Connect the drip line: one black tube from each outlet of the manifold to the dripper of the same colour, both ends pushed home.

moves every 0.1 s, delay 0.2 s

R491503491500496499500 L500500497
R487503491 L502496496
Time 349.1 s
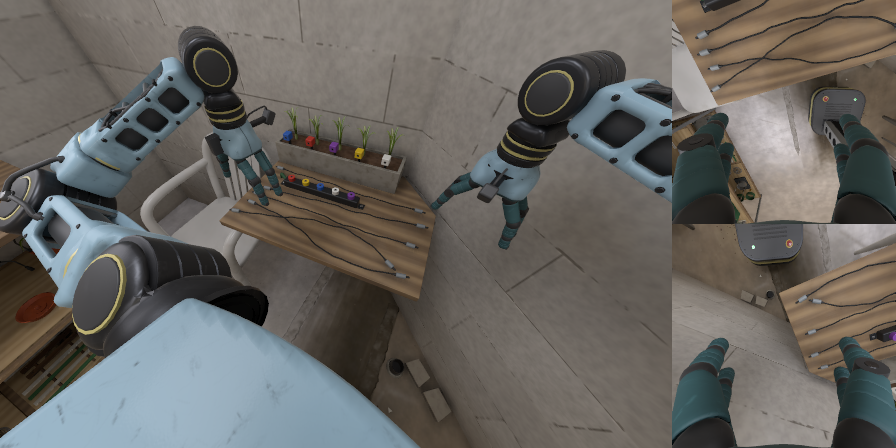C551 R568578316500600501430499572112t519434631i519566631m481566631r481434631e592533236 L455579341498600501577502436112t519566631i519434631m481434631r481566631e401557295 E540550

R487496491499494499500e474498520 L501490497e504485508
R489487491e475489519 L500482497e504476508
R490476490e475480519 L500472497e504469508
R490471490e475476519 L501466496e505466510
R489470490e475474519 L501464496e505464510
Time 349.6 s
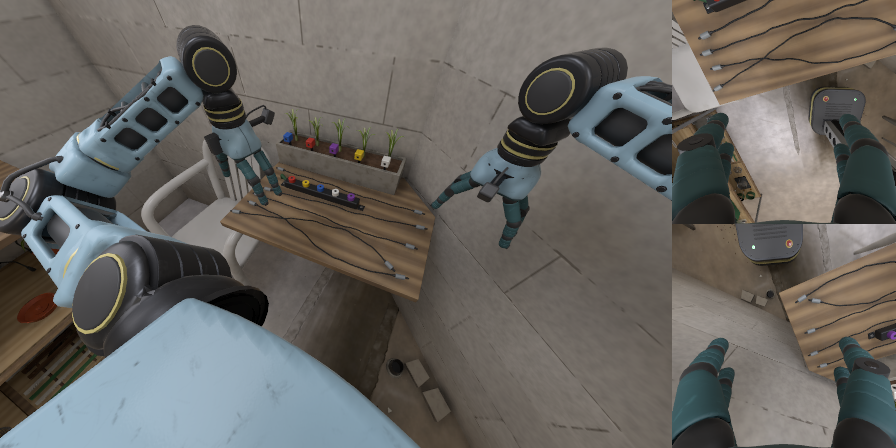C551 R567578316500600500429500570112t519434631i519566631m481566631r481434631e592534236 L455578341498600501577502436112t519566631i519434631m481434631r481566631e401558295 E540550

R489471490499494499500e475474519 L501466496e505463509
R488472490e475474519 L500467496e504462508
R488473490e475474519 L499468495e504462508
R488474489e475474519 L499469495e504462507
R488479489e476476519 L499474495e503464506
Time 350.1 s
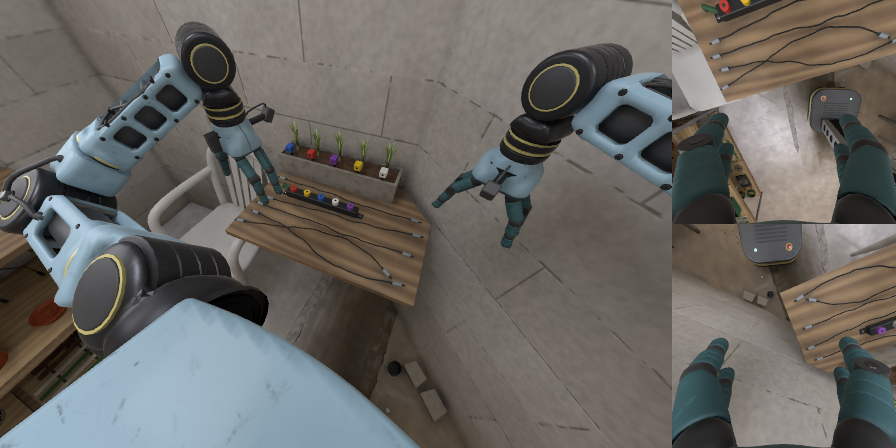C551 R567577315500600500429500570112t519434631i519566631m481566631r481434631e592534236 L456577341499600502577502436112t519566631i519434631m481434631r481566631e402558295 E540550

R488488489 L500483496
hold
L501496497
hold
hold
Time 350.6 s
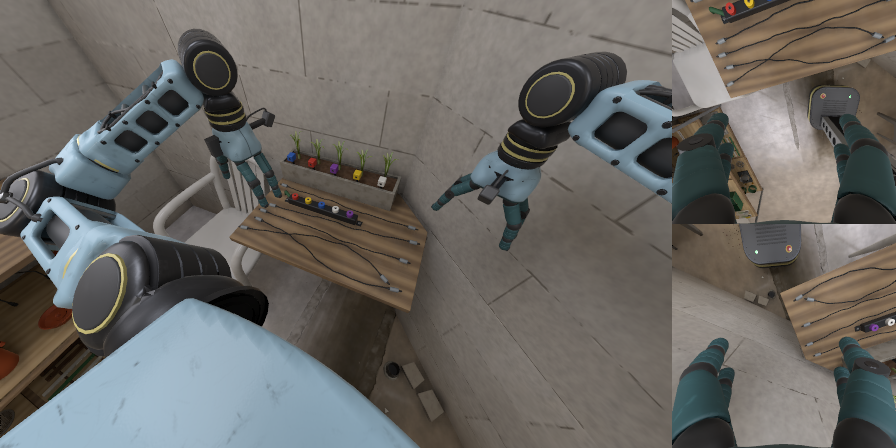C551 R567579315500600500429500571112t519434631i519566631m481566631r481434631e592533236 L455579341498600501577502436112t519566631i519434631m481434631r481566631e401558294 E540550

hold
hold
B501503501
B504508504
B509516508
B513524510
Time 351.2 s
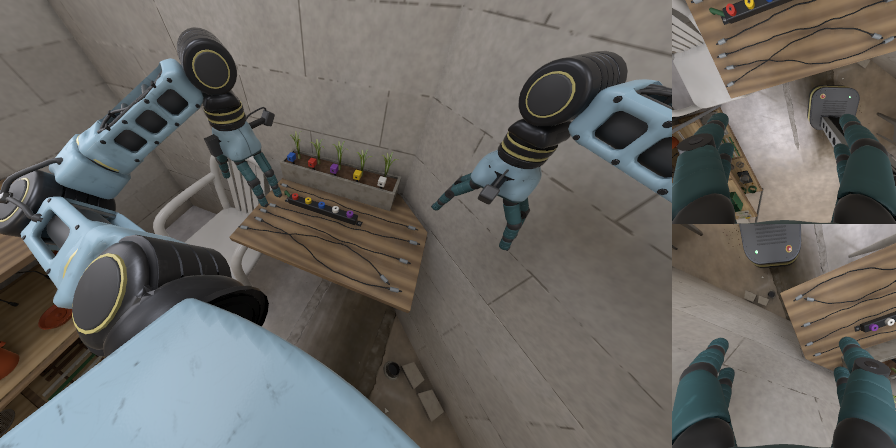C551 R567579315500600500429500571112t519434631i519566631m481566631r481434631e592533236 L455579341498600501577502436112t519566631i519434631m481434631r481566631e401557294 E540550

B517532513
R491504497 B518538517
R497502500500499500500 B521543521
R503501501 B522548524
R514502501501503502500 B524554527
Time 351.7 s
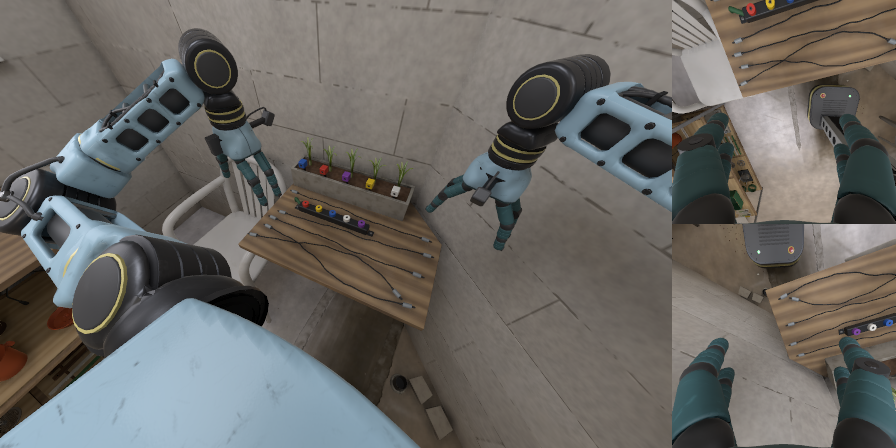C551 R564579316501600500426501567112t519434631i519566631m481566631r481434631e590534240 L455579343498600501577502436112t519566631i519434631m481434631r481566631e401557297 E540550

R522504502500504502500 B526556527
R522503504501504502500 B528556527
B529557528
B530557528
R485498511 L485507510 B530558527
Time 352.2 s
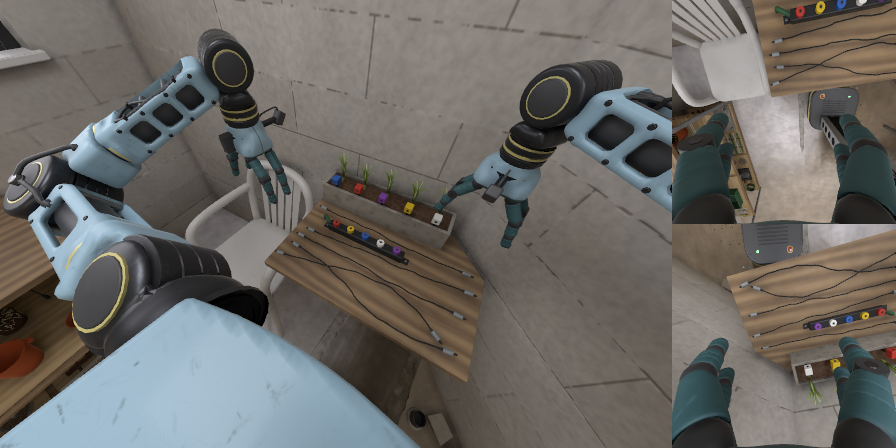C550 R571579321499600501428499569112t519434631i519566631m481566631r481434631e593535248 L460578347498600502577503436112t519566631i519434631m481434631r481566631e407555308 E540550

B528558527
B525555526
R505500494 B523555526
B522552522
B521542519
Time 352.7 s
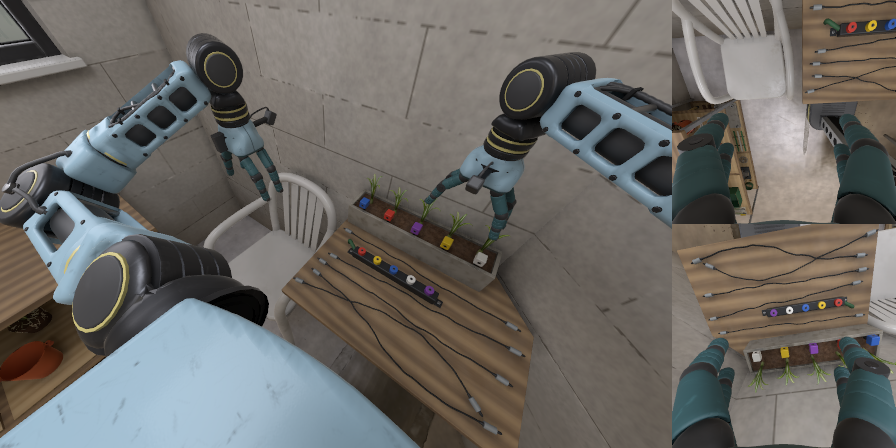C549 R565579325500600502429498570112t519434631i519566631m481566631r481434631e581536255 L453578351499600501577502436112t519566631i519434631m481434631r481566631e399558309 E540550

B517534517
R499495495 B514526513
B510517510
R519492468 B507507507
R519500482 B503500503
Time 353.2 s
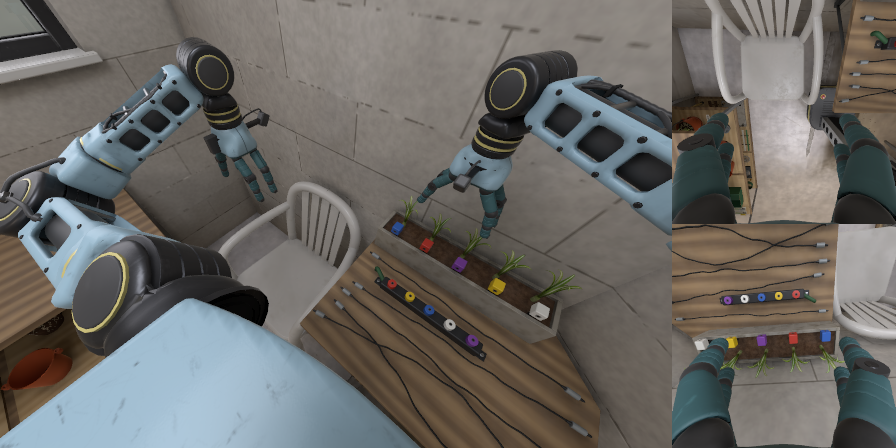C552 R563580321502600499429502570112t519434631i519566631m481566631r481434631e586533239 L452583346500600498577499437112t519566631i519434631m481434631r481566631e402557292 E540550

L509501505
hold
hold
hold
hold
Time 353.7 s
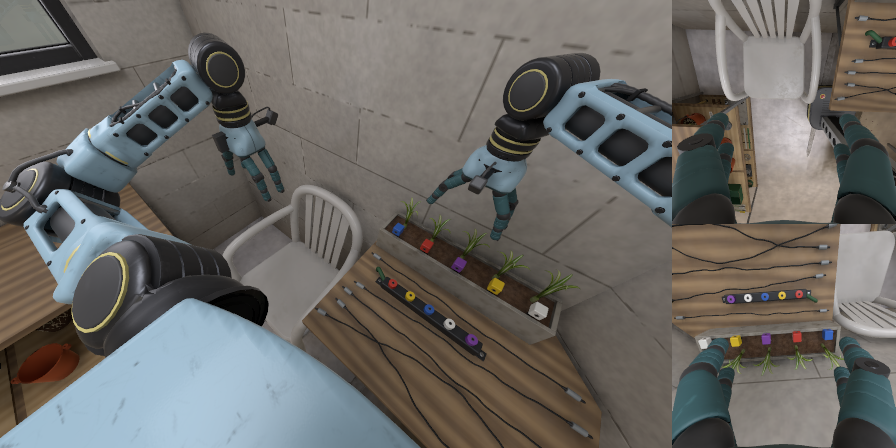C550 R566579324499600501429499570112t519434631i519566631m481566631r481434631e582535250 L454579349498600501577502436112t519566631i519434631m481434631r481566631e400556305 E540550

hold
hold
hold
hold
hold
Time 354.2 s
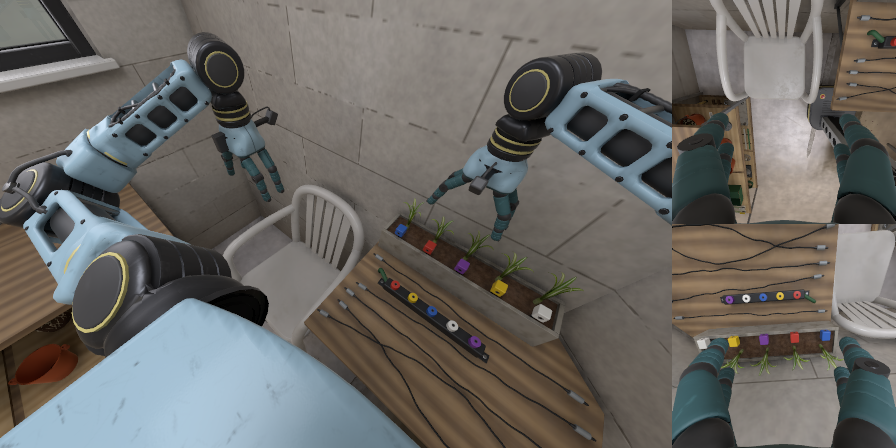C550 R566579323500600501429499570112t519434631i519566631m481566631r481434631e585535249 L455579349499600501577502436112t519566631i519434631m481434631r481566631e401556305 E540550

hold
hold
hold
E498500
E482501
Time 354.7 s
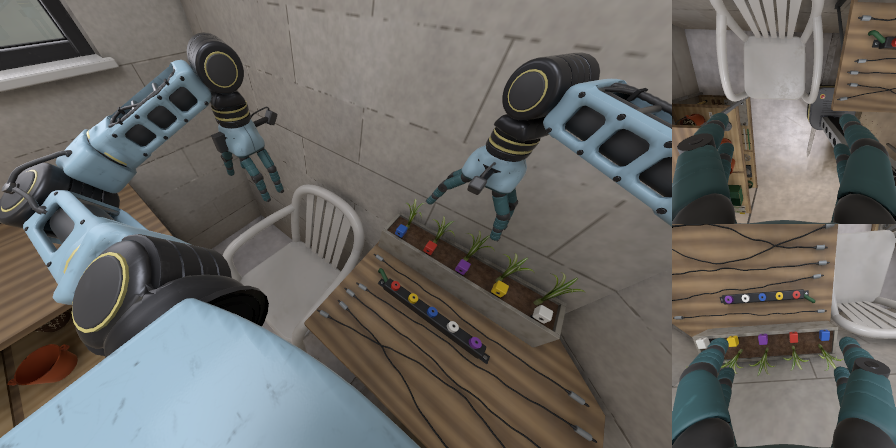C550 R566579323500600501429499570112t519434631i519566631m481566631r481434631e585535249 L455579348499600501577501436112t519566631i519434631m481434631r481566631e402556304 E540550

E452502
E417504
E390505
E379506
E387505
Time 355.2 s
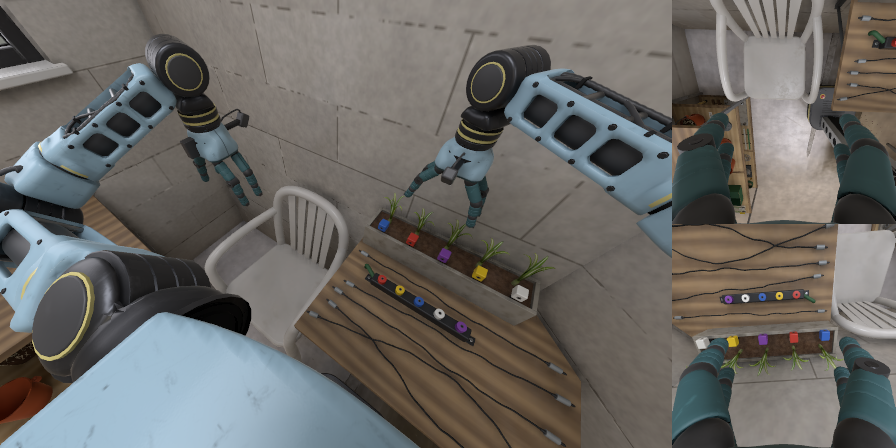C550 R551579332500600501419499559112t519434631i519566631m481566631r481434631e581535261 L437579340499600500586501448112t519566631i519434631m481434631r481566631e391556288 E532550

E413504
hold
hold
hold
hold
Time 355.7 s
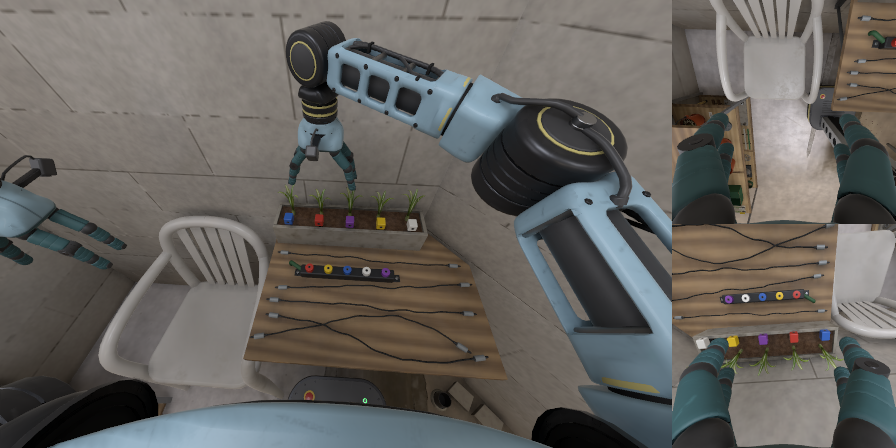C552 R492578343499600501401499510112t519434631i519566631m481566631r481434631e553534296 L389579293499600500600501498112t519566631i519434631m481434631r481566631e375556225 E502552

hold
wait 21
L501501499
L501504500500501499500
L501508501500502498500e500505500
L501513502500504497500e501509501
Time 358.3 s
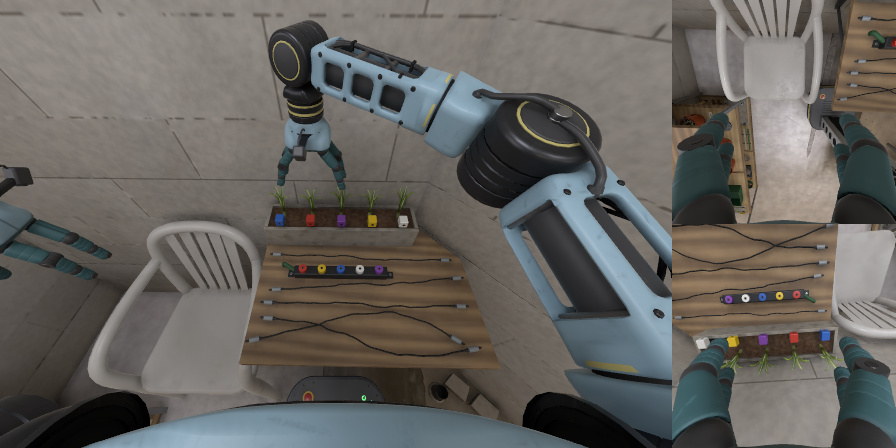C552 R489578343499600501400499507112t519434631i519566631m481566631r481434631e551534298 L387579290499600500600501501112t519566631i519434631m481434631r481566631e375556222 E500552

L501518503500505496500e502515502
L502523505500507495500e502516503
L505529507500509493500e503520505
L508534510500511492500e503522506
L513539513501513491500e504524507
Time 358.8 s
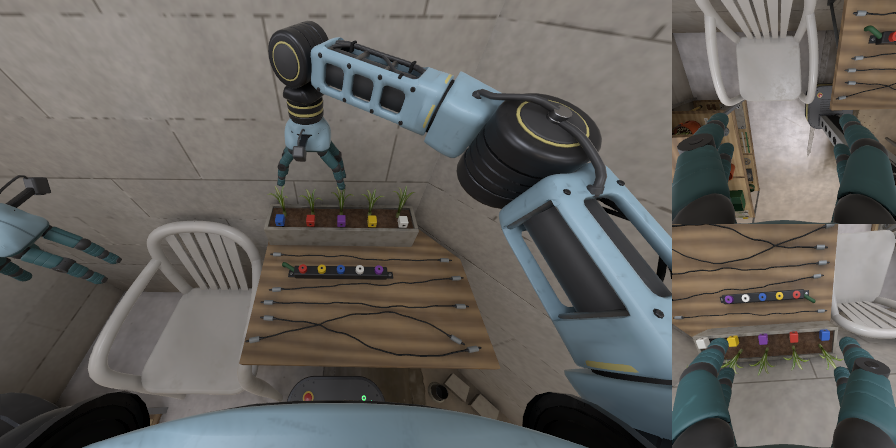C552 R489578343499600501400499507112t519434631i519566631m481566631r481434631e551534298 L387585292503600499600497495112t519566631i519434631m481434631r481566631e376559222 E500552

L518542516501515491500e505527512
L525545519502518491500e507530516
L532546522503521491500e508530520
L540546525504525491500e510531525
L547545528504527492500e511530530
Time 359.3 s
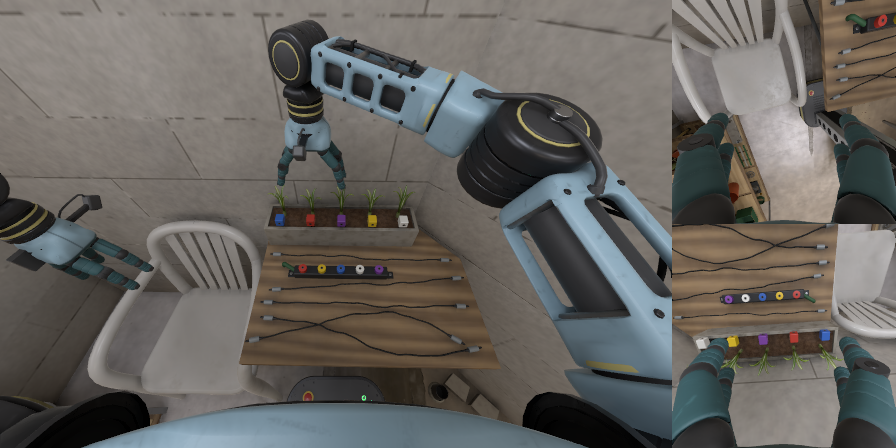C552 R489578343499600501400499507112t519434631i519566631m481566631r481434631e551534298 L393601297515599498596485476112t519566631i519434631m481434631r481566631e377568225 E500552

L553543530505530493500e513528535
L558539531506532495500e514524539
L562535530507534496500e515520541
L563530528507536498500e515515543
L561527526508537500500e515509544
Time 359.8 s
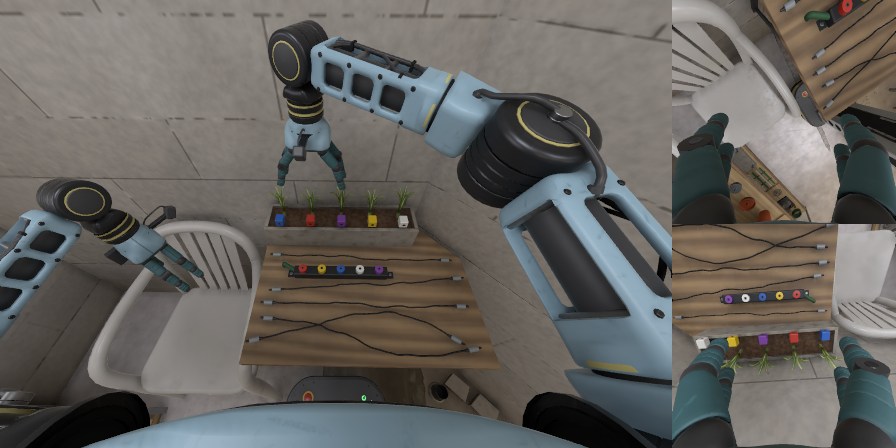C552 R489578343499600501400499507112t519434631i519566631m481566631r481434631e551534298 L411618308523597495579479442112t519566631i519434631m481434631r481566631e381579236 E500552

L558523524508536502500e515504544
L553519521508535504500e514499542
L546516518508534506500e514495540
L539514515508532507500e513491537
L532512513507529508500e511489533
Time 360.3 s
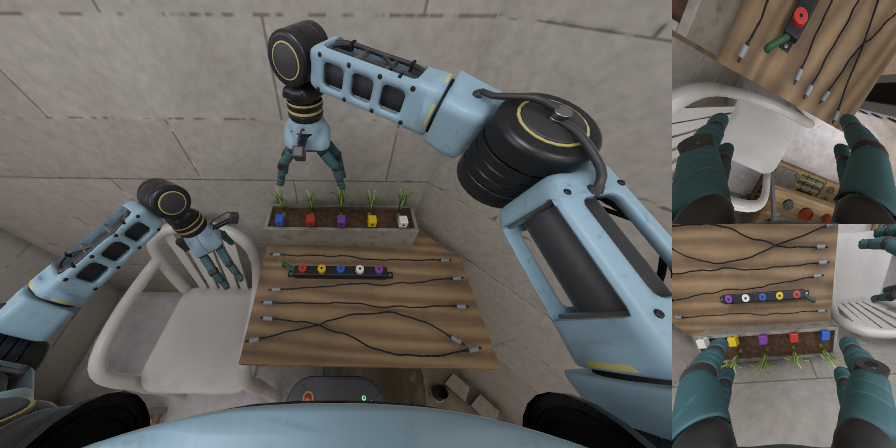C552 R488578343499600501400499507112t519434631i519566631m481566631r481434631e551534298 L433628318518598494544486411112t519566631i519434631m481434631r481566631e387583253 E500552

L525510511506526508500e510488529
L519508509505522508500e509488525
L514506507504518507500e507489520
L510504506504514506500e506491516
L506502504503510505500e504494511
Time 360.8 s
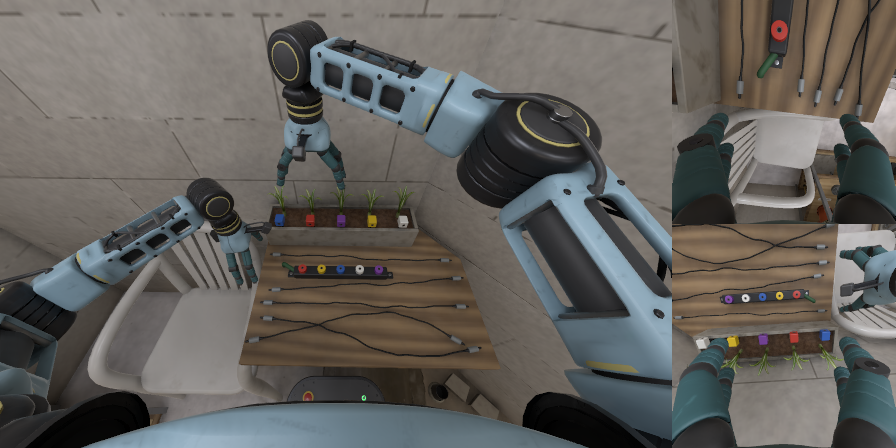C552 R488578342499600501400499507112t519434631i519566631m481566631r481434631e551534298 L444633323505600497510497401112t519566631i519434631m481434631r481566631e391579265 E500552

Le503496507
L502500500
hold
hold
hold
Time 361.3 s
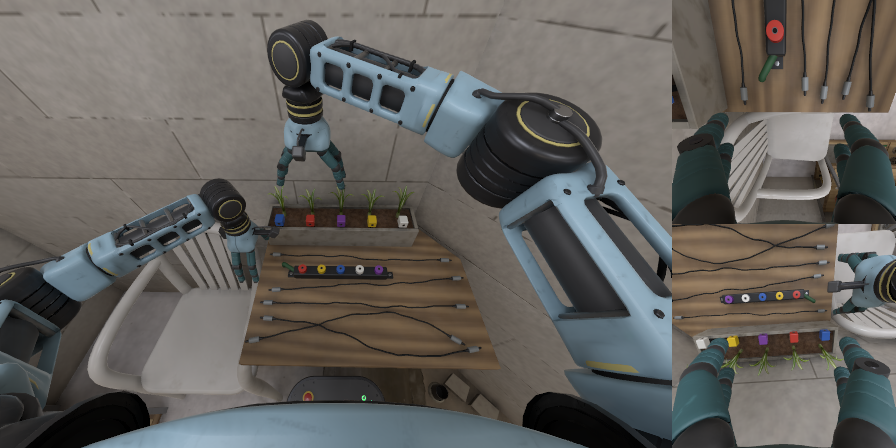C552 R488578342499600501400499507112t519434631i519566631m481566631r481434631e551534298 L445634325500600500499500400112t519566631i519434631m481434631r481566631e393577269 E500552

hold
hold
L502499498
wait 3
R509505497500503500500t500506500i500494500m500494500r500506500 L501501499t500494500i500506500m500506500r500494500
R517511495500507500500t500512500i500488500m500488500r500512500 L500503499t500488500i500512500m500512500r500488500
R527518494500511500500t500512500 L500506499t500488500i500512500m500512500r500488500
R533523493500514500500t500511500i500489500m500489500r500511500 L501507499t500489500i500511500m500511500r500489500
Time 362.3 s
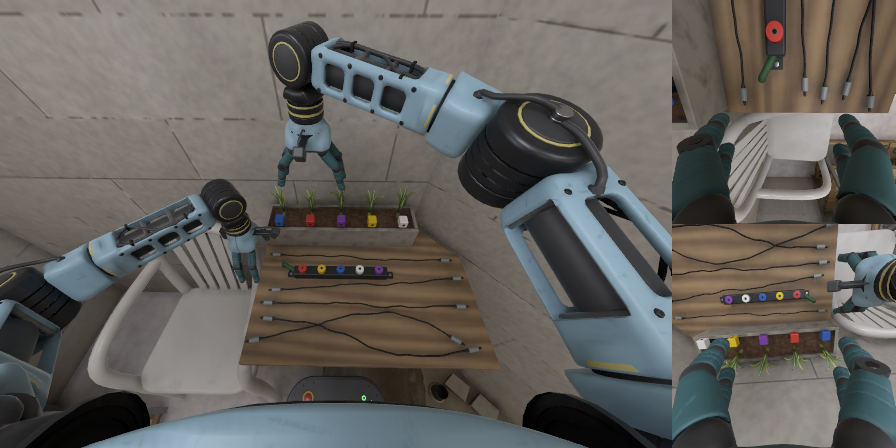C552 R489579342499600501400499509110t519437631i519563631m481563631r481437631e551534298 L446634325500600500499500400110t519563631i519437631m481437631r481563631e393577269 E500552

R539527492500516500500t500511500i500489500m500489500r500511500 L501508499t500489500i500511500m500511500r500489500
R542530491500518500500t500511496i500489498m500489498r500511498 L501508498t500489496i500511498m500511498r500489498
R545532490499519500500t500511490i500489493m500489493r500511493e546512497 L501509498t500494499i500507500m500507500r500493500
R546532490499520500500t500515484i500488487m500488487r500512487 L501509498t500479498i500532496m500532496r500468496
R546533490499520500500t500514484i500484483m500484483r500516483 L501510499t500494500i500509500m500509500r500491500
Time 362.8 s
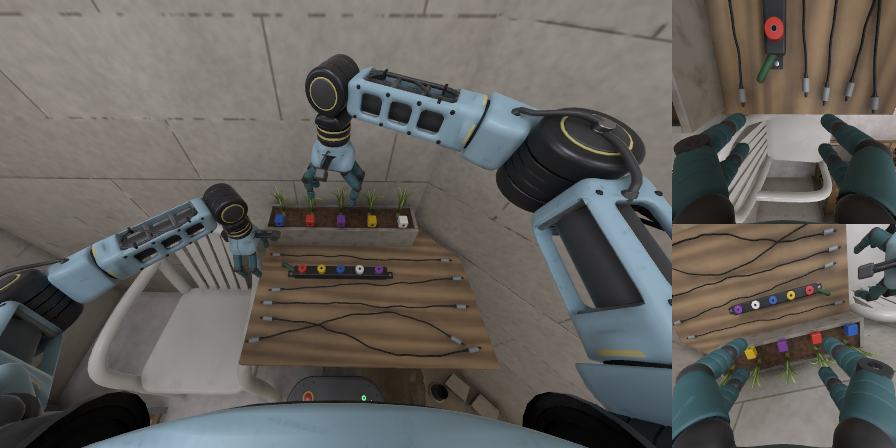C552 R502589340499600501404499528074t519456630i519546631m481546631r481454631e566538299 L445637325500600500499500400074t519544630i519454631m481454631r481546631e393578269 E500552

R546533490499520500500t500512488i500486485m500486485r500514485 L500511499t500482497i500528495m500528495r500472495
R546533490499520500500t500509492i500490489m500490489r500510489 L500511499t500509498i500488497m500488497r500512497
R547533490500520500500t500508496i500492493m500492493r500508493 L500512499t500500499i500502499m500502499r500498499
R547533490500520500500t500502498i500492496m500492496r500508496 L500511501t500512500i500482499m500482499r500518499
R546533490500520500500t500504499i500498498m500498498r500502498e536511483 L500511504r500511499
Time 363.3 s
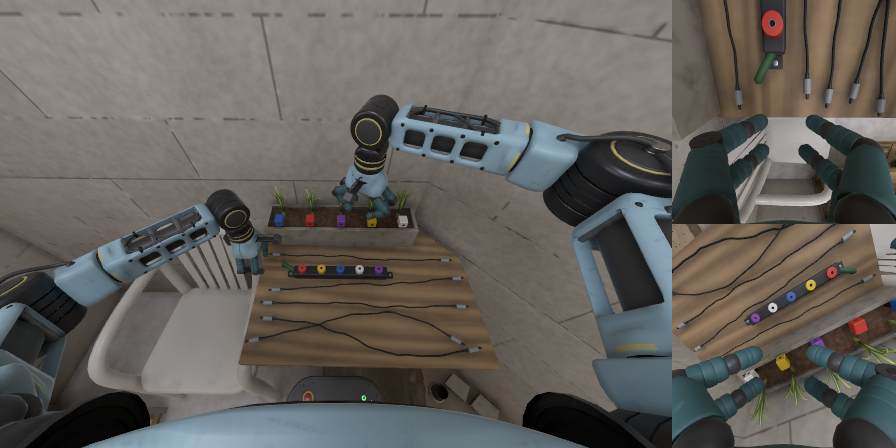C552 R519601337499600501415499552036t519475610i519527612m481527612r481473612e583543296 L445641325500600500499500400045t519533628i519472629m481472629r481528629e393579269 E500552

R546533490499520500500i500498499m500498499r500503499 L500510507
R545533490499520500500t500502499i500497498m500497498r500503498 L501509509t500503499
R546533490499521500500t500505497i500490495m500490495r500510495 L501508510
R546533490500521499500t500502499i500496498m500496498r500504498 L501508510
R546533490500520499500t500506497i500492496m500492496r500508496 L500508510
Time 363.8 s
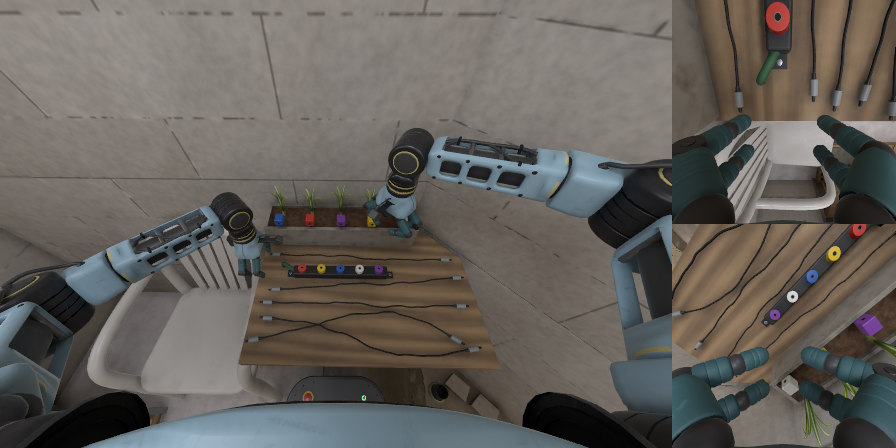C552 R537614334499600501432499573026t519480609i519521609m481521609r481479609e597547289 L445645327500600500499500400067t519542628i519459628m481459628r481541628e395580270 E500552

R546533490500520499500t500498502i500503503m500503503r500497503 L500508509
R545533490500520500500r500496503e522510479 L500507509
R545533491500520500500i500505503m500505503e521509478 L500507509
R546533491500520500500e519507479 L501506508
R546534490500520500500 L500507508
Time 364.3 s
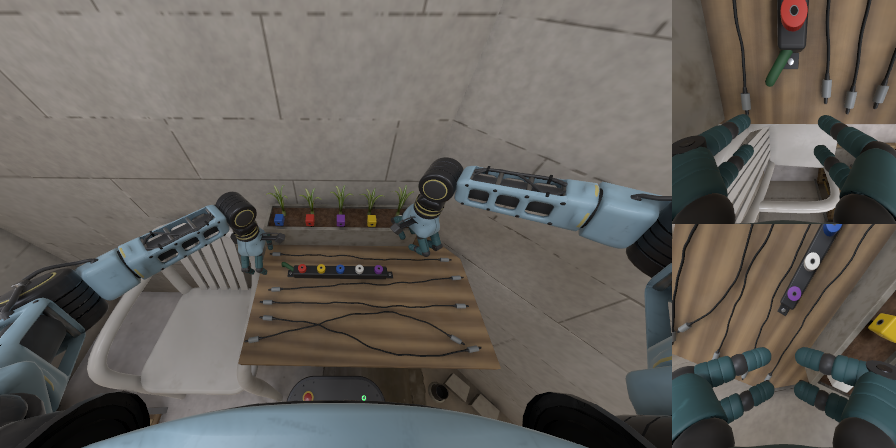C552 R554627330500600501454499589021t519481609i519518608m481518608r481482608e608552281 L445648331500600500499500400068t519542627i519458628m481458628r481542628e397582272 E500552

R546534490500520500500 L500506507
R545533491500520500500 L500506507
R545534493500520499500 L500505507
R542534496500519499500 L500505506
R534535507500515499500 L500505506
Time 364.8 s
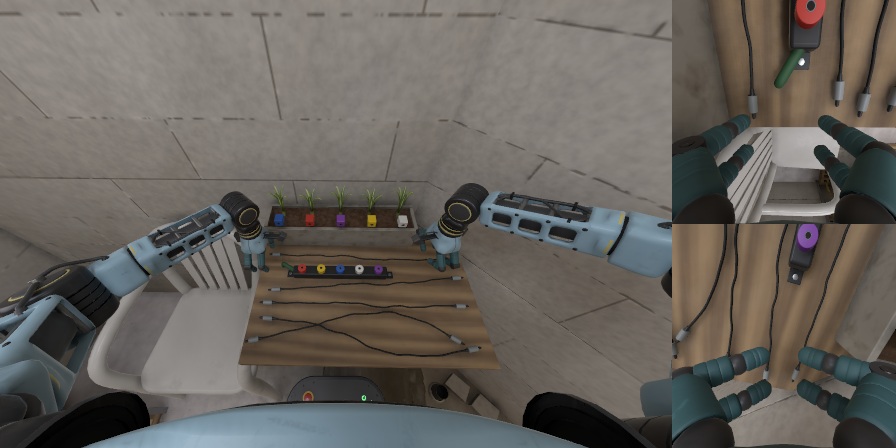C552 R571640327499600500479500598024t519480609i519520609m481520609r481480609e615555272 L445651335500600500499500400068t519542627i519458628m481458628r481542628e400583274 E500552

R523534519500510500500 L500505505
R512531528 L499505505
R505528531 L499504505
R501522528 L499504504
R500518524 L500503503
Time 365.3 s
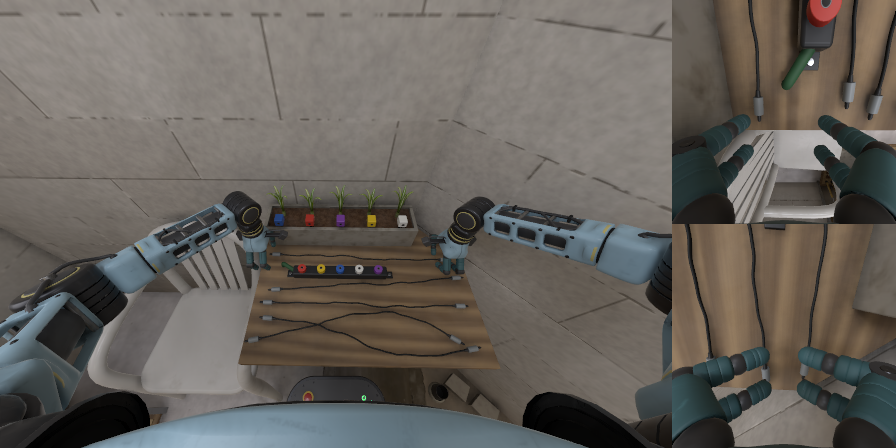C552 R582653332500600499495501600024t519480609i519520609m481520609r481480609e615561272 L445653337500600500499500400068t519542627i519458628m481458628r481542628e402584275 E500552

R499511515 L500502502
hold
hold
hold
hold
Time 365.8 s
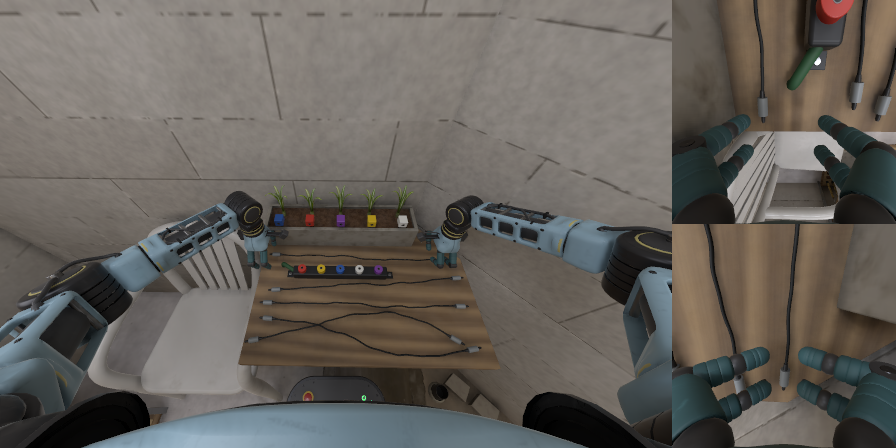C552 R582659340500600500495500600024t519480609i519520609m481520609r481480609e608565278 L445654339500600500499500400068t519542627i519458628m481458628r481542628e403584276 E500552

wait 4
L499499499
hold
hold
L499507500t500502503i500498503m500498503r500502503
L500515500500501500500t500502503
L500522501t500502503r500502503
L500524501
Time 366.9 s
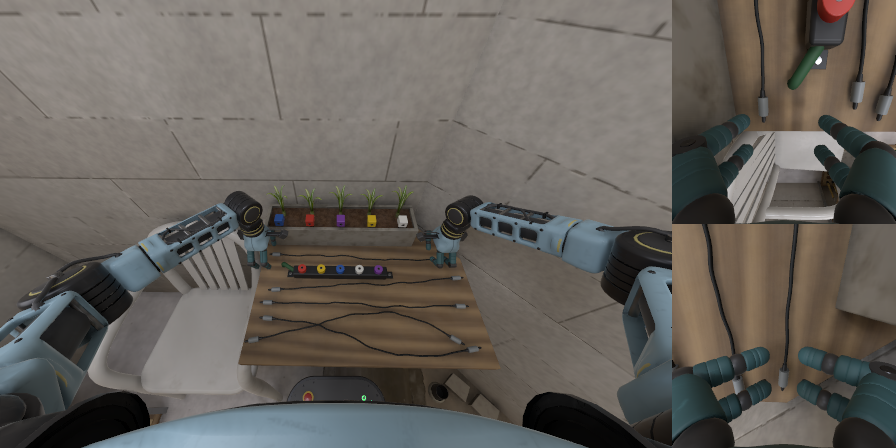C552 R582659340500600500495500600024t519480609i519520609m481520609r481480609e608565279 L445655339500600500499500400070t519543629i519457629m481457629r481543629e403584276 E500552

L500522501t500500501
L500518501t500497496i500502496m500502496r500497496
L500514500t500495500i500506500m500506500r500493500
L500511500t500487499i500519498m500519498r500481498
L500509498t500497493i500503493m500503493r500497493
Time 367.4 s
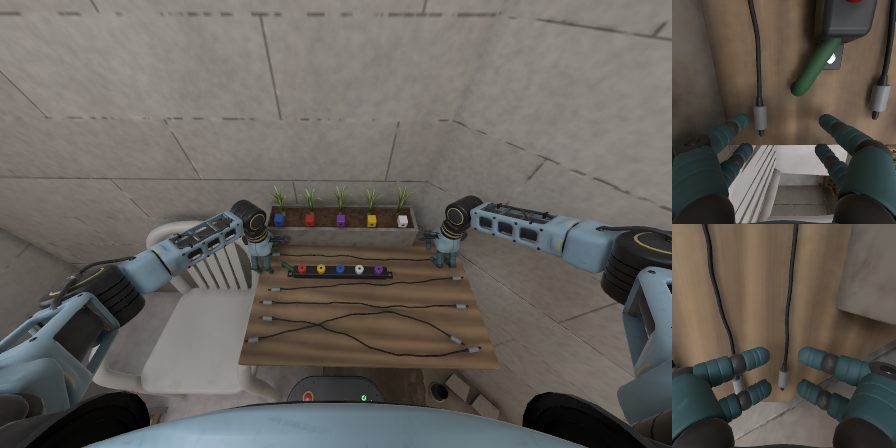C552 R582659340500600500495500600024t519480609i519520609m481520609r481480609e608565278 L445664340500600500498500400070t519543629i519457629m481457629r481543630e407587276 E500552

L500508497t500493498i500511498m500511498r500489498
L500508496t500483495i500527491m500526491r500474491
L500507496t500478492i500533486m500533486r500467486
L499509496t500475488i500536479m500535479r500464479
R499499500 L499508498t500483489i500523483m500522483
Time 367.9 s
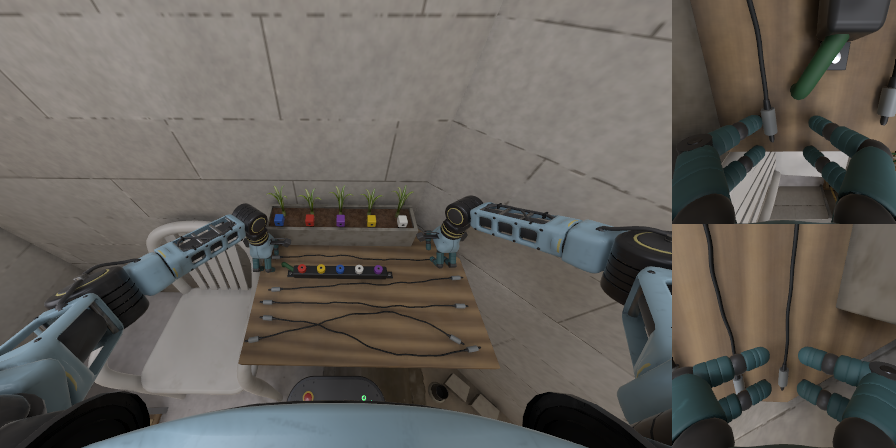C552 R582659340500600500495500600024t519480609i519520609m481520609r481480609e608565279 L445667339500600500498500400023t519523624i519484622m481485622r481515623e407589277 E500552

L499505498t500512492i500477494m500478496r500522496
L499506498t500501489i500488494m500491496r500509496
L499505498t500503487i500483491m500487495r500513495
L499503498t500496495i500498496m500498496r500502496
L500502498t500506501i500493499m500491498r500509498
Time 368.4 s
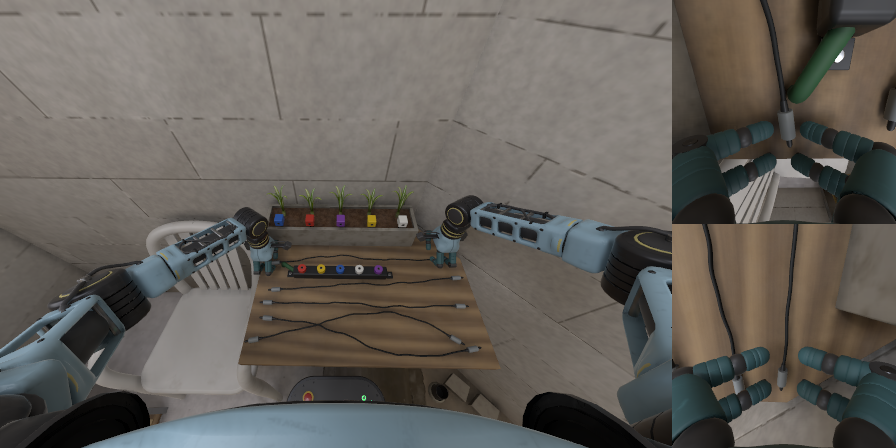C552 R582659340500600500495500600024t519480609i519520609m481520609r481480609e608565278 L445669339500600500498500400023t519521611i519482611m481484612r481516613e408589276 E500552

L500502498t500503502i500498501m500494499r500506499
L500502499
L500501500m500501499r500499499
L500501501t500497498i500504498m500506497r500494497
Lt500491496i500512494m500514493r500486493
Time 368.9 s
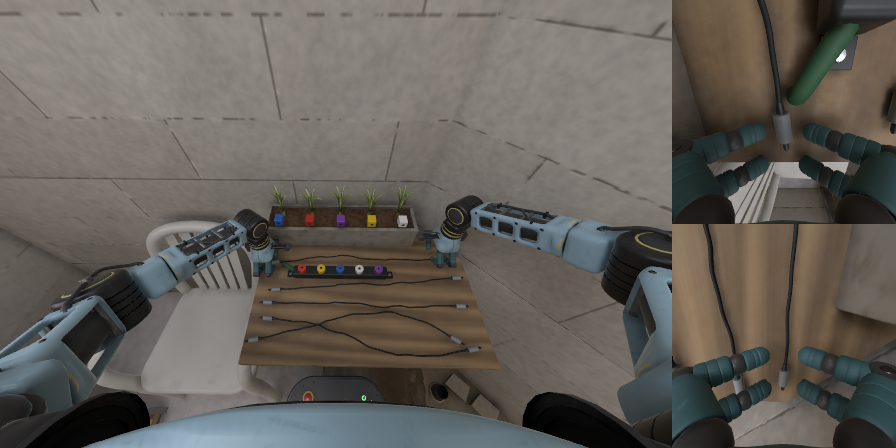C552 R582659340500600500495500600024t519480609i519520609m481520609r481480609e608565278 L445670338500600500498500400031t519523609i519476609m481477609r481522609e408590276 E500552

L499501502t500486490i500520486m500521485r500479485
Lt500485490i500520484m500520484r500480484
L500500501t500487491i500515490m500515490r500485490
L500500501t500502503i500493508m500490509r500511509
Lt500503504i500491509m500489509r500511509
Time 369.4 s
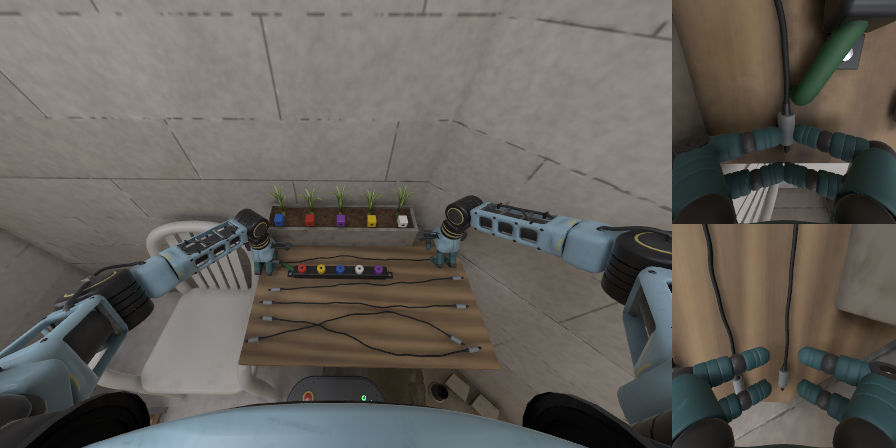C552 R582659340500600500495500600024t519480609i519520609m481520609r481480609e608565278 L445671339500600500498500400007t519514606i519491602m481495600r481505600e409590276 E500552

Lt500504504i500490509
Lt500503503i500491506
Lt500501502i500498502m500500501r500501501
L500502499t500496498i500506497m500507497r500493497
Lt500491494i500514491m500514491r500486491
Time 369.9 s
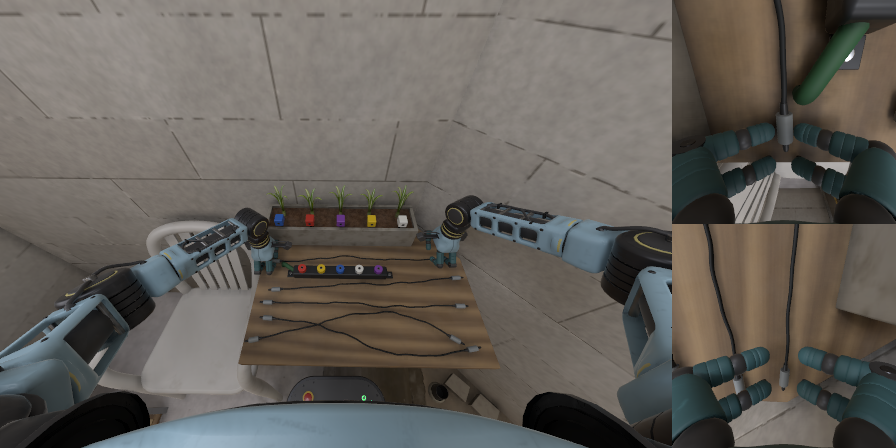C552 R582659340500600500495500600024t519480609i519520609m481520609r481480609e608565279 L445670340500600500498500400016t519516609i519484609m481485609r481515609e409590277 E500552

Lt500488491i500518486m500517486r500482486
Lt500492494i500513491m500511492r500489492
Lt500494497i500509495m500504499r500496499
Lt500491495i500513491m500507496r500493496
Li500514490m500509495r500492495
Lt500490494i500515490r500491494
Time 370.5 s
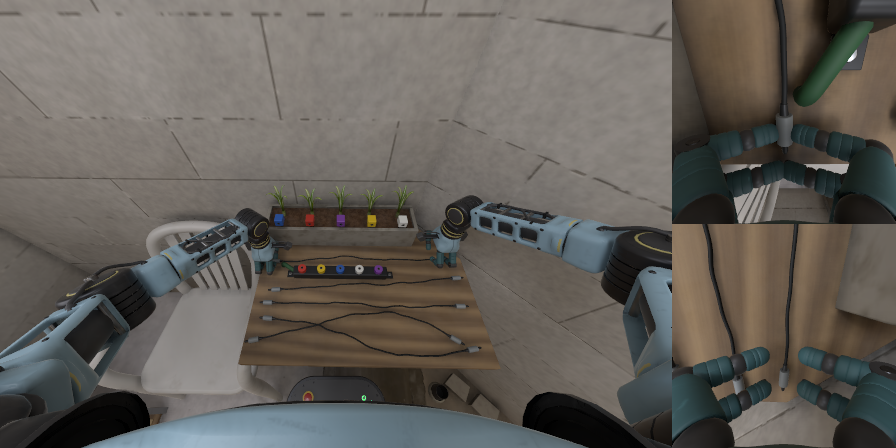C552 R582659340500600500495500600024t519480609i519520609m481520609r481480609e608565278 L445671340500600500498500400008t519512607i519488607m481494604r481506604e410590276 E500552

Lt500491495i500514491m500508495r500492495
Lt500492495i500513492m500507495r500493495
Lt500493496i500512493m500506496r500494496
Lt500494497i500510494m500505497r500495497
Lm500504497r500496497
L499501499t500495497i500508495m500503498r500497498
L498500499m500502498r500498498
L495500499t500496498i500507496r500498499
L491500498
L486499497
L483499495e491495497
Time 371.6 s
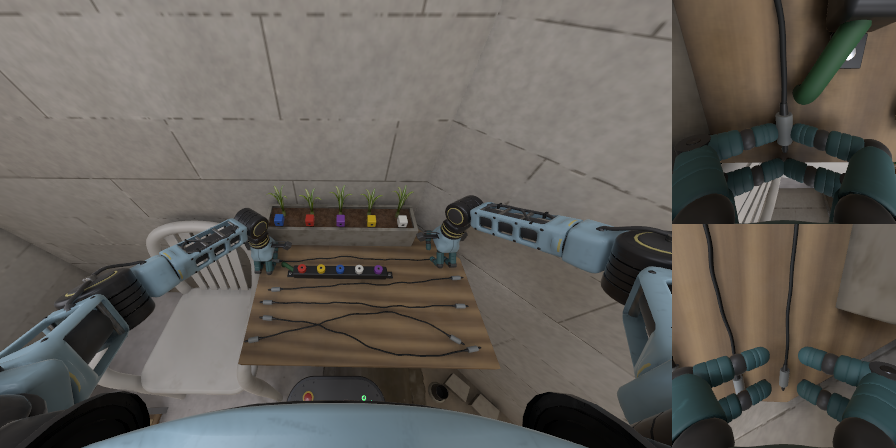C552 R582659340500600500495500600024t519480609i519520609m481520609r481480609e608565279 L444670340500600500498500400008t519512608i519488608m481494606r481506606e409590276 E500552

L482499495m500502499
L485500494
L489501495t500497498i500505497m500501499r500499499
L493501495t500499499i500502499m500501499
Lt500501500i500499500m500499500r500501500
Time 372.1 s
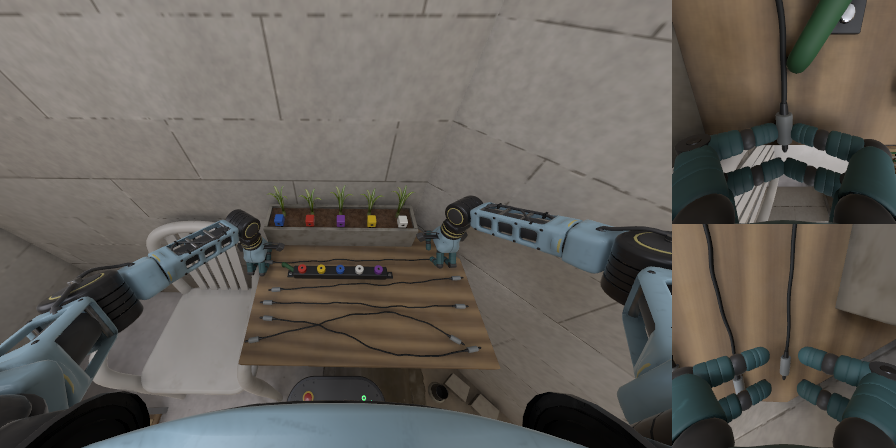C552 R582659340500600500495500600024t519480609i519520609m481520609r481480609e608565278 L439671338500600500498500400008t519512608i519488608m481494606r481506606e406589275 E500552

Lt500503500i500497500m500497500r500503500
Lt500505500i500495500m500495500r500505500
L499500499t500509500i500492500m500489501r500511501
Lt500509501i500491501m500490502r500510502
Lt500508501i500491501m500492502r500508502
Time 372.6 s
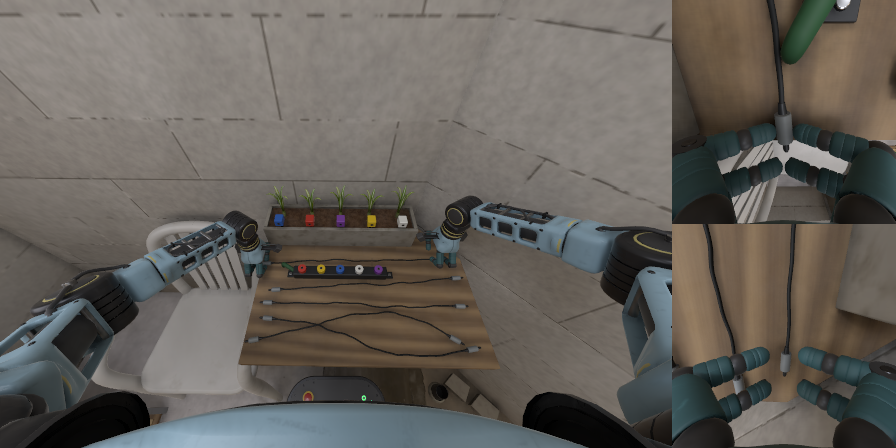C552 R582659340500600500495500600024t519480609i519520609m481520609r481480609e608565279 L438671338500600500498500400015t519516608i519485608m481490606r481510606e405588274 E500552

Lt500505502i500493502r500505502
Lt500500501i500498501m500497501
Lt500497499i500505498m500504498r500496498
Lt500491496i500514493m500511493r500488493
Lt500487492i500520487m500518487r500482487
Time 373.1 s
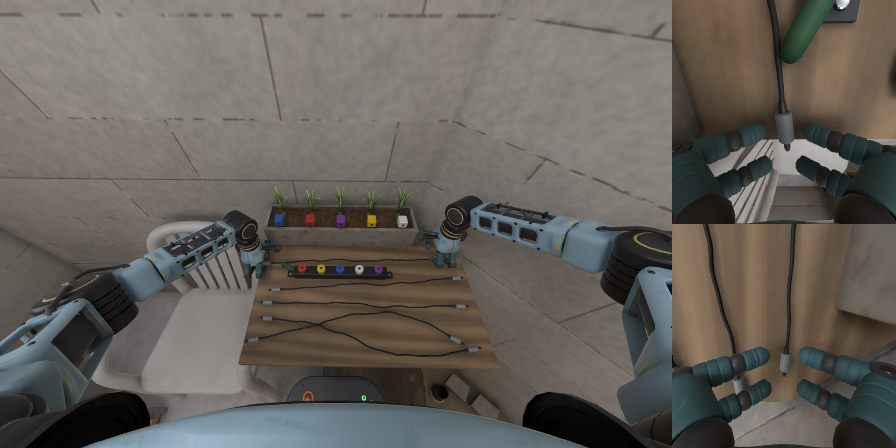C552 R582659340500600500495500600024t519480609i519520609m481520609r481480609e608565279 L438671338500600500498500400031t519523609i519477608m481481608r481519609e404588274 E500552

Li500516490m500514490r500486490
Lt500503502i500492506m500490506r500510506
Lt500506503i500487509
L500492499t500507504i500485509
L502482499t500504502i500492504r500507503
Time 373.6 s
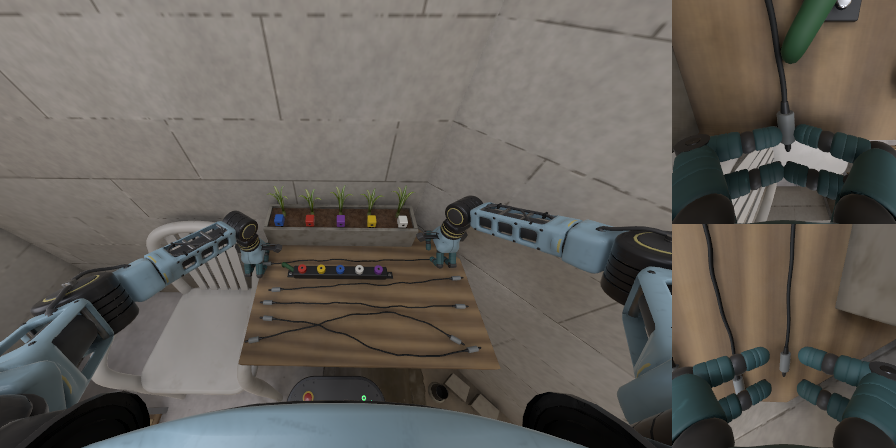C552 R582659340500600500495500600024t519480609i519520609m481520609r481480609e608565278 L438671338500600500498500400012t519516607i519488604m481490603r481510604e405588274 E500552

L510474499t500501501i500497501
L520472499i500501499
L527475499t500499499i500502499
L529480499
L523486499
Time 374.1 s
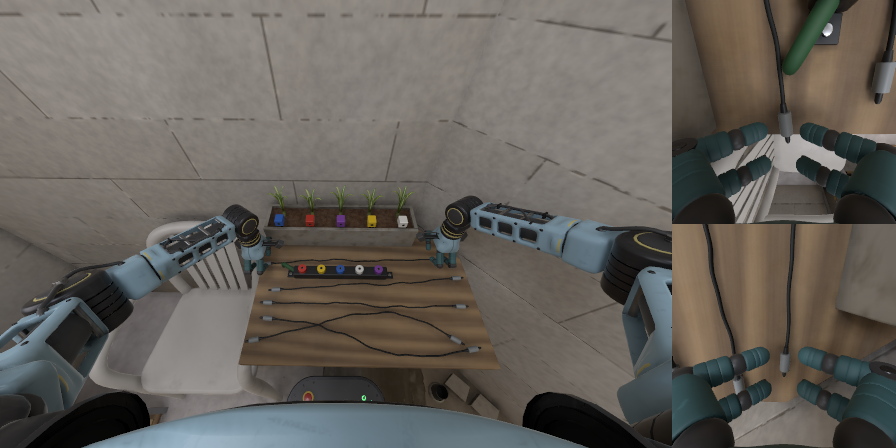C552 R582659340500600500495500600024t519480609i519520609m481520609r481480609e608565279 L441664337500600500498500400027t519521610i519478610m481480609r481520609e403587274 E500552

hold
hold
hold
hold
hold
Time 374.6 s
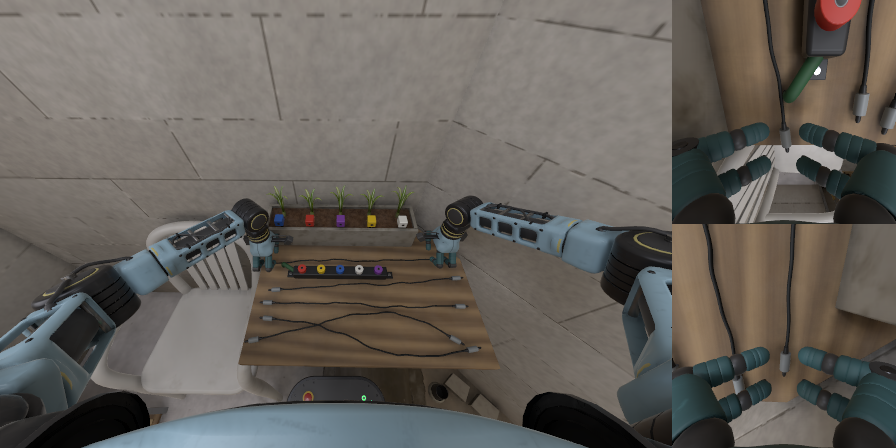C552 R582659340500600500495500600024t519480609i519520609m481520609r481480609e608565278 L448660337500600500498500400025t519521609i519480609m481480609r481520609e405587276 E500552

hold
R499508500500505500500 L501508499500493500500
R499517501500508500500 L501517499501487500500
R498525501500508499500 L501524499501486500500
R499526500 L500526499
R499523500 L500523499
R500518499t500505500i500495500m500495500r500505500e490508505 L500518499t500495500i500505500m500505500r500495500
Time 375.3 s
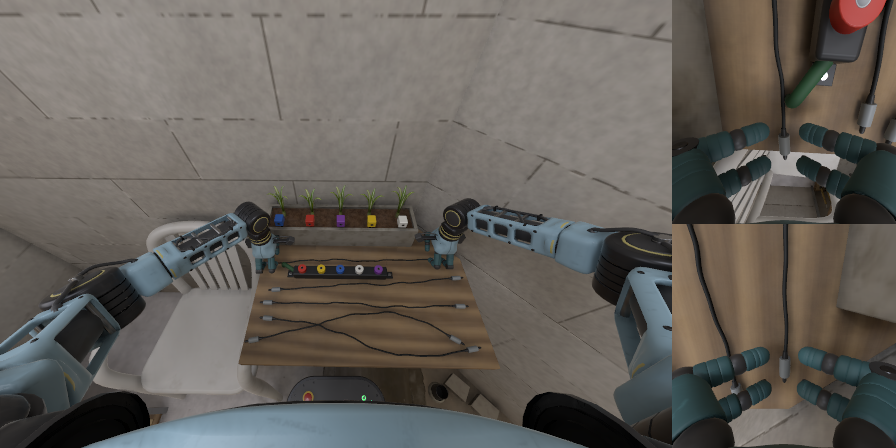C552 R582663341500600500501500600024t519480609i519520609m481520609r481480609e606568280 L448663338500600500507500400025t519521609i519480609m481480609r481520609e407588276 E500552

R500513499 L500513499
R500509499t500505500i500495500m500495500r500505500 L500509499t500495500i500505500m500505500r500495500
Rt500505500i500495500m500495500r500505500 L500506499t500495500i500505500m500505500r500495500
R499503499t500505500i500495500m500495500r500505500 Lt500495500i500505500m500505500r500495500
Rt500505500i500495500m500495500r500505500 Li500505500m500505500r500495500
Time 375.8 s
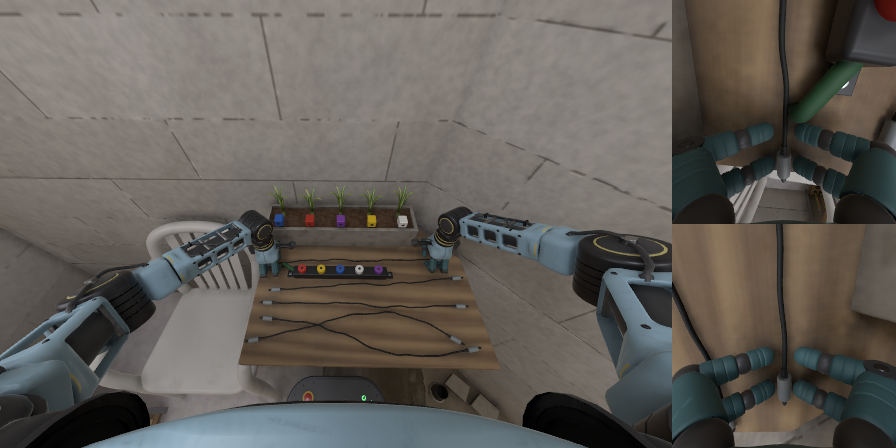C552 R582670341501600500503500600015t519485609i519516609m481516609r481484609e602571281 L448670338500600500511501401016t519516609i519484609m481484609r481516609e410591275 E500552

Rt500505500i500495500m500501500r500499500 Lt500496500i500505500m500499500r500501500
Rt500505500i500495500m500501500r500499500 Lt500496500i500505500
Rt500505500i500495500 L499504499t500496500i500505500
Rt500505500 Lt500496501i500504501r500501501
Rt500501500i500499500m500499500r500501500 Lt500496501i500504501
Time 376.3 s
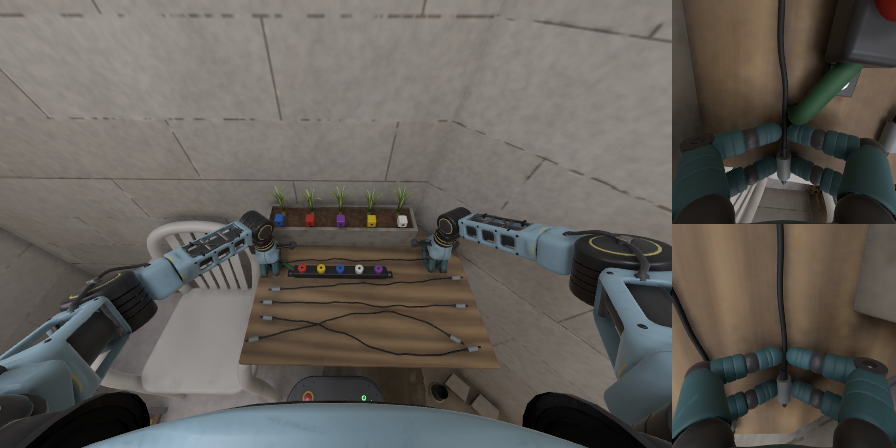C552 R582671341501600500503500600001t519492609i519509609m481514609r481487609e602571282 L448671338500600501511501401002t519509608i519491608m481487608r481513608e410591276 E500552

R500503499t500506495i500490492m500489493r500511493 Lt500498498i500504497m500504498r500496498
Rt500512489i500481483m500480484r500520484 L499504499499500500500t500492493i500514489m500515490r500485490
Rt500515484i500477475m500476476r500523476 Lt500486487i500521479m500522480r500478480
Rt500514486i500478477m500478478r500522478 Lt500485486i500522477m500522478r500478478
Rt500513487i500480478 Lr500479479
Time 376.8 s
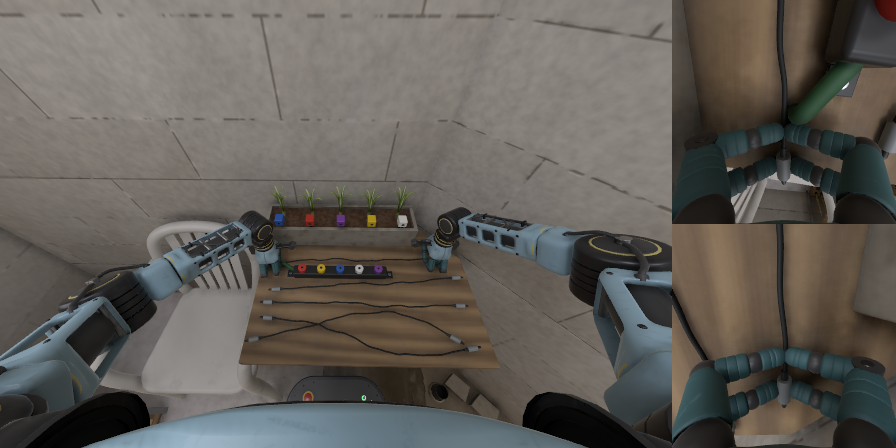C552 R582671341500600500503500600000t519495608i519507608m481512608r481488608e602572282 L449671338500600501511501401000t519507608i519493608m481487608r481512607e410591276 E500552

R500499498t500513488 L499500499i500520479m500521480r500479480
R499490495 L499492497
R499478491 L499482493e488492498
R499464482 L499470485e480488494
R499455472501500501500 L500461477e474485490
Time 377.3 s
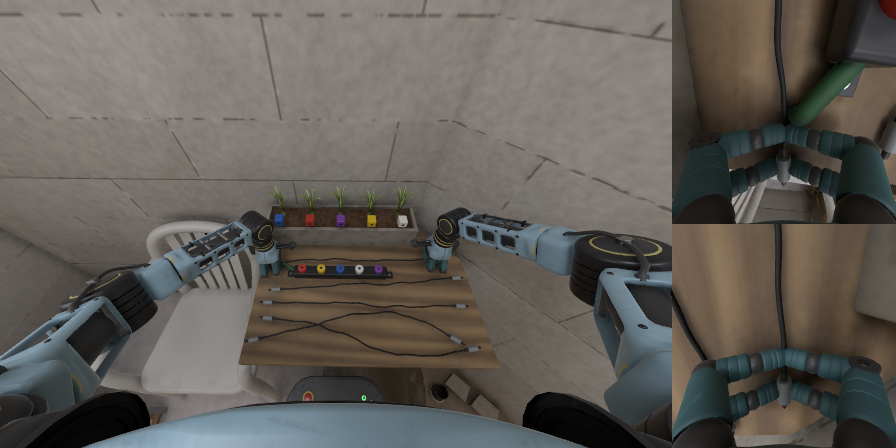C552 R582671341501600500503500600000t519496607i519506607m481511607r481489607e602571282 L448671338500600500511500401000t519506607i519495607m481489607r481511607e410591276 E500552

R496451465503501505500 L502455469501503499500
R492452465506502510500 L506452466502506499500
R488459474509503515500 L513457473503512498500
R485467484512504519500 L520463484504516497500
R483473492514504521500 L525471494504520496500
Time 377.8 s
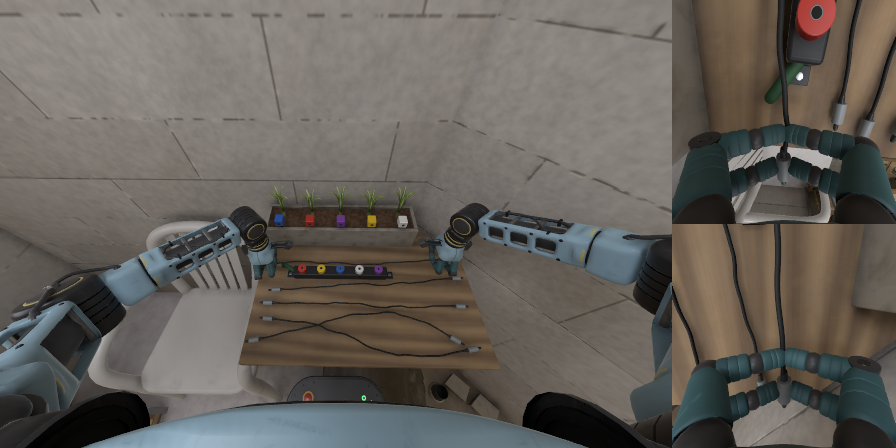C552 R581656332497600503504497600000t519496607i519506607m481511607r481489607e615562272 L449657330501600502509501400000t519506607i519495607m481489607r481511607e400586271 E500552

R482477496516505522500 L527475500505522495500
R481477497517505522500 L527477502505523495500
R479477497517505522500 L527478503506523495500
R477476497517505521500 L527478503506523495500
R476477497517506521500 L527479503506523495500
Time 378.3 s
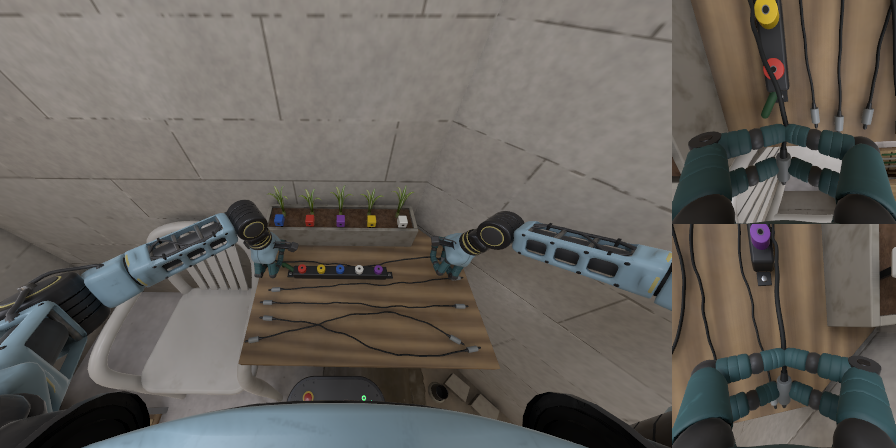C552 R574645328473594522512481597000t519496607i519506607m481511607r481489607e624558257 L458645326507600507484508402000t519506607i519495607m481489607r481511607e397583271 E500552

R475477497517506521500 L528481503506523494500
R474478497517507521500 L528482503506523494500
R473478497517507521500 L528483503506523495500
R473480497516507521500 L526485503506523495500
R478485497513506517500i500480479 L521488502505518496500
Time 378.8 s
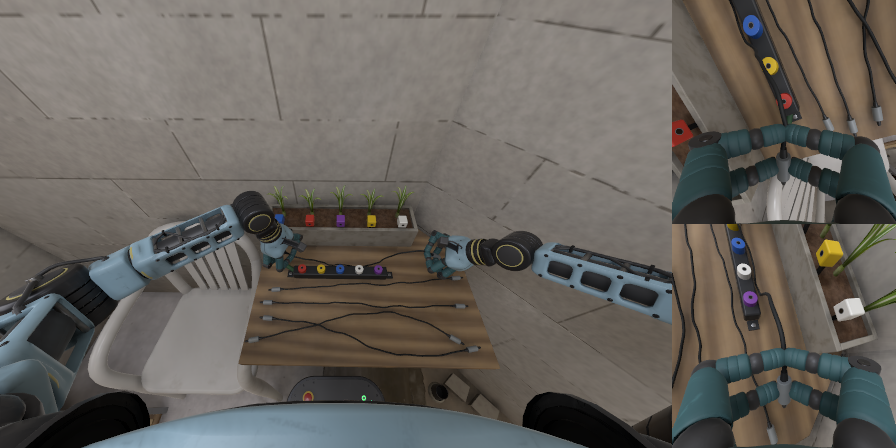C552 R565636328452576544527465590000t519496607i519505607m481511607r481489607e627557247 L469638328516598511456517412000t519506607i519496607m481489607r481511607e400582274 E500552

R483490498509505513500 L515492502503513497500
R486493498506504509500 L510495501502509498500
R486495498504503507500e499510498 L508496500502507498500e503500502
R489495498504503506500e499511496 L507496500502506498500e502497503
R490496498504503505500e499514494 L506496500502506498500
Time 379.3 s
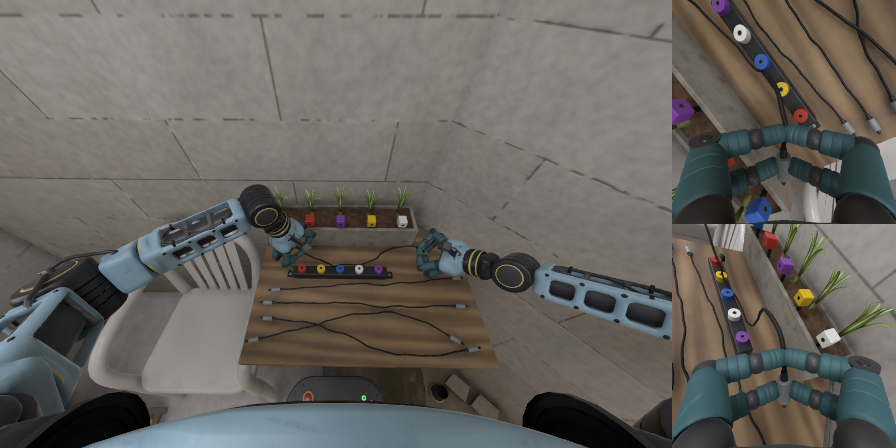C552 R557630328442556559542459581000t519496607i519505607m481511607r481489607e627557244 L477633330523596512438524425000t519506607i519496607m481489607r481511607e402582277 E500552

R491495498504503505500e498521487 L506496500502506498500e501497503
R490495498504503506500e497526484 L507497500502507498500e504499503
R488495498505505508500e495536477 L510496501502509498500
R488495498506508510500e491544470 L513495501503511498500
R488494498506510513500e487547466 L516494502503513497500
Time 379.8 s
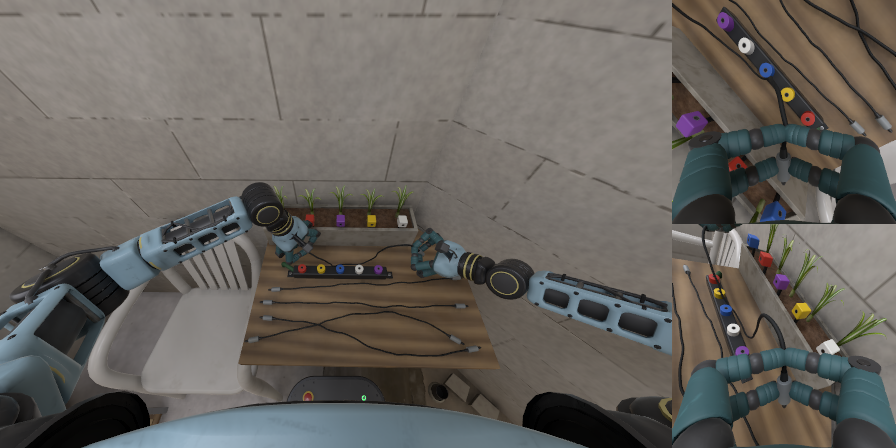C552 R553628328439548562547459578000t519496607i519505607m481511607r481489607e627562242 L480632330527596512433528431000t519506607i519496607m481489607r481511607e403581278 E500552

R486494498507512515500e479555461 L520493502504516496500
R483494498507514518500e469561457 L523493503505519496500
R481495498507515520500e459564455 L525493503506522495500
R480495498506516521500e450562455 L526494503507523495500
R480496498505517521500 L527496503506523495500
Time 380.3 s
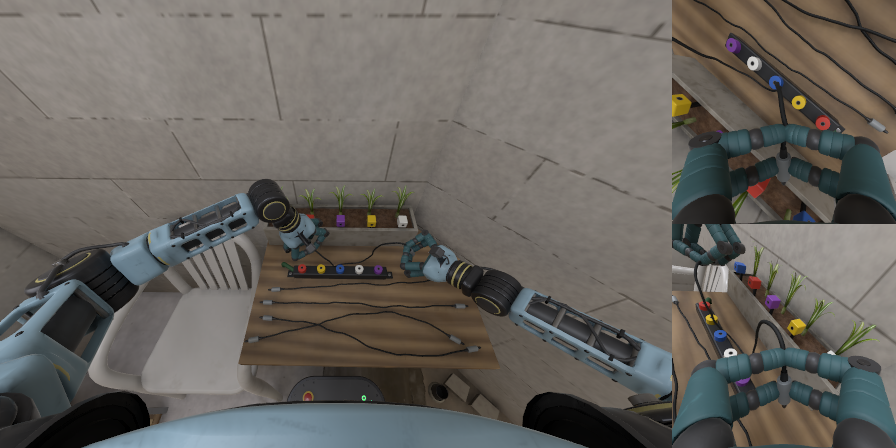C552 R546626328439533572562463569000t519496607i519506607m481511607r481489607e622580230 L486630331532594511423533446000t519506607i519496607m481489607r481511607e406581281 E500552

R480497498504518521500 L527496504506523495500
R480497498503518521500 L528497503506523495500
R480499498502518521500 L527498504507523495500
R481507500501517520500 L527502505506522494500
R482518502500516519500 L525507507506521495500
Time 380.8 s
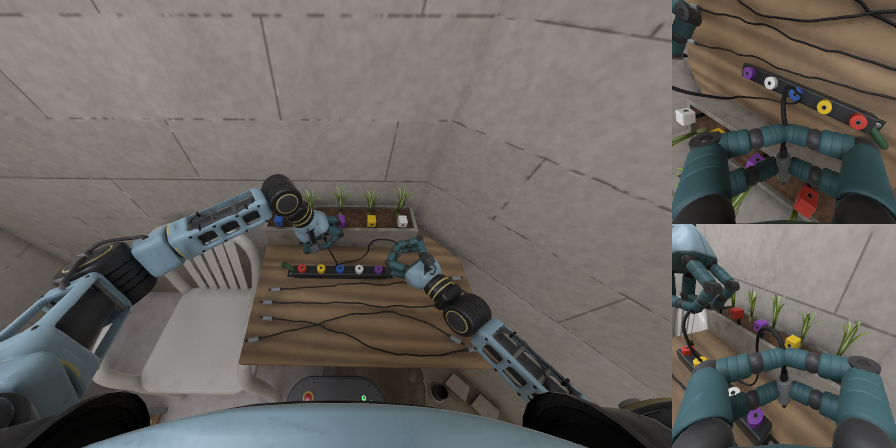C552 R539624328451512586584479551000t519496607i519506607m481511607r481489607e600602213 L497628333541591507413541474000t519506607i519496607m481489607r481511607e412582284 E500552

R487533505500512514500 L519518511504516496500
R492543508 L513528514503510498500
R496544508 L507532515502505499500
R499539507 L503529513
R500526503 L501520508
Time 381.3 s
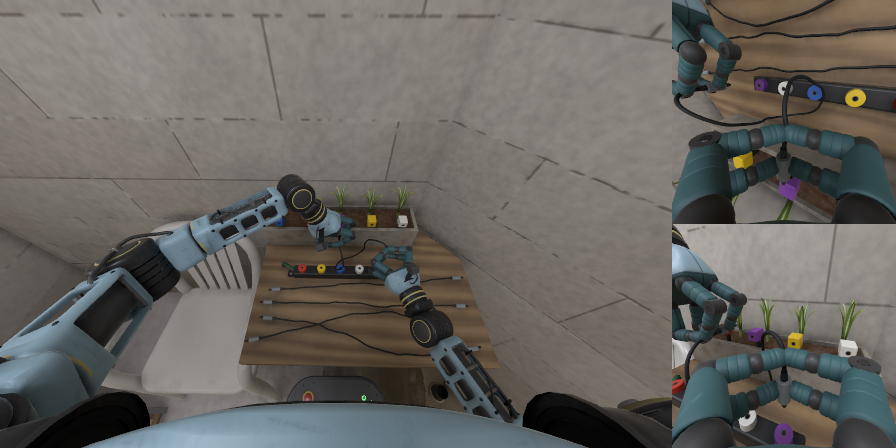C552 R534631330466502594594499534000t519496607i519506607m481511607r481489607e581611209 L506632336547588502412547499000t519506607i519496607m481489607r481511607e421584287 E500552

hold
L499504500
R500501499
Ri500480478
hold
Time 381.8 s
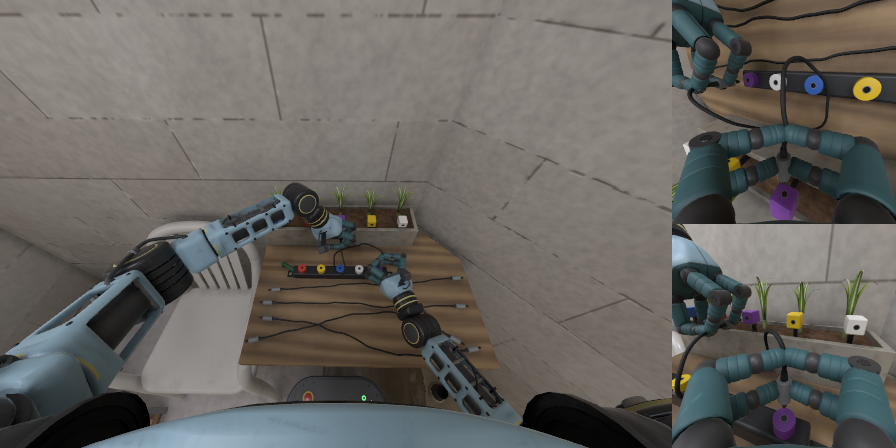C552 R533642331467502594594500533000t519496607i519506607m481511607r481489607e582612215 L507640340548588502412548501000t519506607i519496607m481489607r481511607e424586287 E500552

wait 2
R499504499
R499508500
R499510500
R499510500
R500508499
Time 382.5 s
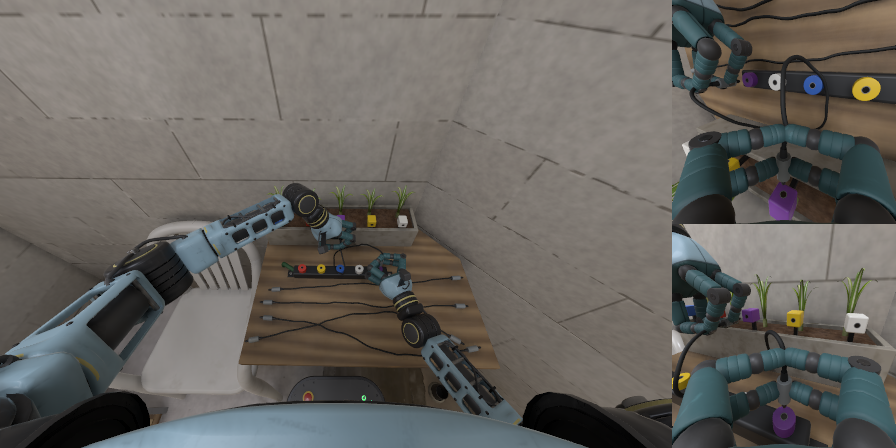C552 R533643331467502594594500533000t519496607i519506607m481511607r481489607e582612215 L507640340548588502412548501000t519506607i519496607m481489607r481511607e424586287 E500552

R500508499
R500506499
R500505499
R500505499
R499505499
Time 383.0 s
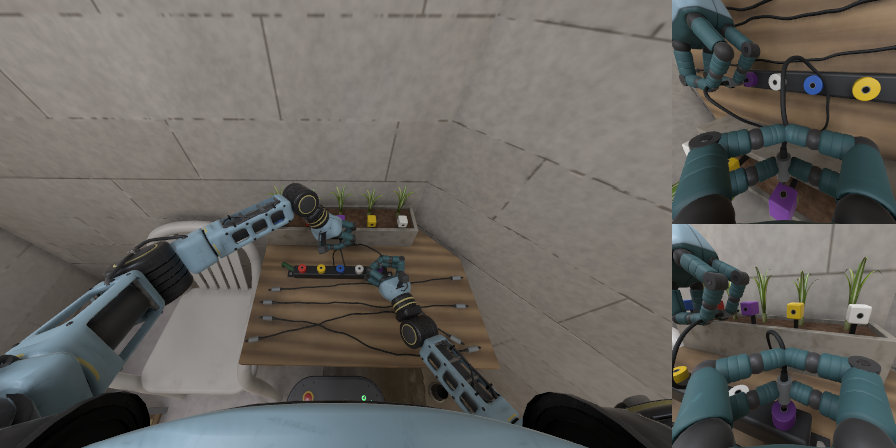C552 R533646332467502594594500533000t519496607i519506607m481511607r481489607e582613217 L507640340548588502412547501000t519506607i519496607m481489607r481511607e424586287 E500552

hold
R500503500500500499500
hold
hold
hold
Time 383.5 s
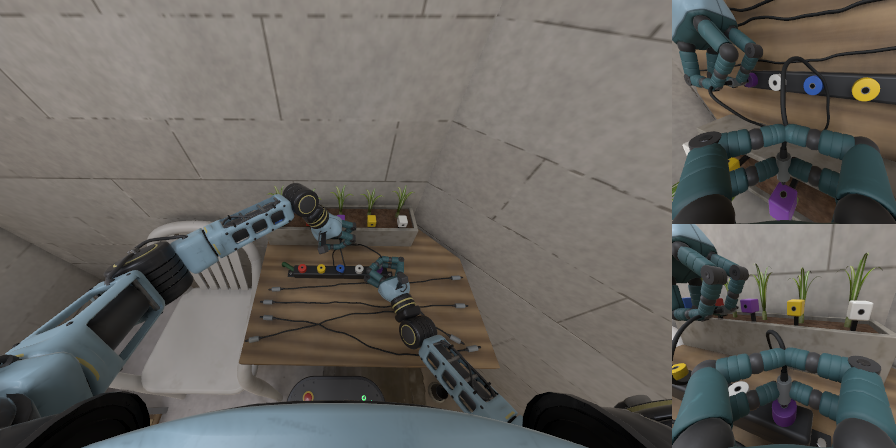C552 R533647332467502594594500533000t519496607i519506607m481511607r481489607e582613218 L507640340548588502412548501000t519506607i519496607m481489607r481511607e424586288 E500552

R500505499
R500508499
R500510499
R500509500
R500510499
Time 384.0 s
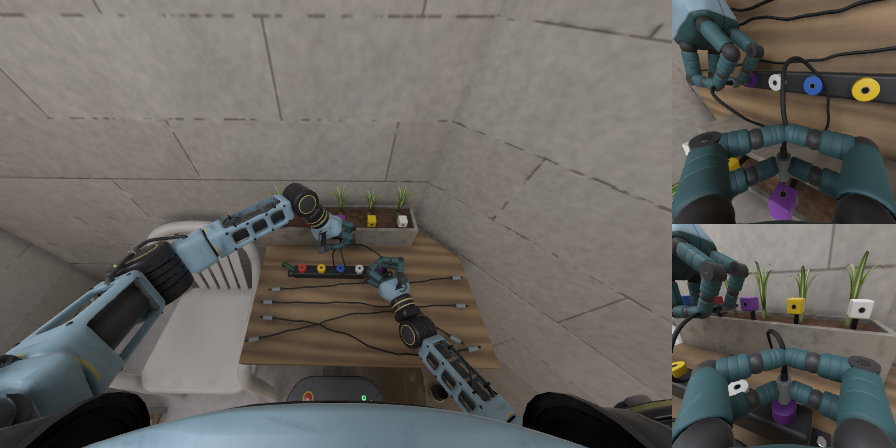C552 R533648332467502595595499533000t519496607i519506607m481511607r481489607e582613218 L507640340548588502412548501000t519506607i519496607m481489607r481511607e424586288 E500552

R500511500500500500500
R500512500
hold
R500508500
hold
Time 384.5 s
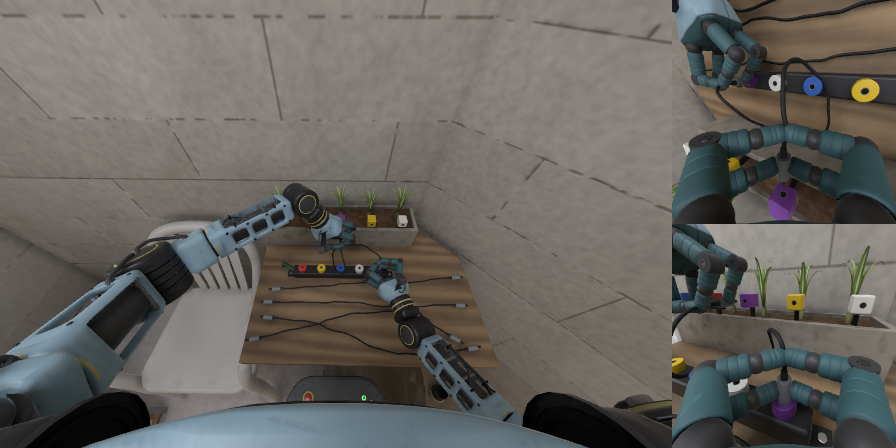C552 R533650332468502595595499532000t519496606i519506607m481511607r481489607e582613220 L507640340548588502412548501000t519506607i519496607m481489607r481511607e424586288 E500552

hold
R500504500
R500501499
R500499499
R500497499
hold
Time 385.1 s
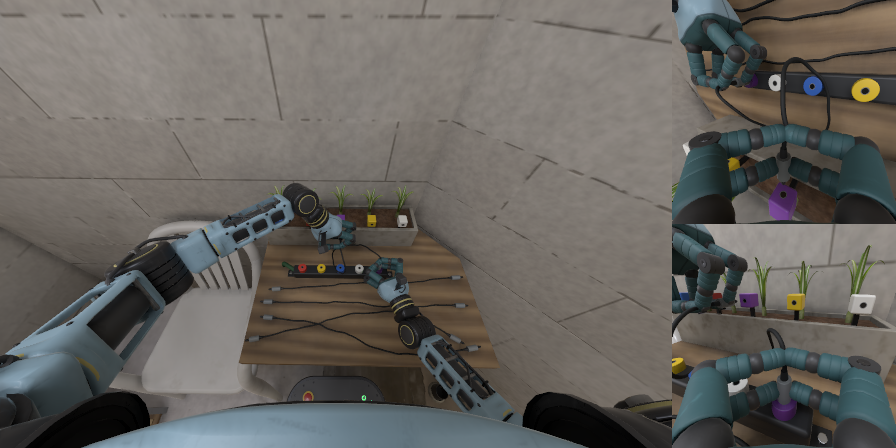C552 R533650332467503595595499533000t519496606i519506607m481511607r481489607e582613220 L507640340548588502412548501000t519506607i519496607m481489607r481511607e424586288 E500552

hold
hold
hold
Rt500511490i500482481m500480482r500520482 L500500503500501500500
Rt500501497i500493492m500490492r500510492 L500500507
R500498500t500489501i500508500m500503500r500497500 L501500509
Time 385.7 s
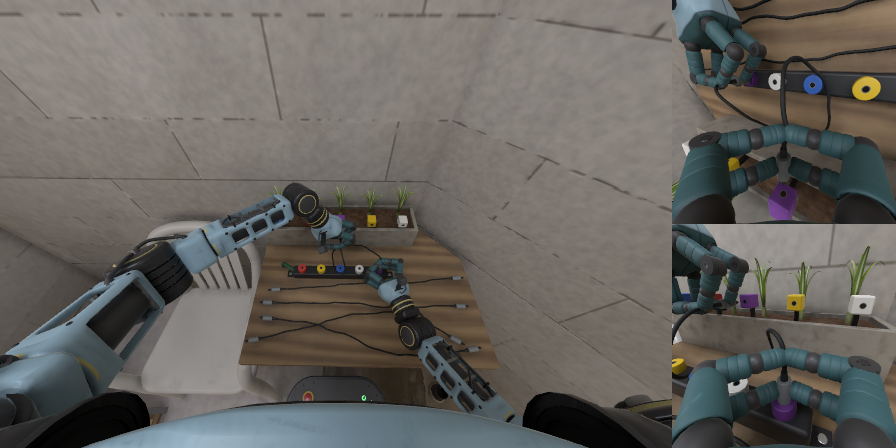C552 R533649331467502595595499533000t519496607i519506607m481511607r481489607e582613218 L507640340547588502412547501000t519506607i519496607m481489607r481511607e424586287 E500552

Rt500484503i500514502m500509502r500491502 L500499509
Rt500484503i500516502m500510502r500491502 L500499508
Ri500511502m500509502r500491502 L500499507
Rt500497501i500505501m500503501r500496501 L500500506
Rt500501500i500501500r500499500 L500500505
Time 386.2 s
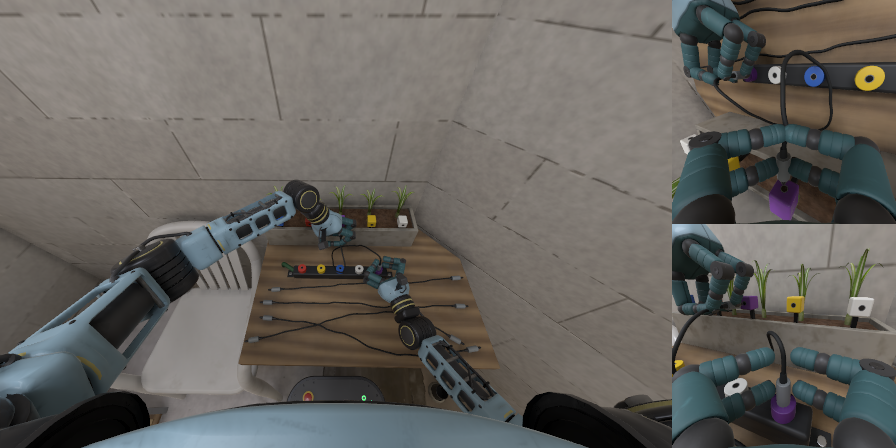C552 R533649332467502595595499533018t519482609i519516608m481517608r481483608e582613218 L507640343547588501412547502000t519506607i519496607m481489607r481511607e426585288 E500552

Rm500499500r500501500 L500499505
Ri500499500 L500499504
Rr500501500
L500500502
L500500502
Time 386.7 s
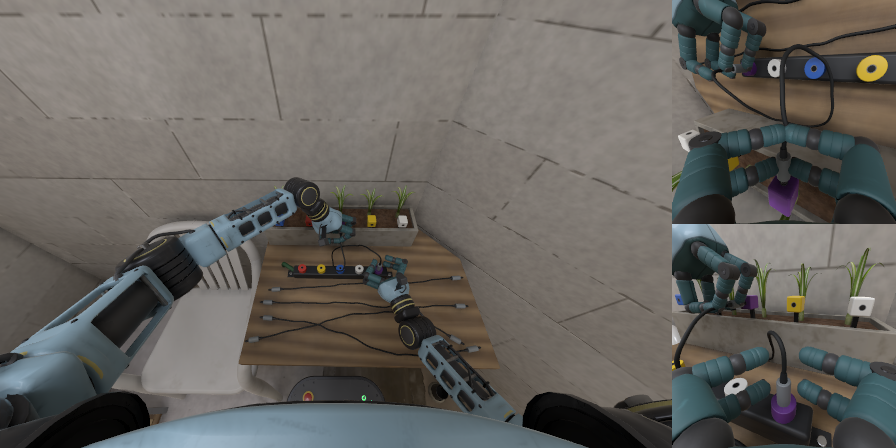C552 R533649332467502595595499533025t519480609i519521609m481521609r481479609e582613218 L507640345548588501412547502000t519506607i519496607m481489607r481511607e428585289 E500552

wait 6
R500500500
hold
hold
L500499504
L500499506
L500499508
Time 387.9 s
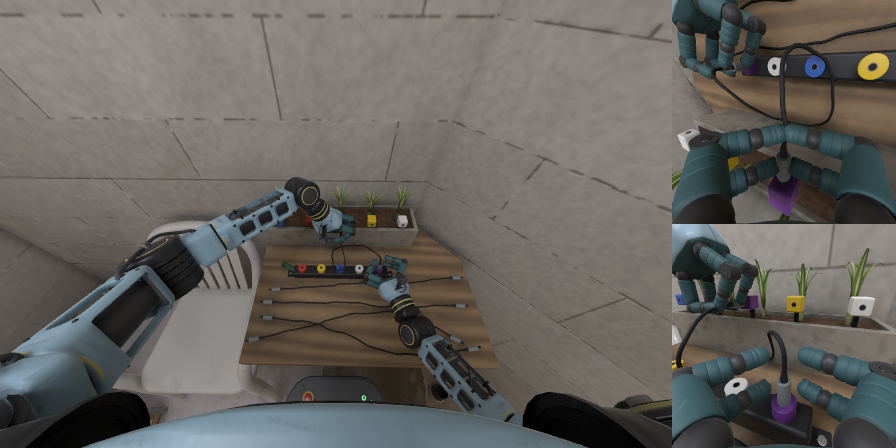C552 R533649332467502595595499533024t519480609i519520609m481521609r481480609e582613219 L507640346548588502412548502000t519506607i519496606m481489607r481511607e429585290 E500552

L500500509
L500500510
L500500511
L500500511
L500500510
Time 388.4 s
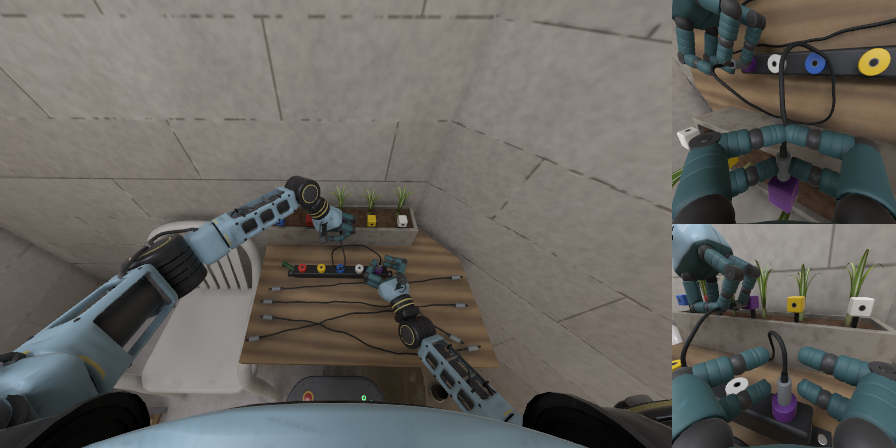C552 R533649332467502595595499533024t519480609i519520609m481521609r481480609e582613220 L507640348548588501412548502000t519506607i519496606m481489607r481511607e430584291 E500552

hold
hold
hold
hold
L500499504
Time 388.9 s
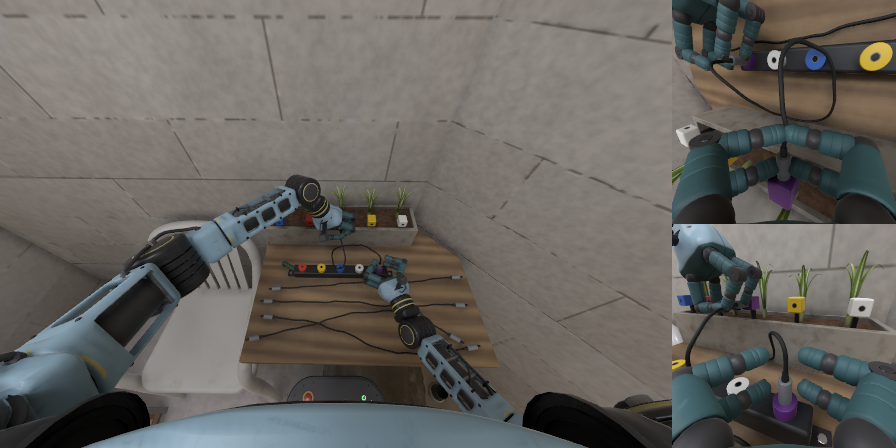C552 R534649333467502595595499533024t519480609i519520609m481521609r481480609e582613220 L507640350548588502412548502000t519506607i519496606m481489607r481511607e432584292 E500552

L500499499
L500499497
L500500495
hold
hold
hold
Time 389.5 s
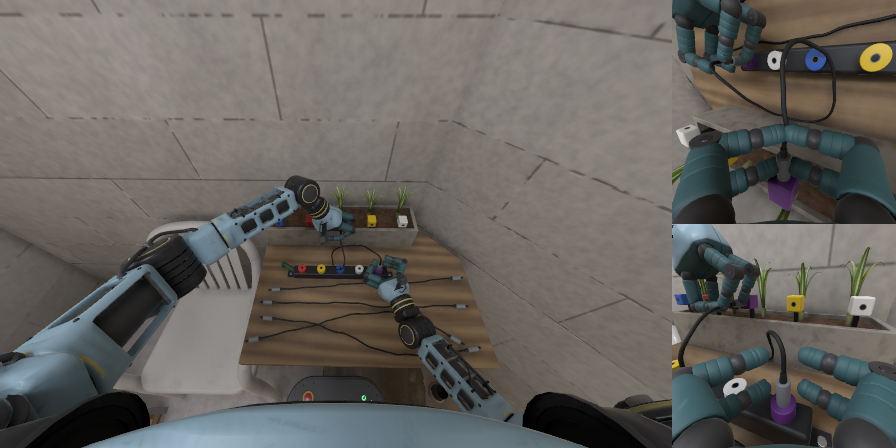C552 R533649332467502595595499533024t519480609i519520609m481521609r481480609e582613219 L507640347548588502412548502000t519506607i519496606m481489607r481511607e430584290 E500552

hold
hold
hold
hold
hold
hold
hold
hold
hold
hold
hold
hold
Li500519480
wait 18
L500499498
hold
hold
hold
R500500499 L500499499m500521479
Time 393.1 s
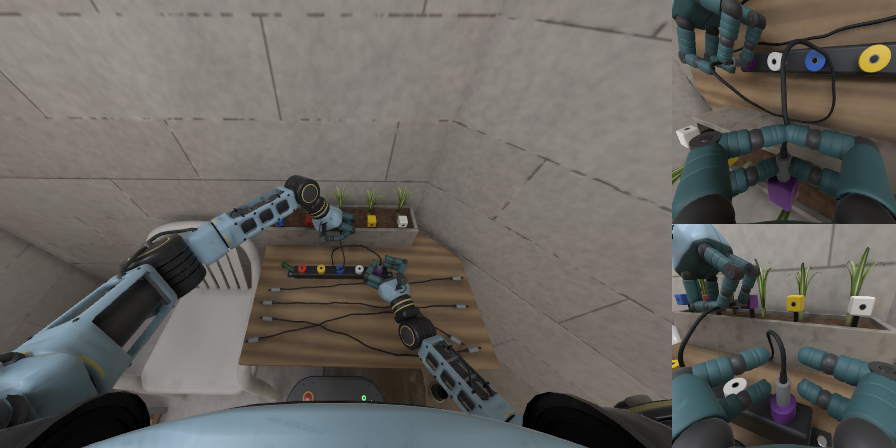C552 R533649331467502595595499533024t519480609i519520609m481521609r481480609e582613218 L507640347548588501412547502000t519506607i519496606m481489607r481511607e430584289 E500552

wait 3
R505497486
R509492473 Lt500489490i500515486m500518484r500482484
R514477466 Lt500500497i500502496m500507494r500493494
R516460468 Lt500511501i500488502m500495501r500505501
R518443477500499499500 Lt500514502i500484503m500491502r500509502
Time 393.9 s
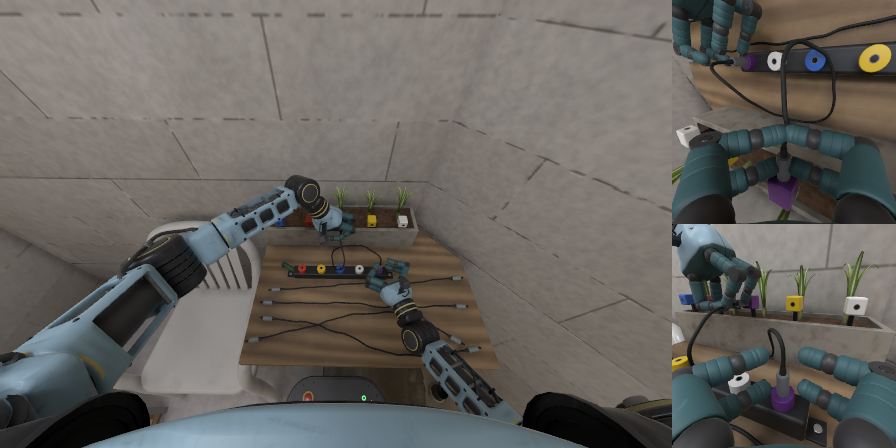C552 R535648327467503595595499533024t519480609i519520609m481521609r481480609e583612216 L507640347548588501412548502000t519506607i519496606m481489607r481511607e430584289 E500552

R518436485500498497500 L498498498t500514502i500482504m500490502r500509502
R520448492498495491500 L493489494t500507502i500490503m500493502r500508502
R520466496497492485500 L487478488t500502501i500496501m500497501r500503501
R520485499496489480500 L482469475t500499500m500500501
R518496500496488478500 L479468464499498500500i500501500m500501500r500499500
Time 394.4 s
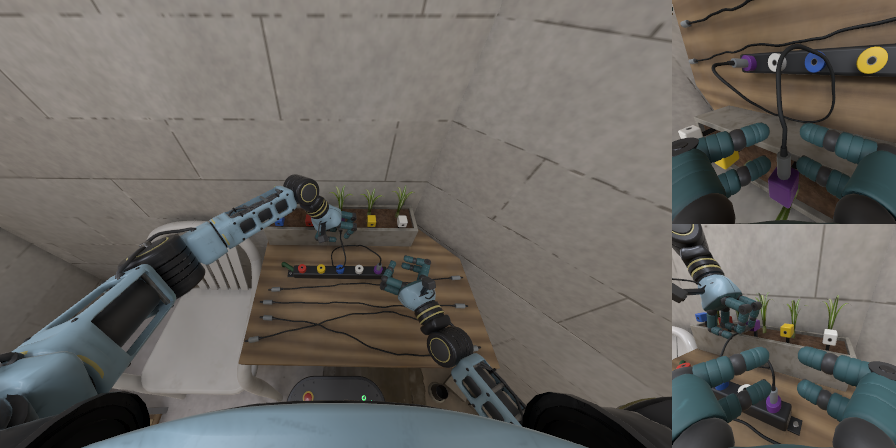C552 R542629320465506593593495535024t519480609i519520609m481521609r481480609e589604202 L506639347548588501412548502026t519521609i519479609m481479609r481521609e429584290 E500552

R517501501496487477500 L478476462497492501500
R516504501496486477500 L477488466495485503500
R515504501497486476500 L477498474494480504500
R514504501497486477500 L478505481493477505500
R513504502497486477500 L478508485493476505500
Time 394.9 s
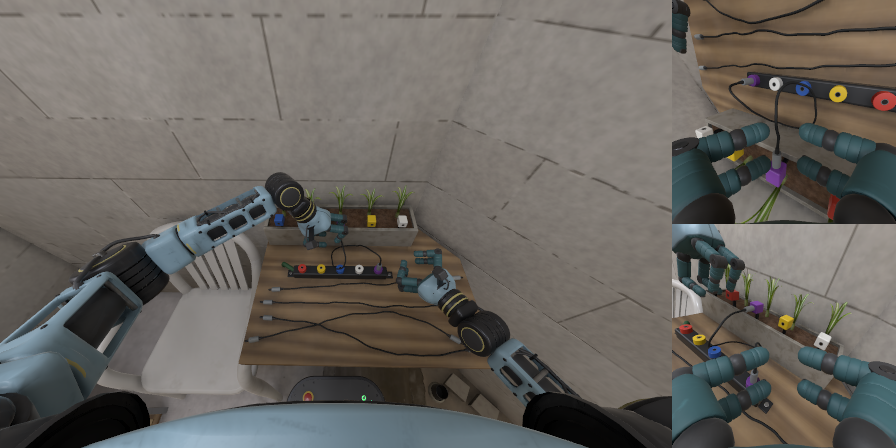C552 R549628320454523586581472551024t519480609i519520609m481521609r481480609e604596206 L498630336546589504411546493024t519520609i519480609m481480609r481521609e415583285 E500552

R513503501496486477500 L479509488493476506500
R512503501496486477500 L479509488493476506500
R512503500496486477500 L479509488494476506500
R511503501497485477500 L479509488494476506500
R511503501497485477500 L479509488494476505500
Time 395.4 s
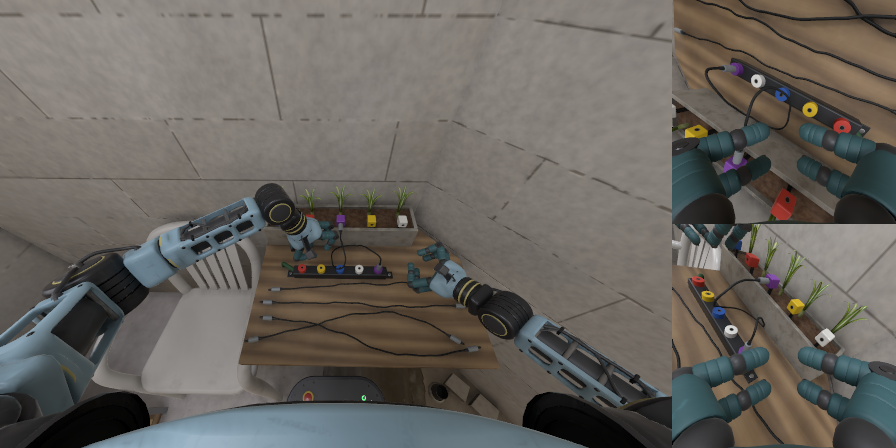C552 R554631321449542575558453566024t519480609i519520609m481521609r481480609e618584216 L490633330537592509416538461024t519520609i519480609m481480609r481520609e408584280 E500552

R511503501496485477500 L479509489494475505500e490499493
R513504501496486476500 L479509489493475505500
R516504501494488476500 L478510489493475506500
R519506501493489476500 L478509488493476506500
R523508501491491476500 L478509488494476506500
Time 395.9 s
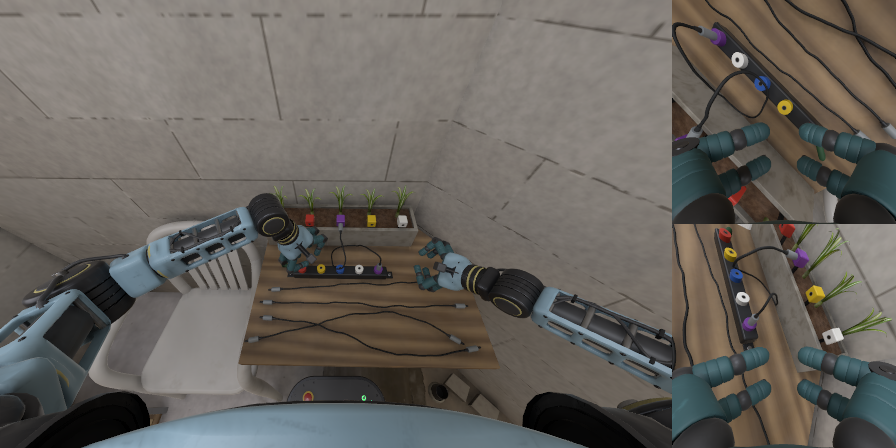C552 R558633321451560563528443577024t519480609i519520609m481520609r481480609e626569230 L482637326527596512431528433024t519520609i519480609m481480609r481520609e404584277 E500552

R527510501488494476500 L479509488494476505500
R531512502486496477500 L479509489494475505500
R534513503484498478500 L480510489494475505500
R536514503482499480500 L479510489493476506500
R537515503480501481500 L479510489494476506500
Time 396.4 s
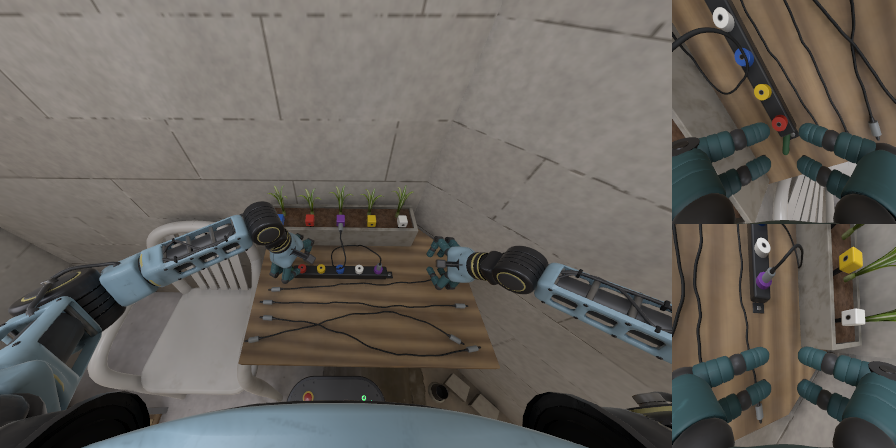C552 R569637322467581549503449586024t519480609i519520609m481520609r481480609e627565236 L474640322517598510455517412024t519520609i519480609m481480609r481520609e401585274 E500552

R537515503478501483500 L479509489493476506500
R536515503477502484500 L479509489494476506500
R534514504476502486500 L479509489494475506500
R531516503476502488500 L479512489494476506500
R526524503479502490500 L482522491495480505500
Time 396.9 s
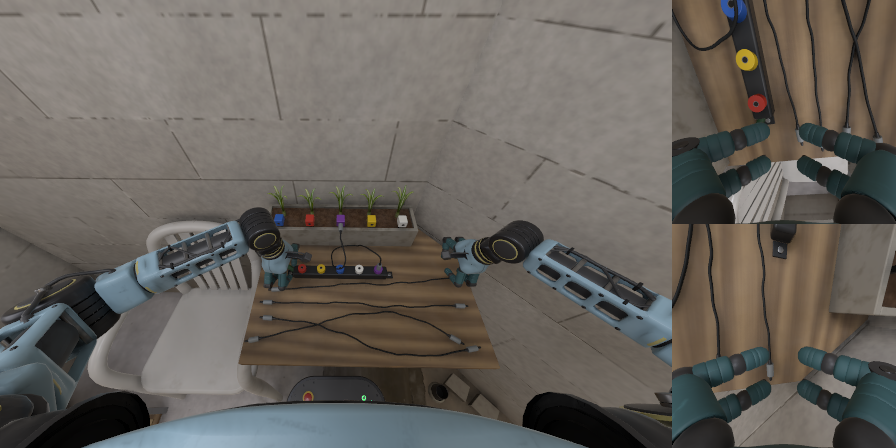C552 R584643323488596525494474596024t519480609i519520609m481520609r481480609e624574241 L466644318506600506484507401024t519520609i519480609m481480609r481520609e400586271 E500552

R519533502483502493500 L486532493496484504500
R512539501489502495500 L491538494497490502500
R506539500 L495537496
R502528499 L498527497
R500516499
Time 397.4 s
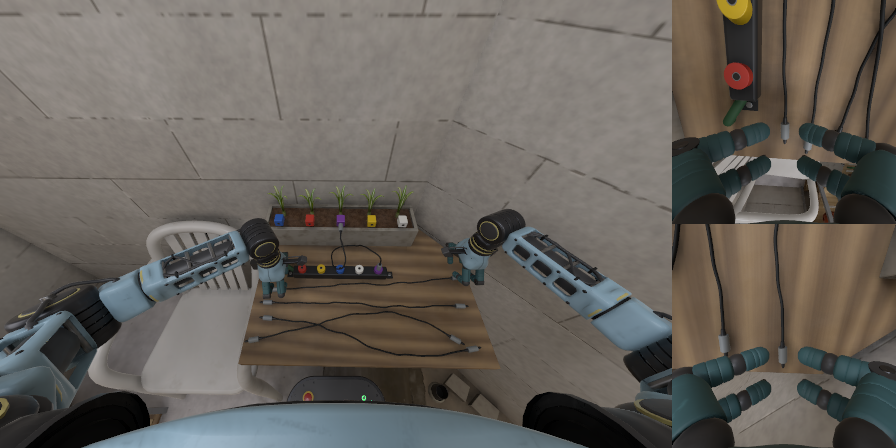C552 R593654324499600501495499600024t519480609i519520609m481520609r481480609e616584251 L460654315500600500508500400024t519520609i519480609m481480609r481520609e400589268 E500552

hold
hold
hold
hold
hold
hold
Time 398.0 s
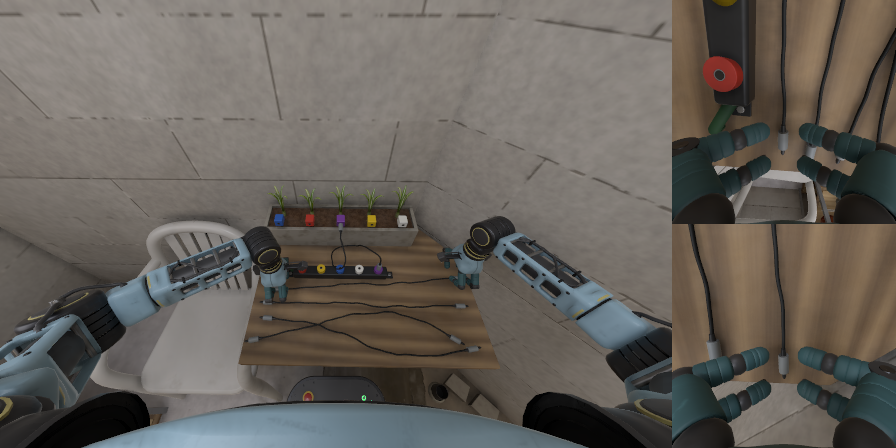C552 R593660324500600500495500600024t519480609i519520609m481520609r481480609e614587252 L460660315500600500509500400024t519520609i519480609m481480609r481520609e401591267 E500552

hold
hold
R499498498
hold
hold
R500499499
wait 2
R500508499500499500500 L498508500500501500500
R501517499500498500500 L497517500500502500500
R501524499 L497524500e505504500
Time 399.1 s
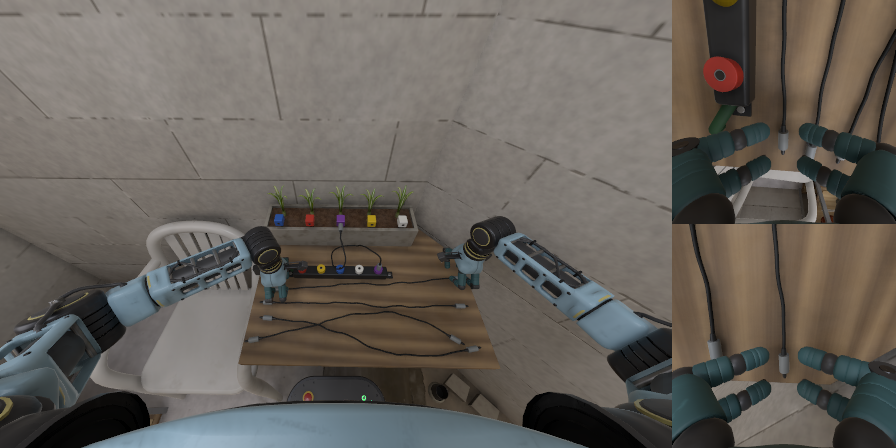C552 R593660324500600500495500600024t519480609i519520609m481520609r481480609e614587252 L460660315500600500509500400024t519520609i519480609m481480609r481520609e401591267 E500552

R501526499 L498526499e506505500
R499523499 L499523499e506504501
R499518498t500505500i500495500m500495500r500505500 L500518499t500495500i500505500m500505500r500495500
R499512499 L499513499
R500508499t500505500i500495500m500495500r500505500 L500509499t500495500i500505500m500505500r500495500
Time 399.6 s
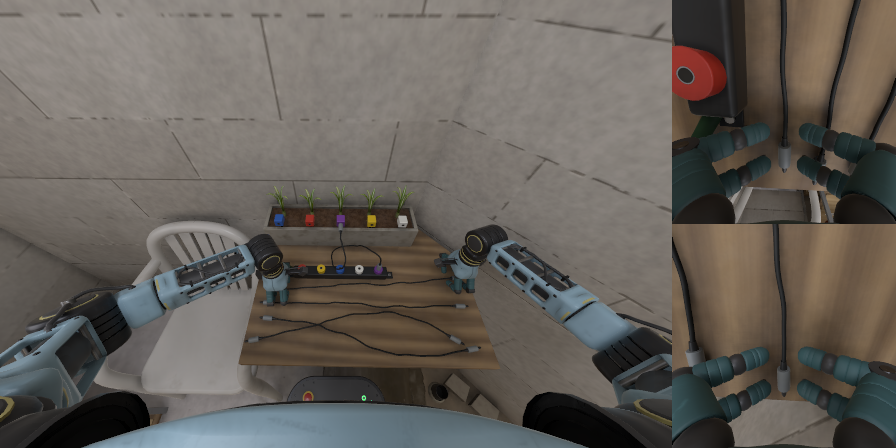C552 R593669324500600500494500600024t519480609i519520609m481520609r481480609e611590253 L459668315500600499507499400024t519520609i519480609m481480609r481520609e403593267 E500552

Rt500505500i500495500m500495500r500505500 Lt500495500i500505500m500505500r500495500
Rt500505500i500495500m500495500r500505500 Lt500495500i500505500m500505500r500495500
R499503499t500505500i500495500m500495500r500505500 L500503499t500495500i500505500m500505500r500495500
Rt500505500i500495500m500501500r500499500 Lt500495500i500505500m500499500r500501500
Rt500505500i500495500m500501500r500499500 Lt500495500i500505500m500499500r500501500
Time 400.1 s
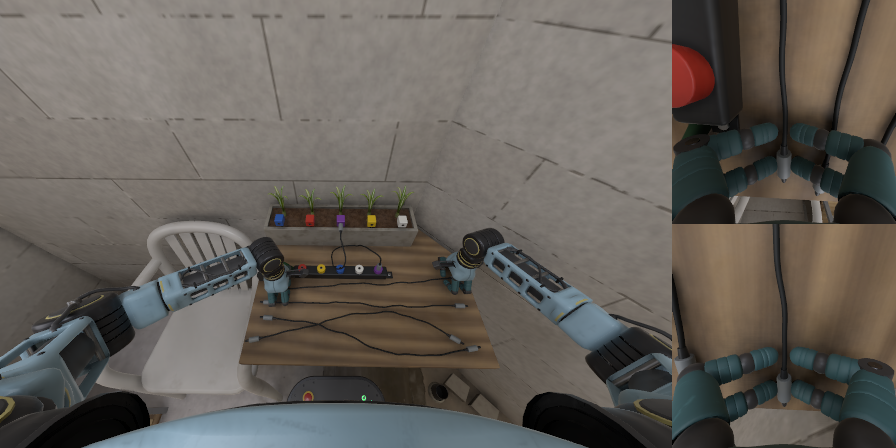C552 R594671324500600500493500600008t519488609i519512609m481513609r481487609e610591254 L459671316500600500507500400008t519512609i519488609m481487609r481514609e404594268 E500552

Rt500505500i500495500 L499503499t500495500i500505500
Rt500505501 L499503499t500495501i500504501
Rt500501500i500499500 Lt500500501i500501500
R500503499t500506495i500490493m500489494r500510494 Lt500494495i500510493m500510494r500490494
Rt500512489i500481483m500480484r500519484 Lt500488488i500519482m500519484r500481484
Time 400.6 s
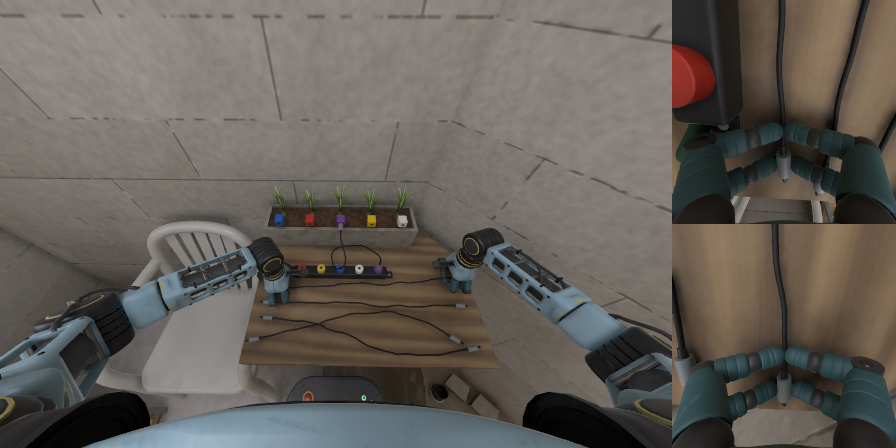C552 R593671325500600500493500600000t519494609i519509609m481514609r481486609e610592254 L459671316500600500507500400000t519507610i519491609m481486609r481514609e404594268 E500552

Rt500515484i500477475m500476476r500524476 Lt500484484i500523475m500523477r500476477
Rt500515485m500478478r500522478 Li500521477r500478478
Rt500514486i500479478 Lt500487488i500520479m500521480r500479480
Lt500487488
R499496499 L500493499
R499490499 L500482499
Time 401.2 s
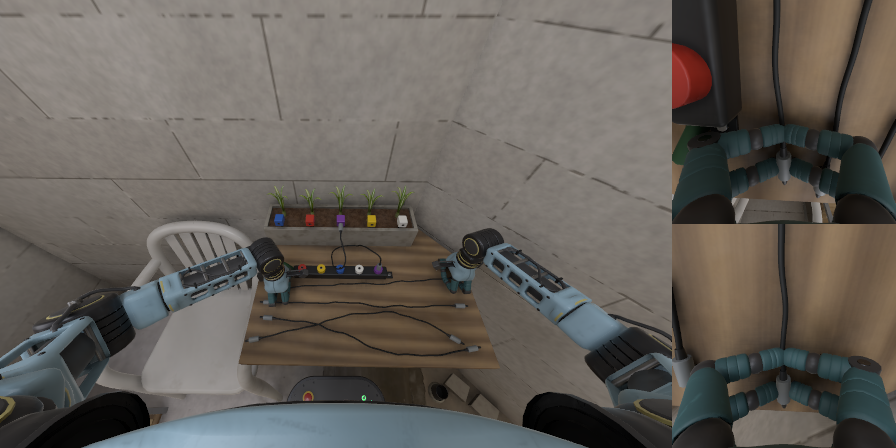C552 R594671324500600500493500600000t519495607i519505607m481511607r481488607e610592254 L459671316500600500507500400000t519505607i519495606m481489607r481511607e404594268 E500552

R499481499r500522479 L501470500502501497500
R499474499 L502460500504502494500
R496469499500497500500 L503460500506504489500
R490466500501494500500 L505466501508505484500
R484468501501489500500 L507472502510506480500
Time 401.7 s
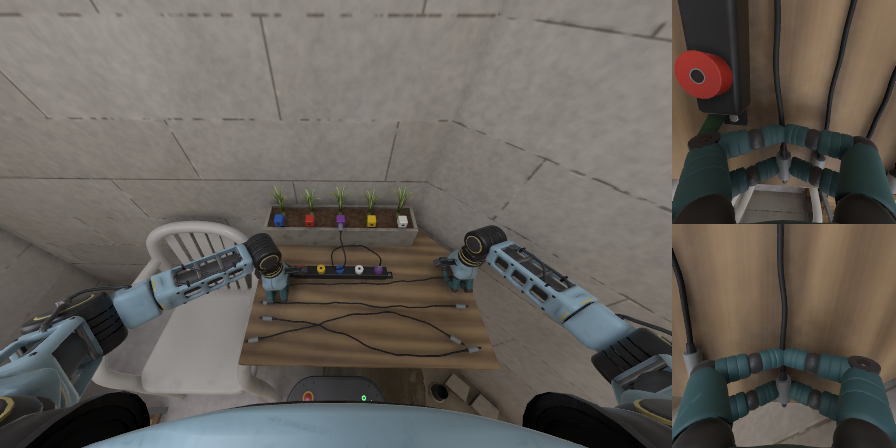C552 R593667324500600500493500600000t519495607i519505607m481511607r481488607e612590252 L460664315502600501506501400000t519505607i519495606m481489607r481511607e401591267 E500552

R479471502501486501500 L508476503511506478500
R476474503501484501500 L509477504512506477500
R475476503501483501500 L510477504513505477500
R474478503501483501500 L510477504514503477500
R473478503501483501500 L510477504514502477500
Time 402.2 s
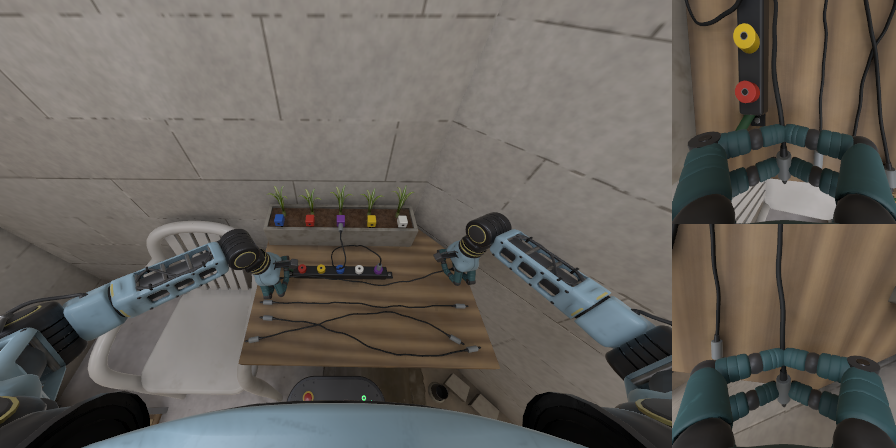C552 R588656325499600501480499598000t519495607i519505607m481511607r481488607e614587253 L463653317526596513501513401000t519505607i519495606m481489607r481512607e392586260 E500552

R473479502501483501500 L510477503514501477500
R473479503501482501500 L511478503514500477500
R473480503501482501500 L511479504514498477500i500519480
R474481503501482501500t500513488 L512480504514496477500
R474482503501483500500 L512480504513494477500
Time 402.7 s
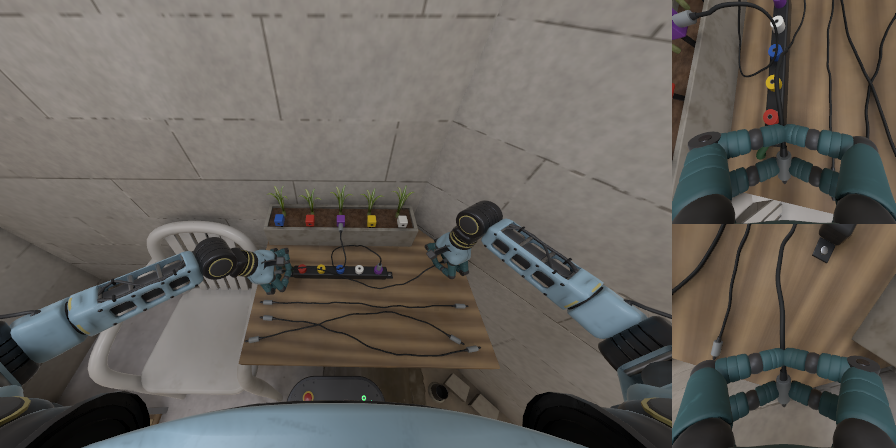C552 R578647326498600502459497591000t519495607i519505607m481511607r481488607e613586256 L468644319553580527504530405000t519505607i519495606m481489607r481512607e385581252 E500552

R474482503501483501500 L512482504513493478500
R474483503501483501500 L512483503513491478500
R474484503501482501500 L512485503512490478500
R474485503501482501500 L512486503511488479500
R474486503501482501500 L512487503510486479500
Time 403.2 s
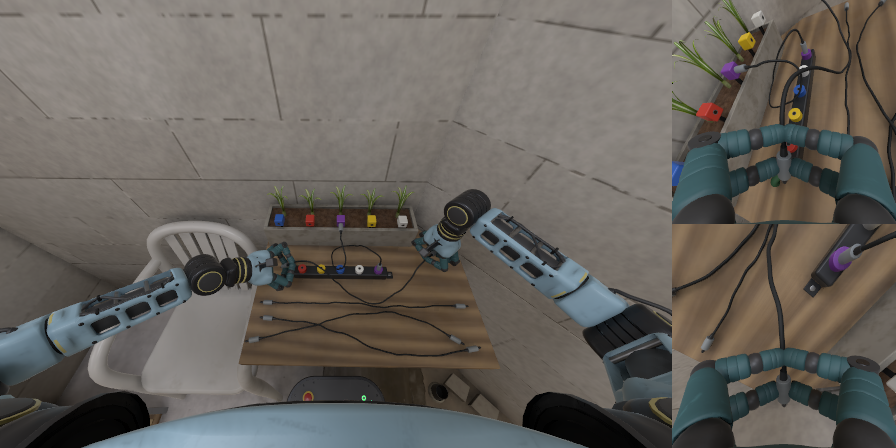C552 R568641328497600503439495579000t519495607i519505607m481511607r481488607e610587261 L473636321571555544521542412000t519505607i519495606m481489607r481512607e383580246 E500552

R474487503501483501500 L512488503509485480500e514530477
R474488503501483501500 L512488502508484480500
R474488503501483501500 L512489502507483480500
R474489503501482501500 L511491502506481481500
R473490503501482501500 L511492502505480482500
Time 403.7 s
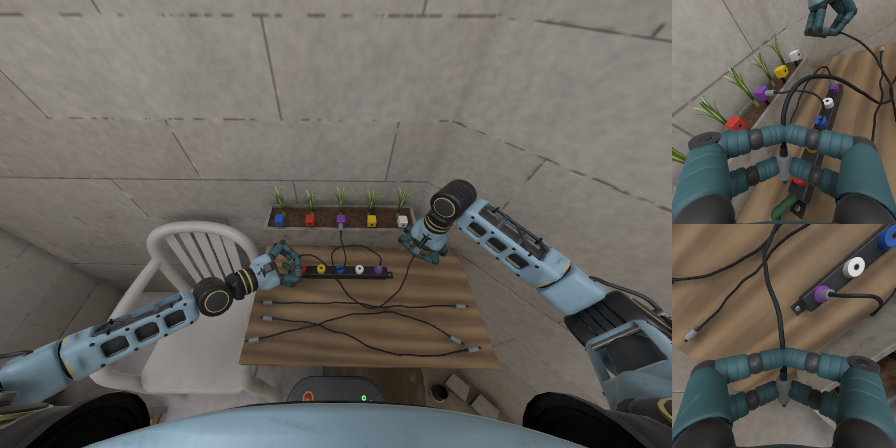C552 R558635329495600503422494563000t519495607i519505607m481511607r481488607e606587266 L478631323573528562548544424000t519505607i519495606m481489607r481512607e386587240 E500552

R474491503501483501500 L510493502504479483500
R474492503501483501500 L509494502503479483500
R474492503501483501500 L509494502502479484500
R474493503501482501500 L510494503500478484500
R474494503502482501500 L511494503500478485500
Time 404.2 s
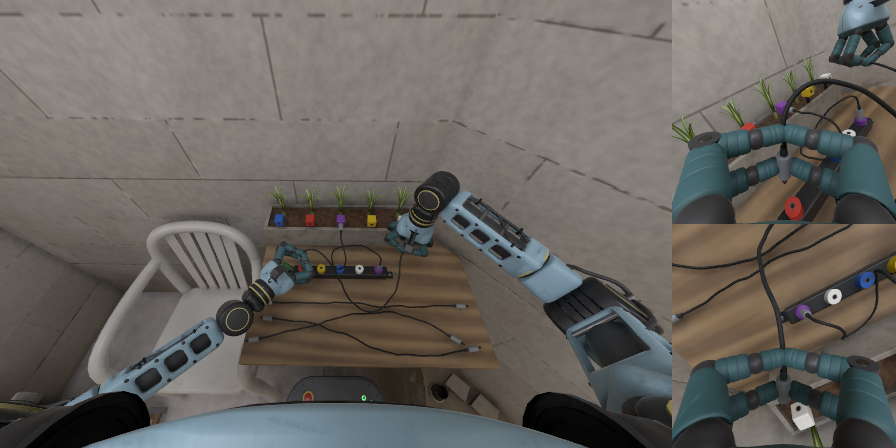C552 R548632331493600503410493543000t519495607i519505607m481511607r481488607e601588272 L482627325560507580574533442000t519505607i519495606m481489607r481512607e399602226 E500552

R474494503502483501500 L511494503499477485500
R474495503502483501500 L512494502498477486500e555518481
R474496504501483501500 L512494502497477487500
R474498505501483501500 L513495503496477488500
R478506507501485501500 L512503505495477490500
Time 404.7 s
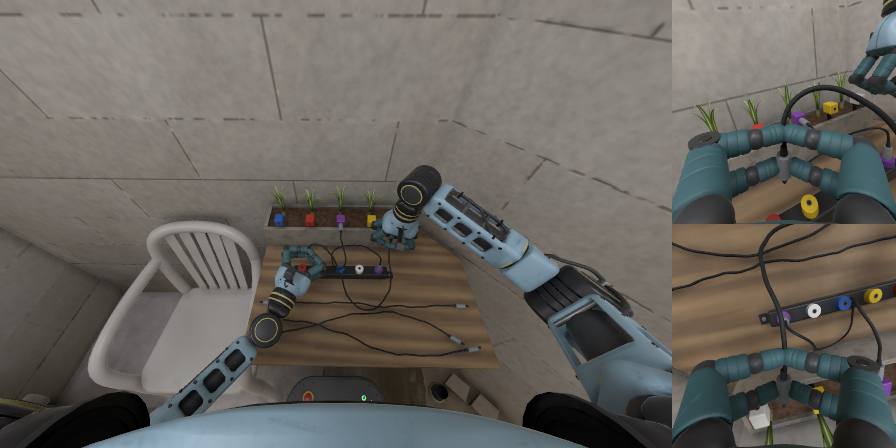C552 R537629333491600503403491521000t519495607i519505607m481511607r481489607e595588277 L485625327535498594593516466000t519505607i519495606m481489607r481512607e419612216 E500552

R483516510501489500500 L512514507495478491500
R490523512501493500500 L509528508495483494500
R494526512 L506539509
R498524510 L503542508498495498500
R499521508 L501539507
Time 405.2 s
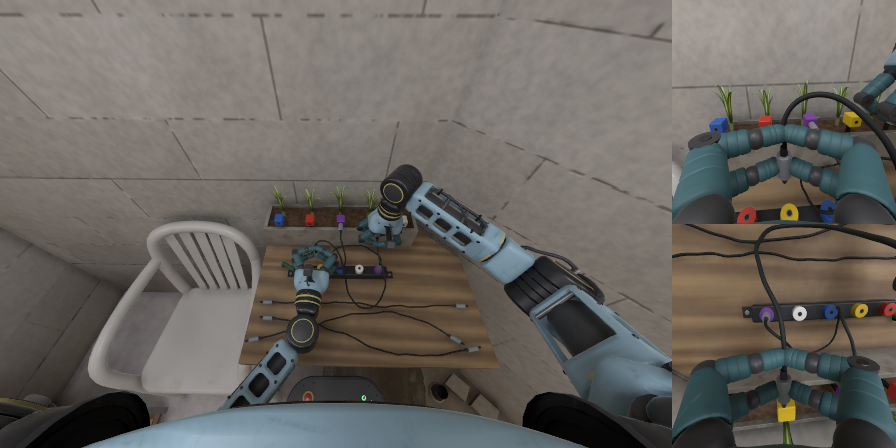C552 R530633336490600502401490503000t519495607i519505607m481511607r481489607e588588281 L489627329506500600600502494000t519505607i519495606m481489607r481512607e439616215 E500552

R499514505 L500528504
L499516502500500500500
hold
hold
R500500499
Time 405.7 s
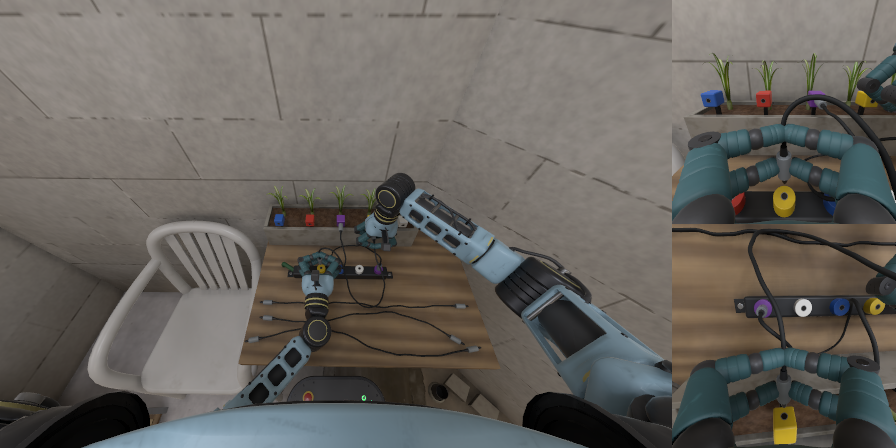C552 R529640339490599502400490501000t519495607i519505607m481511607r481489607e586589281 L490641332501502600600500499000t519505607i519495606m481489607r481512607e441617221 E500552

hold
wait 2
L500505500500500501500
L501510500
L501512500500500502500
L500511499
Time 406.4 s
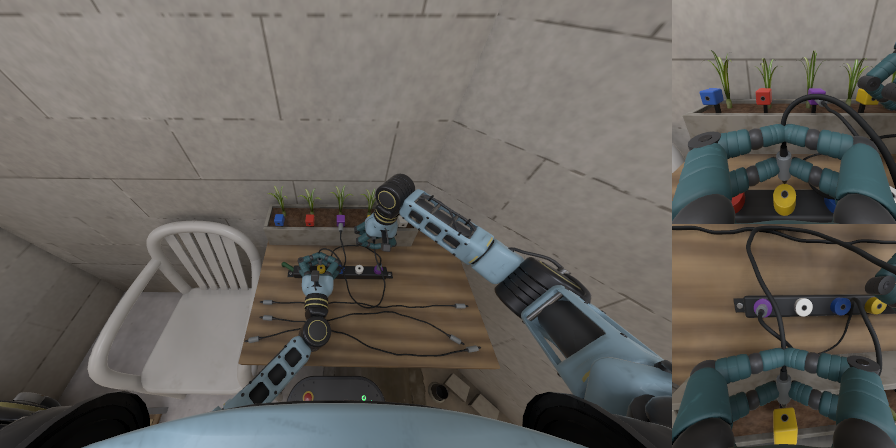C552 R529641339490599502400490501000t519495607i519505607m481511607r481489607e586589281 L490641332502502600600500498000t519505607i519495606m481489607r481512607e441617222 E500552

L500509499
L500507499
L500506499
L500505499
L499505499
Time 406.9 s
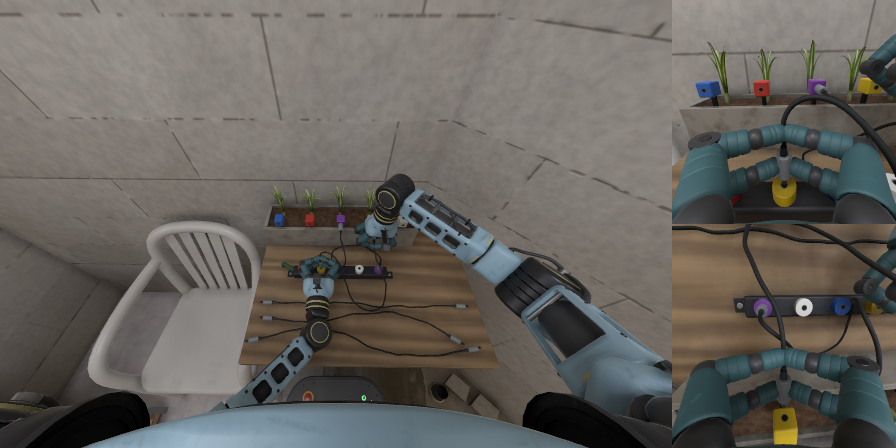C552 R529641339490599502400490501000t519495607i519505607m481511607r481489607e586589281 L490646332502502600600502498000t519505607i519495606m481489607r481512607e441618224 E500552

L499505499
hold
L500503499
hold
hold
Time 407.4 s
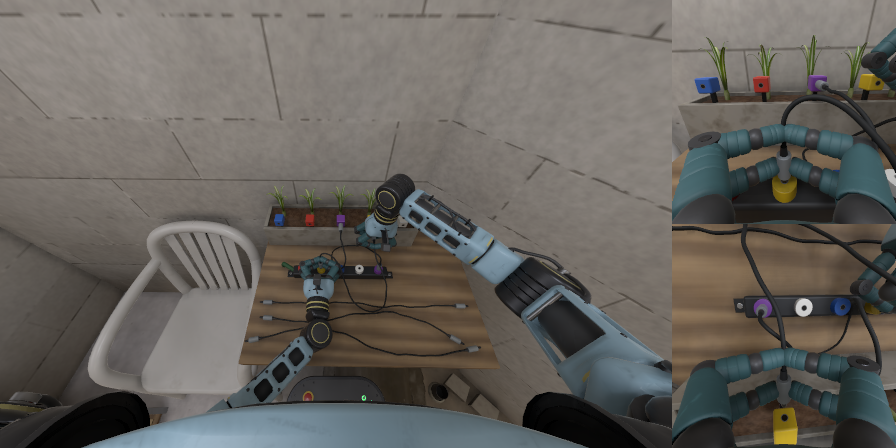C552 R529641339490599502400490501000t519495607i519505607m481511607r481489607e586589282 L490647333501502600600502499000t519505607i519495606m481489607r481512607e441618225 E500552

L500505499
L500507499
L500509499
L500509499
L500510499
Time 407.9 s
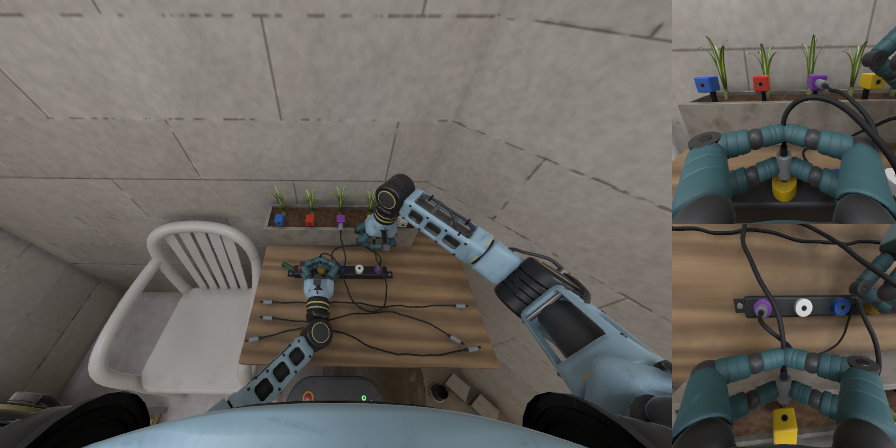C552 R529641339490599502400490501000t519495607i519505607m481511607r481489607e586590282 L490648333501502600600502499000t519505607i519495606m481489607r481511607e441618225 E500552

L500511499
L500511499
L500511499
Lr500479479
hold
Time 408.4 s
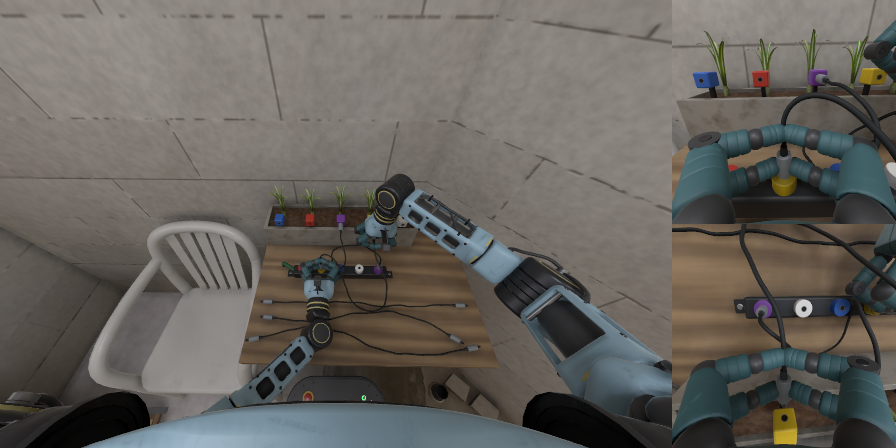C552 R529641340490599502400490501000t519495607i519505607m481511607r481489607e586590282 L490650333501502600600502499000t519505607i519495606m481489607r481511607e442618227 E500552

hold
hold
L500504499
L500501499
L500499499
L500498499
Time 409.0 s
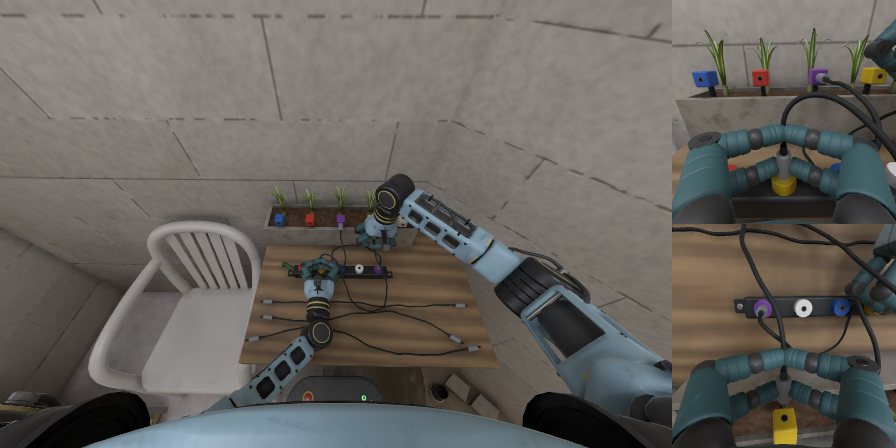C552 R529641340490599502400490501000t519495607i519505607m481511607r481489607e586590282 L490650333501502600600502499000t519505607i519495606m481489607r481511607e442618227 E500552

L500497498
hold
hold
L500498499
hold
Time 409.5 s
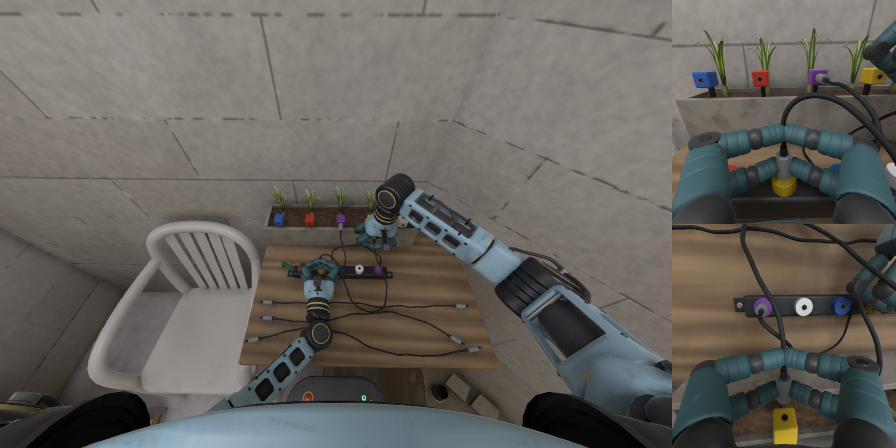C552 R529641339490599502400490501000t519495607i519505607m481511607r481489607e586589281 L490649332501502600600502498000t519505607i519495606m481489607r481511607e442618225 E500552

hold
hold
L500499499
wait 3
R500499504498500500500
R499498508496499500500 Lt500491491i500515485m500517484r500482484
R499498510 Lt500502498i500501496m500506495r500494495
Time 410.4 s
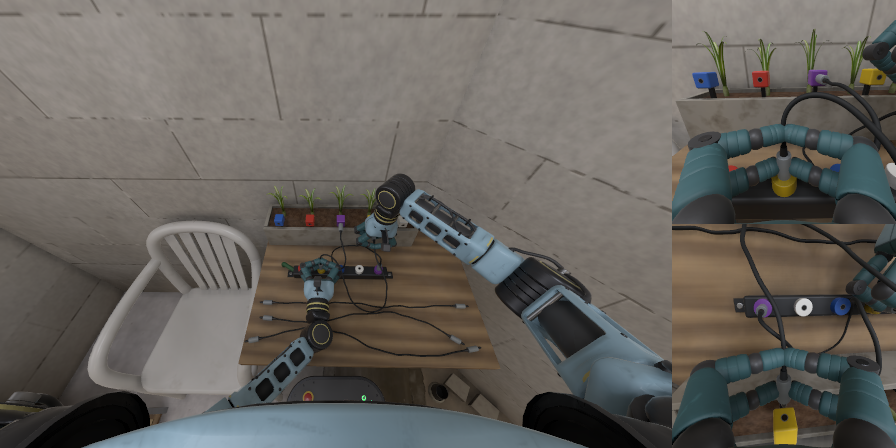C552 R529641339490599502400490501000t519495607i519505607m481511607r481489607e586589281 L490649332502502600600502498000t519505607i519495606m481489607r481511607e442618225 E500552

R499498509 Lt500513502i500488502m500494501r500506501
R499499507 Lt500515502i500484503m500491502r500509502
R500499506 Lt500514502i500482504m500490502r500509502
R500500506 Lt500507501i500490502m500493502
R500500505 Lt500501501i500497501m500497501r500502501
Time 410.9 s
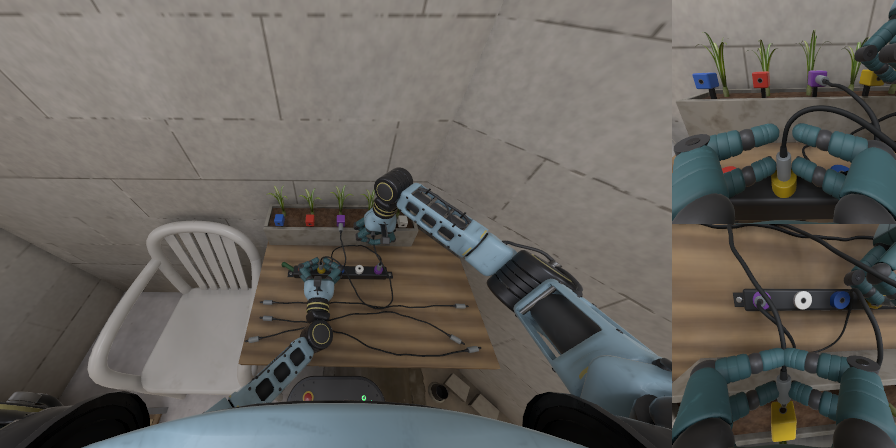C552 R529640343490599498400490501000t519495607i519505607m481511607r481489607e583588284 L490649332501502600600502498016t519517608i519485608m481483608r481517608e442618225 E500552

R500500505 Lt500499500m500500501
R500499504 Li500501500m500501500
R500499503
hold
hold
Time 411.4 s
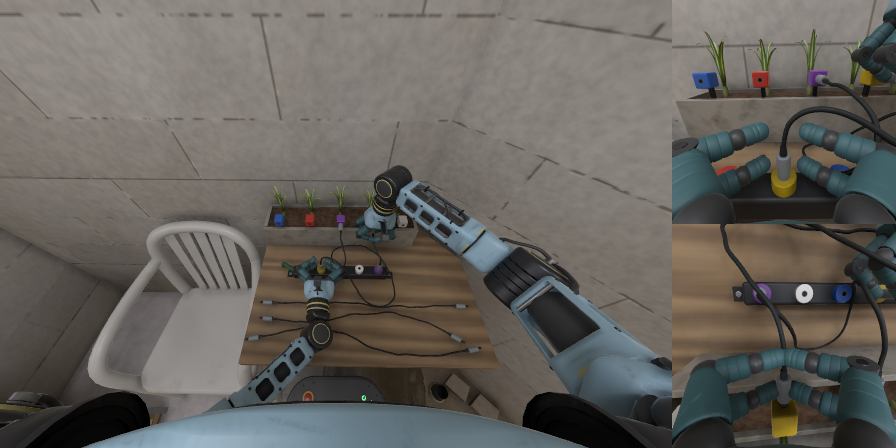C552 R529640345490599498400490501000t519495607i519505607m481511607r481488607e581587285 L490649333501502600600502499025t519520609i519479609m481479609r481520609e442618226 E500552

hold
hold
hold
R499499503
R500499506
R500499508
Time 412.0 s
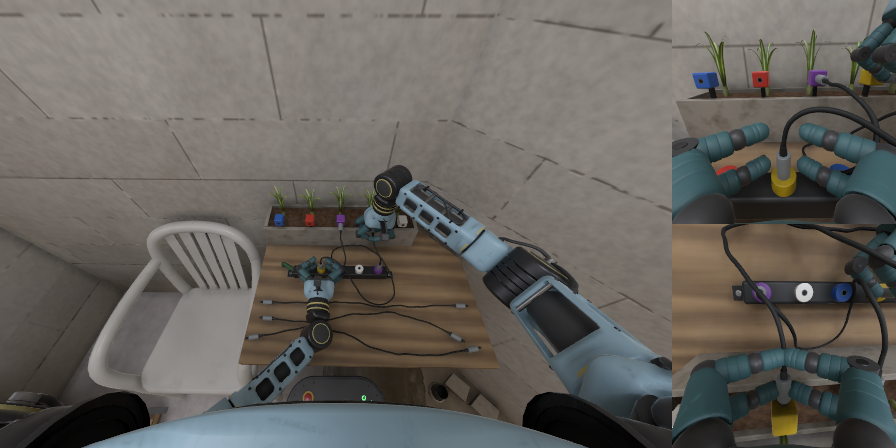C552 R529640345490599499400490501000t519495607i519505607m481511607r481489607e581587286 L490649333501502600600502499025t519520609i519479609m481480609r481520609e442618226 E500552

R500499509
R499499509
R499499510
R500499510
R500499511r500522478
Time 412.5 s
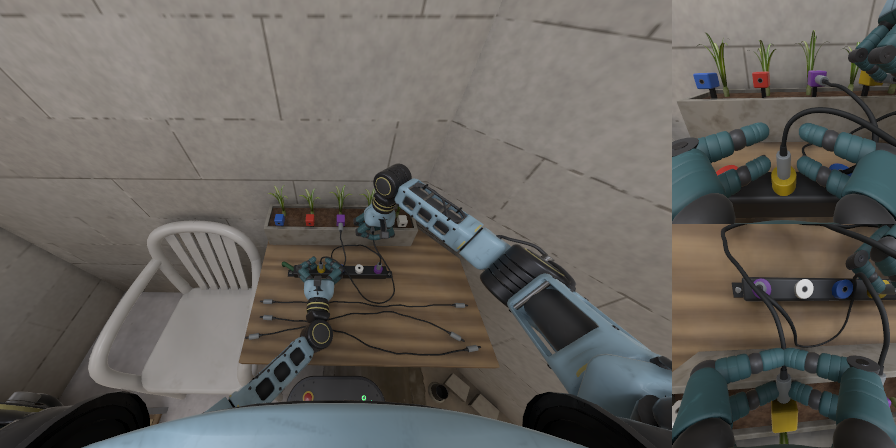C552 R529641348490600499400490501000t519495607i519505607m481511607r481488607e580587287 L490649333501502600600502499025t519520609i519479609m481480609r481520609e442618227 E500552

hold
hold
hold
hold
R500499503
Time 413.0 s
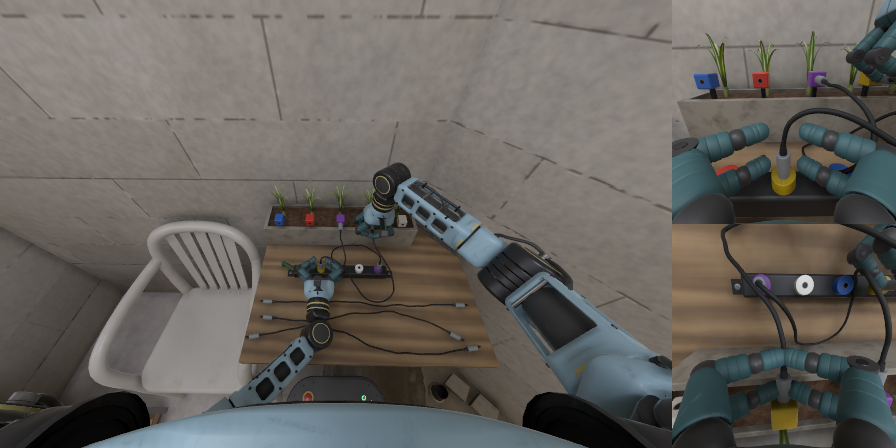C552 R529641349490600499400490501000t519495607i519505607m481511607r481488608e579586288 L490649333501502600600502499025t519520609i519479609m481480609r481520609e442618227 E500552

R500499500
R500499497
R499499496
R499498496
R499498496
hold
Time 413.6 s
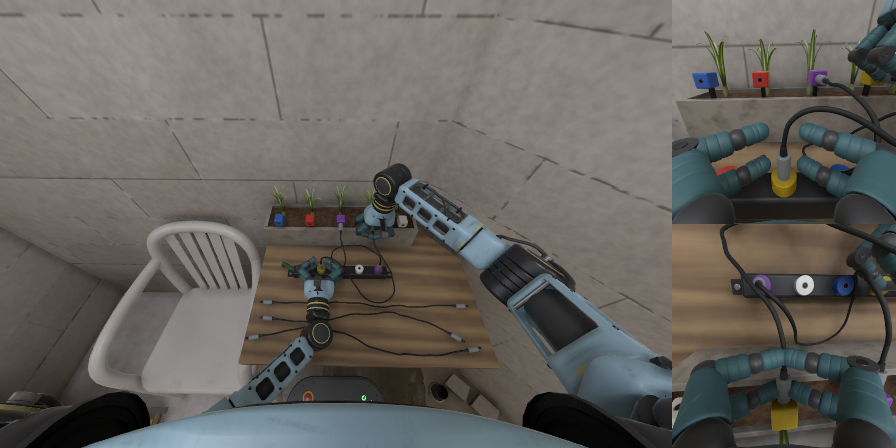C552 R529641347490600499400490501000t519495607i519505607m481511607r481488608e580587286 L490649333501502600600502498025t519520609i519479609m481480609r481520609e442618226 E500552

hold
hold
R499499498
hold
R499499498501500500500
hold
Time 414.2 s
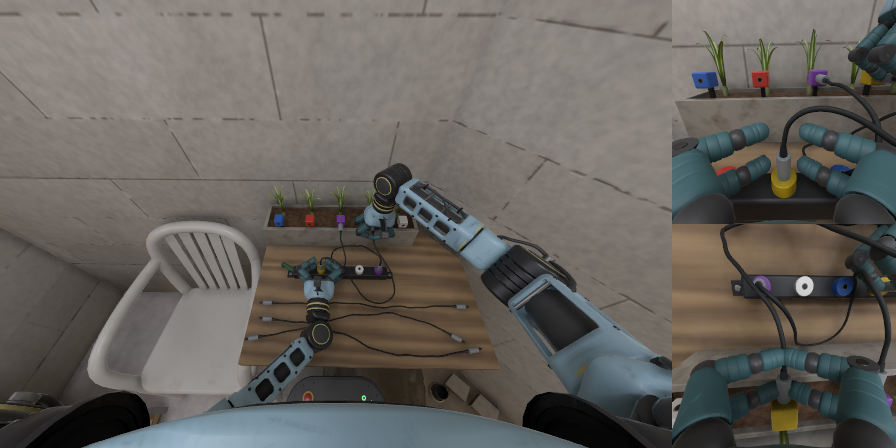C552 R529640347490599498401490501000t519495607i519505607m481511607r481488608e580587285 L490649332501502600600502498025t519520609i519479609m481480609r481520609e441618225 E500552

Rt500512488i500482480m500480480r500521479 L499499493
Rt500504495i500491490m500488489r500513489 L499496480
Rt500491500i500506499m500501498r500499498 L498488469
Rt500485502i500515502m500509501r500492501 L495471465
Rt500485503i500516503m500510502r500491502 L492454469501501500500
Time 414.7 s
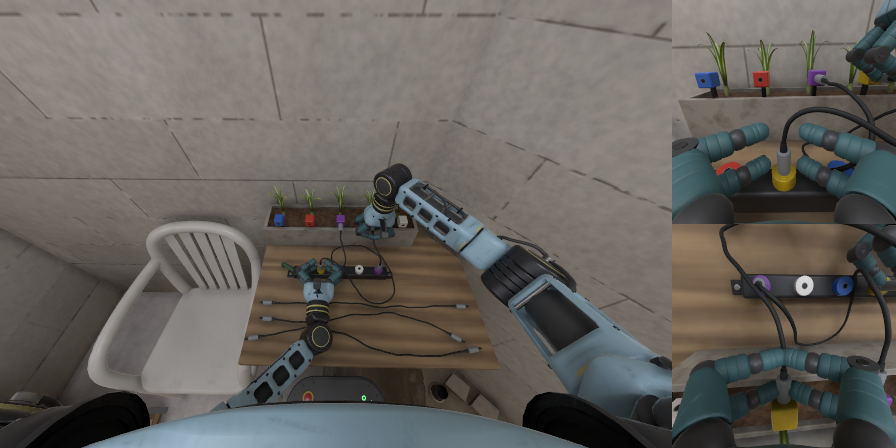C552 R529640347490599499401490501000t519494607i519505607m481511607r481488608e580587285 L490649329502502600600502498025t519520609i519479609m481480609r481520609e441618224 E500552

Ri500512503m500510502r500492502 L488439478501502501500
R501495498t500497501m500504501r500496501 L485438485502506503500
R502486496i500501500r500499500 L484454491503512506500e467488479
R503475490m500499500r500501500 L484473493503518508500e453489493
R503468480 L485490494503522511500
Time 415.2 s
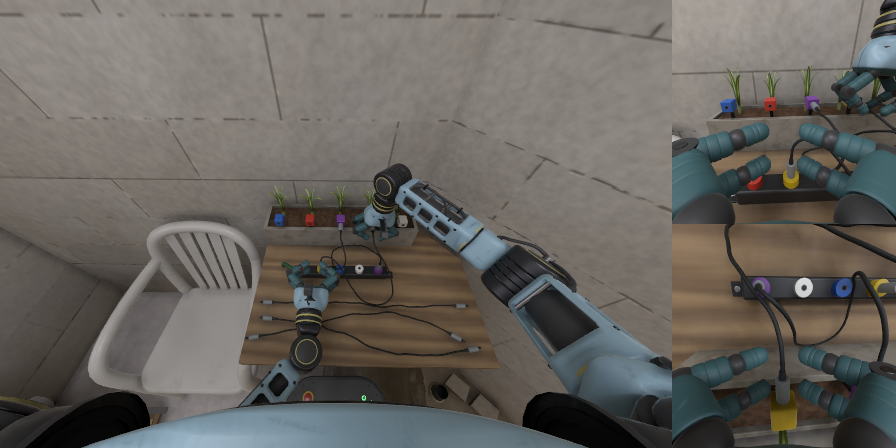C552 R529639347490599499401490501025t519479609i519520609m481521609r481479609e580587286 L486630320507502600600504493025t519520609i519479609m481480609r481520609e434613207 E500552

R505468471499502500500 L486499494503524512500
R509474464499506499500 L488504494502524513500
R516483463499511499500 L489505495501523514500
R521494468498516499500 L490505495500523515500
R525502475498519499500 L490505496500522516500
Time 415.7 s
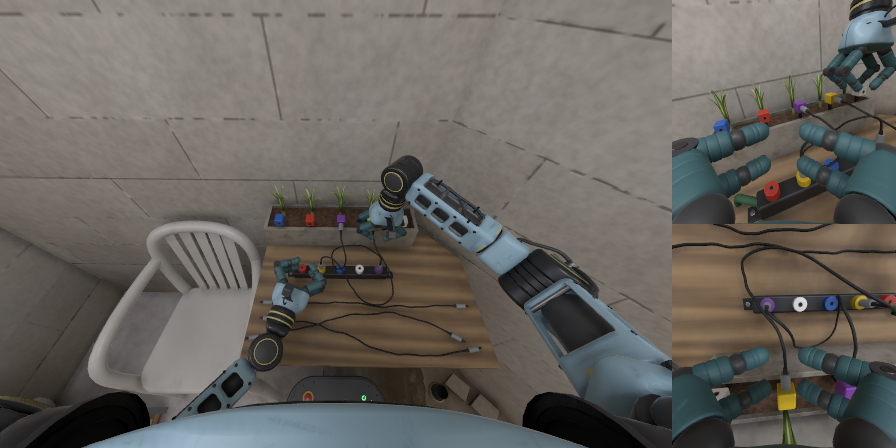C552 R531629338490600500401490504024t519480609i519520609m481520609r481480609e587586284 L482628318533502594593518467025t519520609i519479609m481480609r481520609e417609209 E500552

R527507480498521499500 L490505496499522517500
R527509482498521499500 L490505496499521517500
R528509483499522499500 L490505496498521518500
R528509483499522499500 L490504496498521518500
R528509483499522499500 L490504496497520518500
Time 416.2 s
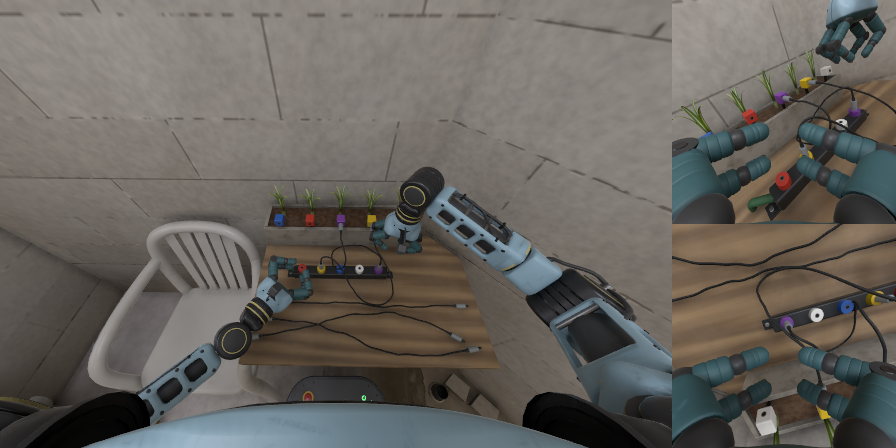C552 R541630330491600500405492529024t519480609i519520609m481520609r481480609e597588275 L479631316557513581574536443025t519520609i519479609m481480609r481520609e400601216 E500552

R528509483499522498500 L491504496497520519500
R528509483498521498500 L490505496496519519500
R528509483498521498500 L490505496495518520500
R527509483499521499500 L490505496494517520500
R527509483499522499500 L489506495492516521500
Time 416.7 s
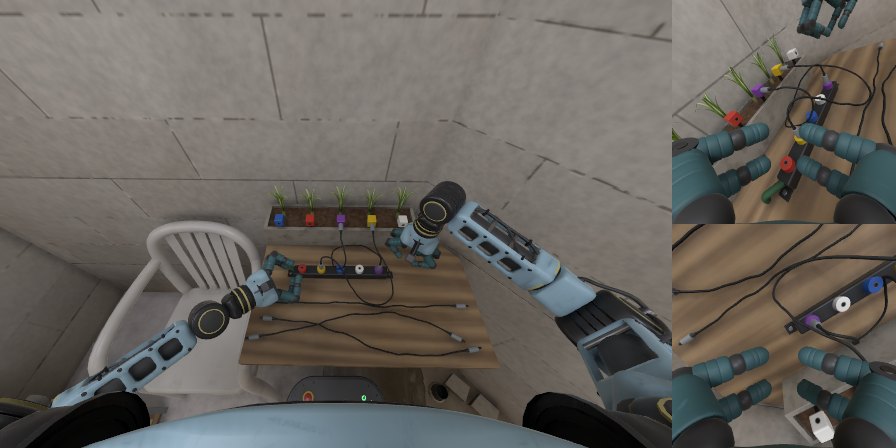C552 R551634323493600501417494555024t519480609i519520609m481520609r481480609e605589267 L476633315571531563545548425025t519520609i519479609m481480609r481520609e391594222 E500552

R528509483499522499500 L488507494491515521500
R528509484499522499500 L488507494489513522500
R528509484499522499500 L487507494488511522500
R527509484499522498500 L486508494487509522500
R527509483499522498500 L484509493486506523500
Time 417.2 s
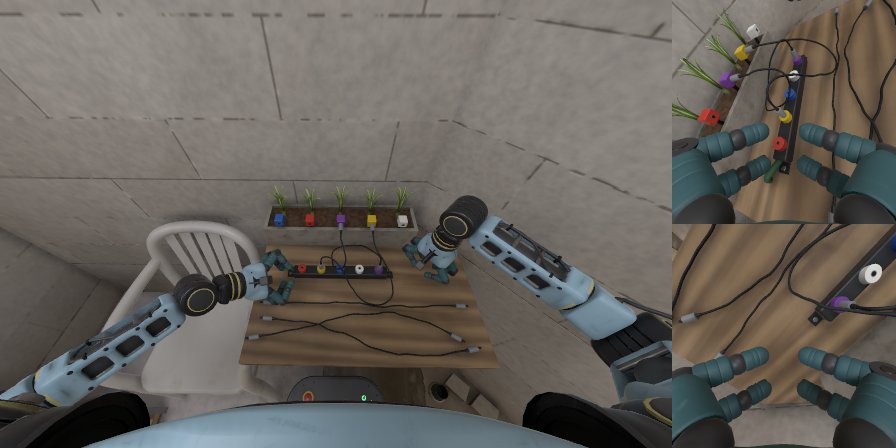C552 R562638318495600502436495577024t519480609i519520609m481520609r481480609e612587258 L472636312570557543515547413025t519520609i519479609m481480609r481520609e387590229 E500552

R527509483499521498500 L484509493486504523500
R528509483499521499500 L484509492485502523500
R528509483499521499500 L485509493485500523500
R528509483499522499500 L485509492485499523500
R527509483499522499500 L486509492486498524500
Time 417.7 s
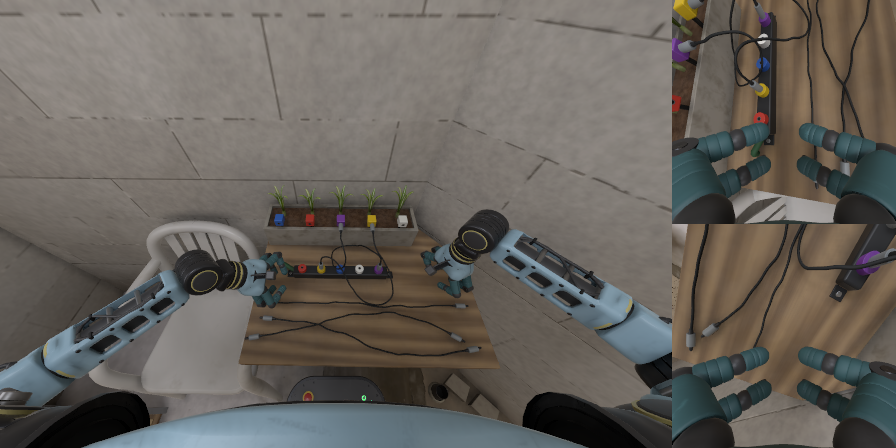C552 R573641311497600502461497592024t519480609i519520609m481520609r481480609e618583249 L466640310552581526497532405025t519520609i519479609m481480609r481520609e387589237 E500552

R527509484499522498500 L486510492486497524500
R527510484499522498500 L486510492487496524500
R527513484499521499500 L486510493487495525500
R524518485499519499500 L488513493489495523500
R518527489499514499500 L490524494491495520500
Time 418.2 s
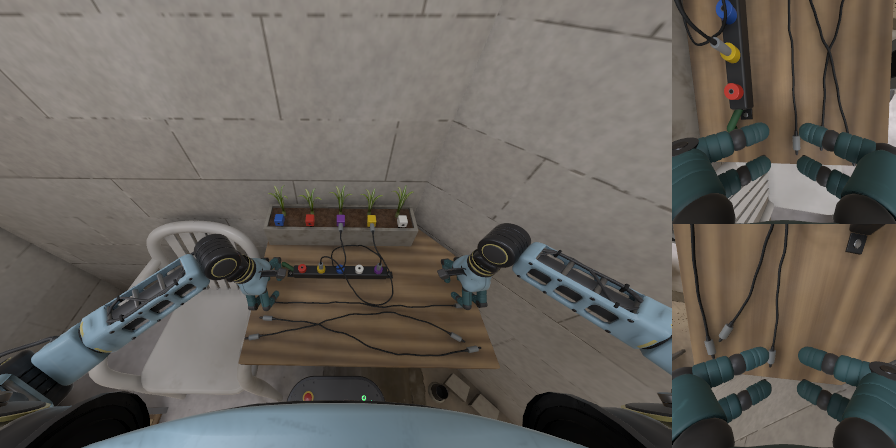C552 R583645306499600501489499599024t519480609i519520609m481520609r481480609e623576242 L459645306524597510493512401025t519520609i519479609m481480609r481520609e391593246 E500552

R511533492499509499500 L493533495493496516500
R505535495 L495539496
R502529497 L497535497
R500519498 L498524497
R499509499501500500500 L499513498
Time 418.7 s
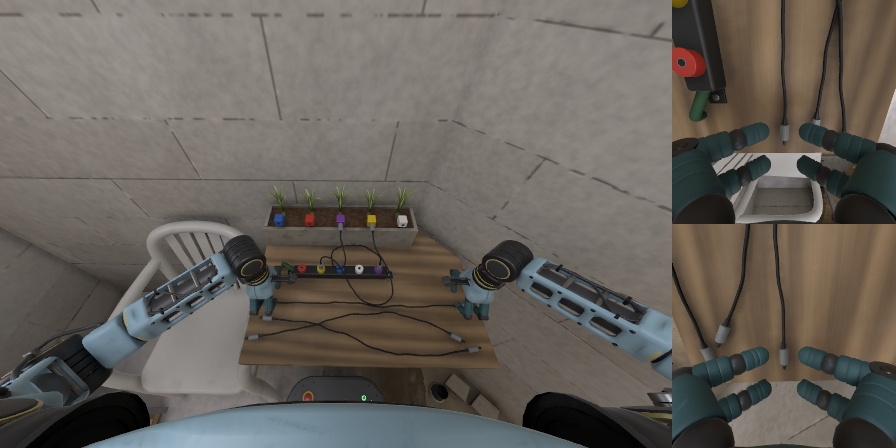C552 R589656302500600499505501600024t519480609i519520609m481520609r481480609e624575239 L455655305501600500497500400025t519520609i519479609m481480609r481520609e398598252 E500552

R499503499
hold
L500500499
hold
hold
R500507499500498500500 L500508500
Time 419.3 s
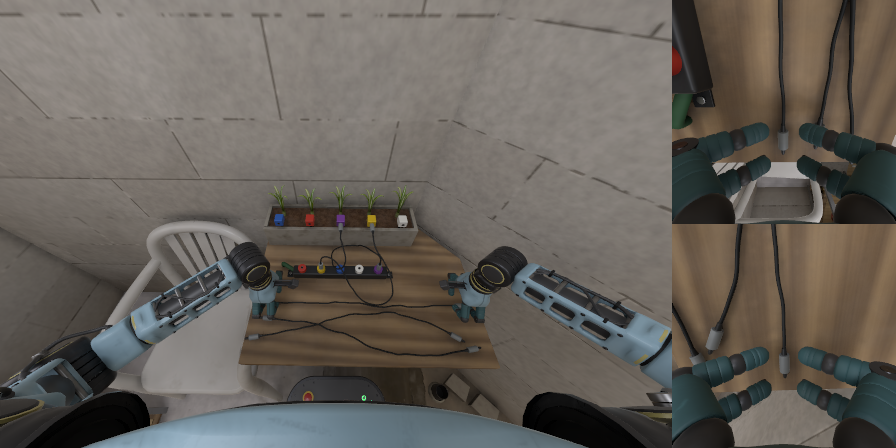C552 R589660302500600500505500600024t519480609i519520609m481520609r481480609e622578239 L455660304500600500497500400025t519520609i519479609m481480609r481520609e400600252 E500552

R500516499500496500500 L499516501
R500524499 L499523501
R500526499 L499525500
R500523499 L500523500
R500518499t500505500i500495500m500495500r500505500 L500518499t500495500i500505500m500505500r500495500
R499512499 L500513499
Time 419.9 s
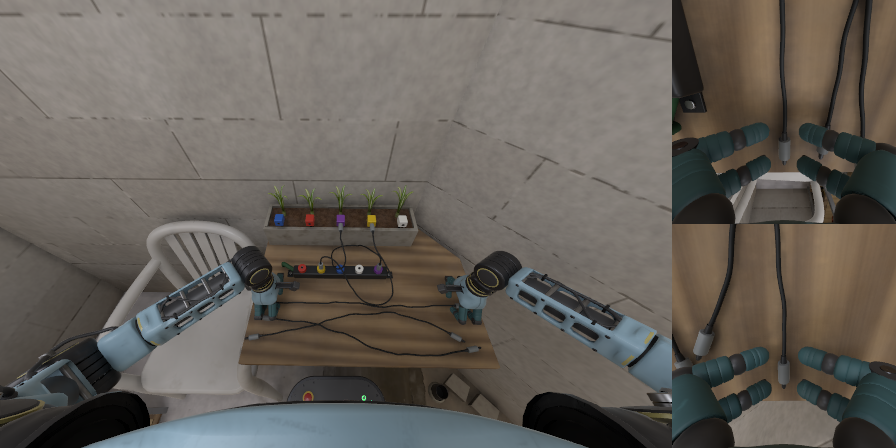C552 R589666302500600500501500600024t519480609i519520609m481520609r481480609e621581239 L455665305500600500498500400025t519520609i519479609m481480609r481520609e401601251 E500552

R500508499t500505500i500495500r500505500 L499508499t500495500i500505500m500505500r500495500
Rt500505500i500495500m500495500r500505500 L499505499t500495500i500505500m500505500r500495500
R500502499t500505500i500495500m500495500r500505500 Lt500495500i500505500m500505500r500495500
Rt500505500i500495500m500495500r500505500 Lt500495500i500505500m500505500r500495500
R500502500t500505500i500495500m500501500r500499500 L500503499500499500500t500495500i500505500m500499500r500501500
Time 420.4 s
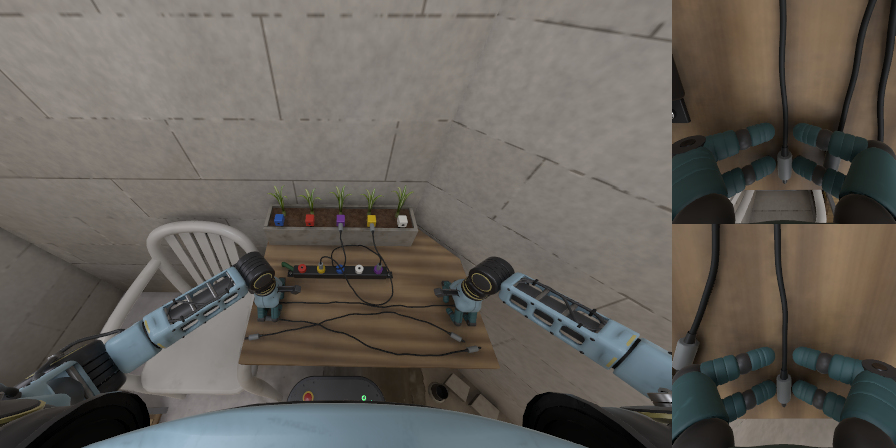C552 R589671302500600500501500600013t519485609i519515609m481515609r481485609e619584239 L455671305500600500497500400014t519515609i519485609m481485609r481515609e403602251 E500552

Rt500505500i500495500r500499500 Lt500495500i500505500m500499500r500501500
Rt500505500i500495500 Lt500495500i500505500
Rt500505500i500495500 Lt500496501i500504501
R500502499t500503500i500497500 Lt500500501i500502501
Rt500506495i500490493m500490494r500510494 Lt500494495i500509493m500510494r500490494
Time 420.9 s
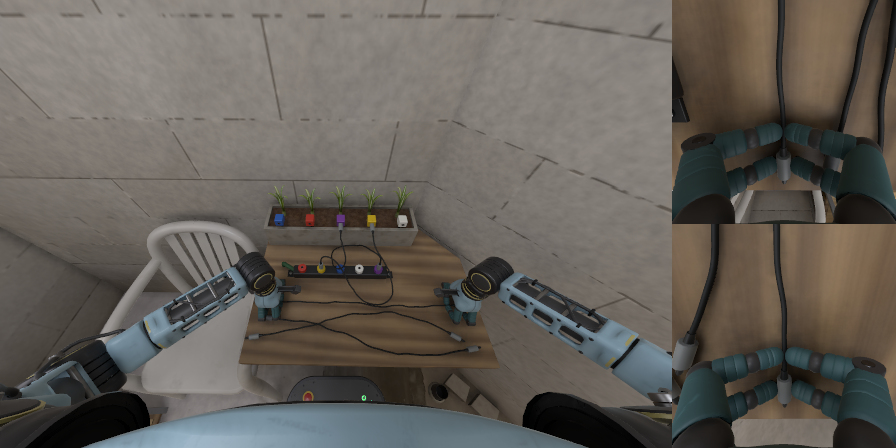C552 R589671303500600500501500600000t519493609i519509609m481514609r481486609e619585240 L455671305500600500498500400000t519507609i519491609m481486608r481514608e403602251 E500552

Rt500512489i500482483m500481484r500519484 Lt500488489i500518483m500519484r500481484
Rt500515483i500477474m500476476r500523476 Lt500484484i500523475m500524476r500477476
Rt500514485i500478476m500478478r500522477 Lt500485486i500521477m500522478r500478478
Rt500514487i500479478m500479480r500521479 Li500520479m500521479r500479479
hold
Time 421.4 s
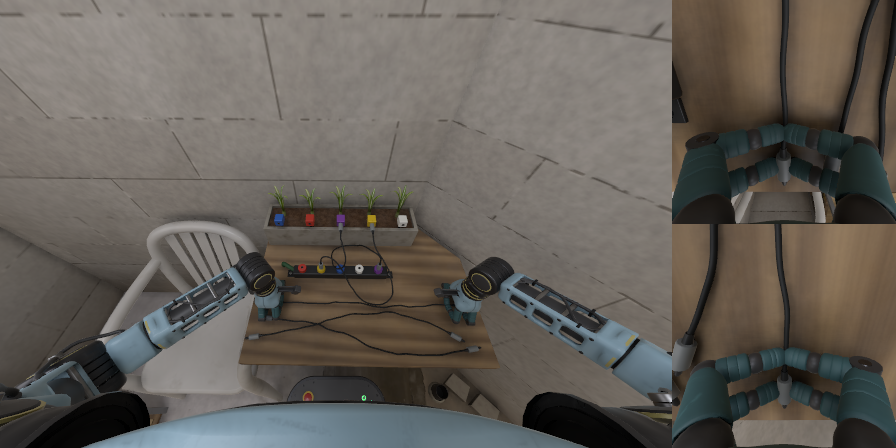C552 R589671302500600500501500600000t519495607i519506607m481512607r481489607e619585239 L455671305500600500498500400000t519505607i519494607m481489607r481511607e403602251 E500552

Le498497503
Le495493507
Le492489511
R500496499 L499494499
R500490499 L499483499
R499481499 L502470500501502497500
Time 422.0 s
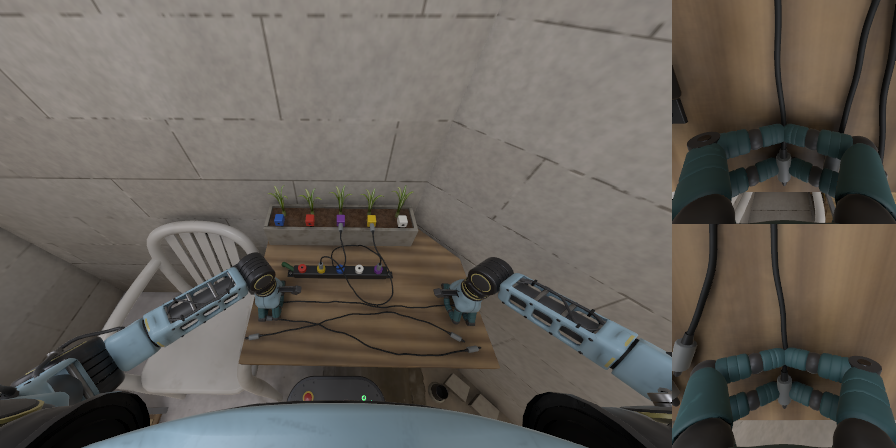C552 R589671302500600500501500600000t519495607i519506607m481511607r481489607e619585239 L455671305500600500498500400000t519505607i519495607m481489607r481511607e402601253 E500552

R499473499 L505461501504503494500
R497468501500497500500 L509461503507506490500
R494466504500493500500 L513466504509508486500
R491468507500488500500 L517472506511510482500
R488471509500485500500 L520476506512511480500
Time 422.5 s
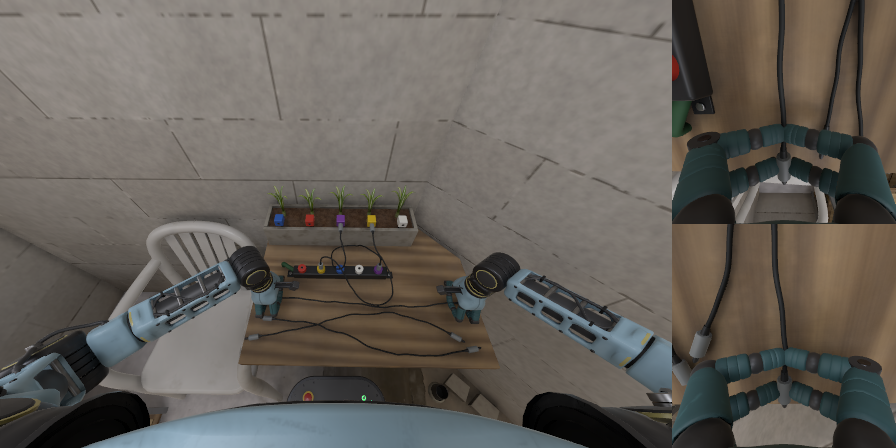C552 R589665302500600500501500600000t519496607i519506607m481511607r481489607e621581239 L457661305505600503496503400000t519505607i519495607m481489607r481511607e397597253 E500552

R487475511500483500500 L522478506513510479500
R486477511500483500500 L522477507513509478500
R485478512500482500500 L524478507513507477500
R485478512500482500500 L524477508513505476500
R485479512500482500500 L524478508513503476500
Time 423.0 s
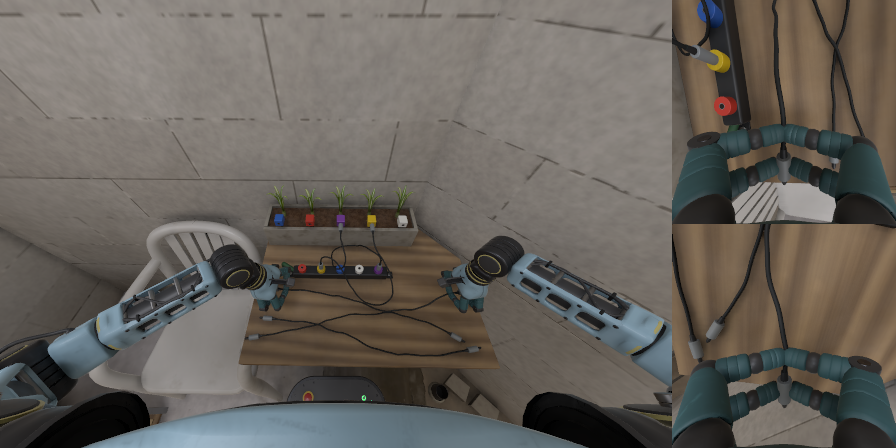C552 R585654306500600500482500598000t519496607i519506607m481511607r481489607e622579241 L465651308530594516486521403000t519505607i519495607m481489607r481511607e391592249 E500552

R486479512500482499500 L524479508512502475500
R486480512501482499500 L524479508512500475500
R485481512501482500500 L525480508511498475500
R486482512500482500500 L524482507510496475500
R485483512500482500500 L524483507509494475500
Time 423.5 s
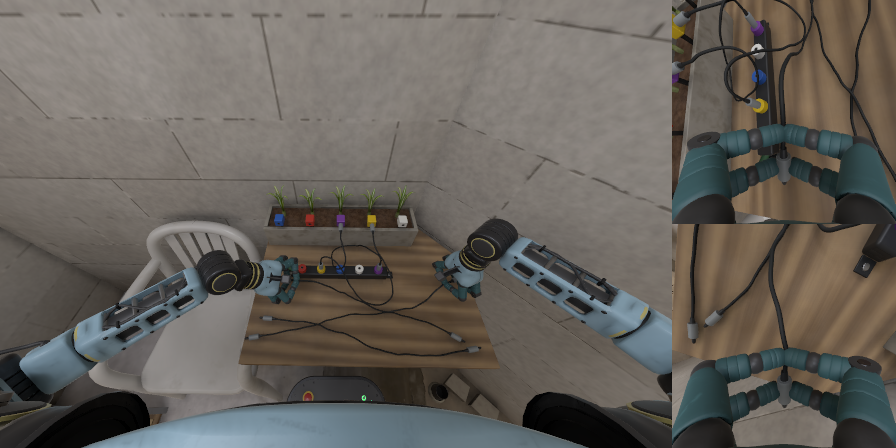C552 R579646311501600500459500591000t519496607i519506607m481511607r481489607e620581246 L475643312558576528491540409000t519504607i519495607m481489607r481511607e388590244 E500552

R486483512500482500500 L523485507508492475500
R485484511500482500500 L523486507507490475500
R486485512501482500500 L523487506506489475500
R486486512501482500500 L523487506505487476500
R486487512500482500500 L522489506504486477500
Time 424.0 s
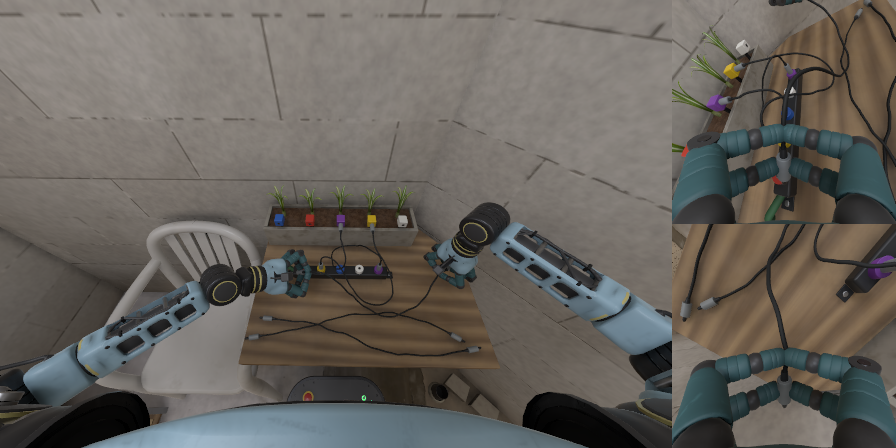C552 R574639316501600501439500579000t519496607i519506607m481511607r481489607e617583252 L485636315576550541513550414000t519504607i519495607m481489607r481511607e390593239 E500552

R485488511500482500500 L522489505504485478500
R486488512500482500500 L522490505503484478500
R485489512501482500500 L522490505502484478500
R486490512501481500500 L522491505501483479500e524520497
R485491511501481500500 L522492505500482480500
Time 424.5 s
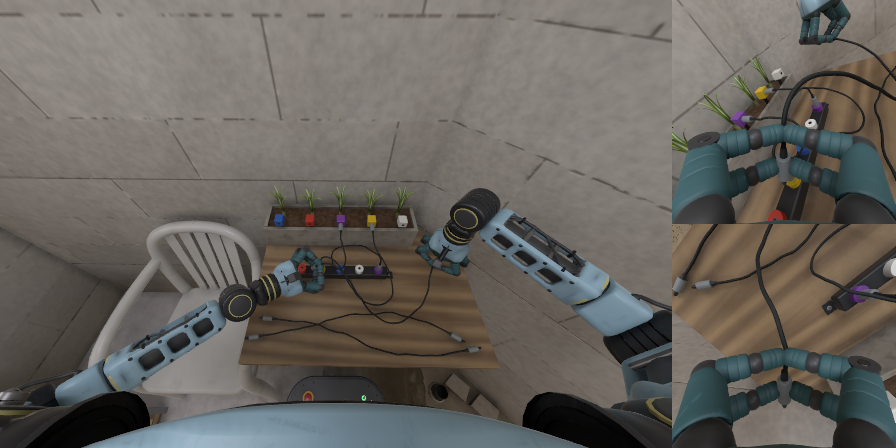C552 R569634320500600501422500562000t519496607i519506607m481511607r481489607e613584258 L494631319579523557543546422000t519504607i519495607m481489607r481511607e396600236 E500552

R486492512500482500500 L522493505499481481500
R485492511500482499500 L522493505498480481500
R486493511500482499500 L523493505498480482500
R485494512501482500500 L524492506497479483500
R485494512501482500500 L525493506496478484500
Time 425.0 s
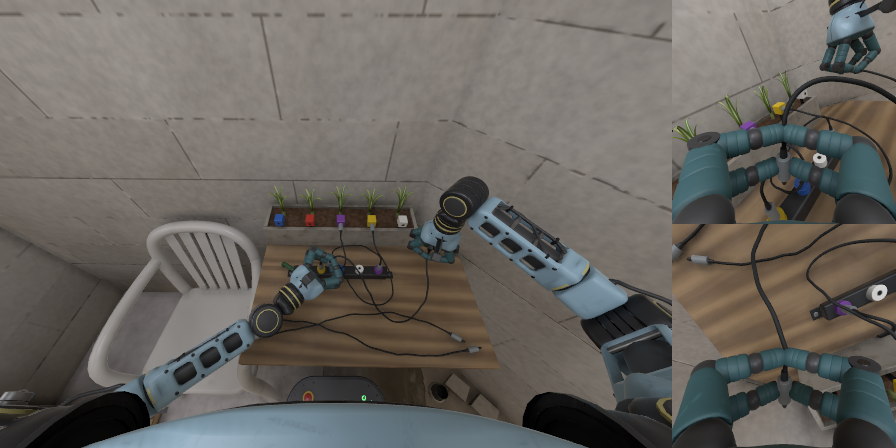C552 R563631325500600501409500541000t519496607i519506607m481511607r481489607e609585264 L502627321567504574570531436000t519504607i519495607m481489607r481511607e408609232 E500552

R486494512501482500500 L525493507495477486500
R486495512501482500500 L526493507494477487500
R486497512501482500500 L527493507493476489500
R487504513500484500500 L528500509493477491500
R490514516500487500500 L527510510492478494500
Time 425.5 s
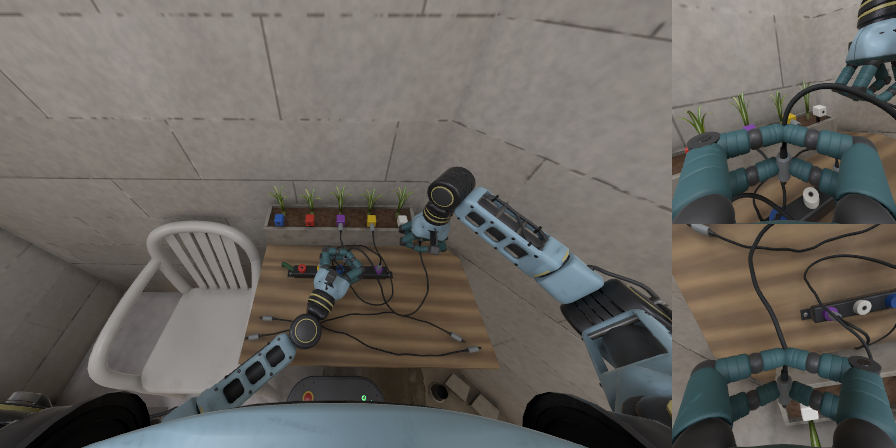C552 R558629330500600502402500518000t519496607i519506607m481511607r481489607e605585270 L511625325543496590590511458000t519504607i519495607m481489607r481511607e430617225 E500552

R493522516 L522524511494483496500
R496526515501495500500 L514537511496489498500
R497525512 L507542509
R498522509 L501540508
R498515506 L499530505
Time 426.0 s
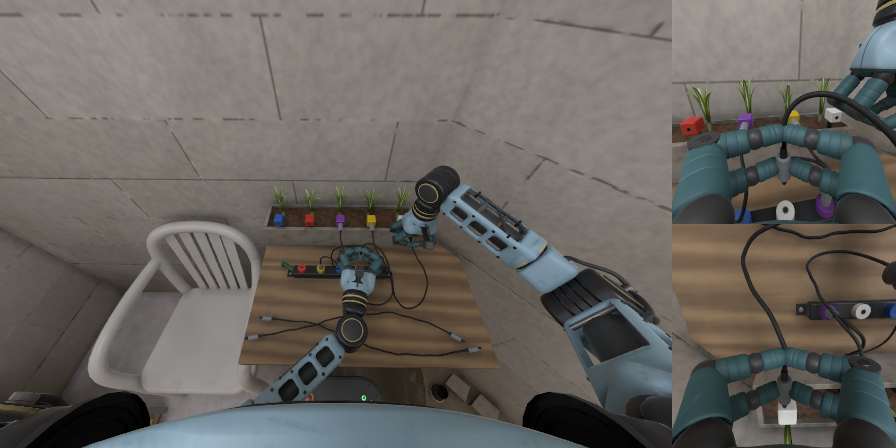C552 R554634336500600502400500502000t519496607i519506607m481511607r481489607e599586274 L520630329517501598598500483000t519504607i519495607m481489607r481511607e452617226 E500552

R499509503
hold
hold
hold
R499499499
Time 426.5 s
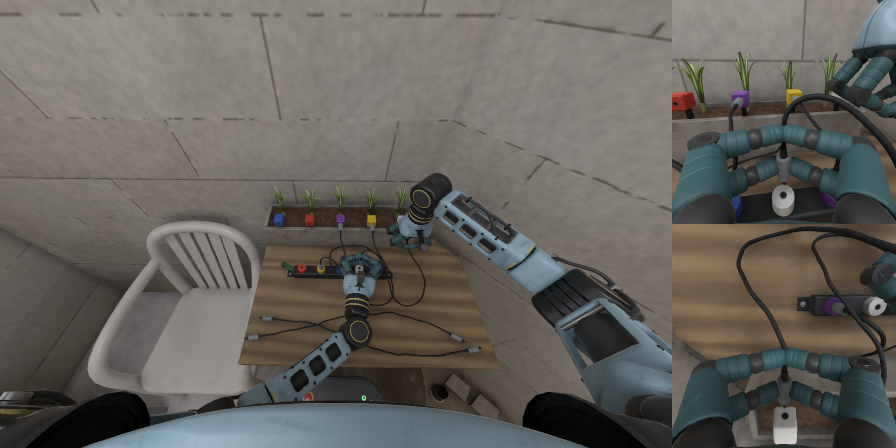C552 R554640339500600502400500501000t519496607i519506607m481511607r481489607e598587275 L520641331515501599599500485000t519504607i519495607m481489607r481511607e454617232 E500552

hold
hold
hold
R499499499500500499500
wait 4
L499504500
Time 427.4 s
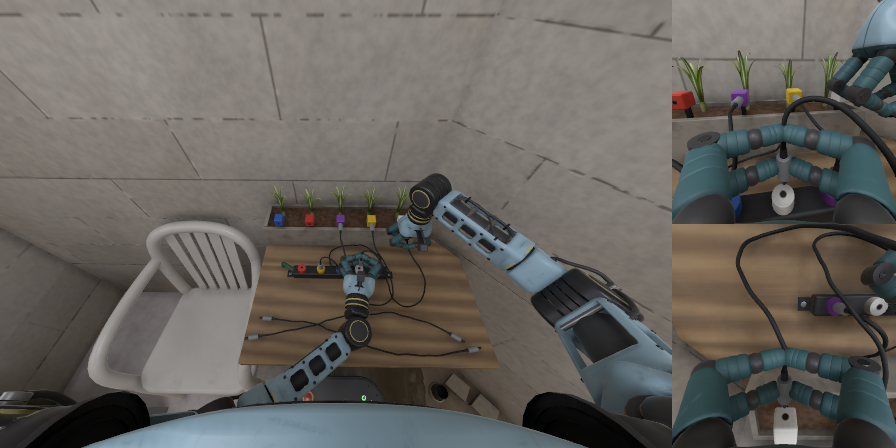C552 R554640339500600502400500501000t519496607i519506607m481511607r481489607e598588275 L520641332516502599599500484000t519504607i519495607m481489607r481511607e454617232 E500552

L499509500501500501500
L499511500
L499511500
L499508500
L499507499
L499506499
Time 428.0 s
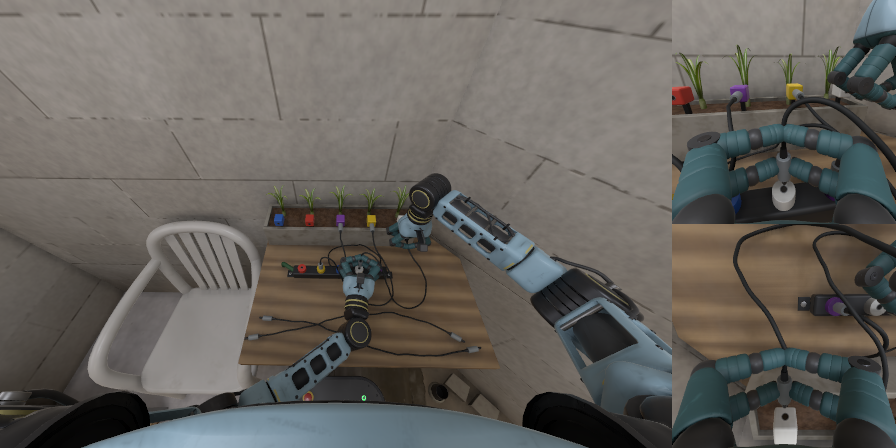C552 R554640339500600502400500501000t519496607i519506607m481511607r481489607e597588275 L520644332515501599599501485000t519504607i519495607m481489607r481511607e454617235 E500552

L499506499
L499505499
L499505499
hold
hold
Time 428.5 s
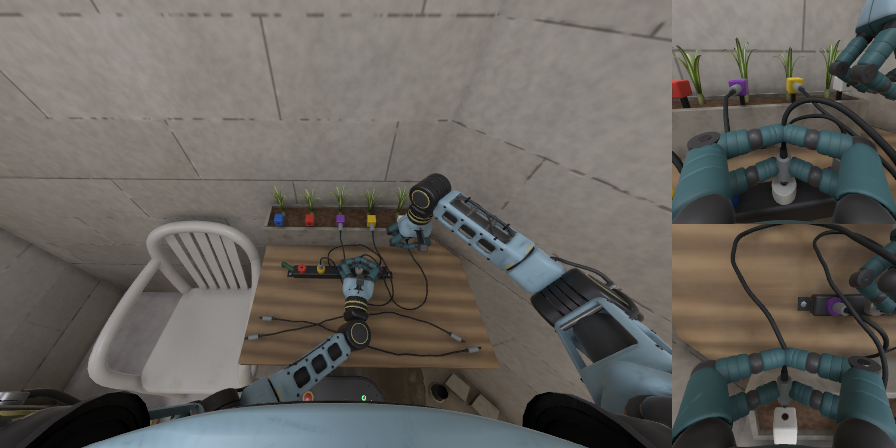C552 R554640339500600502400500501000t519496607i519506607m481511607r481489607e597588275 L520646332515501599599501485000t519504607i519495607m481489607r481511607e454617235 E500552

hold
hold
L500504499
L500507499
L500509499
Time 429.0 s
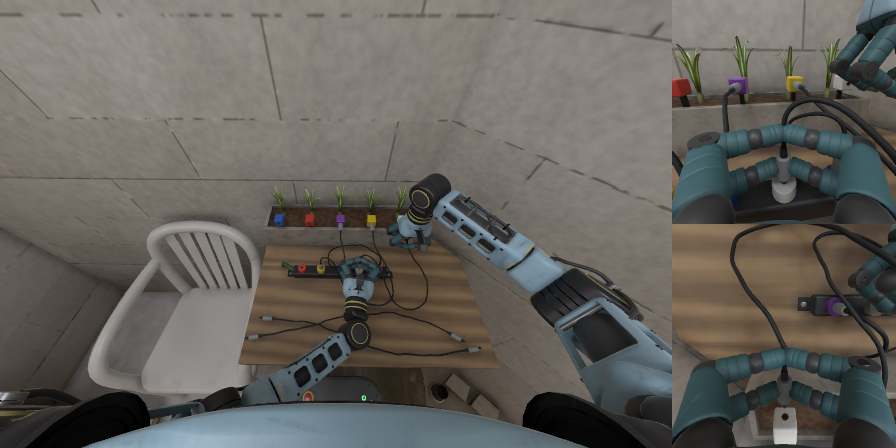C552 R554640339500600502400500501000t519496607i519506607m481511607r481489607e598588275 L520647332515501599599501485000t519504607i519495607m481489607r481511607e455617236 E500552

L499509499
L499510498
L499510499
L499511499
L500508499
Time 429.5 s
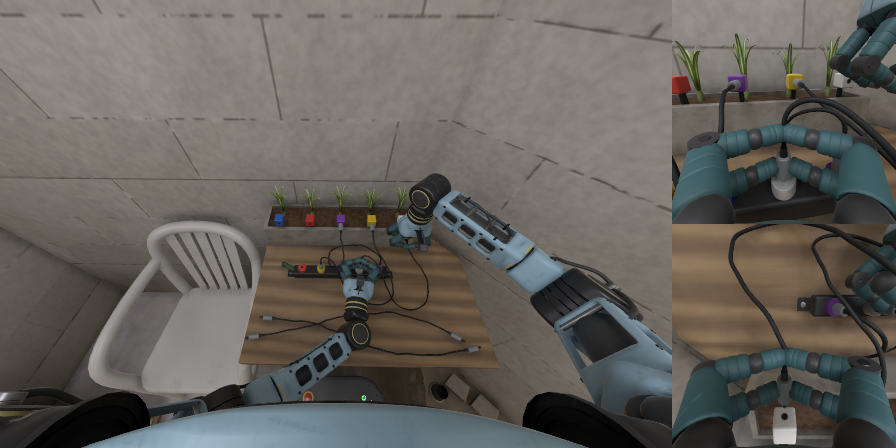C552 R554640339500600503400500501000t519496607i519506607m481511607r481489607e598588276 L521648333515501599599501485000t519504607i519495607m481489607r481511607e456617238 E500552

hold
hold
hold
L499504498
L499501498
L499499498
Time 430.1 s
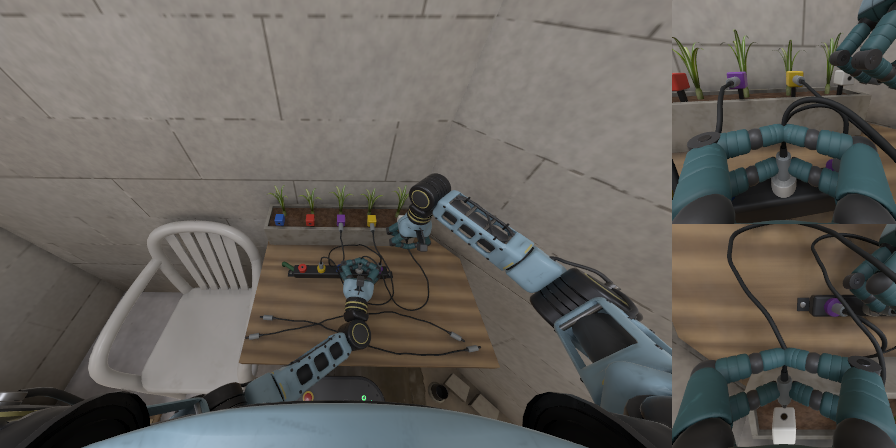C552 R554640340500600503400500501000t519496607i519505607m481511607r481489607e598588276 L521649333515501599599501485000t519504607i519495607m481489607r481511607e456617238 E500552

L499498498
hold
L499498498
hold
hold
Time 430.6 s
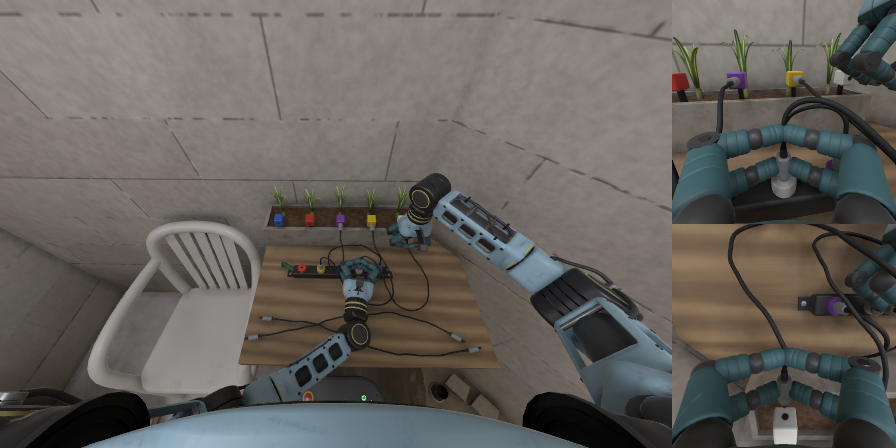C552 R554640339500600502400500501000t519496607i519505607m481511607r481489607e597587275 L520649332515502599599501484000t519504607i519495607m481489607r481511607e455617236 E500552

hold
R499500503498500500500 Lt500489489i500517482m500520482r500481482
R499500507497500500500 Lt500499496i500506493m500510492r500490492
R499500510 Lt500511501i500491500m500497500r500503500
R499500509 Lt500515502i500485502m500491502r500509502
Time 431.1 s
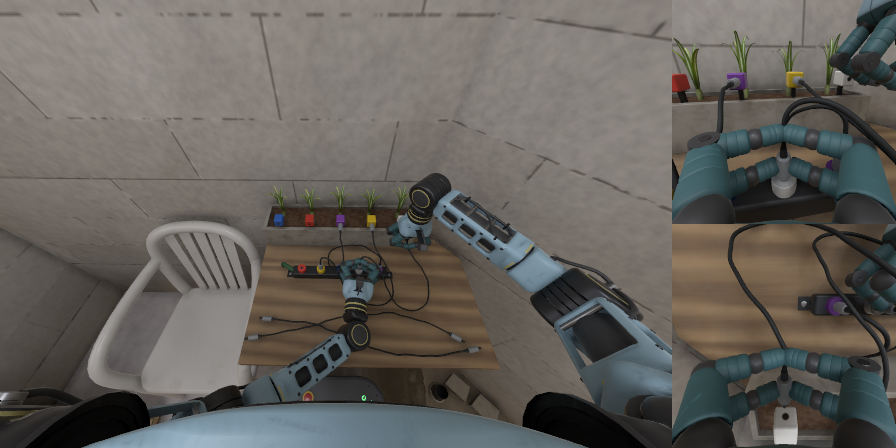C552 R554641339500600502400500501000t519496607i519505607m481511607r481489607e597587275 L520649332516501599599501484000t519505607i519495607m481489607r481511607e455617236 E500552

R499499507 Lt500515503i500483503m500491502r500509502
R499499506 Li500489503m500491502r500508502
R499499506 Lt500503501i500496501m500496501r500503501
R499500505 Lm500499500
R499500505 Lt500499500m500501500
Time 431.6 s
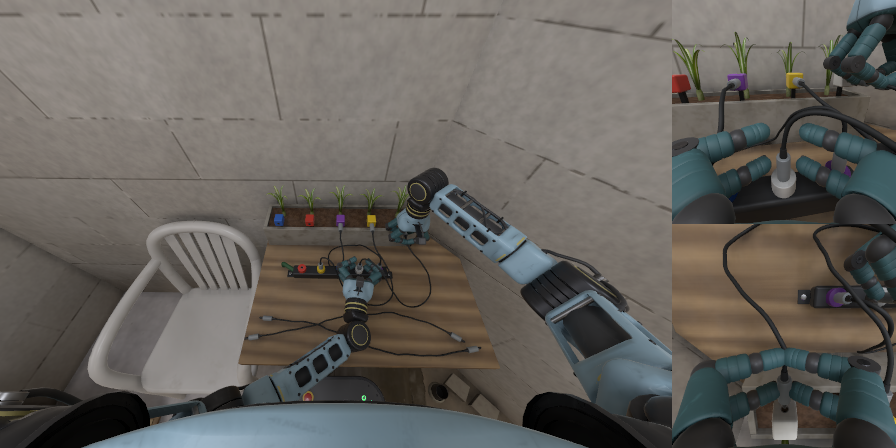C552 R554641343500600500400500501000t519495607i519505607m481511607r481489607e594587278 L520649332515501599599501485026t519521609i519479609m481479609r481520609e455617236 E500552

R499499504 Lt500499500
hold
R500499503
hold
hold
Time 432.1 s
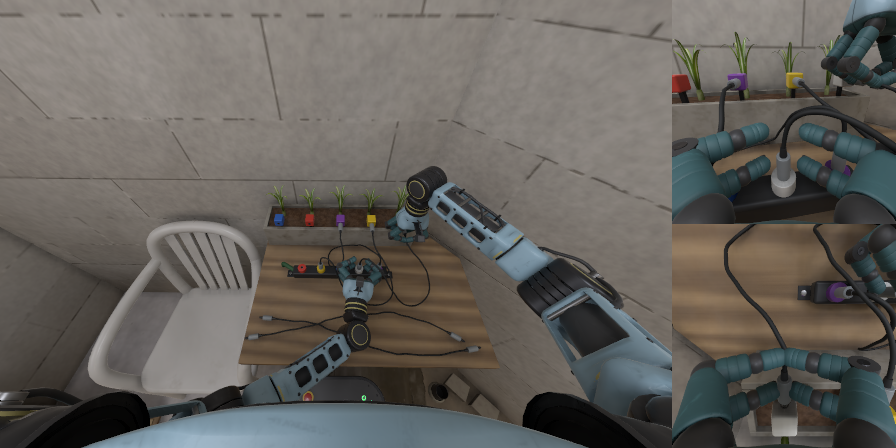C552 R554641345500600500400500501000t519495607i519505607m481511607r481489607e593587280 L520649332515501599599501485025t519520609i519479609m481479609r481520609e455617237 E500552

hold
L500500500
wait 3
R499499504
R499499507
R499499509
R499499510
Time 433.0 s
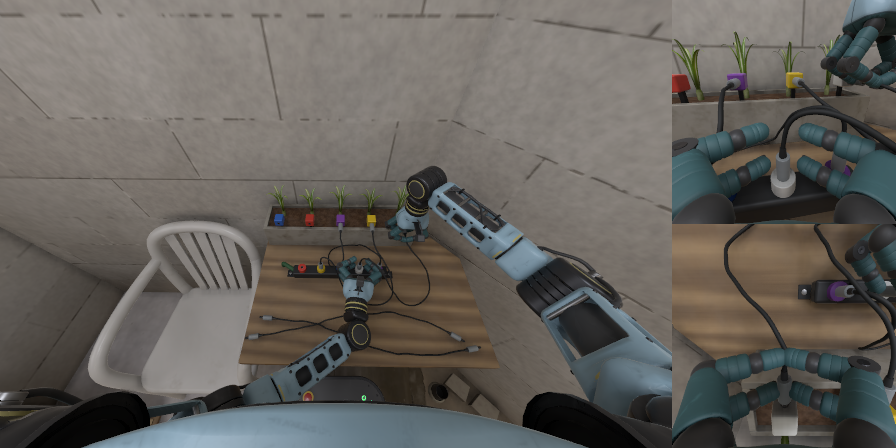C552 R554641346500600500400500501000t519495607i519505607m481511607r481489607e593587280 L521649332515501599599501485025t519520609i519479609m481480609r481520609e455617237 E500552

R499499510
R499499511
R500500512
R500500512
R500500512
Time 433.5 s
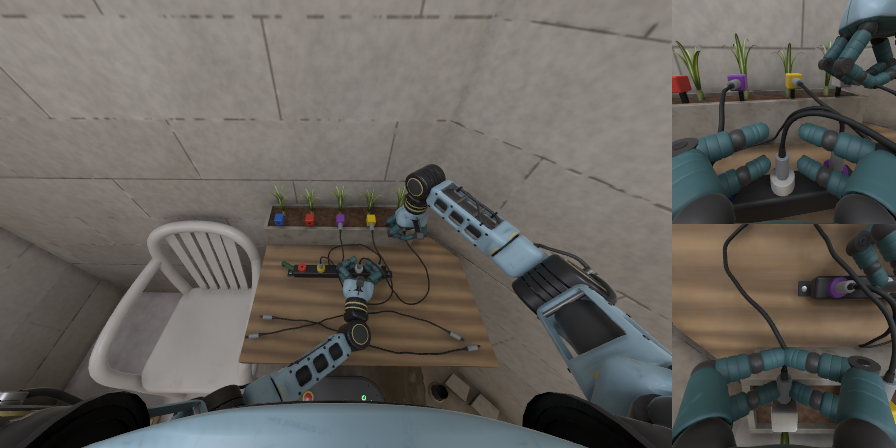C552 R554641348500600500400500501000t519495607i519505607m481511607r481489607e591586283 L521648333515501599599501485025t519520609i519479609m481480609r481520609e455617238 E500552

hold
hold
hold
hold
hold
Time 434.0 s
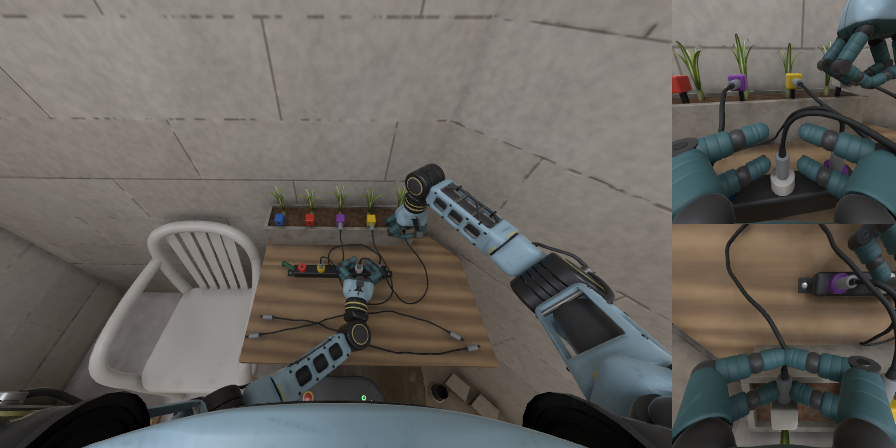C552 R554641349500600501400500501000t519495607i519505607m481511607r481489607e591586283 L521648333515501599599501485025t519520609i519479609m481480609r481520609e455617238 E500552

hold
hold
R499499504
R499499500
R499499497
R499499496
R499499496
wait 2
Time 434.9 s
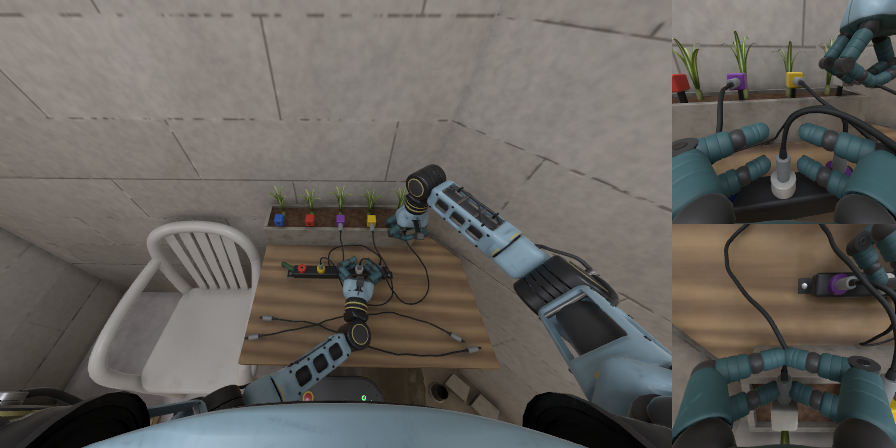C552 R554641347500600500400500501000t519496607i519506607m481511607r481489607e592586280 L520649332515501599599501485025t519520609i519479609m481480609r481520609e455617237 E500552

hold
hold
hold
hold
hold
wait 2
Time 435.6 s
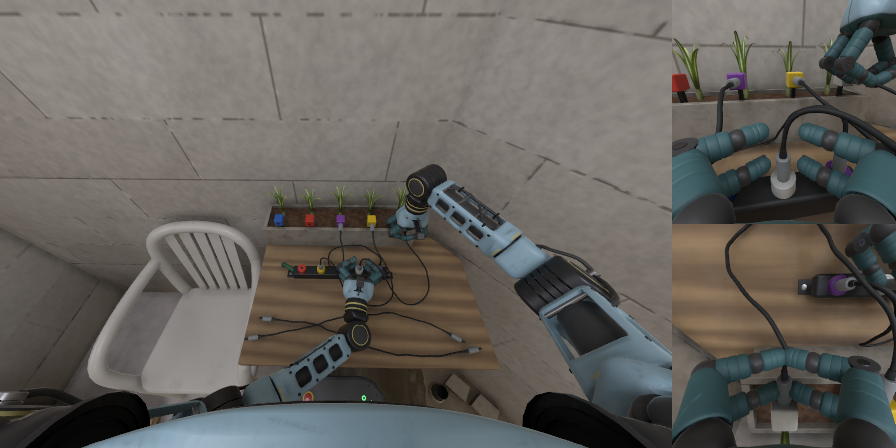C552 R554641346500600500400500501000t519496607i519506607m481511607r481489607e592586280 L521649331515501599599501485025t519520609i519479609m481480609r481520609e455617236 E500552

Rt500515485i500479477
hold
hold
hold
hold
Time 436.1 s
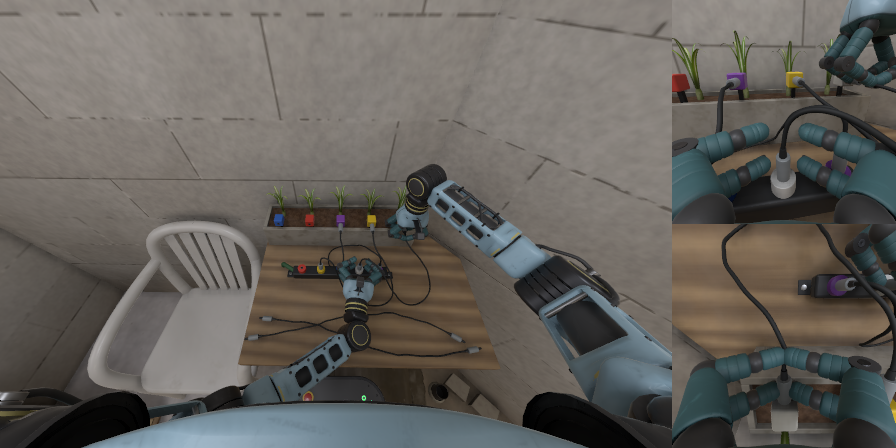C552 R554641346500600499400500501000t519495608i519506608m481511607r481489607e592586280 L521649331515501599599501485025t519520609i519479609m481480609r481520609e455617236 E500552

hold
hold
hold
hold
hold
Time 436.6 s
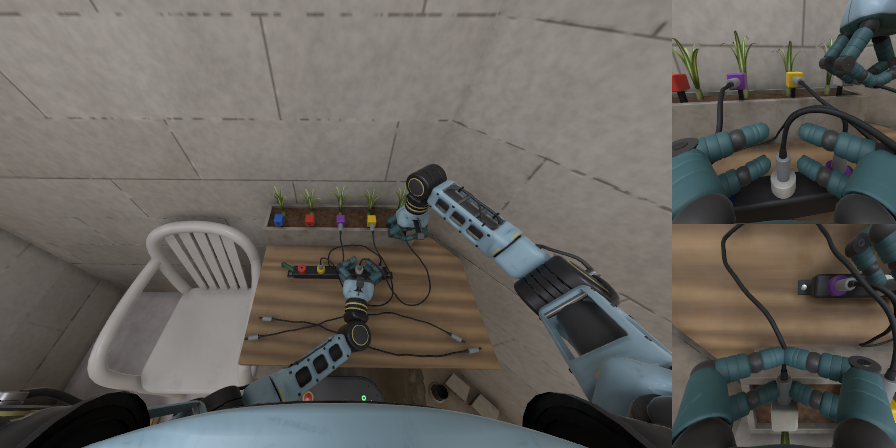C552 R554641346500600499400500501000t519495608i519506608m481511607r481489607e592586280 L521649331515501599599501485025t519520609i519479609m481480609r481520609e455617236 E500552

R499499498
hold
hold
Rm500479479
R499499499
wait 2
Rr500522478
Ri500479478m500479480r500521479 L498499497
Rt500509490i500486485m500484486r500516486 L496497486
Rt500496497i500500496m500497496r500503496 L494493473500501500500
Rt500487501i500512501m500507502r500492501 L491478467
Rt500485501i500515502m500509502r500491501 L488461468499502500500
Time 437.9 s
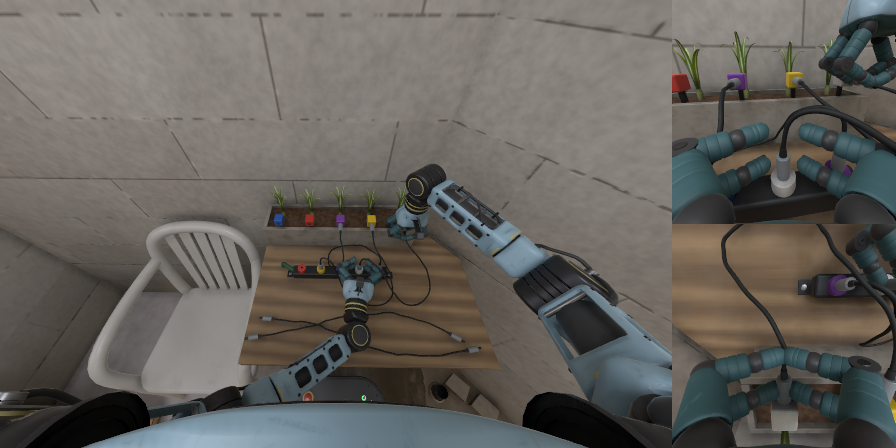C552 R554641347500600499400500501000t519494608i519506608m481511607r481489607e592586280 L520649331515501599599501485025t519520609i519479609m481480609r481520609e455617235 E500552

Rt500487503i500515504m500510503r500491502 L485444476500503500500
R499497498t500495501i500508502m500506502 L481437483500505501500e476496459
R499486494i500502501m500502501r500498501 L477448487503511503500
R499473488t500501500m500499500 L473466488505517505500
R499463474500501500500r500501500 L472486488506521507500
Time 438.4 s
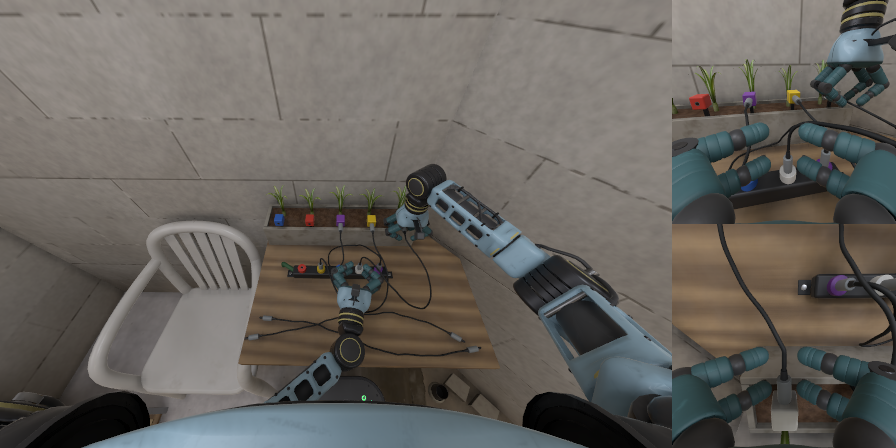C552 R554641347500600500400500501025t519479609i519520609m481521609r481479609e592586280 L516635321519503598598501481025t519520609i519479609m481480609r481520609e447617220 E500552

R500462461500503500500 L472498488506523509500
R503473458499510500500 L474504489505524510500
R507488462499517500500 L475507489504524511500
R509500470499523500500 L476507490503523513500
R510507475499526500500 L477508491502523514500
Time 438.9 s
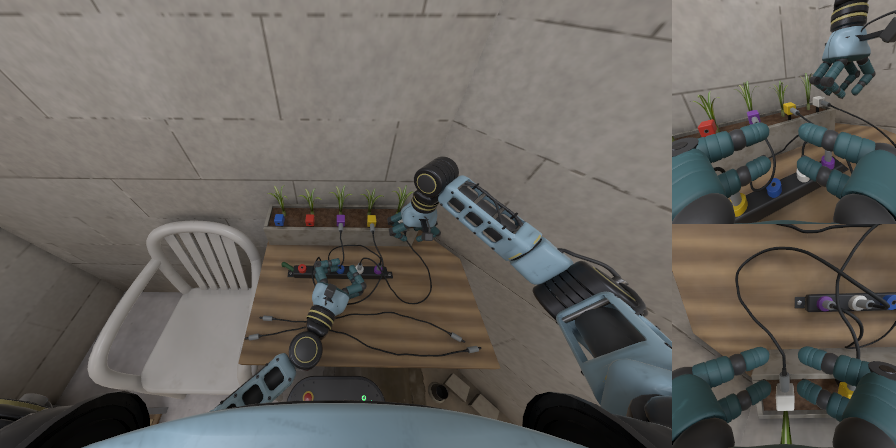C552 R554629338500600501400500504024t519480609i519520609m481520610r481480609e599585276 L507628316543501590590512457025t519520609i519480609m481480609r481520609e426614217 E500552

R511509478499527500500 L477507492501522515500
R511510478499527500500 L478507492500522516500m500501500
R511510479499527500500 L478507491499521517500
R511510479500527500500 L479506491498520517500e474481503
R511509479500527500500 L479506491497520518500e482486496
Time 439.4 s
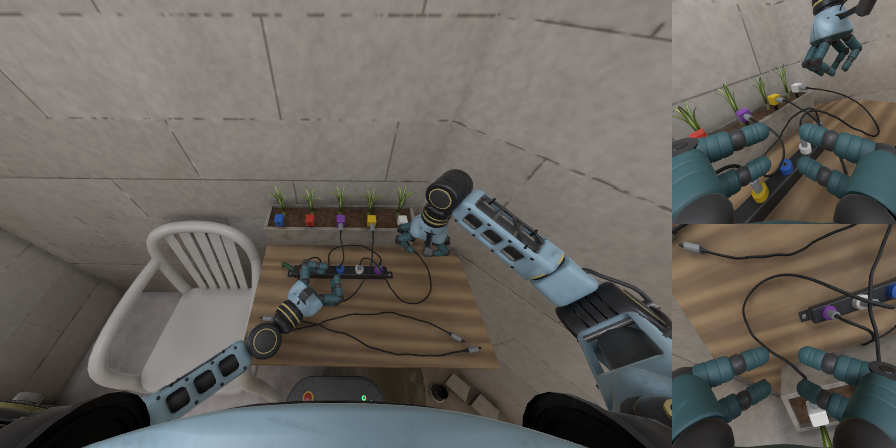C552 R558631328500600500407500536024t519480609i519520609m481520610r481480609e605587268 L499631313567509574569527433025t519520609i519480609m481480609r481520609e405607225 E500552

R512510479500527500500 L478507491496519519500m500499500e485487497
R512510479500527500500 L477507491495518520500e484486503
R511510480500527500500 L476508491494516521500e482484508
R511510480500528500500 L476508490492514521500e482483512
R511510480499527500500 L475508490491513522500
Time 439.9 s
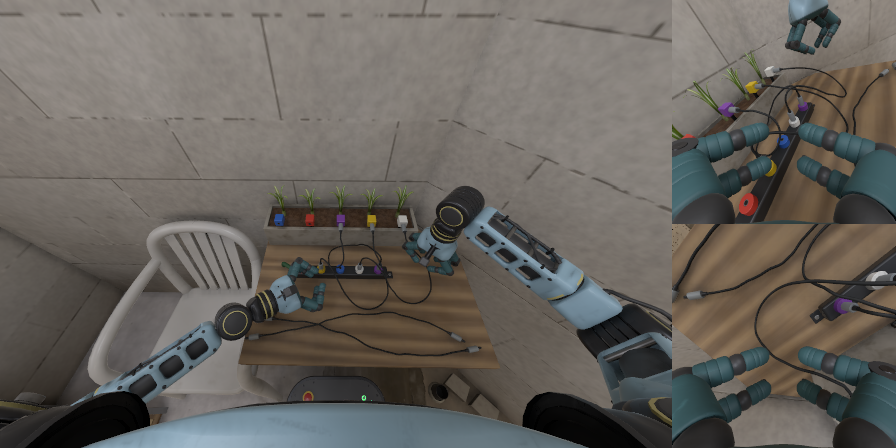C552 R562635320500600500425500567024t519480609i519520609m481520610r481480609e610588260 L491634309580529553542538417025t519520609i519480609m481480609r481520609e396600226 E500552

R511510479499527500500 L475508489490511522500
R511510479500527500500 L474509489489509523500
R512510479500527499500 L473509488488507523500
R512510480500527499500 L472510488487505523500
R511510480500527500500 L472510487487502523500
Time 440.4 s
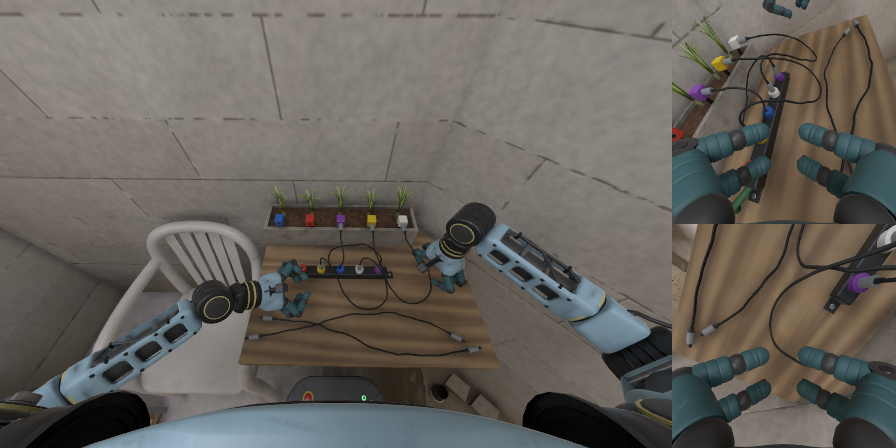C552 R567639312499600499454500589024t519480609i519520609m481520610r481480609e614588252 L482638305575556535516536408025t519520609i519480609m481480609r481520609e390593230 E500552

R511510480500527500500 L471510487487500523500
R511510479500527500500 L472510487487498523500
R511510479500527500500 L471510487487496523500
R511509479500527500500 L472510486487495523500
R511510479500527500500 L472510486487493523500
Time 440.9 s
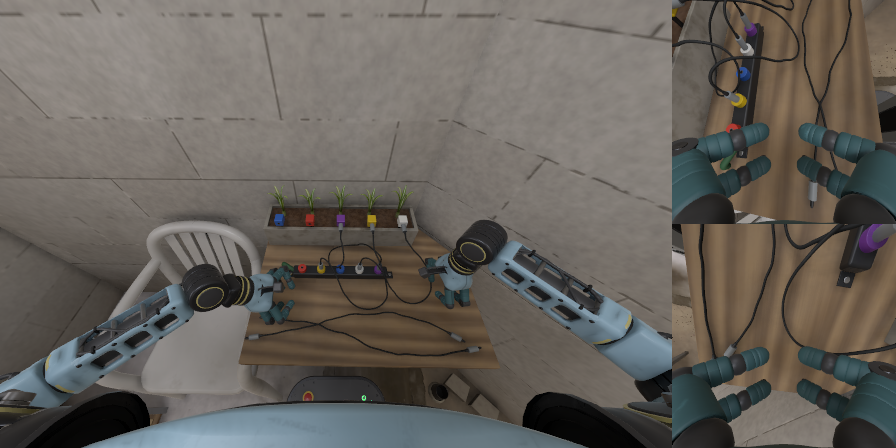C552 R571643305500600500489500599024t519480609i519520609m481520610r481480609e618585244 L471643300555581520504522403025t519520609i519480609m481480609r481520609e387590235 E500552

R511510479500527500500 L473511486488492523500
R511510480500527500500 L473511486488491523500
R511510480500527500500 L474511487489490523500
R511511479500526500500 L475512485490490523500
R510517475500523500500 L479518480492491520500
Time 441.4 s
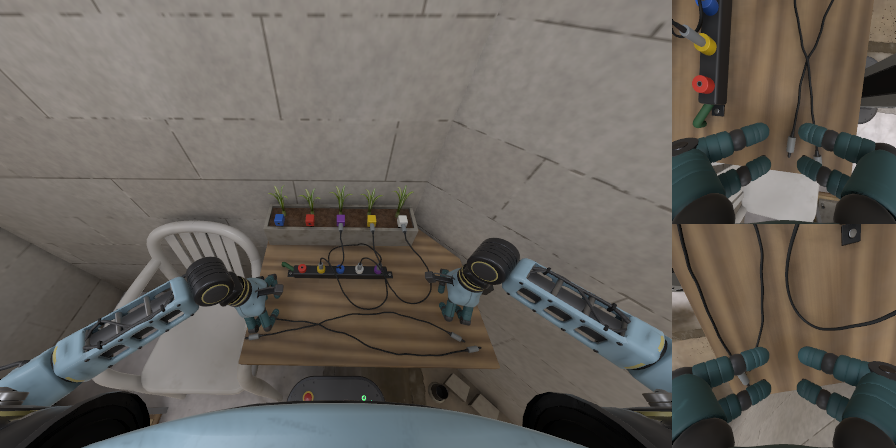C552 R575647298500600500525500597024t519480609i519520609m481520610r481480609e621581237 L459647295527596509508507401025t519520609i519480609m481480609r481520609e388590238 E500552

R507524470499519500500 L483525473494493516500
R504529469 L489528470496496510500
R502528472 L494527470
R500521480 L498519478
R500512488500501499500 L499511487500500501500
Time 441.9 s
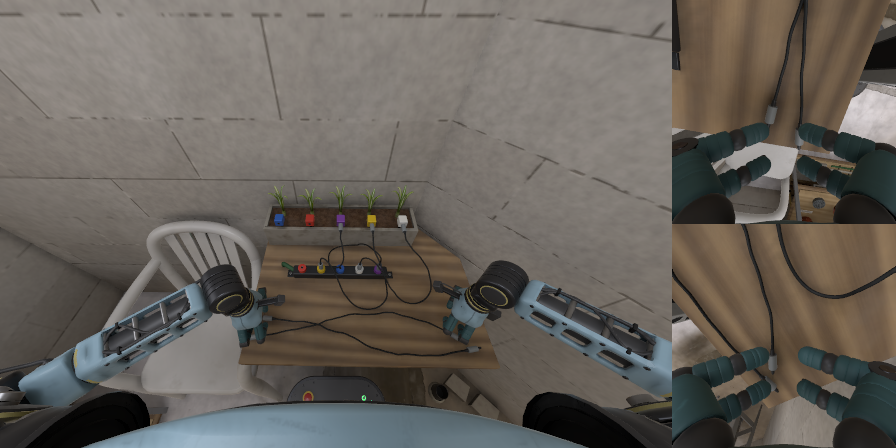C552 R579654288499600500552501586024t519480609i519520609m481520610r481480609e624576231 L451655287502600501518500402025t519520609i519480609m481480609r481520609e390593239 E500552

hold
L500502498
R500500499500500500500
hold
hold
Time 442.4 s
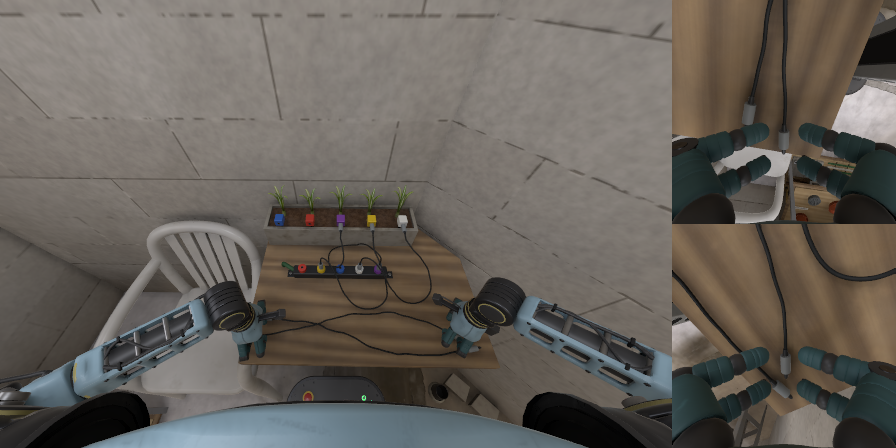C552 R579660283500600499554500584024t519480609i519520609m481520610r481480609e624576229 L450660282500600500519500402025t519520609i519480609m481480609r481520609e390593236 E500552

hold
R501508499501499500500 L500508499
R502517499501498500500 L499516499500501500500
R502525499 L499523499
R502526499 L499525499
R501523499 L499523499
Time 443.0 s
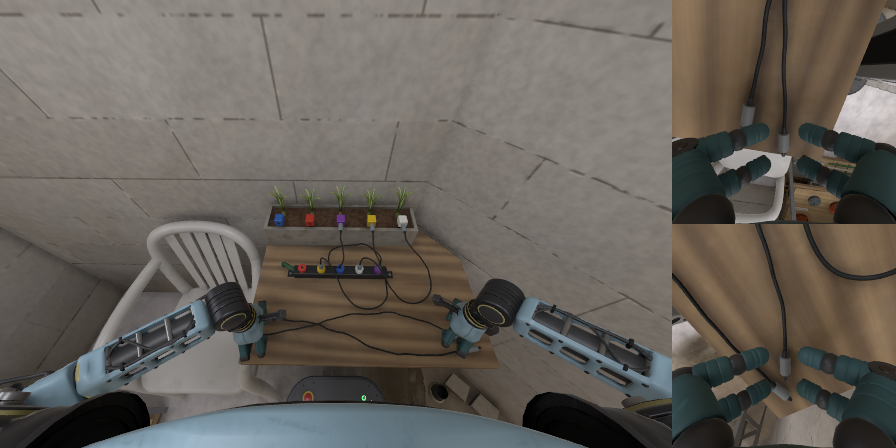C552 R579662283500600500553500585024t519480609i519520609m481520610r481480609e623577229 L450662282500600500518500402025t519520609i519480609m481480609r481520609e390594236 E500552

R500518499t500505500i500495500m500494500r500505500 L500518499t500495500i500505500m500505500r500495500
R500513499 L500513499
R499508499t500505500i500495500r500505500 L500508499t500495500i500505500m500505500r500495500
R500504499t500505500i500495500m500494500r500505500 L500505499t500495500i500505500m500505500r500495500
R499503499t500505500i500495500m500495500r500505500 Lt500495500i500505500m500505500r500495500
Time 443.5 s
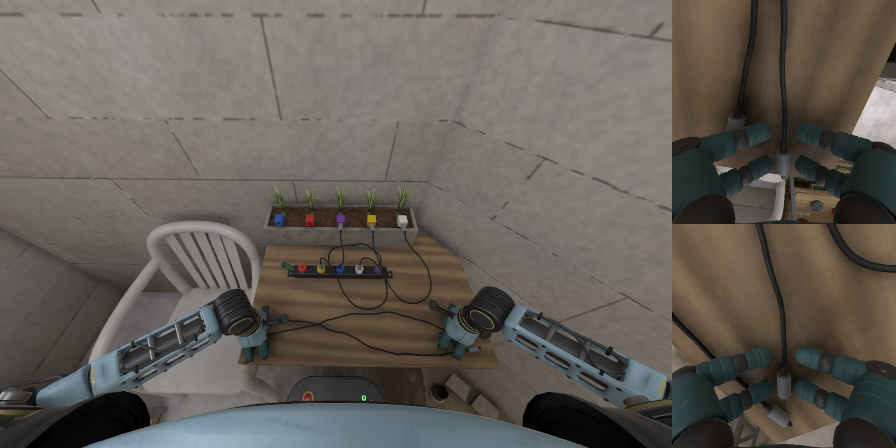C552 R580670283500600500552500585018t519483609i519517609m481517610r481483609e620582227 L450670282500600500518500402018t519517609i519482609m481483609r481518609e392596235 E500552

R500503499t500505500i500495500m500495500r500505500 Lt500495500i500505500m500505500r500495500
Rt500505500i500495500m500501500r500499500 Lt500495500i500505500m500499500r500501500
R500504500t500505500i500495500 L500503500t500495500i500505500
Rt500505500i500495500 Lt500495500i500505500
Rt500504501i500496501 Lt500496501i500504501
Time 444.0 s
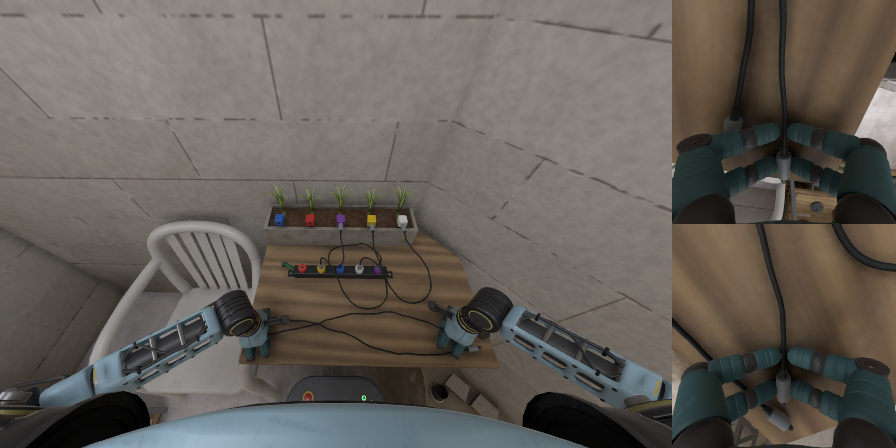C552 R580671284500600500552500585004t519490609i519510609m481512609r481486609e620583228 L450671282500600500518500402004t519510609i519489609m481487609r481513609e393597236 E500552

Rt500500501i500500501 Lt500500501i500500501
Rt500506495i500490493m500490494r500510494 Lt500494495i500510493m500511494r500489494
Rt500511489i500482483m500481484r500519485 Lt500488489i500518483m500519484r500481484
Rt500515484i500477475m500477476r500523477 Lt500485484i500523475m500523477r500477477
Rt500514486i500479477m500479479r500522479 Li500521477m500522478r500478478
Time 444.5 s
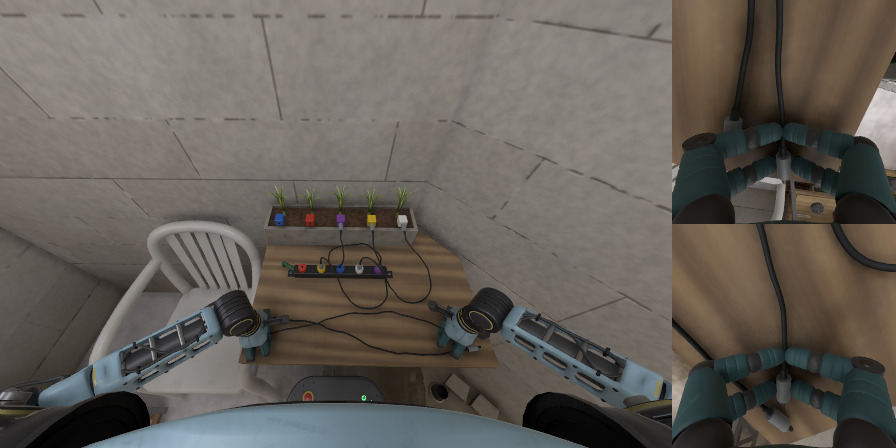C552 R580671284500600501552500585000t519493609i519508609m481513608r481486608e620583228 L450671282501600500518500402000t519506609i519491609m481486608r481513608e393597236 E500552

Ri500480479 Lt500486487i500520479m500521480r500479480
Ri500481480 Lt500487488i500519480
R500493499 L500492500
R500482499 L500481500
R497469502501497501500r500521480 L501468502501502498500
R492460505502493501500t500513488 L502459505504504494500
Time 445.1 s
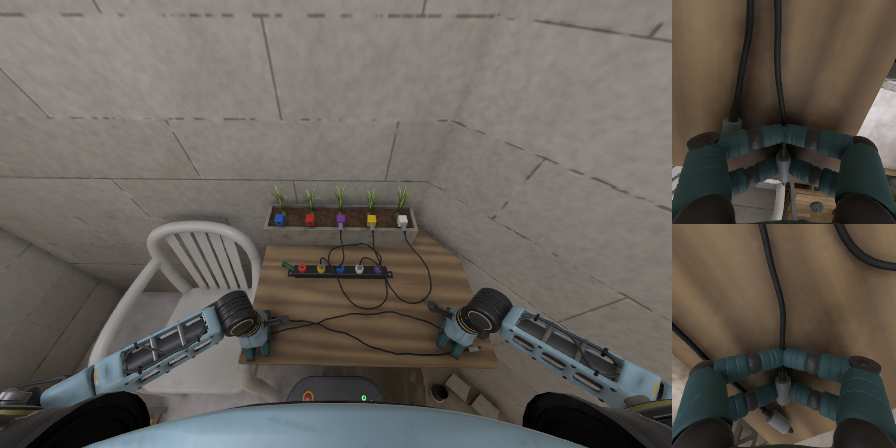C552 R580671284500600500552500585000t519495607i519505606m481510606r481488606e620583228 L450671282500600500518500402000t519505606i519495606m481489607r481511607e393597236 E500552

R483459509503487502500 L504458510507507490500
R476464513505482502500 L507461515509510485500
R471469517506478503500 L509466519511511482500
R468473518507476503500 L511468521512511480500
R467475519507475504500 L512469522513510478500
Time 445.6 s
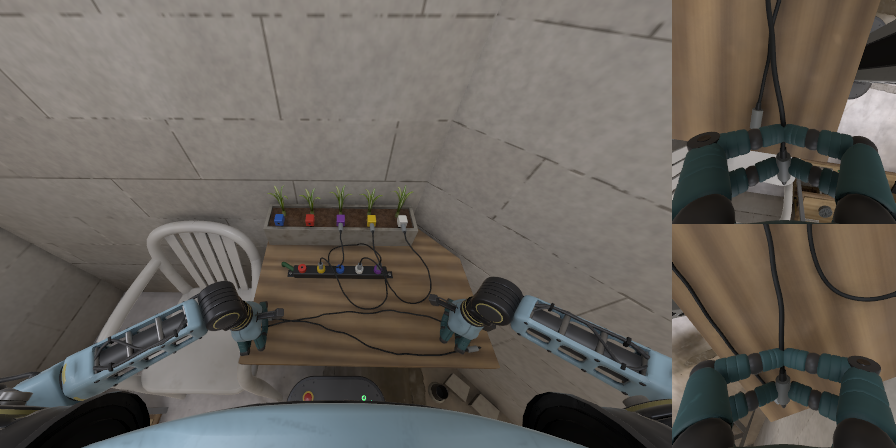C552 R576658286498600503543498590000t519495606i519505606m481510606r481488607e623577230 L452657285509600505512504401000t519505606i519495606m481489607r481511607e387590236 E500552

R467476519507475504500 L513469524514508477500
R467477520507474504500 L512470524514505477500
R467477520507474504500 L513471525514503476500
R467478520507474503500 L513473525514500476500
R468479520507475504500 L513475524513497475500
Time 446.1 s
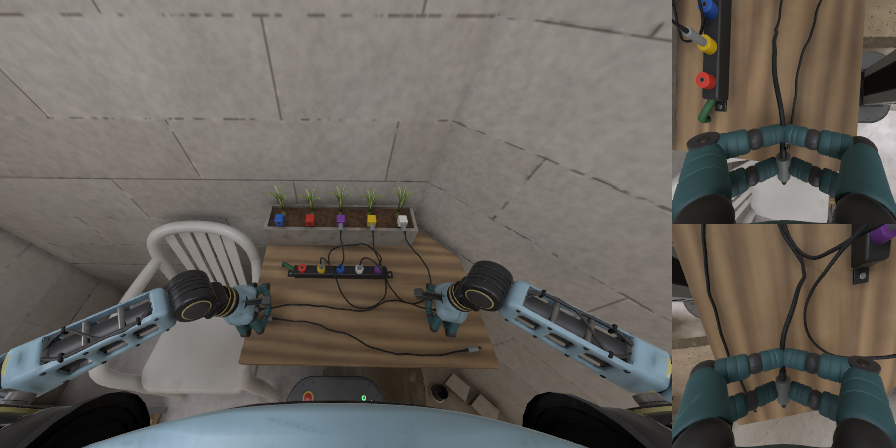C552 R564648294492599510512491599000t519495606i519505606m481510606r481488607e621582234 L457645294537591518503519402000t519505606i519495606m481489607r481511607e380578235 E500552

R467480520507475504500 L512477523512494475500
R467480520507475504500 L511479522512492475500
R467481520508475504500 L511482522511490476500
R468482520508475504500 L510485521510488477500
R468483520508475504500 L510486519509487477500
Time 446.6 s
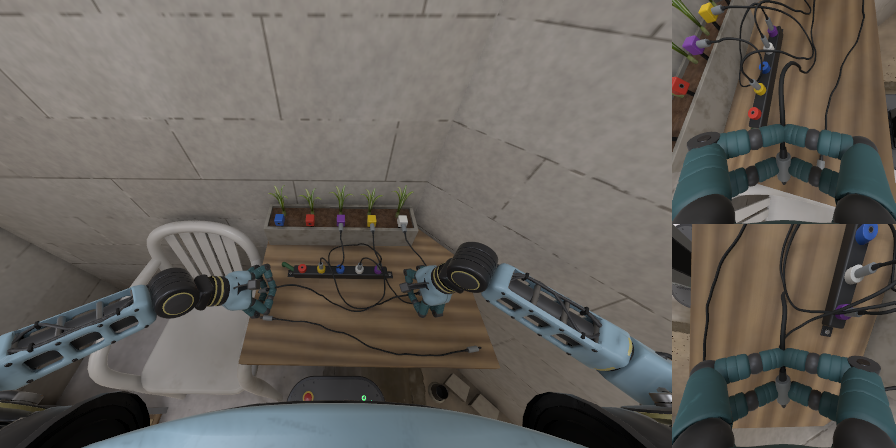C552 R551640302483597515479482596000t519495606i519505606m481510606r481488607e616588241 L463635303562571534515532406000t519505606i519495606m481489607r481511607e377571234 E500552

R468484520507475504500 L510488518508486478500
R468486520507475504500 L510489517507485478500e507517495
R468486520507474504500 L510491517506483479500e506514503
R468487520507474504500 L510492516506482479500e506514507
R467488520508475504500 L510493516505482480500e509520504
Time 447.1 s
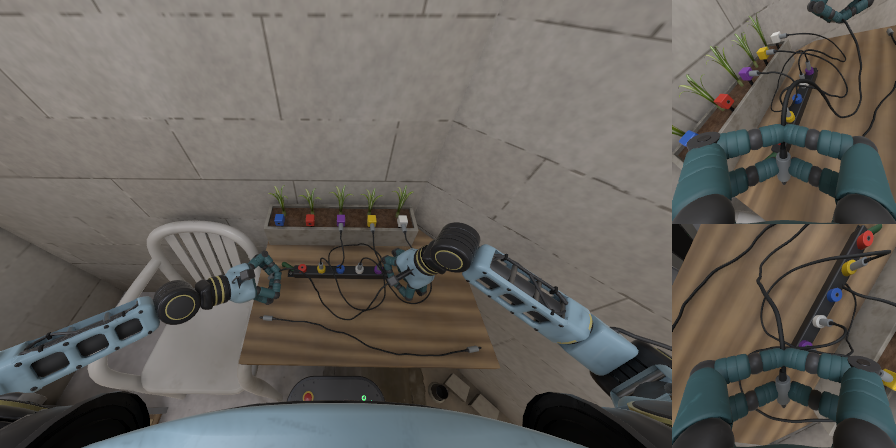C552 R539634310473595516450472582000t519495606i519505606m481510606r481488607e610593251 L467629312572546552540534415000t519505606i519495606m481489607r481511607e379574232 E500552

R467489520508475504500 L511492514505482480500e514528497
R467490520508475504500 L511492514504481480500e519534491
R468490520507475504500 L511493514504480481500e524539487
R468491520507475504500 L511494515503480482500e529542484
R468492520507475504500 L511495515502479483500
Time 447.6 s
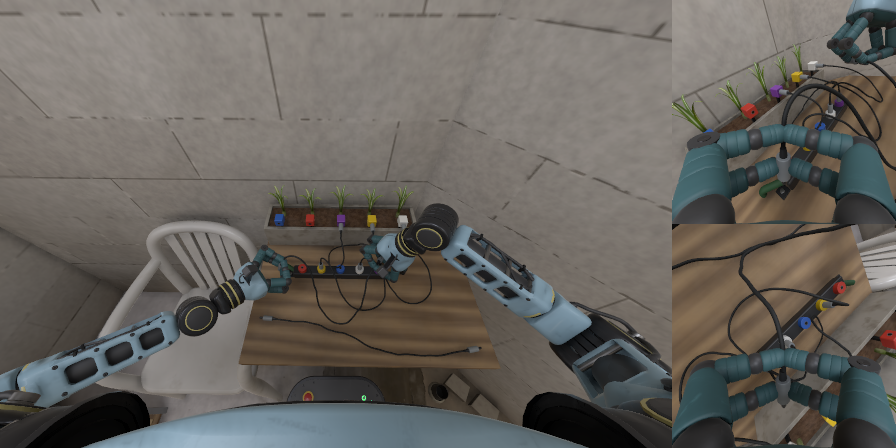C552 R526630318463592514428462558000t519495606i519505606m481510606r481488607e602596261 L470626318567522571566525430000t519505606i519495606m481489607r481511607e382582232 E500552

R468493520508475504500 L511495516502478483500
R468493520508475504500 L511502517501478484500
R468494520508475504500 L511512518501479486500
R471495521507477503500 L509526517500484489500
R474498523506480503500 L506539514500490493500
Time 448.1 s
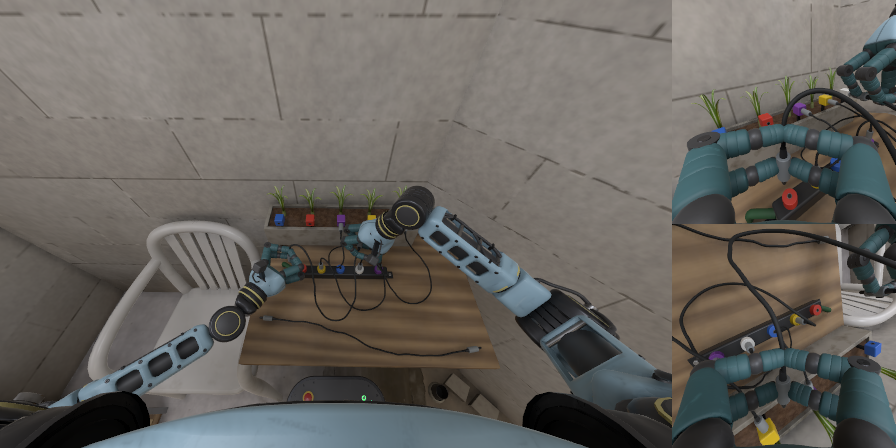C552 R513627326455589509415454527000t519495606i519505606m481510606r481488607e593596271 L474624325548506587587509452000t519505606i519495606m481489607r481511607e395598226 E500552

R481501525504485502500 L504544511
R489505526 L502541508
R495505520 L501530505
R499504512
hold
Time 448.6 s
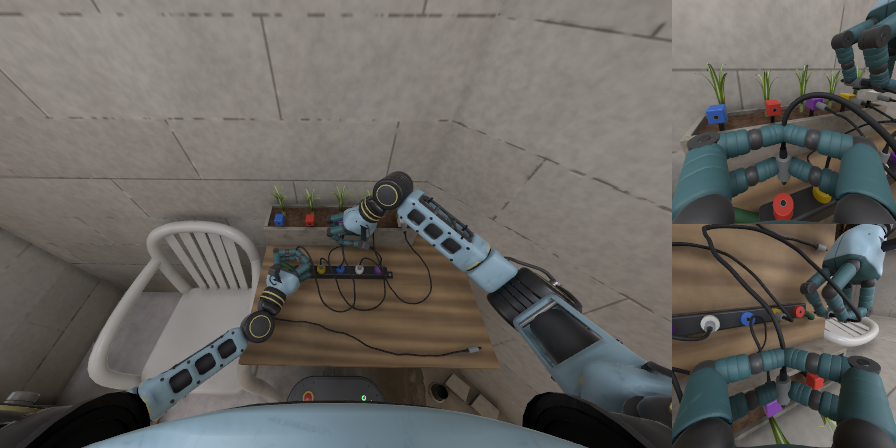C552 R504627335450587502413450502000t519495606i519505606m481510606r481488606e583594279 L476637331535502594594500465000t519505606i519495606m481489607r481511607e407608229 E500552

R501500501
hold
hold
hold
hold
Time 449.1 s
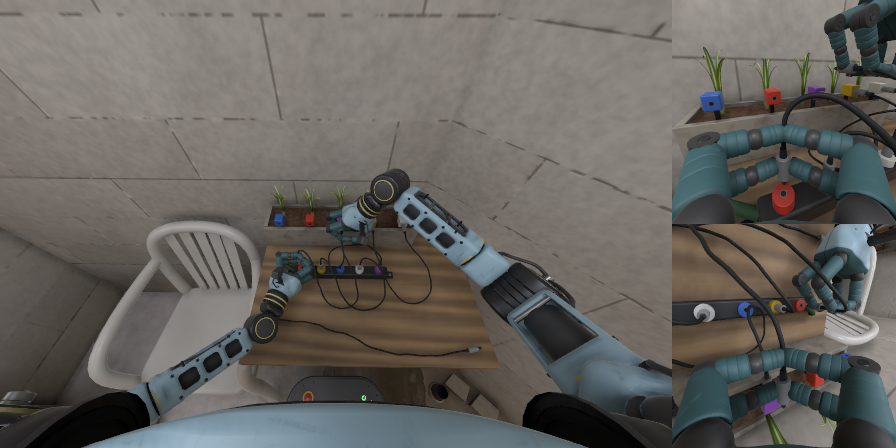C552 R503628338450587502413450501000t519495606i519505606m481510606r481488606e581593281 L476641332535502594594500465000t519505606i519495606m481489607r481511607e408609231 E500552

hold
hold
hold
hold
hold
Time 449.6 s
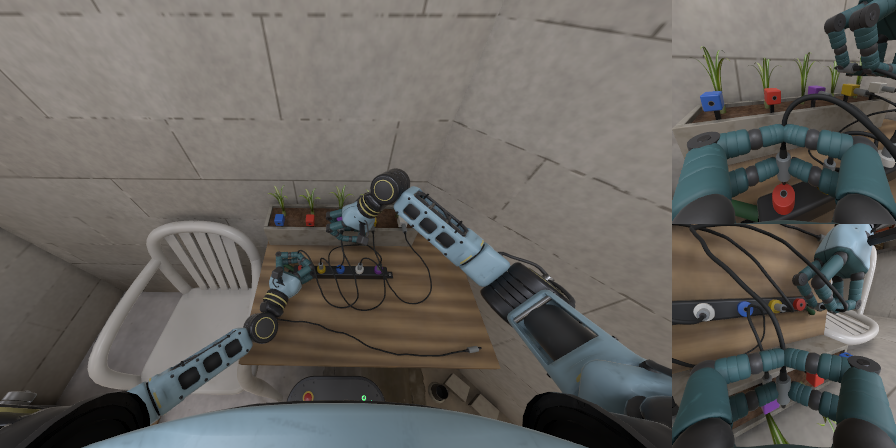C552 R503628338450587502413450501000t519495606i519505606m481510606r481488606e581593281 L476641332535502593594500465000t519505606i519495606m481489607r481511607e408609231 E500552

hold
L500504499501500501500
L501508500502500502500
L501510500
L501509500
L500508499
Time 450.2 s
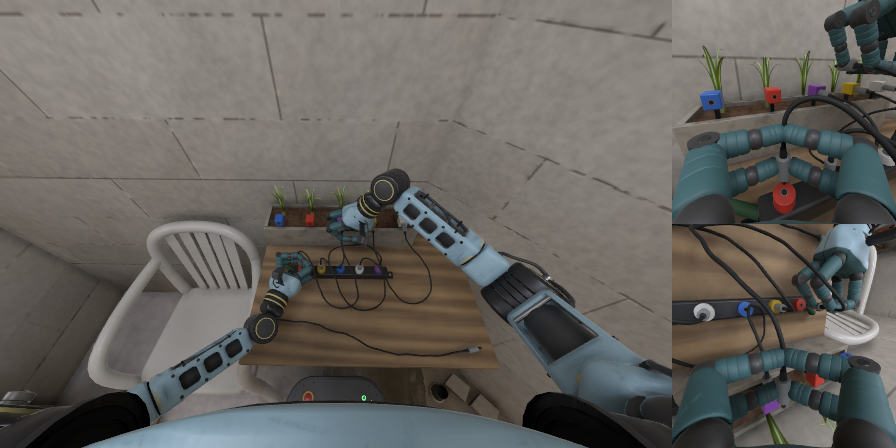C552 R503628338450587502413450501000t519495606i519505606m481510606r481488606e581593281 L476642332535502593593501465000t519505606i519495606m481489607r481511607e408609231 E500552

L500507499
L500506499
L500505499
L500505499
L500505499
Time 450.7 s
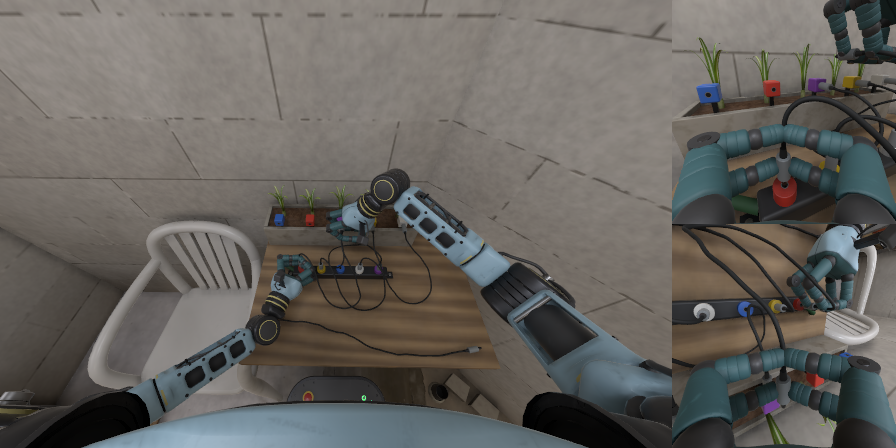C552 R503628338450587502413450501000t519495606i519505606m481510606r481488606e581593281 L476646332535501593593502465000t519505606i519495606m481489607r481511607e409609233 E500552

hold
hold
R500500499 L500502499
hold
hold
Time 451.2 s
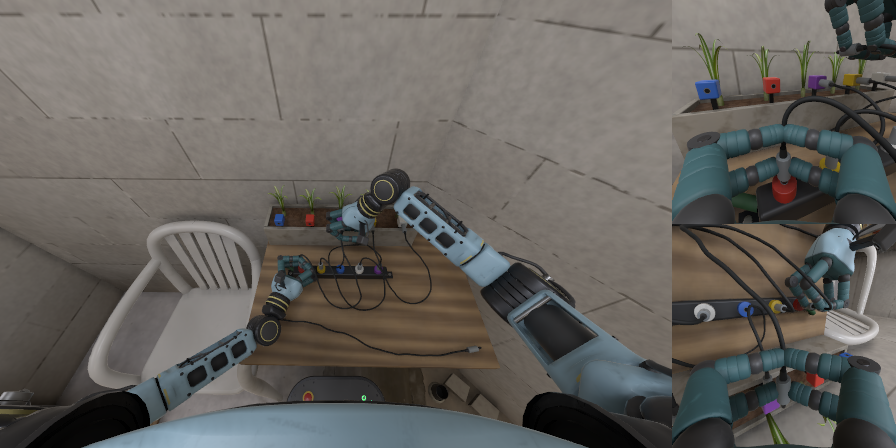C552 R503628338450587503413450501000t519495606i519505606m481510606r481488606e581593281 L476647333535501594594502465000t519505606i519495606m481489607r481511607e409610233 E500552

L500504499
L500507499
L500509499
L500509499
L500509498
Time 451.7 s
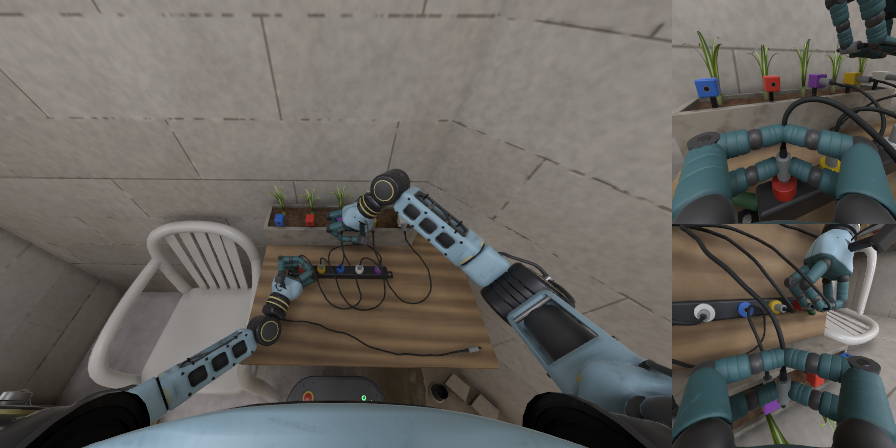C552 R503628338450587503413450501000t519495606i519505606m481510606r481488606e581593281 L476648333535501594594502465000t519505606i519495606m481489607r481511607e410610234 E500552

L500510499
L500511499
hold
hold
hold
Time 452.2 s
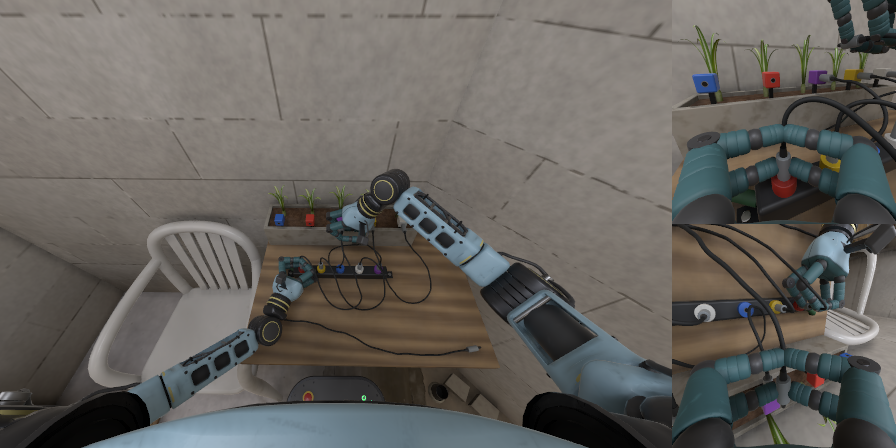C552 R503628339450587503413450501000t519495606i519505606m481510606r481488606e581593281 L476649333535501594594502465000t519505606i519495606m481489607r481511607e410610235 E500552

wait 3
L500504498
L500501498
L500499498
L500498498
L500498498
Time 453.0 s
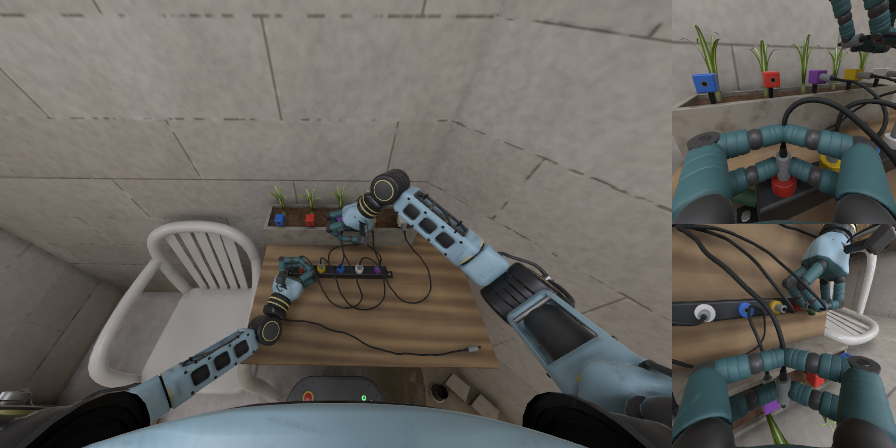C552 R503628339450587503413450501000t519495606i519505606m481510606r481488606e581593281 L476649333535501594594502465000t519505606i519495606m481489607r481511607e410610235 E500552

hold
L500498498
hold
hold
hold
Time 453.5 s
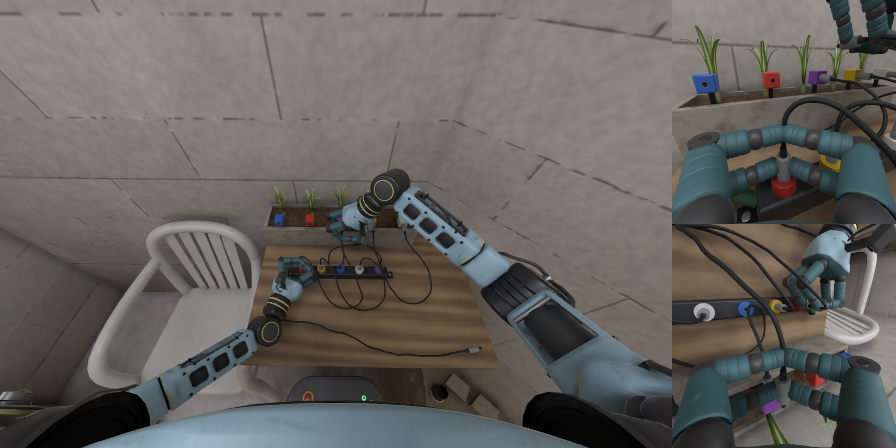C552 R503628338450587502413450501000t519495606i519505606m481510606r481488606e581593280 L477649332535501594594502465000t519505606i519495606m481489607r481511607e410610233 E500552

Lt500493493i500512488m500516487r500485487
Lt500505500i500498498m500503497r500497497
Lt500514503i500487503m500493502r500508502
Lt500516503i500484503m500491502r500509502
Lt500514503i500483503m500491502r500509502
Lt500505500i500486502r500505501
Li500496501m500498501
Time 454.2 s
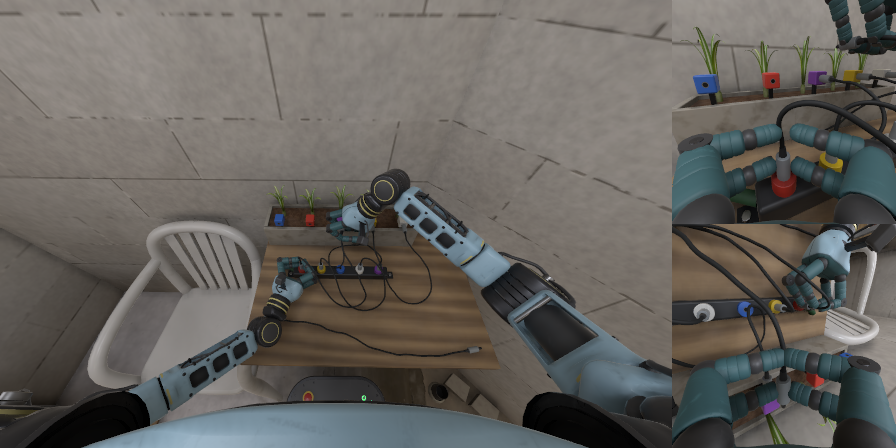C552 R503628338450587502413450501000t519495606i519505606m481510606r481488606e581593280 L477649332535501593593502465012t519516609i519488607m481484608r481516608e410610233 E500552

L499500498i500501500r500500501
L496498488t500499500i500504500m500501500r500499500
R499499499 L491495476
R489499499 L487483469
R477500499 L484469469e472480477
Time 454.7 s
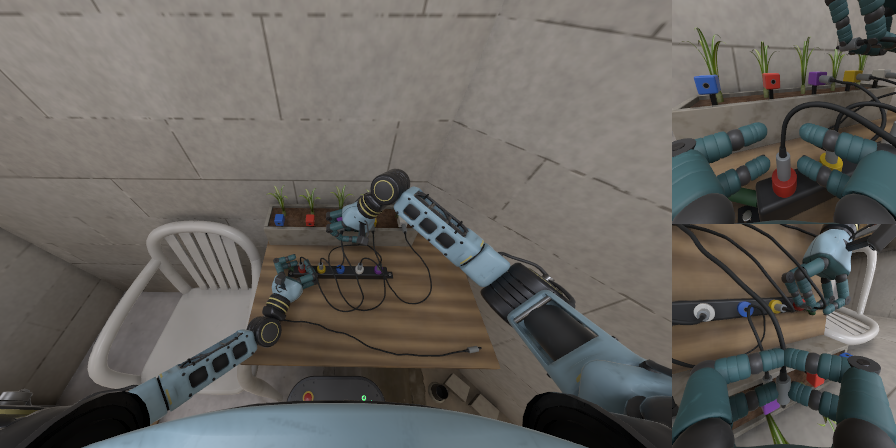C552 R503628338450587502413450501000t519495606i519505606m481510606r481488606e581593280 L476649332535501594594502465026t519521609i519478609m481479610r481521609e410610233 E500552

R463501499 L484455477e470477479
R453502500 L486447485e472476482
R447504500 L489446491e476478486
R447507501 L492451494e481481490
R458517502 L495465496
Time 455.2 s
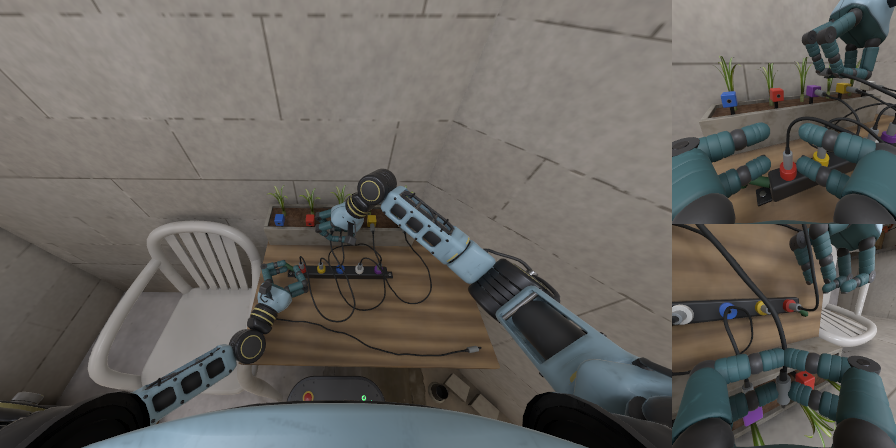C552 R494628338450587502413450501000t519495606i519505606m481510606r481488606e575593283 L471638322535502594594502465024t519520609i519480609m481480609r481520609e400603225 E500552

R472526502
R486529503
R495527502
R500519501
hold
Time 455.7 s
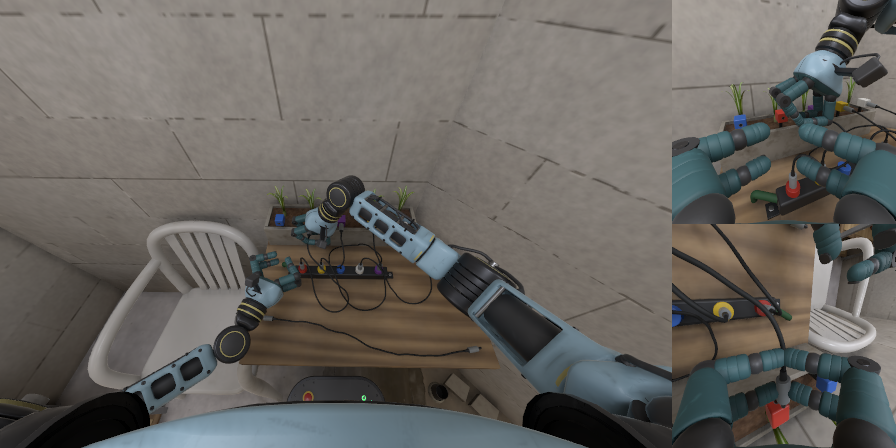C552 R479635339450587502413450501000t519495606i519505606m481510606r481488606e562592285 L469625321535502594594502465024t519520609i519480609m481480609r481520609e395598222 E500552

hold
hold
R501500499
hold
hold
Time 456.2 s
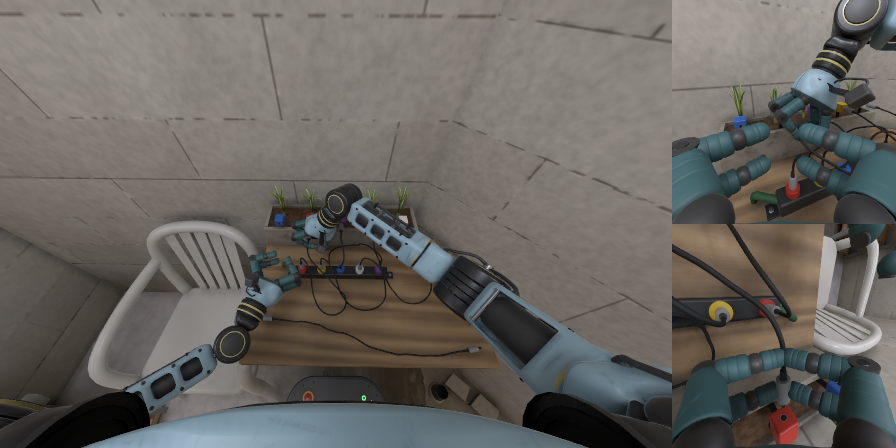C552 R479640340450587502413450501000t519495606i519505606m481510606r481488606e561593284 L468625321535501594594502465024t519520609i519480609m481480609r481520609e395598222 E500552

hold
hold
hold
L502499499
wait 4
R501499503
R501498506499499500500
R501498509
R501498508
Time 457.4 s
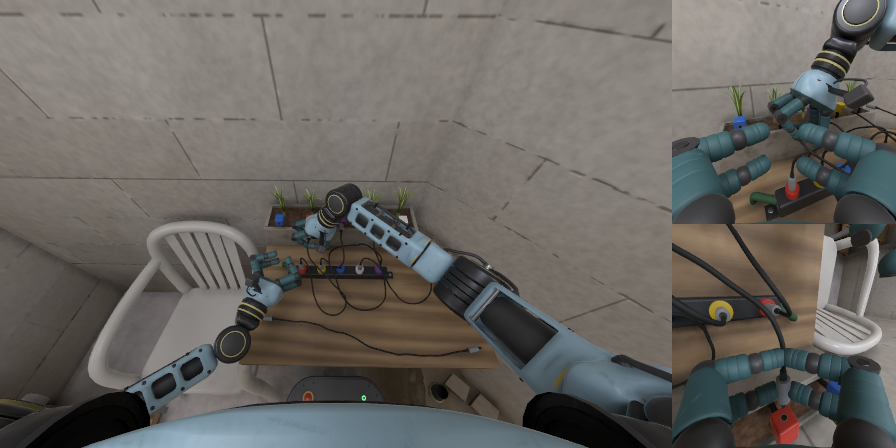C552 R479640340450587502413450501000t519495606i519505606m481510606r481488606e561593285 L469625321535501594594502465024t519520609i519480609m481480609r481520609e395598222 E500552

R501499507
R501499506
R501499506
R501499505
R501499505
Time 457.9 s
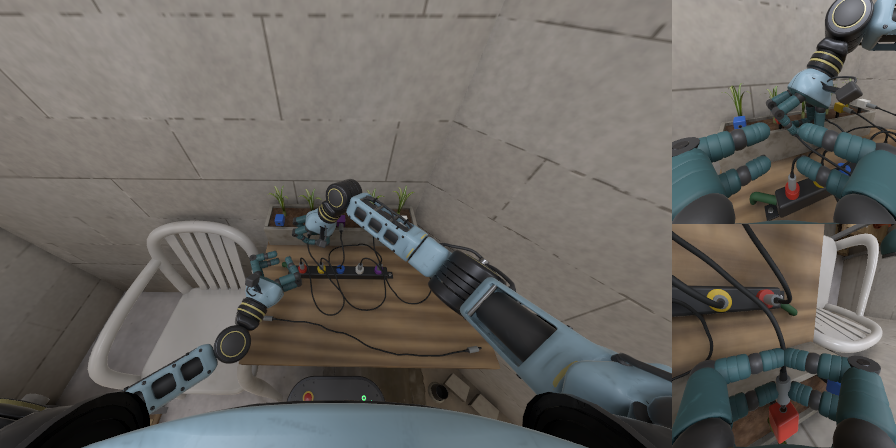C552 R479640344450587501413450501000t519495606i519505606m481510606r481488606e558591286 L469625321535501594594502465024t519520609i519480609m481480609r481520609e395598222 E500552

R501499504
R501499503
hold
Rm500480482r500520482
Rt500512490i500482483m500482484r500518484
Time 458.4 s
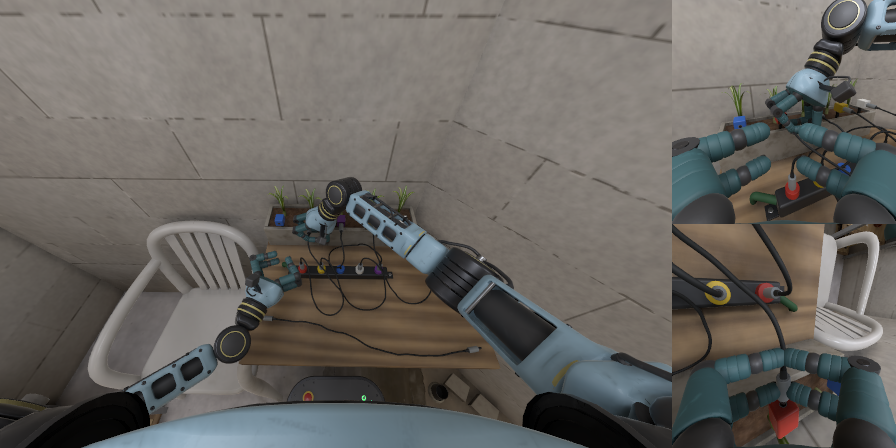C552 R479640346450587501413450501000t519495606i519505606m481509606r481489606e557590287 L469625321535501594594502465024t519520609i519480609m481480609r481520609e395598222 E500552

Ri500482482m500482483r500519483
Rt500512489m500481483 L500500500
Rt500513488i500481480m500481482r500520482
hold
R500500503i500481479m500480481r500520481
R500500505
R500500507
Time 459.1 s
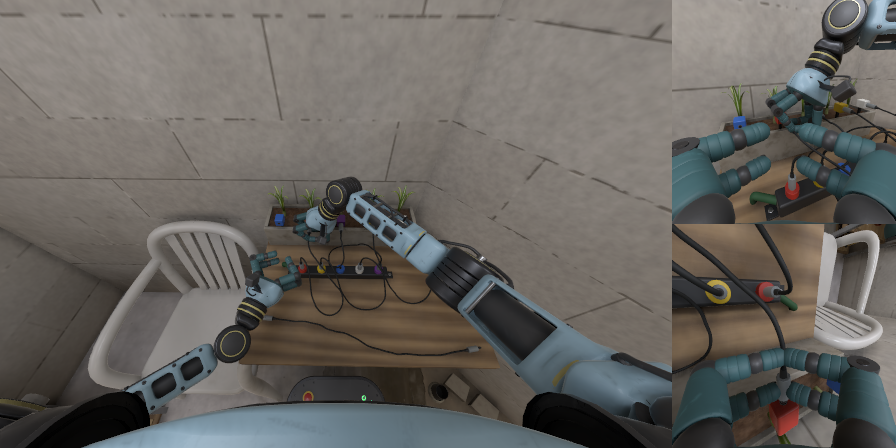C552 R479640346450587502413450501000t519495607i519505607m481509606r481489606e557590287 L469625321535501594594502465024t519520609i519480609m481480609r481520609e395598222 E500552

R500501509
R500501510
R500501509
R500501510
R500501510
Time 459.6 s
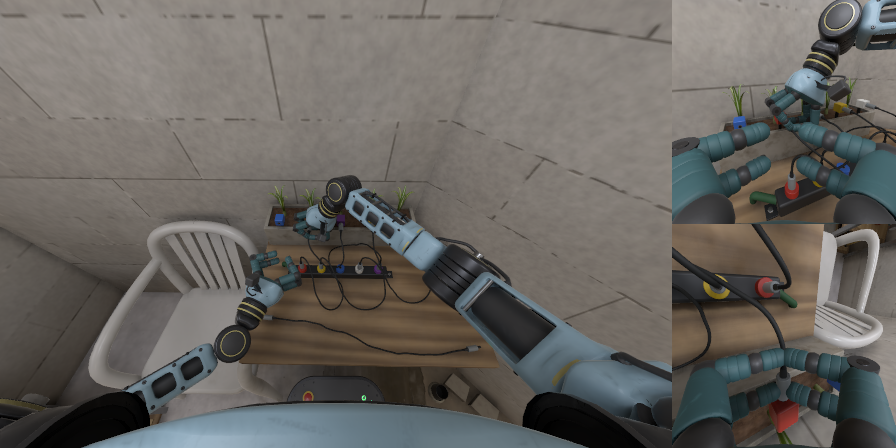C552 R479640348450587502413450501000t519495607i519505607m481509606r481489606e555589289 L469625321535501594594502465024t519520609i519480609m481480609r481520609e395598223 E500552

R501501510
hold
hold
hold
R500501506
R500501503499499500500i500481480r500520481
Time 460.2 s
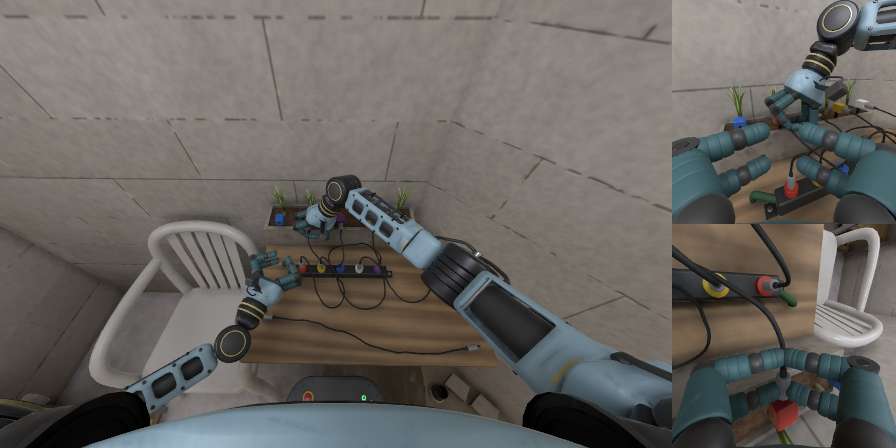C552 R479640350450587502413450501000t519495607i519505607m481509606r481489606e554588290 L469625322535501594594502465024t519520609i519480609m481480609r481520609e395598224 E500552

R500501501t500508493i500487487m500485488r500515488
R500501500t500497499i500500497m500497497r500504497
R500501500t500488502i500511502m500507502r500495502
R500501499t500488502i500513502m500509503r500493503
R500501493t500490503i500512503m500510504r500493504
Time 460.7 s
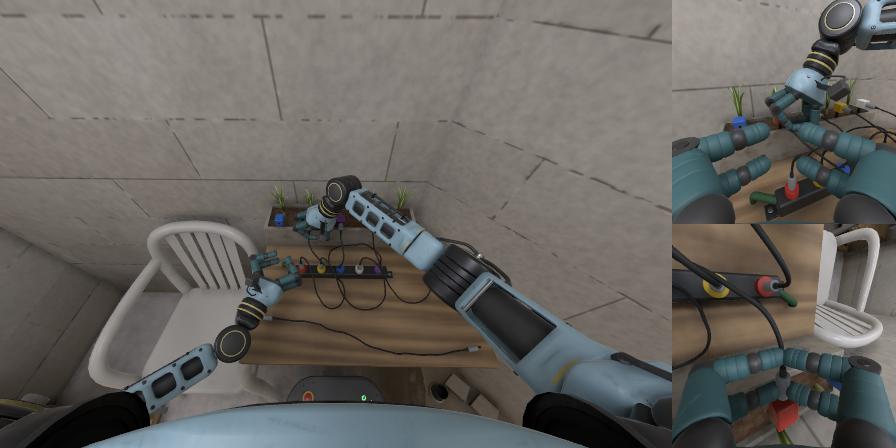C552 R479640348450587502413450501000t519493607i519506607m481510606r481488606e555589289 L469625321535501594593502465024t519520609i519480609m481480609r481520609e395598223 E500552

R500501485499500500500t500496501i500506502m500506503r500494503
R500500480m500502501r500498501
R500501479
R500501484r500501500
hold
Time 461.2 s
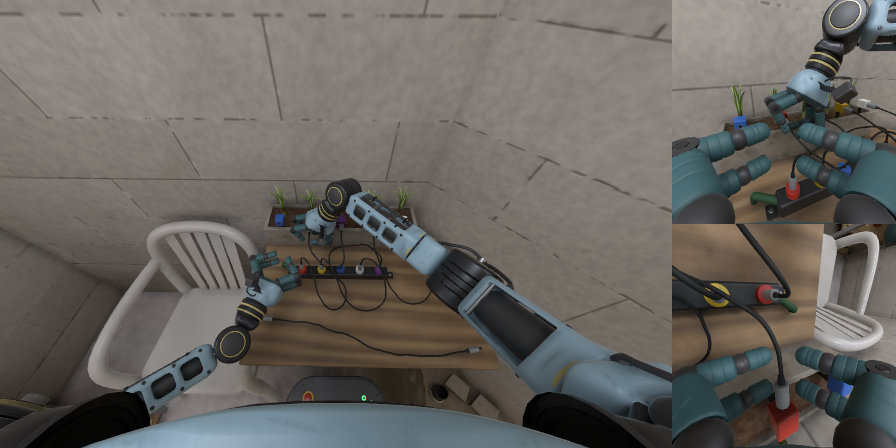C552 R479640344450587501413450502019t519482609i519518609m481519610r481481610e557591287 L469625321535501594593502465024t519520609i519480609m481480609r481520609e395598222 E500552

R501500496
Rt500505500i500495500m500494500r500506500
hold
Rt500505500i500495500
Rt500505500i500495500m500494500r500506500
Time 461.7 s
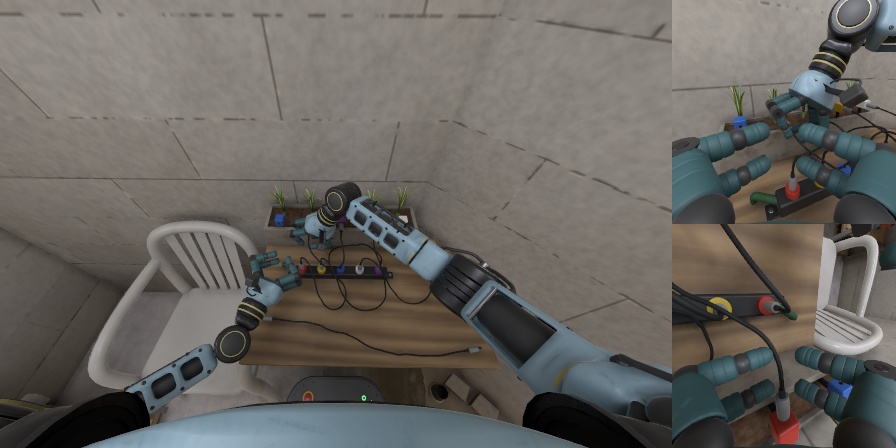C552 R479641341450587501413450502016t519484609i519516609m481516610r481484610e559593285 L469625321535501594594502465024t519520609i519480609m481480609r481520609e395598222 E500552

Rt500505500i500495500m500495500r500506500
Rt500505500i500495500m500494500
Rt500505500i500495500m500497500r500501500
Rt500505500i500495500m500500499r500500499
Rt500505500i500495500
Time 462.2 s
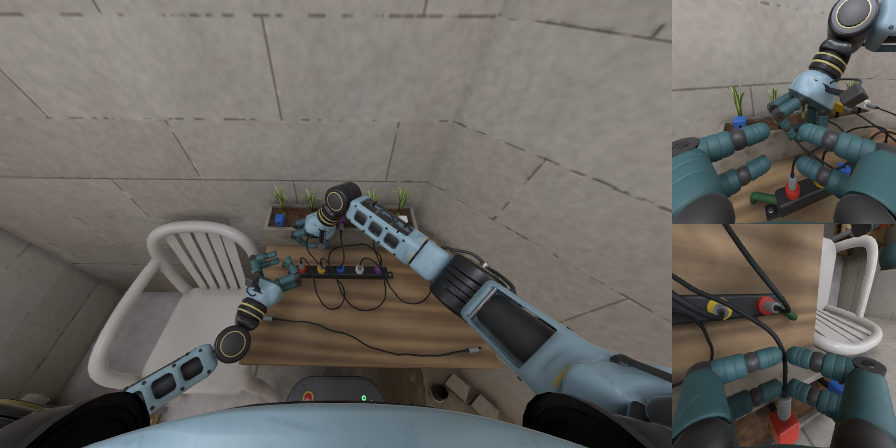C552 R479641341450587501413450502001t519492609i519509609m481510610r481490611e559593285 L469625321535501594594502465024t519520609i519480609m481480609r481520609e395598222 E500552

Rt500506499i500494499
Rt500503498i500493498
Rt500508493i500488490m500489492r500511492
Rt500513486i500480480m500481483r500519483
Rt500514486i500480479m500481483r500519482
Rt500514486i500480478r500519482
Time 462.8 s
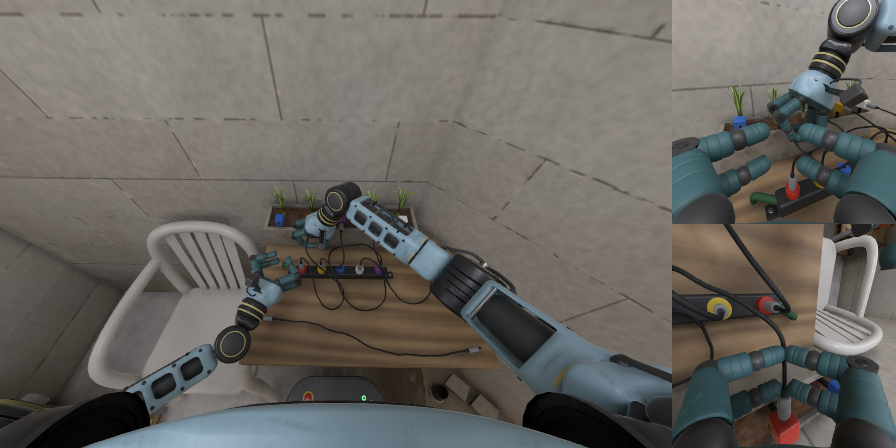C552 R479641341450587501413450502000t519494611i519507612m481510609r481491609e559593285 L469625321535501594594502465024t519520609i519480609m481480609r481520609e395598222 E500552

Rm500481483
Rt500515486i500479478m500481482
Rt500515485r500519481
Ri500479477m500481481r500520481
Ri500479476m500480481r500520480
Rt500516484i500478475m500480480r500520479
Rm500480479r500521479
R501499502t500516483i500478474m500479478r500521478
R502498505i500477473r500521477
R502498508t500517483r500522477
R502498511t500517482i500476471m500478476r500522475
R502499513
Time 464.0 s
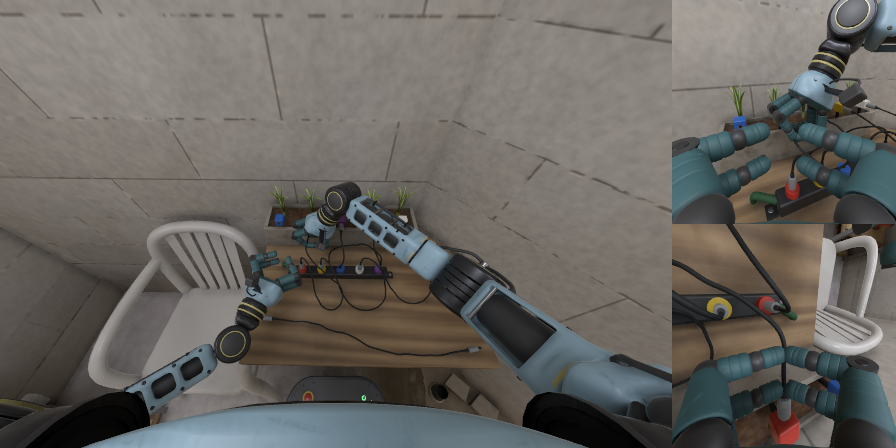C552 R479641342450587501413450502000t519494610i519506611m481508608r481492609e559592286 L469625321535501594594502465024t519520609i519480609m481480609r481520609e395598222 E500552

R502499514
R502500514
R502500514
hold
hold
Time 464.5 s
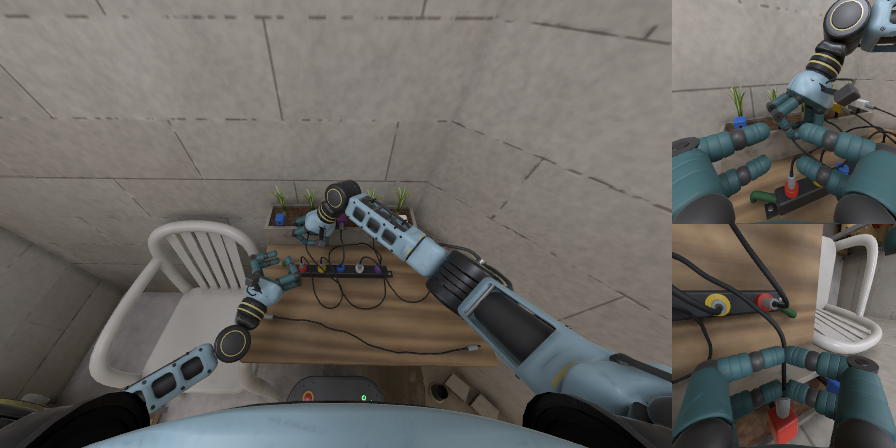C552 R478640345450587501413450502000t519495610i519506611m481508608r481492609e557591288 L469625322535501594594502465024t519520609i519480609m481480609r481520609e395598224 E500552

hold
hold
hold
R502499505
R502499500
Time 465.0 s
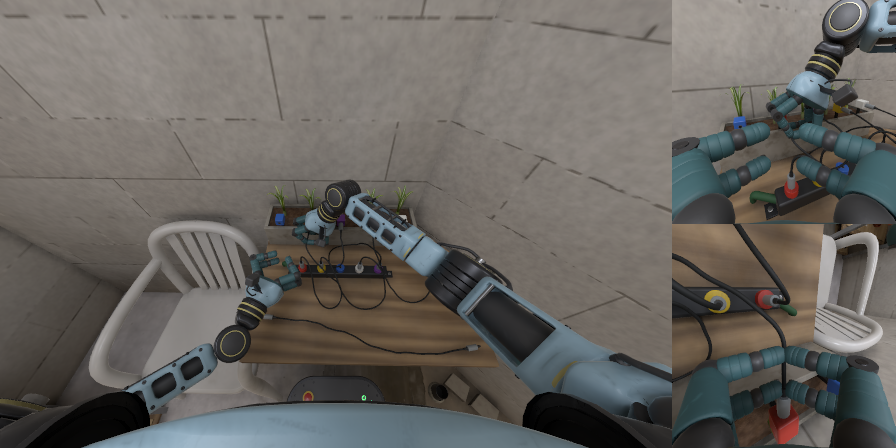C552 R478641345450587501413450502000t519494610i519506611m481508608r481492609e556591288 L469625322535501594594502465024t519520609i519480609m481480609r481520609e395598224 E500552

R502499497
R502499495
R502499495
hold
hold
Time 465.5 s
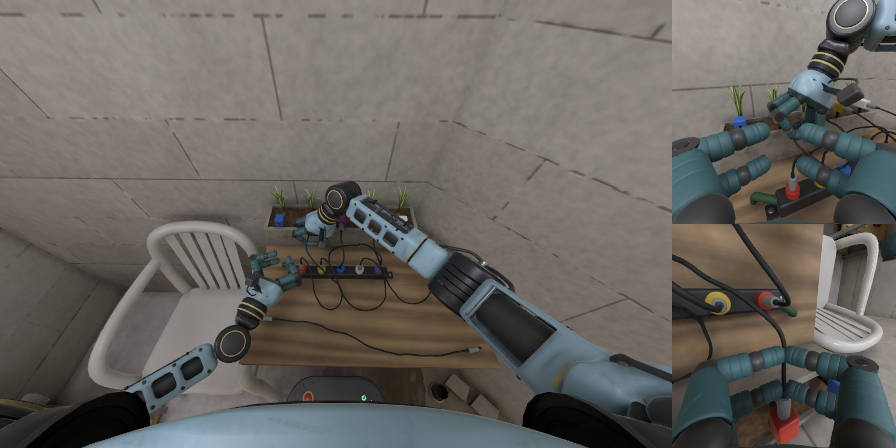C552 R479640343450587501413450502000t519494610i519506611m481508608r481492609e558592286 L469625321535501594593502465024t519520609i519480609m481480609r481520609e395598222 E500552

hold
hold
R501499498
hold
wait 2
L500501497500503503500
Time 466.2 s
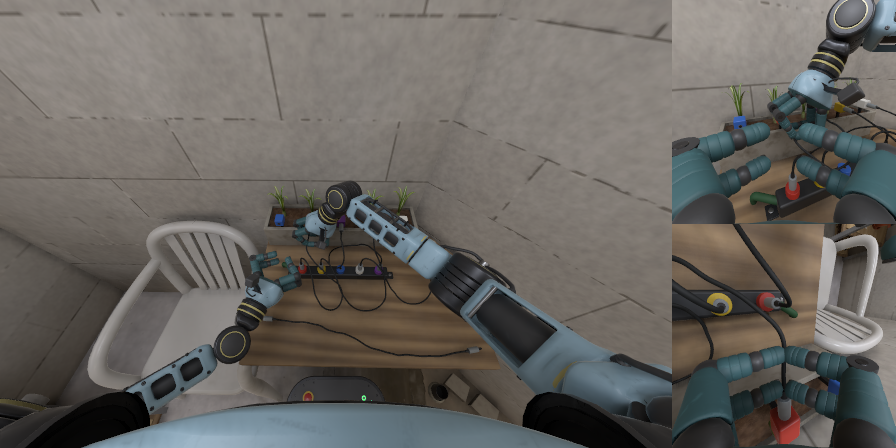C552 R479640342450587500413450502000t519494610i519506611m481508608r481492609e558592285 L469625320535501594594502465024t519520609i519480609m481480609r481520609e395598221 E500552

Rt500513486i500481478m500482482r500518481 L499502496499507506500
Rt500500494i500495491m500495493r500505493 L498503494499512510500
Rt500488499i500510498m500509500r500491500 L497504493498515512500
Rt500486500i500514499m500512501r500488500 L497505492498517514500
R502497497t500485501i500516501m500513501r500487501 L497505492497518515500
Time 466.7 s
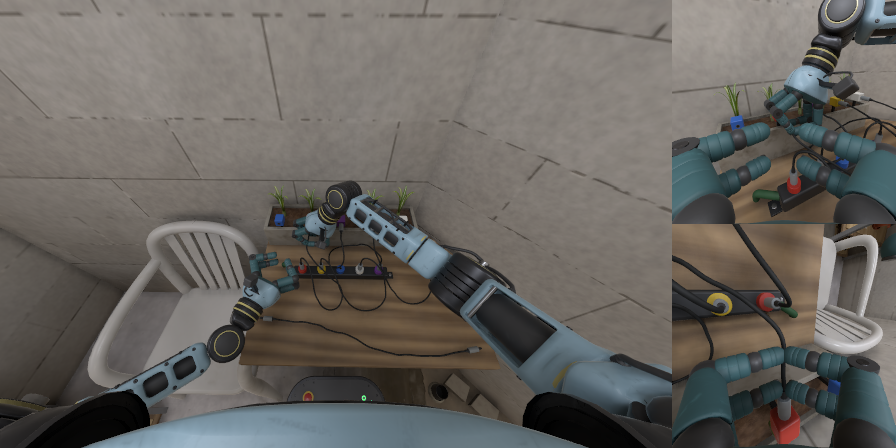C552 R479640342450587500413450502000t519493608i519506609m481509608r481491608e558592285 L468626319542504591590507458024t519520609i519480609m481480609r481520609e393595222 E500552

R508487494t500493501i500509501m500508501r500492501 L497505493497519517500
R514476489t500498500m500503500r500497500 L497505494497519517500
R520469475500501500500t500501500 L497505493496519517500
R526469461499503500500r500501500 L497505492496518518500
R537479454498508498500 L497505491495518518500
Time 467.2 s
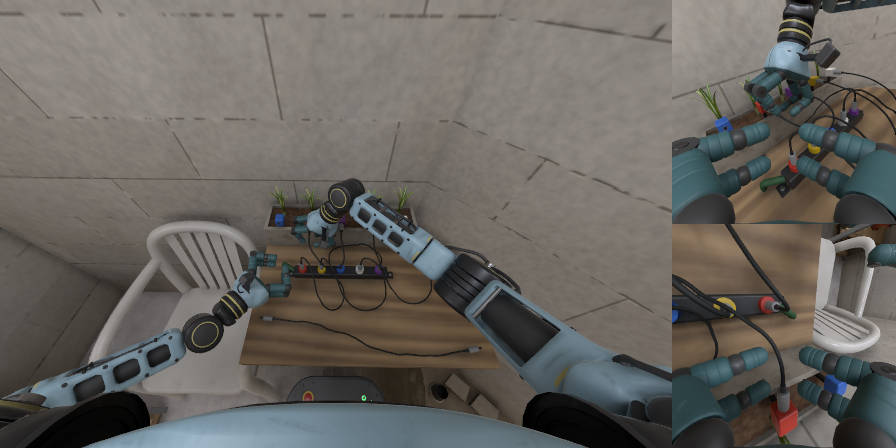C552 R482635340450587501413450502025t519479609i519521609m481521609r481479609e564593285 L467629317562520576572524435024t519520609i519480609m481480609r481520609e383582229 E500552

R548491454496514496500 L497505491495517518500
R557503459494519494500 L497506491493517518500e493485505
R562510463493523493500 L496507491493516518500e496491502
R564513465492524492500 L496508490491515519500e498495502
R565514466492525492500 L495508490491515519500e498496503
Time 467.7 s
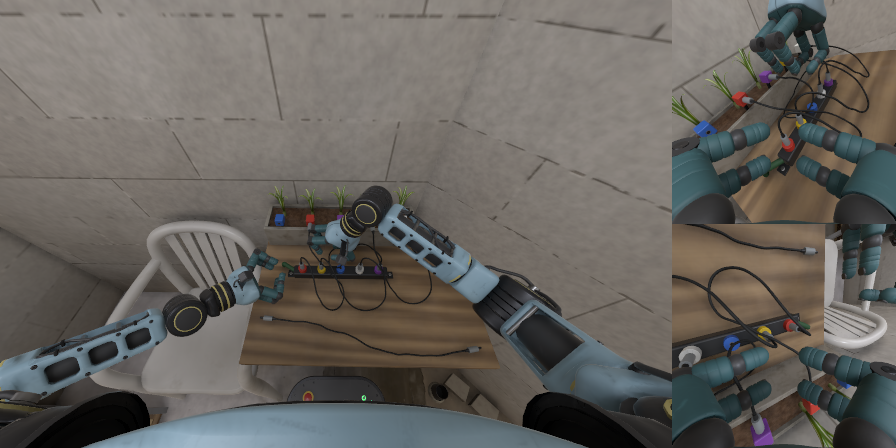C552 R497631326454589506413454516025t519479609i519521609m481521609r481480609e579598277 L466631314570538560551532420024t519520609i519480609m481480609r481520609e379575233 E500552

R565514467492525492500 L495509489490514520500e500499506
R565515467492525492500 L495509488489513520500e501501508
R565515467492525492500 L495510487489511520500
R565515468492525492500 L495510487488510521500
R564515467492525492500 L495511487488508521500
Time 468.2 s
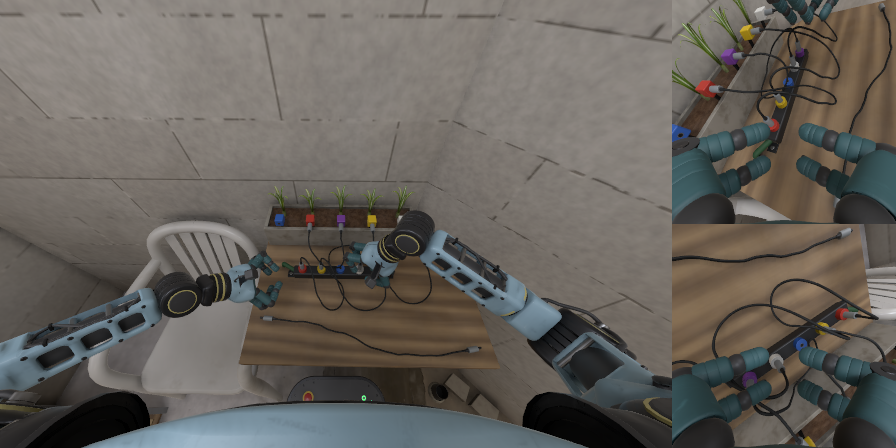C552 R521636314465593510420465548025t519479609i519521609m481521609r481480609e597599263 L464635309567562541527531409024t519520609i519480609m481480609r481520609e378574234 E500552

R564514468492525492500 L495511486488508522500
R564514467493525492500 L495511486488507522500
R564514468493525492500 L495511486489506522500
R564514468493525492500 L495511486489505523500
R563514468492524492500 L495511486489504523500
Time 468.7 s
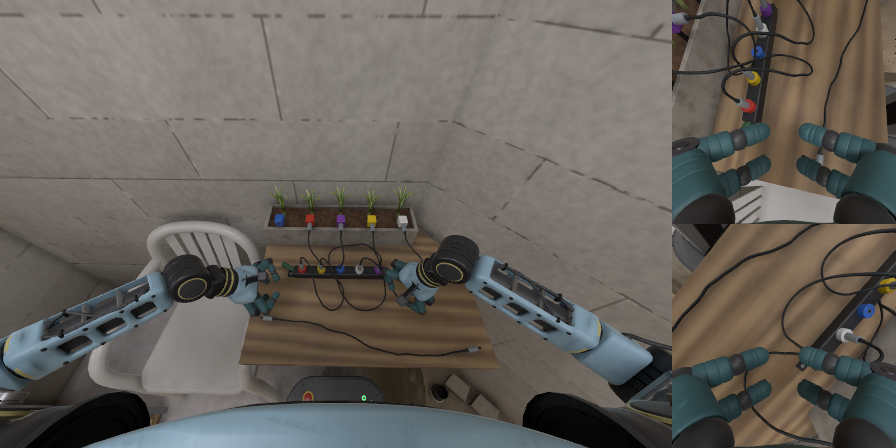C552 R545642302478597511438478575025t519479609i519521609m481521609r481480609e613591247 L462640304551583523508521403024t519520609i519480609m481480609r481520609e380578238 E500552

R563514468492524491500 L495511486490504524500
R563514468492524491500 L496511486490504524500
R563514469493525492500 L496511487491503524500
R562515468493524492500 L497513487492503524500
R552520466495520493500 L497521487494502521500
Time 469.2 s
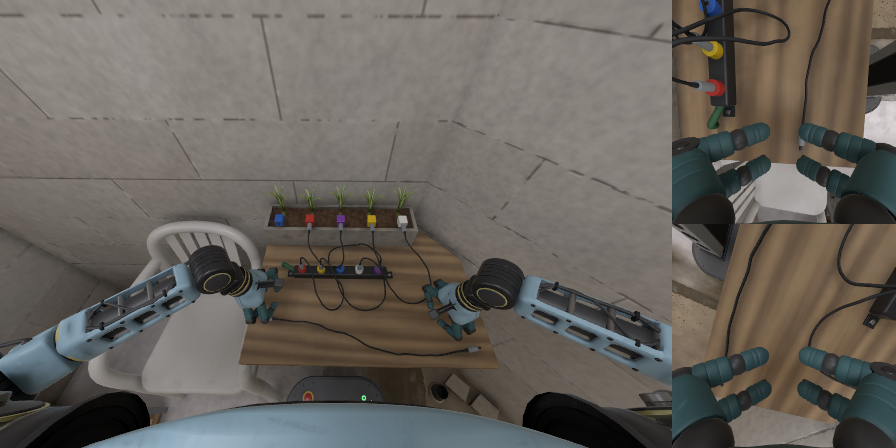C552 R570648290491599506464491593025t519479609i519521609m481521609r481480609e626571237 L459645299524597508498509400024t519520609i519480609m481480609r481520609e386587245 E500552

R539525463496515495500 L498530487495502517500
R523528464497509497500 L498536488
R511526468 L499535489
R504519477 L499526492
hold
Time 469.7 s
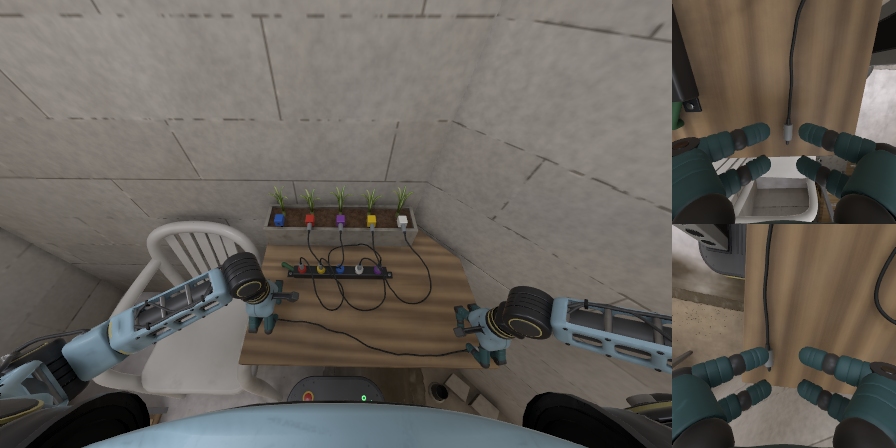C552 R587657277499600501486499599025t519479609i519521609m481521609r481480609e629550238 L458655294501600500494500400024t519520609i519480609m481480609r481520609e394595250 E500552

L499506498
hold
hold
hold
hold
hold
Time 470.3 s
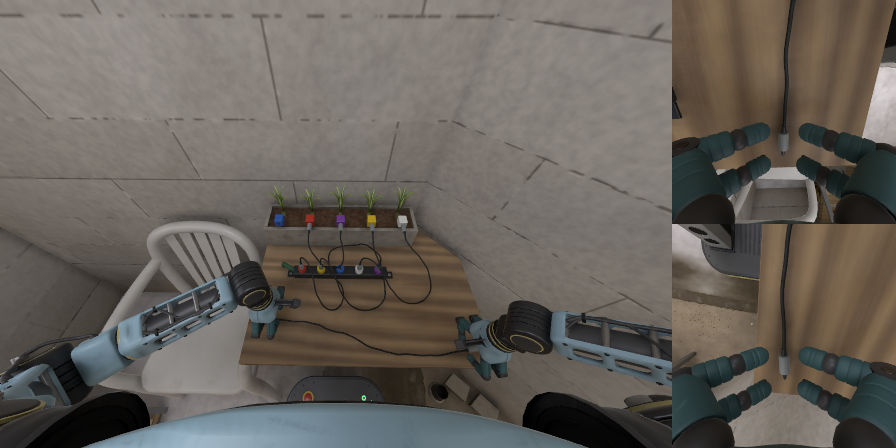C552 R588661273500600500486500599025t519479609i519521609m481521609r481480609e629552237 L458660293500600500494500400024t519520609i519480609m481480609r481520609e395597249 E500552

hold
R499499500 L499500500
L498500500
hold
R499500500
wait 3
R500507499500499499500 L499508499500501500500
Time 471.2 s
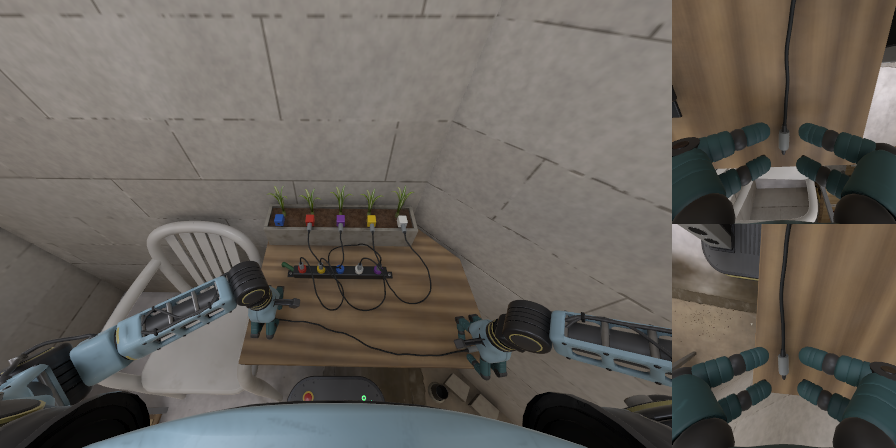C552 R587661273500600500486500599025t519479609i519521609m481521609r481480609e629552237 L457660293500600500494500400024t519520609i519480609m481480609r481520609e395596249 E500552

R501515498500498499500 L498516499501502500500
R501522498 L498523499
R501525498 L499525499
R500522499 L500522499500501500500
R499518499t500505500i500495500m500495500r500505500 L500518499t500495500i500505500m500505500r500495500
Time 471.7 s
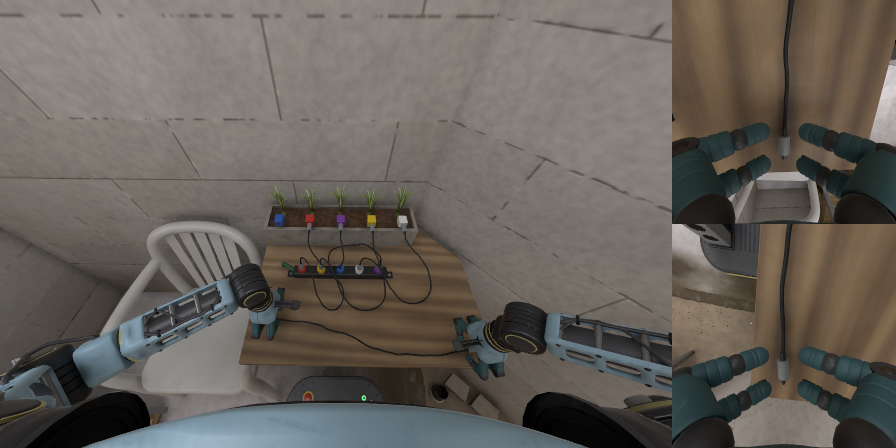C552 R588664273500600500485500599025t519479609i519521609m481521609r481480609e629556236 L457664293500600500493500400024t519520609i519480609m481480609r481520609e396597248 E500552

R499512499 L499513499
R499508499t500505500r500505500 L499509499t500495500i500505500m500505500r500495500
R499505499t500505500i500495500m500495500r500505500 Lt500495500i500505500m500505500r500495500
Rt500505500i500495500m500495500r500505500 Lt500495500i500505500m500505500r500495500
L500502499t500495500i500505500m500505500r500495500
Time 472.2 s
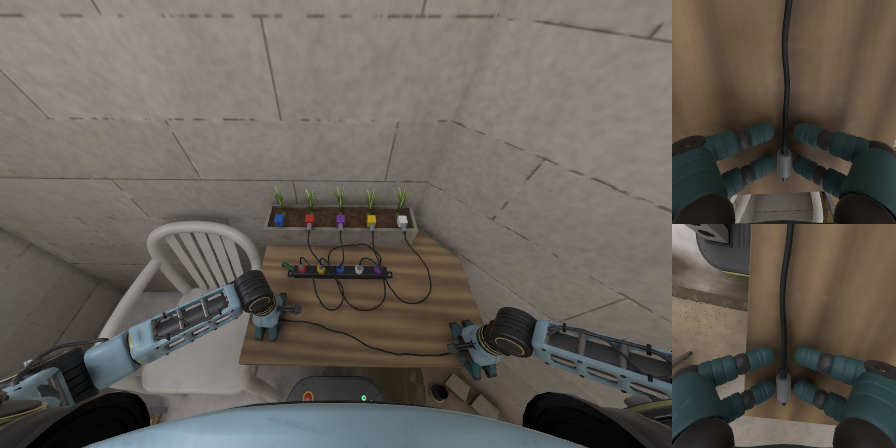C552 R588671273500600500485500599016t519484609i519516609m481516609r481484609e627564233 L457671293500600500492500400015t519515609i519484609m481484609r481516609e397599248 E500552

Rt500504501i500496501m500501501r500499501 Lt500495500i500505500m500499500r500501500
R500503499500499500500t500504501i500496501 L500503500t500495500i500505500m500499500r500501500
Rt500504501i500496501 Lt500495500i500505500
Rt500504501i500496501 Lt500495500i500505500
R500503499500500500500t500505501i500496501 Lt500500501i500501500
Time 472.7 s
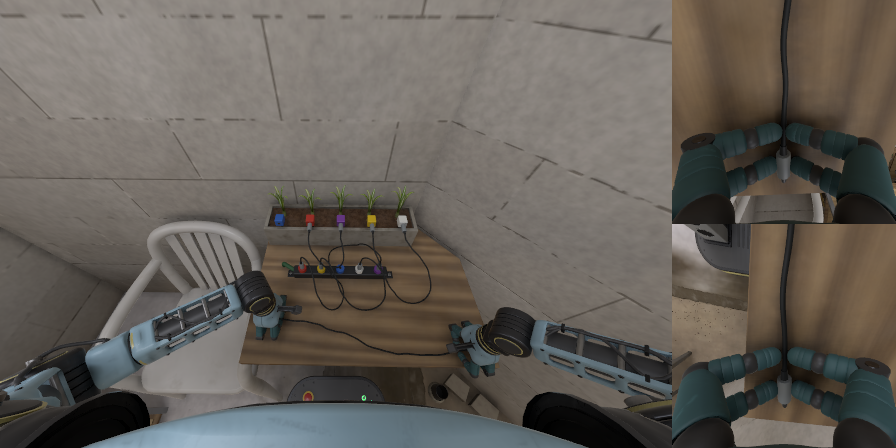C552 R588671273500600500484500599003t519491609i519510608m481514608r481487608e627565233 L457671293500600500492500400001t519508609i519491609m481486609r481513609e398599248 E500552

Rt500503500i500498500 Lt500494495i500510492m500511493r500489493
Rt500506495i500490493m500490494r500510494 Lt500488489i500518483m500520484r500481484
Rt500511489i500482483m500480484r500519484 Lt500485484i500523475m500524476r500477476
Rt500515484i500477475m500476476r500524476 Lt500485486i500521477m500522478r500478478
Rt500514486i500478477m500478478r500522478 Li500520479
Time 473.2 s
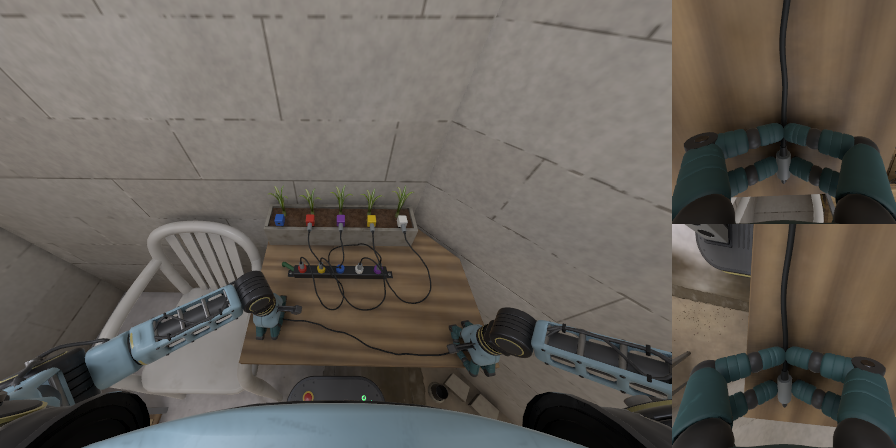C552 R588671273500600500484499599000t519494609i519509609m481514609r481487608e628564234 L457671293500600500492500400000t519506608i519493608m481488608r481512608e398599248 E500552

Rt500513487i500480478m500479479 Lm500521479
Rt500513488i500480479r500521480
R500496499 L499498500
R501486499 L499493499500500500500
R498473501501499502500 L500486500r500479479
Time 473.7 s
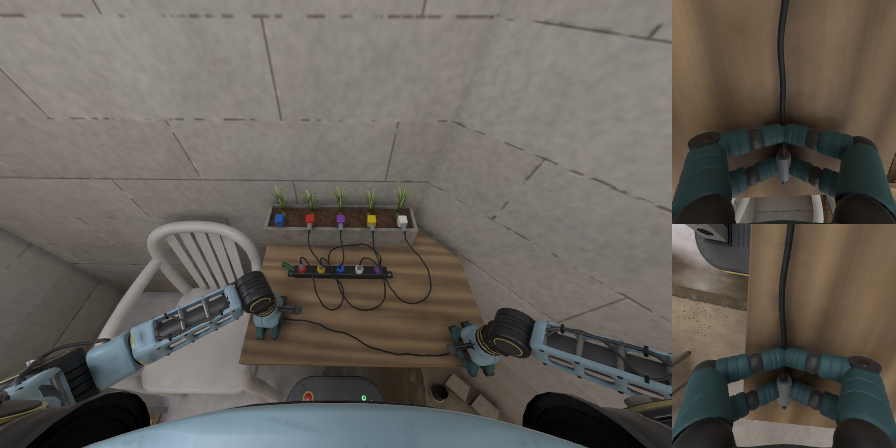C552 R588671273500600500484500599000t519496606i519506607m481511607r481489607e627565233 L457671293500600500492500400000t519505607i519495607m481489607r481511607e398599248 E500552

R492461504502498504500 L500480499
R484457508505496508500 L499475500500501500500
R475460513508493513500 L499471501500503500500
R468465517510492517500 L499470505500506500500
R464469520512491520500 L499472509500509500500
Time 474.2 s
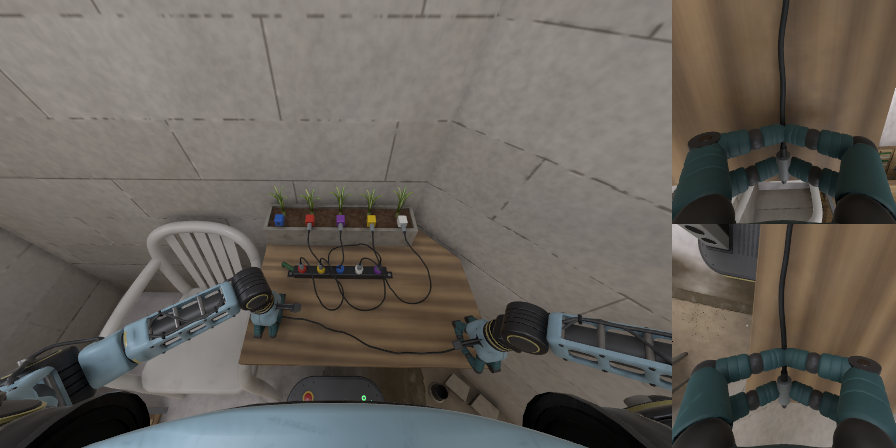C552 R585660275496600503482496598000t519496606i519506607m481511607r481489607e629554237 L457665293500600500492500400000t519505607i519495607m481489607r481511607e396598248 E500552

R463471521513493521500 L500475511500512500500
R462472522514494522500 L500478513500514500500
R463473522515497522500 L500480513500515500500
R463475521515499523500 L499480514500515500500
R464476521515501523500 L499481514500515500500
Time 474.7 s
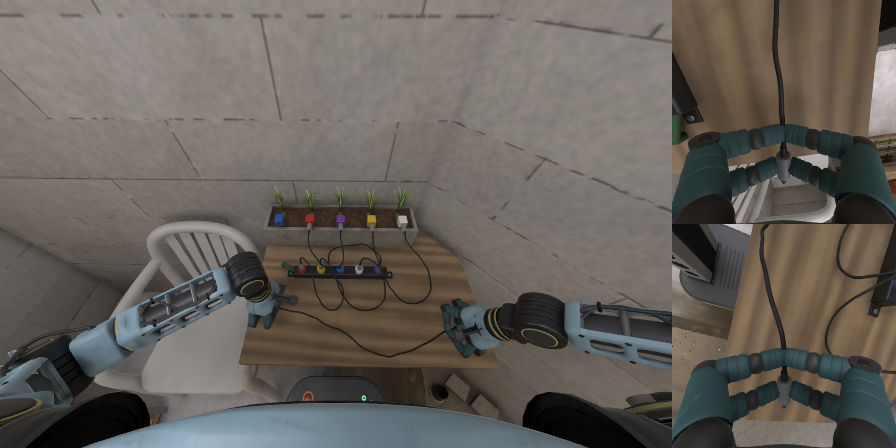C552 R571649283470594517476475594000t519496606i519506607m481511607r481489607e628542240 L457655297500600500478500402000t519505607i519495607m481489607r481511607e395595252 E500552

R465478520514503523500 L499481514500515501500
R466480519513505523500 L499482514500516500500
R468482518513507523500 L499482514500516500500
R472485515511508522500e503528484 L499484513500515500500e501497508
R476488512509507519500e502529485 L500486511501512500500e501493511
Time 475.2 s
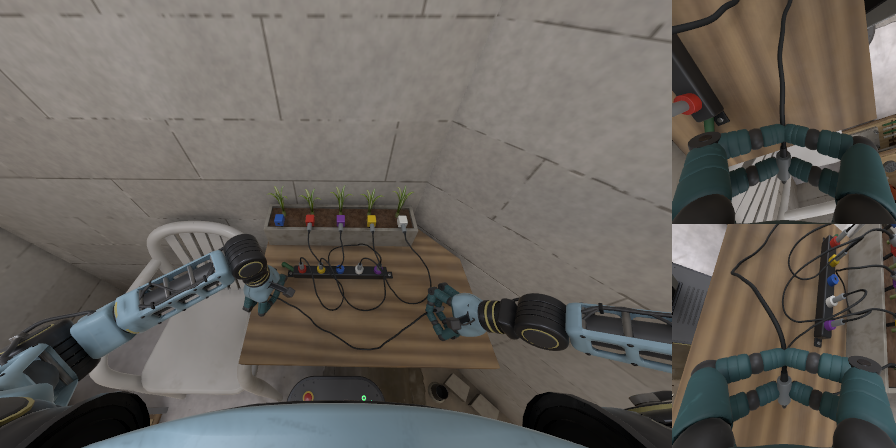C552 R557640291445577534489453588000t519496606i519506607m481511607r481489607e628542239 L457648303500600500459500409000t519505607i519495607m481489607r481511607e395593256 E500552

R479490509507507516500e501525490 L500488509501510501500e500495507
R481492507506506514500e500521496 L499490508500509501500e500494510
R480492508506508515500 L499489510500510500500
R479492509507511516500 L499488511500512500500
R479492511506514518500 L499487513500514500500
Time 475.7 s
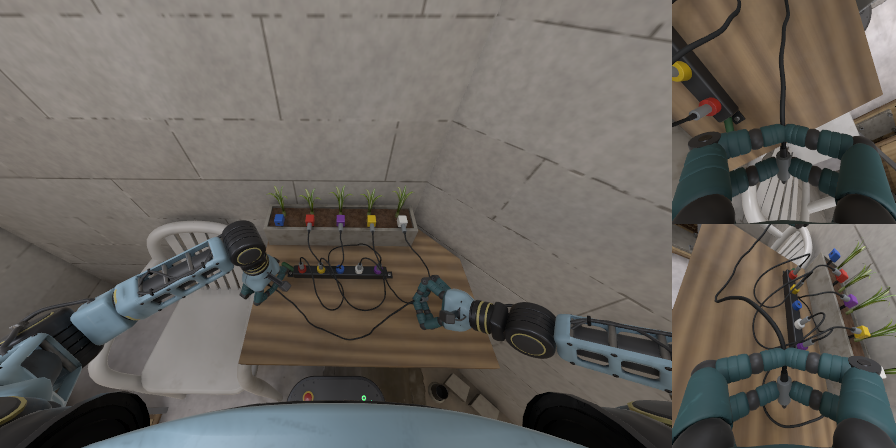C552 R548635296433557547509444582000t519496606i519506607m481511607r481489607e629551235 L457643307499600501445500416000t519505607i519495607m481489607r481511607e396591260 E500552

R479492511506515519500 L499487513500515500500
R479493511505516520500e495529511 L499487514500516500500
R479493510505516520500 L500487514500516500500
R479493510504517520500 L500488514501515500500
R479494510503517520500 L500488514501515500500
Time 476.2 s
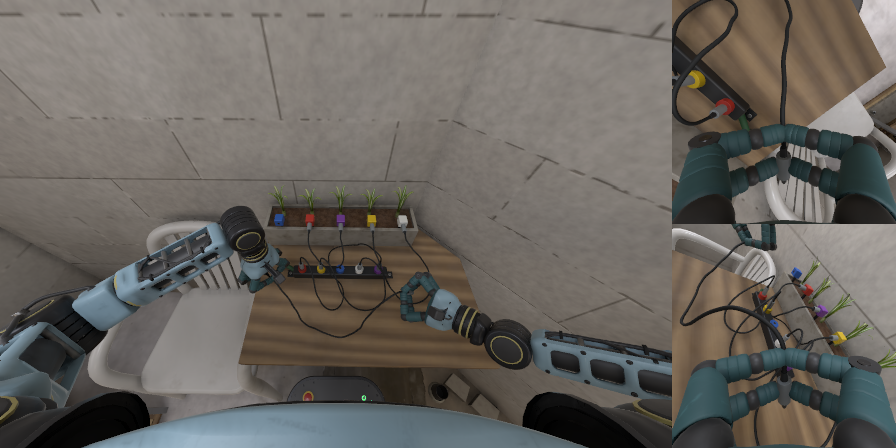C552 R540631301431536563537444574000t519496606i519506607m481511607r481489607e628560237 L456638312499600501430500428000t519505607i519495607m481489607r481511607e396589264 E500552

R479494510503517520500 L499489514501515500500
R478494510503517520500 L499489514500515500500
R478494510502518519500 L499491514500516500500
R477494510501518519500 L499491514500515501500
R477494511501519519500 L499492514501516500500
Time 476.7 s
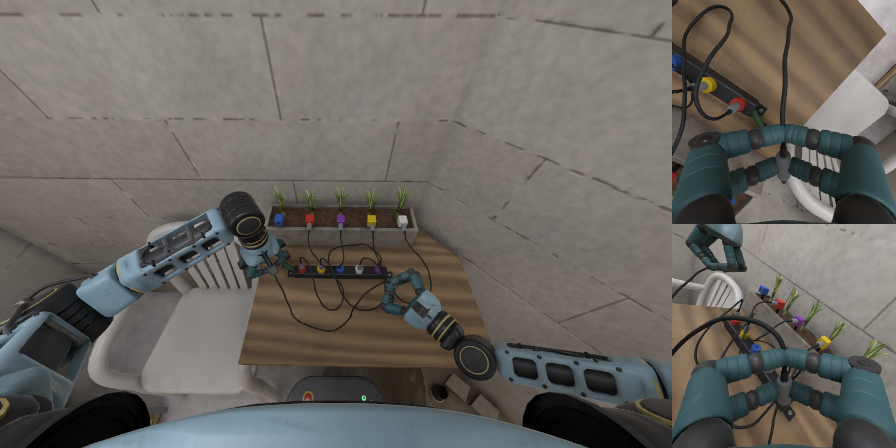C552 R532628306440516578566455560000t519496606i519506607m481511607r481489607e624573241 L457634318500600501417500444000t519505607i519495607m481489607r481511607e398587268 E500552

R476494512501519519500 L499492514501515500500
R474494512500520518500 L499493514501515500500
R473494513500520517500 L499493514500515500500
R470494514499520517500e455544508 L500494514500516501500
R469493516498521516500 L500494514500516500500
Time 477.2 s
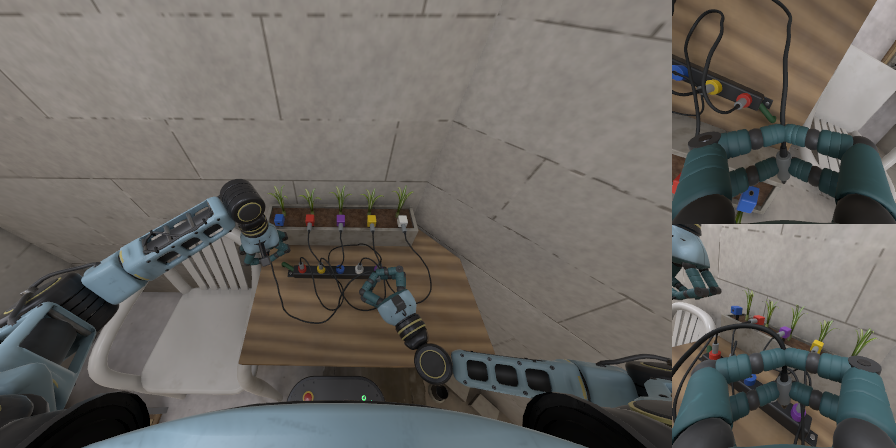C552 R524626311459502591588474540000t519496606i519506607m481511607r481489607e614590244 L456631324500600502408500462000t519505607i519495607m481489607r481511607e399585272 E500552

R465493517497521515500 L500495513501516500500
R463493519496522513500 L499495514501515500500
R464502520496521511500 L499496513501515500500
R467515520496518508500 L499496514500515501500
R476528517497513505500 L500500515500515501500
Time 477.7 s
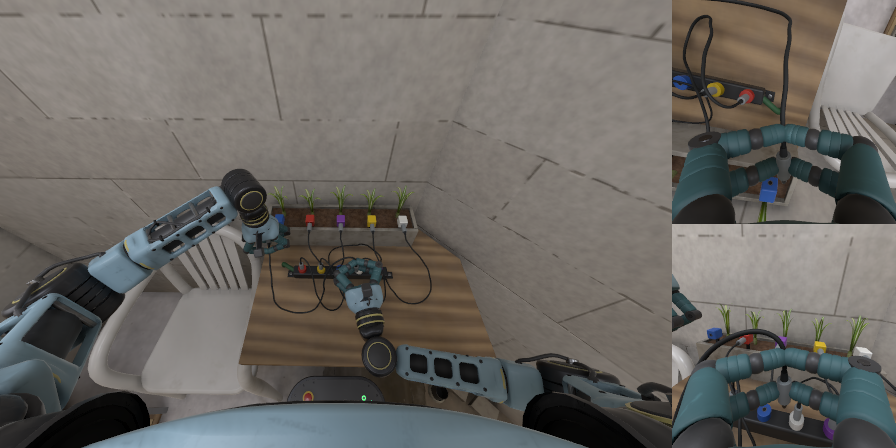C552 R512624318486499599599493514000t519496606i519506607m481511607r481489607e595607246 L456629329500600502402500482000t519505607i519495607m481489607r481511607e401583275 E500552

R487537513 L501506516500514501500
R495538508e479505505 L501514516501510500500
R500535505499501501500 L501520515501506500500
R501529503 L501523513
R501524503 L500523511
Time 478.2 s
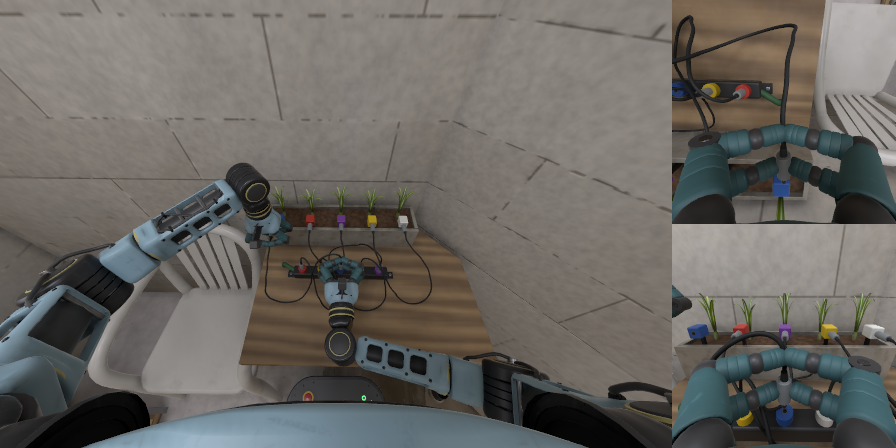C552 R505635324501501600600499500000t519496606i519506607m481511607r481489607e576614248 L456631335500600502400500500000t519505607i519495607m481489607r481511607e404582278 E500552

R501518504 L501520508
R501512506 L501517506
R501507509 L501511504
R501503511
R501501513
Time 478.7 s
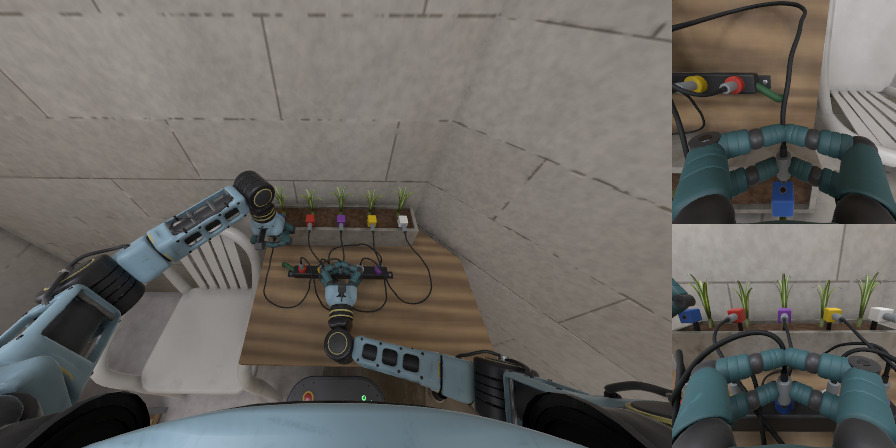C552 R505643326501502600600500499000t519496606i519505607m481511607r481489607e573615249 L456639340500600502400500501000t519505607i519495607m481489607r481511607e407584279 E500552

R500499512
R500498510
R500497507
hold
hold
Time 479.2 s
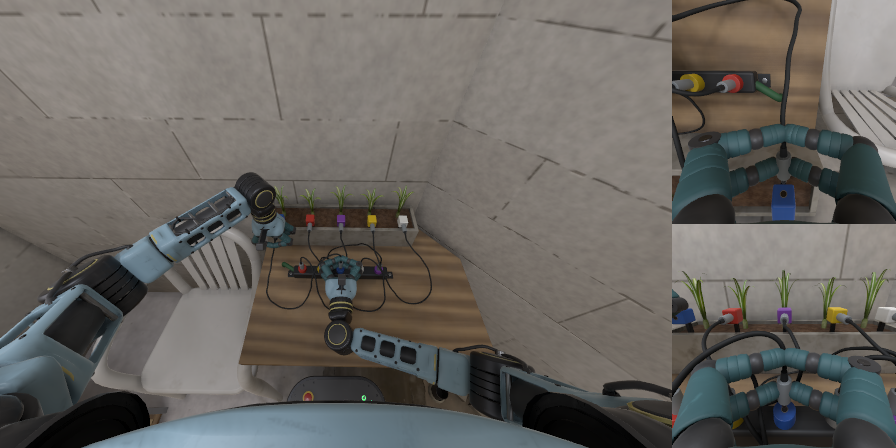C552 R505643331501502600600500499000t519496606i519505607m481511607r481489607e571615251 L456640340500600503400500501000t519505607i519495607m481489607r481511607e408585279 E500552

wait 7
R501499499 L501499499
R502499499
hold
hold
hold
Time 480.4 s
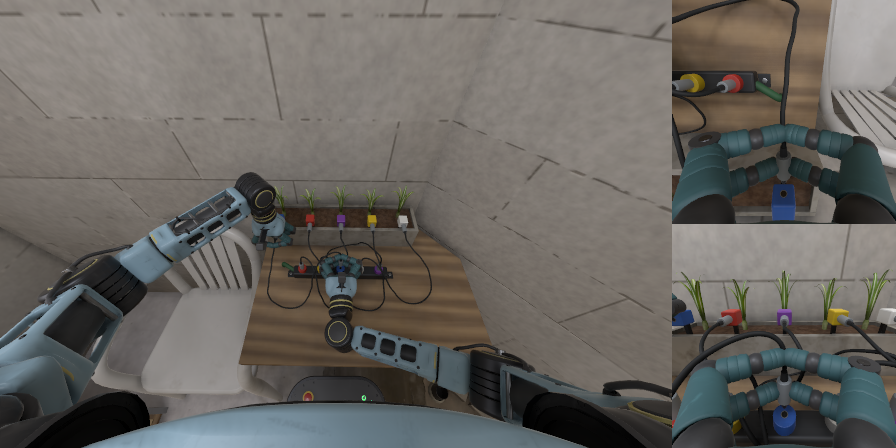C552 R505643332501502600600500499000t519496607i519505607m481511607r481489607e572614251 L456640340500600503400500501000t519505607i519495607m481489607r481511607e408585279 E500552

hold
R500501499501500500500
R500503500502500499500
R500505500
R500506500
R500506499501500500500
R500507499
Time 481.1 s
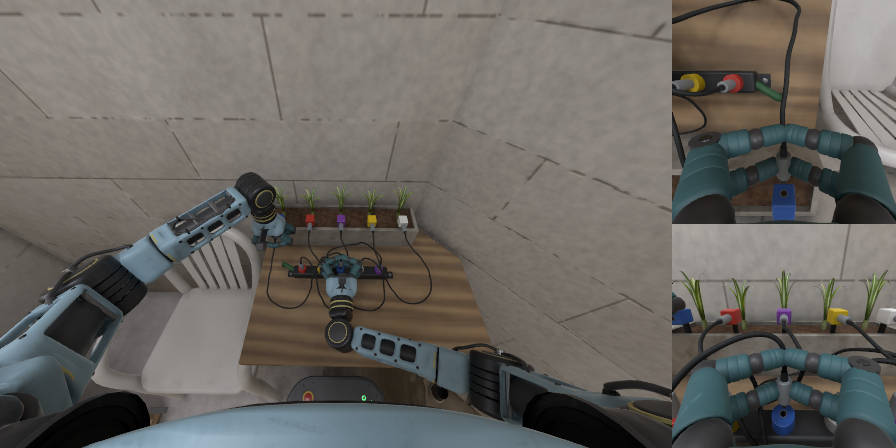C552 R505644332501501600600499499000t519496607i519505607m481511607r481489607e571614251 L456640340500600503400500501000t519505607i519495606m481489607r481511607e408584279 E500552

R501506499
R501506499
R501506499
R500505499
R501504499r500522479
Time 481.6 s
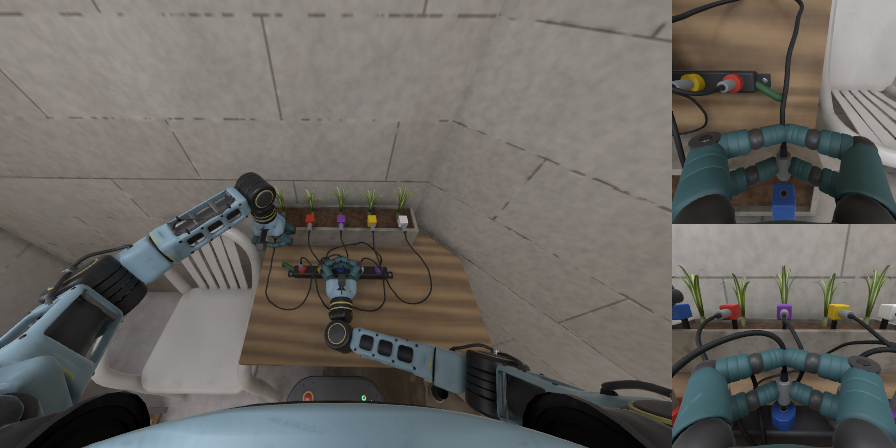C552 R505646332501500600600499499000t519496607i519505607m481511607r481489607e570615251 L456640340500600503400500501000t519505607i519495606m481489607r481511607e408584279 E500552

hold
hold
hold
R501505500
R501507499
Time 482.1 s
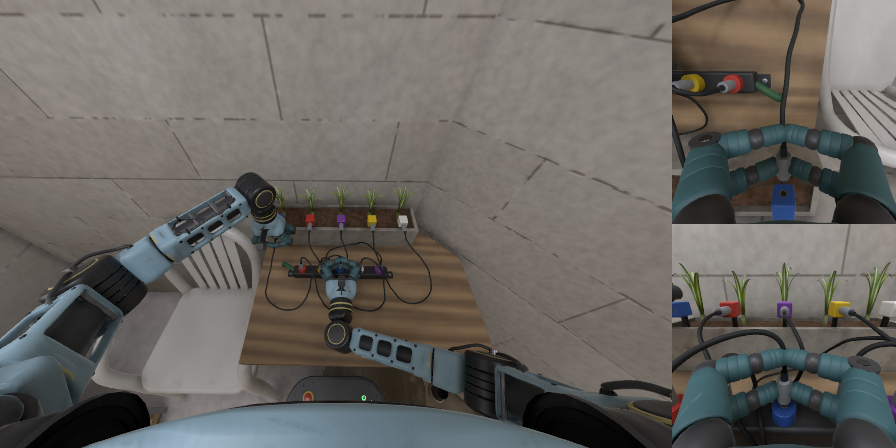C552 R505647332501500600600499499000t519496607i519505607m481511607r481489607e569615252 L456640340500600503400500501000t519505607i519495606m481489607r481511607e408585280 E500552

R501509499
R501509499e496499504
R501510499
R502510500 L501500500499501500500
R502511500
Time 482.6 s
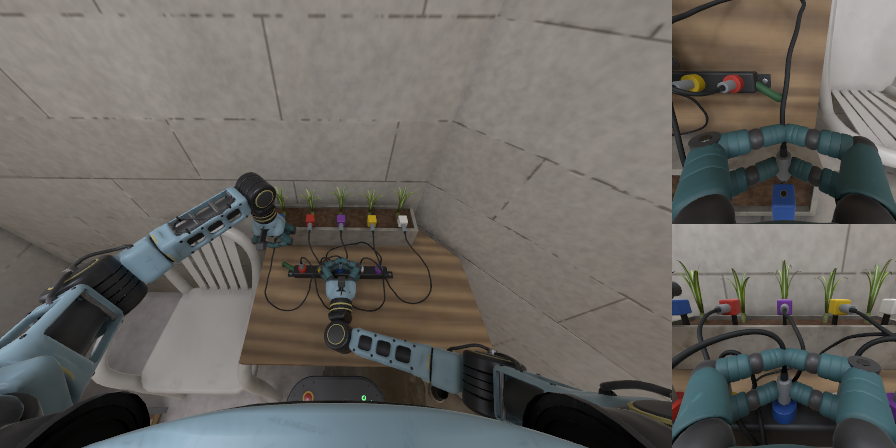C552 R505648332501500600600499499000t519496607i519505607m481511607r481489607e568615252 L456640341500600503400500501000t519505607i519495606m481489607r481511607e408585280 E500552

R502511500
L500500501500500500500
hold
hold
hold
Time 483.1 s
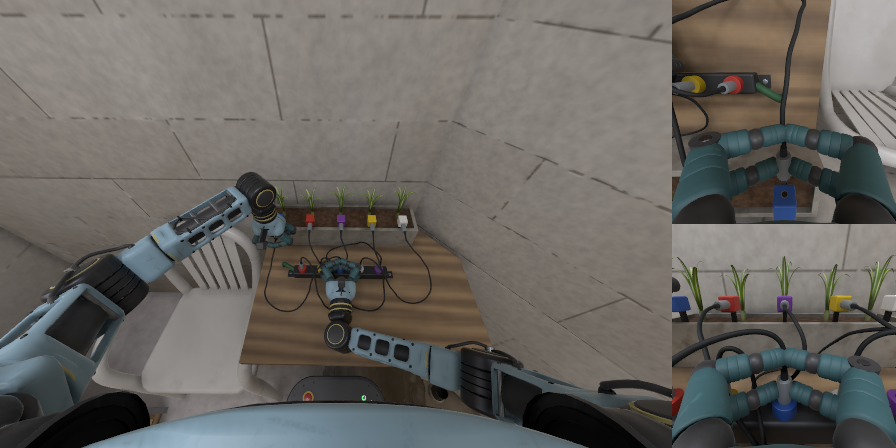C552 R505650333500500600600499500000t519496607i519505607m481511607r481489607e568615253 L457640341500600502400500502000t519505607i519495606m481489607r481511607e408585281 E500552

L501500500
R502506499
R502502499
R501500499
R501498499
R501497499
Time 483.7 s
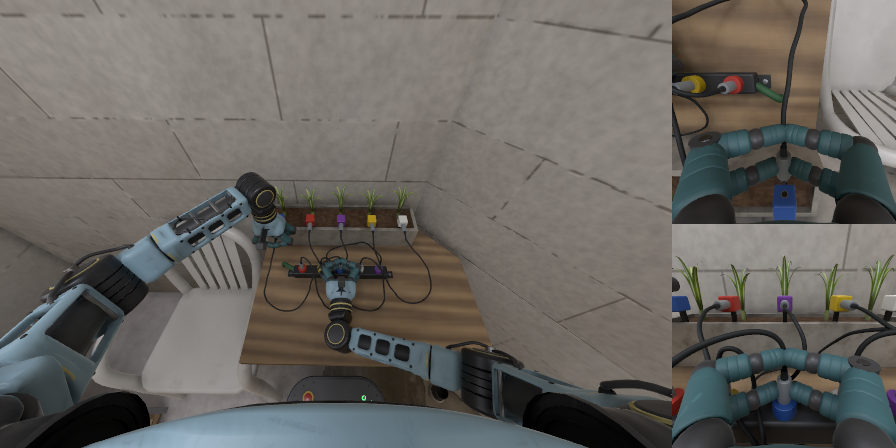C552 R505650333500500600600499500000t519496607i519505607m481511607r481489607e568615253 L457640341500600502400500502000t519505607i519495606m481489607r481511607e408585280 E500552

hold
hold
Li500520478
hold
Li500521477
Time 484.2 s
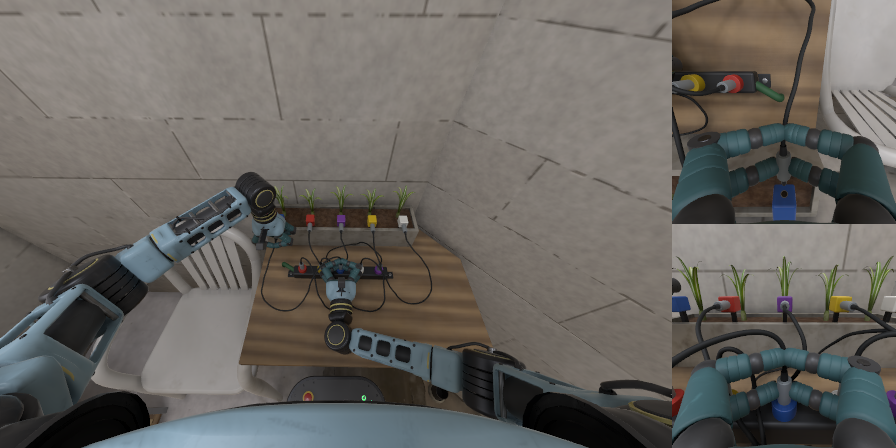C552 R505649332500500600600499500000t519496607i519505607m481511607r481489607e569615252 L457640340500600502400500502000t519506608i519494608m481489607r481511607e408584279 E500552

hold
hold
hold
R501499499
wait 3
Rt500512489i500482481m500480481r500521480 L500500505497501500500
Rt500504495i500491490m500487490r500513489 L500500510495501500500
Rt500491500i500506499m500501499r500499498 L500500512495501500500
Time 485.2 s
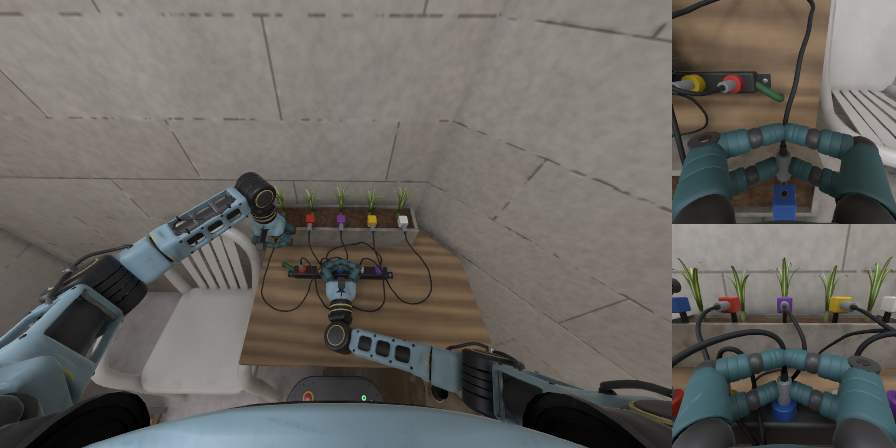C552 R505649332501500600600499499000t519496607i519505607m481511607r481489607e568615252 L457640340500600502400500502000t519506608i519494608m481489607r481511607e408584279 E500552

Rt500485502i500514502m500508502r500491501 L501500510
Rt500484503i500516503m500509502r500491502 L501499508
Rt500486503m500510503r500491502 L501499506
Ri500506501m500504501 L500499505
Rt500499500i500501500r500495501 L500500505
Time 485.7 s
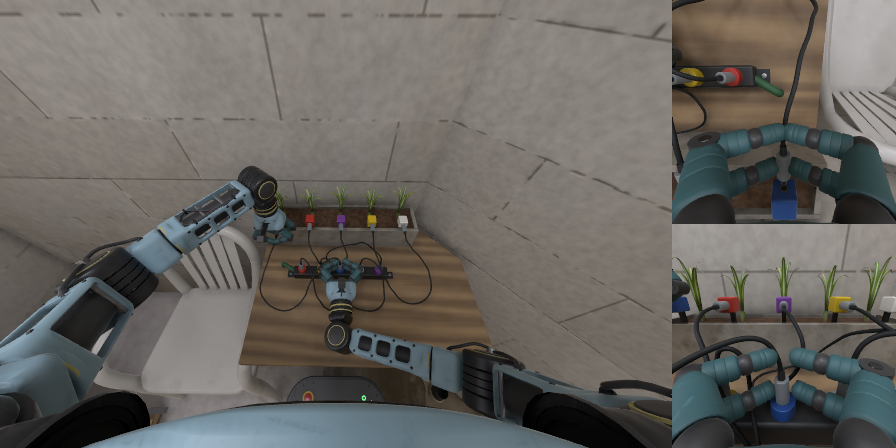C552 R505649332501500600600499499015t519484608i519515608m481516608r481483608e568615252 L456641344500600497400500503000t519506608i519494608m481489607r481511607e412584283 E500552

Rt500503500r500497501 L500500505
Rm500499500 L501500505
Rr500500501
Rr500501500 Li500521476
L500499503
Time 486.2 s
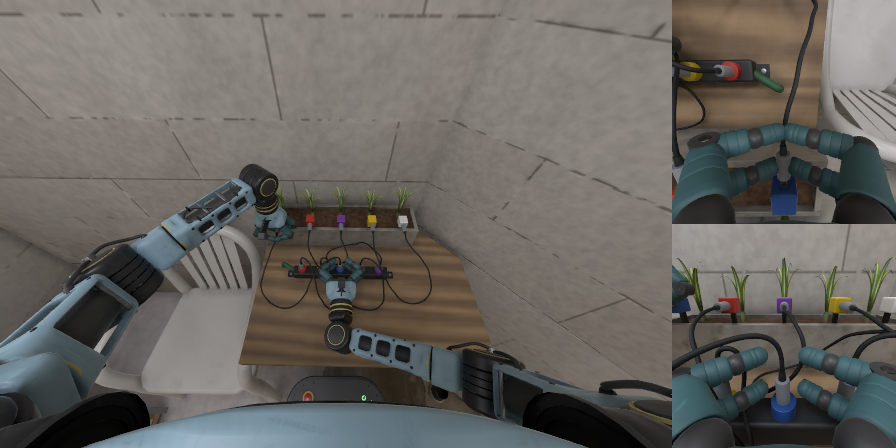C552 R505649332501500600600499499025t519479609i519520609m481521609r481477609e568615252 L456641346500600497400500503000t519506608i519494608m481489607r481511607e414583284 E500552

Rr500502500
Rr500502500
Rr500502500
hold
Rr500501500 Lt500485485
hold
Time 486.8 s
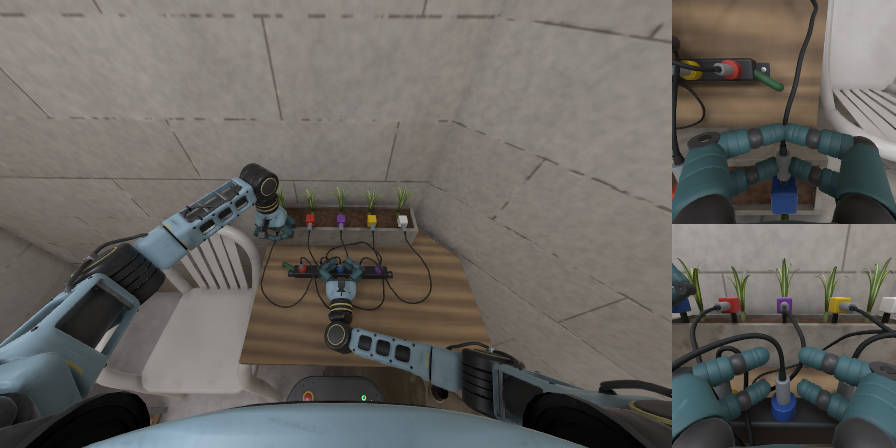C552 R505649332501500600600499499024t519480609i519520609m481520609r481480609e568615253 L456641347500600497400500503000t519506608i519494608m481489607r481511607e414583285 E500552

L500499503
L500499506
L501499508
L501499510
L501499510
L500499511
L500499512
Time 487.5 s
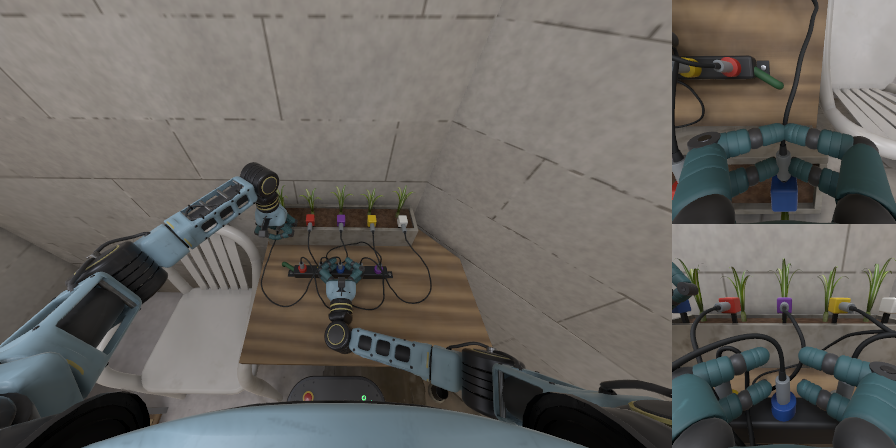C552 R505649333501500600600499499024t519480609i519520609m481520609r481480609e568615253 L456641348500600497400500503000t519506608i519494608m481489607r481511607e415583286 E500552

L500499513
hold
Lr500479479
hold
L501500509
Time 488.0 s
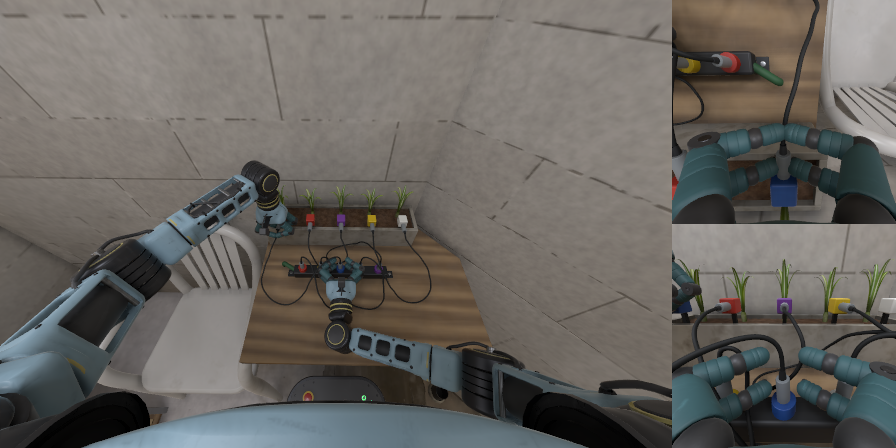C552 R505649333501499600600499499024t519480609i519520609m481520609r481480609e568615254 L456641350500600498400500503000t519506608i519494608m481489607r481511607e416583287 E500552

L501500509499500500500
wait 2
L501500508
L501500504
L501500500
L501500498
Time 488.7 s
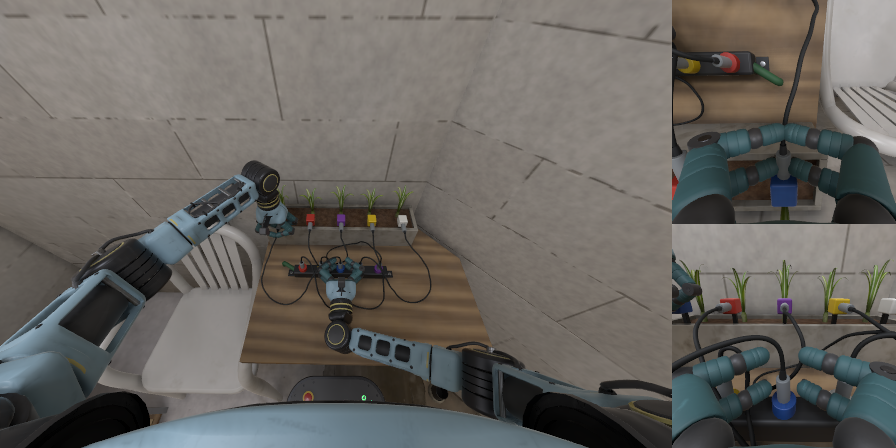C552 R505649333501499600600499499024t519480609i519520609m481520609r481480609e568615254 L456641351500600498400500503000t519506608i519494608m481489607r481511607e417583288 E500552

L501500496
hold
Rr500499500
hold
hold
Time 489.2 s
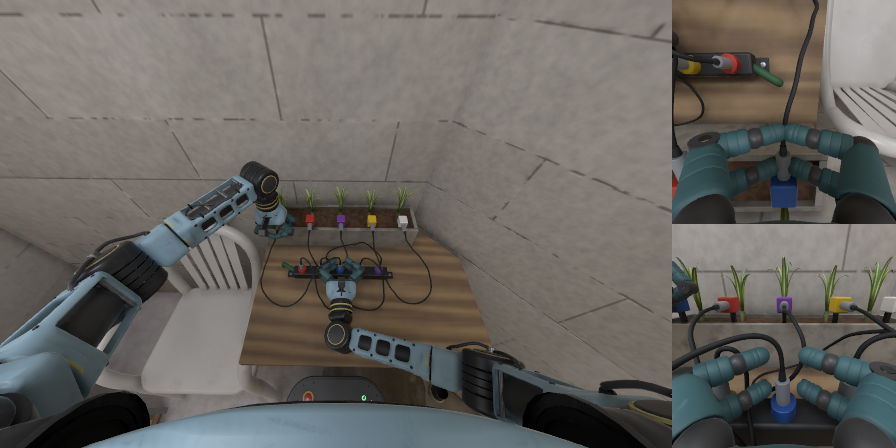C552 R505649332501500600600499499024t519480609i519520609m481520609r481480609e568615252 L456641348500600497400500503000t519506608i519494608m481489607r481511607e415583285 E500552

R501498490499498500500 Li500520477
R501496481498495500500 Lt500491490i500514484m500516486r500484486
R502492472497492500500 Lt500504498i500499496m500503497r500497497
R504486469496489500500 Lt500513501i500487501m500493502r500508502
R506475473495487500500 Lt500515502i500485502m500491502r500509502
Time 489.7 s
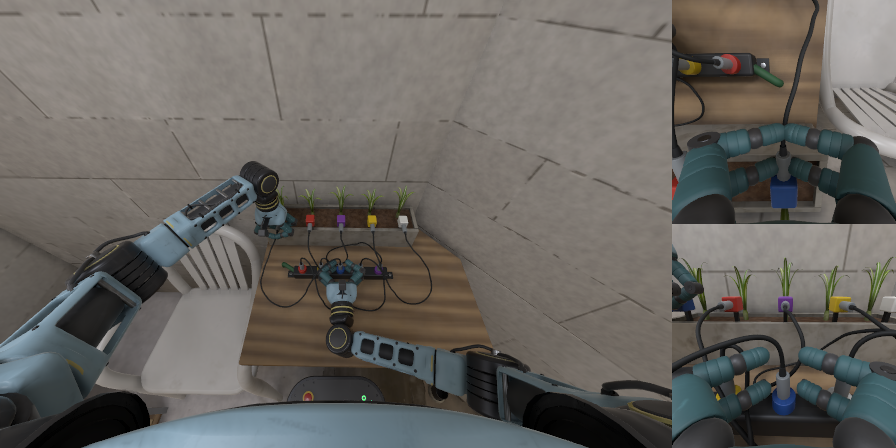C552 R505649329498501600600499502024t519480609i519520609m481520609r481480609e570615250 L456640348500600497400500503000t519506608i519494608m481488607r481511607e415583285 E500552

R508464480495486500500e548485498 L500498497i500486503m500491502r500510502
R510455487495486500500 L500487496t500505501i500493501m500494501r500506501
R512450492495486500500 L500475492m500498500r500502500
R515449493495487500500 L499465480t500499500
R520449492496489501500 L497460467m500501500r500499500
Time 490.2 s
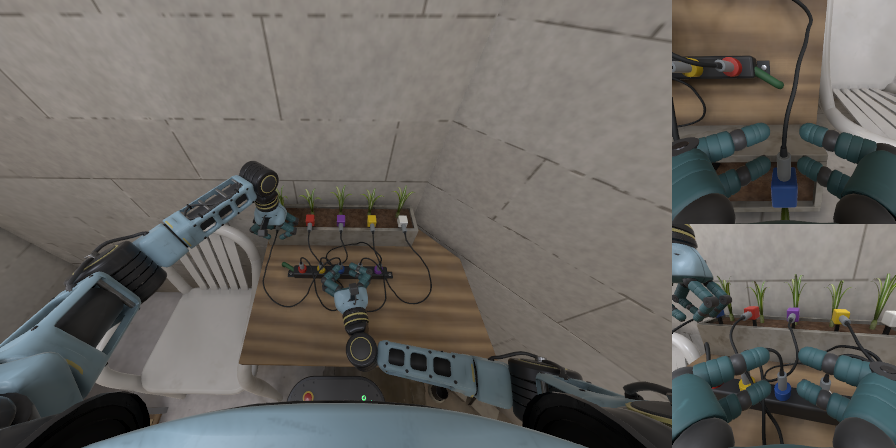C552 R507638321481509598598500519024t519480609i519520609m481520609r481480609e586611248 L456639347500600497400500503025t519521609i519480609m481479609r481521609e414583285 E500552

R524454490498492501500 L489459456
R528460490 L481460451
R529467491500498500500 L474463452
R527473492 L471466457
R524478494 L472471464
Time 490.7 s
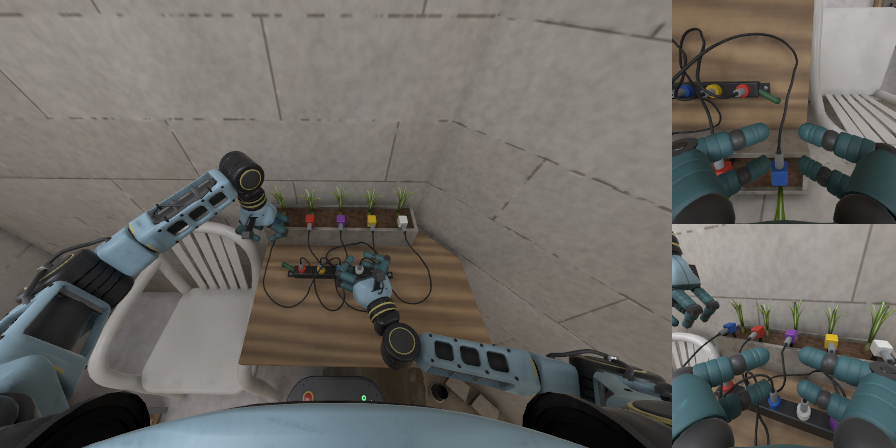C552 R515621318469514594595502531024t519480609i519520609m481520609r481480609e603601247 L453624334500600498400500503024t519520609i519480609m481480609r481520609e404580280 E500552

R521482495501500500500e520479498 L476476471
R514488496e513485500 L484484480
hold
hold
hold
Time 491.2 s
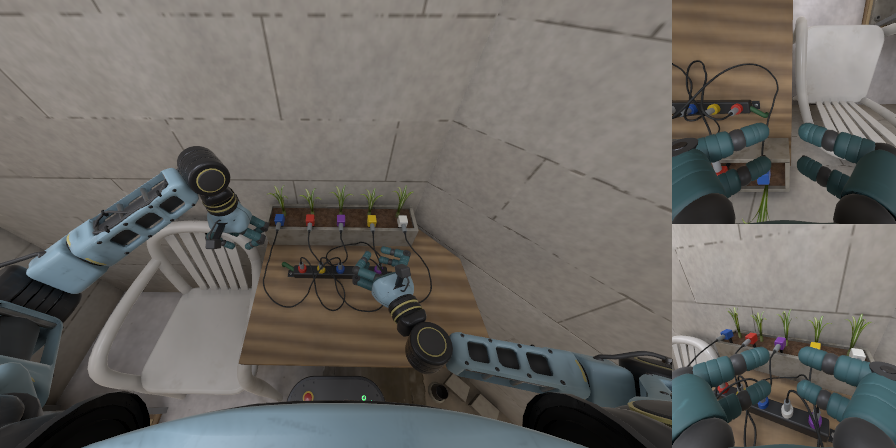C552 R523613316469514594595501531024t519480609i519520609m481520609r481480609e613592245 L444615323500600498400500503024t519520609i519480609m481480609r481520609e392576271 E500552

hold
hold
hold
hold
R500500498 L500500498
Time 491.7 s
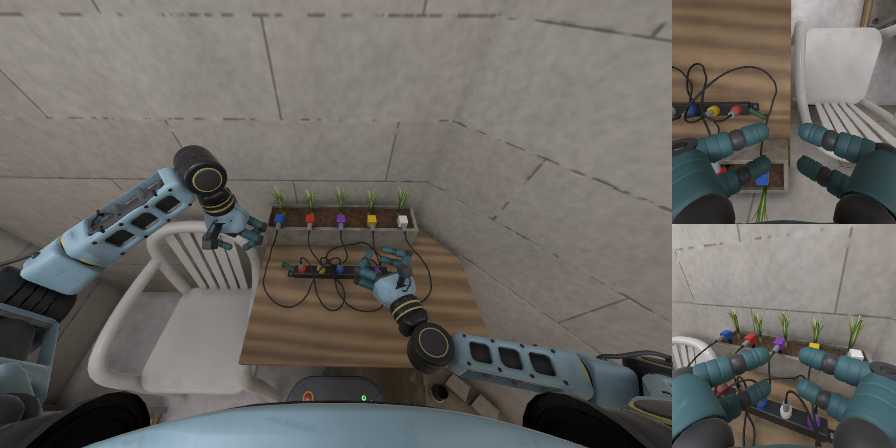C552 R524612316469513594595501531024t519480609i519520609m481520609r481480609e614591245 L444614322500600497400500503024t519520609i519480609m481480609r481520609e392575270 E500552

hold
hold
hold
hold
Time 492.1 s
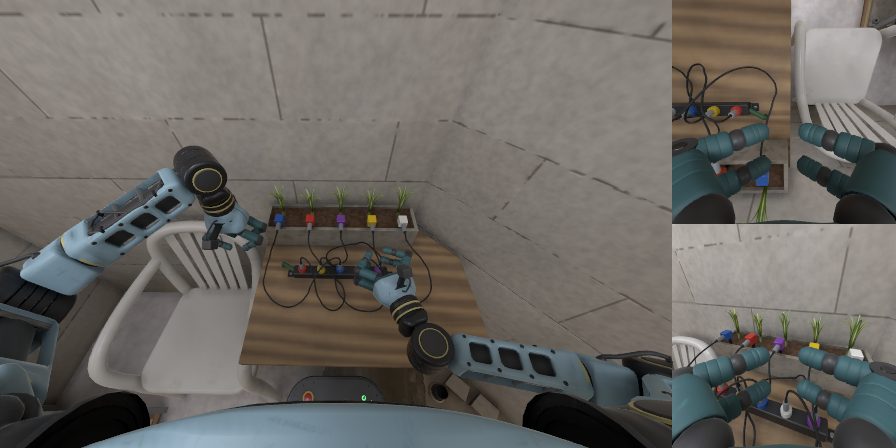C552 R524613315469513594595501531024t519480609i519520609m481520609r481480609e614591245 L444614322500600497400500503024t519520609i519480609m481480609r481520609e392575270 E500552

hold
hold
hold
L500499499
done
